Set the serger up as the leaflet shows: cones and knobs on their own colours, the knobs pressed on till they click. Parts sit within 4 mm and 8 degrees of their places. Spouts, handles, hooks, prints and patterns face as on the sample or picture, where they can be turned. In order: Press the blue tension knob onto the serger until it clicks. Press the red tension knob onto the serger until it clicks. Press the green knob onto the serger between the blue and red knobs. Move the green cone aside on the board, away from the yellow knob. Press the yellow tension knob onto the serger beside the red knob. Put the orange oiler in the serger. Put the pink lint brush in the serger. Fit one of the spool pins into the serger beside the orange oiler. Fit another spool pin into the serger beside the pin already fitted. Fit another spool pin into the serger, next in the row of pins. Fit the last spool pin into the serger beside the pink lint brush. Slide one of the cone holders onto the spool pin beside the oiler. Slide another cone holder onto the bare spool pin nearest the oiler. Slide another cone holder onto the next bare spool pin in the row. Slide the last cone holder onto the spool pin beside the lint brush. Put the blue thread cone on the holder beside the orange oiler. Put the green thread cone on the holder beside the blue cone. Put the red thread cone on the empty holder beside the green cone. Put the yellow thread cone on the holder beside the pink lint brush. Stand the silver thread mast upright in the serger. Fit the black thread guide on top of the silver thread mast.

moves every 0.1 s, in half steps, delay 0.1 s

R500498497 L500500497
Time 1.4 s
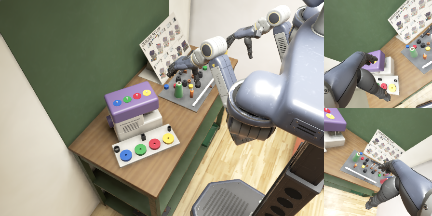C550 R584687483500600500422500562096t515488623i521606624m504606625r487607622l472604602e635696433 L520686440500600500578500437096t515512623i521394624m504394625r487393622l472396602e566689375

B505500501
B515502504
B526503506
L490502502 B529503507
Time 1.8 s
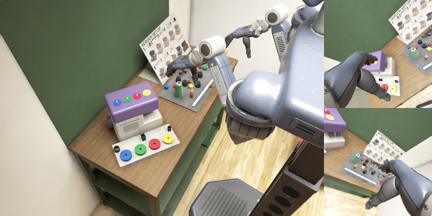C550 R579686485500600500421499562096t515488623i521606624m504606625r487607622l472604602e630696437 L516685442500600500579500438096t515512623i521394624m504394625r487393622l472396602e561689378

B522502506
hold
hold
hold
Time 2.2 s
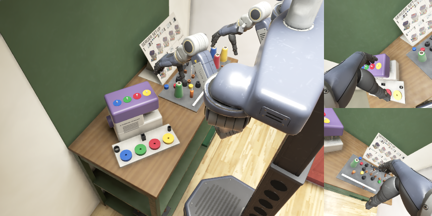C550 R570687490501600500421501561096t515488623i521606624m504606625r487607622l472604602e624696440 L508687446501600499579499439096t515512623i521394624m504394625r487393622l472396602e557689380

hold
hold
hold
hold
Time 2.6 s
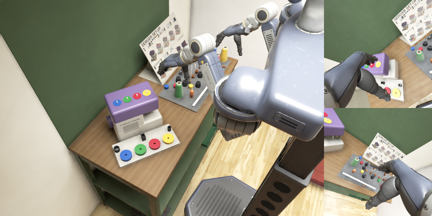C550 R572687489500600500421500561096t515488623i521606624m504606625r487607622l472604602e625696440 L510686445500600500579500439096t515512623i521394624m504394625r487393622l472396602e557689380

hold
hold
hold
R501498496 L501498496
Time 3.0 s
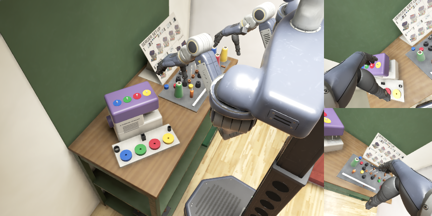C550 R572687489500600500421500561096t515488623i521606624m504606625r487607622l472604602e624696440 L510686445500600500579500439096t515512623i521394624m504394625r487393622l472396602e557689380

Ri499500500m500490500r500497501
Ri497500500m500466493r500476499l501488505
Ri495500500m501445471r501442481l505457504
Ri495500500m502450457r502440455l507437481
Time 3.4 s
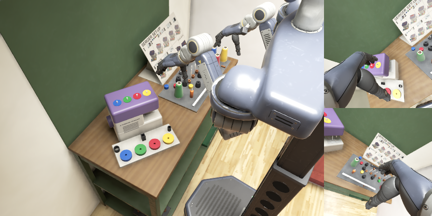C550 R571687489500600500421500561085t515488623i518605624m505571617r487578620l473588608e624696441 L509686445500600500579500439096t515512623i521394624m504394625r487393622l472396602e557689381

Rm502472461r502461450l505449456
Rm501492479l503477458
Rm501497492r501499488
Rm500500495l500502493
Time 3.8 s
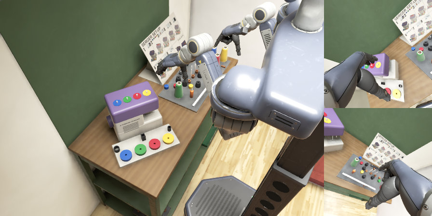C550 R572687489500600500421500561072t515488623i515605624m506543578r490539571l479538565e624696441 L509686445500600500579500439096t515512623i521394624m504394625r487393622l472396602e557689381

Rt500501500i500496501m500500496r501501496l500501495
R494496500t500510502i500485502 L496498490
R484492504500498500500t500513501i500483501r500500497 L487494479503502500500
R467484510500494500500t500515501i500486501 L473490462508506500500
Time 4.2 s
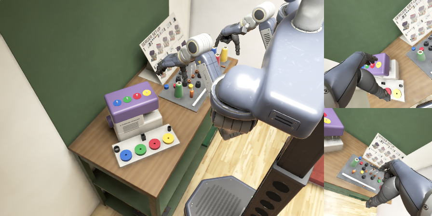C550 R570686490500600500420500560057t515496625i515592626m506544575r490540567l478539560e626695444 L508685443500600500579500439096t515512623i521394624m504394625r487393622l472396602e556689380

R449476517500492500500t500511500i500489500 L457486446511508500500
R432470526500492500500t500512500i500488500 L445482431513508501500
R421466531500490500500t500512500i500489500 L438478421514510503500
R414462533501488501500t500511500i500495500 L435478415516512501500
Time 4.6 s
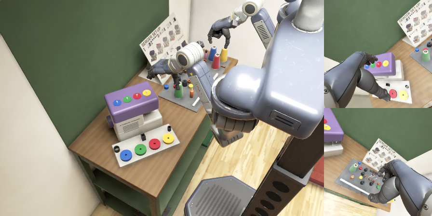C550 R556680496501600500416501555035t515511625i515578626m506543575r490540566l478539560e626687465 L497682430499599510575507434096t515512623i521394624m504394625r487393622l472396602e551693375

R414460533501488501500t500505500i500498500e461442593 L433478414516512501500e472504497
R415460531501490501500t500511498i501486497m500500498r500500498l501500499e455442582 L433478414516510501500e469498511
R418460531501490501500t500501500i500497500m500500499r500500499l501500500e449444568 L435476415516510501500e456492524
R424464528500490503500t500502500i500498500 L436476417517512503500e442484535
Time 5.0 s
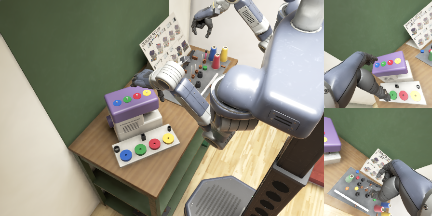C550 R537672503501600500412501548020t515521624i516568624m506543573r490540565l479539559e616674484 L482677413500598522569516429096t515512623i521394624m504394625r487393622l472396602e543693376

R432470526500490503500i499505501m500500501r500500501 L436478417517512503500e429476540
R452478517 L443482427514510500500e425474533
R476486507501496501500 L456484442511508500500e429484506
R489492503 L463486452508506503500e433508459
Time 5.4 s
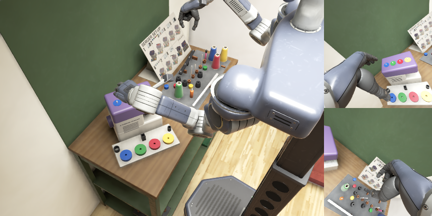C550 R526667508500600500410500543023t515520624i515573625m506543574r490540566l479539560e608667490 L470673398501595533563525426096t515512623i521394624m504394625r487393622l472396602e528688382

R493492501 L466486452507506501500e436522425
L460488446508506500500e439518414
L455488441511506500500e443508418
R500500497 L449486435514508500500e445500425
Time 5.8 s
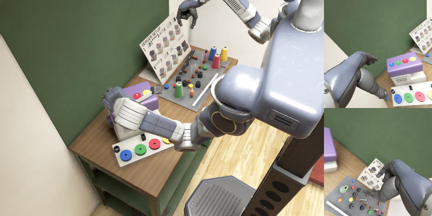C550 R525666508500600500410500543023t515520624i515573625m506543574r490540566l479539560e607666490 L461670388502592538559530425096t515512623i521394624m504394625r487393622l472396602e514692365

L443482427516508501500e440492424
L438478418516510501500e440484421
L433478414517510503500e442476422
L433478414517510503500e446468427
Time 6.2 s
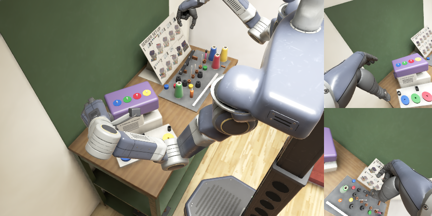C550 R525666508500600500410500543023t515520624i515573625m506543574r490540566l479539560e607666491 L448666372505587549552539424096t515512623i521394624m504394625r487393622l472396602e501688348

L435478415517510503500e450464425
L438478418516510501500e457460421
L443482427513508501500e466460424
L453484439511506503500e474462435
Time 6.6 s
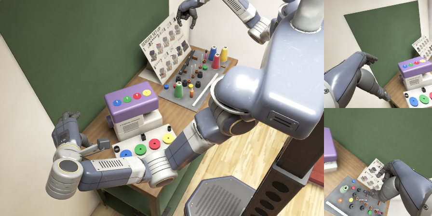C550 R525666508500600500410500543023t515520624i515573625m506543574r490540566l479539560e607666491 L434661355508581558546548425096t515512623i521394624m504394625r487393622l472396602e492680331

L469488458508504503500e484470451
L482492473506502500500e494480466
Le497490483
L501498499
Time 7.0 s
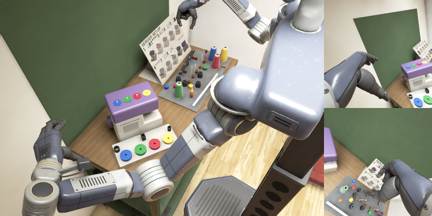C550 R525666508500600500410500543023t515520624i515573625m506543574r490540566l479539560e607666490 L429659348510578561544552427096t515512623i521394624m504394625r487393622l472396602e490675323

hold
hold
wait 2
R504498499 L504498499
hold
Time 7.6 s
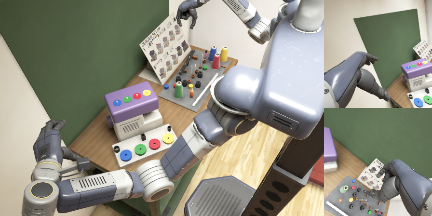C550 R525666508500600500409500543023t515520624i515573625m506543574r490540566l479539560e607666490 L429659348509579561544552427096t515512623i521394624m504394625r487393622l472396602e490675324

hold
hold
R503504500 L503502500
R503512500e499510501 L503508500e497510500
R504520499e497520503 L503520500e497522500
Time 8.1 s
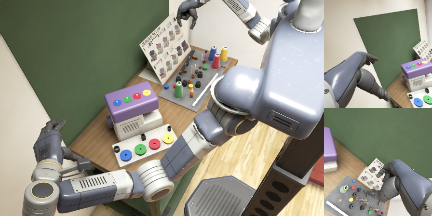C550 R525667508500600500409500542023t515520624i515573625m506543574r490540566l479539560e608667490 L429660348509579561544552427096t515512623i521394624m504394625r487393622l472396602e490676324

R503528500e497530503 L503530500e497532500
R503538500e497538500 L503538500e500538500
R503548500e499544499 L503546500e501542501
R503552500e500548497 L501550499e501544501
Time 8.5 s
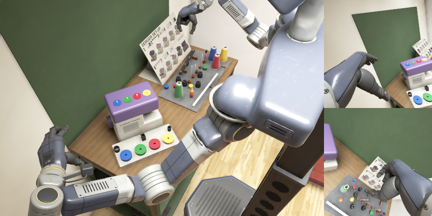C550 R525676508500600500409500543023t515520624i515573625m506543574r490540566l479539560e608675490 L429669349509579561544552427096t515512623i521394624m504394625r487393622l472396602e490684324

R503546500500500500500e499544499 L501546499e500544500
R503542500e497542500 L504544499e500542500
R503538500e496538501 L504538499e499540501
R501538499e499540501 L503538500e499540501
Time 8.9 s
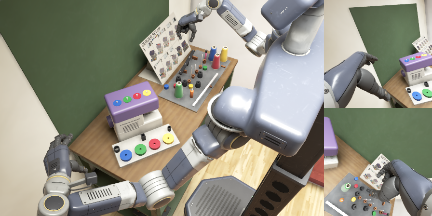C550 R525686508500600500409500542023t515520624i515573625m506543574r490540566l479539560e608685490 L429679348509578561544552427096t515512623i521394624m504394625r487393622l472396602e491694324

R501540499e499540501 L503540500e499540501
R503540500e499540501 L503538500e499540499
R503540500e499540501 L503538500e499540499
R504540499e497542500 L503540500e499540501
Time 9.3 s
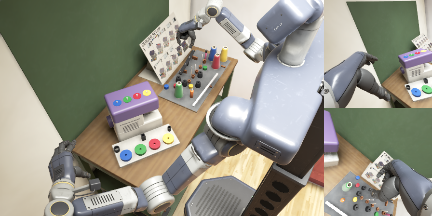C550 R525695508500600500409500543023t515520624i515573625m506543574r490540566l479539560e608694490 L429688348509579561544552427096t515512623i521394624m504394625r487393622l472396602e491703324

R504540499e497540500 L503540500e499540501
R503540500e499540501 L503538500e499540501
R503540500e499540501 L501538499e499540499
R501540499e497540503 L501540499e499540499
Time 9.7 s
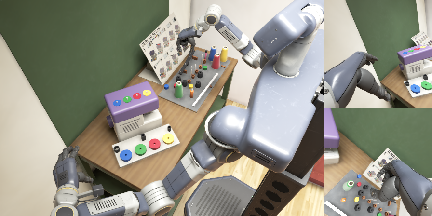C550 R525704508500600500409500542023t515520624i515573625m506543574r490540566l479539560e608703490 L429697348509579561544552427096t515512623i521394624m504394625r487393622l472396602e491712324

R501540499e497540500 L503542500e499542501
R503540500e497540500 L503540500e499540501
R503540500e497540500 L503538500e499540501
R503538500e499538501 L503538500e499540499
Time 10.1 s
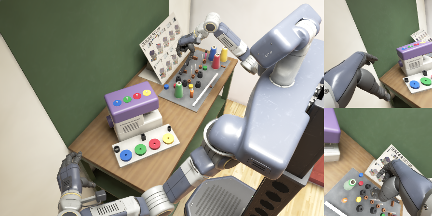C550 R525713508500600500409500542023t515520624i515573625m506543574r490540566l479539560e608712490 L429706348509578561544552427096t515512623i521394624m504394625r487393622l472396602e491721324

R501540499e499538501 L503538500e499540499
R503536500e497538503 L501534499e497538500
R503528500e494532506 L501528499e494534500
R501516499e494520506 L503518500e496524499
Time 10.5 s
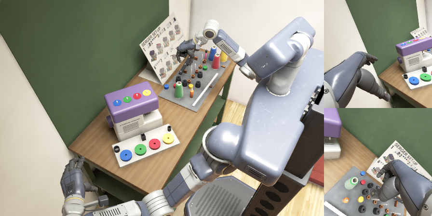C550 R525721508500600500410500543023t515520624i515573625m506543574r490540566l479539560e608720490 L429714348509578561544552427096t515512623i521394624m504394625r487393622l472396602e490730324

R501508499
hold
hold
hold
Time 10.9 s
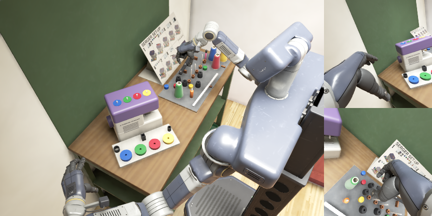C550 R525722508500600500410500543023t515520624i515573625m506543574r490540566l479539560e607722491 L429715348509579561544552427096t515512623i521394624m504394625r487393622l472396602e490731323

R503500500
Rt500501500
R496510501t500502500i500499500
R487522504
R472542509500504500500
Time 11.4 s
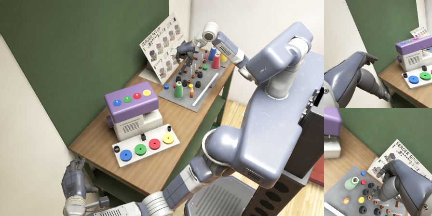C550 R524724508500600500409500542022t515521624i515572625m506543574r490540566l479539560e607723490 L429715348509579561544552427096t515512623i521394624m504394625r487393622l472396602e490731323

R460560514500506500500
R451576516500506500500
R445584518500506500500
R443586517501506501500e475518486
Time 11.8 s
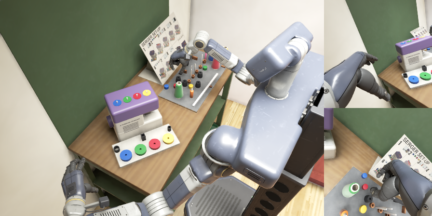C550 R513740512501600499411501546021t515522624i515572625m506543574r490540566l479539560e602727486 L429715348509579561544552427096t515512623i521394624m504394625r487393622l472396602e490731323

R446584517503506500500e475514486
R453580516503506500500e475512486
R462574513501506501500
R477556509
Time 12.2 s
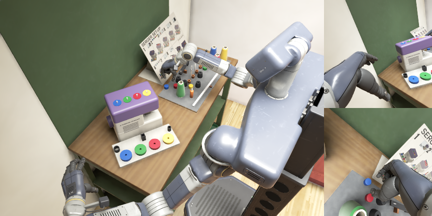C550 R502757515501600500413501550021t515522624i515572625m506543574r490540566l479539560e597730483 L429715348509579561544552427096t515512623i521394624m504394625r487393622l472396602e490731323

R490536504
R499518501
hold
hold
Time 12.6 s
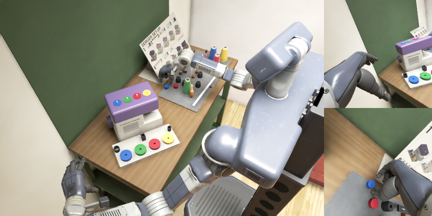C550 R501763516501600500414500550021t515522624i515572625m506543574r490540566l479539560e596731482 L429715348509579561544552427096t515512623i521394624m504394625r487393622l472396602e490731323

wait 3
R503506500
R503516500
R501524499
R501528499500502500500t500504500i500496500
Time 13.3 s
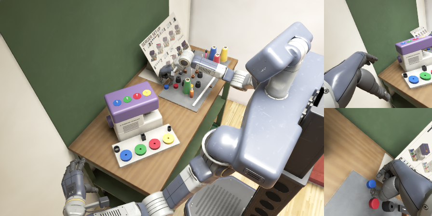C550 R501765516500600500414500551021t515522624i515572625m506543574r490540566l479539560e596733481 L429715348509578561544552427096t515512623i521394624m504394625r487393622l472396602e490731323

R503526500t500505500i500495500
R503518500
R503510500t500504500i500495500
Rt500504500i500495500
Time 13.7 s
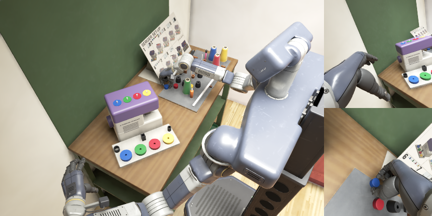C550 R501770516501600500414500551014t515526624i515568625m506543574r490540566l479539560e597734480 L429715348509579561544552427096t515512623i521394624m504394625r487393622l472396602e490731323

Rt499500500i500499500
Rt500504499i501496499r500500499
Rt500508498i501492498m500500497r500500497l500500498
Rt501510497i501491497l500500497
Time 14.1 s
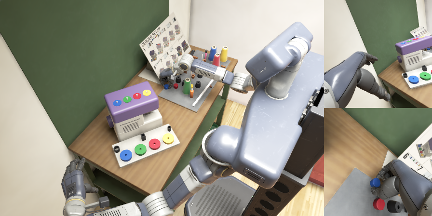C550 R501770516500600500414500551013t515527624i516566625m506543574r490540566l479539560e597734480 L429715348509578561544552427096t515512623i521394624m504394625r487393622l472396602e490731323

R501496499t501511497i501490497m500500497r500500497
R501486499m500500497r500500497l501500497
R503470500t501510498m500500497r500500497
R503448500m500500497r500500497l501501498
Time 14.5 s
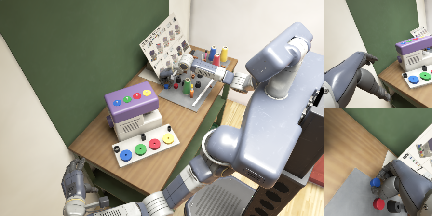C550 R501768516501600500414500551011t515528624i515566625m506544570r491540562l479539556e596733480 L429715348509578561544552427096t515512623i521394624m504394625r487393622l472396602e490731323

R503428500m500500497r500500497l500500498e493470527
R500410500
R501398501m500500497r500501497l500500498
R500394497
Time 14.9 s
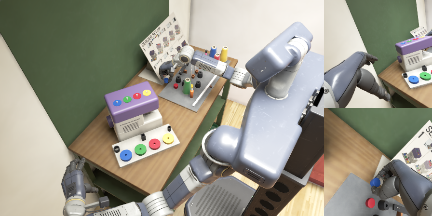C550 R500752516500600500414500551011t516528624i515566625m507544566r491540559l479539553e594726486 L429715348509579561544552427096t515512623i521394624m504394625r487393622l472396602e490731323

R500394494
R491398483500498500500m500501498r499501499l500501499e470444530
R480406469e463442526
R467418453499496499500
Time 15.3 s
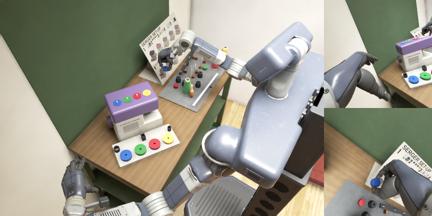C550 R499729513500600501414500551012t516528624i515566625m507544564r490541557l479540552e588715492 L429715348509579561544552427096t515512623i521394624m504394625r487393622l472396602e490731323

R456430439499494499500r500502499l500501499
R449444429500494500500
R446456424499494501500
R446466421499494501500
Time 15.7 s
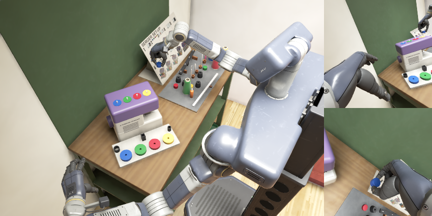C550 R489715500501600500412501547012t516528624i515566625m507545563r490543556l478541551e575706491 L429715348509579561544552427096t515512623i521394624m504394625r487393622l472396602e490731323

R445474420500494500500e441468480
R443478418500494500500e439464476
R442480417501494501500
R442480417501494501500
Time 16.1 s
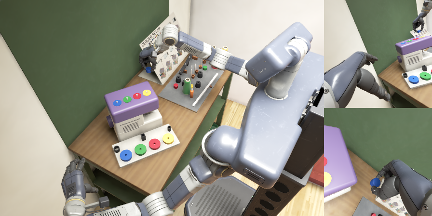C550 R476710482501600500410501543012t516528624i515566625m507545563r490543556l478541551e562700486 L429715348509579561544552427096t515512623i521394624m504394625r487393622l472396602e490731323

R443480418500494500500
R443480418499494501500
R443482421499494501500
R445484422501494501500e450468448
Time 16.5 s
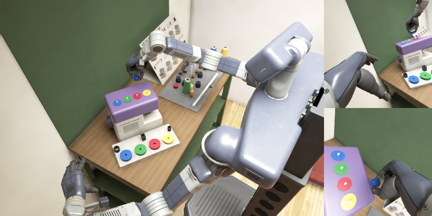C550 R462706463501600500408501539012t516528624i515566625m507545563r490543556l478541551e549694475 L429715348509579561544552427096t515512623i521394624m504394625r487393622l472396602e490731323

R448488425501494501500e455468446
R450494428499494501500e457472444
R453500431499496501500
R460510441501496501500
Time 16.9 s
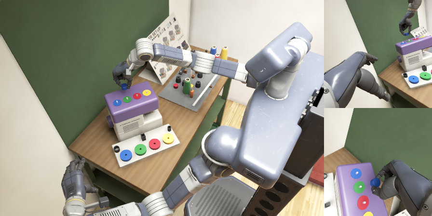C550 R450704447501600500406501535012t516528624i515566625m507545563r490543556l478541551e540687463 L429715348509579561544552427096t515512623i521394624m504394625r487393622l472396602e490731323

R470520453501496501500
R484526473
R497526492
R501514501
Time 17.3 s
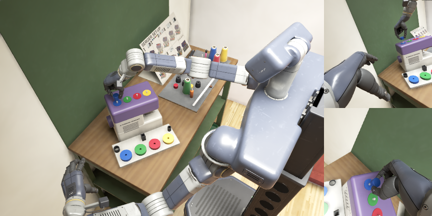C550 R444709438501600500406501533012t516528624i515566625m507545563r490543556l478541551e537688457 L429715348509578561544552427096t515512623i521394624m504394625r487393622l472396602e490731324

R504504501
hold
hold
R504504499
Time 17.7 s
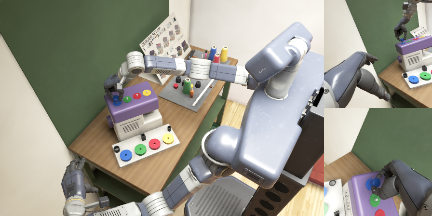C550 R444710439500600500406500533012t516528624i515566625m507545563r490543556l478541551e537689458 L429715348509578561544552427096t515512623i521394624m504394625r487393622l472396602e490731323

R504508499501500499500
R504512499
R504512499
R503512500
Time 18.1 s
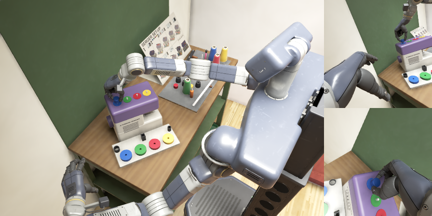C550 R444712438501600501406501533012t516528624i515566625m507545563r490543556l478541551e537690457 L429715348509578561544552427096t515512623i521394624m504394625r487393622l472396602e490731323

R503510500t500507498i501493498
R503506500t500503500i500498500
Rt500499500i500501500
Rt500498500i500502500
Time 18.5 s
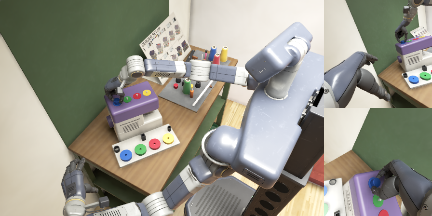C550 R444714438501600501406501533013t515527624i515567625m507545563r490543556l478541551e537691457 L429715348509578561544552427096t515512623i521394624m504394625r487393622l472396602e490731323

Rt500497500i500503500
R504498501t500497500i500503500
R504496501t500497500i500502500m500500502r500499501l500499501
R504484501m500499506r500499502l501497503
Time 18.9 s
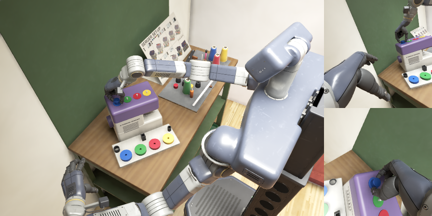C550 R444714438501600501406501533018t515524624i515570625m507545563r490543556l478541551e538691457 L429715348509578561544552427096t515512623i521394624m504394625r487393622l472396602e490731323

R506474500i500501500m500498507r500498506l500498505
R520472494499500501500t500499500m500499507r500499504
R534478489m500500505l500500503
R531498491499500501500r500498503e510510518
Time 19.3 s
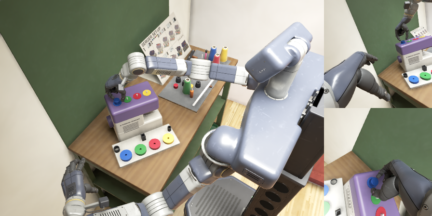C550 R448709437500600500406500533019t515523624i515571625m507543572r490541561l478539556e538690459 L429715348509578561544552427096t515512623i521394624m504394625r487393622l472396602e490731323

R521520496m500500502r500498503l501500502
R510530499r500499503
R507536499m500500501l500500502
R506546500r500501501l500500502
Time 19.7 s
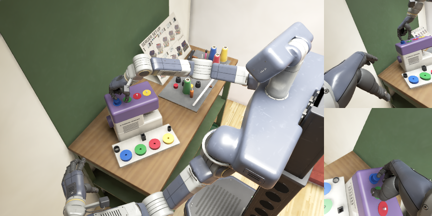C550 R450711436497600500406497533020t515523624i514572625m507543574r490539564l479539558e540693462 L429715348509578561544552427096t515512623i521394624m504394625r487393622l472396602e490731324

R504552501r500501501
R504552501i501498501r500501501
R504552501i501498502
hold
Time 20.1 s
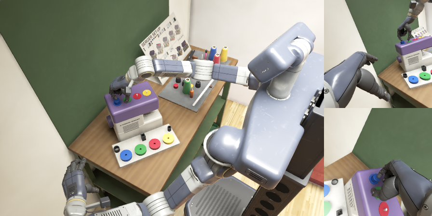C550 R449711436494600501406494533019t515523624i514571624m507543574r490540565l479539559e540694462 L430715348509578561544552427096t515512623i521394624m504394625r487393622l472396602e490731324

hold
R507540501
R507524501i502499502
R506500503
R508478506
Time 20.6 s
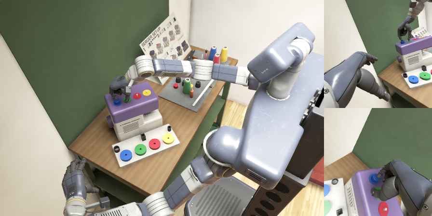C550 R450711436496600501406496533020t515523624i515571626m507543574r490540565l479539559e540693461 L429715348509578561544552427096t515512623i521394624m504394625r487393622l472396602e490731323

R521466518497504494500
R537464537499510499500t500499500i499501499e514486528
R554482559500514500500i499502499e527502547
R564500575501516499500r500500501e540516556
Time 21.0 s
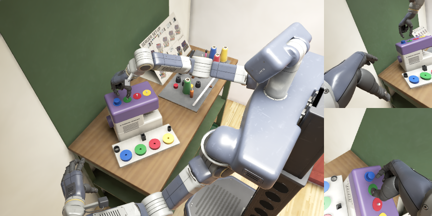C550 R455705442499600500407499538019t515522624i516570626m507543574r490540565l479539559e543691467 L429715348509578561544552427096t515512623i521394624m504394625r487393622l472396602e490731323

R568514582500518497500
R568518582499520499500
R568524582500520500500
R569526580500518500500
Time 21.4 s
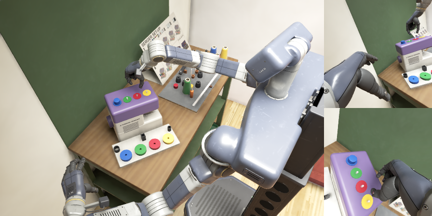C550 R469708460500600500414500550021t515522624i515572626m507543574r490540566l479539559e554699479 L429715348509578561544552427096t515512623i521394624m504394625r487393622l472396602e490731323

R569526580500518500500e561534541
R568526582500518500500e561526538
R568526582500520497500
R567526580500520497500
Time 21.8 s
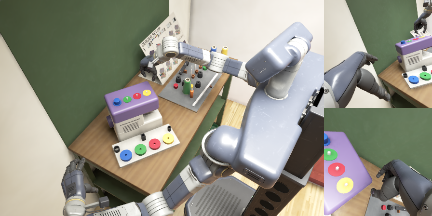C550 R483714478499600500422500562021t515522624i515572626m507543574r490540566l479539559e568706487 L429715348509578561544552427096t515512623i521394624m504394625r487393622l472396602e490731323

R567526580500518500500
R568528579500518500500
R565532576500518500500e565526514
R561536572500516500500
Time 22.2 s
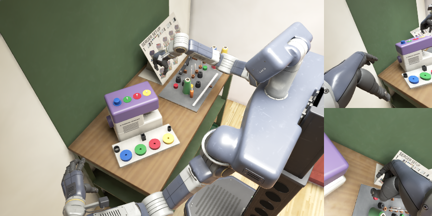C550 R497720495500600499431500573021t515522624i515572626m507543574r490540566l479539559e582713491 L429715348509578561544552427096t515512623i521394624m504394625r487393622l472396602e490731323

R555542566500516500500
R551548562501514499500
R545554554501512499500
R540560545500512500500
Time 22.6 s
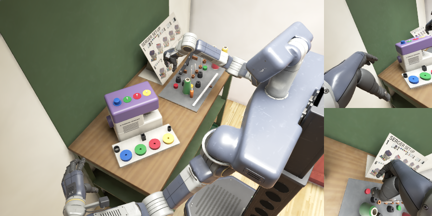C550 R509730510500600500440500580021t515522624i515572626m507543574r490540566l479539559e594721490 L429715348509578561544552427096t515512623i521394624m504394625r487393622l472396602e490731323

R531566534500508500500e538534484
R521568524500506500500e532532482
R514568514e524532479
R507568504e518530476
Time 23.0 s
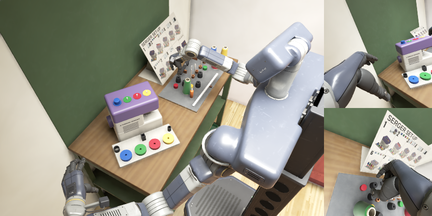C550 R514745516500600499444501583021t515522624i515572626m507543574r490540566l479539559e601728486 L429715348509578561544552427096t515512623i521394624m504394625r487393622l472396602e490731323

R504568501e514528475
R503564500e511526477
R503550500e507520482
R501534499e504512487
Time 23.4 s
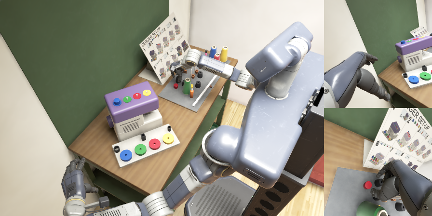C550 R515759517500600499444501583021t515522624i515572626m507543574r490540566l479539559e604734481 L429715348509578561544552427096t515512623i521394624m504394625r487393622l472396602e490731323

R501516499
hold
hold
hold
hold
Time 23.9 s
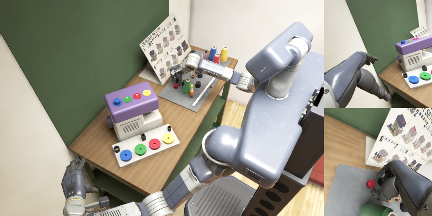C550 R515762517500600500444500583021t515522624i515572626m507543574r490540566l479539559e604734480 L429715348509578561544552427096t515512623i521394624m504394625r487393622l472396602e490731323

R501498501
hold
R500498500
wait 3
R503508500
R503516500
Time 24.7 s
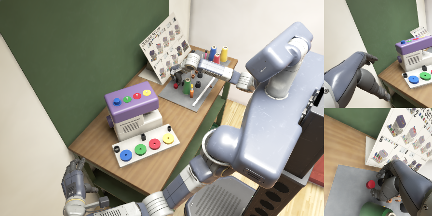C550 R515762517500600500444500583021t515522624i515572626m507543574r490540566l479539559e604734480 L429715348509579561544552427096t515512623i521394624m504394625r487393622l472396602e490731323

R503524500
R503528500501502501500t500504500i499495500
R501526499t500505500
R503518500i500494500
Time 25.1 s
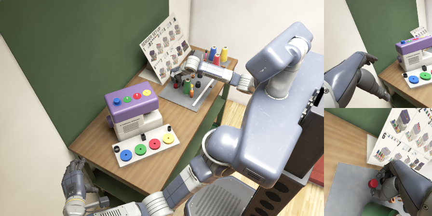C550 R515768517500600500445500584018t515523624i515570626m507543574r490540566l479539559e605737478 L429715348509579561544552427096t515512623i521394624m504394625r487393622l472396602e490731323

R503510500t500504500i500494500
Rt500504500i501494500
Rt500503499i500496499r500500499
Rt501507498i502492497m500500498r500500497l500500498
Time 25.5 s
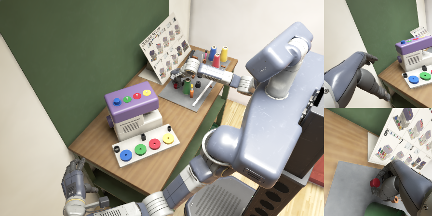C550 R515770517500600500445500584013t515527624i515566626m507543574r490540566l479539559e605737477 L429715348509578561544552427096t515512623i521394624m504394625r487393622l472396602e490731323

Rt501509497i502490496m500500497l501500497
Rt501509498m500500497r500500497
Rt501510498i501490498m500500497r500500497l501501497
Rm500500497
R501492499m500500497r500500497l500500498
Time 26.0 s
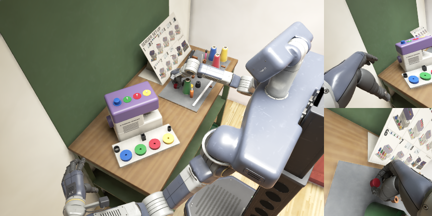C550 R515770517500600500445500584012t515527624i516565625m507543570r491540562l479540556e605737477 L429715348509578561544552427096t515512623i521394624m504394625r487393622l472396602e490731323

R501480501m500500497r500500497l500500498
R500458500
R499432496500498500500m500500497r499501497l500501498e489474528
R493412487500496500500e482464535
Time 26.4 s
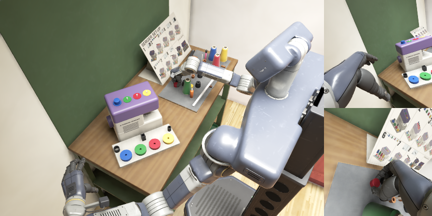C550 R514763517500600500445500584012t515527624i515565626m507543567r491540559l479540553e604734480 L429715348509579561544552427096t515512623i521394624m504394625r487393622l472396602e490731323

R484404476500494500500m500500497l500501498e472458537
R476404462500490500500
R467408451500486500500m500501498r500501499l500501499
R462414442499484499500
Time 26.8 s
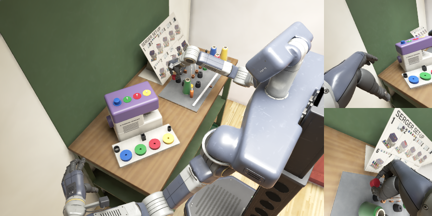C550 R510743510500600500440499580012t515527624i515565626m507543564r490541557l478541551e596725487 L429715348509579561544552427096t515512623i521394624m504394625r487393622l472396602e490731323

R457422438499482499500
R453430434500480500500m500501500r500502499e441454514
R450436428500480500500e439454510
R450438425500480500500e436456502
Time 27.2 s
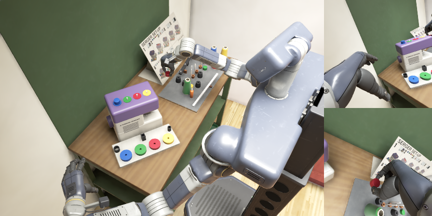C550 R500727496500600500430500571013t515527624i515565626m507545563r490543556l478542551e583715490 L429715348509579561544552427096t515512623i521394624m504394625r487393622l472396602e490731323

R450440425499480501500e435456494
R449440427499480501500e432452489
R449440427500480500500e432452483
R450442425500480500500e433450479
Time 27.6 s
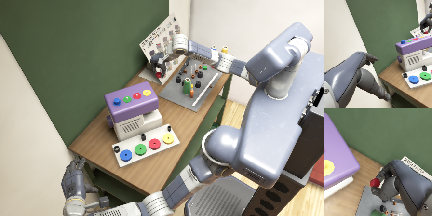C550 R488714480500600500420500560013t515527624i515565626m507545563r490543556l478542551e568705488 L429715348509579561544552427096t515512623i521394624m504394625r487393622l472396602e490731323

R450444425499480501500
R449450427499478501500
R449458427500478500500
R453470431501480501500
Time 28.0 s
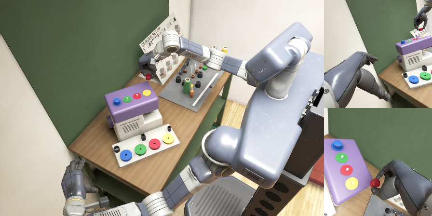C550 R477702463501600500411501546013t515527624i515565626m507545563r490543556l478542551e555695481 L429715348509579561544552427096t515512623i521394624m504394625r487393622l472396602e490731323

R456488434500482503500
R466512446499486501500
R477538463499490501500e490514484
R489546480
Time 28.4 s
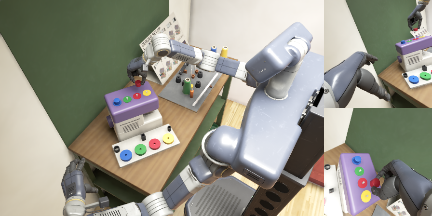C550 R467702450500600500406500535013t515527624i515565626m507545563r490543556l478542551e549695475 L429715348509578561544552427096t515512623i521394624m504394625r487393622l472396602e490731323

R499540493
R501526499500498500500
R503510500
hold
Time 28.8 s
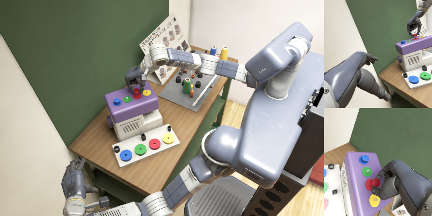C550 R466710448500600500406500533013t515527624i515565626m507545563r490543556l478542551e550698475 L429715348509579561544552427096t515512623i521394624m504394625r487393622l472396602e490731323

R504498501
hold
hold
hold
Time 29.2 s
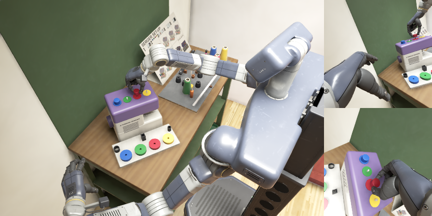C550 R466710448500600500406500533013t515527624i515565626m507545563r490543556l478542551e550698475 L429715348509578561544552427096t515512623i521394624m504394625r487393622l472396602e490731323

hold
R504498501
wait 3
R503504497499500501500
R503508497
R503510500499500501500
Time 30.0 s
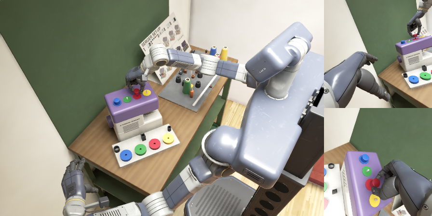C550 R466711448500600499406500533013t515527624i515565626m507545563r490543556l478542551e550699475 L429715348509578561544552427096t515512623i521394624m504394625r487393622l472396602e490731323

R503512500
R503512500
R503510500t502507498i501492498
Rt500502499i500497499
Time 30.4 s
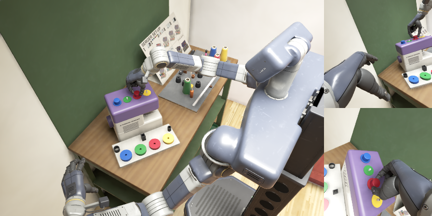C550 R466713448499600499406500533013t515527624i515565626m507545563r490543556l478542551e551701475 L429715348509578561544552427096t515512623i521394624m504394625r487393622l472396602e490731323

Rt500499500i500501500
Rt499498500i500502500
Rt499497500i500504500
Rt500496500i500504500
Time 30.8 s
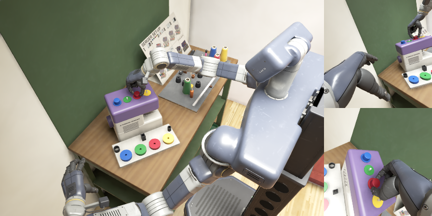C550 R466714448499600499406500533016t515525624i515567626m507545563r490543556l478542551e551701475 L429715348509578561544552427096t515512623i521394624m504394625r487393622l472396602e490731323

R503496500t500498500i500504500m500499502r500499501l500499501
R503486500m500499505r500499502
R507476499m500498507r500498506l501498505
R521474493m499499507r500499504l501499504
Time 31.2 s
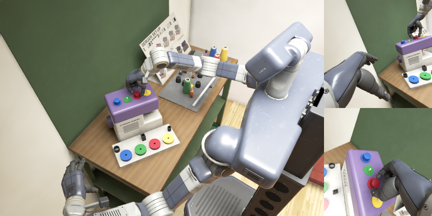C550 R466712448499600499406500533020t515523624i515571626m507544566r490542557l478541552e551700475 L429715348509578561544552427096t515512623i521394624m504394625r487393622l472396602e490731323

R535482490501500499500m499500506r500499506l501498504
R531502491r500499505l500499504
R520520494
R511530497m500500501
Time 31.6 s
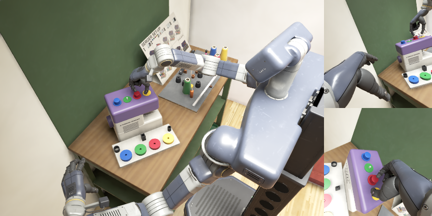C550 R471710446500600500406500533020t515523624i515572626m506543573r490540564l479538558e552701476 L429715348509578561544552427096t515512623i521394624m504394625r487393622l472396602e490731323

R506536500501500499500m500500501r500500501e510516504
R504544501i500497500
R506552503
R506552503
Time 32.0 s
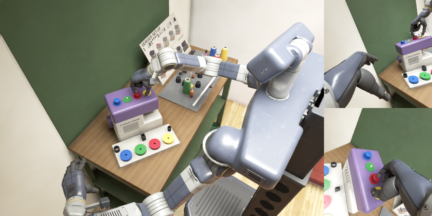C550 R472711446494600501406494533020t515523624i515572625m506543574r490540566l478539559e554703477 L430715348509578561544552427096t515512623i521394624m504394625r487393622l472396602e490731324

Ri500497501
hold
hold
R507538501
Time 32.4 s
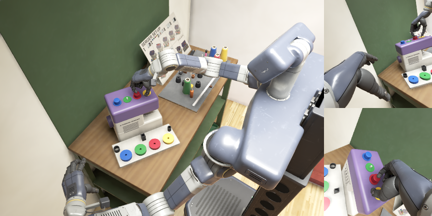C550 R471711446493600501406493533020t515523624i514572624m506543574r490540566l478539559e554704477 L429715348509578561544552427096t515512623i521394624m504394625r487393622l472396602e490731324

R507524501i501497502
R507500504
R508478506497502489500i501496501
R518470518499510493500i501495500
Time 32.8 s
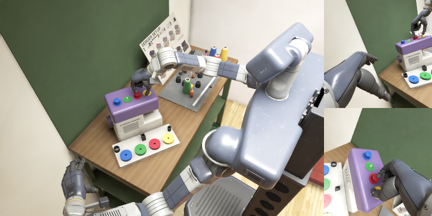C550 R472710447498600500406498533019t515523624i515570626m506543574r490540566l478539559e552701477 L429715349509579561544552427096t515512623i521394624m504394625r487393622l472396602e490731323

R531468531501516496500t500499500i500501499l501500501
R547486549501524496500e521490524
R557502562503530497500i499503499e533504530
R560518571503534497500e540516531
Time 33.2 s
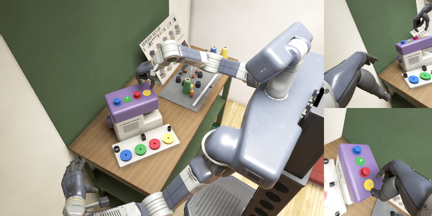C550 R481706456501600502413500549020t515522624i516571625m506543574r490540566l479539560e556699481 L429715348509578561544552427096t515512623i521394624m504394625r487393622l472396602e490731323

R561526572503536497500
R562530573503536497500
R564532572504536496500
R564534572504536496500
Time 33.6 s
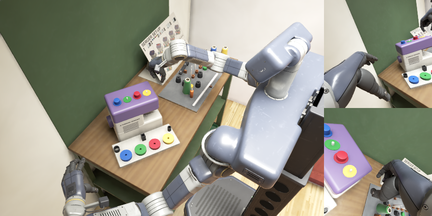C550 R494713472503600503429500571021t515522624i515572625m506543574r490540566l479539560e566705487 L429715348509578561544552427096t515512623i521394624m504394625r487393622l472396602e490731323

R562534573503536497500e551522520
R562534573503536497500e552520518
R562534573504536496500e551522514
R561536572504536496500e550524510
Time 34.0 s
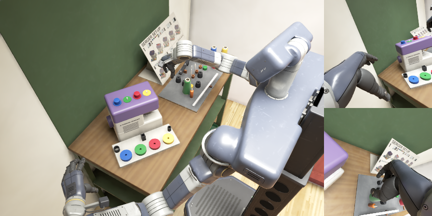C550 R507720489507600504451500587021t515522624i515572625m506543574r490540566l479539560e578711491 L429715348509578561544552427096t515512623i521394624m504394625r487393622l472396602e490731323

R561534572503536497500e548522508
R562534573503536497500e550520507
R562534573503536497500e547520504
R562534573506534497500e545518503
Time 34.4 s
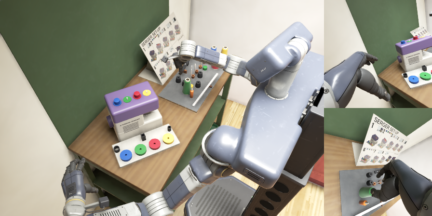C550 R520728505510599504476499597021t515522624i515572625m506543574r490540566l479539560e589715492 L429715348509578561544552427096t515512623i521394624m504394625r487393622l472396602e490731323

R561534572506534497500e542516500
R561534572503536497500e538514499
R564534572503536497500e535512499
R564534572503536497500e533510499
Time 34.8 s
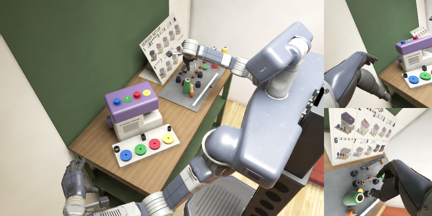C550 R534736521513599503503496600021t515522624i515572625m506543574r490540566l479539560e598719492 L429715348509578561544552427096t515512623i521394624m504394625r487393622l472396602e490731323

R561534572503536497500e525508497
R561534572506536497500e521506499
R560536571506534497500e518504499
R558536569504534499500
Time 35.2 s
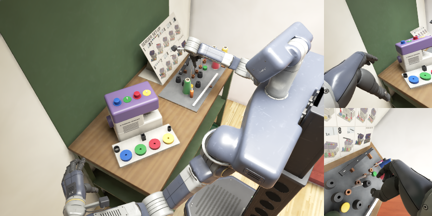C550 R546743536515599502529493596021t515522624i515572625m506543574r490540566l479539560e603720491 L429715348509578561544552427096t515512623i521394624m504394625r487393622l472396602e490731323

R557538565503532497500
R552542561503530497500
R548544556504528499500
R541548547504524499500
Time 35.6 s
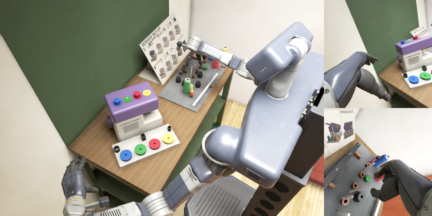C550 R558753550517599500550491586021t515522624i515572625m506543574r490540566l479539560e604721491 L429715348509579561544552427096t515512623i521394624m504394625r487393622l472396602e490731323

R533548535501518499500
R518540521501510499500e496500499
R509530508e499502499
R503516500
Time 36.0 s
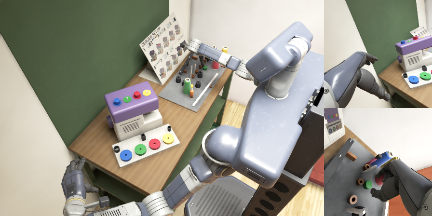C550 R562762556518598499557490581021t515522624i515572625m506543574r490540566l479539560e603722490 L429715349509579561544552427096t515512623i521394624m504394625r487393622l472396602e490731323

hold
hold
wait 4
R500500497
hold
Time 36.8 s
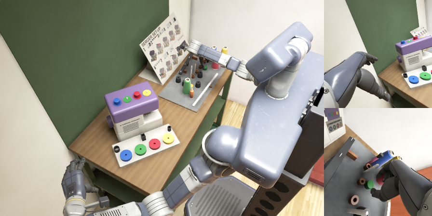C550 R562762555518598499557490581021t515522624i515572625m506543574r490540566l479539560e603722490 L429715348509579561544552427096t515512623i521394624m504394625r487393622l472396602e490731323

hold
hold
R501506499
R501514499
R500524500
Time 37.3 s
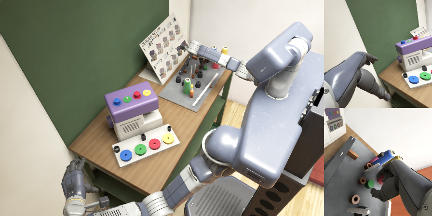C550 R562764555518598499557490581021t515522624i515572625m506543574r490540566l479539560e603723490 L429715348509579561544552427096t515512623i521394624m504394625r487393622l472396602e490731323

R500528500t500504500i500497500
R501524499t500505500i500496500
R501518499i500496500
Rt500504500i500496500
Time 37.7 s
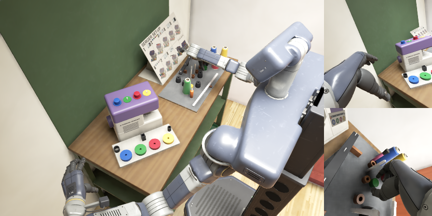C550 R562769555518598499557490581015t515526624i515569625m506543574r490540566l479539560e603725488 L429715348509579561544552427096t515512623i521394624m504394625r487393622l472396602e490731323

R501502499t500503500i500496500
Rt500503500i500496500
Rt500502499i500497499
Rt501506498i501493498m500500498r500500498l500501498
Rt501509498i501491498m500500497r500500497l501500497
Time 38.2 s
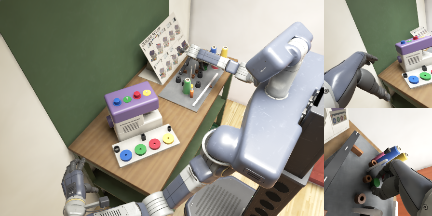C550 R562770555518598500557490581013t515527624i515567625m506543574r490540566l479539560e602725488 L429715348509579561544552427096t515512623i521394624m504394625r487393622l472396602e490731323

R503498500i501492498m500500497
R503486500i501492498m500500497r500500497l501500497
R501470499t501509498i501491498m500500497r500500497
R496448493500498500500m500500497l500500497
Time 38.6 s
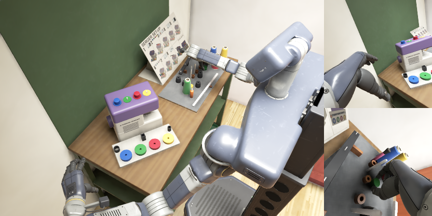C550 R562768555518598499557490581012t515528624i516566625m506544570r490540562l480539556e603724489 L429715349509579561544552427096t515512623i521394624m504394625r487393622l472396602e490731323

R487428484500494500500m500500497r500500497l500500498e504478516
R473416470501488501500e501476516
R462416456500480500500m500500497r500501497l500501498e496480513
R450426445499476501500e487484510
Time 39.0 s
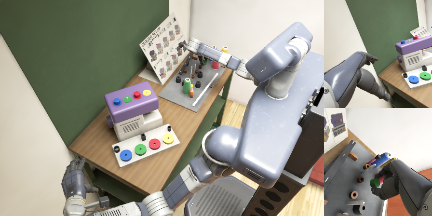C550 R557752551518598501552489585011t515528624i516566625m506544567r491540559l479539554e603720492 L429715349509579561544552427096t515512623i521394624m504394625r487393622l472396602e490731323

R443436438500472500500m500500497e480486509
R438446432499470499500m500501498r499501498l500501499e475486506
R433454428499468499500e469488503
R432458427499468501500e470476510
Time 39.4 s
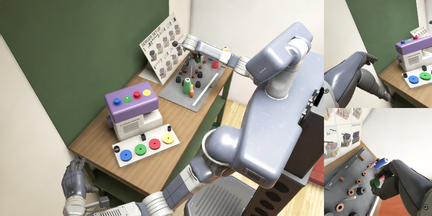C550 R544739537518598505532490594012t515528624i515566625m506544564r490541557l479540552e598717493 L429715348509579561544552427096t515512623i521394624m504394625r487393622l472396602e490731323

R432462427499468501500e477450523
R433464425500468500500m500501499r500502499l500501499e473438524
R435464427500466500500e465446516
R433466425497466500500e456458507
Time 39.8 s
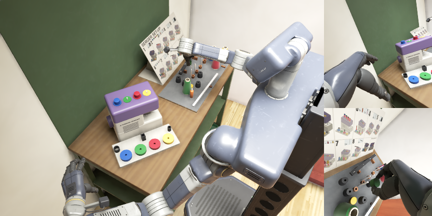C550 R529731521516598510508489599012t515528624i515566625m506545563r490543556l478541551e592706497 L429715348509579561544552427096t515512623i521394624m504394625r487393622l472396602e490731323

R432466427499468501500e449466500
R432464427499468501500e445472493
R432464427499466501500e442476487
R433464425500466500500e443476486
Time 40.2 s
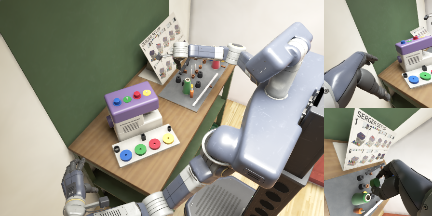C550 R514723505513598512483490598012t515528624i515566625m506545562r490543556l478542550e581699496 L429715348509579561544552427096t515512623i521394624m504394625r487393622l472396602e490731323

R433466425500466500500e442478482
R433464428499468501500e441476477
R433464428499468501500e445474476
R433466428500466500500e442470470
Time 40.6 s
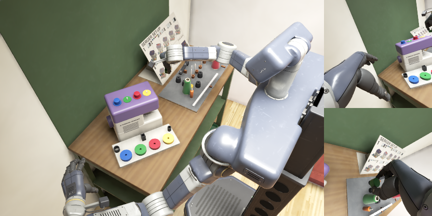C550 R498716488510598515459490591012t515528624i515566625m506545562r490543556l478542550e568694491 L429715348509579561544552427096t515512623i521394624m504394625r487393622l472396602e490731323

R435466427500466500500e446472469
R435464427499466501500e449476466
R435464427499468501500e448472462
R433466428500468503500e453474462
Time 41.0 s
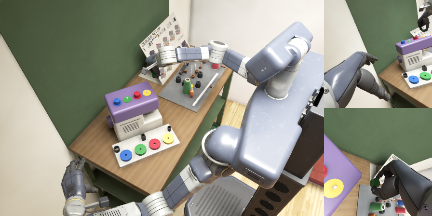C550 R483708472506598517438491578012t515528624i515566625m506545562r490543556l478542550e556687484 L429715348509579561544552427096t515512623i521394624m504394625r487393622l472396602e490731323

R435468429500468503500e456476459
R436472431499468501500e460478458
R439478431500468500500e462482456 Le499500501
R443488435499470501500e466490458
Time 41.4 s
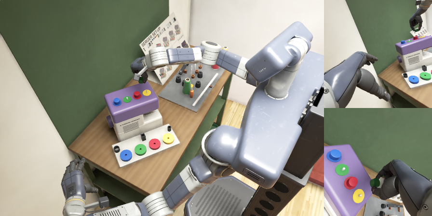C550 R468702457502598518421491561012t515528624i515566625m506545562r490543556l478542550e547682474 L429715348509579561544552427096t515512623i521394624m504394625r487393622l472396602e490730324

R446502441499472501500e470494462
R456518453500478503500e480506469 Le496500499
R472534466500484503500e489520480
R487536482
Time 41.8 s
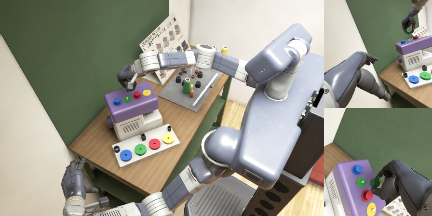C550 R457704445498598518411490545012t515528624i515566625m506545562r490543556l478542550e542683467 L429715348509578561544552427096t515512623i521394624m504394625r487393622l472396602e490731324

R499532496
R503520500500500500500
hold
hold
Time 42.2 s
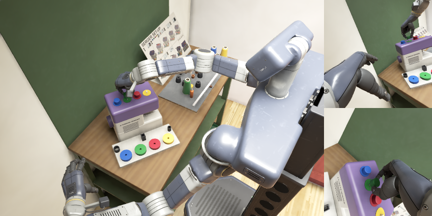C550 R455710443498598518410490543012t515528624i515566625m506545562r490543556l478542550e542686467 L429715348509579561544552427096t515512623i521394624m504394625r487393622l472396602e491730324

R504498501
hold
hold
R504498501
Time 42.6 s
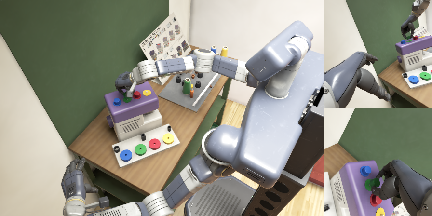C550 R455710443498598518410490543012t515528624i515566625m506545562r490543556l478542550e542686467 L429715348509578561544552427096t515512623i521394624m504394625r487393622l472396602e491730324

R506498503
hold
hold
hold
R503502497500500503500
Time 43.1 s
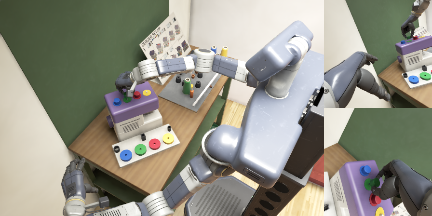C550 R456710443498598518410490543012t515528624i515566625m506545562r490543556l478542550e542686468 L429715348509578561544552427096t515512623i521394624m504394625r487393622l472396602e491730324

R503508497
R503512500
R503512500
R503510500
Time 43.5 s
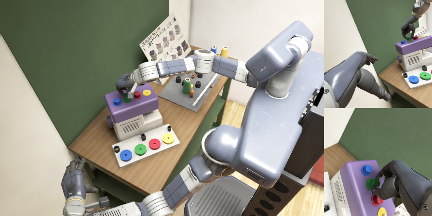C550 R455712443497598518410489543012t515528624i515566625m506545562r490543556l478542550e543688468 L429715348509578561544552427096t515512623i521394624m504394625r487393622l472396602e491730324

R503510500t500507498i501493498
Rt500502500i500498500
Rt500499500i500501500
Rt500498500i500502500
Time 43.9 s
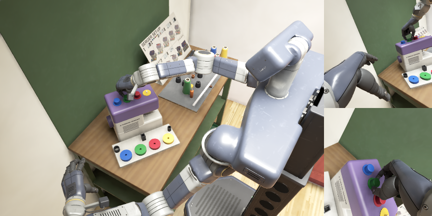C550 R455714443496598518410489543014t515527624i515567626m506545562r490543556l478542550e543688468 L429715348509578561544552427096t515512623i521394624m504394625r487393622l472396602e491730324

Rt500497500i500503500
Rt500497500i500503500
R504496501m500500501r500499501l500500501
R504486501i500502500m500499505r500498504l500498504
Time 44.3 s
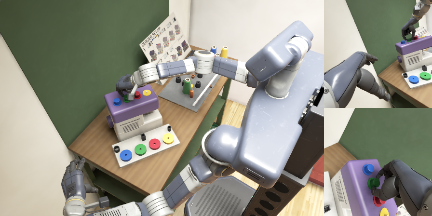C550 R455714443497598518410489543019t515524624i515570626m506545563r490543556l478542551e543688468 L429715348509578561544552427096t515512623i521394624m504394625r487393622l472396602e491730324

R506474500499498501500t500499500m500499506l501497504
R510472496492498500500t500499500m500500506r500498506l500499504
R517476494486500497500m500500506r500500504l501500502
R524486496480500494500m500500502r500500504l500500502
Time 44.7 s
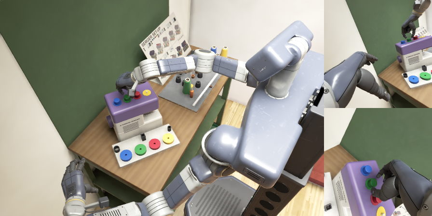C550 R457709442497599512410492543020t515523624i515571626m506545570r490541562l478540555e543687469 L429715348509578561544552427096t515512623i521394624m504394625r487393622l472396602e491730324

R527498496477500494500m500500502r500500503
R521514496483500497500m500500502l500500502
R511524497r500500502
R506530500497500500500r500500502l501500502
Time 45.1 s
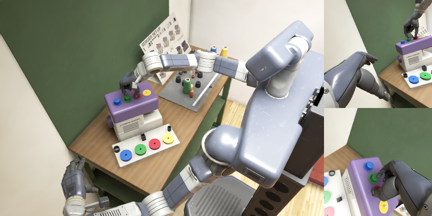C550 R461710441499600501410499543020t515523624i515571625m506544573r490541565l478540557e545690471 L429715348509578561544552427096t515512623i521394624m504394625r487393622l472396602e491730324

R504536499m500500501e506516503
R504544499m500499501e506516503
R506552500l500500501
R504552501i500500501
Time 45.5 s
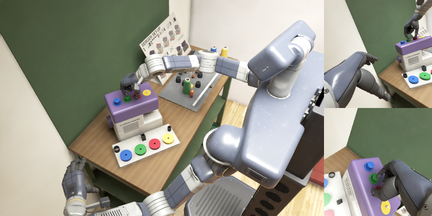C550 R461711441494600501410494543019t515523624i515571624m506544574r490541566l479539559e547692472 L430715348509578561544552427096t515512623i521394624m504394625r487393622l472396602e491730324

hold
R506550500497500486500
R506550500
R506548500i501502502
R506538500
R506522500i501502503
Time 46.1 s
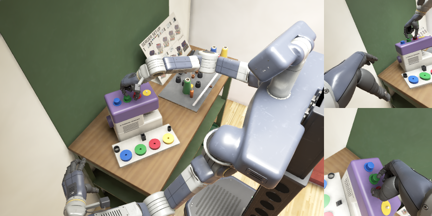C550 R460711441494600501410494543019t515523624i515570624m506543574r490541566l479539559e546692472 L430715348509578561544552427096t515512623i521394624m504394625r487393622l472396602e491730324

R506498500i501502503
R510476504
R524466518
R544466535t500498500i499501499
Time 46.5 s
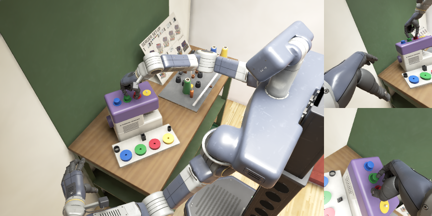C550 R461708442499600500410499543020t515523624i516573627m506543574r490541566l479539559e546689473 L428715348509579561544552427096t515512623i521394624m504394625r487393622l472396602e490730324

R562486554t500491500i499507498e545508551
R575504566e560518559
R578516572e569530558
R578522572e575538552
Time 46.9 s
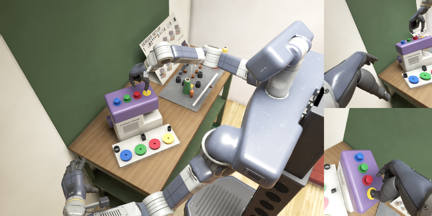C550 R475706454499600500410499543030t515516624i515579625m506543574r490541566l479539559e559693485 L429715348509578561544552427096t515512623i521394624m504394625r487393622l472396602e491730324

R577526571e579540545
R578528569e584542538
R579530571e588542531
R579530571e589540524
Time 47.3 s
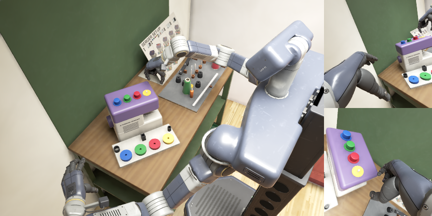C550 R491712469500600500410500543032t515514624i515580625m506543574r490541566l479539559e577702493 L429715348509578561544552427096t515512623i521394624m504394625r487393622l472396602e491730324

R578530572e589540515
R577530571e591540508
R575530569500498500500e591538500
R574532565e586536493
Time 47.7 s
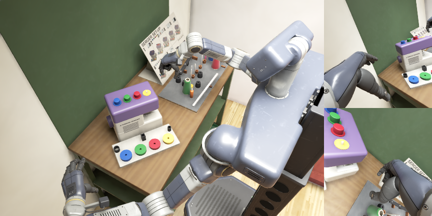C550 R508719485500600500410500543032t515514624i515580625m506543574r490541566l479539559e598711495 L429715348509578561544552427096t515512623i521394624m504394625r487393622l472396602e490730324

R569536561e581538484
R565542559e571538477
R560546554e566536473
R552550547
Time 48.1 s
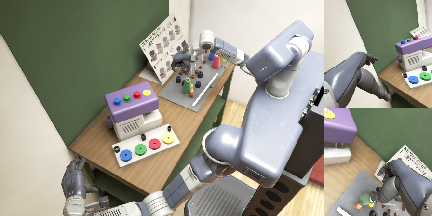C550 R522728498500600500409500542032t515514624i515580625m506543574r490541566l479539559e614719491 L429715348509578561544552427096t515512623i521394624m504394625r487393622l472396602e490730324

R543556537
R530560527
R517548514
R507534504
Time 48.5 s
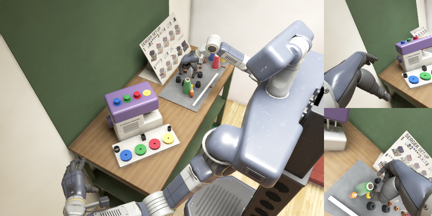C550 R530740506500600500409500542032t515514624i515580625m506543574r490541566l479539559e622727483 L429715348509579561544552427096t515512623i521394624m504394625r487393622l472396602e490730324

R503518500
hold
hold
hold
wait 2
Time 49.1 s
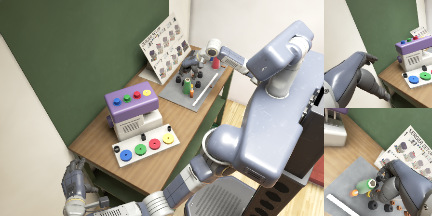C550 R530743506500600500409500542032t515514624i515580625m506543574r490541566l479539559e622728482 L429715348509579561544552427096t515512623i521394624m504394625r487393622l472396602e491730324

R500498497
hold
hold
hold
R503510500
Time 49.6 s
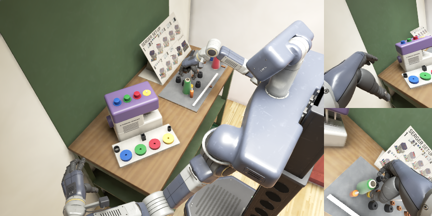C550 R530743506500600500409500542032t515514624i515580625m506543574r490541566l479539559e622728482 L429715348509579561544552427096t515512623i521394624m504394625r487393622l472396602e491730324

R501520499
R501528499
R501532499t500505500i500496500e507512487
R503530500t500513500i500488500
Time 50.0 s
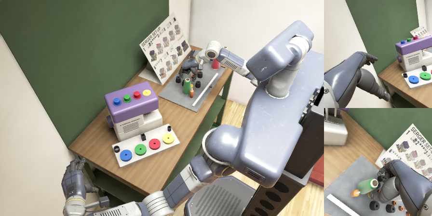C550 R530748506500600500409500542032t515514624i515580625m506543574r490541566l479539559e623731480 L429715348509579561544552427096t515512623i521394624m504394625r487393622l472396602e490730324

R503524500i500488500
Rt500511500i500488500
R501504499t500499500i500499500
Rt501502499i501494498m500500499r500500498l500500499
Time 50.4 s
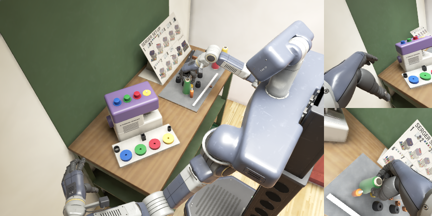C550 R530752506500600500409500542018t514524625i514571626m506543574r490541566l479539559e624732478 L429715348509578561544552427096t515512623i521394624m504394625r487393622l472396602e490730324

Rt501506498i502491497m500500497r500500497l501500497
Rt501508498i501492498
Rt501509499m500500497r500500497
R503500500m500500497r500500497l501500498
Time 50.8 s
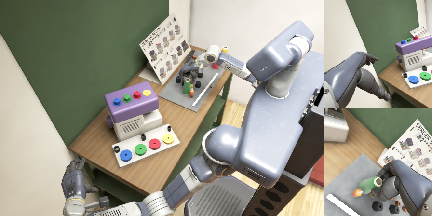C550 R530752506500600500409500542018t515523624i515569625m506543571r490541564l479539557e623732478 L429715348509579561544552427096t515512623i521394624m504394625r487393622l472396602e490730324

R503490500i501492499m500500497l500500498
R497480500m500500497r500500497l500500498
R483466500m500500497l500500498
R466458497500496500500
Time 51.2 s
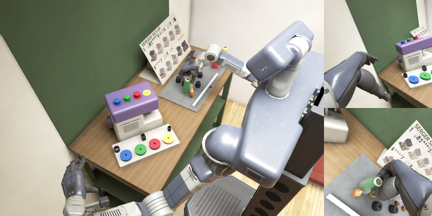C550 R529749506500600500409500542018t515524624i515570625m506543567r490540560l479539554e622730481 L429715349509579561544552427096t515512623i521394624m504394625r487393622l472396602e490730324

R441460497500492500500m500500497r500501497l500501498
R421468497500492500500
R417480496499492501500e432462534
R425496496499492501500m500501499r499501498l500501499e441470523
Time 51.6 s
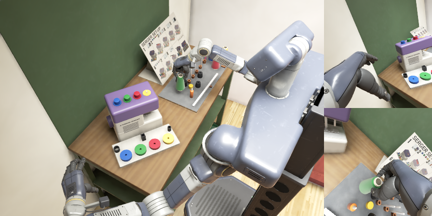C550 R515742505500600500407501537018t515523624i515570625m507543564r490541558l479540552e608722489 L429715348509579561544552427096t515512623i521394624m504394625r487393622l472396602e491730324

R445516496501494501500
R466530497501496501500
R486532500
R497526500
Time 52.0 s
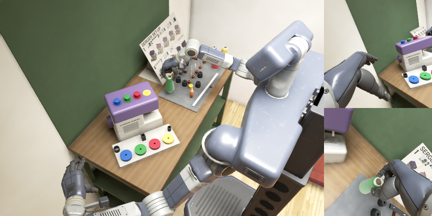C550 R504746505500600500406501534018t515523624i515570625m506544563r490542556l478541551e602722490 L429715348509579561544552427096t515512623i521394624m504394625r487393622l472396602e491730324

hold
R503502500
hold
hold
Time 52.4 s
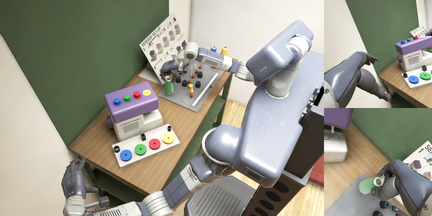C550 R504748505500600500406500534018t515523624i515570625m506544563r490542556l478541551e602723489 L429715348509579561544552427096t515512623i521394624m504394625r487393622l472396602e491730324

R501508501
R503516503
R501516501
R503512500t501506499i501494499m500501499r500501500
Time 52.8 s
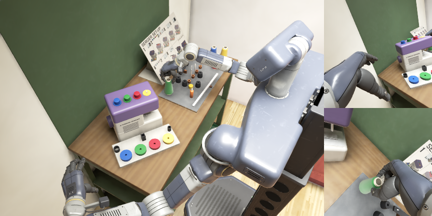C550 R504751505500600500406500534018t515523624i515570625m506544563r490542556l478541551e603724488 L429715348509579561544552427096t515512623i521394624m504394625r487393622l472396602e491730324

R501506499t500502500i500498500m500501500
Rt500499500i500501500m500499500r500499500
Rt500498500i500502500m500499501r500499500
Rt500497500i500503500
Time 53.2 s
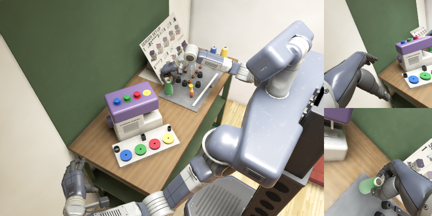C550 R503752505500600500406500534020t515522625i515571626m506544563r490542556l478541551e603724488 L429715348509578561544552427096t515512623i521394624m504394625r487393622l472396602e491730324

Rt500496500i500504500
Rt500492500i500507500m500500505r500499504l500499501
Rt500494500m500500506l501498505
Rm500500506r500499507l500499504
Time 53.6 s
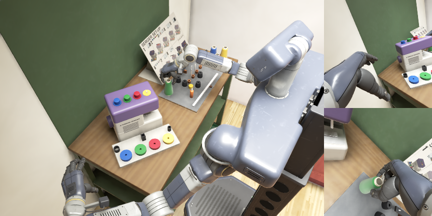C550 R504752505500600500406500534029t515517625i515577626m506544566r490541558l478541552e603724488 L429715348509578561544552427096t515512623i521394624m504394625r487393622l472396602e491730324

Rm500500506l500499503
Rr500500504l500500502
Rm500500503r500500502
Rr500500502l501500502
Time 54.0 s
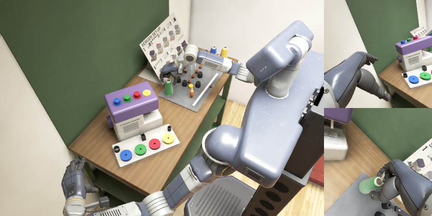C550 R504752505500600500406500534032t515514625i515579626m506544573r490540565l478539557e603724488 L429715348509579561544552427096t515512623i521394624m504394625r487393622l472396602e491730324

hold
Rl500500502
Rl500500502
hold
R503498500
R503488500
R503472500
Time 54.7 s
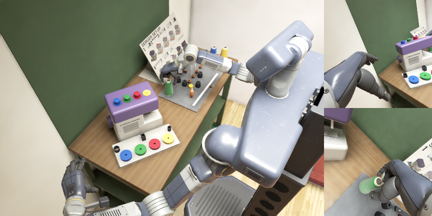C550 R504751505500600500406500534032t515514625i515579626m506544574r490540566l478539560e603724488 L429715348509579561544552427096t515512623i521394624m504394625r487393622l472396602e491730324

R503454500500498500500
R506442500500494500500e493468521
R511448503500488500500
R520464506500480500500t500504500i500496500
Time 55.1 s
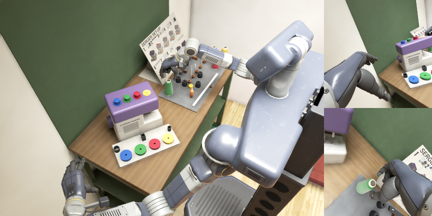C550 R505741505500600500404500529032t515514625i515579626m506544574r490540566l478539560e602719492 L429715348509578561544552427096t515512623i521394624m504394625r487393622l472396602e491730324

R525482508500472500500t500505500i500495500
R530492510500468500500t500505500i500495500
R533502510500466500500t500505500i500496500
R531508508499464501500t500504499i500495499r500500499l500500499
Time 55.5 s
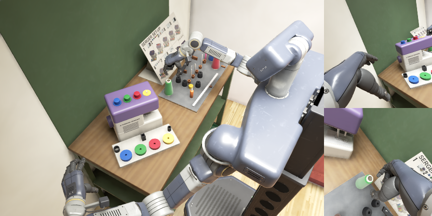C550 R510738507500600501400500506024t515519625i515574626m506544574r490540566l478539560e606718492 L429715348509578561544552427096t515512623i521394624m504394625r487393622l472396602e491730324

R531512508499464501500t500502500i500499500r500501500l501500500
R533514507500464500500r500500501
R533514510500464500500r500500501e511494503
R533516510500464500500
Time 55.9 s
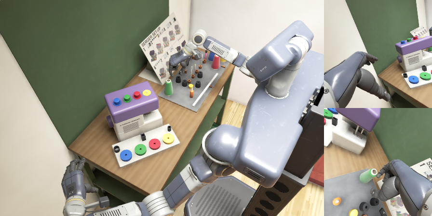C550 R517742509500600500402500479022t515521625i515572626m507544574r490540566l479539560e609718492 L429715348509579561544552427096t515512623i521394624m504394625r487393622l472396602e491730324

R533516510500466500500
R533516507500464500500
R531514508500464500500
R531514508500464500500
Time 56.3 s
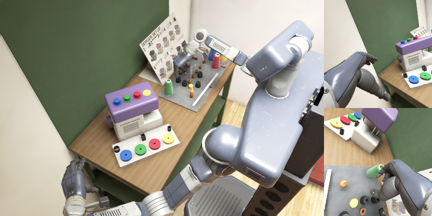C550 R523745511500600500411500454022t515521625i515573626m507544574r490540566l479539560e610717492 L429715348509579561544552427096t515512623i521394624m504394625r487393622l472396602e491730324

R531516508500464500500
R531516508500466500500
R530518507500466500500
R530520507500468500500e494486508
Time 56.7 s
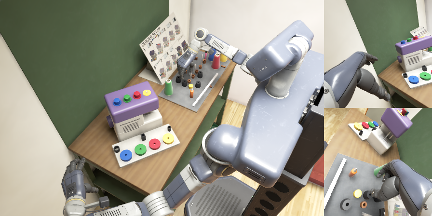C550 R530749513500600500426500433022t515521625i515573626m507544574r490540566l479539560e609716493 L429715348509579561544552427096t515512623i521394624m504394625r487393622l472396602e491730324

R528524508500468500500
R527530507500470500500
R523538506500474500500
R518542504500480500500
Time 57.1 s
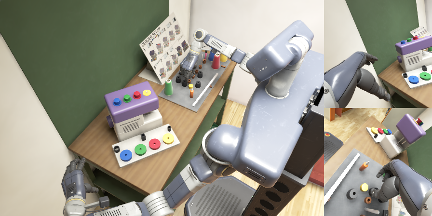C550 R535756515500600500443500418022t515521625i515573626m507544574r490540566l479539560e608715494 L429715348509579561544552427096t515512623i521394624m504394625r487393622l472396602e491730324

R513538501500488500500
R506530500
R503516500
hold
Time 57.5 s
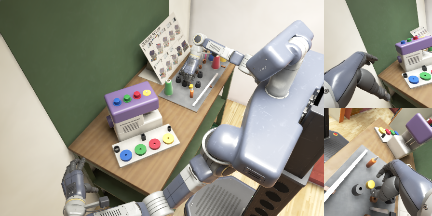C550 R536762515500600500447500415022t515521625i515573626m507544574r490540566l479539560e607717493 L429715348509579561544552427096t515512623i521394624m504394625r487393622l472396602e491730324

R501498499
hold
R501500499
R501506499
R501514499
R501522499
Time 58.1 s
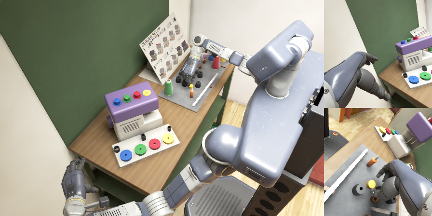C550 R536764515500600500447500415022t515521625i515573626m507544574r490540566l479539560e606717493 L429715348509579561544552427096t515512623i521394624m504394625r487393622l472396602e491730324

R500528500t500505500i500495500
R500526500t500506500i500494500
R503518500i500494500
R503508500t500505500i500494500
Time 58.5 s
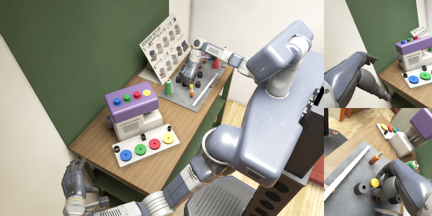C550 R536769515500600500447500415014t515526625i515568626m507544574r490540566l479539560e605719492 L429715348509579561544552427096t515512623i521394624m504394625r487393622l472396602e491730324

Rt500505500i500494500
R501500499t500503499i500496499r500500499
Rt501507498i501492498m500500498r500500497l500500498
Rt501510497i502490497m500500497
Rm500500497r500500497l500500497
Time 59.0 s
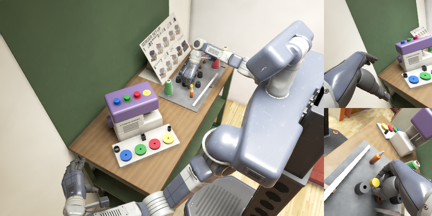C550 R536770515500600500447500415012t515527624i515565626m507544573r490540565l479539559e605719492 L429715348509579561544552427096t515512623i521394624m504394625r487393622l472396602e491730324

R503498500t501512497i502489497m500500497r500500497
R501486499i501489497m500500497r500500497l501500498
R500472497m500500497r500500497l501501498e504486507
R496450493500504500500
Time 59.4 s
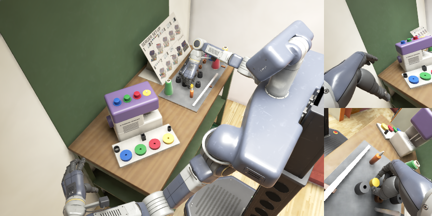C550 R536768515500600500447500415012t515528624i516565626m507544569r490540561l479539556e606718492 L429715349509579561544552427096t515512623i521394624m504394625r487393622l472396602e491730324

R489430486500510500500m500500497r500500497l500500498
R476418470500520500500
R465416459500528500500m500500497r500501497l500500498
R456424451500532500500e501494504
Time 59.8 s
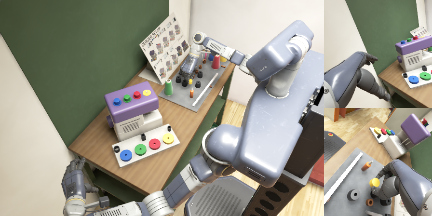C550 R532753511500600500438500421012t515528624i515565626m507544566r490540559l479540553e608716493 L429715349509579561544552427096t515512623i521394624m504394625r487393622l472396602e491730324

R452434446500534500500m500501498l500501498
R450442445500536500500
R449448446499538499500m500501498r499501499l500501499
R449452446499538499500
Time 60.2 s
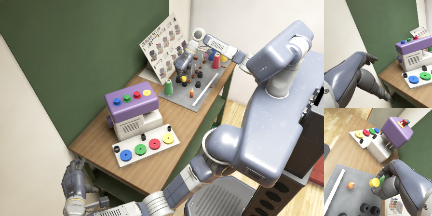C550 R521739499500600501420501440012t515528624i515565626m507545564r490541557l478541551e606715494 L429715348509579561544552427096t515512623i521394624m504394625r487393622l472396602e491730324

R450452445499538501500e479488507
R452454446500536503500r500502499l500501500
R452454446500536500500
R450454445500538500500
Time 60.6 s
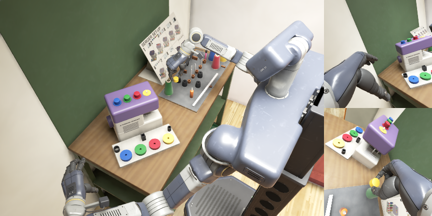C550 R510729488500600500407500464012t515528624i515565626m507545562r490543556l478542551e600712495 L429715348509579561544552427096t515512623i521394624m504394625r487393622l472396602e490730324

R450454445500538500500
R452454446500536500500
R452454446499536501500e438456503
R452452446499538501500
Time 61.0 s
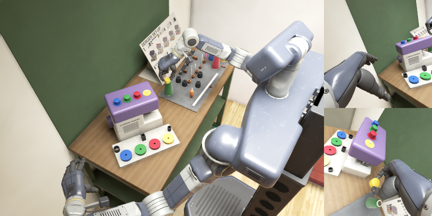C550 R499719476501600500400501490012t515528624i515565626m507545562r490543556l478542551e588704496 L429715348509579561544552427096t515512623i521394624m504394625r487393622l472396602e490730324

R452454446500538500500
R452454446500538500500
R450456448500536500500
R453462451500534500500
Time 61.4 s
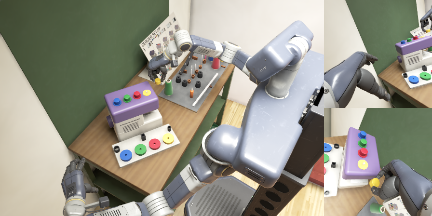C550 R487709464500600500402500519012t515528624i515565626m507545562r490543556l478542551e571694493 L429715348509579561544552427096t515512623i521394624m504394625r487393622l472396602e490730324

R459472453500532500500e432454466
R467494462501526501500
R477514472501520501500
R490526484499512501500
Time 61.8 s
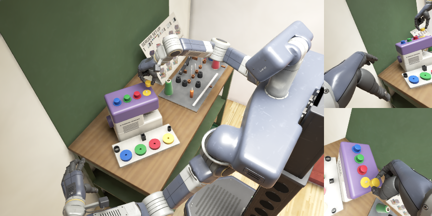C550 R478705454500600500408500539012t515528624i515565626m507545562r490543556l478542551e560688486 L429715348509578561544552427096t515512623i521394624m504394625r487393622l472396602e490730324

R499526496
R503518503
R504506501
hold
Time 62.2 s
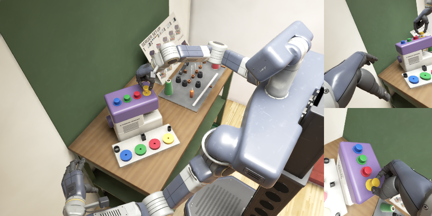C550 R477710453500600500409500542012t515528624i515565626m507545562r490543556l478542551e560690486 L429715348509579561544552427096t515512623i521394624m504394625r487393622l472396602e491730324

hold
R504500499501500501500
R504504499
R506508500501500501500
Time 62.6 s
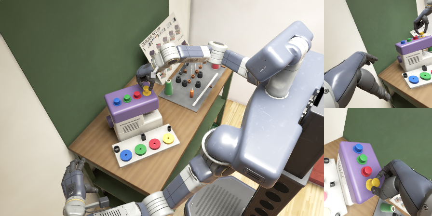C550 R477710453499600500409499542012t515528624i515565626m507545562r490543556l478542551e560691486 L429715348509578561544552427096t515512623i521394624m504394625r487393622l472396602e491730324

R504512501
R503514500
R503512500t500508498i501492498
Rt500503499i500497499
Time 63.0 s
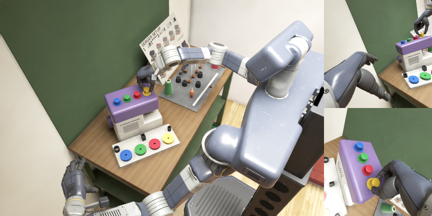C550 R477713453499600501409499542012t515528624i515565626m507545562r490543556l478542551e560692486 L429715348509578561544552427096t515512623i521394624m504394625r487393622l472396602e490730324

Rt500499500i500501500
Rt500498500i500502500
Rt500497500i500503500
Rt500496500i500504500
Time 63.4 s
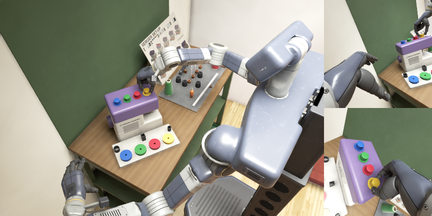C550 R477713453499600501409499542015t515526624i515568626m507545562r490543556l478542551e560692486 L429715348509578561544552427096t515512623i521394624m504394625r487393622l472396602e490730324

R503496500i500504500m500499505r500498504l501498503
R503486500i500502500m500498507r500499503l500499503
R504476499m500499508r500498507l500499504
R520476491m499500506r500499504l500499502
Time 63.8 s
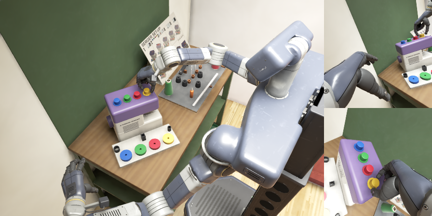C550 R477712453499600501409499542020t515523624i515571626m507544568r490542559l478541554e560691486 L429715348509578561544552427096t515512623i521394624m504394625r487393622l472396602e490730324

R534484486499500499500m499500502l501498504e506490506
R530502487m500500502r500500502
R518520493m500500502r500500502l501499504
R508530497r500500502l500500502
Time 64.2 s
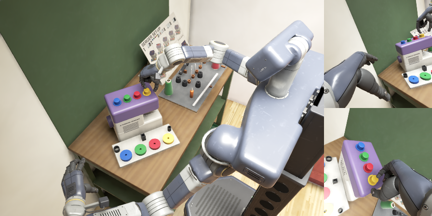C550 R482710450500600500409499542020t515522624i515571626m506543572r490541563l479539558e561691487 L429715348509578561544552427096t515512623i521394624m504394625r487393622l472396602e491730324

R506536500500500497500m500500502r500500502
R504544501
R504550501
R506552500
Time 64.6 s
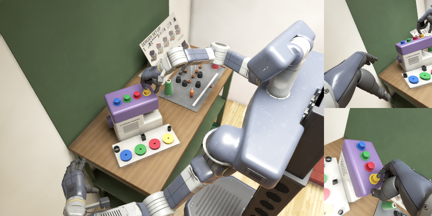C550 R482711450495600502410495542020t515522624i514571624m506543574r490541565l478539559e562693487 L430715348509578561544552427096t515512623i521394624m504394625r487393622l472396602e491730324

Ri501500501
Ri501500502
hold
R507546501
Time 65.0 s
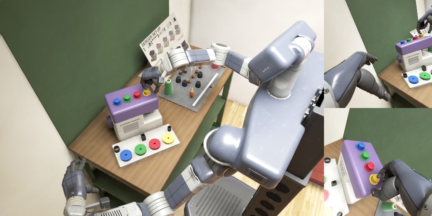C550 R482711450493600502410493543019t515522624i515570624m506543574r490541566l478539559e563694488 L429715348509578561544552427096t515512623i521394624m504394625r487393622l472396602e491730324

R506536500
R506520500
R507498501i501501502
R511476506496498490500e497476503
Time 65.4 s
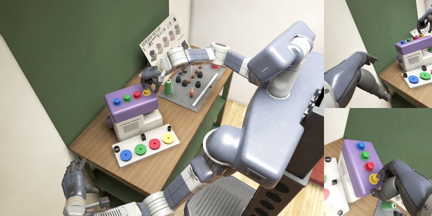C550 R482711450498600501410497543020t515522624i515571626m506543574r490541566l478539559e562693487 L429715348509578561544552427096t515512623i521394624m504394625r487393622l472396602e491730324

R527472518496492499500
R547482535494488506500t501502500i500498499
R565508551493484507500t500502500
R576530562492480509500i499498499e609562535
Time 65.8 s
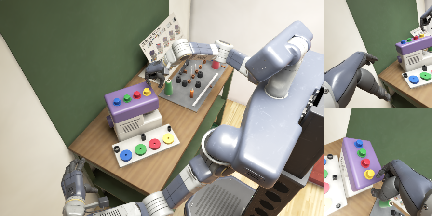C550 R491708457496600497406497535018t515524624i516570626m506543574r490541566l478539559e573696493 L429715348509578561544552427096t515512623i521394624m504394625r487393622l472396602e491730324

R578544566492480511500e629576524
R577550565492480511500e632584504
R575552561492478511500e626584484
R575554561492478511500e620580467
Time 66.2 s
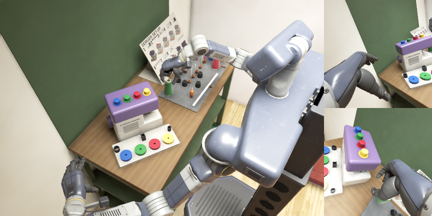C550 R507719471488599490403491520017t515524624i515570625m506543574r490541566l478539559e601713495 L429715348509578561544552427096t515512623i521394624m504394625r487393622l472396602e491730324

R574554562492480511500e609574453
R572554561494482511500e592564445
R569556558494482511500
R565556556493482510500
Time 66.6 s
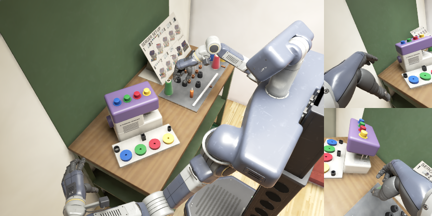C550 R522731484482597482402483507017t515524624i515570625m506543574r490541566l478539559e622728483 L429715348509578561544552427096t515512623i521394624m504394625r487393622l472396602e490730324

R561556552494482508500
R555558547496484507500
R547560538496486507500
R537558531497488506500
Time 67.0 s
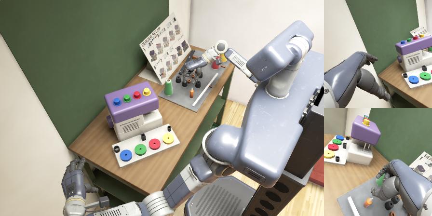C550 R533743494478594475403476497017t515524624i515570625m506543574r490541566l478539559e628735473 L429715348509579561544552427096t515512623i521394624m504394625r487393622l472396602e490730324

R524548518e508508486
R511534508
R504518501
hold
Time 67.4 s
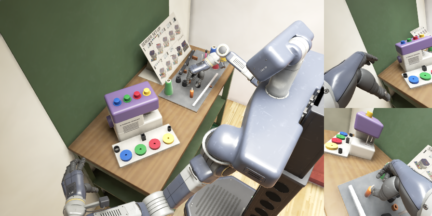C550 R536751497478594474403475494017t515524624i515570625m506543574r490541566l478539559e629737470 L429715348509579561544552427096t515512623i521394624m504394625r487393622l472396602e490730324

hold
hold
R501510499
R501524499
R503536500
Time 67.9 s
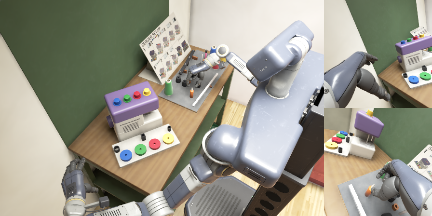C550 R536753496478594474403476494017t515524624i515570625m506543574r490541566l478539559e629738469 L429715348509579561544552427096t515512623i521394624m504394625r487393622l472396602e490730324

R501540501t500503500i500496500
R500536500t500504500i500495500
R501528499t500504500i500495500
R501516499t500504500i500494500
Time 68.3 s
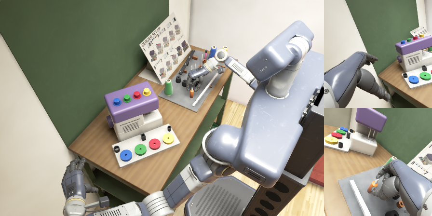C550 R536761497478594474403476494013t515527624i515566626m506543574r490541566l478539559e628741465 L429715348509579561544552427096t515512623i521394624m504394625r487393622l472396602e490730324

Rt500504500i500495500
Rt500504500i501494500
Rt500502499i500497499
Rt500506498i501493497m500500498r500500499l501501499
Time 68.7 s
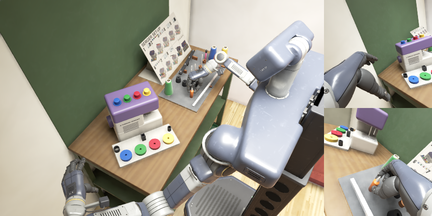C550 R536762497478594474403476494008t515530625i515562626m506543574r490541566l478539559e628741465 L429715348509579561544552427096t515512623i521394624m504394625r487393622l472396602e490730324

R503500500t501508498i501491497m500500497r500500497l501501497
Ri501492498
Rt501509498m500500497r500500497
R501492499m500500497r500500497l500500498
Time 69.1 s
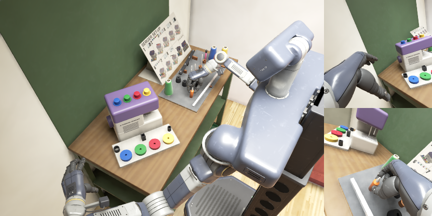C550 R536762497478594474403476494007t515530624i515561625m507543571r490541563l479540557e628741465 L429715348509579561544552427096t515512623i521394624m504394625r487393622l472396602e490730324

R501480499m500500497l500500498
R503458500
R503432500m500500497r500501497l500501498e507474533
R503412500e507464544
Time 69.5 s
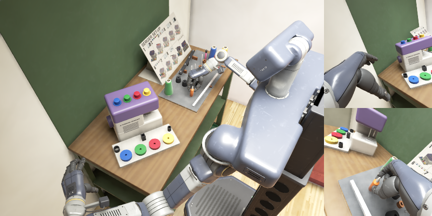C550 R536756497478594474403476494007t515530624i515561625m507544568r490541560l479540555e629738469 L429715348509579561544552427096t515512623i521394624m504394625r487393622l472396602e490730324

R501400499e504460549
R499392499m500500497r500501498l500501498e499456552
R499390496e496450552
R490394487499504501500e490450550
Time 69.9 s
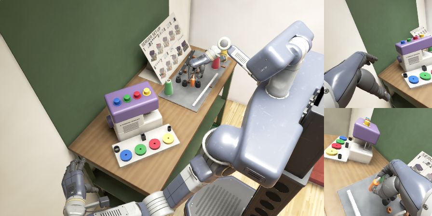C550 R536734497478594475403476494008t515530624i515561625m507544565r490542558l478541552e629728480 L429715348509579561544552427096t515512623i521394624m504394625r487393622l472396602e490730324

R476402476499508501500m500501498r499501498l500500499e485452547
R459412462500514500500
R446426449500518500500
R436440439500522500500
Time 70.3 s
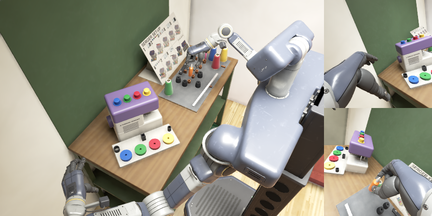C550 R529713490476594476403476502008t515530624i515561625m507545563r490543556l478542551e625718489 L429715349509579561544552427096t515512623i521394624m504394625r487393622l472396602e491730324

R431454434499524501500
R426464429499526501500e438456534
R425472428500526500500e428450533
R425474428500526500500e411448527
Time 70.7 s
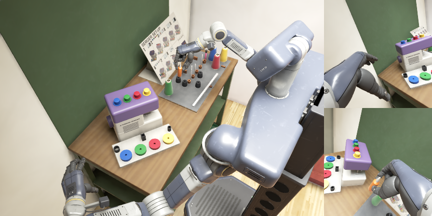C550 R513704476472594481405476519008t515530624i515561625m507545563r489543556l478542551e611708497 L429715348509579561544552427096t515512623i521394624m504394625r487393622l472396602e491730324

R425478428499526501500e398448517
R423478427499528501500
R422478428499528501500
R422478428500526500500
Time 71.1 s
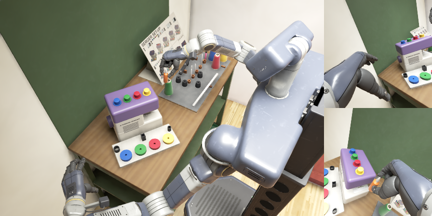C550 R496699460469594486410476537008t515530624i515561625m507545563r489543556l478542551e586696498 L429715348509579561544552427096t515512623i521394624m504394625r487393622l472396602e490730324

R425478428501526501500e377442462
R425478428501526501500e383442448
R423478427499526501500e387448432
R423478427499526501500e392452421 Le497500500
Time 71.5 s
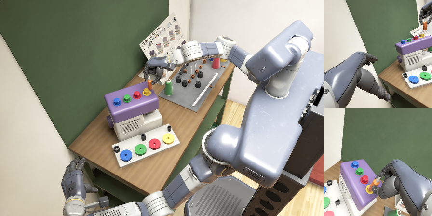C550 R478694445467594493419476553008t515530624i515561625m507545563r489543556l478542551e561684487 L429715348509579561544552427096t515512623i521394624m504394625r487393622l472396602e491729324

R425480428500526500500e401458410
R425480428501526501500e412458398
R426482429501526501500
R431490431500524500500
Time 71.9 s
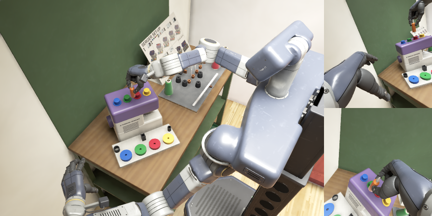C550 R461690429466594500431475569008t515530624i515561625m507545563r489543556l478542551e541675466 L429715348509579561544552427096t515512623i521394624m504394625r487393622l472396602e490731324

R432498432499522501500
R436514439500522503500e459486386
R443530446501520501500
R455546458501514501500
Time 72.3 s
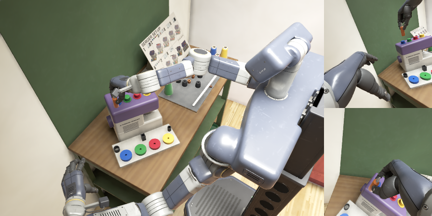C550 R446691415466594505444476580008t515530624i515561625m507545563r489543556l478542551e532672441 L429715348509579561544552427096t515512623i521394624m504394625r487393622l472396602e491730324

R470562470501510501500
R482566484
R493566493500502500500
R501564499499502501500
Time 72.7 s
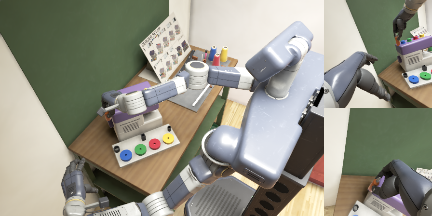C550 R439704410467594508450475583008t515530624i515561625m507545563r489543556l478542551e531678432 L429715348509578561544552427096t515512623i521394624m504394625r487393622l472396602e491730324

R504562499
R504562501e500526503
R504562501
R504562501
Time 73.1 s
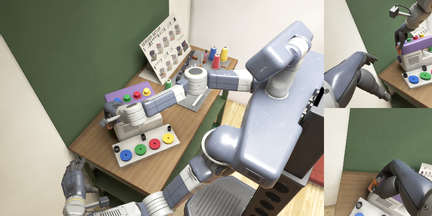C550 R439718410466594508451475583008t515530624i515561625m507545563r489543556l478542551e531685433 L429715348509579561544552427096t515512623i521394624m504394625r487393622l472396602e491730324

R503562500
R503562500
R503562500
R504560501
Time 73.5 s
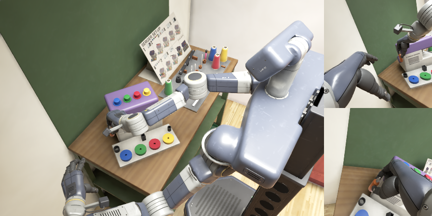C550 R439732409467594508451475583008t515530624i515561625m507545563r489543556l478542551e532692432 L429715348509578561544552427096t515512623i521394624m504394625r487393622l472396602e491730324

R504560501
R504560501
R504562501
R503554500e504516482
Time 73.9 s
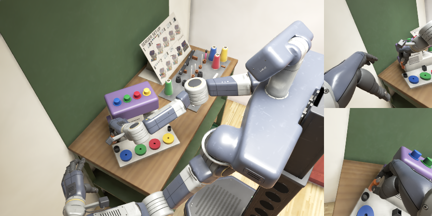C550 R439746410466594508451475583008t515530624i515561625m507545563r489543556l478542551e533699430 L429715348509578561544552427096t515512623i521394624m504394625r487393622l472396602e491730324

R504540499
R504522501
R504510501
R503500500
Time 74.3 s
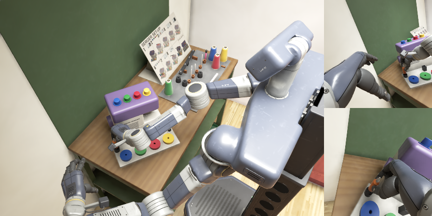C550 R439754410466594508451475583008t515530624i515561625m507545563r489543556l478542551e534700428 L429715348509578561544552427096t515512623i521394624m504394625r487393622l472396602e491730324

hold
hold
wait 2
R504496501
hold
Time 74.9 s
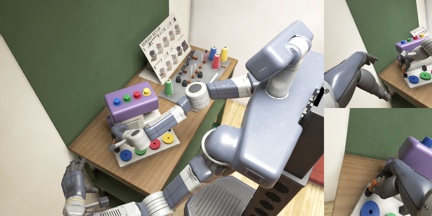C550 R439754409466594508451475583008t515530624i515561625m507545563r489543556l478542551e534700428 L429715348509578561544552427096t515512623i521394624m504394625r487393622l472396602e491730324

hold
hold
R504498501496500499500
R503500503494500497500
R501500504492500497500
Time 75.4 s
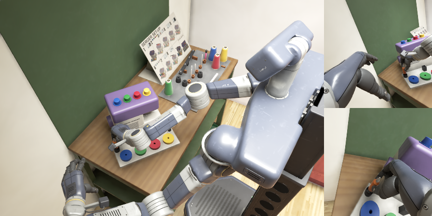C550 R439754409467594506450477584008t515530624i515561625m507545563r489543556l478542551e534700429 L429715348509578561544552427096t515512623i521394624m504394625r487393622l472396602e491730324

R503500503490500496500
R503504503492500497500
R503510503t502509498i501493498
R504518501
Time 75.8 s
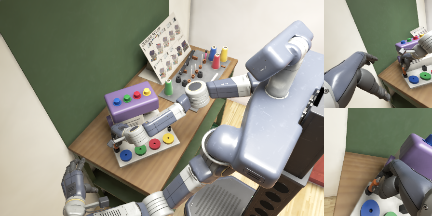C550 R439755410469595501450483585008t515530624i515561625m507545563r489543556l478542551e534701431 L429715348509578561544552427096t515512623i521394624m504394625r487393622l472396602e491730324

R504522499
R503522500
R503518503
R504510501
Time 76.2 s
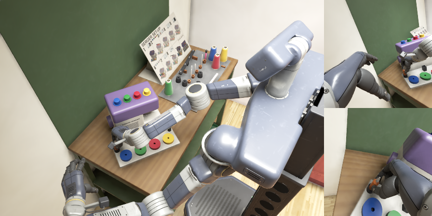C550 R439760410469595501450483585008t516530624i515561625m507545563r489543556l478542551e534703429 L429715348509578561544552427096t515512623i521394624m504394625r487393622l472396602e491730324

hold
hold
hold
R504500501t500505499i501496499
Rt499500500i500499500
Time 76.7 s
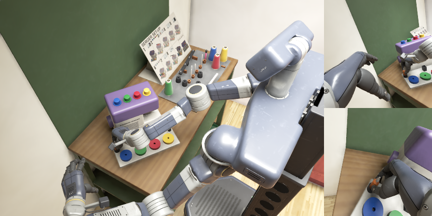C550 R439761410469595501450483585008t516530624i515561625m507545563r489543556l478542551e534703429 L429715348509578561544552427096t515512623i521394624m504394625r487393622l472396602e491730324

R504498501t500498500i500501500
Rt500497500i499503500
Rt500496500i499504500
R503496500t500495500i500507500m500500502r500499502l500500501
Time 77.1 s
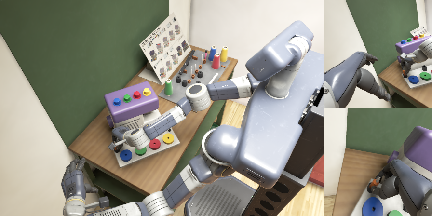C550 R439761410469595501450483585012t516527625i515563626m507545563r489543556l478542551e534703429 L429715348509578561544552427096t515512623i521394624m504394625r487393622l472396602e491730324

R503486500t499497500m500497504r500498506l501497503
R503468500m500499507r500499504l500499504
R504444501r501497504l501498504
R504422501m499500506r500499505l501500505
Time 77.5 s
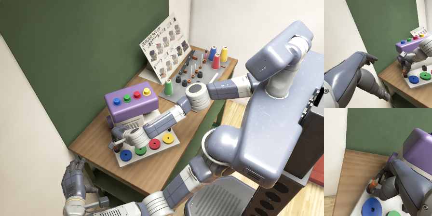C550 R439756410469595501450483585017t515524625i515569626m507543568r490541560l478540554e534701431 L429715348509578561544552427096t515512623i521394624m504394625r487393622l472396602e491730324

R503406500m499500502e490458516
R501394501m500500502e489448511
R503390500m500500502r500500502l500500502e490446507
R503392500e493450501
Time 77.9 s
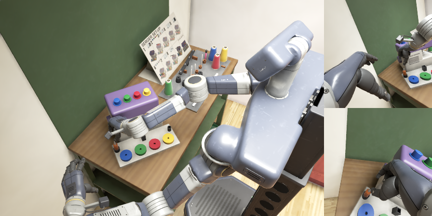C550 R439735410469595501450483585018t515524625i515570626m506543571r490540565l479539559e532691435 L429715348509578561544552427096t515512623i521394624m504394625r487393622l472396602e491730324

R503392500m500500502r500500501e494446497
R504392501
R510394510m500501501
R518402521499498499500
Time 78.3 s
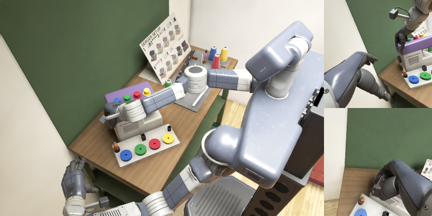C550 R439712410469595501450483585018t515524625i515570626m506543574r490540566l478539560e531679435 L429715348509578561544552427096t515512623i521394624m504394625r487393622l472396602e491731324

R533418541500496497500
R547438561t500502500i500498500
R558462575503496497500t500506499i500494499m500500499r500500499l501500499e526490593
R565480582503494497500t500501500i500499500m500500501r500501500l501500500
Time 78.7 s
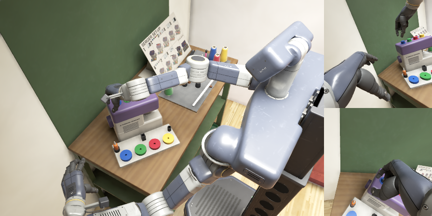C550 R447696420470596500448484584017t515525625i515569626m506544574r490540566l478539560e534675450 L429715348509578561544552427096t515512623i521394624m504394625r487393622l472396602e491730324

R568496585501494496500t500501500i500499500m500500501
R568508585501494496500m500500501r500500501
R568516585501496496500e553522589
R565516585501496496500e560520582
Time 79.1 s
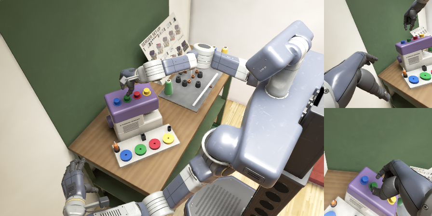C550 R461696439473596501444483581014t515526624i516567626m506543574r490540566l479539560e545679471 L429715348509578561544552427096t515512623i521394624m504394625r487393622l472396602e491730324

R567518583501494496500e567524578
R567518583501494496500e571526571
R567518583501496496500e578526566
R567518583501496496500e582526559
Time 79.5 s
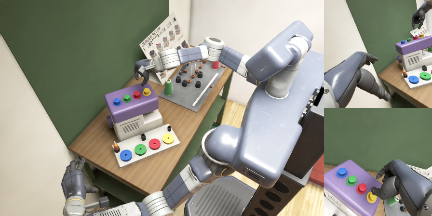C550 R475700457475597501440484579014t515526624i516567626m506543574r490540566l479539560e560684487 L429715348509578561544552427096t515512623i521394624m504394625r487393622l472396602e491730324

R565518585501494496500e588528554
R565518585501494496500e592528546
R567520583501496496500e592528538
R567520583501496496500e592528530
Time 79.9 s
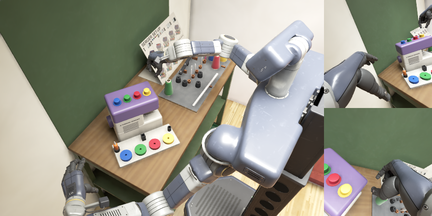C550 R489704476478598501437485576014t515526624i516567626m506543574r490540566l479539560e580690497 L429715348509578561544552427096t515512623i521394624m504394625r487393622l472396602e491730324

R565522582500494497500e595530521
R564522583500494497500e592530513
R565522582503494497500e591528505
R567522583503496497500e588528500
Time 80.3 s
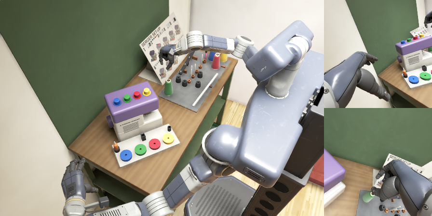C550 R503710494480598501433486573014t515526624i516567626m506543574r490540566l479539560e601696501 L429715348509578561544552427096t515512623i521394624m504394625r487393622l472396602e491730324

R565524582501496496500e582526494
R565526582501494496500e576526489
R565526582503494497500e572524484
R565526582501496499500e564522481
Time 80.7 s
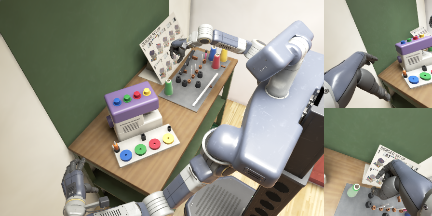C550 R517715512483599502430487570014t515526624i516567626m506543574r490540566l479539560e618702498 L429715348509578561544552427096t515512623i521394624m504394625r487393622l472396602e490730324

R564526583501496499500e554520480
R562526582503494497500e547516482
R564528580501494496500e540512483
R564528580501494496500e532510484
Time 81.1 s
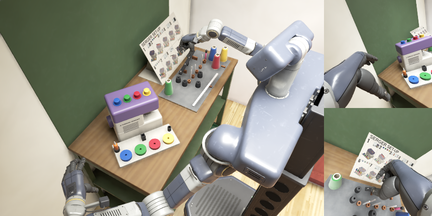C550 R530721530485599502427487567014t515526624i516567626m506543574r490540566l479539560e629706494 L429715348509579561544552427096t515512623i521394624m504394625r487393622l472396602e490730324

R564528580503496497500e527508487
R564528580503496497500e521504490
R562528579503494497500
R561530578503494497500
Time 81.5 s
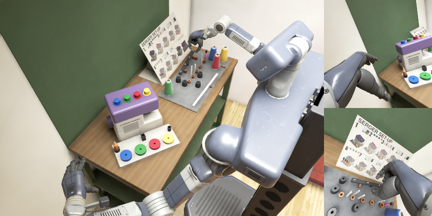C550 R544727548487599503424489564014t515526624i516567626m506543574r490540566l479539560e634707492 L429715349509579561544552427096t515512623i521394624m504394625r487393622l472396602e490730324

R560534573503496497500
R557534571503496497500
R552536566503496497500e490494507
R548538562503496497500
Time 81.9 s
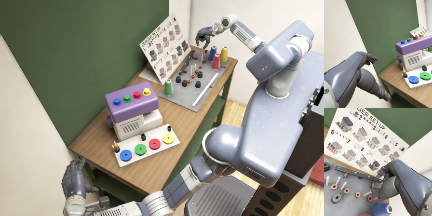C550 R557735564489599503422490561014t515526624i516567626m506543574r490540566l479539560e633707492 L429715349509579561544552427096t515512623i521394624m504394625r487393622l472396602e491730324

R543542554501496499500
R535548541501496499500
R520542523
R509530508
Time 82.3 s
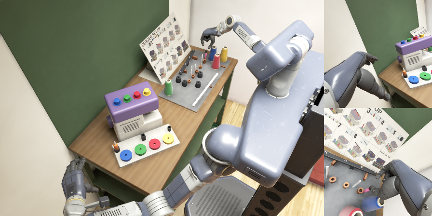C550 R565745575491599504420490559014t515526624i516567626m506543574r490540566l479539560e629708493 L429715349509579561544552427096t515512623i521394624m504394625r487393622l472396602e491730324

R503514500
R501504499
hold
hold
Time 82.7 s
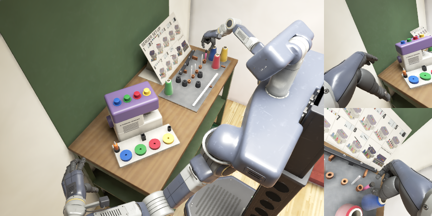C550 R565748576491599504420490559014t515526624i516567626m506543574r490540566l479539560e629709493 L429715349509579561544552427096t515512623i521394624m504394625r487393622l472396602e491730324

hold
hold
R500498497
R499498496
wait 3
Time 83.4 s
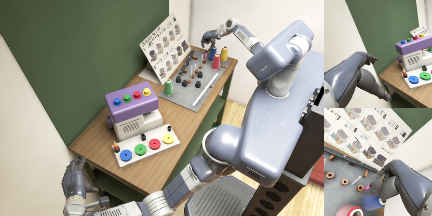C550 R565748576491599504420490559014t515526624i516567626m506543574r490540566l479539560e629709493 L429715349509579561544552427096t515512623i521394624m504394625r487393622l472396602e491730324

R501510499
R501520499
R501530499
R501534499t500505500i500496500
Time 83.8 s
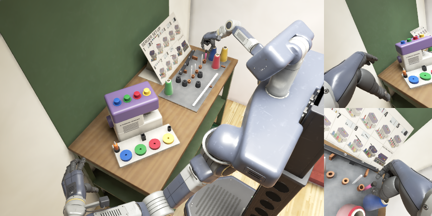C550 R565752576491599504420490559014t515526624i516567626m506543574r490540566l479539560e628711492 L429715349509579561544552427096t515512623i521394624m504394625r487393622l472396602e491730324

R501532499i500495500
R501524499t500505500i500495500
R501512499t500505500i500494500
R501504499i500494500
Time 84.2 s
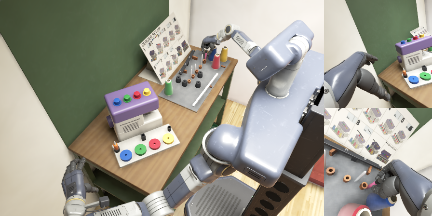C550 R565758576491599504420490559005t515532625i516561626m506543574r490540566l479539560e627714491 L429715349509579561544552427096t515512623i521394624m504394625r487393622l472396602e491730324

Rt499505500i500494500
Rt500505500i501494500
Rt500502499i501497499
Rt501506498i501493497m500500498r500500498l500500498
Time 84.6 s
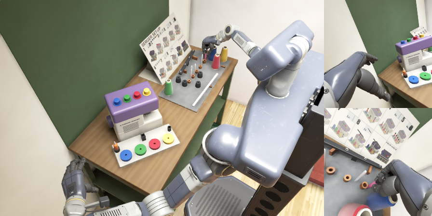C550 R565758576491599504420490559001t515535625i516557627m506543574r490540566l479539560e627714491 L429715349509579561544552427096t515512623i521394624m504394625r487393622l472396602e491730324

R501496499t501509497i501491496m500500497r500500497l500500497e503494503
R501486499t501509497m500500497r500500497e506488506
R501468499t501510497m500500497r500500497l501500497
R501442499m500500497r500500497
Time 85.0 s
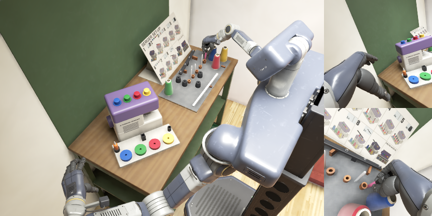C550 R565755576491599504420490559000t515535624i516556625m506544571r490540563l479539557e628712492 L429715349509579561544552427096t515512623i521394624m504394625r487393622l472396602e490730324

R500420494m500500497r500500497l501501498
R494408480i501491497m500500497r500500497l500500498
R486406463e523466506
R476416442500498500500m500500497r500501497l500500498
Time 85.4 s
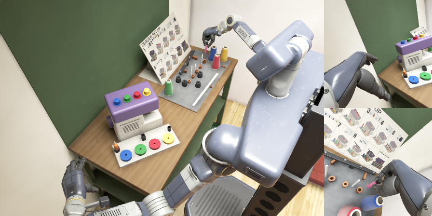C550 R563737572491599505420490559000t515535624i516556625m507544568r490540560l479540554e632706493 L429715349509579561544552427096t515512623i521394624m504394625r487393622l472396602e491730324

R467434422500496500500
R460456410499496499500m500500497r500501498l500501498
R457472404497496500500e518504490
R456484400499494501500m500501497r500501499e516508490
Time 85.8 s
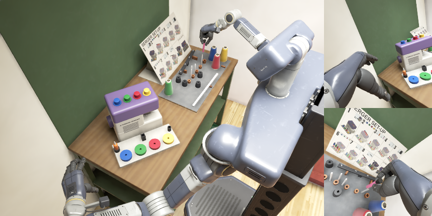C550 R555726553491600504418490557000t515535624i516556625m507544565r490541557l478540552e637705491 L429715349509579561544552427096t515512623i521394624m504394625r487393622l472396602e491730324

R457490401e510512490
R456494400500496500500l500501499e500512494
R456498400499496499500r499501499e496510499
R456500400497494500500e490508501
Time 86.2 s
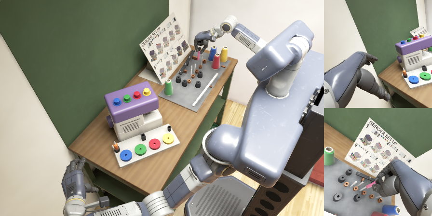C550 R545725532491600504417490554001t515535624i516556625m507545563r490542557l478541551e639708489 L429715349509579561544552427096t515512623i521394624m504394625r487393622l472396602e490730324

R456498400499494501500e487504504
R456496400500496500500
R456496400500496500500
R456498400500496500500
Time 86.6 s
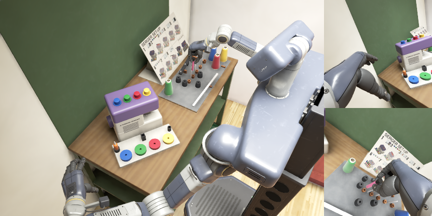C550 R535724510491599504415490551001t515535624i516556625m507545563r490542556l478542551e634709491 L429715348509579561544552427096t515512623i521394624m504394625r487393622l472396602e491730324

R456498400500496500500e453494521
R456498400500496500500e445490524
R457496401497494500500e435490523
R457498401e422490521
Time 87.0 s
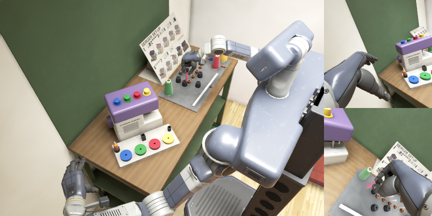C550 R525724488490599503413490549001t515535624i516556625m507545563r490542556l478542551e622707495 L429715348509579561544552427096t515512623i521394624m504394625r487393622l472396602e490730324

R457498401500496500500e412488520
R457498398500496500500e401486514
R457498398500496500500e394484507
R457498401500496500500e388484496
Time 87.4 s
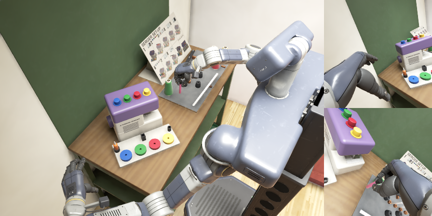C550 R515724466491600503412490546001t515535624i516556625m507545563r490542556l478542551e601704499 L429715348509579561544552427096t515512623i521394624m504394625r487393622l472396602e490730324

R457498401500496500500e387488486
R459504405500496500500e391490476
R463512412500496500500e404494469
R470528428499496501500e432508469
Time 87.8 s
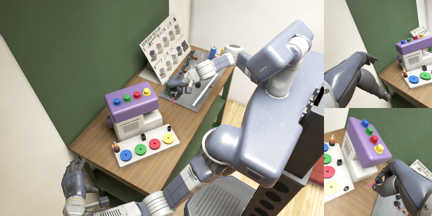C550 R506725445491600503410491544001t515535624i516556625m507545563r490542556l478542551e578702494 L429715348509579561544552427096t515512623i521394624m504394625r487393622l472396602e491730324

R479544448e460518475
R491556472e489528483
R499562490500498500500e508530491
R503564500e520532494
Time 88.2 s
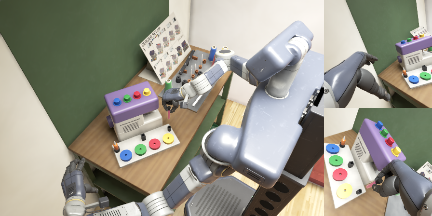C550 R503737438491600502410491542001t515535624i516556625m507545563r490542556l478542551e574707490 L429715348509578561544552427096t515512623i521394624m504394625r487393622l472396602e491730324

R504560501t502510497i501492498r500501500e520528494
R503548500e516518499
R503534500
R501518501
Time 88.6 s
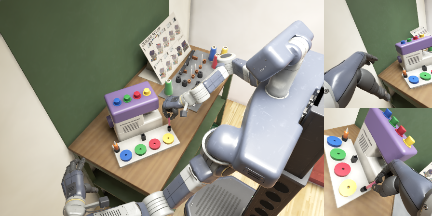C550 R503747438491600502410490542000t516536624i516557626m507545563r490543556l478542551e577711489 L429715348509578561544552427096t515512623i521394624m504394625r487393622l472396602e491730324

R503506500
hold
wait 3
R503498503
hold
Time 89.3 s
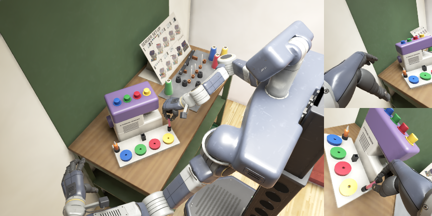C550 R503748438491600502410491542000t516536624i516557626m507545563r490543556l478542551e578712489 L429715348509578561544552427096t515512623i521394624m504394625r487393622l472396602e490730324

hold
hold
R504502499503500503500
R506504497506500506500
R506510497t501508498i502490497
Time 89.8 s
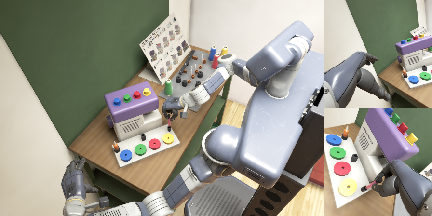C550 R503749438489599504410489542000t516536624i516557626m507545563r490543556l478542551e578712489 L429715348509578561544552427096t515512623i521394624m504394625r487393622l472396602e490730324

R504518499501500504500
R504524501
R504526501500502500500
R501526501
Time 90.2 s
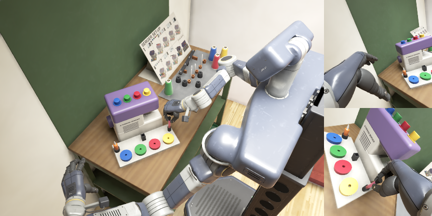C550 R503753438487599505410486542001t516535625i517556626m507545563r490543556l478542551e580715489 L429715348509578561544552427096t515512623i521394624m504394625r487393622l472396602e490730324

R501524499500500500500
R503514500
hold
hold
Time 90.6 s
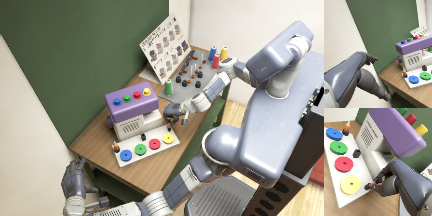C550 R503757438487599505410486542001t516535625i517556626m507545563r490543556l478542551e580716488 L429715348509578561544552427096t515512623i521394624m504394625r487393622l472396602e490730324

R503500500
Rt501507498i501493498
Rt500502499i500498499
R503498500t500499500i500501500
Rt500498500i500502500
R501498501t500497500i500503500
Rt500496500i499504500
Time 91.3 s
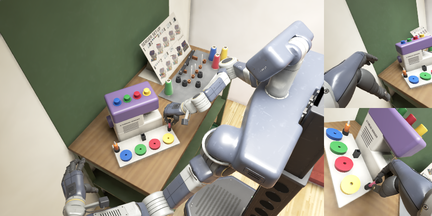C550 R503757438487599505410487542004t516533625i516559626m507545563r490543556l478542551e580716488 L429715348509578561544552427096t515512623i521394624m504394625r487393622l472396602e490730324

R501496501t500492500i499509500m500499505r500499502l500499504
R503484500t500494500m500499504r500498506l500499503e493488504
R503468500t499496500i499505499m500499508r500499504l501498506
R503444500t499499500m500500505l501499503
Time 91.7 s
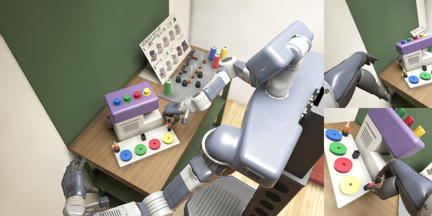C550 R503753438487599505410486542014t516526625i515567626m507544567r490541561l478540555e579714489 L429715348509578561544552427096t515512623i521394624m504394625r487393622l472396602e490730324

R503422500r500500502l500500503e477468506
R503404500m500500502l500500502e470456507
R503396500m499500502r500500502e466452506
R503402500r500500502e469454506
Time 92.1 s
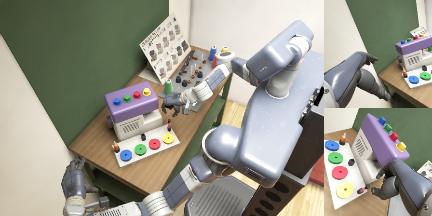C550 R503734438487599505410486542015t515526625i515568625m507543572r490541563l478539558e573706490 L429715348509578561544552427096t515512623i521394624m504394625r487393622l472396602e491730324

R504416504t500503500i500497500m500500503r500499503l501500502
R509438520t500505499m500500501l501500501
R517462542t500503500m500500502
R528484568497500500500t500504499i500497499m500501500
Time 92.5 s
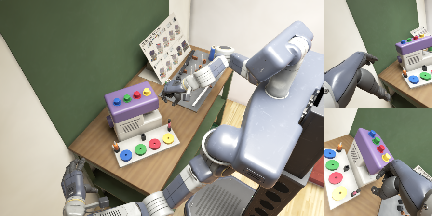C550 R505720442487599505410486542010t515529624i515565625m506543574r490540566l479539559e574700492 L429715348509578561544552427096t515512623i521394624m504394625r487393622l472396602e491730324

R536498589t501507498i501493498m500500498r500500498l500500498e602514534
R538504600497500500500t500501500i500498500m500501500r500500501l500499500e616518528
R541508600496500499500t500503499i500496499m500500499r500500499l500500499e617524515
R541510600t500504499i501496499m500500497r500500497l501500497e613526503
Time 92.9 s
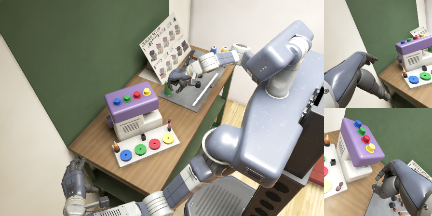C550 R512721463488599502410488542005t515533623i516561625m506544573r490540565l479539559e597704498 L429715349509578561544552427096t515512623i521394624m504394625r487393622l472396602e491730324

R540512602497500500500t500496501i500503501m500500501r500500501l500500501e606524493
R540514602497500500500e596522486
R540518602497500500500m500500502r500500502l500500502e582522480
R540522602499498499500i499502500m500500501r500500501l500500501e571520477
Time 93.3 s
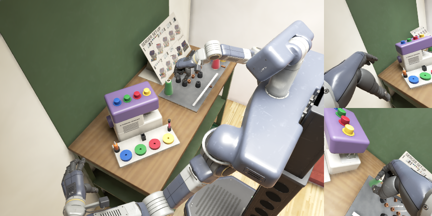C550 R521724485489599500410490543009t515530624i516564625m506544574r490540566l478539559e619709495 L429715348509578561544552427096t515512623i521394624m504394625r487393622l472396602e491730324

R538524600499498499500e558516479
R538526598497500500500e547512479
R538528595
R536532592499500499500
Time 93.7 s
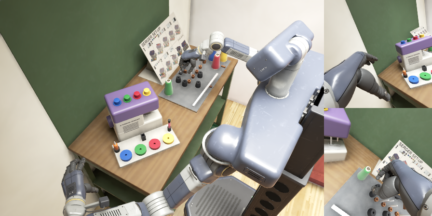C550 R529730507489599498410491542010t515529624i515564625m506544574r490540566l478539560e630713491 L429715348509579561544552427096t515512623i521394624m504394625r487393622l472396602e491730324

R534536588499500499500
R533540581499500499500
R530542575e507508493
R524548564499500501500e503508494
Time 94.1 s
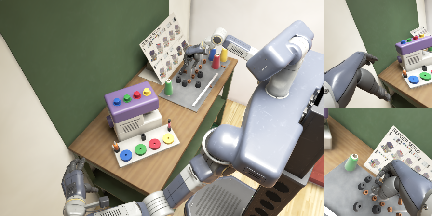C550 R535739525490599496410493542010t515529624i515564625m506544574r490540566l478539560e632715488 L429715349509579561544552427096t515512623i521394624m504394625r487393622l472396602e491730324

R521550549
R514544528500500500500
R506532511
R501518501
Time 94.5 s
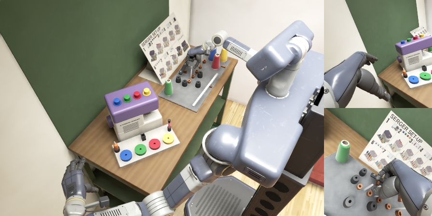C550 R538748532490599495410493542010t515529624i515564625m506544574r490540566l478539560e632718486 L429715349509579561544552427096t515512623i521394624m504394625r487393622l472396602e491730324

hold
hold
hold
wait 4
R501510499
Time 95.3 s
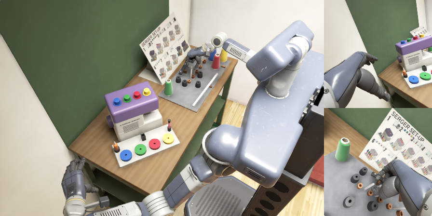C550 R538749532490599496410493542010t515529624i515564625m506544574r490540566l478539560e632719486 L429715349509579561544552427096t515512623i521394624m504394625r487393622l472396602e491730324

R500522497t499505500i500497500
R501528499t500506500i501496500
R501526499
R501516499t500505500i500496500
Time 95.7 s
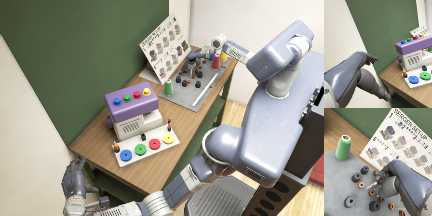C550 R538754532490599496410493542004t515533625i516561625m506544574r490540566l478539560e632721484 L429715349509579561544552427096t515512623i521394624m504394625r487393622l472396602e491730324

Rt500505500i500496500
hold
Rt500505500i501496500
Rt500502499i500499499
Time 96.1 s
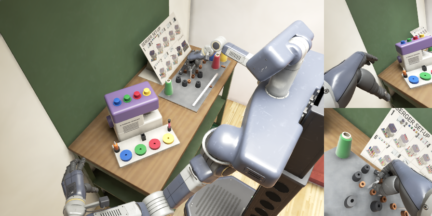C550 R538755532490599496410493542000t515538625i516558625m506544574r490540566l478539560e632722484 L429715348509579561544552427096t515512623i521394624m504394625r487393622l472396602e491730324

Rt501506498i501495498m500500499r500500498l501500499
R503498500t501507497i501493497m500500497r500500497l501500497
R503486500
R503470500m500500497r500500497l501500497
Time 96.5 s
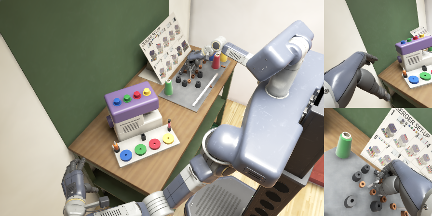C550 R538755532490599496410493542000t515539624i516557625m506544572r490540564l479539558e632721484 L429715349509579561544552427096t515512623i521394624m504394625r487393622l472396602e491730324

R501446499i501493498m500500497r500500497l501501497e501468521
R501424499t500507498m500500497
R501404499m500500497r500500497l500500498
R499396496m500500497l500500498
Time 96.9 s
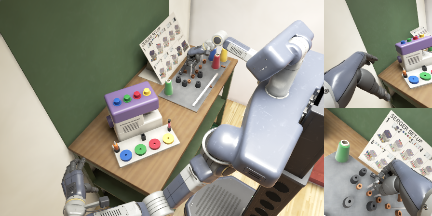C550 R538742532490599496410493542000t515539624i516557625m507544569r490540561l479540555e633714489 L429715349509579561544552427096t515512623i521394624m504394625r487393622l472396602e491730324

R493394487m500500497r500501497l500500498e490440533
R486398475e489438531
R474408458499498499500m500500497r500501498l500501499
R463420441
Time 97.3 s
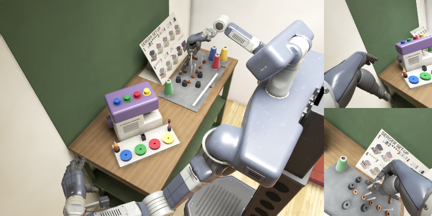C550 R536719528490599496410493542000t515539624i516557625m507544566r490541558l479540553e630702495 L429715349509579561544552427096t515512623i521394624m504394625r487393622l472396602e491730324

R455436429
R450448422500498500500t501507498m500501498r499501499l500501499e463464520
R446460418e456466518
R445468414500498500500e449468517
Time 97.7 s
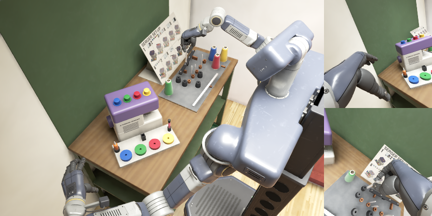C550 R525706513491599496409493541000t515539624i516557625m507545563r490541557l478541552e622693500 L429715349509579561544552427096t515512623i521394624m504394625r487393622l472396602e491730324

R443474412r500502499e445468516
R443476412500498500500e436468513
R445478411e429466509
R445478411499498501500e425468504
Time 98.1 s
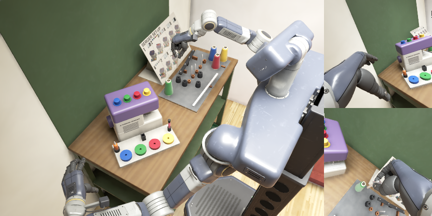C550 R512701494491600496408494540000t515539624i516557625m507545562r490543556l478541551e608686503 L429715348509579561544552427096t515512623i521394624m504394625r487393622l472396602e491730324

R443478412e419466499
R445478414500498500500e418464495
R445476414500498500500e412464486
R443478412e411464479
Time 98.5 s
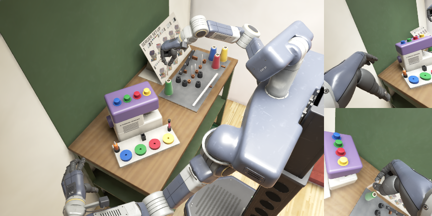C550 R500696474491599495408494539000t515539624i516557625m507545562r490543556l478541551e590678501 L429715348509579561544552427096t515512623i521394624m504394625r487393622l472396602e490730324

R445478411501498501500e414464473
R446478412501496501500e414466465
R445478414e416468459
R445478414499498501500t502508497
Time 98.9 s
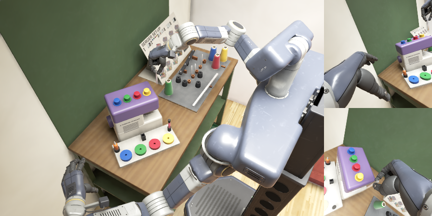C550 R487692455491599496407493537000t515539624i516557625m507545562r490543556l478541551e571670494 L429715348509579561544552427096t515512623i521394624m504394625r487393622l472396602e491730324

R446476412
R446478412500498500500
R445478414e428472431
R445478414499498501500e435472427
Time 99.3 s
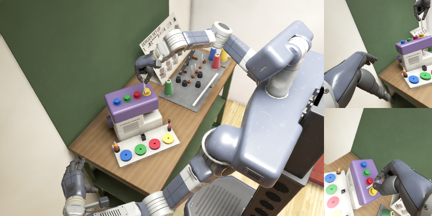C550 R474687436491600495407494536000t516539624i516557625m507545562r490543556l478541551e554664480 L429715348509579561544552427096t515512623i521394624m504394625r487393622l472396602e491730324

R446482415500498503500e440480424
R448488417501498501500e445486420
R450498419e450494419
R453508425499498501500e457502424
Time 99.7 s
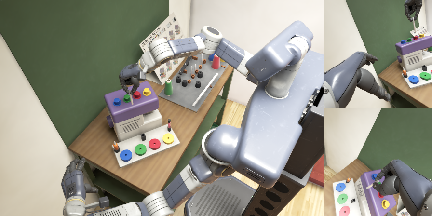C550 R462684417491600495406494534000t516539624i516557625m507545562r490543556l478541551e542661463 L429715348509579561544552427096t515512623i521394624m504394625r487393622l472396602e491730324

R459524434e466508432
R466538444500498503500
R476552459
R486560475
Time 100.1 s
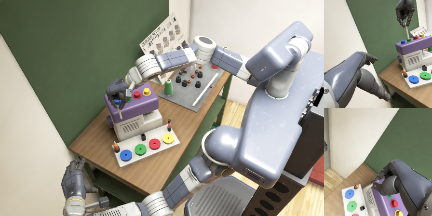C550 R452690403491599495406493533000t516539624i516557625m507545562r490543556l478541551e536664451 L429715348509578561544552427096t515512623i521394624m504394625r487393622l472396602e491730324

R494562489
R500562494
R503562500e497526506
R504562501
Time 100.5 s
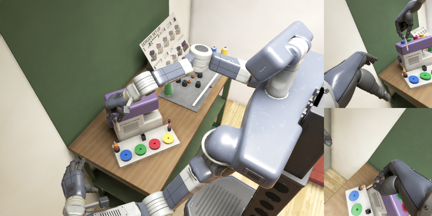C550 R450704401491599495406493533000t516539624i516557625m507545562r490543556l478541551e535671451 L429715348509579561544552427096t515512623i521394624m504394625r487393622l472396602e491730324

R504560501
R504560501
R503560500t501507498
R504562501
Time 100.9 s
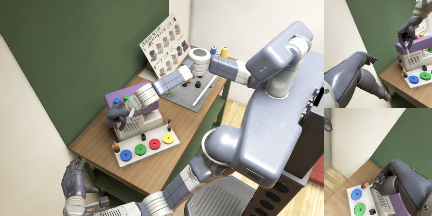C550 R451718401491599495406493533000t516539624i516557625m507545562r490543556l478541551e535678453 L429715348509578561544552427096t515512623i521394624m504394625r487393622l472396602e491730324

R503562500e500526500
R503560500
R503558500500500500500
R506562500
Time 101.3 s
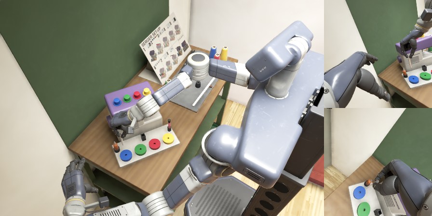C550 R451732401491599495406493533000t516539624i516557625m507545562r490543556l478541551e535684453 L429715348509578561544552427096t515512623i521394624m504394625r487393622l472396602e491730324

R504560501
R503558500
R503546500e499522490
R503532500e500510494
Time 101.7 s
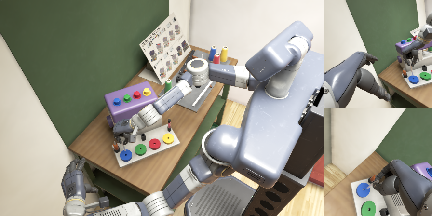C550 R451745400491599495406493533000t516539624i516557625m507545562r490543556l478541551e536691452 L429715348509579561544552427096t515512623i521394624m504394625r487393622l472396602e491730324

R503516500
hold
hold
hold
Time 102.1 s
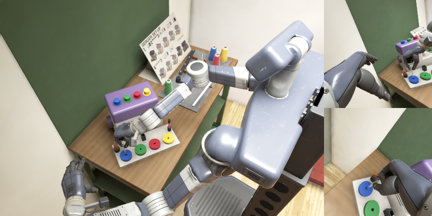C550 R451749400491599495406493533000t516539624i516557625m507545562r490543556l478541551e536692452 L429715348509578561544552427096t515512623i521394624m504394625r487393622l472396602e491730324

hold
hold
R504498501
hold
R503498503
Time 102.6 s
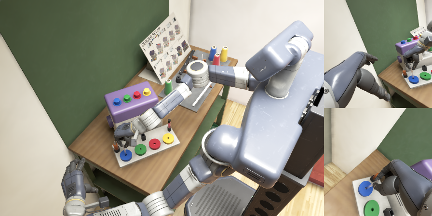C550 R451748401491599495406493533000t516539624i516557625m507545562r490543556l478541551e536692452 L429715348509578561544552427096t515512623i521394624m504394625r487393622l472396602e491730324

hold
hold
R503502500
R501506499499500499500
R501508499
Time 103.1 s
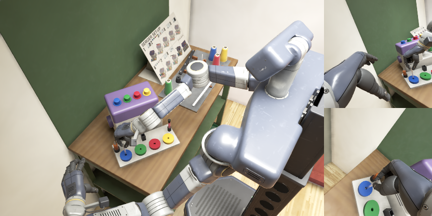C550 R451749401491599494406494533000t516539624i516557625m507545562r490543556l478541551e536692452 L429715348509578561544552427096t515512623i521394624m504394625r487393622l472396602e491730324

R503506500
R503506500
R503504500t500505498i501494498
Rt500502499i500498499
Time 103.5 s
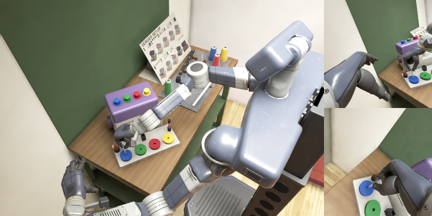C550 R450751401491599494406494533000t516539624i516557625m507545562r490543556l478541551e536693452 L429715348509578561544552427096t515512623i521394624m504394625r487393622l472396602e491730324

Rt500499500i500501500
Rt500498500i500503500
Rt500497500i499504500
Rt500496500i499504500
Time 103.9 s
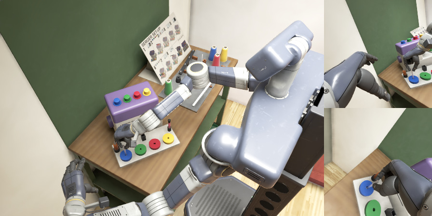C550 R451751401492599494406494533001t515537624i516560625m507545562r490543556l478541551e536693452 L429715348509578561544552427096t515512623i521394624m504394625r487393622l472396602e491730324

Rt500493500i499505500m500499505r500498504l500500503
Rt500494500m500499504r500499503l500499503
Rt500495500m500499508r500498507l501498506
Rm500500504r500500504
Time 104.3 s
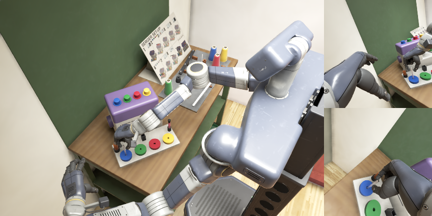C550 R451751401492599494406494533009t515530624i515565625m507544567r490542560l478540555e536693452 L429715348509578561544552427096t515512623i521394624m504394625r487393622l472396602e491730324

R500496492500500497500r500500504l500500503
R501496482499500493500m499500502r500500502l500500502
R517500477497500492500r500500502l500500502
R532504482497500494500m500500502
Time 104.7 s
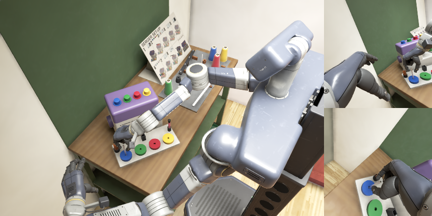C550 R452751397496600493406498533010t515529624i515565625m506544571r490541564l478539558e535693449 L429715348509578561544552427096t515512623i521394624m504394625r487393622l472396602e491730324

R527514490m500500502r500499501
R514522497499500499500m500500502r500499501
R506528500m500500502
R504526499m500500502e499506493
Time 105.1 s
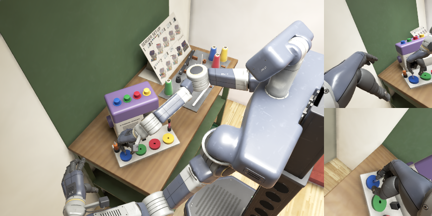C550 R455755396497600492406500533010t515529624i515565625m506543573r490540565l478539559e536695450 L429715348509579561544552427096t515512623i521394624m504394625r487393622l472396602e491730324

R508530497m500500502
R508534497m500500502
R510534499
R513542499
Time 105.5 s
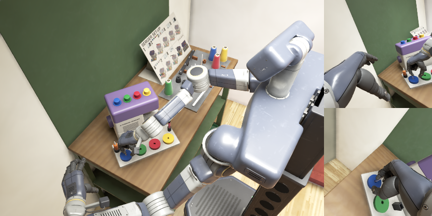C550 R455757395495600493406497533010t515529624i515565625m507543573r490540565l478539559e536696449 L429715348509578561544552427096t515512623i521394624m504394625r487393622l472396602e491730324

Rm499501502
R510542499m499501503
hold
R511542500
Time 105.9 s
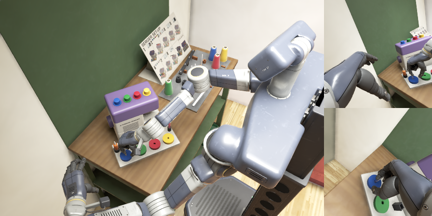C550 R455757395493600494406495533010t515529624i515565625m506544573r490540565l478539559e536696449 L429715348509578561544552427096t515512623i521394624m504394625r487393622l472396602e491730324

R511538500
R507520501m500500503
R503498503
R500484503
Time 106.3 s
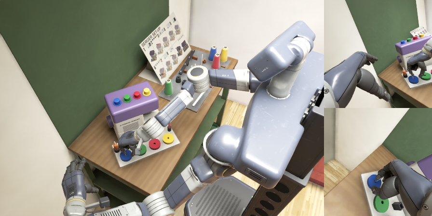C550 R455757395496600494406498533010t515529624i515565625m506543575r490540565l478539559e536696449 L429715348509578561544552427096t515512623i521394624m504394625r487393622l472396602e490730324

R500468503
R506440500499500499500m500500499e496466507
R506418500e494456506
R503402500e494452503
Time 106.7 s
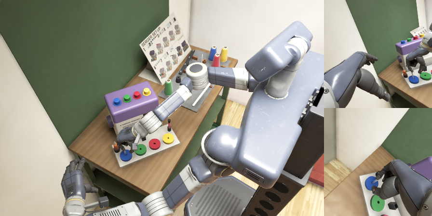C550 R455745396497600493406500533010t515529624i515565625m506544575r490540566l478539559e535690450 L429715348509578561544552427096t515512623i521394624m504394625r487393622l472396602e490730324

R501394501m500500499e494450500
R501392501e497448500
R504390501e497448494
R508392506e500446497
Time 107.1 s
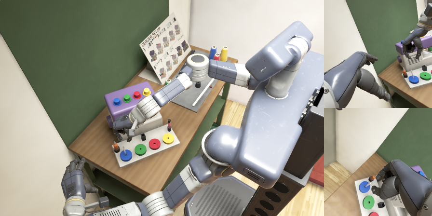C550 R455722396497600493406500533010t515529624i515565625m506544574r490540566l478539559e534679451 L429715348509578561544552427096t515512623i521394624m504394625r487393622l472396602e490731324

R514394517e506450508
R524404538500502500500e516456530
R535418558t500499500i500501500e521460544
R545436573500504500500t500504499i500497499m500500499
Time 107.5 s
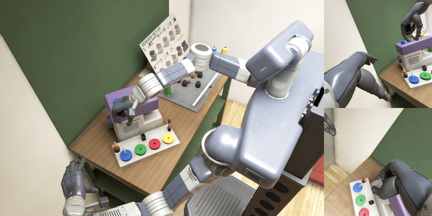C550 R459702403497600493406500534010t515529624i515565625m506544574r490540566l478539559e537668457 L429715348509578561544552427096t515512623i521394624m504394625r487393622l472396602e491731324

R552450583t500500501i500500501m501500500
R555466589501504501500t500503500i500498500m500500499
R557478590501504501500t500506499i501494499m500500497r500500497l501500498e552494575
R557486593t500499500i500501500m499500500r500500501l501500500e561496575
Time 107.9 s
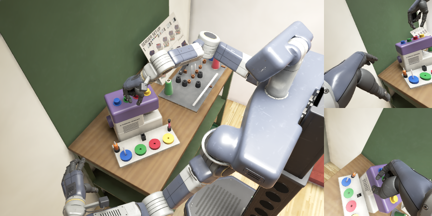C550 R471694422496600493407498537006t515532624i516562625m506544573r490540565l478539559e548666474 L429715348509578561544552427096t515512623i521394624m504394625r487393622l472396602e490730324

R557492593500504500500m500500501r500500501
R557496593i499504501
R558498592500504500500m500500501l500500501e574514562
R560502593501504501500e576518556
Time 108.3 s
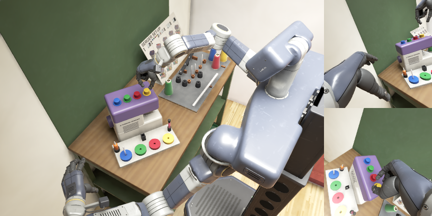C550 R482693443495600493408498539010t515529624i515564625m506544574r490540566l479539559e563668489 L429715348509578561544552427096t515512623i521394624m504394625r487393622l472396602e490730324

R560504593501504501500e584520552
R557508593
R557512593500504500500
R557514593
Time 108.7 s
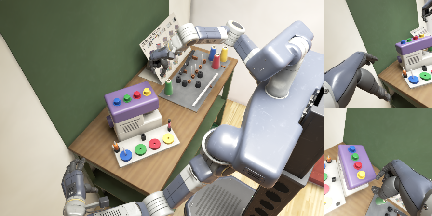C550 R494694463494600494409497542010t515529624i515564625m506544574r490540566l479539560e581674499 L429715348509578561544552427096t515512623i521394624m504394625r487393622l472396602e490730324

R558518592501504501500e586534524
R557520590501504501500e588530517
R557524590501504501500e583532510
R555526589e581538504
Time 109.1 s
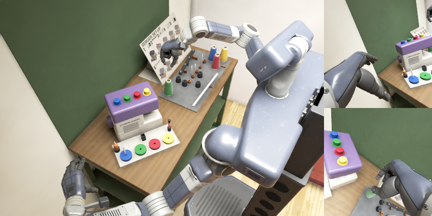C550 R506699483492600495410495544010t515529624i515564625m506544574r490540566l479539560e601682503 L429715348509578561544552427096t515512623i521394624m504394625r487393622l472396602e491730324

R555530589500504500500e575542498
R554532590e566540493
R554534588501504501500e565540489
R553536586501504501500e559538486
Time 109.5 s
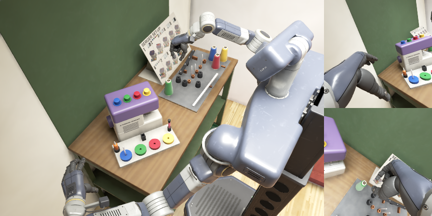C550 R518706503492600495412495546010t515529624i515564625m506544574r490540566l479539560e616691501 L429715348509578561544552427096t515512623i521394624m504394625r487393622l472396602e491730324

R553538586501504501500e549534484
R551542582501504501500e544538482
R548546576e538536482
R545550571501504501500e530534482
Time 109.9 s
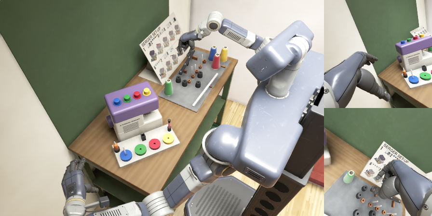C550 R528715521491600496413494549010t515529624i515564625m506544574r490540566l479539560e627699497 L429715348509579561544552427096t515512623i521394624m504394625r487393622l472396602e490730324

R540556565e524534482
R535560558500502500500e517532483
R533564549500502500500e516534482
R526566540501502501500e510534482
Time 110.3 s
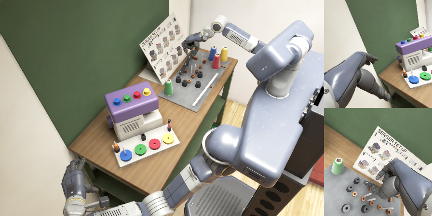C550 R536729534490599496414494550010t515529624i515564625m506544574r490540566l479539560e631706493 L429715349509579561544552427096t515512623i521394624m504394625r487393622l472396602e490730324

R520568531501502501500e506534483
R514568520
R510566513
R506552506
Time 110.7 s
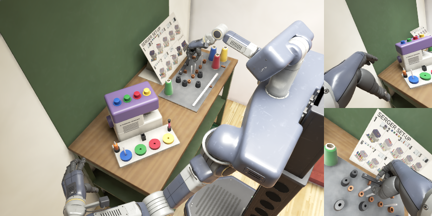C550 R539744540490599497414493551010t515529624i515564625m506544574r490540566l479539560e632713489 L429715349509579561544552427096t515512623i521394624m504394625r487393622l472396602e490730324

R503536500
R501518499
R501504499
hold
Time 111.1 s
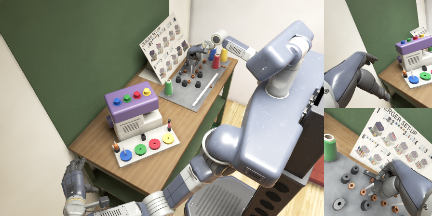C550 R539749540490599497414493551010t515529624i515564625m506544574r490540566l479539560e632716488 L429715348509579561544552427096t515512623i521394624m504394625r487393622l472396602e490730324

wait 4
R500500497
hold
hold
hold
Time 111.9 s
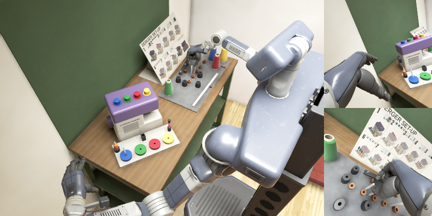C550 R539749540490599497414493551010t515529624i515564625m506544574r490540566l479539560e631716488 L429715349509579561544552427096t515512623i521394624m504394625r487393622l472396602e490730324

R503510500
R503522500t500504500i500496500
R501528499t500505500i500495500
R501526499t500505500i501495500e499506496
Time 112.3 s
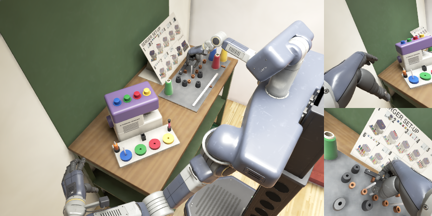C550 R539753540490599497414493551006t515532624i515562626m506544574r490540566l479539560e631718487 L429715349509579561544552427096t515512623i521394624m504394625r487393622l472396602e490730324

R501516499t500505500i501495500
Rt500504500i501495500
Rt500504500i500495500
Rt500504500i500494500
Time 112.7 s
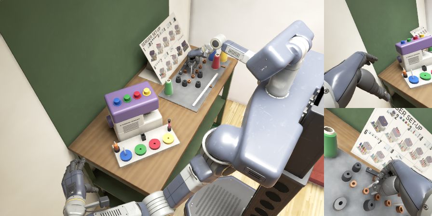C550 R539755540490599497414493551000t515536625i516557626m506544574r490540566l479539560e631718486 L429715348509579561544552427096t515512623i521394624m504394625r487393622l472396602e491730324

Rt500503499i500497499
Rt500507498i501493497m500500498r500500498l500500498
R501498499t501508497i502491496m500500497r500500497
R501486499t501510496i501494496m500500497l501500497
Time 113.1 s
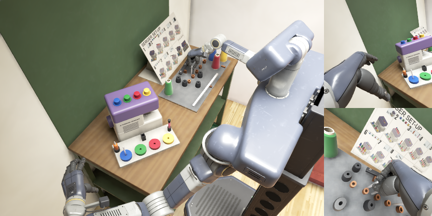C550 R539755540490599497414493551000t515535625i516553626m506544573r490540564l479539558e631718486 L429715348509579561544552427096t515512623i521394624m504394625r487393622l472396602e491730324

R501470499i501496497m500500497r500500497
R500444497m500500497r500500497l501501497
R496424490t501508498i501493497m500500497
R489410475i501491497m500500497r500500497l500500498e499458524
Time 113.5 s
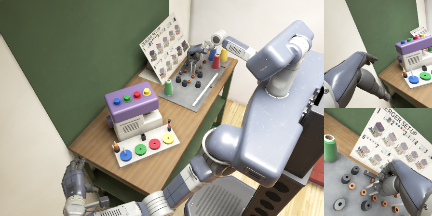C550 R539744539490599497414493551000t515538624i516556625m506544569r490540561l479540555e632714489 L429715349509579561544552427096t515512623i521394624m504394625r487393622l472396602e491730324

R480408458500498500500t501506498m500500497l500500498e497454525
R472414443t501507498m500500497r500501497l500500498e490458524
R463426432499496499500e480464523
R459438422m500500497r500501498l500501498e476468521
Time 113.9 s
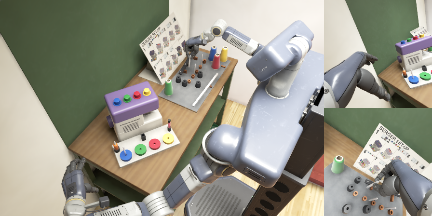C550 R532726527490599497413493549000t515537624i516555625m506544566r490541558l479540553e630705494 L429715348509579561544552427096t515512623i521394624m504394625r487393622l472396602e490730324

R456446417500496500500e472470520
R455456412500496500500e463474520
R453462411499496501500i501493497m500501499r499501499l500501499e458474520
R452464410499496501500e452470520
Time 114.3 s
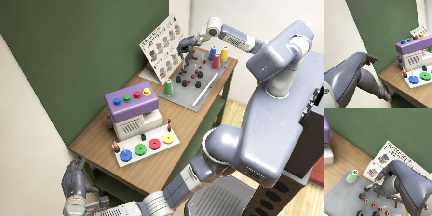C550 R522716509490599496412493547000t515537624i516555625m506544563r490541557l478541551e623699498 L429715348509579561544552427096t515512623i521394624m504394625r487393622l472396602e490730324

R452464410500496500500
R452464410500496500500
R453466411500496500500
R455466410500496500500e424462509
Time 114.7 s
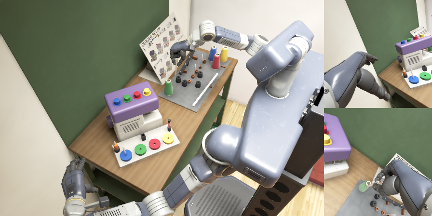C550 R511708489490599496411493545000t515538624i516555625m506545563r490542556l478542551e608692502 L429715348509579561544552427096t515512623i521394624m504394625r487393622l472396602e490730324

R455466410499496501500e419456502
R453464408499496501500e414460496
R452464410500496500500e411456490
R453466411500494500500e409456483
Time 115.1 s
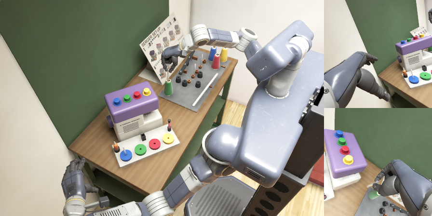C550 R500701469490599496410493542000t515538624i516555625m506545563r490542556l478542551e590683501 L429715348509579561544552427096t515512623i521394624m504394625r487393622l472396602e491730324

R453466411e412458475
R453466411500496500500
R453464411500496500500
R455466410499496501500
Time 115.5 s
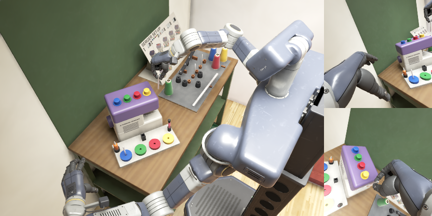C550 R490694449491599496408493539000t515538624i516555625m506545563r490542556l478542551e571674494 L429715348509579561544552427096t515512623i521394624m504394625r487393622l472396602e491730324

R453466411499496501500e424462446
R455468412500496500500e429460441
R456472414500496500500e432468435
R457480415499496501500e438480435
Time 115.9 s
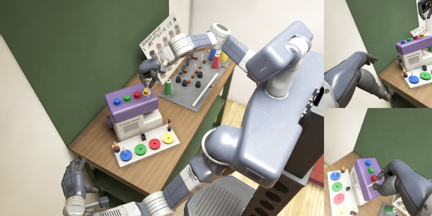C550 R479687430491599495407494536000t515538624i516555625m506545563r490542556l478542551e555666481 L429715348509579561544552427096t515512623i521394624m504394625r487393622l472396602e490730324

R457492418500496503500e443484432
R462510425e452496438
R467526434500498500500e460506446
R476544451500496500500
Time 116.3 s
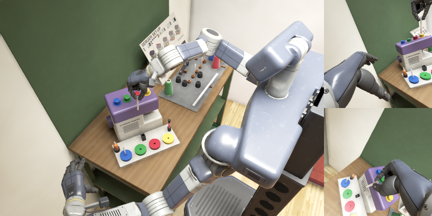C550 R470689413491599495406494534000t515538624i516555625m506545563r490542556l478542551e544664468 L429715348509578561544552427096t515512623i521394624m504394625r487393622l472396602e490730324

R486558469
R494564486
R500564494
R503562497e499530504
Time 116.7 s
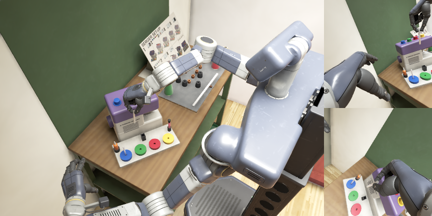C550 R467702408491599495406493533000t515538624i516555625m506545563r490542556l478542551e541672466 L429715348509579561544552427096t515512623i521394624m504394625r487393622l472396602e491730324

R504562499e501530507
R504560501e503532508
R504560501e501534507
R503562500e503530506
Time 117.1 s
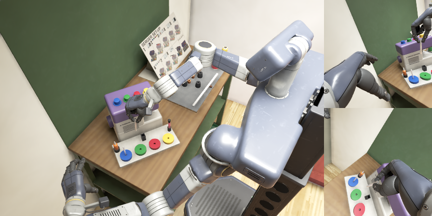C550 R467716408491599495406493533000t515538624i516555625m506545563r490542556l478542551e542678467 L429715348509578561544552427096t515512623i521394624m504394625r487393622l472396602e491730324

R503562500
R503560503
R504560501
R504562501
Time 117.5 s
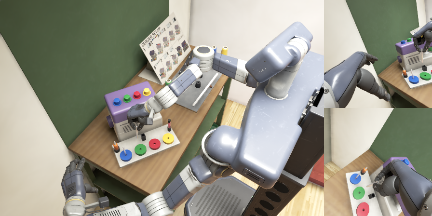C550 R467730408491599495406493533000t515538624i516555625m506545563r490542556l478542551e542686468 L429715348509578561544552427096t515512623i521394624m504394625r487393622l472396602e490731324

R503560500e501528496
R503562500e503526497
R503558500e503526497
R503548500
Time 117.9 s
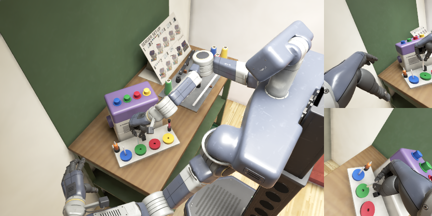C550 R467744408491599495406493533000t515538624i516555625m506545563r490542556l478542551e543692468 L429715348509578561544552427096t515512623i521394624m504394625r487393622l472396602e491731324

R503532500
R503516500
R503504500
hold
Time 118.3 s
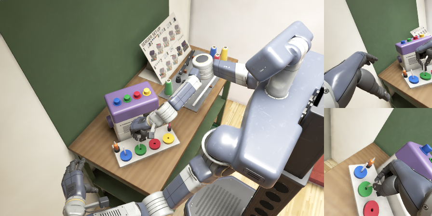C550 R467748408491599495406493533000t515538624i516555625m506545563r490542556l478542551e543694467 L429715348509578561544552427096t515512623i521394624m504394625r487393622l472396602e490730324

R503498500
hold
Rt502508497i501493498r500501499
R504498501
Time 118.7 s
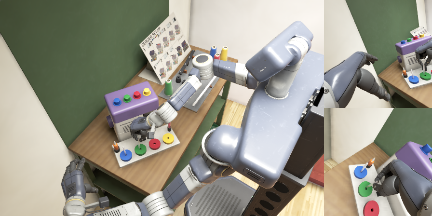C550 R467748408491599495406493533000t515538624i516556625m506545563r490542556l478542551e543694467 L429715348509578561544552427096t515512623i521394624m504394625r487393622l472396602e490730324

hold
hold
hold
R503502500501500499500
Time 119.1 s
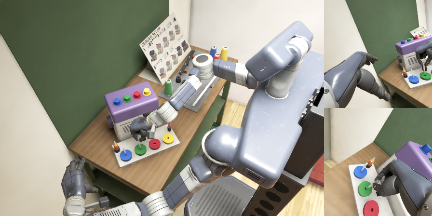C550 R467748408491599495406493533000t516538623i516556625m506545563r490543556l478542551e544694467 L429715348509578561544552427096t515512623i521394624m504394625r487393622l472396602e490730324

R503506497503500497500
R503510497
R503510500
R503508503
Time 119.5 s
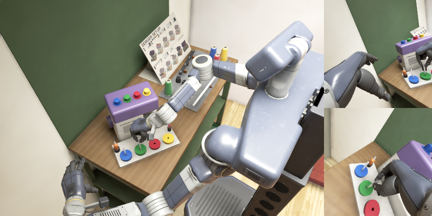C550 R467750408492600496406494533000t516538623i516556625m506545563r490543556l478542551e543695466 L429715348509578561544552427096t515512623i521394624m504394625r487393622l472396602e490730324

R503506503t500505499i501493498
Rt500502499i500498499
Rt500499500i500501500
Rt500498500i500502500
Rt500497500i499503500
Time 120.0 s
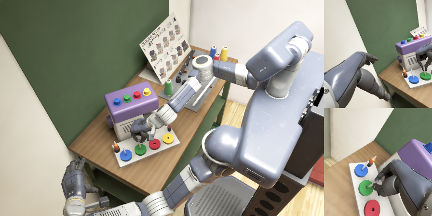C550 R468751408492600496406494533000t515537624i516557626m506545563r490543556l478542551e543696466 L429715348509578561544552427096t515512623i521394624m504394625r487393622l472396602e490730324

Rt500496500i499504500
Rt500494500i499507500m500498503r500499504l500498504
Rm500499503l500499503
Rt500496501m500499507r500498507l501498506
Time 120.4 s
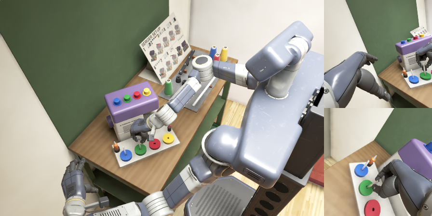C550 R468751408492600496406494533006t515532624i515563626m506544565r490542558l478541553e543696466 L429715348509578561544552427096t515512623i521394624m504394625r487393622l472396602e490730324

R503498497i500501500m500501505r500499504l501500503
R500496489497500497500m500500504r500500502l500500503
R500496480496500493500m500500502r500500502l500500502
R517498477496500493500m500500502r500500502
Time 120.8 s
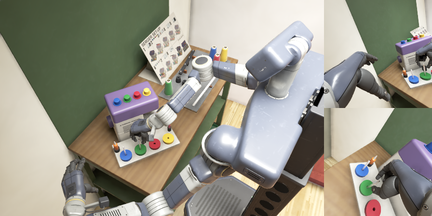C550 R467751407494600495406496533010t515529625i515565626m506544570r490541562l478540557e542696464 L429715348509579561544552427096t515512623i521394624m504394625r487393622l472396602e490730324

R532502482496500496500m500500502e500498500
R527512490m500500502r500500502l501500501
R514522497m500500502
R507528499m500500502
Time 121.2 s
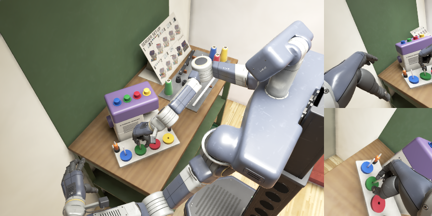C550 R472753403497600492406500533010t515529625i515565626m507543572r490541565l479540559e543697465 L429715348509578561544552427096t515512623i521394624m504394625r487393622l472396602e491730324

R503526500l500499501
R506532500
R508536500m499500502
R510536501
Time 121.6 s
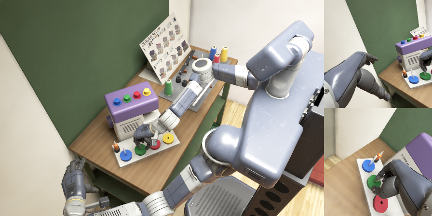C550 R472757403495600493406498533010t515529625i515565626m507543573r490541566l479539560e543699464 L429715348509578561544552427096t515512623i521394624m504394625r487393622l472396602e491730324

R511542500
R511542500
R511542500
hold
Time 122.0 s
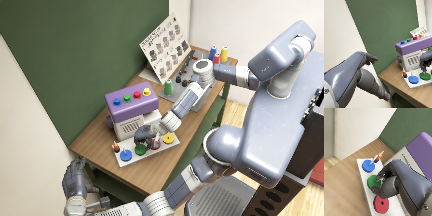C550 R472757403492600494406495533010t515529625i515565626m506543573r490541566l478539560e543700464 L430715348509578561544552427096t515512623i521394624m504394625r487393622l472396602e491730324

hold
R507520501m500501503e499500499
R504498501e496486501
R500484503e497486503
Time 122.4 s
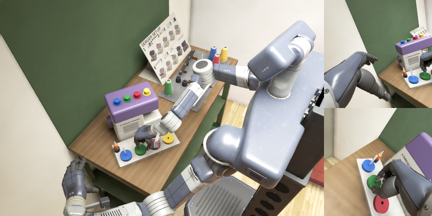C550 R472757403494600494406496533010t515529625i515565626m506544574r490541566l478539560e543698464 L429715348509578561544552427096t515512623i521394624m504394625r487393622l472396602e490730324

R501468501
R506442500m500500499
R506420500
R503404500e493452504
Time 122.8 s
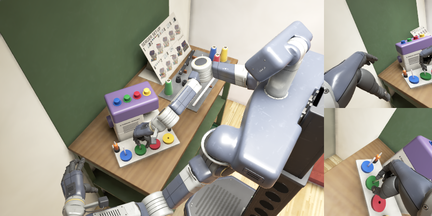C550 R472748403497600493406499533010t515529625i515565626m506544575r490541566l478539560e542694465 L429715348509579561544552427096t515512623i521394624m504394625r487393622l472396602e490730324

R500396500e490446499
R503392503e492442497
R507392507e499448504
R517398525e507452516 Le499498499
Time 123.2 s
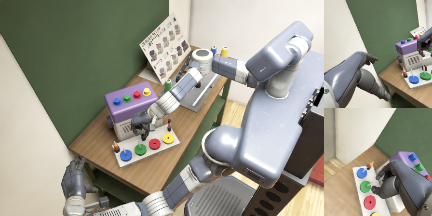C550 R472726404497600493406499533010t515529625i515565626m506544575r490541566l478539560e541682466 L429715348509578561544552427096t515512623i521394624m504394625r487393622l472396602e491730324

R526410545e521456532
R535428566500502500500
R544444581
R548462588501502501500
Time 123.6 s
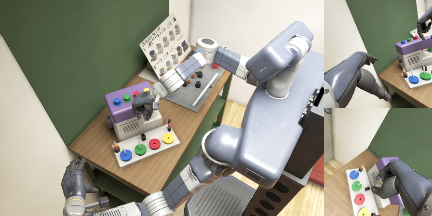C550 R478708415497600493406499534010t515529625i515565626m506544575r490541566l478539560e549675476 L429715348509578561544552427096t515512623i521394624m504394625r487393622l472396602e491730324

R550476592501502501500e567498566
R553488595500502500500e575506566
R553496595500502500500e582512562
R553500595501502501500
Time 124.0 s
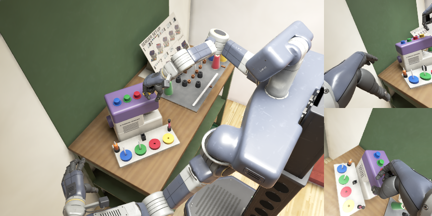C550 R488703435495600493406498535010t515529625i515565626m506544575r490541566l478539560e565676491 L429715348509578561544552427096t515512623i521394624m504394625r487393622l472396602e491730324

R553502595501502501500
R553504595e591528539
R553508595500502500500e592526532
R553510595e598526527
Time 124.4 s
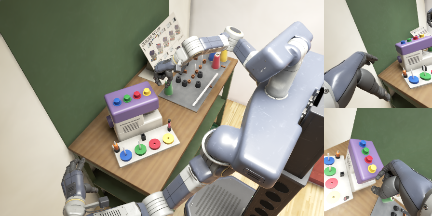C550 R499704456495600493407497536010t515529625i515565626m506544575r490541566l478539560e585682500 L429715348509578561544552427096t515512623i521394624m504394625r487393622l472396602e490730323

R553512595501502501500
R551514596
R551516593501502501500
R551518593e583534496
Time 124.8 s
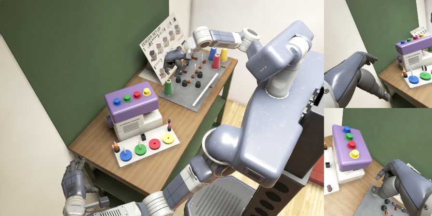C550 R510707477494600494407496538010t515529625i515565626m506544575r490541566l478539560e605690502 L429715348509578561544552427096t515512623i521394624m504394625r487393622l472396602e491730323

R551520593499502501500e578530490
R551524593499504501500e571532486
R551526593501504501500e562534483
R550528592e552530482
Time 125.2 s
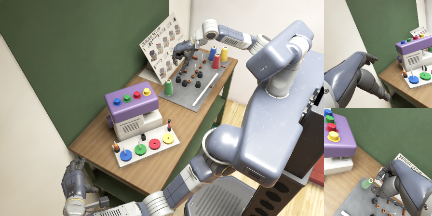C550 R520712497492600494408495540010t515529625i515565626m506544575r490541566l478539560e621697499 L429715348509578561544552427096t515512623i521394624m504394625r487393622l472396602e491730324

R550528589e544526482
R550530589501502501500e538526482
R548534588e531524483
R545538582501502501500e524522484
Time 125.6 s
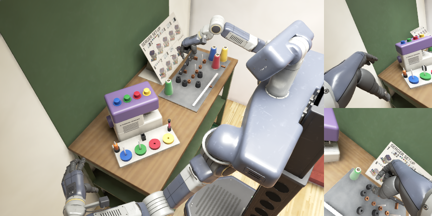C550 R531719517491599495409494541010t515529625i515565626m506544575r490541566l478539560e630702495 L429715348509578561544552427096t515512623i521394624m504394625r487393622l472396602e491730323

R541542578e517522486
R540546571501502501500e510522487
R537550565
R531556557
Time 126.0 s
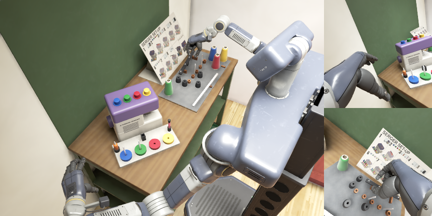C550 R540728534491599495409494542010t515529625i515565626m506544575r490541566l478539560e633707492 L429715349509579561544552427096t515512623i521394624m504394625r487393622l472396602e490730324

R526562545
R518564532501502501500
R513564521e499524487
R507550510
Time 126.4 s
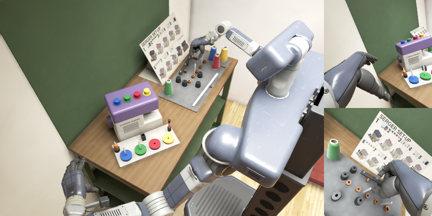C550 R544742543490599495410493542010t515529625i515565626m506544575r490541566l478539560e633713489 L429715349509579561544552427096t515512623i521394624m504394625r487393622l472396602e491730324

R504534501
R503516500
R501504499
hold
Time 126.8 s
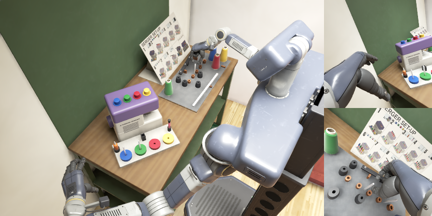C550 R545749544490599496410493542010t515529625i515565626m506544575r490541566l478539560e632715488 L429715349509579561544552427096t515512623i521394624m504394625r487393622l472396602e491730324

hold
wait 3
R500500497
hold
hold
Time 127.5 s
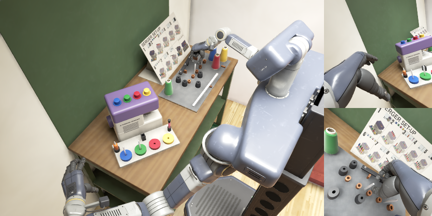C550 R545749544490599496410493542010t515529625i515565626m506544575r490541566l478539560e632716488 L429715349509579561544552427096t515512623i521394624m504394625r487393622l472396602e491730324

hold
R501510499
R501522499t500505500i500495500
R503528500t500506500
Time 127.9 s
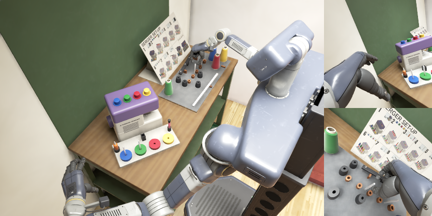C550 R545751544490599496410493542009t515530625i515564626m506544575r490541566l478539560e632717487 L429715348509579561544552427096t515512623i521394624m504394625r487393622l472396602e491730324

R501526499i501494500
R501516499t500505500i501494500
Rt500505500i501494500
Rt499505500i500494500
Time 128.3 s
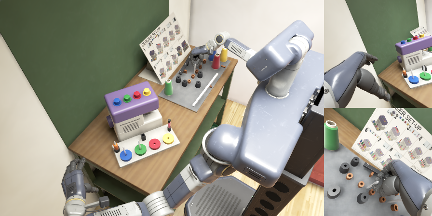C550 R545755544490599496410493542000t515536625i516557626m506544575r490541566l478539560e632719486 L429715349509579561544552427096t515512623i521394624m504394625r487393622l472396602e491730324

Rt500502499i500498499
Rt501506497i501494497m500500498r500500499l500500499
Rt501509496i502491496m500500497r500500497l501500497
R501498499m500500497
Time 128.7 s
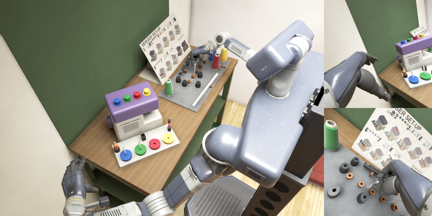C550 R545755544490599496410493542000t515537624i516555625m506544573r490541565l478539559e632719486 L429715349509579561544552427096t515512623i521394624m504394625r487393622l472396602e491730324

R501486499m500500497r500500497l501501497
R499470496t501505499i501494498m500500497r500500497l501501497
R491450480t501503499i500496499m500500497
R483438460500498500500m500500497r500501498l500501498e507474513
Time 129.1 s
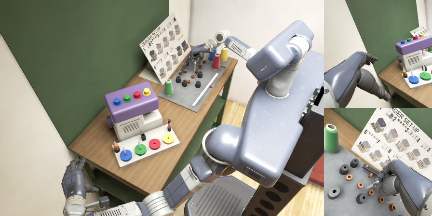C550 R544749542490599496410493542000t515537624i517555625m506544569r490541561l479540555e632717487 L429715349509579561544552427096t515512623i521394624m504394625r487393622l472396602e491730324

R474434441t501504499
R467438425
R463446415500498500500
R460450412t502506499e490482516
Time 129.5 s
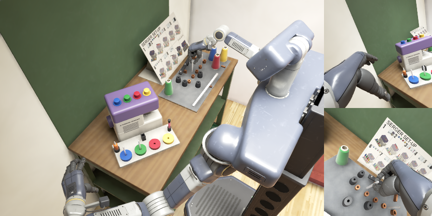C550 R537736527490599496409493541000t515537624i516555626m506544568r490541560l479541554e633713489 L429715348509579561544552427096t515512623i521394624m504394625r487393622l472396602e491730324

R457456410499498499500t502507498i501494498e484480518
R459458408m500500499r500500499e475480520
R459460408499496501500t501508497i501492497m500500498r500501498l500500499e469480520
R459460408m500500497l500501498
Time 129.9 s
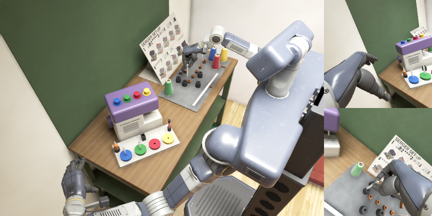C550 R527727507490599496409493540000t515537624i516555625m506544567r490542559l479541554e629708493 L429715348509579561544552427096t515512623i521394624m504394625r487393622l472396602e491730324

R459460408500498500500r500501498
R457460410500498500500m500500497r499501498l500501498
R457460410t501509498e435464526
R459460408499498499500e428458524
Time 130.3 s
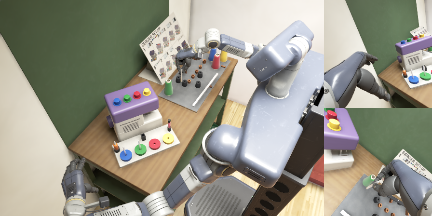C550 R518718487490599496408493538000t515537624i516555625m506545564r490543557l478542551e617702498 L429715348509579561544552427096t515512623i521394624m504394625r487393622l472396602e491730324

R459460408e421460520
R459460408499498501500e412460511
R459460408t501507498i501493498e410458506
R459460408500496500500t501504499i501496499m500500501r500500501l501499501e404454497
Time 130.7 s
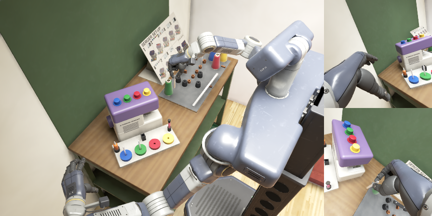C550 R508710467490599495407493537000t515538624i516555625m506545563r490543556l478542551e598693501 L429715348509579561544552427096t515512623i521394624m504394625r487393622l472396602e491730324

R459460411m500500503r500499502l501499502e398454486
R460462410500498500500r500499503e402452479
R460462410m500499503l500499502
R460462410500498500500
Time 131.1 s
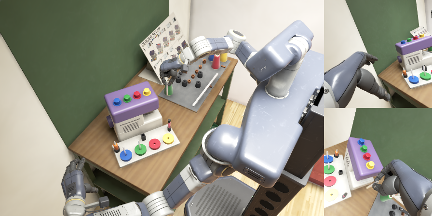C550 R499702447491599495407493535000t515537625i517556626m506544566r490542559l478541553e576682497 L429715348509579561544552427096t515512623i521394624m504394625r487393622l472396602e491730324

R460468412
R460476412499498501500e422464451
R463490415
R467504422500498500500
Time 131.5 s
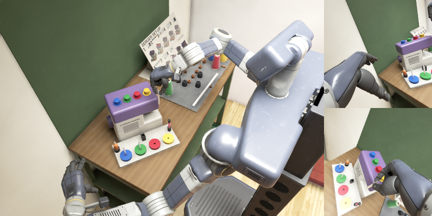C550 R490697428491599494406493534000t515537625i517556626m506543567r490542560l478540554e558675486 L429715348509579561544552427096t515512623i521394624m504394625r487393622l472396602e491730324

R472526435
R479546451500498503500
R489558469e484524484
R496562484
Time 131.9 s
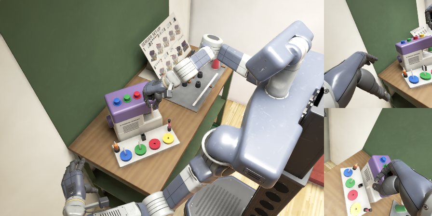C550 R484706417491599495406493533000t515537625i517556626m506543567r490542560l478540554e550677478 L429715348509578561544552427096t515512623i521394624m504394625r487393622l472396602e491730324

R500562494
R504562499
R504562501
R504562501500500500500e507528504
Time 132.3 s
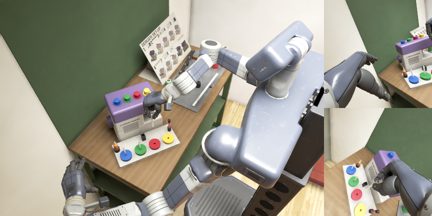C550 R484720416490599495406493533000t515537625i517556626m506543567r490542560l478540554e551685479 L429715348509578561544552427096t515512623i521394624m504394625r487393622l472396602e491730324

R503562500
R503560500
R503560500
R503560500e506532497
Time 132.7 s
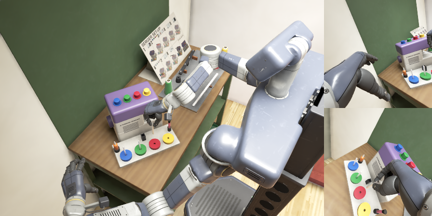C550 R484733416491599495406493533000t515537625i517556626m506543567r490542560l478540554e552692479 L429715348509578561544552427096t515512623i521394624m504394625r487393622l472396602e491730324

R503562500e506528497
R504560501e507526499
R504548501
R501532501
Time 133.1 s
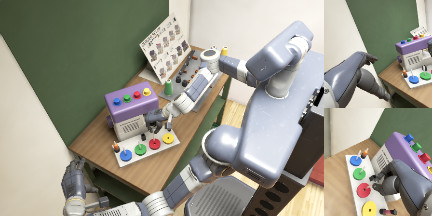C550 R484746416491599495406493533000t515537625i517556626m506543567r490542560l478540554e554698479 L429715348509578561544552427096t515512623i521394624m504394625r487393622l472396602e491730324

R501516501
R503504500
hold
hold
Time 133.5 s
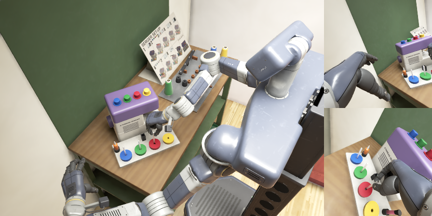C550 R484748416491599495406493533000t515537625i517556626m506543567r490542560l478540554e554699479 L429715348509578561544552427096t515512623i521394624m504394625r487393622l472396602e491730324

hold
hold
R504498501
hold
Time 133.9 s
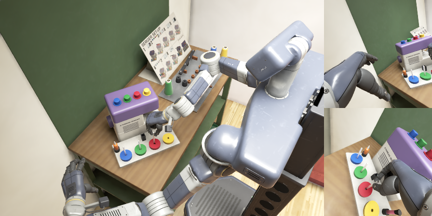C550 R484748416491599495406493533000t515537625i517556626m506543567r490542560l478540554e554699479 L429715348509578561544552427096t515512623i521394624m504394625r487393622l472396602e491730324

hold
Rt502504499i500496499m500500501r500500501l501500501
hold
hold
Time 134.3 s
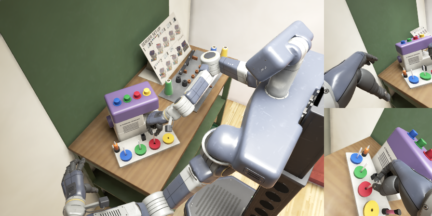C550 R484748416491599495406493533000t516537625i516556626m506543568r490542560l478540555e554699479 L429715348509578561544552427096t515512623i521394624m504394625r487393622l472396602e491730324

R501502499500500497500
R501506496
R503508497
R503510500
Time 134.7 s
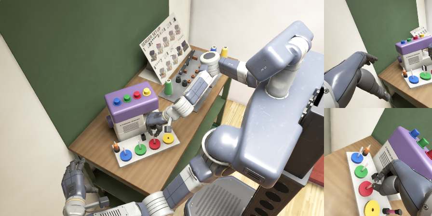C550 R484750415492600495406494533000t517537625i516556626m506543568r490542561l479540555e554700478 L429715348509578561544552427096t515512623i521394624m504394625r487393622l472396602e491730324

R503508500
R503506500t500503499i501497499
Rt500501500i500499500
Rt500499500i500501500
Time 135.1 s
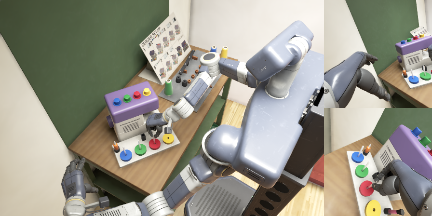C550 R484751415492600495406494533000t517537625i516556626m506544568r490542561l479540555e554701478 L429715348509578561544552427096t515512623i521394624m504394625r487393622l472396602e491730324

Rt500498500i499502500
Rt500496500i499503500
Rt500495500i499505500
Rt499493500i499508500m500500502r500500502l500500502
Rm500499503
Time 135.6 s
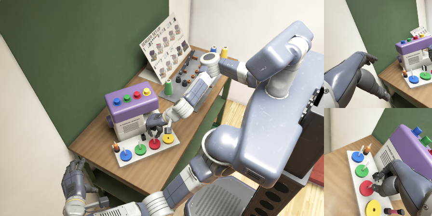C550 R484751415492600495406494533004t517532625i516560626m506544568r490542561l479540555e554701478 L429715348509578561544552427096t515512623i521394624m504394625r487393622l472396602e491730324

Rt499497500m500500505
Rm500500503r500500502l500500502
R500498494500500497500m500500502r500500502
R497496483499500493500i500499499m500500501
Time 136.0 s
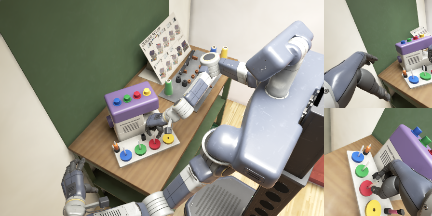C550 R484751415492600495406494533011t516528625i515565626m506543573r490542563l478540558e554701477 L429715348509578561544552427096t515512623i521394624m504394625r487393622l472396602e491730324

R508498477496500493500m500500501r500499501l501500501
R528500477497500494500r500499501e494498494
R535508484499500496500l501499501
R523518494r500499501
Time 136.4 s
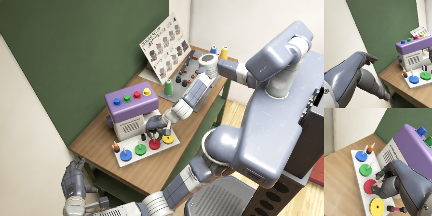C550 R487751411497600493406500533010t515528625i515564625m506543574r490541565l479540559e552701476 L429715348509578561544552427096t515512623i521394624m504394625r487393622l472396602e491730324

R508526500
R503526503
R506528503
R508532503
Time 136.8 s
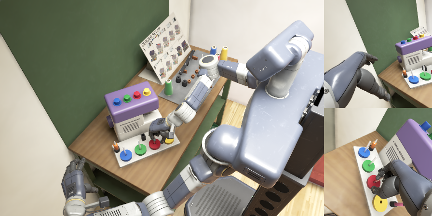C550 R489756411497600493406499533010t515528625i515564625m506543573r490540566l479539560e553704476 L429715348509578561544552427096t515512623i521394624m504394625r487393622l472396602e491730324

R510534501m500501501
R511538500e506512500
R511542500m500500502
hold
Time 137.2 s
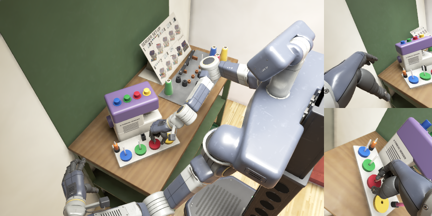C550 R489757411494600494406496533011t515528625i515564625m506544572r490540566l479539560e554704476 L429715348509578561544552427096t515512623i521394624m504394625r487393622l472396602e491730324

Rm499500503
hold
Rm500500504
R508528500m500500504
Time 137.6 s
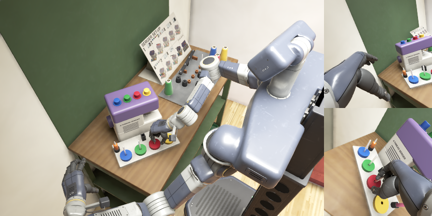C550 R489757411493600495406495533011t515528625i515564625m506544572r490540566l479539560e553704475 L429715348509578561544552427096t515512623i521394624m504394625r487393622l472396602e491730324

R506508500
R501490501m500500504
R501478501
R503454500m500499500e494476506
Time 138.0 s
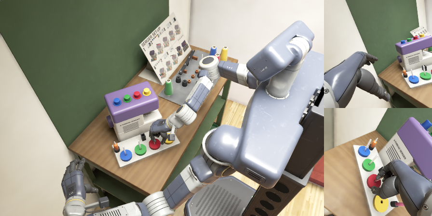C550 R489756411497600494406499533011t515528625i515564625m506544577r490540566l479539560e553703476 L429715348509579561544552427096t515512623i521394624m504394625r487393622l472396602e491730324

R503430500m500500498e490460507
R503410500e489454506
R503398500e487448504
R506394508m500500499e492448506
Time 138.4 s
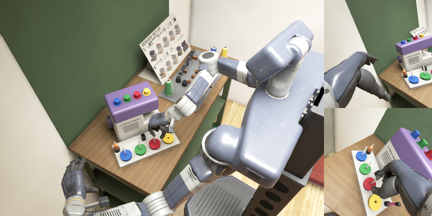C550 R489740411497600493406500533011t515528625i515564625m506544575r490540566l479539560e551694477 L429715348509578561544552427096t515512623i521394624m504394625r487393622l472396602e491730324

R513398521e503450514
R523412545t500501499
R534430568
R540452585499502501500
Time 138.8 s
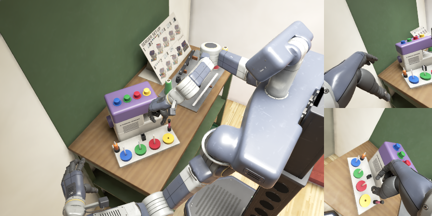C550 R492720418497600493406500533010t516529624i515564625m506544575r490540566l479539560e556685483 L429715348509578561544552427096t515512623i521394624m504394625r487393622l472396602e491730324

R544472595e581498561
R547486597501502501500e592508561
R547496597501502501500e599516551
R547506597e605524542
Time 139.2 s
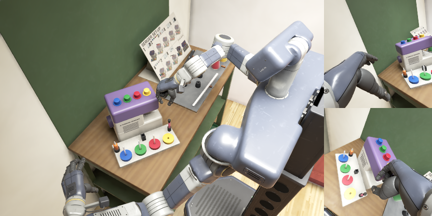C550 R501714438496600493406499535010t516529624i515564625m506544575r490540566l479539560e575687496 L429715348509578561544552427096t515512623i521394624m504394625r487393622l472396602e491730324

R545508599501502501500e608526534
R547512600e608532522
R545510599501502501500e606532513
R547512597e602530503
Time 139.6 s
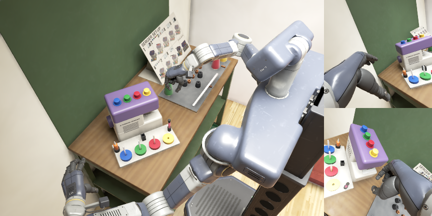C550 R511716460495600494407498536010t516529624i515564625m506544575r490540566l479539560e599693501 L429715348509578561544552427096t515512623i521394624m504394625r487393622l472396602e491730324

R547512597500502500500e598530496
R547514597e590530489
R545516599501502501500e582526483
R545516599500502503500e575524479
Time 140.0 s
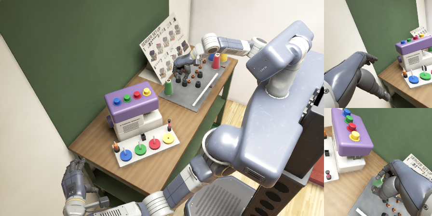C550 R520719481495600494407498537010t516529624i515564625m506544575r490540566l479539560e619700499 L429715348509578561544552427096t515512623i521394624m504394625r487393622l472396602e491730324

R547516597500502503500e565520477
R547518597501502501500
R545520596
R545520596501502501500
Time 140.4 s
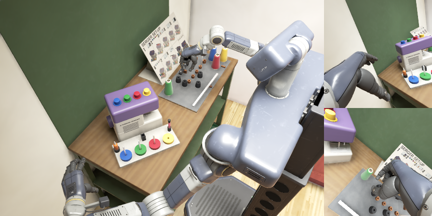C550 R530723503493600494408496538010t516529624i515564625m506544575r490540566l479539560e631704494 L429715348509578561544552427096t515512623i521394624m504394625r487393622l472396602e491730324

R544520597e525510486
R545522596501502501500e518504490
R545522596e510506493
R545522596501502501500e504504496
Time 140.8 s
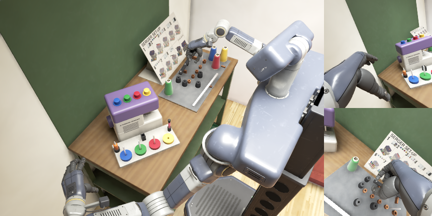C550 R539728525492600494408495539010t516529624i515564625m506544575r490540566l479539560e636706491 L429715349509579561544552427096t515512623i521394624m504394625r487393622l472396602e491730324

R544524595501502501500e497502500
R543526590501502501500e490502504
R541528586501502501500e487498507
R538530583
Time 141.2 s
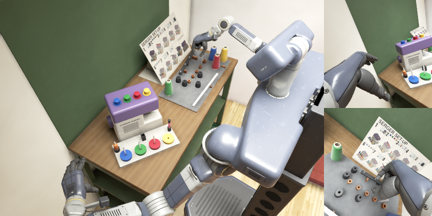C550 R549734545491599494409494541010t516529624i515564625m506544575r490540566l479539560e634706492 L429715349509579561544552427096t515512623i521394624m504394625r487393622l472396602e491730324

R537534579503502500500
R533540569503502500500
R528544559501502501500
R521544541
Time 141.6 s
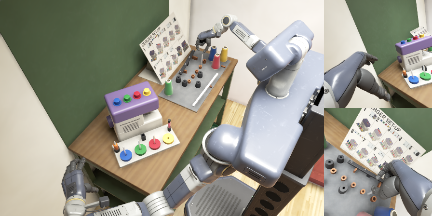C550 R556742562491599495409494542010t516529624i515564625m506544575r490540566l479539560e628707494 L429715349509579561544552427096t515512623i521394624m504394625r487393622l472396602e491730324

R511536520
R504524504
hold
R501500499
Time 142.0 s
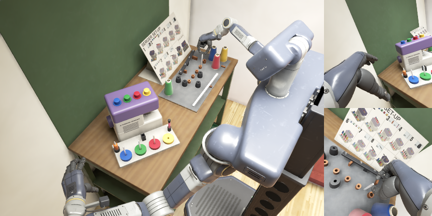C550 R558749566490599495409493542010t516529624i515564625m506544575r490540566l479539560e626708494 L429715349509579561544552427096t515512623i521394624m504394625r487393622l472396602e491730324

hold
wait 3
R500498497
hold
hold
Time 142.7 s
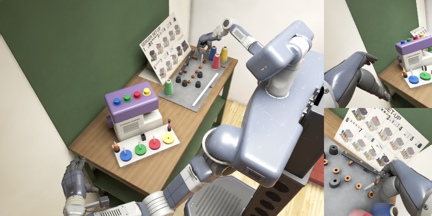C550 R558749566490599496409493542010t516529624i515564625m506544575r490540566l479539560e626708494 L429715349509579561544552427096t515512623i521394624m504394625r487393622l472396602e491730324

hold
R500510497
R500524497t499503500i500497500
R501530499e497508497
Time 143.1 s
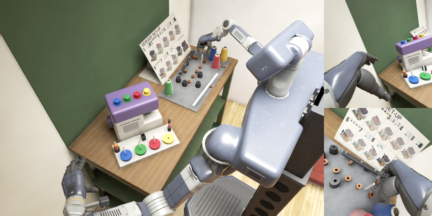C550 R557751566491599496409493542009t515530624i515564625m506544575r490540566l479539560e626710493 L429715349509579561544552427096t515512623i521394624m504394625r487393622l472396602e491730324

R501526499i500497500e499504499
R501514499t500503500i500496500
Rt500503500
Ri500496500
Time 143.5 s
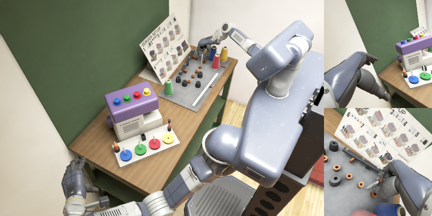C550 R557755566491599495409493542003t515534624i516559625m506544575r490540566l479539560e626710493 L429715349509579561544552427096t515512623i521394624m504394625r487393622l472396602e491730324

Rt500503500i500496500
Rt500503500i500496500
Rt500503500i500496500
Rt500499500i500498500
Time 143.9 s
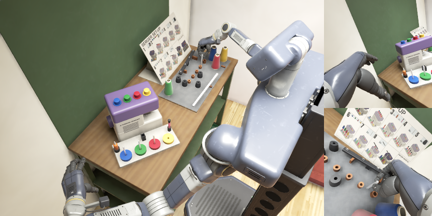C550 R557755566491599496409493542000t515536624i516556626m506544575r490540566l479539560e626710493 L429715349509579561544552427096t515512623i521394624m504394625r487393622l472396602e491730324

Rt501504499i501495498m500500499r500500499l500500499
R501496499t501508498i501492497m500500497r500500497l500500497
R501486499t501509497i501493497l501500497
R501470496t501509497m500500497r500500497
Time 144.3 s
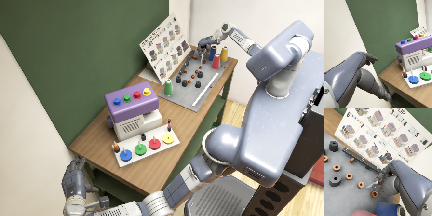C550 R557754566491599496410493542000t515536624i516554625m506544572r490540563l479539557e626710493 L429715349509579561544552427096t515512623i521394624m504394625r487393622l472396602e491730324

R500446489i501493498m500500497r500500497l501501497
R493428476m500500497
R483424455i501492497m500500497r500500497
R474430432m500500497r500501497l500500498e531486494
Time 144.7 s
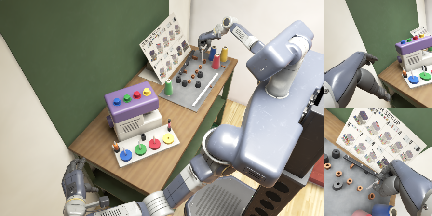C550 R556741561490599496410493542000t515537624i516555625m506544569r490540560l479540554e630707493 L429715349509579561544552427096t515512623i521394624m504394625r487393622l472396602e491730324

R469446415500498500500e533492490
R466460407m500500497r500501498l500500498
R462474402
R460482401499496501500m500500497r500501498l500501499
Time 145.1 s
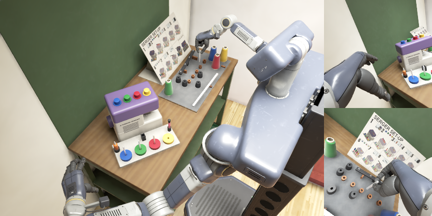C550 R548731541491599496409493541000t515537624i516555625m506544566r490541558l479540552e636707490 L429715348509579561544552427096t515512623i521394624m504394625r487393622l472396602e491730324

R462488400e507506493
R463490398499498499500e506500497
R462492397499498499500m500501498r499501499l500501499e496504501
R460494398e487506504
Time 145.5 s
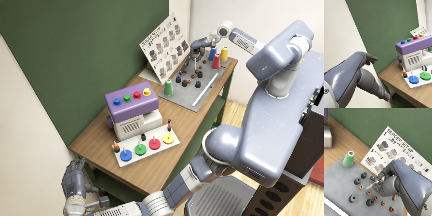C550 R539729519491600496408493540000t515537624i516555625m506544563r490542556l478541551e638709489 L429715348509579561544552427096t515512623i521394624m504394625r487393622l472396602e491730324

R460492401499498501500e482502507
R462492400e476500510
R462492400500496500500e468498516
R462492400e458496520
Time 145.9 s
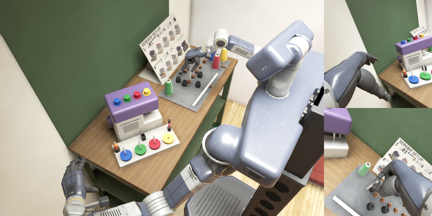C550 R530728498491599496408493538000t515537624i516555625m506545562r490542556l478542551e633709491 L429715348509579561544552427096t515512623i521394624m504394625r487393622l472396602e491730324

R463492401e448494521
R463494401499498501500e439492521
R462494400
R462492400499498499500
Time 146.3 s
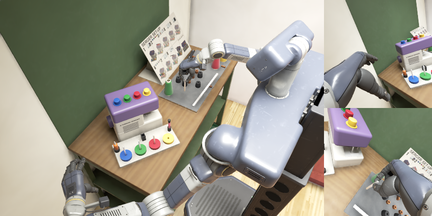C550 R522727476490599495407493537000t515537624i516555625m506545562r490542556l478542551e620707496 L429715348509579561544552427096t515512623i521394624m504394625r487393622l472396602e491730324

R462492400
R463492401500498500500e397482510
R463494401e393478503
R464498402500498500500
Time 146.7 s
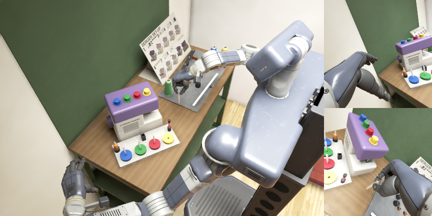C550 R513725454491599495407493535000t515537624i516555625m506545562r490542556l478542551e597703498 L429715348509579561544552427096t515512623i521394624m504394625r487393622l472396602e491730324

R466504407500498500500
R467512411499498501500
R470524419499498501500e418500466
R474534427
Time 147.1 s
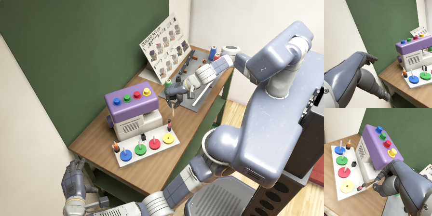C550 R505728434491599495406494534000t515537624i516555625m506545562r490542556l478542551e575703492 L429715348509579561544552427096t515512623i521394624m504394625r487393622l472396602e491730323

R479544442501498501500
R486556455
R493562470
R496562484e503526489
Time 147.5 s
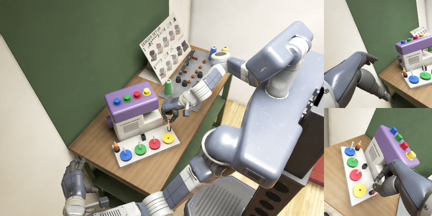C550 R501740424491599495406493533000t515537624i516555625m506545562r490542556l478542551e568708486 L429715348509578561544552427096t515512623i521394624m504394625r487393622l472396602e491730324

R500550494
R503534500
R503516500
hold
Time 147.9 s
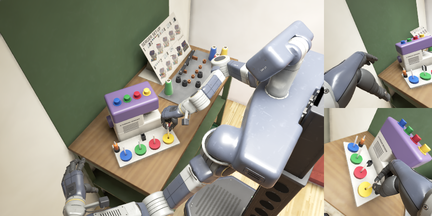C550 R501748423491599495406493533000t515537624i516555625m506545562r490542556l478542551e569711485 L429715348509579561544552427096t515512623i521394624m504394625r487393622l472396602e491730324

hold
hold
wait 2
R504500501
R506500503
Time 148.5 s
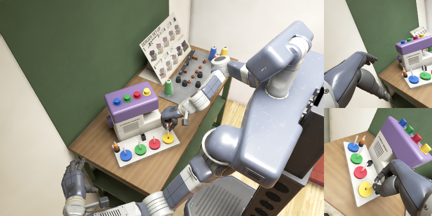C550 R501748423491599495406493533000t515537624i516555625m506545562r490542556l478542551e570711485 L429715348509578561544552427096t515512623i521394624m504394625r487393622l472396602e491730324

R504498501
hold
hold
R501502499500500503500
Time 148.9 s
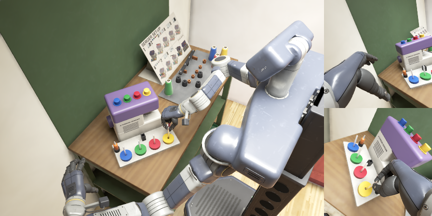C550 R501748423491599495406493533000t515537624i516555625m506545562r490542556l478542551e570711485 L429715348509578561544552427096t515512623i521394624m504394625r487393622l472396602e491730324

R503506497500500506500
R503508497
R503510500
R501510501
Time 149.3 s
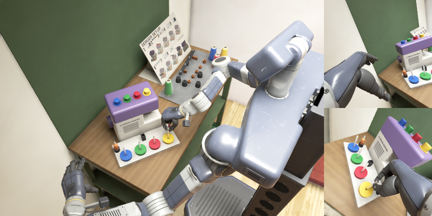C550 R501750423488599495406491533000t515537624i516555625m506545562r490542556l478542551e571713485 L429715348509578561544552427096t515512623i521394624m504394625r487393622l472396602e491730324

R503508500t501506498i501494498
Rt500502500i500498500
Rt500499500i500501500
R501500501t500498500i500502500
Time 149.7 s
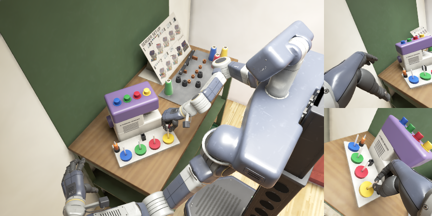C550 R501751423488599495406491533000t515536624i516556626m506545562r490542556l478542551e571713485 L429715348509578561544552427096t515512623i521394624m504394625r487393622l472396602e491730324

Rt500496500i500503500
Rt500496500i499504500
Rt500494500i499507500m500499505r500500503l500499504
Rt500496500i499506500m500499504r500499504l500499503
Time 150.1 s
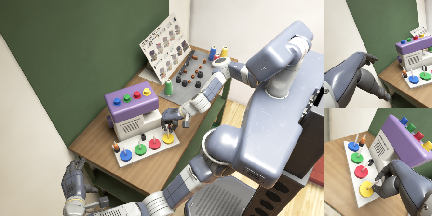C550 R501751423489599495406491533006t515532624i516560625m506545563r490542556l478541551e571713485 L429715348509578561544552427096t515512623i521394624m504394625r487393622l472396602e491730324

Rm500499508r500498507l501498506
Ri500502500m500500505r500500504l501500503
R500498494500500497500i500501500r500500504l500500503
R497498486499500493500m500500502l500500502
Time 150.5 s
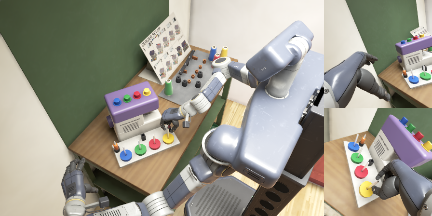C550 R501751423489599495406492533010t515529624i515564625m507544570r490541563l478540557e570713485 L429715348509578561544552427096t515512623i521394624m504394625r487393622l472396602e491730324

R503498477497500489500m500500502r500500502
R514498475496500487500m500500502r500500502e477494489
R525504483497500492500m500500502l501500501
R530508493m500500502r500499501
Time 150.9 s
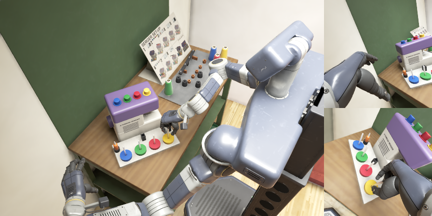C550 R503751418497600493406500533010t515529624i515565625m507544573r490541565l478540558e566713482 L429715348509578561544552427096t515512623i521394624m504394625r487393622l472396602e491730324

R523516500r500499501
R511522503l500499501
R504526501
R506528500
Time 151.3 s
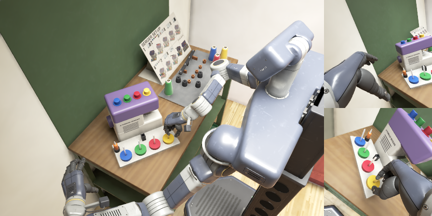C550 R506755418496600493406499533010t515529624i515565625m507544573r490540566l478539560e569715483 L429715348509578561544552427096t515512623i521394624m504394625r487393622l472396602e491730324

R508532500m499500501
R508536500e510510501
R508538500m499500502e508508500
R510540499497500494500
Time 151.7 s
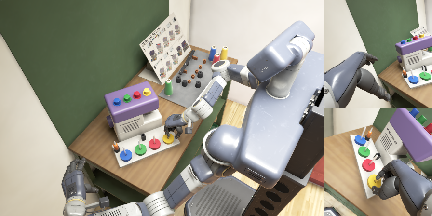C550 R506757418494600494406496533010t515529624i515564625m506543572r490540566l478539560e570716483 L429715348509578561544552427096t515512623i521394624m504394625r487393622l472396602e491730324

R510540499m500500503
R510540499
Rm500500504
hold
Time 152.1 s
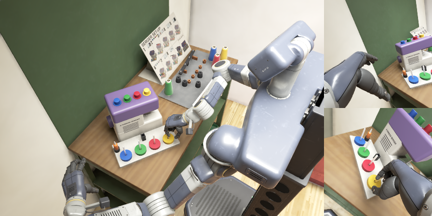C550 R506757418492600495406494533010t515529624i515564625m506543572r490540566l478539560e570716483 L429715348509578561544552427096t515512623i521394624m504394625r487393622l472396602e491730324

R510536499
R506518500m500500505
R500498500
R499484501
R501472501
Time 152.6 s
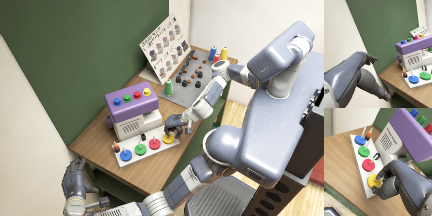C550 R506757418496600494406499533010t515529624i515565625m506543577r490540566l478539560e569716483 L429715348509579561544552427096t515512623i521394624m504394625r487393622l472396602e490730324

R504450501m500500499e487474507
R504436507m500500498e486466511
R504434527500496500500
R509442551497494500500t500495501i500505500m500500498
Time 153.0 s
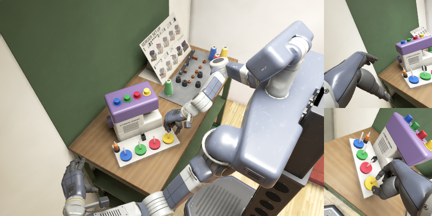C550 R506746419497600492406500533010t515529624i515565625m506543576r490540566l478539560e568710485 L429715348509578561544552427096t515512623i521394624m504394625r487393622l472396602e491730324

R511456576497492500500t500491501i499509500
R514470593497490500500e592484549
R516480600496490501500t500495500e602486542
R514486602496490501500i500502500
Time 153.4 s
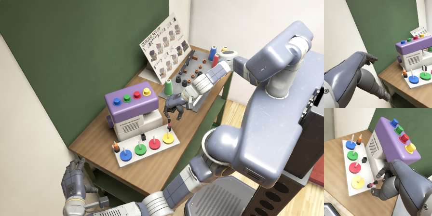C550 R508737437498600490404500527022t515521625i515573626m506543575r490540566l478539560e586706495 L429715348509578561544552427096t515512623i521394624m504394625r487393622l472396602e491730324

R513490603497490500500
R513492603497490500500
R513494603497488500500
R516496603496488501500e565496500
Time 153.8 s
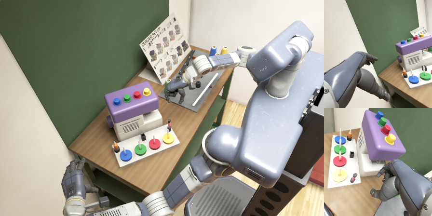C550 R511735459499599488402501519023t515520625i515574626m506543574r490540566l478539560e605707498 L429715348509578561544552427096t515512623i521394624m504394625r487393622l472396602e490730323

R516498603497490503500e555494498
R513500603499490501500
R513502603497488500500
R514506602497488500500
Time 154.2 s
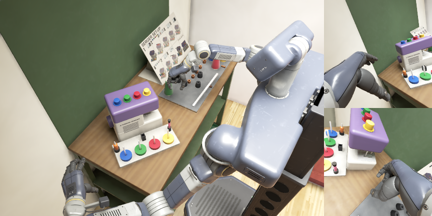C550 R513735482499599485401501511023t515520625i515574626m506543574r490540566l478539560e615706497 L429715348509578561544552427096t515512623i521394624m504394625r487393622l472396602e491730324

R514508602499490501500
R514512599499490501500e499496501
R514518596497490500500e490494504
R513522592499490501500e482496504
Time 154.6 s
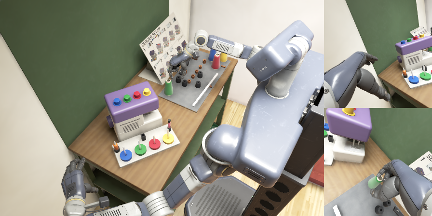C550 R516737504500598482400501504023t515520625i515574626m506543574r490540566l478539560e615706497 L429715348509579561544552427096t515512623i521394624m504394625r487393622l472396602e491730324

R511530585499490501500
R510536578499492501500
R510546566500492500500
R510554555500494500500
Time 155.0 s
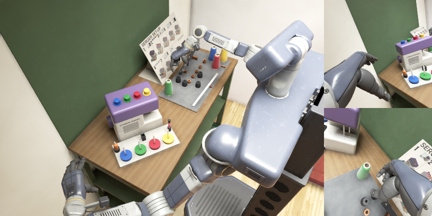C550 R518744522500598480400500497023t515520625i515574626m506543574r490540566l478539560e609706498 L429715349509579561544552427096t515512623i521394624m504394625r487393622l472396602e491730324

R507560538500496500500
R504560524
R501548513
R501532504
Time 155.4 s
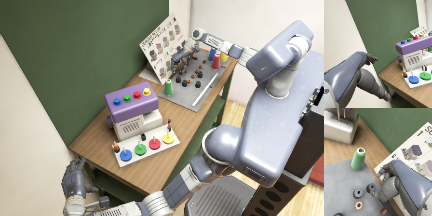C550 R519757530501598480400500494023t515520625i515574626m506543574r490540566l478539560e604710496 L429715349509579561544552427096t515512623i521394624m504394625r487393622l472396602e491730323

R503516500
Re500494503
hold
hold
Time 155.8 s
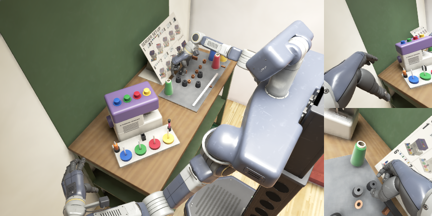C550 R519760530501598480400500494023t515520625i515574626m506543574r490540566l478539560e604710496 L429715348509579561544552427096t515512623i521394624m504394625r487393622l472396602e491730323

R501506499
R501514499
R501522499
R501528499t500506500i500495500
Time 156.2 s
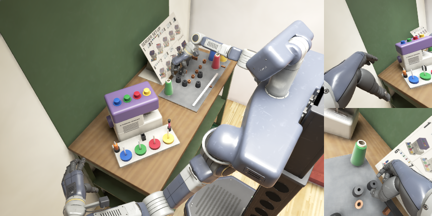C550 R519762530501598480400500494023t515520625i515574626m506543574r490540566l478539560e604711496 L429715348509579561544552427096t515512623i521394624m504394625r487393622l472396602e491730323

R501526499
R501518499500498500500t500506500i500494500
R503508500t500505500i500494500
R501502499t500505500i500494500
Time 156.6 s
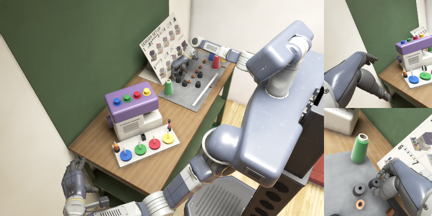C550 R519767530502598480400500493015t515526625i515569626m506543574r490540566l478539560e603713495 L429715348509579561544552427096t515512623i521394624m504394625r487393622l472396602e491730323

Rt500501500i500498500
Rt500505498i500495498m500500499r500500499l501500499
Rt501509497i501491497m500500497r500500497l501500497
hold
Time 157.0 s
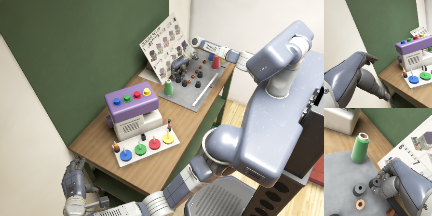C550 R519767530502598480400500493012t515528624i515567625m506543574r490540566l479539559e602713495 L429715348509579561544552427096t515512623i521394624m504394625r487393622l472396602e491730323

Rm500500497r500500497l501501497
Rm500500497r500500497l501501497
Rm500500497
R501498499t500508498m500500497r500500497l500500498
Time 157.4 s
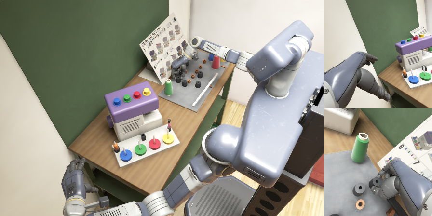C550 R519768530502598480400500493011t515528624i515566625m506543570r490540562l479540555e602713495 L429715348509579561544552427096t515512623i521394624m504394625r487393622l472396602e491730323

Rm500500497r500501497l500500498
hold
Rm500500497r500501497l500501498
hold
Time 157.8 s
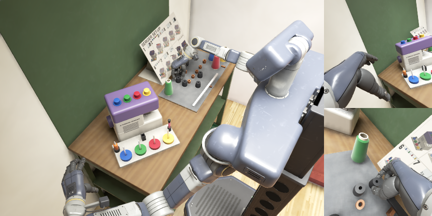C550 R519768530502598480400500493011t515528624i515566625m506543567r490541559l479540553e602713495 L429715348509579561544552427096t515512623i521394624m504394625r487393622l472396602e491730323

R501492499
R501480499m500501498r500501499l500501499
R501458499
R501436499
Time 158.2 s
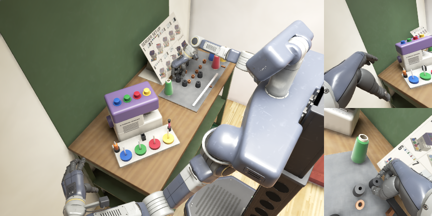C550 R519765530502598480400500493012t515528624i515566625m506544564r490541557l478541551e603711496 L429715349509579561544552427096t515512623i521394624m504394625r487393622l472396602e491730323

R503414500t499508498i501491498m500501499r499501499e510464516
R501400499e507454518
R499396493e507452516
R494396483499502501500
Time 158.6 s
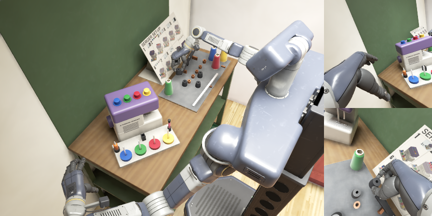C550 R518746530501598481400500494012t515528624i515566625m506545563r490542556l478542551e606703499 L429715348509579561544552427096t515512623i521394624m504394625r487393622l472396602e491730323

R486402469
R477412452500502500500
R467424436500504500500e492468509
R462436425499506499500e492470506
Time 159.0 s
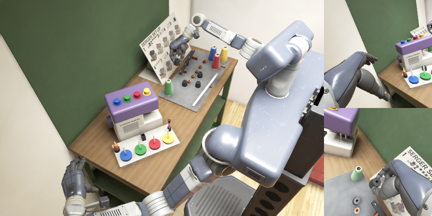C550 R514726522501598481400500495012t514528624i515566625m506545563r489542556l478542551e606695501 L429715349509579561544552427096t515512623i521394624m504394625r487393622l472396602e491730323

R459446417499506499500e484476504
R456454414500506500500e477480503
R455462412500506500500e473480501
R455468410499506501500e467478501
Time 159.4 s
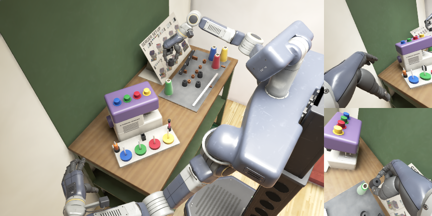C550 R505714504500598480400500500012t514528624i515566625m506545563r489542556l478542551e602690502 L429715348509579561544552427096t515512623i521394624m504394625r487393622l472396602e491730324

R455472410499506501500
R455472410500506500500
R455470410500506500500
R455470410499506501500e446470492
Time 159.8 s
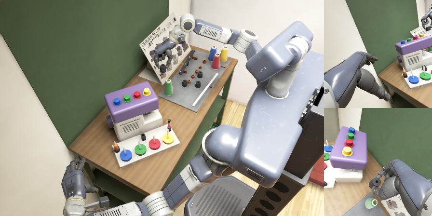C550 R494708484499598480400500504012t514528624i515566625m506545563r489542556l478542551e592685501 L429715348509579561544552427096t515512623i521394624m504394625r487393622l472396602e490730323

R455470410499506501500e439462487
R456472411500506500500e438462483
R456472408500506500500
R455470410500506500500
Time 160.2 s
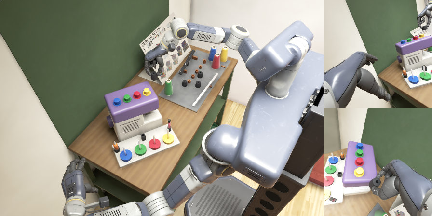C550 R484702464498598480400500509012t514528624i515566625m506545563r489542556l478542551e579677498 L429715348509579561544552427096t515512623i521394624m504394625r487393622l472396602e491730324

R456470411500506500500
R456470411500506503500e431462459
R456472411500506503500e433458453
R456470411500506500500
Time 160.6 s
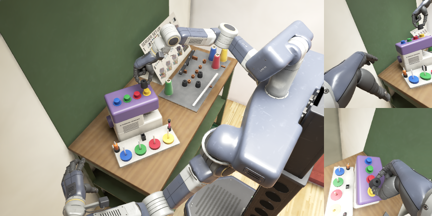C550 R473696444497598480401500513012t514528624i515566625m506545563r489542556l478542551e564669489 L429715348509579561544552427096t515512623i521394624m504394625r487393622l472396602e491730323

R456472411500508500500
R456474411
R457478412500506503500
R457486415500506500500e443480424
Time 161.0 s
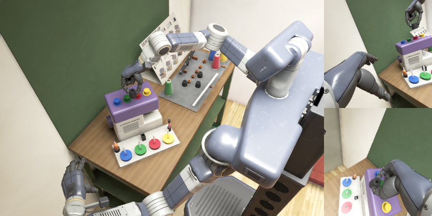C550 R463690424497598480402500518012t514528624i515566625m506545563r489542556l478542551e549664475 L429715348509579561544552427096t515512623i521394624m504394625r487393622l472396602e491730324

R460500421500506500500e450484425
R464512425500506503500e456498431
R470530436e465510442
R476546451500504500500
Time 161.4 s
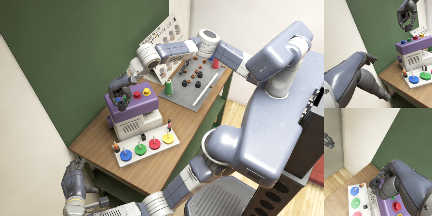C550 R454691407496598481402500522012t514528624i515566625m506545563r489542556l478542551e540662460 L429715348509578561544552427096t515512623i521394624m504394625r487393622l472396602e491730324

R486556469
R494560483
R500562492
R503562497e499530507
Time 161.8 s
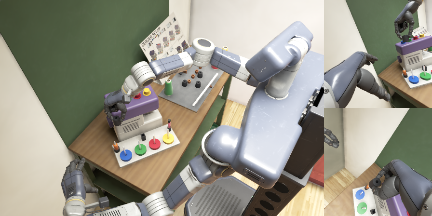C550 R450704401496598481403500523012t514528624i515566625m506545563r489542556l478542551e537669457 L429715348509578561544552427096t515512623i521394624m504394625r487393622l472396602e491731324

R504562501e500528508
R504560501e500528506
R503560500e500530503
R503558500
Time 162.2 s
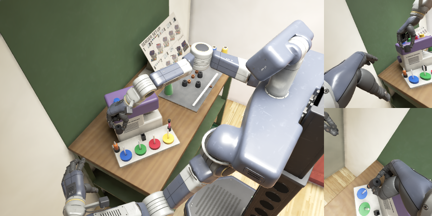C550 R450718401496598481403500523012t514528624i515566625m506545563r489542556l478542551e537675458 L429715348509578561544552427096t515512623i521394624m504394625r487393622l472396602e491730324

R504560501
R504560501
R504560501
R503560500e499524496
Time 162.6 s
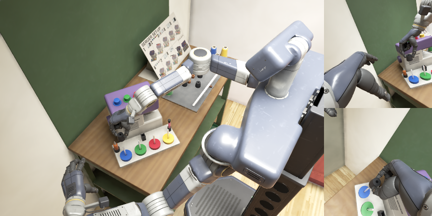C550 R450731401496598481403500523012t514528624i515566625m506545563r489542556l478542551e537682459 L429715348509578561544552427096t515512623i521394624m504394625r487393622l472396602e491730324

R503552500
R503538500
R503524500
hold
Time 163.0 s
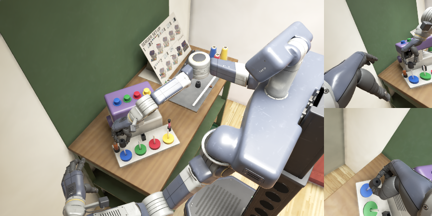C550 R450742401496598481403500523012t514528624i515566625m506545563r489542556l478542551e537686458 L429715348509578561544552427096t515512623i521394624m504394625r487393622l472396602e490731324

hold
hold
hold
R504498501t501508498r500501500
hold
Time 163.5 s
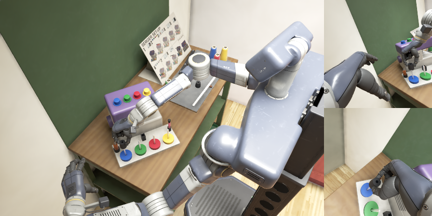C550 R450742401496598481403500523012t514528624i515566625m506545563r489543556l478542551e537686458 L429715348509578561544552427096t515512623i521394624m504394625r487393622l472396602e490731324

hold
hold
R501506501499500501500
R500514503
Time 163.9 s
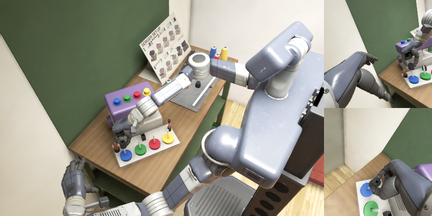C550 R450743401495598480403500523012t515528624i515566625m506545563r490543556l478542551e537687459 L429715348509578561544552427096t515512623i521394624m504394625r487393622l472396602e490731324

R503520503
R503524500
R503536500
R504548501
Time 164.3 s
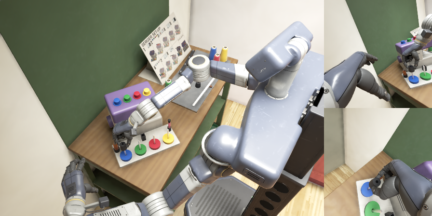C550 R450749401495598480403500523012t515528624i515566625m506545563r490543556l478542551e538690458 L429715348509578561544552427096t515512623i521394624m504394625r487393622l472396602e490731324

R506556500499502501500e501522493
R506556500e501522490
R504542501
R504528501
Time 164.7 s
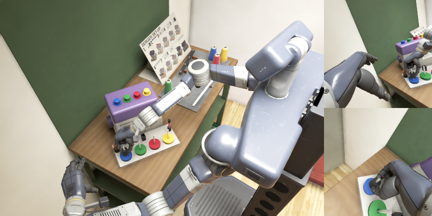C550 R450761401495598480403500524012t515528624i515566625m506545563r490543556l478542551e538695457 L429715348509579561544552427096t515512623i521394624m504394625r487393622l472396602e491730324

R504512501
R503502500
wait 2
Rt500504499i501496499
R503496500t500501500i500500501
Rt500499500i500502500
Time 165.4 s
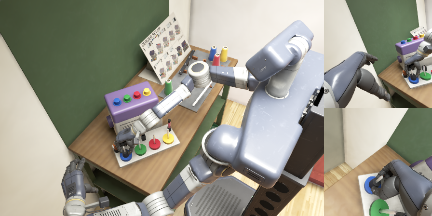C550 R450762401494598480403500524013t515528624i515566625m506545563r490543556l478542551e538696456 L429715348509578561544552427096t515512623i521394624m504394625r487393622l472396602e491730324

Rt500497500i500503500
Rt500496500i500503499
R503496500t500494500i500505500m500499503r500499502l500499501
R503486500m500499506r500500504l500499503
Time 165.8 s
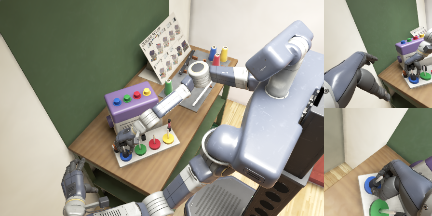C550 R451762401495598480403500524018t515524624i515570625m506545563r490543556l478542551e538696456 L429715348509578561544552427096t515512623i521394624m504394625r487393622l472396602e491730324

R501470501i500503500r500499504
R501446501t500498500m500500506r501497504l501498506
R503426500m500500506r500498504l501500503e496460510
R504408499r500499504l500501503
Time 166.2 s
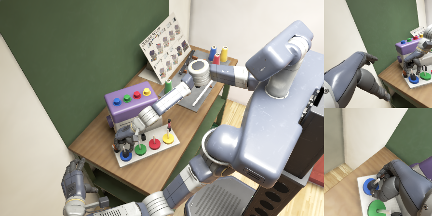C550 R450754401494598480403499524023t515520624i515573625m506544570r490541561l478539556e538691458 L429715348509578561544552427096t515512623i521394624m504394625r487393622l472396602e491731324

R504398501r500501503l500500502
R501392501m500500501r500500502l500500502
R503392500500498500500r500500502e496446499
R503392500m500500501l501500501e497440494
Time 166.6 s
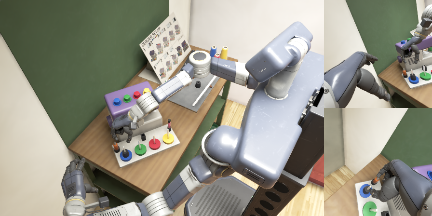C550 R450732401494598480403499524024t515520624i515574625m506544573r490541565l478540559e538680460 L429715348509578561544552427096t515512623i521394624m504394625r487393622l472396602e491730324

R504394501e499446493 Le499498501
R508396506e503452497
R513394516l500499500
R524406532500502500500
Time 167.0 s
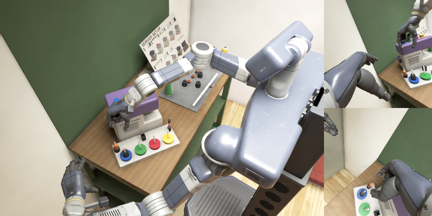C550 R451709402494598480403499523024t515520624i515574625m506544574r490540566l479540559e539669460 L429715348509578561544552427096t515512623i521394624m504394625r487393622l472396602e491730324

R533412547
R541424561500504500500
R548434571e540470551
R552448578501504499500e547474555
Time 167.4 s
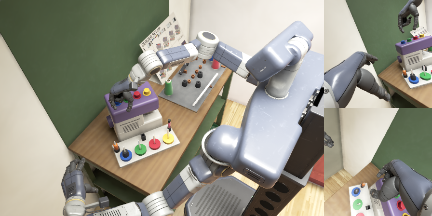C550 R458691413494598480403499526024t515520624i515574625m506544574r490540566l478539559e546661470 L429715348509578561544552427096t515512623i521394624m504394625r487393622l472396602e490730324

R554458582501504499500e551484556
R557468585e557494559
R558478586499504499500e562498559
R560486588e568500556
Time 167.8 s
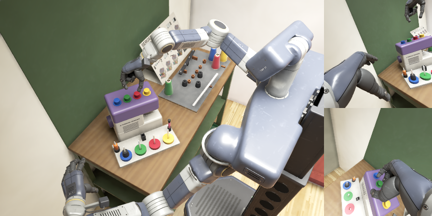C550 R470683431493598481404499528024t515520624i515574625m506544574r490540566l478539559e559659483 L429715348509578561544552427096t515512623i521394624m504394625r487393622l472396602e491730324

R561492589500504500500
R561498589500504500500
R560504588500504500500
R560512588501504499500e572522538
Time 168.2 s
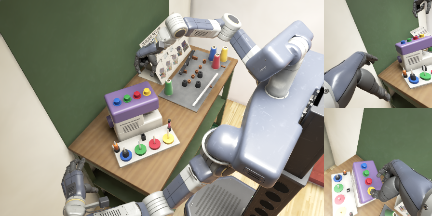C550 R482682450493598480405499531024t515520624i515574625m506544574r490540566l478539559e575663494 L429715348509578561544552427096t515512623i521394624m504394625r487393622l472396602e491730324

R560518588501504499500e574526534
R560524585500504500500e575532530
R558530583500504500500e572536524
R557536582500504500500e569540518
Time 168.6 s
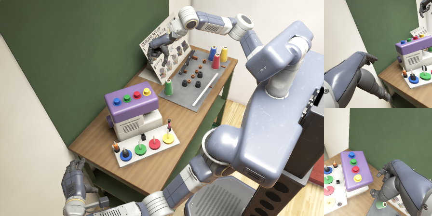C550 R494686469492598481406499534024t515520624i515574625m506544574r490540566l478539559e592669501 L429715348509578561544552427096t515512623i521394624m504394625r487393622l472396602e490730324

R555542580500504500500e566542513
R554548579500504500500e568546508
R552550578e562546503
R551552573500504500500e558548498
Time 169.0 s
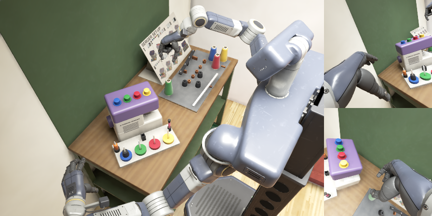C550 R506696487492598481407499537024t515520624i515574625m506544574r490540566l478539559e607679503 L429715348509578561544552427096t515512623i521394624m504394625r487393622l472396602e491730324

R550558572e554546494
R545558568501504499500
R543562562
R541566558500502500500
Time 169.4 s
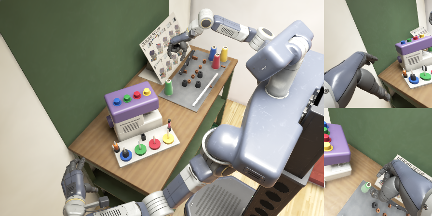C550 R516709502492598482408500539024t515520624i515574625m506544574r490540566l478539559e619690501 L429715348509579561544552427096t515512623i521394624m504394625r487393622l472396602e491730324

R537566554500502500500
R534566548500504500500e528538486
R530568544e525532486
R526568537
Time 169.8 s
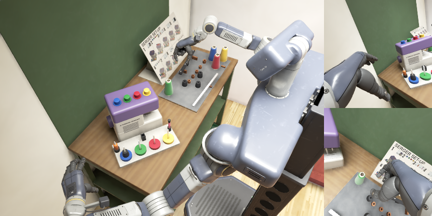C550 R523724514491598482409500541024t515520624i515574625m506544574r490540566l478539559e626699498 L429715349509579561544552427096t515512623i521394624m504394625r487393622l472396602e490730324

R523570531
R517570523501502499500
R513568518
R510568510e504532484
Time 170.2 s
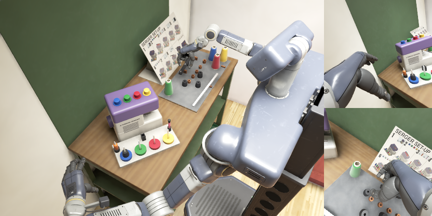C550 R527739520492598482409500542024t515520624i515574625m506544574r490540566l478539559e628707494 L429715349509579561544552427096t515512623i521394624m504394625r487393622l472396602e490730324

R507566504e503530486
R503564500e500530486
R501562499e497528486
R501548499e497522489
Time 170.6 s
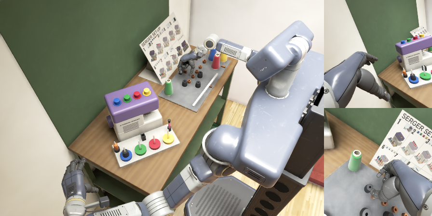C550 R528754522492598482409500542024t515520624i515574625m506544574r490540566l478539559e628714491 L429715348509579561544552427096t515512623i521394624m504394625r487393622l472396602e490730324

R501534499e497516492
R501516501e499508496
hold
hold
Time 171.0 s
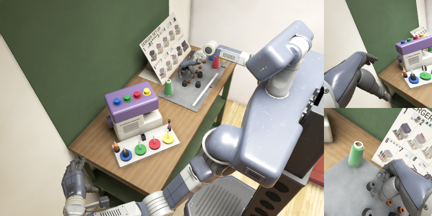C550 R528760522492598482409500542024t515520624i515574625m506544574r490540566l478539559e628716489 L429715348509579561544552427096t515512623i521394624m504394625r487393622l472396602e490730324

hold
hold
hold
R500500497
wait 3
R503506500
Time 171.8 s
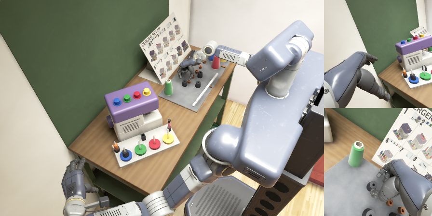C550 R528760521492598482409500542024t515520624i515574625m506544574r490540566l478539559e628716489 L429715348509579561544552427096t515512623i521394624m504394625r487393622l472396602e490730324

R503514500
R501524499
R501528499t500504500i500496500
R503526500i500495500
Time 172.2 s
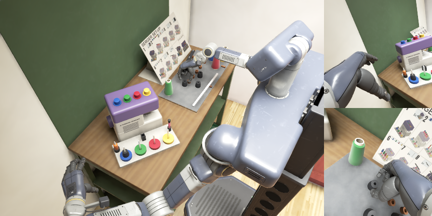C550 R528765521492598482409500542023t515521624i515573625m506544574r490540566l478539559e627718488 L429715348509579561544552427096t515512623i521394624m504394625r487393622l472396602e490730324

R503518500t500504500
R501508499t500504500i500495500
R501502499i500495500
Rt500504500i500495500
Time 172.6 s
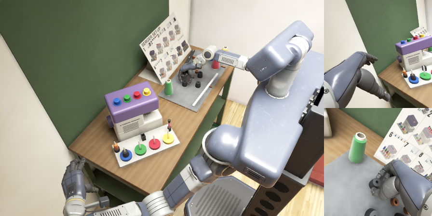C550 R528768521492598482409500542015t515525624i515567625m506544574r490540566l478539559e627720487 L429715348509579561544552427096t515512623i521394624m504394625r487393622l472396602e490730324

Rt500501500i500499500
Rt501505499i501495499m500500499r500500499l500500499
Rt500508498i501492498m500500497r500500497l501500497
R501498501
R500486500t500509498i501491498m500500497r500500497l501501497
R501470499m500500497r500500497l501501497
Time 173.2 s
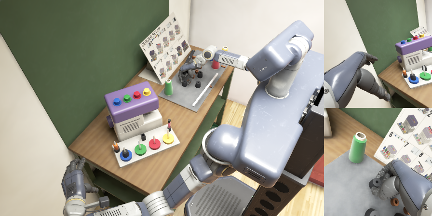C550 R528767522492598482409500542013t515527624i515566625m507544572r490540563l479539557e627719488 L429715348509579561544552427096t515512623i521394624m504394625r487393622l472396602e490730324

R501446499m500500497e506474514
R503424500499500501500m500500497r500500497l500500498e506462520
R503406500e504454524
R501396499m500500497r500501497l500500498e500450525
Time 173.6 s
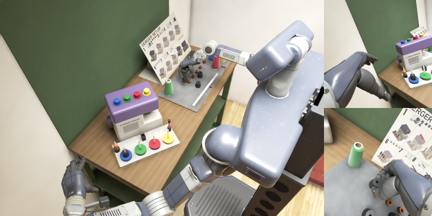C550 R528754521491598482409500542013t515527624i515566625m507544568r490540560l479540554e628712491 L429715348509579561544552427096t515512623i521394624m504394625r487393622l472396602e490730324

R500392497500500500500e497448525
R497392492m500500497r500501498l500501498e493446524
R490398476e486448523
R479406459500498500500t501508498m500501498r499501498e479450521
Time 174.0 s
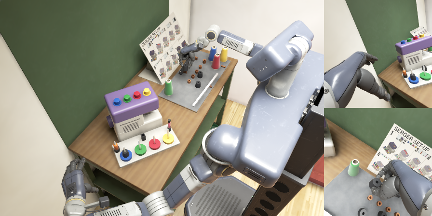C550 R527731520491598482410500543013t515527624i515566625m507544565r490541558l479540552e627701496 L429715349509579561544552427096t515512623i521394624m504394625r487393622l472396602e490730324

R469422441e472454520
R462438425500498500500e466462517
R457454415e459468516
R453464411500498500500e452472514
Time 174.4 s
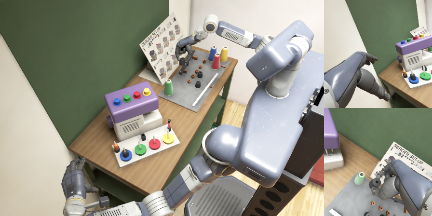C550 R520715506492598482409500541014t515527624i515566626m507545563r490542556l478541551e621692500 L429715348509579561544552427096t515512623i521394624m504394625r487393622l472396602e490730324

R452474407e445472513
R452482407500496500500e439476510
R452486407e434478507
R452486407499498501500e426474503
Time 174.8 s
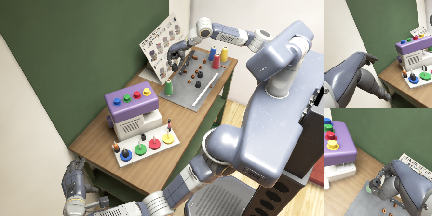C550 R509710486492598482408500539014t515527624i515566626m507545563r490542556l478541551e608686503 L429715348509579561544552427096t515512623i521394624m504394625r487393622l472396602e491730324

R452486407499498501500e422472499
R452488407e417472493
R452488404500498500500e412470489
R453486405500496500500e409476480
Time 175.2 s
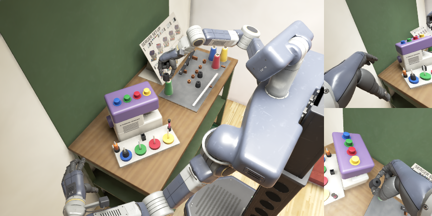C550 R498708466492598482408500538014t515527624i515566626m507545563r490542556l478541551e591680501 L429715348509579561544552427096t515512623i521394624m504394625r487393622l472396602e490730324

R452486407e412474475
R450486408499498501500
R453486408
R453486408501498501500
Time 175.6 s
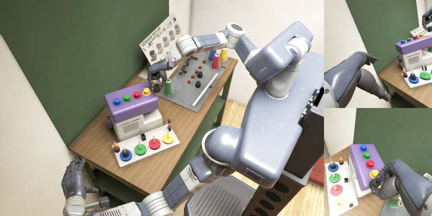C550 R487705445493598481407500536014t515527624i515566626m507545563r490542556l478541551e571675494 L429715348509579561544552427096t515512623i521394624m504394625r487393622l472396602e490731324

R455492410501496501500e419478448
R456498411e428480445
R459508417499498501500e433490442
R462520422
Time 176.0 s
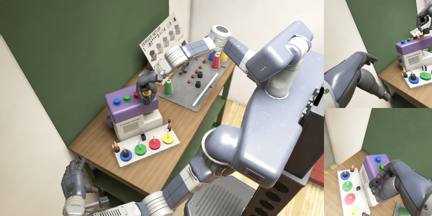C550 R476704425493598482406500535014t515527624i515566626m507545563r490542556l478541551e555671482 L429715348509579561544552427096t515512623i521394624m504394625r487393622l472396602e490731324

R465530434
R472544443500498500500
R482554459
R489560475e483524480
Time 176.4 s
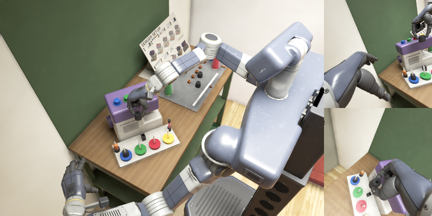C550 R468712411494598481406500533014t515527624i515566626m507545563r490542556l478541551e546675473 L429715348509579561544552427096t515512623i521394624m504394625r487393622l472396602e490731324

R496564487
R501562496
R504562499
R503562500
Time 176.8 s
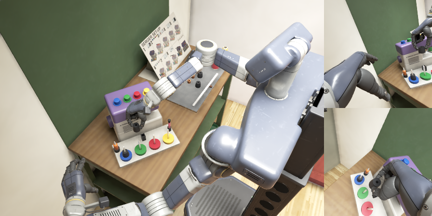C550 R467726409494598481406500533014t515527624i515566626m507545563r490542556l478541551e545682472 L429715348509579561544552427096t515512623i521394624m504394625r487393622l472396602e490731324

R503560500e501528499
R503558500e503522500
R504548501e503520500
R504534501e501520499
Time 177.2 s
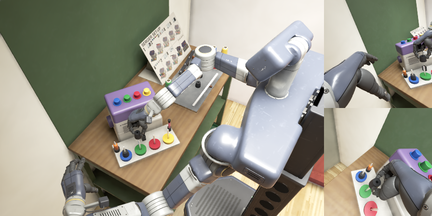C550 R467739408494598481406500533014t515527624i515566626m507545563r490542556l478541551e545688472 L429715348509579561544552427096t515512623i521394624m504394625r487393622l472396602e491730324

R501514501
R503504500
hold
hold
hold
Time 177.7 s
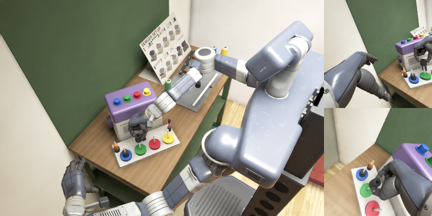C550 R467743409493598481406500533014t515527624i515566626m507545563r490542556l478541551e546689472 L429715348509578561544552427096t515512623i521394624m504394625r487393622l472396602e490730324

hold
hold
R504498501
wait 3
R500506500501500501500
R499514499
R500520500
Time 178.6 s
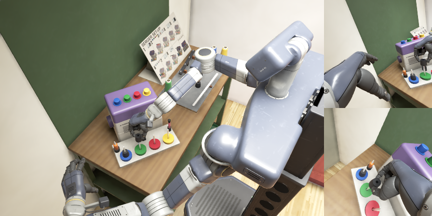C550 R467744409493598482406500533014t515527624i515566626m507545563r490542556l478541551e545690471 L429715348509578561544552427096t515512623i521394624m504394625r487393622l472396602e490730324

R503524500
R504536499
R504550499
R506556500e501524493
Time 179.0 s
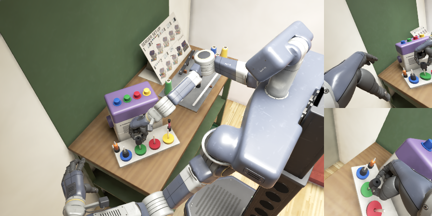C550 R467751408493598482406500533014t515527624i515566625m507545563r490542556l478541551e546695471 L429715348509578561544552427096t515512623i521394624m504394625r487393622l472396602e490730324

R506554500
R503542500
R503528500
R504512501
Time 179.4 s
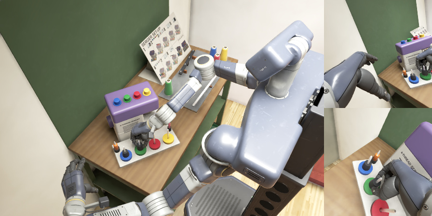C550 R467761408493598482406500533014t515527624i515566626m507545563r490542556l478541551e546699469 L429715348509579561544552427096t515512623i521394624m504394625r487393622l472396602e491730324

hold
R503500500
R503500500
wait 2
R503498500t500504499i500495499
Rt499500500i500499500
Rt500498500i500502500
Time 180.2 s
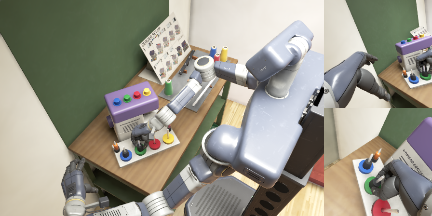C550 R467762408493598482406499533015t515526624i515567626m507545563r490542556l478541551e546699469 L429715348509578561544552427096t515512623i521394624m504394625r487393622l472396602e491730324

R503498500t500497500i500503500
Rt500496500i500504500
R503496500t500495500i500506500m500499503r500499502l500499502
R503486500t500497500m500499506r501497503l501498503
R501470501r500499506l501499505
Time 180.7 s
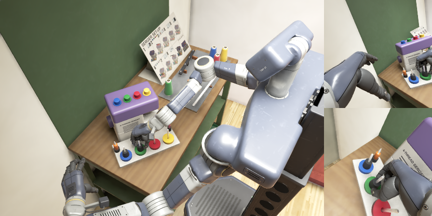C550 R467762408493598482406499533022t515521624i515572626m507544565r490541557l478540552e546699470 L429715348509578561544552427096t515512623i521394624m504394625r487393622l472396602e491730324

R501446501t500499500m500500506e494470506
R501426501m500500505r500499503l500500502e493458507
R503408500r500500502l500500502e494450508
R503398500m499500502r500500502e496446507
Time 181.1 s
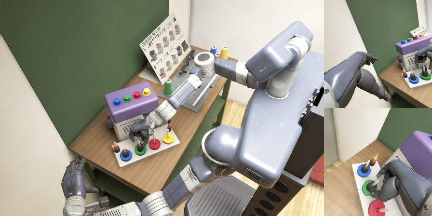C550 R467749409493598482406499533024t515520624i515574626m507544572r490540563l479539556e546691471 L429715348509578561544552427096t515512623i521394624m504394625r487393622l472396602e490731324

R503394500r500500502
R503394500m500500501r500500502l500500502
R507394504r500500502e499448501 Le500500500
R511396511e504446504
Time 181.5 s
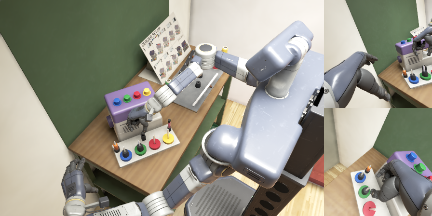C550 R467726408493598482406499533024t515520624i515574626m506544574r490540565l478539558e545679472 L429715348509578561544552427096t515512623i521394624m504394625r487393622l472396602e491730324

R523404528e517452520 Le499498499
R535414547500498500500e531460534
R545428562
R555446572500498500500
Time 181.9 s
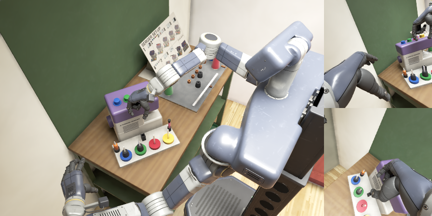C550 R473706416493598482406499533024t515520624i515574626m507544574r490540566l478539559e552671480 L429715348509578561544552427096t515512623i521394624m504394625r487393622l472396602e491730324

R560460579500498500500
R562472582500498500500e575498558
R564484583499496499500e579508554
R564492583e584518549
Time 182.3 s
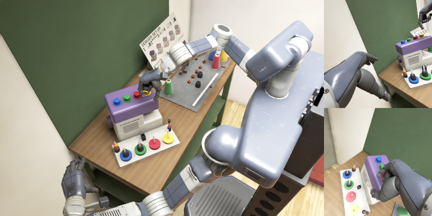C550 R485699433493598482405499531024t515520624i515574626m507544574r490540566l478539559e569671493 L429715348509578561544552427096t515512623i521394624m504394625r487393622l472396602e491730324

R565500585e589522544
R565504585500498500500e595526538
R564508583e592534530
R564510583500496500500e592536521
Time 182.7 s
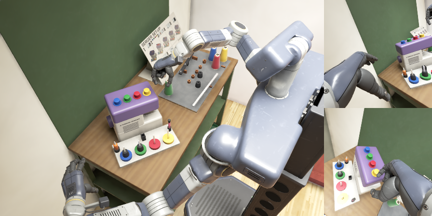C550 R499699452493598481405499530024t515520624i515574626m507544574r490540566l478539559e589677501 L429715348509578561544552427096t515512623i521394624m504394625r487393622l472396602e490730324

R564516583e592536513
R564520583
R562526582500498500500
R561530580
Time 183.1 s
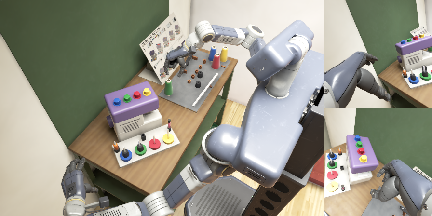C550 R512703470493598481404499528024t515520624i515574626m507544574r490540566l478539559e610687502 L429715348509578561544552427096t515512623i521394624m504394625r487393622l472396602e491730324

R560532579501498499500e574542486
R560536579500498497500e574534483
R560540576499498499500
R557542576500498500500
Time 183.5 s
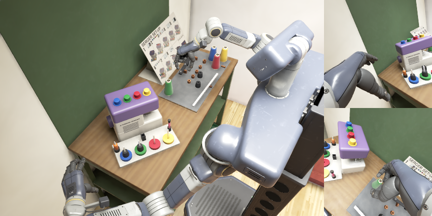C550 R525711487494598481404500527024t515520624i515574626m507544574r490540566l478539559e626696498 L429715348509578561544552427096t515512623i521394624m504394625r487393622l472396602e490731324

R555546572
R551552568500498500500e541536473
R548554562e535532473
R543558556501498499500e524532476
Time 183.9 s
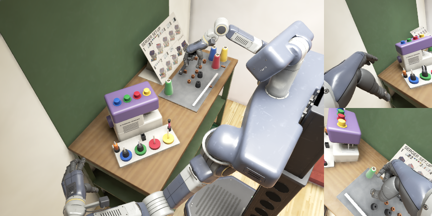C550 R536721503494598480403500525024t515520624i515574626m507544574r490540566l478539559e635705492 L429715348509579561544552427096t515512623i521394624m504394625r487393622l472396602e490730324

R538562549501498499500e520530477
R535564544
R530564538
R524566530501498501500
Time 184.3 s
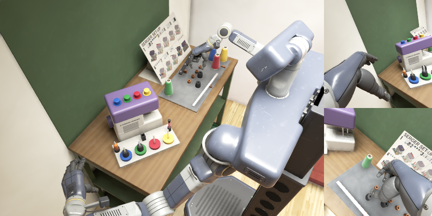C550 R544735514495598480403500524024t515520624i515574626m507544574r490540566l478539559e639712487 L429715349509579561544552427096t515512623i521394624m504394625r487393622l472396602e491730324

R518568521
R513568516e500528483
R507566507e499524484
R504562501e496524484
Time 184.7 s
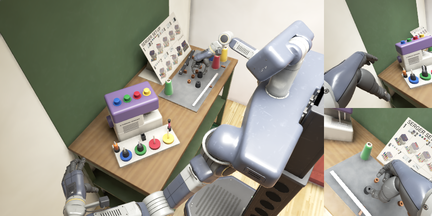C550 R548750518495598481403499523024t515520624i515574626m507544574r490540566l478539559e639719482 L429715349509579561544552427096t515512623i521394624m504394625r487393622l472396602e490730324

R501548499
R501532499
R501516499
hold
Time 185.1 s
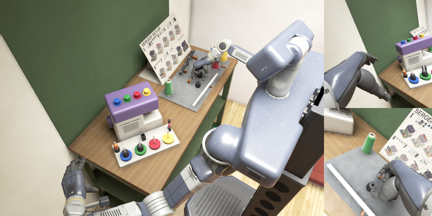C550 R548760518495598481403500523024t515520624i515574626m507544574r490540566l478539559e639722480 L429715349509579561544552427096t515512623i521394624m504394625r487393622l472396602e491730324

hold
hold
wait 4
R500506497
R500516497
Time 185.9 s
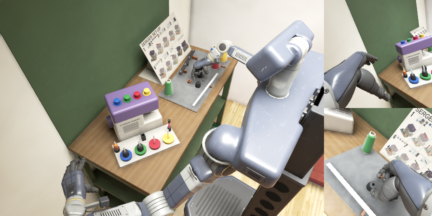C550 R548760518495598481403499523024t515520624i515574626m507544574r490540566l478539559e638722480 L429715349509579561544552427096t515512623i521394624m504394625r487393622l472396602e491730324

R500526500
R501528501t500503501i500495500
R501524499t500504501i500494500
R501518499t500505500i500494500
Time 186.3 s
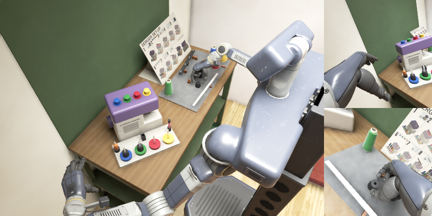C550 R547766518495598481403500523022t515521625i515572626m507544574r490540566l478539559e638725478 L429715349509579561544552427096t515512623i521394624m504394625r487393622l472396602e491730324

R501510499t500506500i500494500
Rt500506500i500494500
Rt500505500i500493500
Rt500503499i500495499
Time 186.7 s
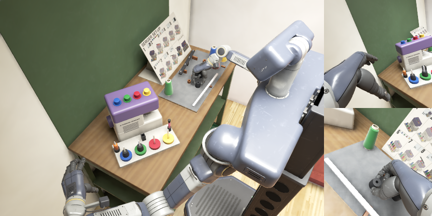C550 R547768518495598481403499523014t515526625i515567626m507544574r490540566l478539559e637725478 L429715348509579561544552427096t515512623i521394624m504394625r487393622l472396602e491730324

Rt500508497i501491497m500500497r500501498l501500498
Rt501509497i502491497r500500497
R503498500t501512497i502490497m500500497l501501497
R503486500m500500497r500500497
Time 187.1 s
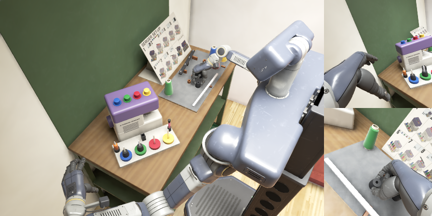C550 R547768518495598481403500523013t515526624i515565626m507544572r490540564l479539558e637725478 L429715349509579561544552427096t515512623i521394624m504394625r487393622l472396602e491730324

R501468499m500500497r500500497l501500498
R496446490m500500497r500500497l500500498e506474520
R490426482
R482416465499502499500t500510498m500500497r500500497l500500498
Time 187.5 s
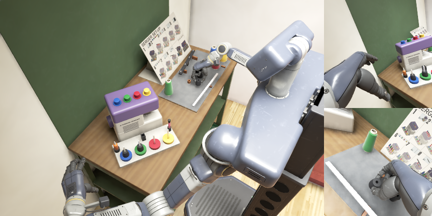C550 R547759517495598481403500523013t515527624i516565626m507544568r490540561l479540555e639721481 L429715349509579561544552427096t515512623i521394624m504394625r487393622l472396602e490730324

R470414448
R460424435m500500497r500501497l500501498
R456434428500502500500e482472527
R452442421t500511498m500501497l500501498e477472528
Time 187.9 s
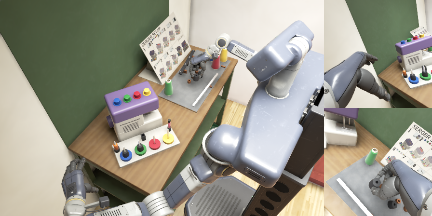C550 R539742505495598481403500525013t515526624i516565626m507544565r490540558l478541553e636715486 L429715348509579561544552427096t515512623i521394624m504394625r487393622l472396602e490730324

R450450417500502500500e465478530
R450456414r500501499l500501499e455480531
R449460412500504500500e448476533
R447460414e436472533
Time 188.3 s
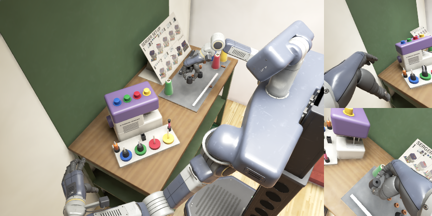C550 R528731487495598481403500526013t515527625i516565626m507545563r490541556l478542551e627710493 L429715348509579561544552427096t515512623i521394624m504394625r487393622l472396602e490730324

R447460414499502501500r499502499e427470531
R449462412499502501500e414468527
R449462412e407464523
R447460414499504501500e400462516
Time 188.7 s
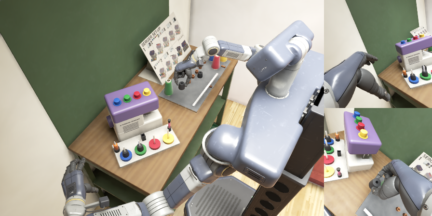C550 R516723468495598481404500528013t515527625i516565626m507545563r490543556l478542551e609703499 L429715348509579561544552427096t515512623i521394624m504394625r487393622l472396602e491730324

R449460412e394456507
R449462412500502500500
R449462415500502500500
R449464415500504500500
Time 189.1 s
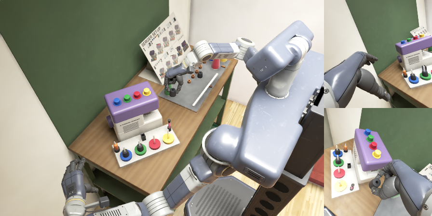C550 R504715449494598481404500530013t515527625i516565626m507545563r490543556l478542551e586693499 L429715348509579561544552427096t515512623i521394624m504394625r487393622l472396602e491730324

R450466414e397454468
R450474417e405458459
R453486419499502501500e414472451
R456506425e428488453
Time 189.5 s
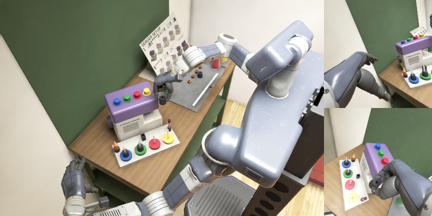C550 R493708431494598481405500531013t515527625i516565626m507545563r490543556l478542551e564685490 L429715348509579561544552427096t515512623i521394624m504394625r487393622l472396602e491730324

R462522434500502503500
R473542451
R482554468500502500500
R494564483
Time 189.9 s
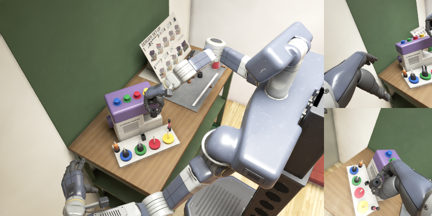C550 R485715417493598481406500533013t515527625i516565626m507545563r490543556l478542551e555687482 L429715348509578561544552427096t515512623i521394624m504394625r487393622l472396602e490731323

R500564494e506530500
R503564500
R503562500
R504562499
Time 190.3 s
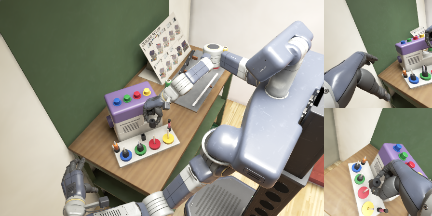C550 R484729416494598481406500533013t515527625i516565626m507545563r490543556l478542551e556694482 L429715348509579561544552427096t515512623i521394624m504394625r487393622l472396602e491730324

R503560500e510532499
R503550503e508522500
R503534503
R503516500
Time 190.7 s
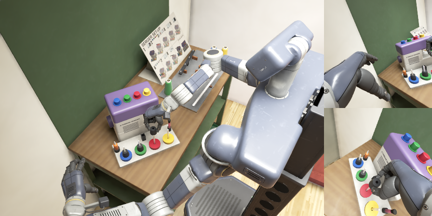C550 R484741416494598481406500533013t515527625i516565626m507545563r490543556l478542551e558700482 L429715348509578561544552427096t515512623i521394624m504394625r487393622l472396602e491730324

hold
hold
hold
R503506500
R503516500
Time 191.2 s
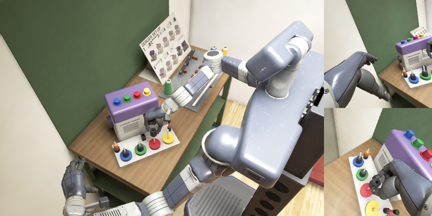C550 R484743416493598481406500533013t515527625i516565626m507545563r490543556l478542551e558700482 L429715348509578561544552427096t515512623i521394624m504394625r487393622l472396602e491730324

R504522501
R504524501499500501500
R503536500
R503550500e506520494
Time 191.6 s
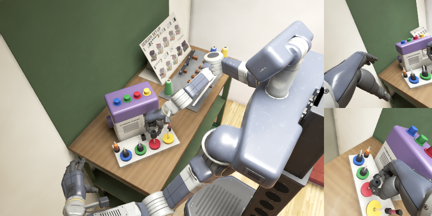C550 R484748416493598481406500533013t515527625i516565626m507545563r490543556l478542551e560705481 L429715348509578561544552427096t515512623i521394624m504394625r487393622l472396602e491730324

R503556500e506520494
R503554500
R504542499
R503526500
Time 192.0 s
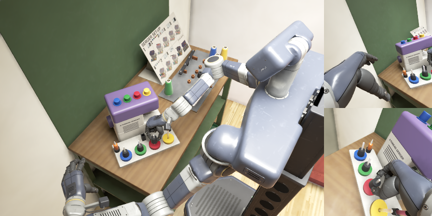C550 R484760416493598481406500533013t515527625i516565626m507545563r490543556l478542551e561709480 L429715348509578561544552427096t515512623i521394624m504394625r487393622l472396602e491730324

R503512500
hold
hold
Rt501505499i501495499
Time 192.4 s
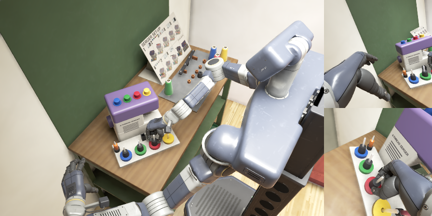C550 R484762416493598481406500533013t515527625i515565626m507545563r490543556l478542551e562710480 L429715348509578561544552427096t515512623i521394624m504394625r487393622l472396602e491730324

R503498500t500499500i500499500
Rt500498500i500501500
Rt500497500i500503500
Rt500497500i500504500
R503496500t500494500i500507500m500499503r500499502l500499501
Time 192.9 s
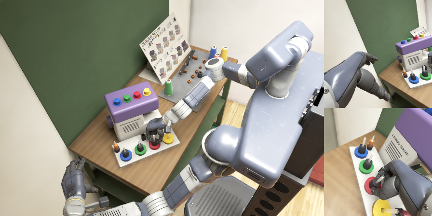C550 R484762416493598481406500533017t515524625i516568626m507545563r490543556l478542551e562710480 L429715348509578561544552427096t515512623i521394624m504394625r487393622l472396602e491730324

R503484500m500499507r501496503l501498505
R501468501t500497500m500498507r500499505l500499503
R501446501m499499507r500499504l501498506e489470506
R503424500m499500505r500501505e484458507
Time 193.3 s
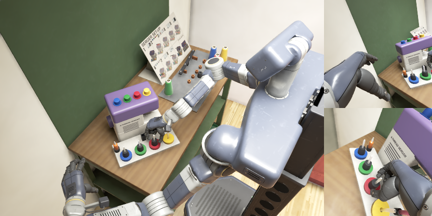C550 R484758416493598481406500533024t515519625i515574626m507543569r490541560l478540554e561707481 L429715348509578561544552427096t515512623i521394624m504394625r487393622l472396602e491730324

R501406499r500499505e482452507
R503396500l500500502e482450504
R503392500m500500501r500500502e482446501
R503392500r500500501e483440503
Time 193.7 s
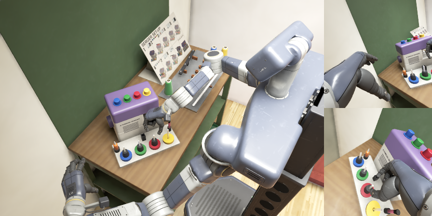C550 R484737416493598481406500533025t515519625i516574626m506543573r490540565l478539559e557696482 L429715348509578561544552427096t515512623i521394624m504394625r487393622l472396602e491730324

R507394507r500500501
R513398518
R523416540
R534436559500502500500
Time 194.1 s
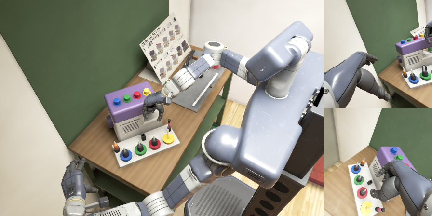C550 R486715418493598481406500533024t515519625i516574626m506543574r490540566l478539559e557686485 L429715348509578561544552427096t515512623i521394624m504394625r487393622l472396602e490730324

R545460576e561490547
R551480588500502500500e578498549
R554496593
R555510592500502500500
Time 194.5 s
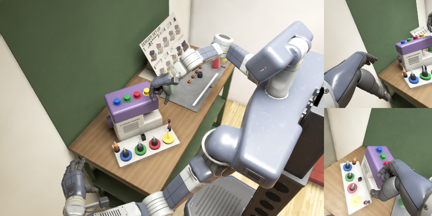C550 R495707436492598481406499535024t515519625i516574626m506543574r490540566l478539559e574686495 L429715348509578561544552427096t515512623i521394624m504394625r487393622l472396602e491730324

R554520590
R553522592501502499500e598534524
R553524592e598532515
R554526590500502500500e599536505
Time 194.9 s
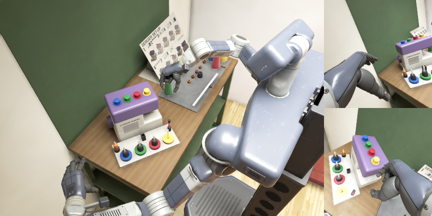C550 R506712456493598482407500536024t515519625i516574626m506543574r490540566l478539559e595694501 L429715348509578561544552427096t515512623i521394624m504394625r487393622l472396602e491730324

R553526589e595538496
R552528589500502500500e590536489
R553530589e582534483
R553532589500502500500e573532477
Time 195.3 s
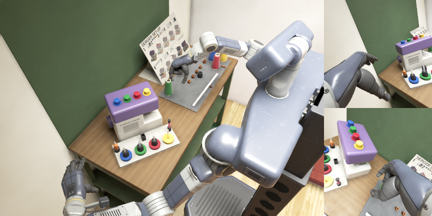C550 R517718476492598481407500537024t515519625i516574626m506543574r490540566l478539559e616703498 L429715348509578561544552427096t515512623i521394624m504394625r487393622l472396602e491730324

R553532589500504500500e568530474
R553532589e558526473
R551534588e548524474
R551536588501502499500e541522476
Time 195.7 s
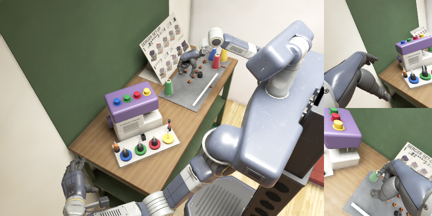C550 R528725495492598481408500539024t515519625i516574626m506543574r490540566l478539559e630709493 L429715348509578561544552427096t515512623i521394624m504394625r487393622l472396602e491730324

R550538586e534518477
R550538586500502500500e525516480
R550540583500502500500e520514483
R547542581e513512487
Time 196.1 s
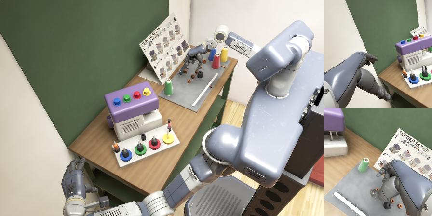C550 R539734514492598481409500540024t515519625i516574626m506543574r490540566l478539559e636713488 L429715348509579561544552427096t515512623i521394624m504394625r487393622l472396602e491730324

R543544573501502501500e507512490
R540548568
R537550562501502499500
R533554555501502499500
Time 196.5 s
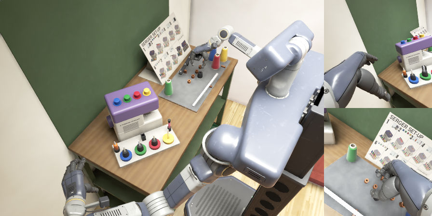C550 R548744530491598481409500541024t515519625i516574626m506543574r490540566l478539559e636716486 L429715349509579561544552427096t515512623i521394624m504394625r487393622l472396602e491730324

R526560542
R518560530
R510548516e494512494
R504534504e499508496
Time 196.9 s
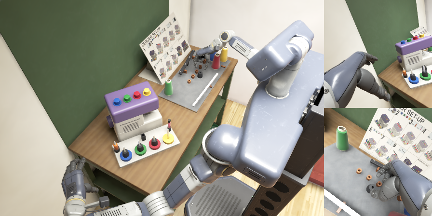C550 R553757539492598482409500542024t515519625i516574626m506543574r490540566l478539559e635719484 L429715349509579561544552427096t515512623i521394624m504394625r487393622l472396602e491730324

R501518499
R501504499
hold
hold
R501504499
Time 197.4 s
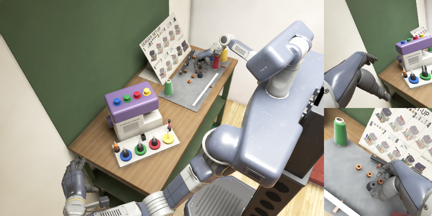C550 R553760539492598482409500542024t515519625i516574626m506543574r490540566l478539559e635720484 L429715349509579561544552427096t515512623i521394624m504394625r487393622l472396602e490730324

R501514499
R501524499
R501528499t500505500i499494500
R501526499t500506500
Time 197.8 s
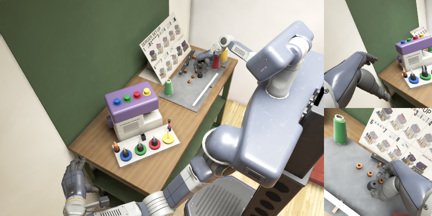C550 R553764539492598482409500542024t515519625i515574626m506543574r490540566l478539559e634722483 L429715349509579561544552427096t515512623i521394624m504394625r487393622l472396602e490730324

R501518499t500506500i500493500
R501508499t500506500i500492500
R501502499t500505500i500492500
Rt500501499i500497499
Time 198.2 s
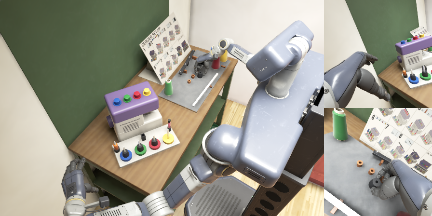C550 R553767539492598482409500542014t515526625i515567626m506543574r490540566l478539559e633723482 L429715349509579561544552427096t515512623i521394624m504394625r487393622l472396602e490730324

Rt500506498i501494498r500500499
Rt501510497i502490497m500500497r500500497l501500497
hold
R501496499m500500497r500500497
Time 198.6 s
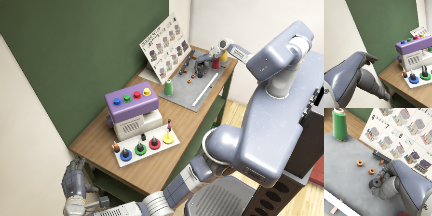C550 R553768539492598482409500542012t515527624i515565626m506543572r490540564l479539558e633723482 L429715349509579561544552427096t515512623i521394624m504394625r487393622l472396602e490730324

R501486499m500500497r500500497l501501498
R500472494m500500497l501501498
R490458476500496500500t500509498m500500497r500500497l500501498
R480448452500490500500m500500497r500500497l500500498e510486504
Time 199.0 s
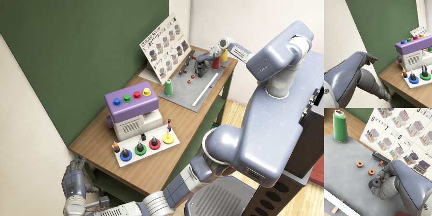C550 R552764538492598482409500542012t516527624i516565626m506543569r490540561l479540555e634722483 L429715349509579561544552427096t515512623i521394624m504394625r487393622l472396602e490730324

R470448431500484500500e510488504
R463452415500482500500m500500497r500501497l500501498e504494501
R459458408500480500500e497496503
R459460405499478501500e493496507
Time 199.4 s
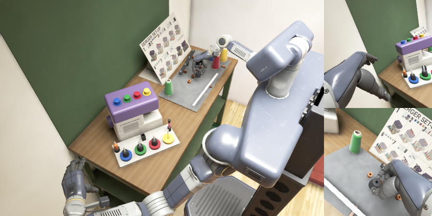C550 R545753523494598482405500531012t515527624i516565626m506544565r490540558l479541552e636720483 L429715348509579561544552427096t515512623i521394624m504394625r487393622l472396602e491730324

R460462407499478501500m500501498r499501499l500501499e489494511
R460460407500480500500
R457460407500480500500
R459462408497478500500m500501499r500502499
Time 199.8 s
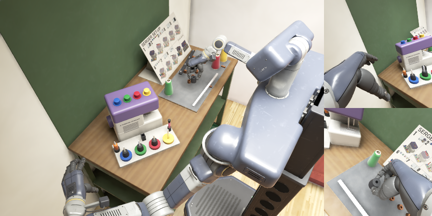C550 R536745502497598481401500516013t515527624i516565626m506544563r490541557l478542551e632719486 L429715349509579561544552427096t515512623i521394624m504394625r487393622l472396602e490730324

R459462408499478501500e465484524
R460460407500480500500e460478528
R460460407500480500500e452478528
R460462407499480501500e441480526
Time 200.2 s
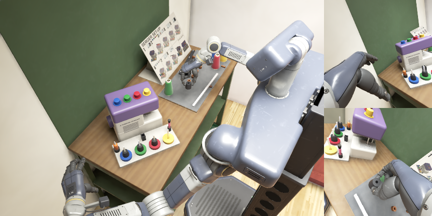C550 R527736482500598481400500500013t515527624i516565626m506545562r490543556l478542551e624715492 L429715348509579561544552427096t515512623i521394624m504394625r487393622l472396602e491730324

R460462407499480501500e435478526
R460462407500478500500e427472526
R460460407500478500500e419470521
R459460408499480501500e415470514
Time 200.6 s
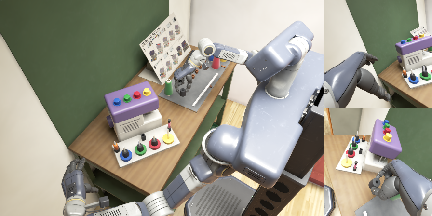C550 R518728461504598481401500483013t515527624i516565626m506545562r490543556l478542551e608709497 L429715348509579561544552427096t515512623i521394624m504394625r487393622l472396602e490730324

R460466410499480501500e414470507
R460470410499480501500
R462480411499480501500
R464494414500482500500
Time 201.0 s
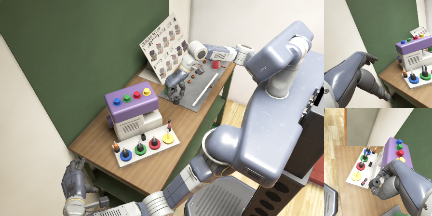C550 R509721441506598481405500468013t515527624i516565626m506545562r490543556l478542551e589703497 L429715348509579561544552427096t515512623i521394624m504394625r487393622l472396602e490730324

R469512424500484500500e433494482
R474532435499486501500e450506479
R482550456499490501500
R490560473499494501500
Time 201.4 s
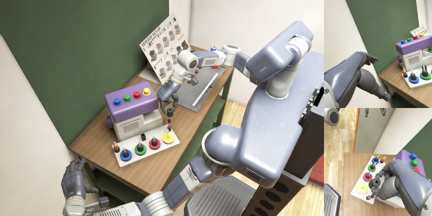C550 R502726426509598482409500457013t515527624i516565626m506545562r490543556l478542551e577704493 L429715348509578561544552427096t515512623i521394624m504394625r487393622l472396602e490730324

R497562489
R501560496
R503550500
R503534500e508512497
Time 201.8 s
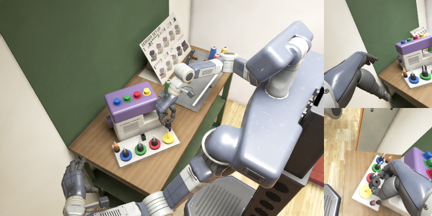C550 R500739423509598482410500456013t515527624i516565626m506545562r490543556l478542551e579712490 L429715348509579561544552427096t515512623i521394624m504394625r487393622l472396602e491730324

R503516500
hold
R504500501
hold
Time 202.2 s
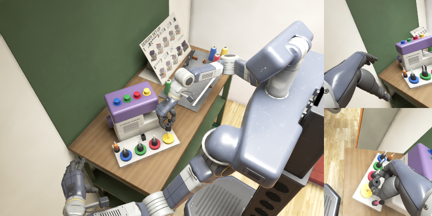C550 R500742423509598482410500456013t515527624i516565626m506545562r490543556l478542551e580712490 L429715348509578561544552427096t515512623i521394624m504394625r487393622l472396602e490730324

R503500500
R501506501
R501516501
R501522501
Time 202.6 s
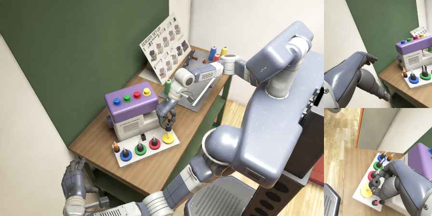C550 R501744423509598482410500456013t515527624i516565626m506545562r490543556l478542551e580713490 L429715348509578561544552427096t515512623i521394624m504394625r487393622l472396602e490730324

R501524501
R503536500501498501500
R504550501
R504556501
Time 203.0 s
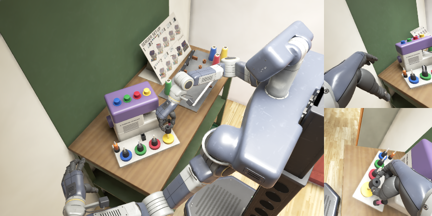C550 R500751423508598483411500455013t515527624i516565626m506545562r490543556l478542551e583718488 L429715348509578561544552427096t515512623i521394624m504394625r487393622l472396602e490730324

R504556501e516522490
R503542500
R503528500
R503514500
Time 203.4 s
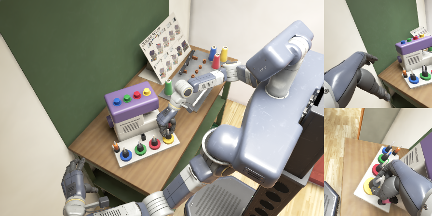C550 R501762424508598483411500455013t515527624i516565626m506545562r490543556l478542551e585721486 L429715348509579561544552427096t515512623i521394624m504394625r487393622l472396602e491730324

hold
hold
Rt500505499i500495499
R503498500t501500500i500499500
Rt500498500i500502500
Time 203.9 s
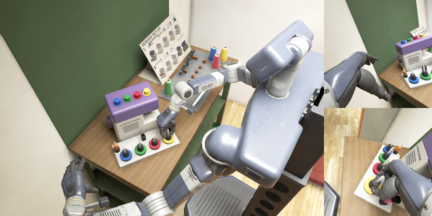C550 R501763424508598483411500455014t515527624i515565626m506545562r490543556l478542551e585722486 L429715348509578561544552427096t515512623i521394624m504394625r487393622l472396602e491730324

Rt500497500i500503500
R503498500t499496500i500504500
R503496500t499494500i500508500m500499503r500499502l500499501
R503486500t500496500i500506500m500499506r500497503l501498505
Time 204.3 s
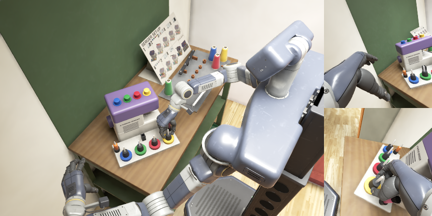C550 R501763424508598483411500455019t515523624i515569626m506545562r490543556l478542551e585722486 L429715348509578561544552427096t515512623i521394624m504394625r487393622l472396602e491730324

R503470500t500498500r500499505l500499503
R503446500m500500506r500499503l501499505
R501424501m500500506r500501504l500499504e480464517
R501406501r500500504e475452520
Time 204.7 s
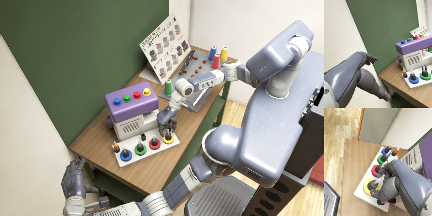C550 R501754424508598483411499455024t515520624i515574626m506544570r490541561l478540556e583717489 L429715348509578561544552427096t515512623i521394624m504394625r487393622l472396602e491730324

R503396503500502500500m500499503l500499502e475448520
R510396513500504500500r500500502e483448520
R517402528500506500500m500500501r500500502l501500501e499450521
R528418551501510499500e523458525
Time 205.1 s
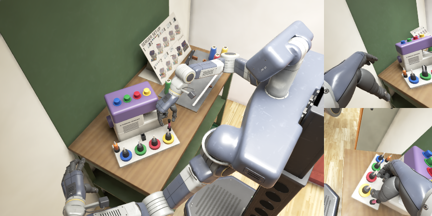C550 R502732426508598483410499457024t515520624i515574626m506543574r490541564l478539559e580706493 L429715348509578561544552427096t515512623i521394624m504394625r487393622l472396602e491730324

R538436572501514499500t500497500i500503499r500499501e547470527
R545456585503516500500t500494500i500505499e564484524
R548472590503518500500t500495500e576494520
R550486595503520500500
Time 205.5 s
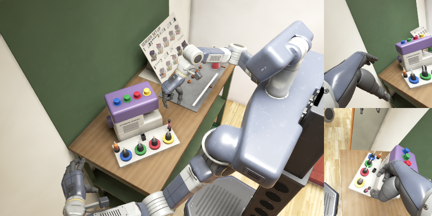C550 R510720441506599484405500467029t515516624i515578625m506544574r490540566l479539559e593702498 L429715348509578561544552427096t515512623i521394624m504394625r487393622l472396602e491730324

R548494596504520499500
R550500595504518499500
R550504595504518499500e576506497
R551504596504520499500e572504493
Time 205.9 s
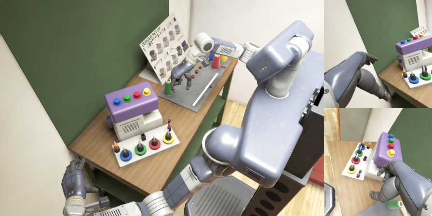C550 R520719462504599485402501482032t515515624i515579625m506544574r490540566l479539559e611704499 L429715348509578561544552427096t515512623i521394624m504394625r487393622l472396602e491730324

R550502595504520499500e566504490
R550502595504518499500e561506487
R548504596504518499500e554504486
R548504596504520499500e548504486
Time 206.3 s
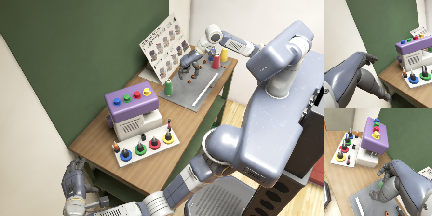C550 R530720484503599488400502496032t515515624i515579625m506544574r490540566l479539559e625705496 L429715348509578561544552427096t515512623i521394624m504394625r487393622l472396602e491730324

R550502595506520500500e542502486
R550502595506520500500e538498487
R550504595504520499500e531496489
R550504595504520499500e523496491
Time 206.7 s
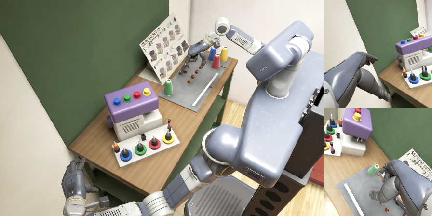C550 R541720505501600490401502512032t515515624i515579625m506544574r490540566l479539559e633705493 L429715348509578561544552427096t515512623i521394624m504394625r487393622l472396602e490730324

R550502595504520499500e521494493
R547502595504518501500e516492496
R547502595504518501500e514490497
R550504595504520499500
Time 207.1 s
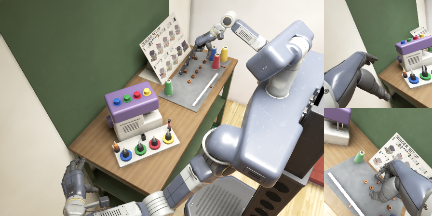C550 R551721526500600492403502526032t515515624i515579625m506544574r490540566l479539559e637704491 L429715349509579561544552427096t515512623i521394624m504394625r487393622l472396602e491730324

R550502595504520499500
R548502593506520500500
R547504592506520500500e497480508
R545508590504520499500
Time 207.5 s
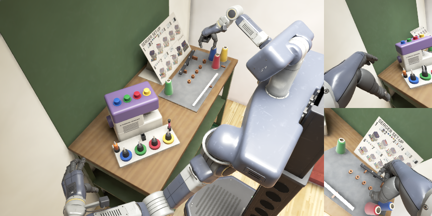C550 R561722547499600495408501540032t515515624i515579625m506544574r490540566l479539559e637701492 L429715349509579561544552427096t515512623i521394624m504394625r487393622l472396602e491730324

R545512588504518499500
R544520583506516500500
R540526576506516500500
R537536568504516499500
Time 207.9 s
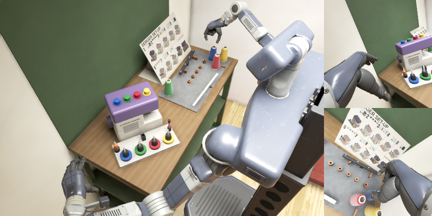C550 R571726566499600498414501552032t515515624i515579625m506544574r490540566l479539559e634699495 L429715349509579561544552427096t515512623i521394624m504394625r487393622l472396602e491730324

R530546558504512499500
R521556541503508500500e484506504
R514560525503506500500
R509550511
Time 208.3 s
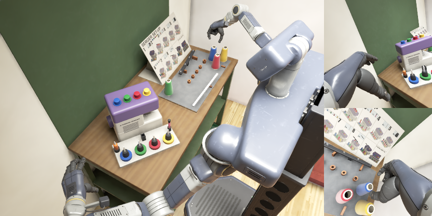C550 R576737578500600499419500559032t515515624i515579625m506544574r490540566l479539559e630700496 L429715349509579561544552427096t515512623i521394624m504394625r487393622l472396602e491730324

R503534503
R501516499
R500504497
hold
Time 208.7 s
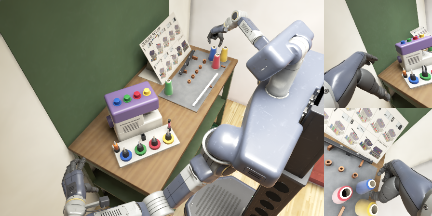C550 R577743579500600500419500559032t515515624i515579625m506544574r490540566l479539559e630703495 L429715349509579561544552427096t515512623i521394624m504394625r487393622l472396602e491730324

hold
R501508499
R501518499
R500528497
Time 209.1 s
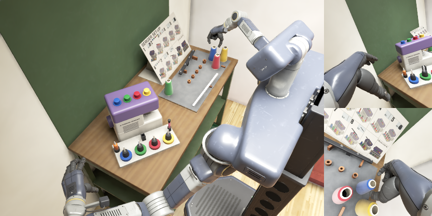C550 R577745579500600500419500559032t515515624i515579625m506544574r490540566l479539559e629704495 L429715349509579561544552427096t515512623i521394624m504394625r487393622l472396602e491730324

R500532497t500506500i500496500
R501528499500502500500t500513500i500488500
R501522499t500513500
Rt500511500i500489500
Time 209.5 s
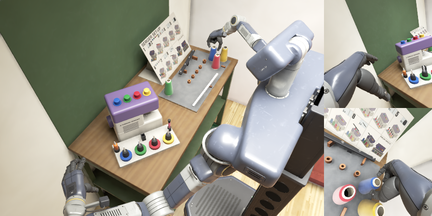C550 R577751579500600500420500560021t515522624i515572625m506544574r490540566l479539559e628707494 L429715349509579561544552427096t515512623i521394624m504394625r487393622l472396602e491730324

R500504497t500501500i500499500
Rt501505498i501496499m500500498r500500499l500500499
Rt501508497i501493498m500500497r500500497l500500497
Rm500500497l501500497
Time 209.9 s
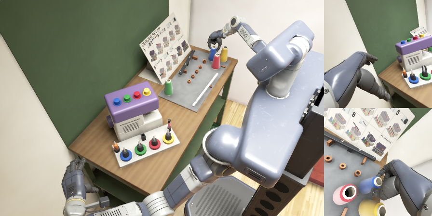C550 R577752579500600500420500560019t515523624i515570625m506544573r490540565l479539559e628707494 L429715348509579561544552427096t515512623i521394624m504394625r487393622l472396602e491730324

Rt501510499i501492499m500500497r500500497
R501500499t501510499m500500497r500500497l501501498
R501490499m500500497l500500498
R501474499m500500497r500500497l500500498
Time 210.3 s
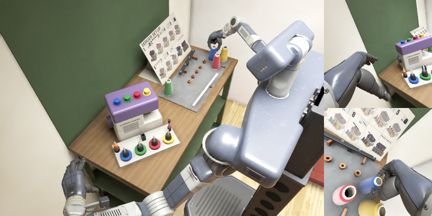C550 R577751579500600500420500560018t515524624i515571626m506544569r490540561l479540555e628707494 L429715349509579561544552427096t515512623i521394624m504394625r487393622l472396602e491730324

R501444499m500500497r500500497l500500498
R503418497e509462511
R503402497m500500497r500501498l500501498e507448516
R499394496e503446514
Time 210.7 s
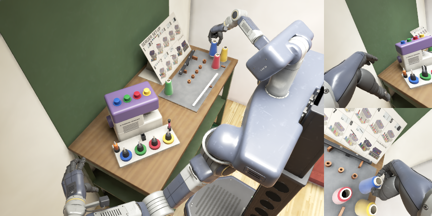C550 R577736579500600500420500560018t515524624i515571626m506544566r490540558l479540553e630699496 L429715349509579561544552427096t515512623i521394624m504394625r487393622l472396602e491730324

R491392486500498500500e501448513
R482398473t501508498i500491498m500501498r499501499l500501499e503456508
R470410456500498500500e508466503
R460424438500498500500e511478500
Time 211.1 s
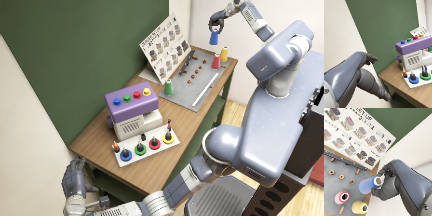C550 R573714573500600500419500559019t515524624i515571625m506545563r490541557l478541552e632690497 L429715349509579561544552427096t515512623i521394624m504394625r487393622l472396602e491730324

R452440427500496500500r500501499l500501499e511488497
R445454420499496501500e507492499
R440466415499496501500e504496499
R440474412499496499500e500496500
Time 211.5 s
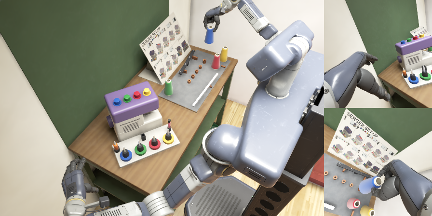C550 R561704556500600501418499557019t515524624i514570625m506545563r490542556l478542551e635688497 L429715349509579561544552427096t515512623i521394624m504394625r487393622l472396602e491730324

R440480412499496499500e490498504
R439482411499494501500e486500506
R439484411e484492507
R440484412500496500500
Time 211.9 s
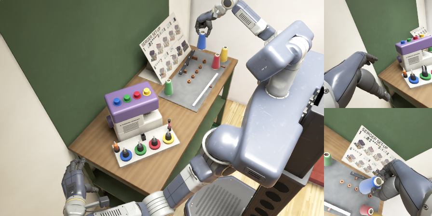C550 R547700537500600500416500554019t515524624i514570625m506545563r490542556l478542551e633687497 L429715349509579561544552427096t515512623i521394624m504394625r487393622l472396602e491730324

R440484412500494500500
R440484412
R438484412499496501500e455478514
R438482412500496500500e452470514
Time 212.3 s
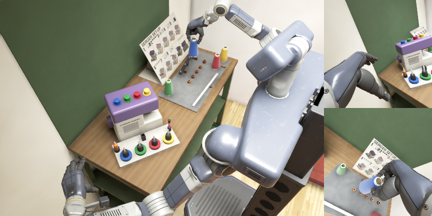C550 R534697518500600500414500551019t515524624i514570625m506545563r490542556l478542551e625684500 L429715349509579561544552427096t515512623i521394624m504394625r487393622l472396602e491730324

R440482412500496500500e445472513
R442484411500496500500e438474511
R440484412499494501500e431470507
R440484412e428470504
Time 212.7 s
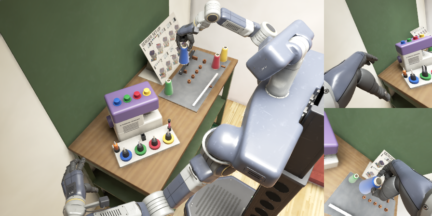C550 R520694499500600500413500548019t515524624i514570625m506545563r490542556l478542551e612678503 L429715348509579561544552427096t515512623i521394624m504394625r487393622l472396602e491730324

R440484412499496501500e419466499
R440484412500496500500e418466495
R440484412500494500500e415468489
R440484412e414466482
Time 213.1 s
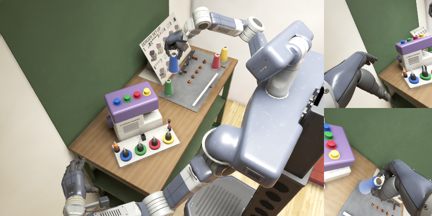C550 R507690480500600500411500546019t515524624i514570625m506545563r490542556l478542551e595670502 L429715348509579561544552427096t515512623i521394624m504394625r487393622l472396602e491730324

R440482412499496501500
R442484414500496500500
R440484415500496500500
R440484415499496501500e418470455
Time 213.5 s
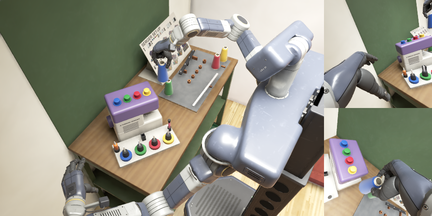C550 R493687461500600500410500543019t515524624i514570625m506545563r490542556l478542551e575664495 L429715348509579561544552427096t515512623i521394624m504394625r487393622l472396602e491730324

R442484414499494501500
R443482412t500509498i502491498r500501500
R440484412501496501500
R442484414501496501500e431478431
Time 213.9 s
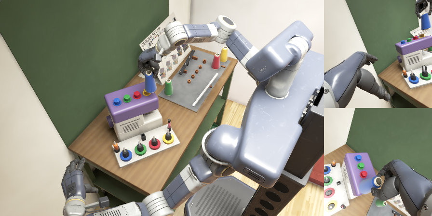C550 R479684442500600500408500540019t514524624i515570625m506545563r490543556l478542551e558659482 L429715348509579561544552427096t515512623i521394624m504394625r487393622l472396602e491730324

R442484414500496500500e436480425
R442484414499496501500e439486420
R443490415500494503500e443494418
R445496420e449498415
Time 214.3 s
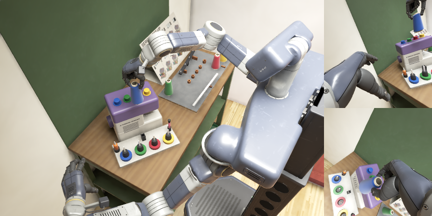C550 R466681423500600500407500537019t514524624i515570625m506545563r490543556l478542551e545655465 L429715348509579561544552427096t515512623i521394624m504394625r487393622l472396602e491730324

R449506424499496501500e455502415
R453516428e462510419
R459532436501496501500e469518429
R465544448e476524442
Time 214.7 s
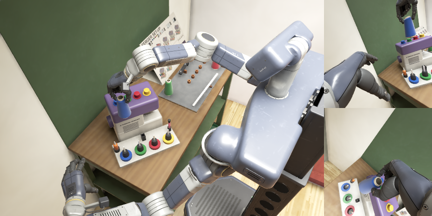C550 R455685407501600500406501534019t514524624i515570625m506545563r490543556l478542551e537657448 L429715348509579561544552427096t515512623i521394624m504394625r487393622l472396602e491730324

R476554465e483528463
R486560477e487532482
R496564487499498501500e492534500
R501562496e493530507
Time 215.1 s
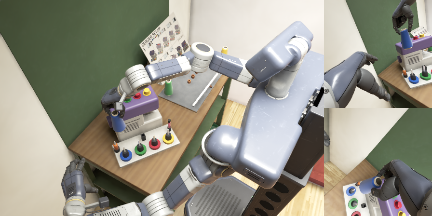C550 R450698400500600500406500533019t514524624i515570625m506545563r490543556l478542551e534664443 L429715348509578561544552427096t515512623i521394624m504394625r487393622l472396602e491730324

R504562501
R504562501
R503562500
R503560500
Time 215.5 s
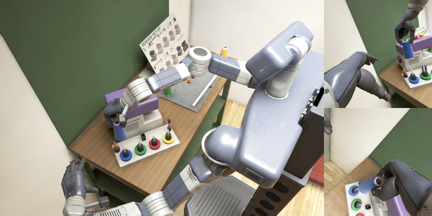C550 R450712401500600500406500533019t514524624i515570625m506545563r490543556l478542551e533671446 L429715348509578561544552427096t515512623i521394624m504394625r487393622l472396602e491730324

R506560500
R504558501e499526504
R503548500t502509498
R503532500
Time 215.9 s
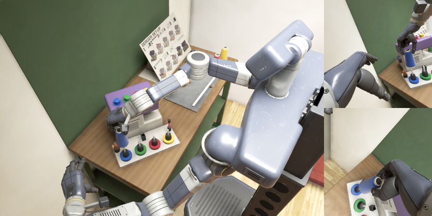C550 R450724401500600500406500533019t514524624i515570625m506545563r490543556l478542551e533676447 L429715348509579561544552427096t515512623i521394624m504394625r487393622l472396602e491729324

R504518501
hold
hold
R503496500
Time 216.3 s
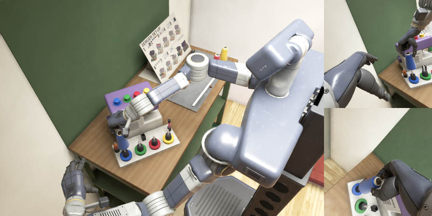C550 R450727401500600500406500533019t515524624i515570625m506545563r490543556l478542551e533678448 L429715348509578561544552427096t515512623i521394624m504394625r487393622l472396602e491730324

hold
R506502500500502503500
R506510500
R504528501500500503500
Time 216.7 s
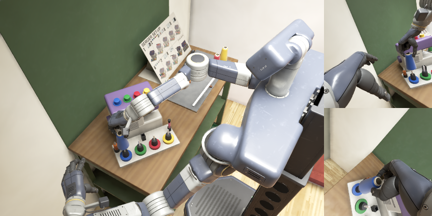C550 R450728401499600500406499534019t515524624i515570625m506545563r490543556l478542551e533678448 L429715348509578561544552427096t515512623i521394624m504394625r487393622l472396602e491730324

R504542501
R504550501
R503550500
R503548500
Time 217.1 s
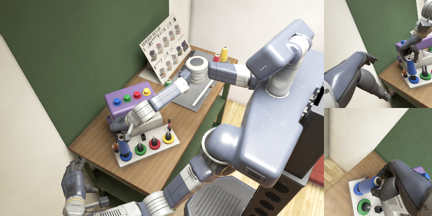C550 R450738401498600500406498533019t515524624i515570625m506545563r490543556l478542551e534684448 L429715348509579561544552427096t515512623i521394624m504394625r487393622l472396602e491730324

R503544500e501516496
R504534501
R503520500
R503510500
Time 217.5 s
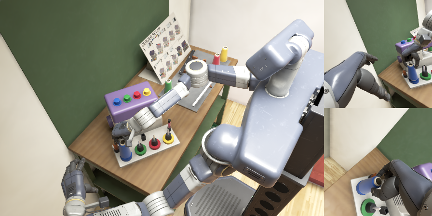C550 R450746401498600500406498533019t515524624i515570625m506545563r490543556l478542551e534687447 L429715348509578561544552427096t515512623i521394624m504394625r487393622l472396602e491730324

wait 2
Rt500504499i500496499
R503498500t500499500i500499500
Rt500498500i500501500
Rt500497500i500503500
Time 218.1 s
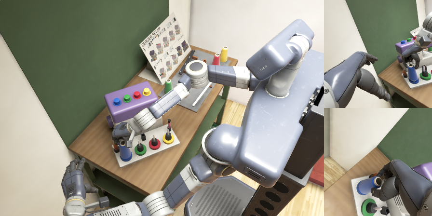C550 R450746401498600500406498533021t515522624i515571625m506545563r490543556l478542551e534687447 L429715348509578561544552427096t515512623i521394624m504394625r487393622l472396602e491730324

Rt500497500i500504500
R503496503t500493500i500507500m500499503r500499502l500499501
R503484503i500506500m500499507r500500504l501497503
R503468500m500498507r500499505l500498504
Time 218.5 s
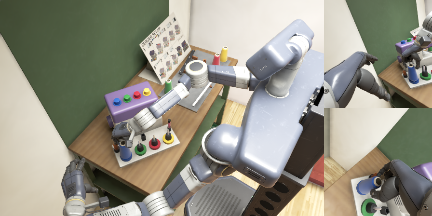C550 R450745401498600500406498533030t515516624i515577625m506544566r490542558l478541552e534687448 L429715348509578561544552427096t515512623i521394624m504394625r487393622l472396602e491730324

R503444500m500499507r500499503l501498506
R503422500m500500505r500497504
R503404500r500498503l501500504e497450500
R504394501m500501502r500499503l500500502e500446500
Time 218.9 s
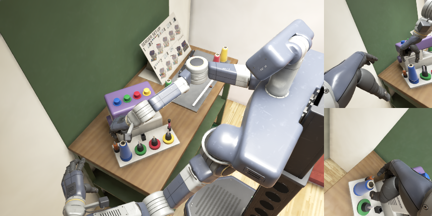C550 R450730401498600500406498533032t515514624i515579625m506543573r490540563l479539558e533680448 L429715348509578561544552427096t515512623i521394624m504394625r487393622l472396602e491730324

R509392511r500500502e504450507
R516396524r500500502l500500501e509450517
R524404541e514454531
R530410555499502499500e521458541
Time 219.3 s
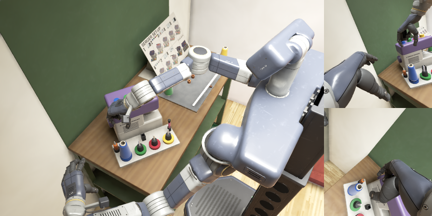C550 R453708406498600500406498533032t515514624i515579625m506544574r490540566l478539559e535669453 L429715348509578561544552427096t515512623i521394624m504394625r487393622l472396602e491729324

R535422566e526464548
R541432575500502500500e533472558
R545444582500502500500e538478564
R548454588501502499500e544482564
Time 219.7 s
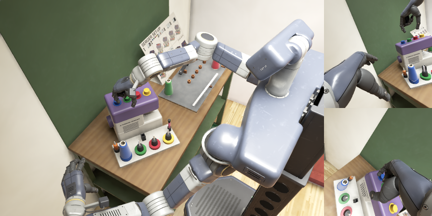C550 R461693422498600500406498535032t515514624i515579625m506544574r490540566l478539560e543662466 L429715348509578561544552427096t515512623i521394624m504394625r487393622l472396602e491730324

R550466592501504499500e547492564
R550474592e554496565
R550486595499502499500e560502565
R551494596499502499500e561510561
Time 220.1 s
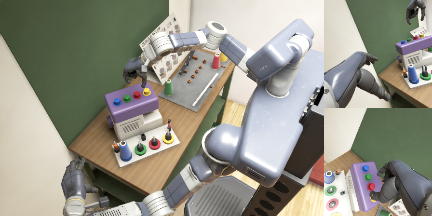C550 R471687442499600500407499537032t515514624i515579625m506544574r490540566l478539560e555661481 L429715348509578561544552427096t515512623i521394624m504394625r487393622l472396602e491730324

R553502595e567512558
R553510595501504499500
R551518593
R550526592500502500500
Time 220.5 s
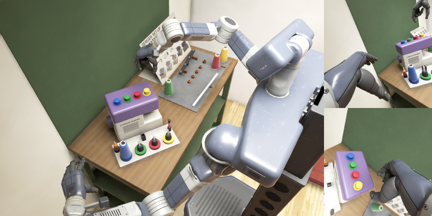C550 R482689463499600500408499539032t515514624i515579625m506544574r490540566l478539560e570665493 L429715348509578561544552427096t515512623i521394624m504394625r487393622l472396602e491730324

R548534590500502500500e569536538
R547540589e568532531
R545548582499502499500e565538525
R543554576499504499500e562540520
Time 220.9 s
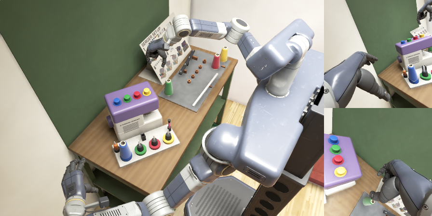C550 R492698482500600500408500540032t515514624i515579625m506544574r490540566l478539560e586673500 L429715348509578561544552427096t515512623i521394624m504394625r487393622l472396602e491729324

R538558569
R535560564
R531564557
R527566549501502501500
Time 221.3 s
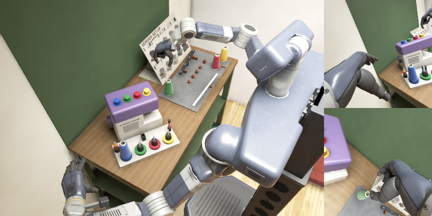C550 R499712496500600500409500541032t515514624i515579625m506544574r490540566l478539560e597683502 L429715348509578561544552427096t515512623i521394624m504394625r487393622l472396602e491730324

R524568541e535540499
R521570532500502500500e531534497
R516570524
R511570517
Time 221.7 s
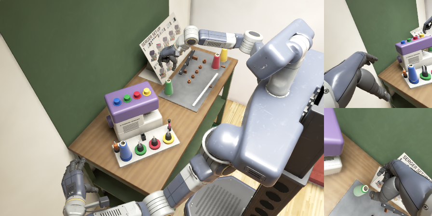C550 R503727504500600500410500543032t515514624i515579625m506544574r490540566l478539560e604691502 L429715348509578561544552427096t515512623i521394624m504394625r487393622l472396602e491730324

R507568510
R504564504
R503552500
R501534499e501512496
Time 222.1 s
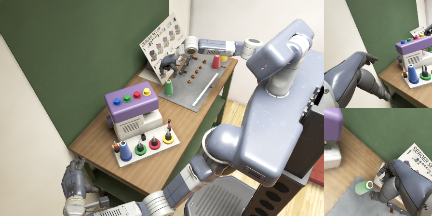C550 R504741505500600500410500543032t515514624i515579625m506544574r490540566l478539560e606700500 L429715348509579561544552427096t515512623i521394624m504394625r487393622l472396602e491730324

R503516500
R503504500
hold
hold
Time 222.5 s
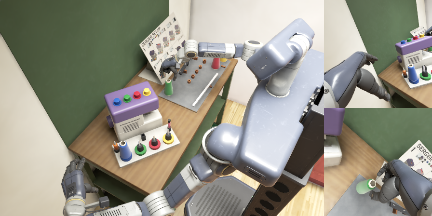C550 R504743505500600500410500543032t515514624i515579625m506544574r490540566l478539560e606700500 L429715348509579561544552427096t515512623i521394624m504394625r487393622l472396602e491729324

R501508499
R501518499
R501528499
R503532500t500504500i500496500
R503530500t500512500i500488500
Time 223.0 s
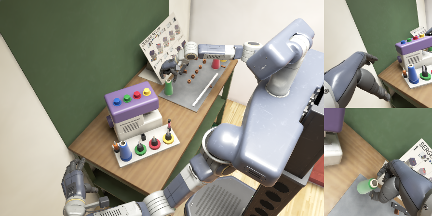C550 R503748505500600500410500543032t515514624i515579625m506544574r490540566l478539560e607703498 L429715348509579561544552427096t515512623i521394624m504394625r487393622l472396602e491729324

R503522500t500512500i500488500
R501512499t500511500i500488500
R503504500t500499500i500499500
Rt501503499i501495499m500500499r500500499l500500499
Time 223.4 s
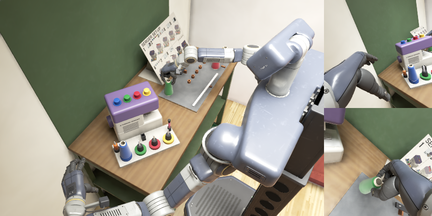C550 R503752505500600500409500543019t515523625i515570626m506544574r490540566l478539560e607705498 L429715348509578561544552427096t515512623i521394624m504394625r487393622l472396602e491729324

Rt501507498i501492498m500500497r500500497l501500497
hold
Rt501509498i501491498m500500497r500500497
R503500500m500500497r500500497l501501497
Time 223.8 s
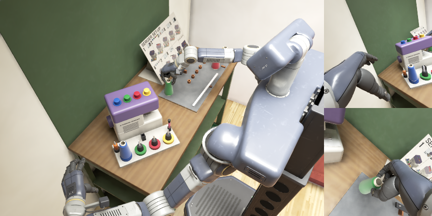C550 R503752505500600500410500543019t515523624i515569625m507544571r490540563l479539557e607705498 L429715348509578561544552427096t515512623i521394624m504394625r487393622l472396602e491729324

R503490500m500500497
R503474500t500509499m500500497r500500497
R503446500m500500497r500500497l500500498e494468511
R501424499e492458514
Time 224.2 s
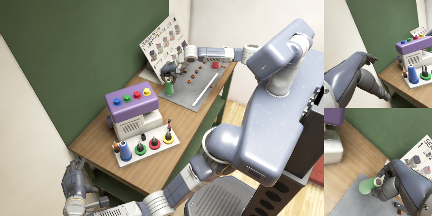C550 R504748505500600500410500543019t515523624i515569625m507544568r490540560l479540554e607702499 L429715349509579561544552427096t515512623i521394624m504394625r487393622l472396602e491730324

R501406499m500500497r500501498l500500498e492452514
R501398499e487448513
R503392500e486444511
R501392499m500501498r499501499l500501499e484438510
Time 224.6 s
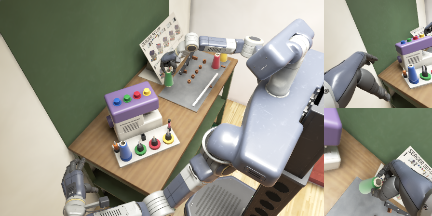C550 R504728505500600500410500543019t515523624i515569625m507544564r491541558l479540552e605691502 L429715348509579561544552427096t515512623i521394624m504394625r487393622l472396602e491730324

R500394494
R497396486
R490404467500498500500r500501499l500501499
R482414448e459442496
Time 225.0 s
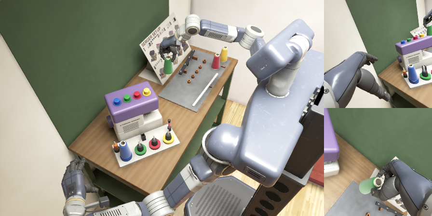C550 R503705503500600500410500543019t515523624i515569625m507545563r490541557l478541551e600679503 L429715348509579561544552427096t515512623i521394624m504394625r487393622l472396602e491730324

R474430429500498500500e452442492
R472442418500498500500
R469456410500498500500
R467468408500496500500
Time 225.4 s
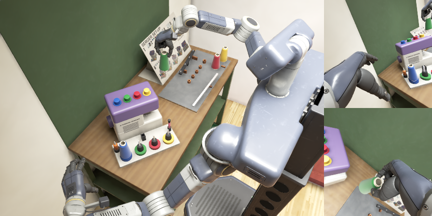C550 R497691487500600500409500541019t515523624i515569625m507545563r490542556l478542551e589668500 L429715348509579561544552427096t515512623i521394624m504394625r487393622l472396602e491730324

R466476407e436468476
R466480404500498500500e433468470
R466482401500498500500e432472466
R466484404500496500500e432476461
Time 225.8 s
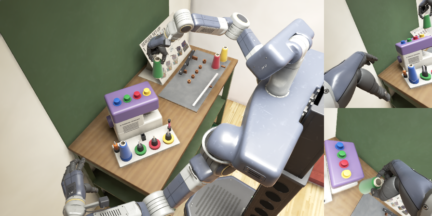C550 R489686466500600500408500539019t515523624i515569625m507545563r490542556l478542551e574661494 L429715348509579561544552427096t515512623i521394624m504394625r487393622l472396602e491730324

R466484404e432476455
R466484404499498501500e432478449
R466484404499496501500e433482445
R467484405e436482439
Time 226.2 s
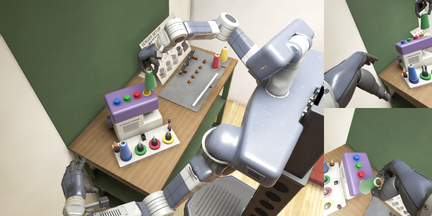C550 R480683444500600500407500537019t515523624i515569625m507545563r490542556l478542551e560656483 L429715348509579561544552427096t515512623i521394624m504394625r487393622l472396602e491730324

R469490407500498500500e440484435
R469498410500498500500e446490435
R472510415500496500500e452496438
R473520422
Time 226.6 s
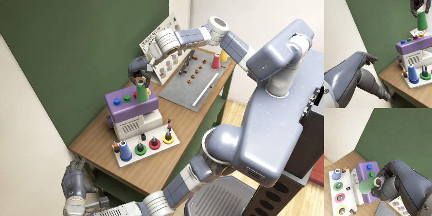C550 R473682424501600500406501535019t515523624i515569625m507545563r490542556l478542551e548654469 L429715348509579561544552427096t515512623i521394624m504394625r487393622l472396602e491730324

R479534434500498503500
R483546446
R489556463
R494560477
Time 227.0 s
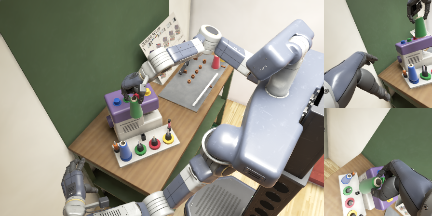C550 R468690410500600500406500534019t515523624i515569625m507545563r490542556l478542551e541658461 L429715348509579561544552427096t515512623i521394624m504394625r487393622l472396602e491730324

R501562490e492528500
R504560496e496524504
R503560500e496526504
R503560500
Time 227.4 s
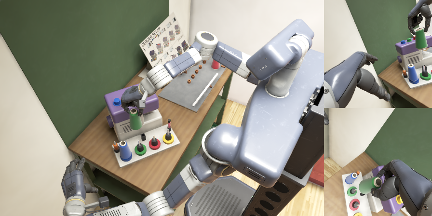C550 R467704408500600500406500534019t515523624i515569625m507545563r490542556l478542551e540664462 L429715348509579561544552427096t515512623i521394624m504394625r487393622l472396602e491730324

R504558501
R504560501
R501560501
R504558501e497524500
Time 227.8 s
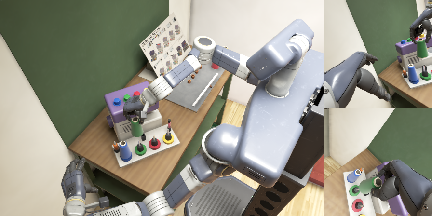C550 R467717408500600500406500534019t515523624i515569625m507545563r490542556l478542551e540672463 L429715348509578561544552427096t515512623i521394624m504394625r487393622l472396602e491730324

R504544501
R503530500
R503516500
hold
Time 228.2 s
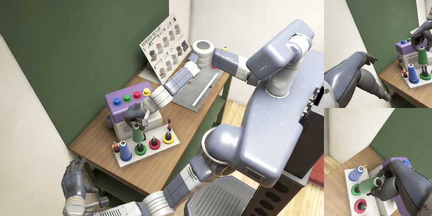C550 R467727408500600500406500534019t515523624i515569625m507545563r490542556l478542551e540675464 L429715348509578561544552427096t515512623i521394624m504394625r487393622l472396602e491730324

hold
hold
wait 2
R504498501
hold
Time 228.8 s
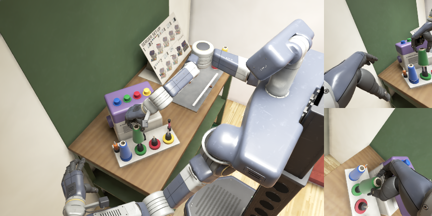C550 R467727408500600500406500534019t515523624i515569625m507545563r490542556l478542551e540675464 L429715348509578561544552427096t515512623i521394624m504394625r487393622l472396602e491730324

hold
hold
R503504500499500499500
R503514500
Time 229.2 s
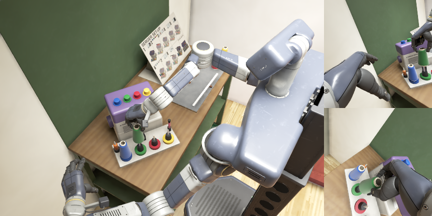C550 R467727408500600500406500534019t515523624i515569625m507545563r490542556l478542551e540675464 L429715348509578561544552427096t515512623i521394624m504394625r487393622l472396602e491730324

R503530500499500499500
R503542500
R503548500
R503550500e499524496
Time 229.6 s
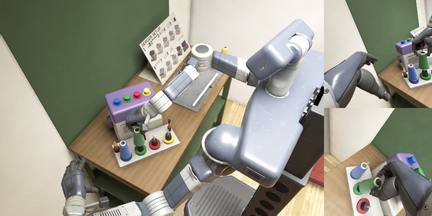C550 R467736408501600499406501534019t515523624i515569625m507545563r490542556l478542551e540680464 L429715348509578561544552427096t515512623i521394624m504394625r487393622l472396602e491730324

R503548500e499520496
R503544500e500520497
R504534501
R503520500
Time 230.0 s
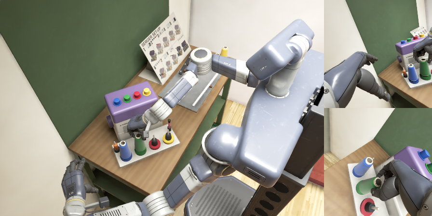C550 R467745408501600499406501534019t515523624i515569625m507545563r490542556l478542551e540684463 L429715348509578561544552427096t515512623i521394624m504394625r487393622l472396602e491730324

R503508500
hold
R504500501
hold
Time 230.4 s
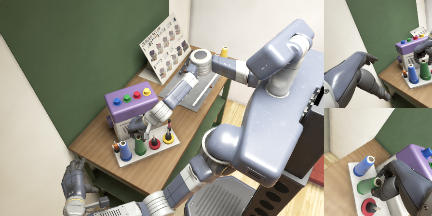C550 R467746408501600499406501534019t514523624i515569625m507545563r490542556l478542551e540685463 L429715348509578561544552427096t515512623i521394624m504394625r487393622l472396602e491730324

Rt501507499i501494499r500501500
Rt500502500i500498500
R503498500t500499500i500501500r500499500
Rt500498500i500502500r500499500
Rt500497500i500503500
Rt500496500i500504500
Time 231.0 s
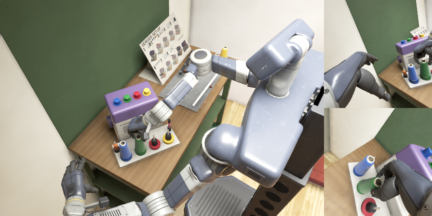C550 R467746408501600499406501534023t514520625i515571625m507545563r490542556l478542551e540685463 L429715348509578561544552427096t515512623i521394624m504394625r487393622l472396602e491730324

R503496500t500493500i500508500m500499505r500499502l500499503
R503484500t500495500m500499506r500499506
R503468500t501497500m500500506r500499505l501498506
R501446501m500500506l500499503
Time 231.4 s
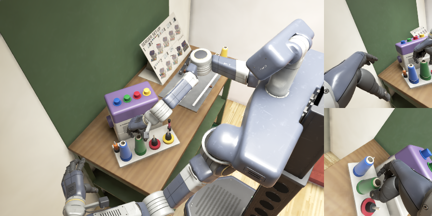C550 R467743408501600499406501534032t514515625i515579625m507544568r490540561l478540554e540684463 L429715348509578561544552427096t515512623i521394624m504394625r487393622l472396602e491730324

R501422501m500500505r500500502e499460501
R503404500m500499504r500500502l500500502e501446501
R504396501e501446499
R513396513r500500502e509450508
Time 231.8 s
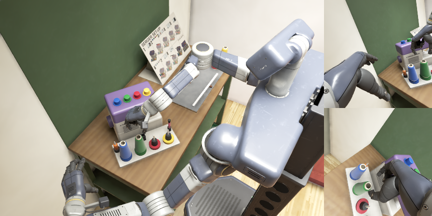C550 R467724408501600499406501534032t515514625i515579625m507543574r490540563l478540557e540673464 L429715348509578561544552427096t515512623i521394624m504394625r487393622l472396602e491730324

R521400527r500500502l500500502e517452520
R538416547r500500502
R551434565r500500502
R558452578l501499501e557482568
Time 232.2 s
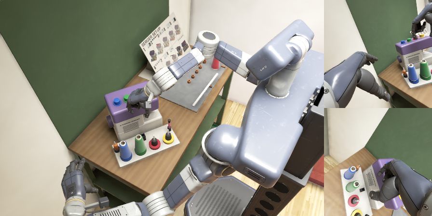C550 R474706418500600499406501534032t515514625i515579625m507543574r490540565l478540559e547665473 L429715348509578561544552427096t515512623i521394624m504394625r487393622l472396602e491730324

R562470582e567490572
R567486583e574498571
R568494585e579508568
R567500586e586514563
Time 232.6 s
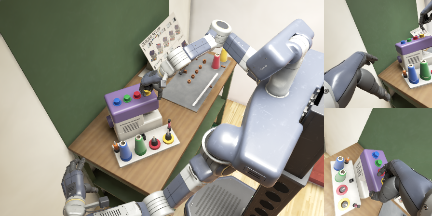C550 R488702436500600499406501534032t515514625i515579625m507543574r490540566l479539560e563664488 L429715348509578561544552427096t515512623i521394624m504394625r487393622l472396602e491729324

R567502586500498500500e589520555
R567506586e593524548
R567506586e602522542
R567508586e603524532
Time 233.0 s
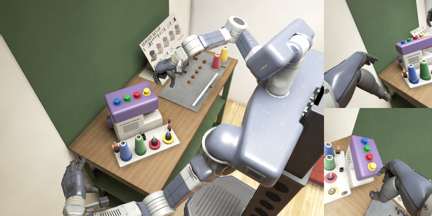C550 R502703455500600499406500533032t515514625i515579625m507543574r490540566l479539560e584669499 L429715348509578561544552427096t515512623i521394624m504394625r487393622l472396602e491730324

R567508586e605532525
R567510586e603534515
R568512585e603536507
R565514585e598536498
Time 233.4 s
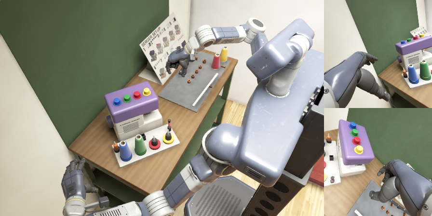C550 R516705474500600499406500533032t515514625i515579625m507543574r490540566l479539560e608676503 L429715348509578561544552427096t515512623i521394624m504394625r487393622l472396602e491730324

R565516585e595534490
R565518585
R565518585
R565520585
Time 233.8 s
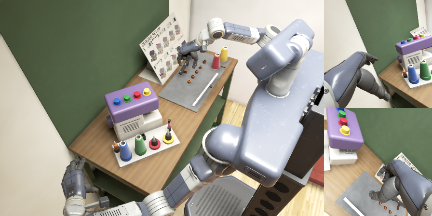C550 R530709493500600499406501533032t515514625i515579625m507543574r490540566l479539560e627685499 L429715348509578561544552427096t515512623i521394624m504394625r487393622l472396602e491730324

R564522583e564532473
R565524582e557526472
R565526582e548530472
R564528583501500501500e542528472
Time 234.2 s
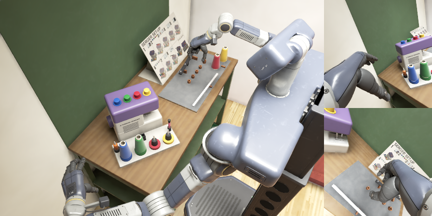C550 R544715511501600499406501533032t515514625i515579625m507543574r490540566l479539560e640692493 L429715348509578561544552427096t515512623i521394624m504394625r487393622l472396602e491730324

R562528582
R564528580
R564528580
R561530580e511512489
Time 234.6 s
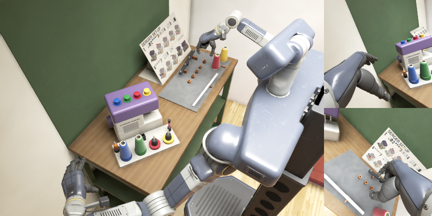C550 R557721529500600499406500533032t515514625i515579625m507543574r490540566l479539560e646697488 L429715349509579561544552427096t515512623i521394624m504394625r487393622l472396602e491730324

R560532579e507508493
R558534575e500510497
R557536571e494510500
R552538566e492508503
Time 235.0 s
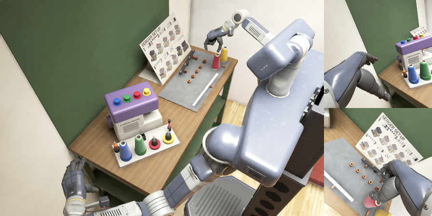C550 R570729546500600499406500533032t515514625i515579625m507543574r490540566l479539560e646699487 L429715349509579561544552427096t515512623i521394624m504394625r487393622l472396602e491729324

R547542561e489506506
R541546552
R533548541
R518542524
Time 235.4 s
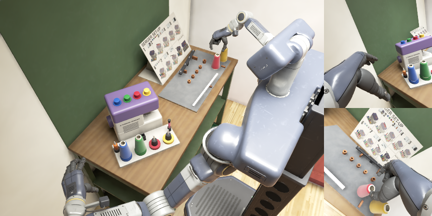C550 R578739558500600499406500533032t515514625i515579625m507543574r490540566l479539560e644702488 L429715349509579561544552427096t515512623i521394624m504394625r487393622l472396602e491730324

R509530508
R504514501
R501504499
hold
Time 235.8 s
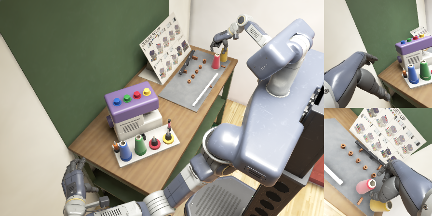C550 R579743559500600500406500533032t515514625i515579625m507543574r490540566l479539560e643704488 L429715349509579561544552427096t515512623i521394624m504394625r487393622l472396602e491730324

hold
hold
hold
R500498497
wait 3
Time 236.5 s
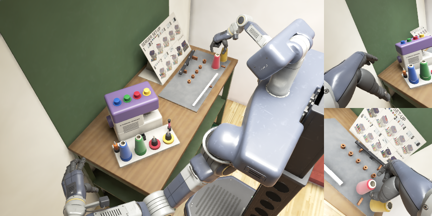C550 R579743559500600500406500533032t515514625i515579625m507543574r490540566l479539560e643704488 L429715349509579561544552427096t515512623i521394624m504394625r487393622l472396602e491730324

R501508499
R501520499
R500528497
R500532497t500504500i500496500
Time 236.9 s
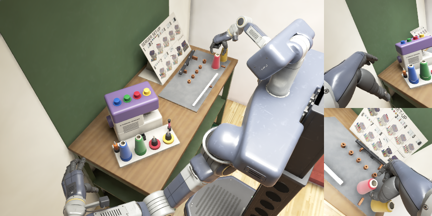C550 R579747559500600500406500533032t515514625i515579625m507543574r490540566l479539560e642706487 L429715349509579561544552427096t515512623i521394624m504394625r487393622l472396602e491730324

R501530499t500512500i500488500
R501522499t500512500i500488500
R501512499t500512500i501487500
Rt500501499i500497499
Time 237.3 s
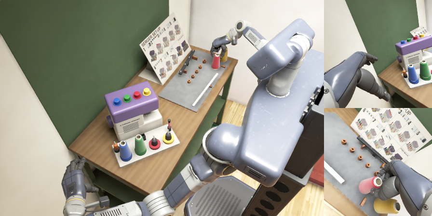C550 R579752559500600500406500533019t515523625i515570626m507543574r490540566l479539560e642708486 L429715348509579561544552427096t515512623i521394624m504394625r487393622l472396602e491730324

Rt500504498i501493498m500500499r500500499l500501499
R501506499500500500500t501508498i501490497m500500497r500500497l501500497
Ri501491498
Rm500500497r500500497l501500497
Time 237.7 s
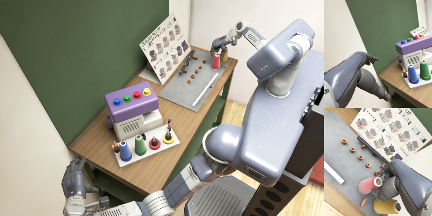C550 R579752559500600500406500533019t515522624i515569625m507543571r490540564l479539558e642708486 L429715349509579561544552427096t515512623i521394624m504394625r487393622l472396602e491730324

R503500497m500500497r500500497l500500497
R503490497m500500497
R499476493t501509498m500500497r500500497l500500498e508484503
R487460476m500500497r500500497l500501498
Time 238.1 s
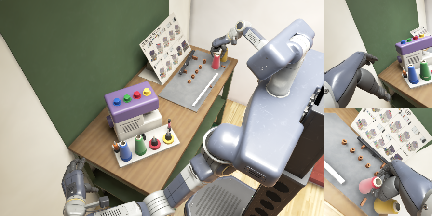C550 R579750559500600500406500533019t515522624i515569625m507543568r491540561l479539555e642707487 L429715349509579561544552427096t515512623i521394624m504394625r487393622l472396602e491730324

R472452455
R457450435m500500497r499501498l500501498
R450452422e518494490
R448456417e516492493
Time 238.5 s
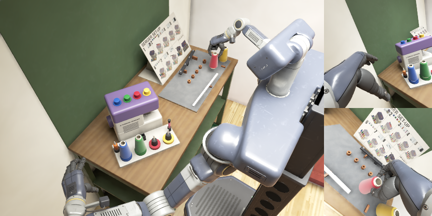C550 R570740546500600500406500533019t515522624i515569625m507543564r490541558l479540552e647706484 L429715349509579561544552427096t515512623i521394624m504394625r487393622l472396602e491730324

R446458415m500501499r500501498l500501499e508492497
R445462414e499492504
R446464415e499488507
R446464415m500501499r500502499l500501499e493484513
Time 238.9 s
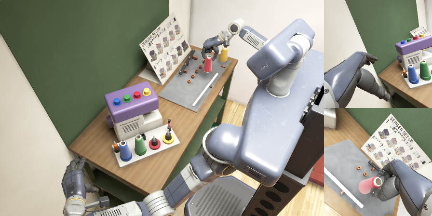C550 R558732528500600500406500533019t515522624i515569625m507544563r490541556l478541551e648704484 L429715349509579561544552427096t515512623i521394624m504394625r487393622l472396602e491730324

R445462414
R445462414
R445462417
R445464417e462472533
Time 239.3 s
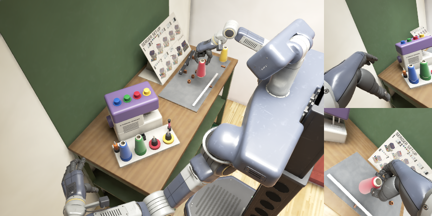C550 R546724509500600500406500533020t515522624i515569625m507545563r490543556l478542551e643700489 L429715349509579561544552427096t515512623i521394624m504394625r487393622l472396602e491730324

R446464415e453464535
R446464415e444462537
R446462415e432460537
R446462415e425458536
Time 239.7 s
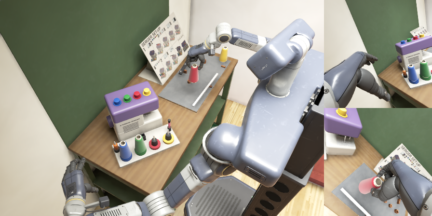C550 R533716491500600500406500533020t515522624i515569625m507545563r490543556l478542551e631691497 L429715349509579561544552427096t515512623i521394624m504394625r487393622l472396602e491730324

R446464415
R446464415
R446464415
R446464415500500500500e393446509
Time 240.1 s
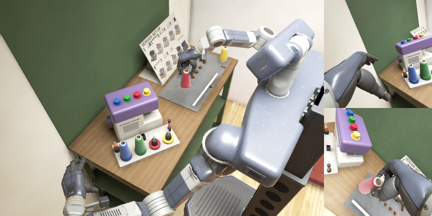C550 R521708472500600500406500533020t515522624i515569625m507545563r490543556l478542551e611682503 L429715348509579561544552427096t515512623i521394624m504394625r487393622l472396602e491730324

R445462417e394444499
R446462415e390448486
R446464415e391454476
R446464415e395454466
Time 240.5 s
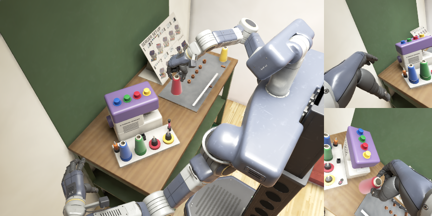C550 R509700454500600500406500533020t515522624i515569625m507545563r490543556l478542551e587670500 L429715348509579561544552427096t515512623i521394624m504394625r487393622l472396602e491729324

R448464417e402458459
R449466418e408460451
R449472418e412466444
R450480419e421472441
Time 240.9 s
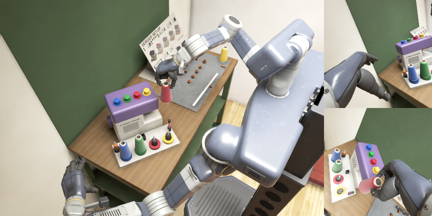C550 R497693435500600500406500533020t515522624i515569625m507545563r490543556l478542551e566661490 L429715348509579561544552427096t515512623i521394624m504394625r487393622l472396602e491730324

R452490424e428482439
R456510431e438494444
R462528439
R473546456t500508498
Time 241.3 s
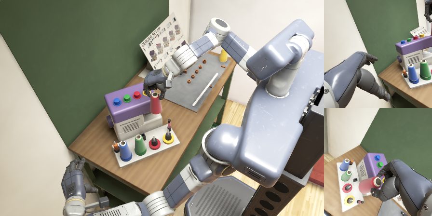C550 R486695420500600500406500533020t515522624i515569625m507545563r490543556l478542551e553659477 L429715348509579561544552427096t515512623i521394624m504394625r487393622l472396602e491730324

R483558472
R494562486
R500562494e493526499
R504562499e497526503
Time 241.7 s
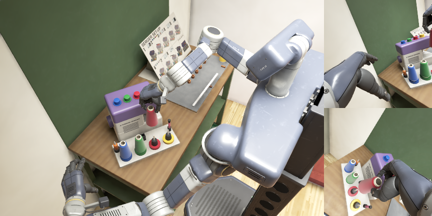C550 R483709416500600500406500533020t515522624i515569625m507545563r490543556l478542551e549666475 L429715348509579561544552427096t515512623i521394624m504394625r487393622l472396602e491730324

R503560500e497528503
R503560500e499530504
R504558501
R504548501
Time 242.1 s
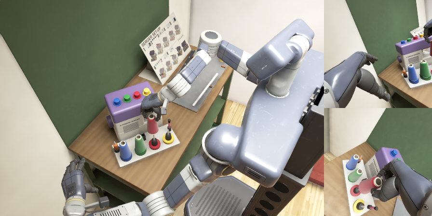C550 R484722416500600500406500533020t515522624i515569625m507545563r490543556l478542551e548672476 L429715348509578561544552427096t515512623i521394624m504394625r487393622l472396602e491730324

R503532500
R503516500
hold
hold
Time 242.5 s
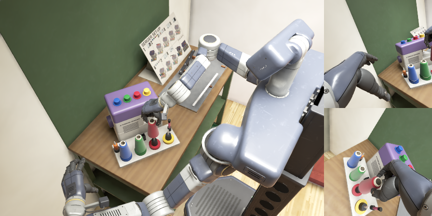C550 R484727416500600500406500533020t515522624i515569625m507545563r490543556l478542551e548675476 L429715348509578561544552427096t515512623i521394624m504394625r487393622l472396602e491730324

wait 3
R504498501
hold
R504498501
hold
hold
R504506501
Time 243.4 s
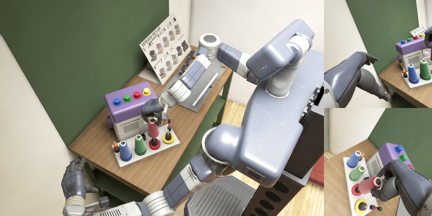C550 R484727416500600500406500533020t515522624i515569625m507545563r490543556l478542551e549675476 L429715348509578561544552427096t515512623i521394624m504394625r487393622l472396602e491730324

R506516503
R506530503
R504542501e497518500
R503550500e499518496
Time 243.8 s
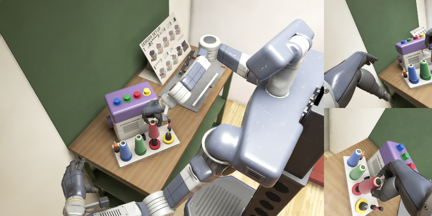C550 R484732416500600500406500533020t515522624i515569625m507545563r490543556l478542551e549678477 L429715348509578561544552427096t515512623i521394624m504394625r487393622l472396602e491730324

R503550500
R503548500500500503500
R503544500
R503532500
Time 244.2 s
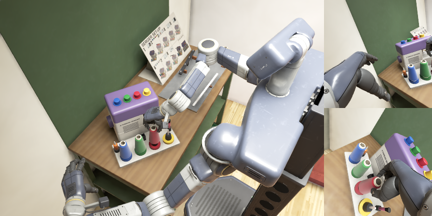C550 R484743416499600500406499533020t515522624i515569625m507545563r490543556l478542551e549684476 L429715348509578561544552427096t515512623i521394624m504394625r487393622l472396602e491729324

R503520500
R503510500500500500500
hold
hold
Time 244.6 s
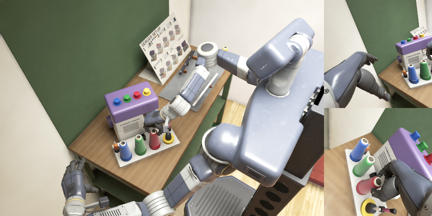C550 R484747416499600500406499533020t515522624i515569625m507545563r490543556l478542551e549685476 L429715348509578561544552427096t515512623i521394624m504394625r487393622l472396602e491729324

R503498500t500504499i501495499
Rt500500501i500499500
Rt500499500i500502500
R503498500t500498500i500503500
Rt500497500i500504500
R503496500t500493500i500508500m500499503r500499502l500499501
R503486500t500495500m500499506r500497503l501497503
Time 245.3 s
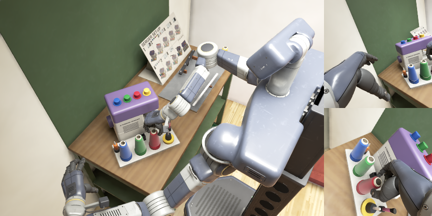C550 R484747416499600500406499533025t515519624i515573625m507545563r490543556l478542551e549685476 L429715348509578561544552427096t515512623i521394624m504394625r487393622l472396602e491729324

R503470500r500498506l500499504e497478500
R501446501m499500506r500499504l501498504e497468500
R504424501m499500506r500500503l501499506e500460503
R506406506r500500502e506452506
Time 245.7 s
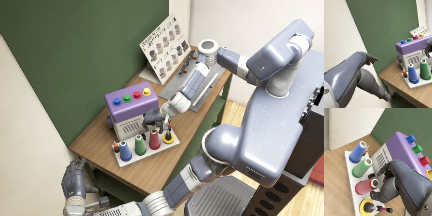C550 R484738416499600500406499533032t515515624i515579625m506544570r490541561l478539555e549679477 L429715348509578561544552427096t515512623i521394624m504394625r487393622l472396602e491730324

R511400514r500500502l500500503e513452513
R524406532m500500501r500500502e527456524
R538418549500502500500r500500502l500500501e544460538
R548436568500504500500r500500502e559468548
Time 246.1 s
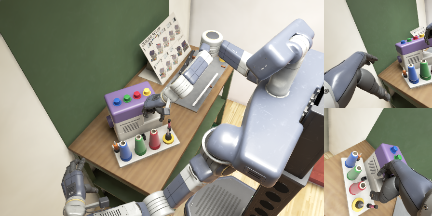C550 R487718421499600500406499533032t515514624i515579625m506544574r490541564l479539559e555669482 L429715348509578561544552427096t515512623i521394624m504394625r487393622l472396602e491730324

R555454578r500500502
R561470583499502499500
R562482588499504499500e593502554
R562490588
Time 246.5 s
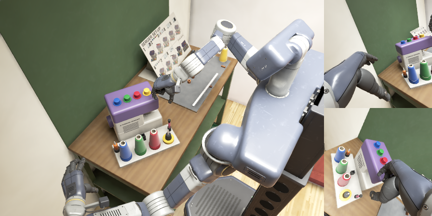C550 R499709438499600500406499535032t515514624i515579625m506544574r490540566l479539560e573667495 L429715348509578561544552427096t515512623i521394624m504394625r487393622l472396602e491730324

R562496588501502499500
R562500588501504499500e608520534
R562500588500504500500e612522524
R564502586e613530514
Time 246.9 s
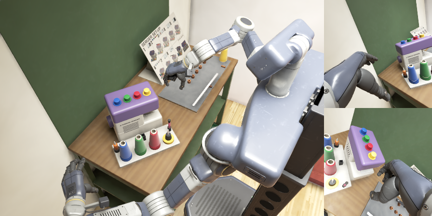C550 R512708457499600500407499538032t515514624i515579625m506544574r490541566l479539560e597672502 L429715348509578561544552427096t515512623i521394624m504394625r487393622l472396602e491730324

R562502588500504500500e613530505
R562504588e607528494
R562506588500504500500
R562508588
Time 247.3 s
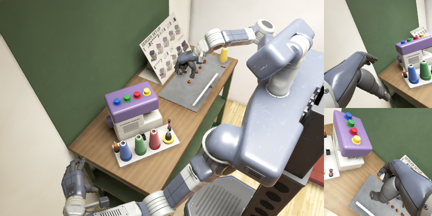C550 R526709476499600500408499540032t515514624i515579625m506544574r490541566l479539560e621679501 L429715348509578561544552427096t515512623i521394624m504394625r487393622l472396602e491730324

R562508588500502500500e589532473
R561510586501504499500
R561512586
R561512586500502500500e558530467
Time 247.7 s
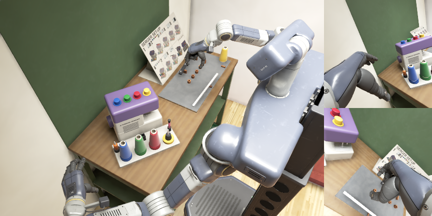C550 R539711496500600500409500542032t515514624i515579625m506544574r490541566l479539560e639686495 L429715348509578561544552427096t515512623i521394624m504394625r487393622l472396602e491730324

R562514588500504500500e552524467
R562518585e541522470
R561518583500502500500e530520476
R560520585500504500500e524520479
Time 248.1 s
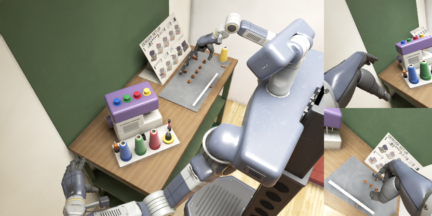C550 R552715515500600500410500544032t515514624i515579625m506544574r490541566l479539560e648691488 L429715348509579561544552427096t515512623i521394624m504394625r487393622l472396602e491730324

R561520586e517518483
R560522585501502499500e513514487
R560522585501504499500e504514493
R560524585e500510497
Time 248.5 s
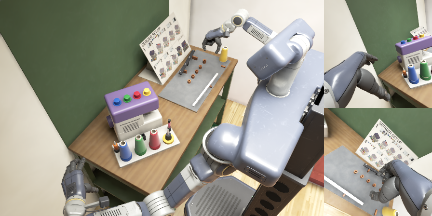C550 R565720534500600499411500546032t515514624i515579625m506544574r490541566l479539560e651695485 L429715349509579561544552427096t515512623i521394624m504394625r487393622l472396602e491729324

R561524583503502500500e497508500
R560526582503504500500e492506506
R557528579500504500500e486500511
R555530578
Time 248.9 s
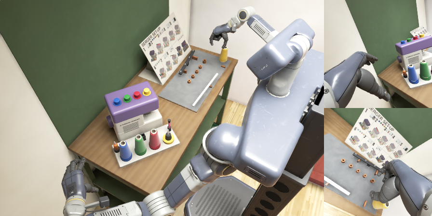C550 R577725552500600500413500549032t515514624i515579625m506544574r490541566l479539560e650696486 L429715349509579561544552427096t515512623i521394624m504394625r487393622l472396602e491730324

R552530575501502499500
R550534569501504499500
R547538564
R540544554
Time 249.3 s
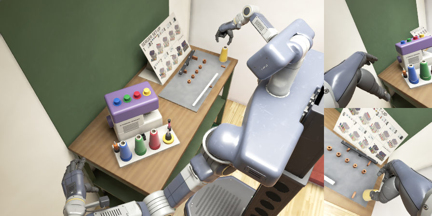C550 R589733568500600499414501550032t515514624i515579625m506544574r490541566l479539560e643697490 L429715349509579561544552427096t515512623i521394624m504394625r487393622l472396602e491730324

R531546542503502500500
R520540525
R509530508e492504506
R503514500
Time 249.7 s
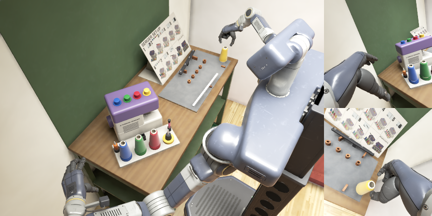C550 R594742576500600500414500551032t515514624i515579625m506544574r490541566l479539560e639698492 L429715349509579561544552427096t515512623i521394624m504394625r487393622l472396602e491730324

R501502499
hold
hold
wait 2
R499498496
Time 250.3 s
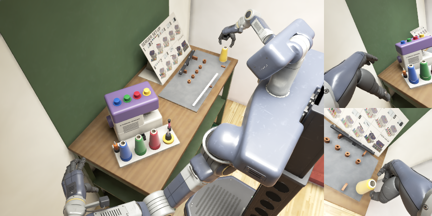C550 R594743577500600500414500551032t515514624i515579625m506544574r490541566l479539560e639698492 L429715349509579561544552427096t515512623i521394624m504394625r487393622l472396602e491730324

hold
hold
hold
R501508499
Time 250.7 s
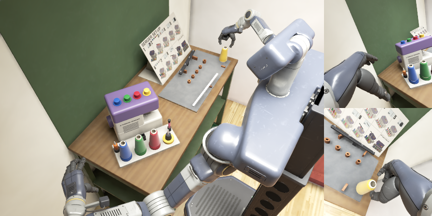C550 R594743576500600500414500551032t515514624i515579625m506544574r490541566l479539560e639698492 L429715349509579561544552427096t515512623i521394624m504394625r487393622l472396602e491730324

R501518499
R501528499
R500534497t500504500i500496500
R500530497t500512500i500488500
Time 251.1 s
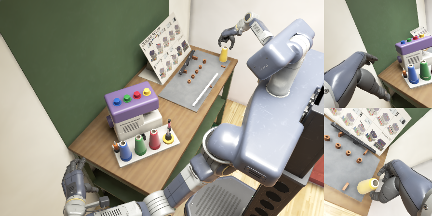C550 R594749576500600500414500551031t515515624i515578625m506544574r490541566l479539560e638701491 L429715349509579561544552427096t515512623i521394624m504394625r487393622l472396602e491730324

R501522499i500488500
R501510499t500511500i500488500
Rt500499500i500498500
Rt501504499i501494498m500500499r500500499l500500499
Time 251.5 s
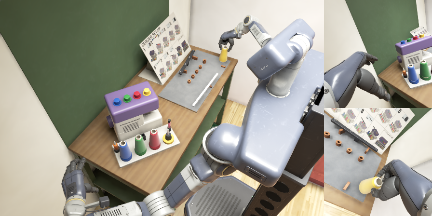C550 R594752576500600500414500551020t514522625i514570626m506544574r490541566l479539560e638702491 L429715348509579561544552427096t515512623i521394624m504394625r487393622l472396602e491730324

R501504499t501507498i502491497m500500497r500500497l501500497
Ri501492498
Rt501510498i501491498m500500497r500500497
R501500499m500500497r500500497l501500497
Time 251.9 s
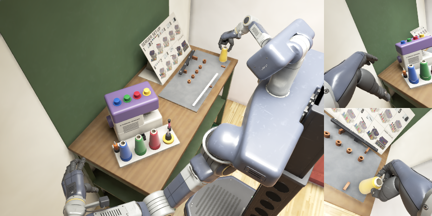C550 R594752576500600500414500551019t515522624i515569625m506544571r490540563l479539557e638703491 L429715349509579561544552427096t515512623i521394624m504394625r487393622l472396602e491730324

R501490499m500500497
R499476493499500501500t501508499m500500497r500500497
R487466473t501509499m500500497r500500497l500500498
R474462452e537500480
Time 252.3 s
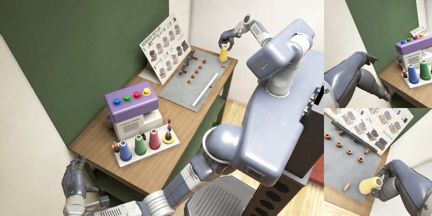C550 R592748574500600500414500551019t515522624i515569625m506544567r491540559l480539554e640702490 L429715349509579561544552427096t515512623i521394624m504394625r487393622l472396602e491730324

R463466432500498500500m500500497r499501497l500501498e541506473
R453468419500496500500e538508470
R447474411500496500500e532510473
R446478410500496500500m500501498r500501499l500501499e527510476
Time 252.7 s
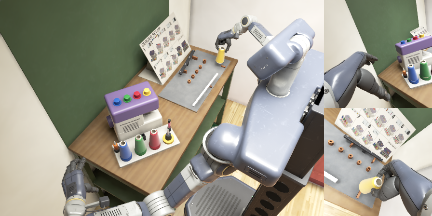C550 R583742558500600500413500549019t515522624i515569625m506544564r490541557l479540552e649704484 L429715349509579561544552427096t515512623i521394624m504394625r487393622l472396602e491729324

R447480411e520508480
R447480411499496501500e516504484
R446482410r500502499l500501499
R447484411497496500500
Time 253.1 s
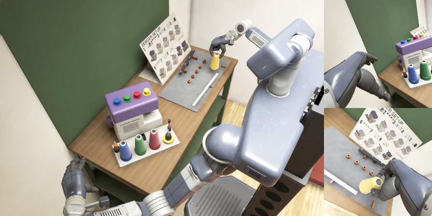C550 R571738539500600500412500547020t515522624i515569625m506545562r490542556l478541551e653705480 L429715349509579561544552427096t515512623i521394624m504394625r487393622l472396602e491730324

R447482411499496499500
R447482411500496500500e496498504
R447482411500496500500e493494510
R447482411500496500500e486492517
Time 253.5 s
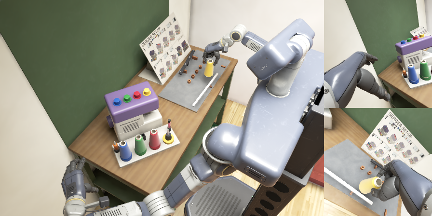C550 R559734519500600500411500545020t515522624i515569625m506545562r490543556l478542551e652705480 L429715349509579561544552427096t515512623i521394624m504394625r487393622l472396602e491730324

R447484411e479494521
R449484412499496501500e472492526
R447482411
R447482411499496501500
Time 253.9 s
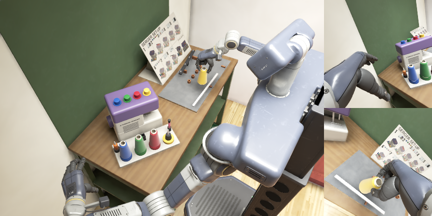C550 R547731500500600500410500543020t515522624i515569625m506545562r490543556l478542551e646704486 L429715349509579561544552427096t515512623i521394624m504394625r487393622l472396602e491730324

R449482412500496500500
R449482412e429480545
R447482411500498500500e419476547
R447484411499496501500e407478540
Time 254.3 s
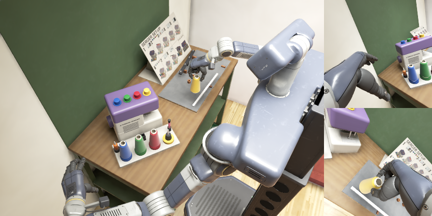C550 R536727481500600500409500540020t515522624i515569625m506545562r490543556l478542551e631700495 L429715349509579561544552427096t515512623i521394624m504394625r487393622l472396602e491730324

R449484412497496500500e395478534
R449484412499496499500
R449482412
R449482412500498500500
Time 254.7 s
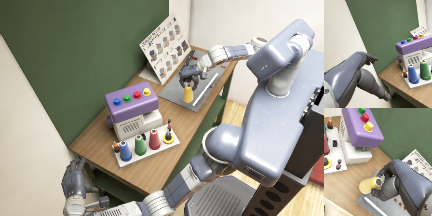C550 R524724461501600500408501538020t515522624i515569625m506545562r490543556l478542551e606695501 L429715348509579561544552427096t515512623i521394624m504394625r487393622l472396602e491730324

R449484412499496501500e374472490
R449484412e378470480
R452488415500496500500e383474468
R455490418501496501500e394480462
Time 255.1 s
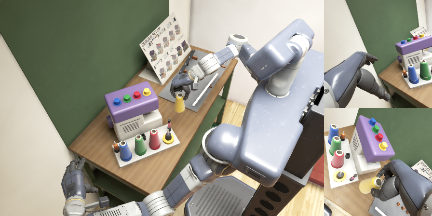C550 R512721443501600500407501536020t515522624i515569625m506545562r490543556l478542551e579689497 L429715348509579561544552427096t515512623i521394624m504394625r487393622l472396602e491729324

R456496422501496501500e405486456
R459502428e418492455
R465512439499498501500e436498456
R474522452499498501500e458504469
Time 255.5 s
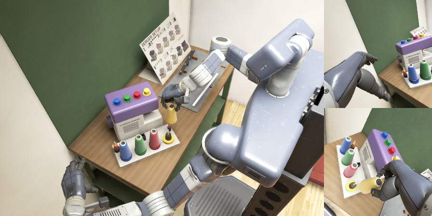C550 R503721427500600500406500534020t515522624i515569625m506545562r490543556l478542551e561687488 L429715348509578561544552427096t515512623i521394624m504394625r487393622l472396602e491730324

R486528472e477512480
R496526490
R503516500
hold
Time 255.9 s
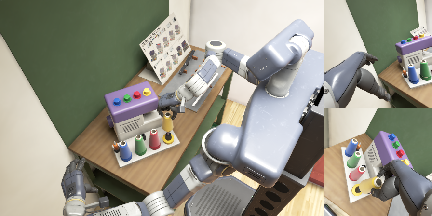C550 R501727423500600500406500534020t515522624i515569625m506545562r490543556l478542551e559689485 L429715348509579561544552427096t515512623i521394624m504394625r487393622l472396602e491730324

hold
hold
hold
hold
R504498501t502510498i501492499
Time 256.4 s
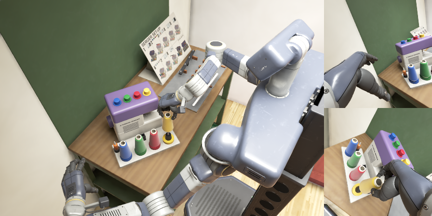C550 R501727423500600500406500533020t515522624i515569625m506545562r490543556l478542551e559690485 L429715348509578561544552427096t515512623i521394624m504394625r487393622l472396602e491730324

hold
R504500501
hold
hold
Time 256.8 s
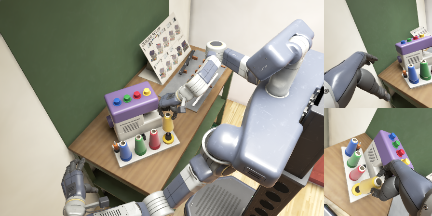C550 R501727423500600500406500533019t516523624i515570626m506545562r490543556l478542551e559690485 L429715348509578561544552427096t515512623i521394624m504394625r487393622l472396602e491730324

R504506499
R504516499501500501500
R504530499
R504542499
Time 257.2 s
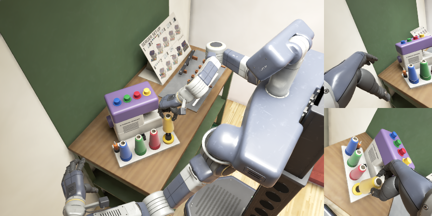C550 R501731423499600500406499533019t516523624i515570626m506545562r490543556l478542551e559692485 L429715348509578561544552427096t515512623i521394624m504394625r487393622l472396602e491730324

R503548500
R503550500e507520499
R503548500t500509498i501491498e507514501
R503544500e507518499
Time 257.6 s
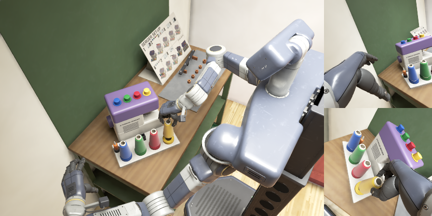C550 R501742423500600500406499533019t516523624i515570626m506545562r490543556l478542551e561696485 L429715348509579561544552427096t515512623i521394624m504394625r487393622l472396602e491730324

R503532500
R504520501
R501510501
hold
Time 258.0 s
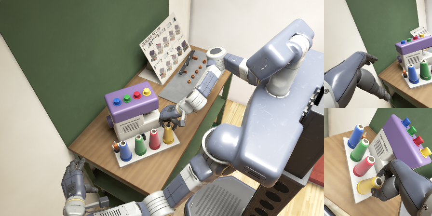C550 R501747423499600500406499533019t515523624i515569626m506545562r490543556l478542551e562699485 L429715348509578561544552427096t515512623i521394624m504394625r487393622l472396602e491730324

R503500500
hold
Rt501507499i501493499
R503498500t500502500i500498500
Rt500499500i500501500
Rt500498500i500502500
Rt500497500i500503500
R503498500t500496500i500504500
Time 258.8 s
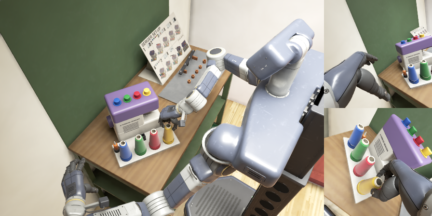C550 R501747423499600500406499533023t515520624i515572626m506545562r490543556l478542551e562699485 L429715348509578561544552427096t515512623i521394624m504394625r487393622l472396602e491730324

R503496500t500494500i500508500m500499505r500498504l500499503
R503486500m500499506
R503470500m500501507r500498507l501498506
R503446500m500500506r500500504l500499503
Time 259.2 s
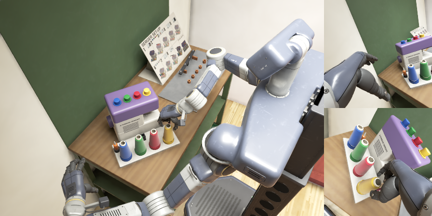C550 R501744423499600500406499533032t514515624i515579626m506544568r490541560l478540554e562698485 L429715348509578561544552427096t515512623i521394624m504394625r487393622l472396602e491730324

R503428500m500500505r500500502e486462500
R501418501m500499504r500500502l500500502e483454497
R501420501e486458497
R503438500e490468499
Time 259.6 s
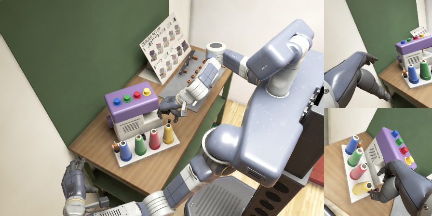C550 R501727423499600500406499534032t514514624i515580626m506544574r490541564l478539557e559690485 L429715348509578561544552427096t515512623i521394624m504394625r487393622l472396602e491730324

R503462500r500500502l501500502
R503482500
hold
Rr500499501
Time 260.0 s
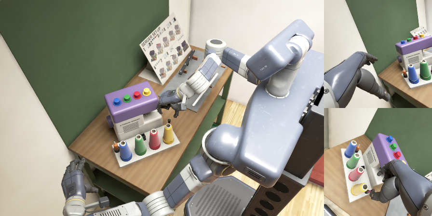C550 R501722423499600500406499533032t514514624i515580626m506544574r490540566l479539559e558687485 L429715348509578561544552427096t515512623i521394624m504394625r487393622l472396602e491730324

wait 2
Rt501497501i501504501m500500505
Rt500489501i503513501m499505523
Rt500480500i505519500m499528544
Rt500478498i507518498m500554544
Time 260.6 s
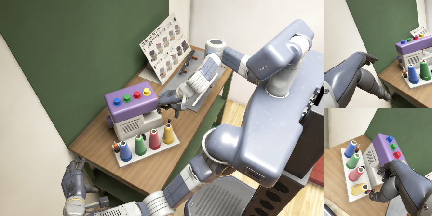C550 R501722423499600500406499533051t515504625i517592627m505549599r490540566l479539559e558687485 L429715348509578561544552427096t515512623i521394624m504394625r487393622l472396602e491730324

Rt501484498i506514498m501552527
Rm502538507
Rt500497499m501517500
hold
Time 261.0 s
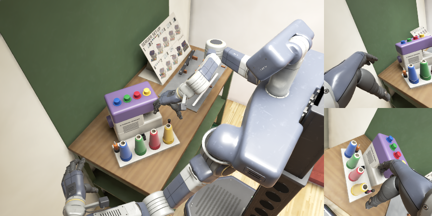C550 R501722423499600500406499533096t515488623i523605624m506604625r490540566l479539559e558687485 L429715348509578561544552427096t515512623i521394624m504394625r487393622l472396602e491730324

R503496500t500503501i500493501m500495500
R503486503t500512501i500484501m500488500
R507476507t500516501i500485501m500488500
R518472524500502500500i500488500m500488500
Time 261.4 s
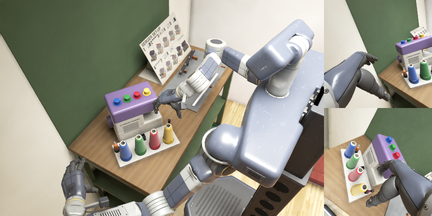C550 R501720424499600500406499533080t515499625i523591625m506595625r490540566l479539559e558686485 L429715348509578561544552427096t515512623i521394624m504394625r487393622l472396602e491730324

R531474542500504500500t500511500i500488500m500488500
R545488562500506500500t500514500i500488500m500488500e559502539
R555506578500506500500t500514500i500488500m500488500e585512548
R558522583500506500500t500511500i500488500m500488500e602526548
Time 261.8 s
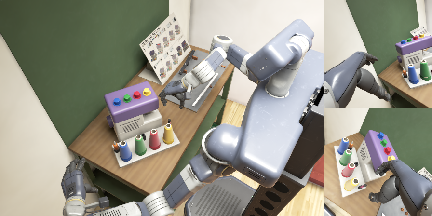C550 R510717436499600500407499537050t515514624i523577625m506581625r490540566l479539559e571687494 L429715348509578561544552427096t515512623i521394624m504394625r487393622l472396602e491730324

R558530583500508500500t500510500i500488500m500488500e610534539
R558534580500508500500t500509500i500495500m500488500e617534529
R558538580500506500500t500509500i500495500m500495500e629534518
R558540580501506499500t500503500m500495500
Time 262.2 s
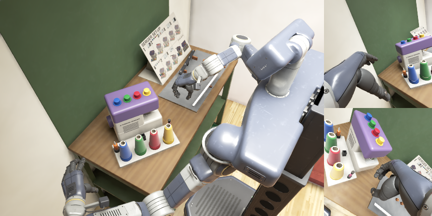C550 R522725454499600500409499542027t515525625i523567625m506567626r490540566l479539559e597694501 L429715348509578561544552427096t515512623i521394624m504394625r487393622l472396602e491730324

R557538582500508500500t500499500i500499500m500499500
R557538582500508500500t500504499i500497499m500496499r500500499l500500499e630530480
R557540582500508500500t500502500i501500500m500499500r499500500l500499500e624522469
R557540582500508500500t500504499i500498499m500498499r500500499e614520459
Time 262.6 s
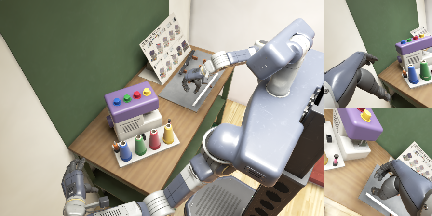C550 R534734472500600500412500547021t515529624i524564625m506564625r490540566l479539559e625701497 L429715348509578561544552427096t515512623i521394624m504394625r487393622l472396602e491729324

R557538582500508500500t501507498i500497499m500497499r500500497l500500498e605518452
R557538579500506500500t500499500i500501500m500501500r500500501l500500501e589514447
R555540578500506500500t500498501i500502501r500500501l500500501e576510449
R552540575500508500500e564508453
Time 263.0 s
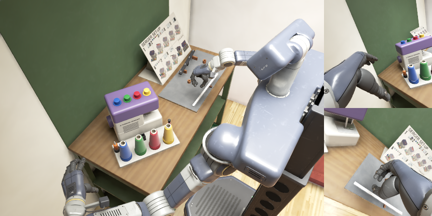C550 R546742490500600500414500551019t515530624i524564625m506564625r490540566l479539559e646704485 L429715348509578561544552427096t515512623i521394624m504394625r487393622l472396602e491730324

R550542572500508500500e548506457
R547544566500506500500e538506462
R543546559500504500500e528508469
R537550551501504499500e520512475
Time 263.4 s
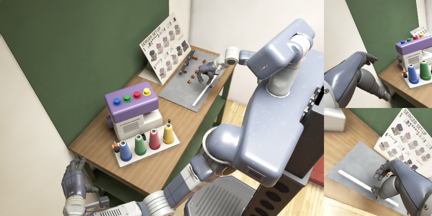C550 R556752504500600500417500555022t515529624i524565625m506565625r490540566l478539560e655706477 L429715348509579561544552427096t515512623i521394624m504394625r487393622l472396602e491730324

R528550540500504500500e511514480
R517542523501504501500
R507532510
R503516503
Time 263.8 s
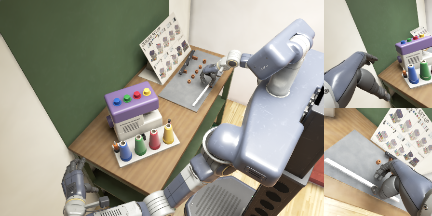C550 R560762510500600500418500557022t515529624i524565625m506565625r490540566l478539560e657709473 L429715349509579561544552427096t515512623i521394624m504394625r487393622l472396602e491730324

hold
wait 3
R500498497
hold
hold
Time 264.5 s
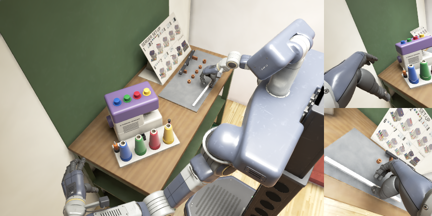C550 R559762510500600500418500557022t515529624i524565625m506565625r490540566l478539560e657710473 L429715349509579561544552427096t515512623i521394624m504394625r487393622l472396602e491730324

hold
R501508499
R501516499
R503524500
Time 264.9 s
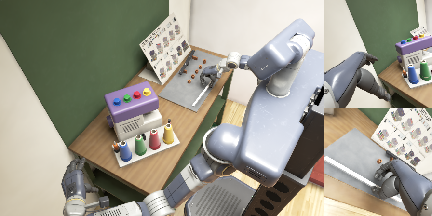C550 R559764510500600500418500557022t515529624i524565625m506565625r490540566l478539560e656711473 L429715348509579561544552427096t515512623i521394624m504394625r487393622l472396602e491730324

R503528500t500505500i500496500m500496500
R501526499i500495500
R501520499t500505500i500494500m500495500
Rt500505500i500494500m500495500
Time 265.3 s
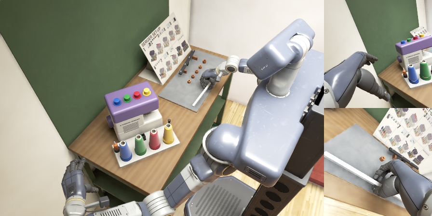C550 R560770510500600500418500557013t515533624i524561626m506561625r490540566l478539560e656713471 L429715349509579561544552427096t515512623i521394624m504394625r487393622l472396602e491730324

Rt500504500i500494500m500495500
Rt500505500i500494500m500495500
Rt500503499i500497499m500499499
Rt501510497i499495498m500497498r500501498l500501498
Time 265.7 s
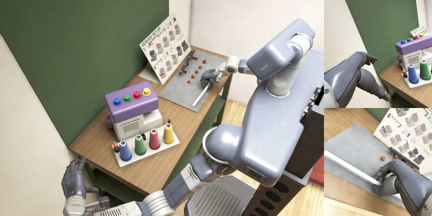C550 R559770510500600500418500557008t515534625i524557626m506558626r490540566l478539560e656713471 L429715348509579561544552427096t515512623i521394624m504394625r487393622l472396602e491730324

Rt501517494i498493497m499494497r500500497l501500497
Rt502519493i498492497m499493497l501501497
Ri498490496m499491496r500500497l501501497
Rt503521492i498488495m500490495r500500497
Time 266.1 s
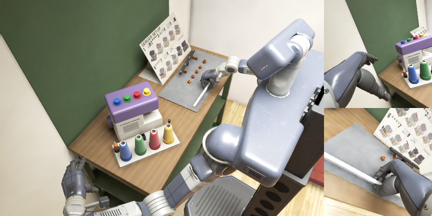C550 R559770510500600500418500557006t515537624i524557626m506558625r490540563l479540556e656713471 L429715349509579561544552427096t515512623i521394624m504394625r487393622l472396602e491730324

R501486499t504529487i497484493m499486493r500500497l500500498
R501468499t504530486i496484493m499485493r500500497l500500498
R501442501t504531486l500500498e504468518
R501422499r500501497l500501498e506454525
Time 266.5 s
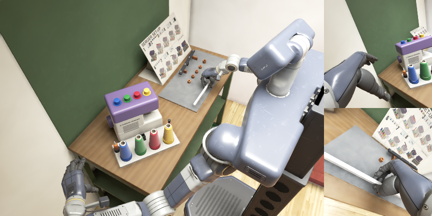C550 R560763510500600500418500557005t515537624i523557626m505557625r490540559l479540554e657710473 L429715349509579561544552427096t515512623i521394624m504394625r487393622l472396602e491730324

R496404490503498500500
R490396482506496500500
R480398469510494499500r499501499l500501498
R470406456517492497500
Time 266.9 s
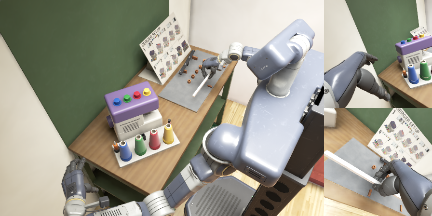C550 R557742507500600505417498555005t515537624i522557626m505557625r490541557l478541552e656700479 L429715349509579561544552427096t515512623i521394624m504394625r487393622l472396602e491730324

R460414444520488497500e465452550
R455422435523486497500r500501499e449448557
R452430429525486497500e429448562
R449436424528486497500e405448567
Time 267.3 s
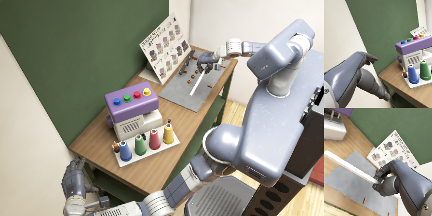C550 R547724494501597522412491546005t515537624i522557626m505557625r490542556l478542551e646689490 L429715349509579561544552427096t515512623i521394624m504394625r487393622l472396602e491730324

R446442421528486497500e379442565
R443446421530484499500e359432557
R445448419531484497500
R445448420530484496500
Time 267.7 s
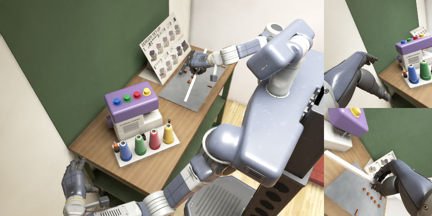C550 R535712477499590544407483532005t515537624i522557626m505557625r490542556l478542551e616675502 L429715349509579561544552427096t515512623i521394624m504394625r487393622l472396602e491730324

R445448417528484497500
R445450417530484499500e342412466
R443450418531484497500e354412445
R443450421533484496500e371428431
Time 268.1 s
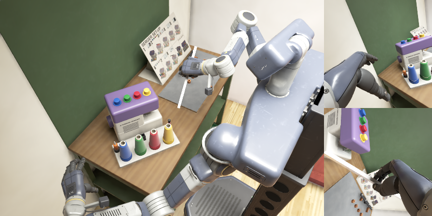C550 R522700461495578563404480517005t515537624i522557626m505557625r490542556l478542551e581658496 L429715348509579561544552427096t515512623i521394624m504394625r487393622l472396602e491730324

R442456422533482496500e387452427
R439462425533482496500e399470425
R438470432534482497500e414486428
R439478439534482497500
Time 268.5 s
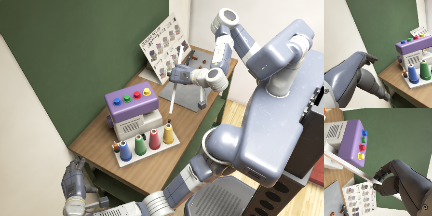C550 R508691445488560579402481500005t515537624i522557626m505557625r490542556l478542551e559650479 L429715348509579561544552427096t515512623i521394624m504394625r487393622l472396602e491730324

R439484445533480499500
R438488449533480499500e453500445
R439496456533482496500e459504448
R438502461533482496500e467500451
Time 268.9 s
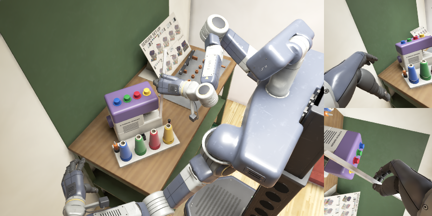C550 R493688434478539589403486482005t515537624i522557626m505557625r490542556l478542551e548649466 L429715348509579561544552427096t515512623i521394624m504394625r487393622l472396602e491730324

R436506465533482499500e473498453
R438508469533480499500
R442510470531482497500
R448516473528484497500t503530486r500501500
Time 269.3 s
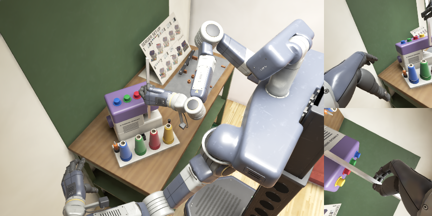C550 R479689427467517593406494467005t515537624i522557626m505557625r490542556l478542551e542650456 L429715348509579561544552427096t515512623i521394624m504394625r487393622l472396602e491730324

R458532480521486499500
R470550487516490499500e480528477
R484562493510494499500e480534477
R496564496e483536486
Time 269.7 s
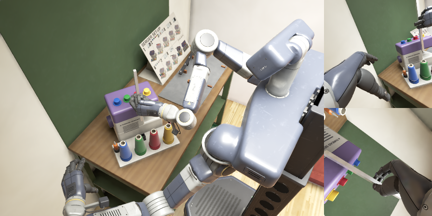C550 R471698423460505592408500460005t515537624i522557626m505557625r490543556l478542551e538655450 L429715348509579561544552427096t515512623i521394624m504394625r487393622l472396602e491730324

R501552499500498500500
R503536500
R504518501
hold
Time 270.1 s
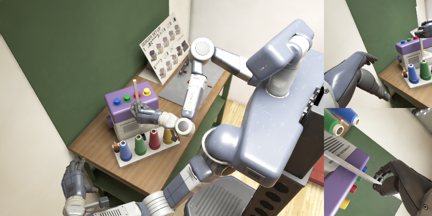C550 R471707423460505591409500459005t515537624i522557626m505557625r490543556l478542551e536661449 L429715348509579561544552427096t515512623i521394624m504394625r487393622l472396602e491730324

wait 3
R504498501
hold
R504498501
hold
hold
R504510499500498500500
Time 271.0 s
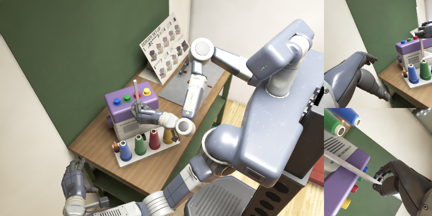C550 R471707423460505591409500459005t515537624i522557626m505557625r490543556l478542551e536661449 L429715348509578561544552427096t515512623i521394624m504394625r487393622l472396602e491730324

R504522499501494501500
R504538499
R504550501
R503556500499498501500e490534484
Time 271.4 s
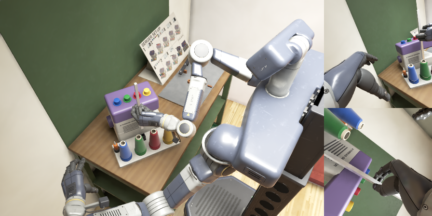C550 R471713423457504590410500457005t515537624i522557626m505557625r490543556l478542551e535666449 L429715348509578561544552427096t515512623i521394624m504394625r487393622l472396602e491730324

R503552500
R504538499
R503528500
R501518501
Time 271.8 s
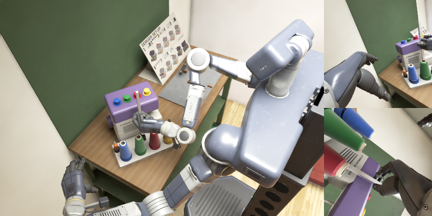C550 R471723423456505590410499456005t515537624i522557626m505557625r490543556l478542551e533672447 L429715348509578561544552427096t515512623i521394624m504394625r487393622l472396602e491730324

R503514500
R504520501
R504526501
R504530501
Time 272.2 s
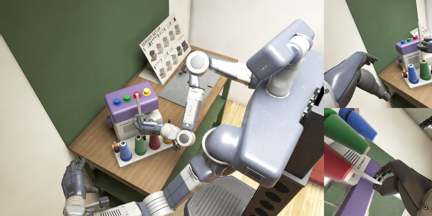C550 R471727423457504590410499457005t513537624i522557626m505557625r490543556l478542551e533675446 L429715348509578561544552427096t515512623i521394624m504394625r487393622l472396602e491730324

R503534500
R503536500
R506534500
R506532500e501534501
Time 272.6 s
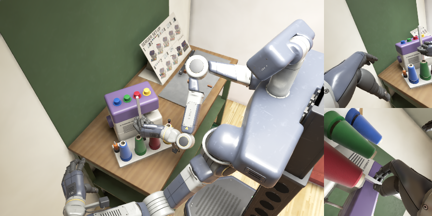C550 R471732423457504590410499457005t513537624i522557626m505557625r490543556l478542551e533679445 L429715348509578561544552427096t515512623i521394624m504394625r487393622l472396602e491730324

R506528500e503532506
Re501522501
R506518500
hold
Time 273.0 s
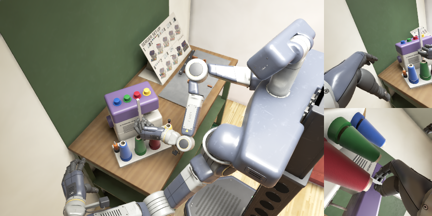C550 R471734423457503590410498457005t511537624i522557626m505557625r490543556l478542551e533683446 L429715348509578561544552427096t515512623i521394624m504394625r487393622l472396602e491730324

Rt509530486m500485492
R504512501t507523490i499488495m500489494
R504504501t502508498i500496499m500496499
R504498501t500499500i500501500m499501500
R504496501t500498500i499502500m499502500
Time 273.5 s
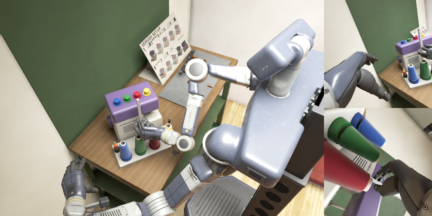C550 R471734423456504590410499456007t510536624i522557626m506557626r490543556l478542551e533682447 L429715348509578561544552427096t515512623i521394624m504394625r487393622l472396602e491730324

Rt500498500i499503500m499503500
Rt500497500i499504500m500504500
Rt502489500i501512500m500512500r500498503l500498504
Rt503490500i501510500m501510500r500497504l500499503
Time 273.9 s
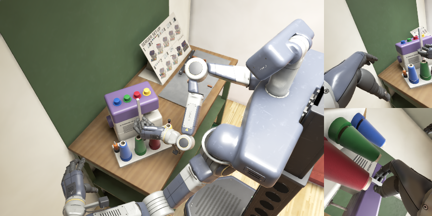C550 R471734423456505590410500456014t510533624i521561626m505562626r490543556l478542551e533682447 L429715348509579561544552427096t515512623i521394624m504394625r487393622l472396602e491730324

R504496499t504492500i502507500r500499505l501498506
R507490490t503497500r500499503l501499503
R513482479l500500502
R521466462r500500502l500500502
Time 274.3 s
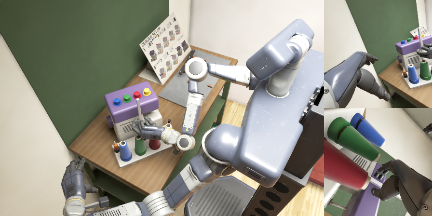C550 R472733421456505590410500456032t514523624i523570626m506570626r490541562l479539556e533681446 L429715348509579561544552427096t515512623i521394624m504394625r487393622l472396602e491730324

R530452448r500500502
R541440445497502500500r500500502e494470469 Le500500500
R548434452493504499500r500500502l500500502
R548436480489506500500r500500502
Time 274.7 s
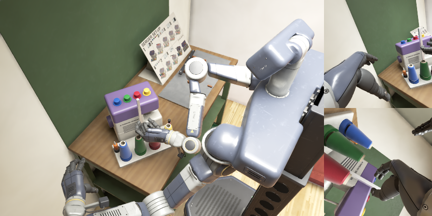C550 R478722411457506590410499457032t515523624i523570626m506571626r490540564l478539558e532675441 L429715348509578561544552427096t515512623i521394624m504394625r487393622l472396602e491730324

R545444514484508501500r500500502
R544454552479510501500l501500501
R545462579475512500500e528472585
R545468593472514500500e540474599
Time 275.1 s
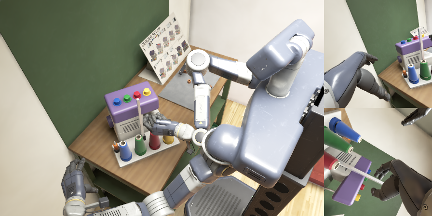C550 R488711416462519591407494463032t515523624i523570626m506571626r490540566l479539560e535670453 L429715348509578561544552427096t515512623i521394624m504394625r487393622l472396602e491730324

R544472595472514500500e550480600
R543476596472514500500e562486605
R541482600472514500500e577492602
R540490602472514500500e592498606
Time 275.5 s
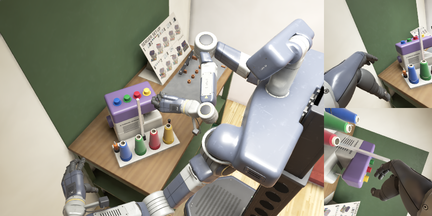C550 R497707437471539588404487474032t515523624i523570626m506571626r490540566l479539560e549666476 L429715348509578561544552427096t515512623i521394624m504394625r487393622l472396602e491730324

R538496603472514500500e606502600
R537504605473514499500e618508589
R534510605473514499500e627512576
R533516603472512500500e636520562
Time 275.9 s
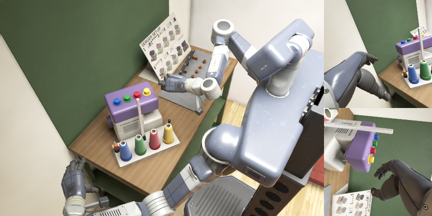C550 R505707459480557580402484487032t515523624i523570626m506571626r490540566l479539560e575668495 L429715348509578561544552427096t515512623i521394624m504394625r487393622l472396602e491730324

R531520605473512501500e637526546
R531524605475512500500e636526531
R528526605475512500500e627528517
R527526603473512501500e615528504
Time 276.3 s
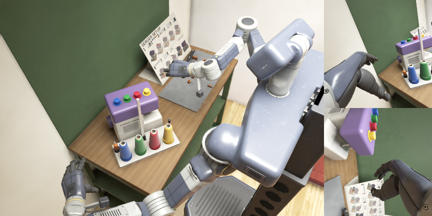C550 R512713482487572568401483499032t515523624i523570626m506571626r490540566l479539560e604673503 L429715348509578561544552427096t515512623i521394624m504394625r487393622l472396602e491730324

R528526605473512501500e602520494
R530530603475512500500
R530528603475512500500
R528526602475512500500
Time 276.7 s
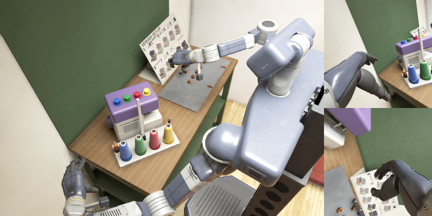C550 R518720504493584554402484512032t515523624i523570626m506571626r490540566l479539560e623677501 L429715348509578561544552427096t515512623i521394624m504394625r487393622l472396602e491729324

R528528602475510500500e540504491
R528528602473510501500e524500493
R527526603473512501500
R528528602475512500500
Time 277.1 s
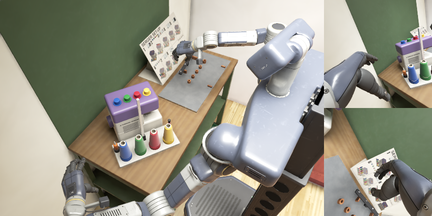C550 R524726526496593536403487523032t515523624i523570626m506571626r490540566l479539560e630679499 L429715348509579561544552427096t515512623i521394624m504394625r487393622l472396602e491730324

R528532599475510500500
R527534595475510500500
R526538590477510500500
R524542583480510500500e460526509
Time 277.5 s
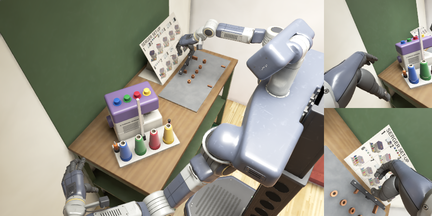C550 R529734547499598517406493533032t515523624i523570626m506571626r490540566l479539560e626686500 L429715349509579561544552427096t515512623i521394624m504394625r487393622l472396602e491730324

R521548578482510499500
R520552568484508499500
R517560554489506500500
R513564538492504500500
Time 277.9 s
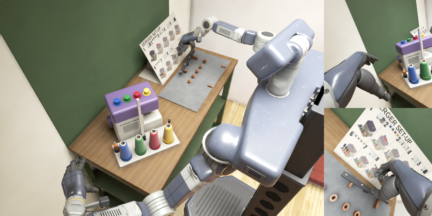C550 R533745562500600504408499539032t515523624i523570626m506571626r490540566l479539560e615692501 L429715349509579561544552427096t515512623i521394624m504394625r487393622l472396602e491730324

R510564524494504500500
R506552511
R503534503
R501516499
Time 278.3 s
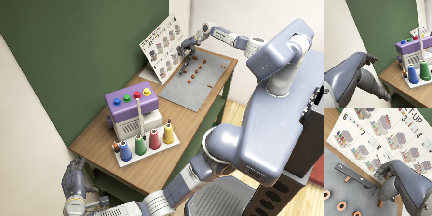C550 R535757567500600500409500541032t515523624i523570626m506571626r490540566l479539560e610698500 L429715349509579561544552427096t515512623i521394624m504394625r487393622l472396602e491730324

hold
hold
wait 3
R500498497
hold
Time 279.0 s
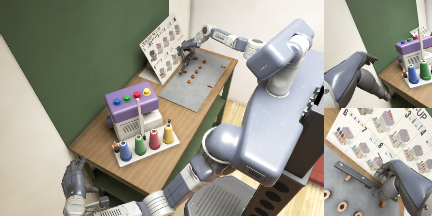C550 R535759567500600500409500541032t515523624i523570626m506571626r490540566l479539560e610699500 L429715349509579561544552427096t515512623i521394624m504394625r487393622l472396602e491730324

hold
hold
R501506499
R501514499
R500522497e490506499
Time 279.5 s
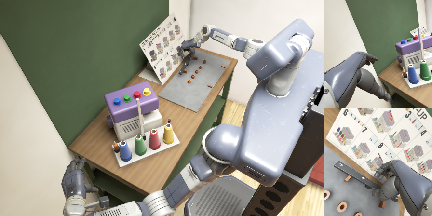C550 R535760567500600500409500541032t515523624i523570626m506571626r490540566l479539560e609699500 L429715349509579561544552427096t515512623i521394624m504394625r487393622l472396602e491730324

R501528499t500504500i500494500m500495500e487508499
R503526497t500505500m500494500
R501518496t500505500i500493500
R501508499t500504500i500493500m500494500
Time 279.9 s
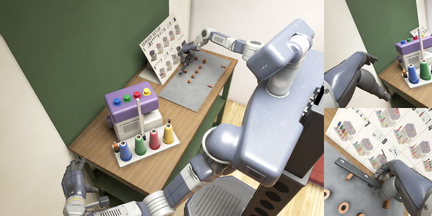C550 R535765566500600500409500541024t515527624i523565626m506566626r490540566l479539560e608701499 L429715349509579561544552427096t515512623i521394624m504394625r487393622l472396602e491730324

Rt500504500i500493500m500494500
Rt500504500i500493499m500494499
Rt500499500i500498499m500494499
Rt500504499i500496499m500498499
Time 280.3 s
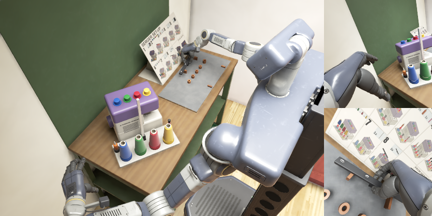C550 R534766567500600500409500541017t515528625i524559626m506560626r490540566l479539560e608702499 L429715348509579561544552427096t515512623i521394624m504394625r487393622l472396602e491730324

Rt501511497i499494498m500497498r500500498l500500498
R501496499t502518494i498492497m500495497r500500497
R501486499t503526491i497488495m500490495l500500497
R501470499t503529489i497485494m499488494r500500497
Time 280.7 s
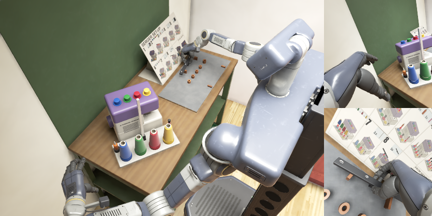C550 R534766567500600500409500541015t515530624i524559626m506560625r490540564l479539558e608701499 L429715349509579561544552427096t515512623i521394624m504394625r487393622l472396602e491730324

R501448496m499487494r500500497l501500498
R499426490l501501498
R491410477500502500500t504527489r500500497l501501498e528450508
R484404462500506500500
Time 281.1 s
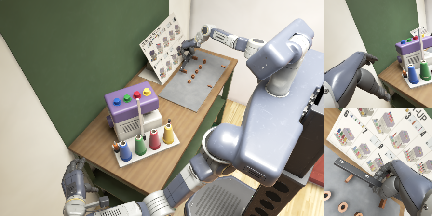C550 R534753565500600500409500541014t514531624i524559626m506560625r490540561l479540555e613694501 L429715349509579561544552427096t515512623i521394624m504394625r487393622l472396602e491730324

R479408448500508500500r500501497l500500498
R473416436500510500500
R469426427497510500500i497484494r500501498l500500498e514444503
R464434419497512500500
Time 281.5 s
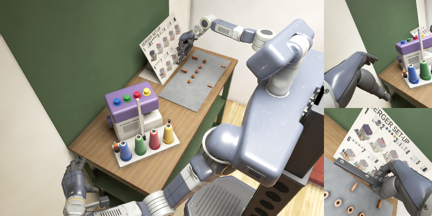C550 R528734553500600501412500547013t515531624i524559626m506560625r491541558l479540553e619682502 L429715349509579561544552427096t515512623i521394624m504394625r487393622l472396602e491730324

R463440415500514500500r499501498l500501498
R463446412500514500500
R462452411499512501500e483452500
R460454410499512501500e476448499
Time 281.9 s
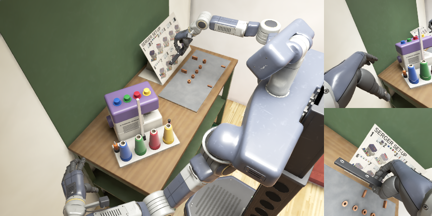C550 R520722535500600501417500555013t515531624i523559626m506560625r490542556l478541551e619671501 L429715349509579561544552427096t515512623i521394624m504394625r487393622l472396602e491730324

R462456411499514499500e465468501
R462456411499514499500e455484503
R462458411500514500500e449492503
R462458411500514500500e439494502
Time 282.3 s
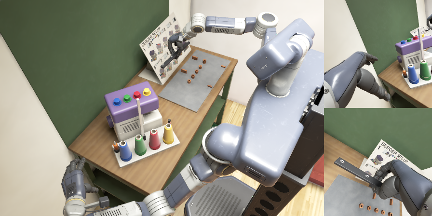C550 R511713516500600500423500563013t515531624i523559626m506560625r490542556l478541551e610666502 L429715348509579561544552427096t515512623i521394624m504394625r487393622l472396602e491730324

R462458411499514501500e434490499
R460460410499512501500e424492494
R462462411500512500500e419492490
R462464411499514499500e417478482
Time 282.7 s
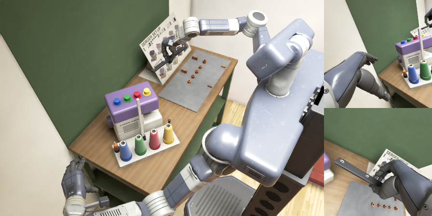C550 R502705496500600500429500571013t515531624i523559626m506560625r490542556l478541551e595664501 L429715348509579561544552427096t515512623i521394624m504394625r487393622l472396602e491730324

R462464411499514499500e417466473
R462464411500512500500e419466468
R462466411500512500500e416468459
R463468412500514500500e416472454
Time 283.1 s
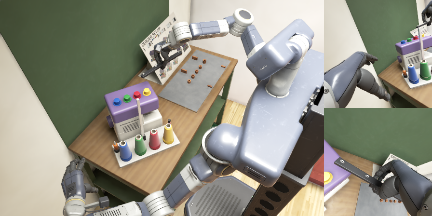C550 R494697476500600500436500577013t515531624i523559626m506560625r490542556l478541551e577656494 L429715348509579561544552427096t515512623i521394624m504394625r487393622l472396602e491730324

R463468412500514500500e418474446
R463468412500512500500e421474438
R463470412500512500500
R464472414500512500500
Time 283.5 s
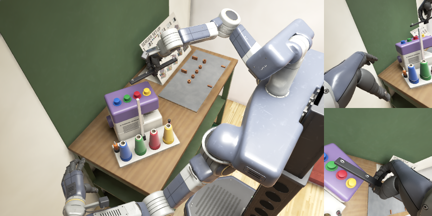C550 R485690457500600500445500583013t515531624i523559626m506560625r490542556l478541551e560651481 L429715348509579561544552427096t515512623i521394624m504394625r487393622l472396602e491730324

R466474415500512500500
R466478418500512500500
R467484419500512500500
R469492424501512501500
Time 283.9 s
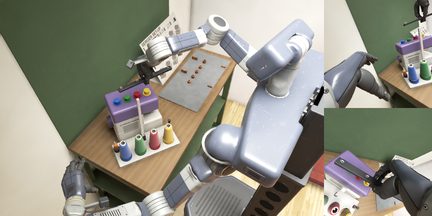C550 R476685438501600500453501588013t515531624i523559626m506560625r490542556l478541551e546650463 L429715348509579561544552427096t515512623i521394624m504394625r487393622l472396602e491730324

R473506434501510501500
R479516448499508501500
R489524472
R499524490
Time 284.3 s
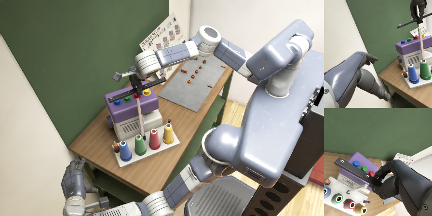C550 R470687425500600500459500591013t515531624i523559626m506560625r490542556l478541551e539653452 L429715348509578561544552427096t515512623i521394624m504394625r487393622l472396602e491730324

R503514500
R504504501
hold
hold
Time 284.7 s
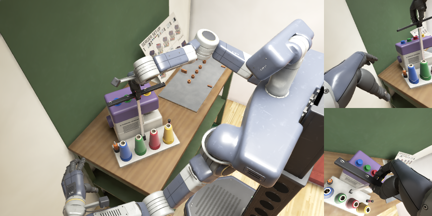C550 R470690425500600500459500591013t515531624i523559626m506560625r490542556l478541551e539654452 L429715348509579561544552427096t515512623i521394624m504394625r487393622l472396602e491730324

hold
hold
R504498501
R506498503
hold
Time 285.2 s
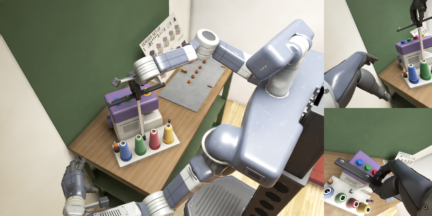C550 R470690425500600500459500591013t515531624i523559626m506560625r490542556l478541551e539654452 L429715348509578561544552427096t515512623i521394624m504394625r487393622l472396602e491730324

hold
hold
R503500500503502503500
R503502500503504506500
R504506499503502506500
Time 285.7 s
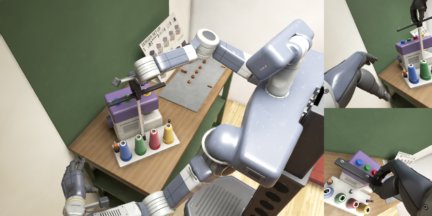C550 R470691425499600501460499592013t515531624i523559626m506560625r490542556l478541551e539654452 L429715348509578561544552427096t515512623i521394624m504394625r487393622l472396602e491730324

R503508500503502506500
R503510500
R503512500e500500500
R503514500
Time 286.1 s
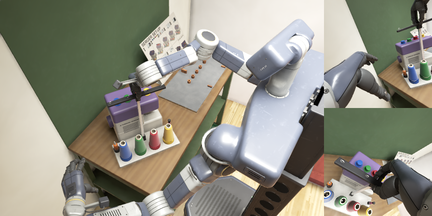C550 R470693425496600502461496592013t515531624i523559626m506560625r490542556l478541551e539654453 L429715348509578561544552427096t515512623i521394624m504394625r487393622l472396602e491730324

R504514501
R506512500
hold
R503504500
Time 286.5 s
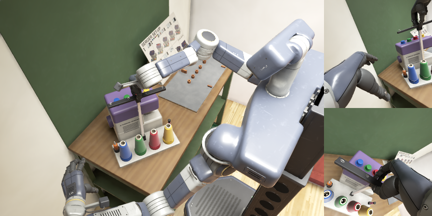C550 R470695425495600502461496592013t515531624i523559626m506560625r490542556l478541551e539655453 L429715348509578561544552427096t515512623i521394624m504394625r487393622l472396602e491730324

hold
hold
R503508500
R503514500
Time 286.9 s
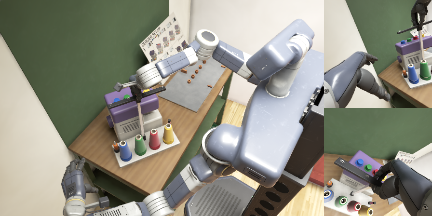C550 R470695425496600502461496592013t515531624i523559626m506560625r490542556l478541551e539655453 L429715348509578561544552427096t515512623i521394624m504394625r487393622l472396602e491730324

R504516501
R504516501
hold
hold
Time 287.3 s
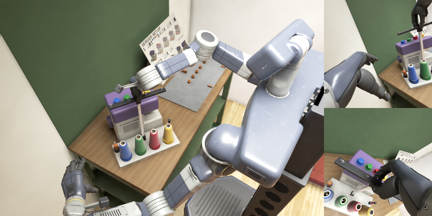C550 R470697425495600502461496592013t515531624i523559626m506560625r490542556l478541551e539656454 L429715348509578561544552427096t515512623i521394624m504394625r487393622l472396602e491730324

R501510501
hold
Rt502520493i498487495m500490496r500501500
R503504500t501507499i499496499m500497499
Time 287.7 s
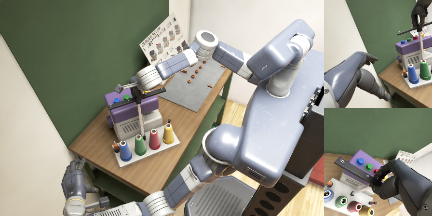C550 R470697425495600502461496592014t515531624i523559626m506560625r490542556l478541551e539656454 L429715348509578561544552427096t515512623i521394624m504394625r487393622l472396602e491730324

R503498500t500499500i500501500m500501500r500499500
R503498500t500498500i500503500m500502500r500499500
R504498501t500498500i500504500m500503500
Rt500497500i500504500m500504500
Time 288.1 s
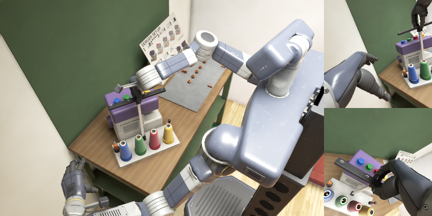C550 R470696425496600502461497592019t515528624i523562626m506562625r490541556l478541551e539656453 L429715348509578561544552427096t515512623i521394624m504394625r487393622l472396602e491730324

Rt500493500i500509500m500508500r500499502l500500503
Rt500495500m500507500r500499506l500499503
R503496500t500498500r500499505l501498506
R503486500
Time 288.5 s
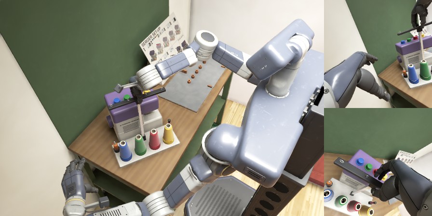C550 R470696425496600502461496592032t515523624i523570626m506570625r490540561l478540555e539656454 L429715348509579561544552427096t515512623i521394624m504394625r487393622l472396602e491730324

R503474500r500501504l500500503
R506456503500498500500r500500504l500500502
R510444507499496501500r500501503l500500502
R523448523497490503500r500500502
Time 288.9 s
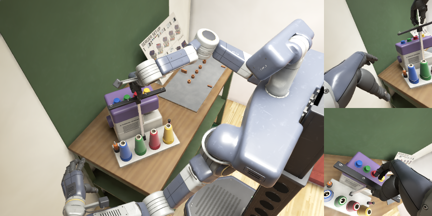C550 R471688425495600502460497592032t515523624i523571626m506570625r490540565l479539558e540652453 L429715348509578561544552427096t515512623i521394624m504394625r487393622l472396602e491730324

R534460540496482504500
R548476559493474504500
R558488569493470504500
R562494573492468506500
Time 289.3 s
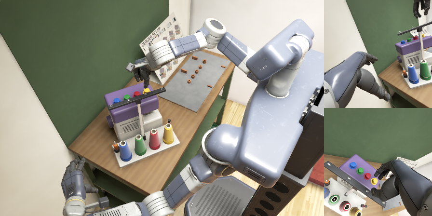C550 R480682437492600497445499583032t515523624i523571626m506570625r490541566l479539559e551651472 L429715348509578561544552427096t515512623i521394624m504394625r487393622l472396602e491730324

R562496573492466506500e592522600
R562498573492466506500e601528592
R562498573493468507500e599542579
R555498566493470507500e591546562
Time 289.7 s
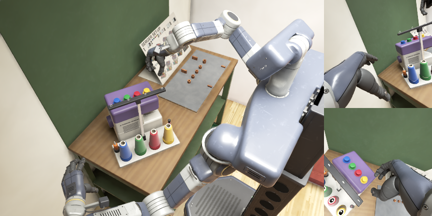C550 R492681452489599489425500567032t515523624i523571626m506570625r490541566l479539559e572658492 L429715348509578561544552427096t515512623i521394624m504394625r487393622l472396602e491730324

R547498558493474504500
R534498542496482501500
R523498525499490501500
R511498511499496501500
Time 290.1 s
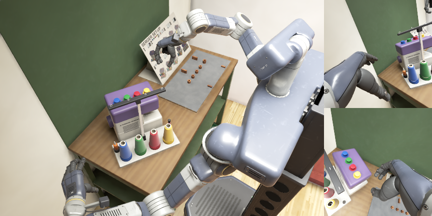C550 R500681462489598484417500555032t515523624i523571626m506570625r490541566l479539559e585665499 L429715348509578561544552427096t515512623i521394624m504394625r487393622l472396602e491730324

hold
R503500500500500500500
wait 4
R501500499
hold
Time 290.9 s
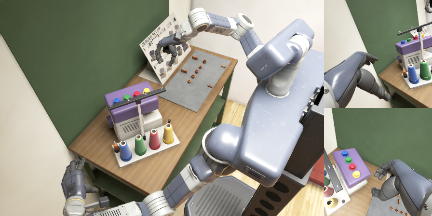C550 R500681462489598484416500555032t515523624i523571626m506570625r490541566l479539559e585666499 L429715348509578561544552427096t515512623i521394624m504394625r487393622l472396602e491730324

hold
hold
hold
hold
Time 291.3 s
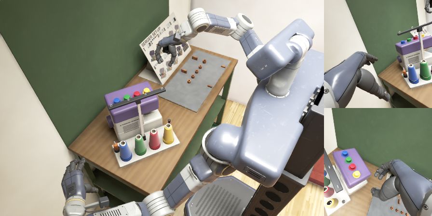C550 R500681462489598484416500555032t515523624i523571626m506570625r490541566l479539559e585666499 L429715348509578561544552427096t515512623i521394624m504394625r487393622l472396602e491730324

hold
hold
hold
hold
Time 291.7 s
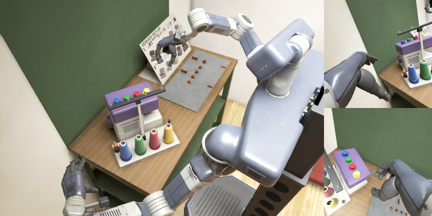C550 R500681462489598484416500555032t515523624i523571626m506570625r490541566l479539559e585666499 L429715348509578561544552427096t515512623i521394624m504394625r487393622l472396602e491730324

done
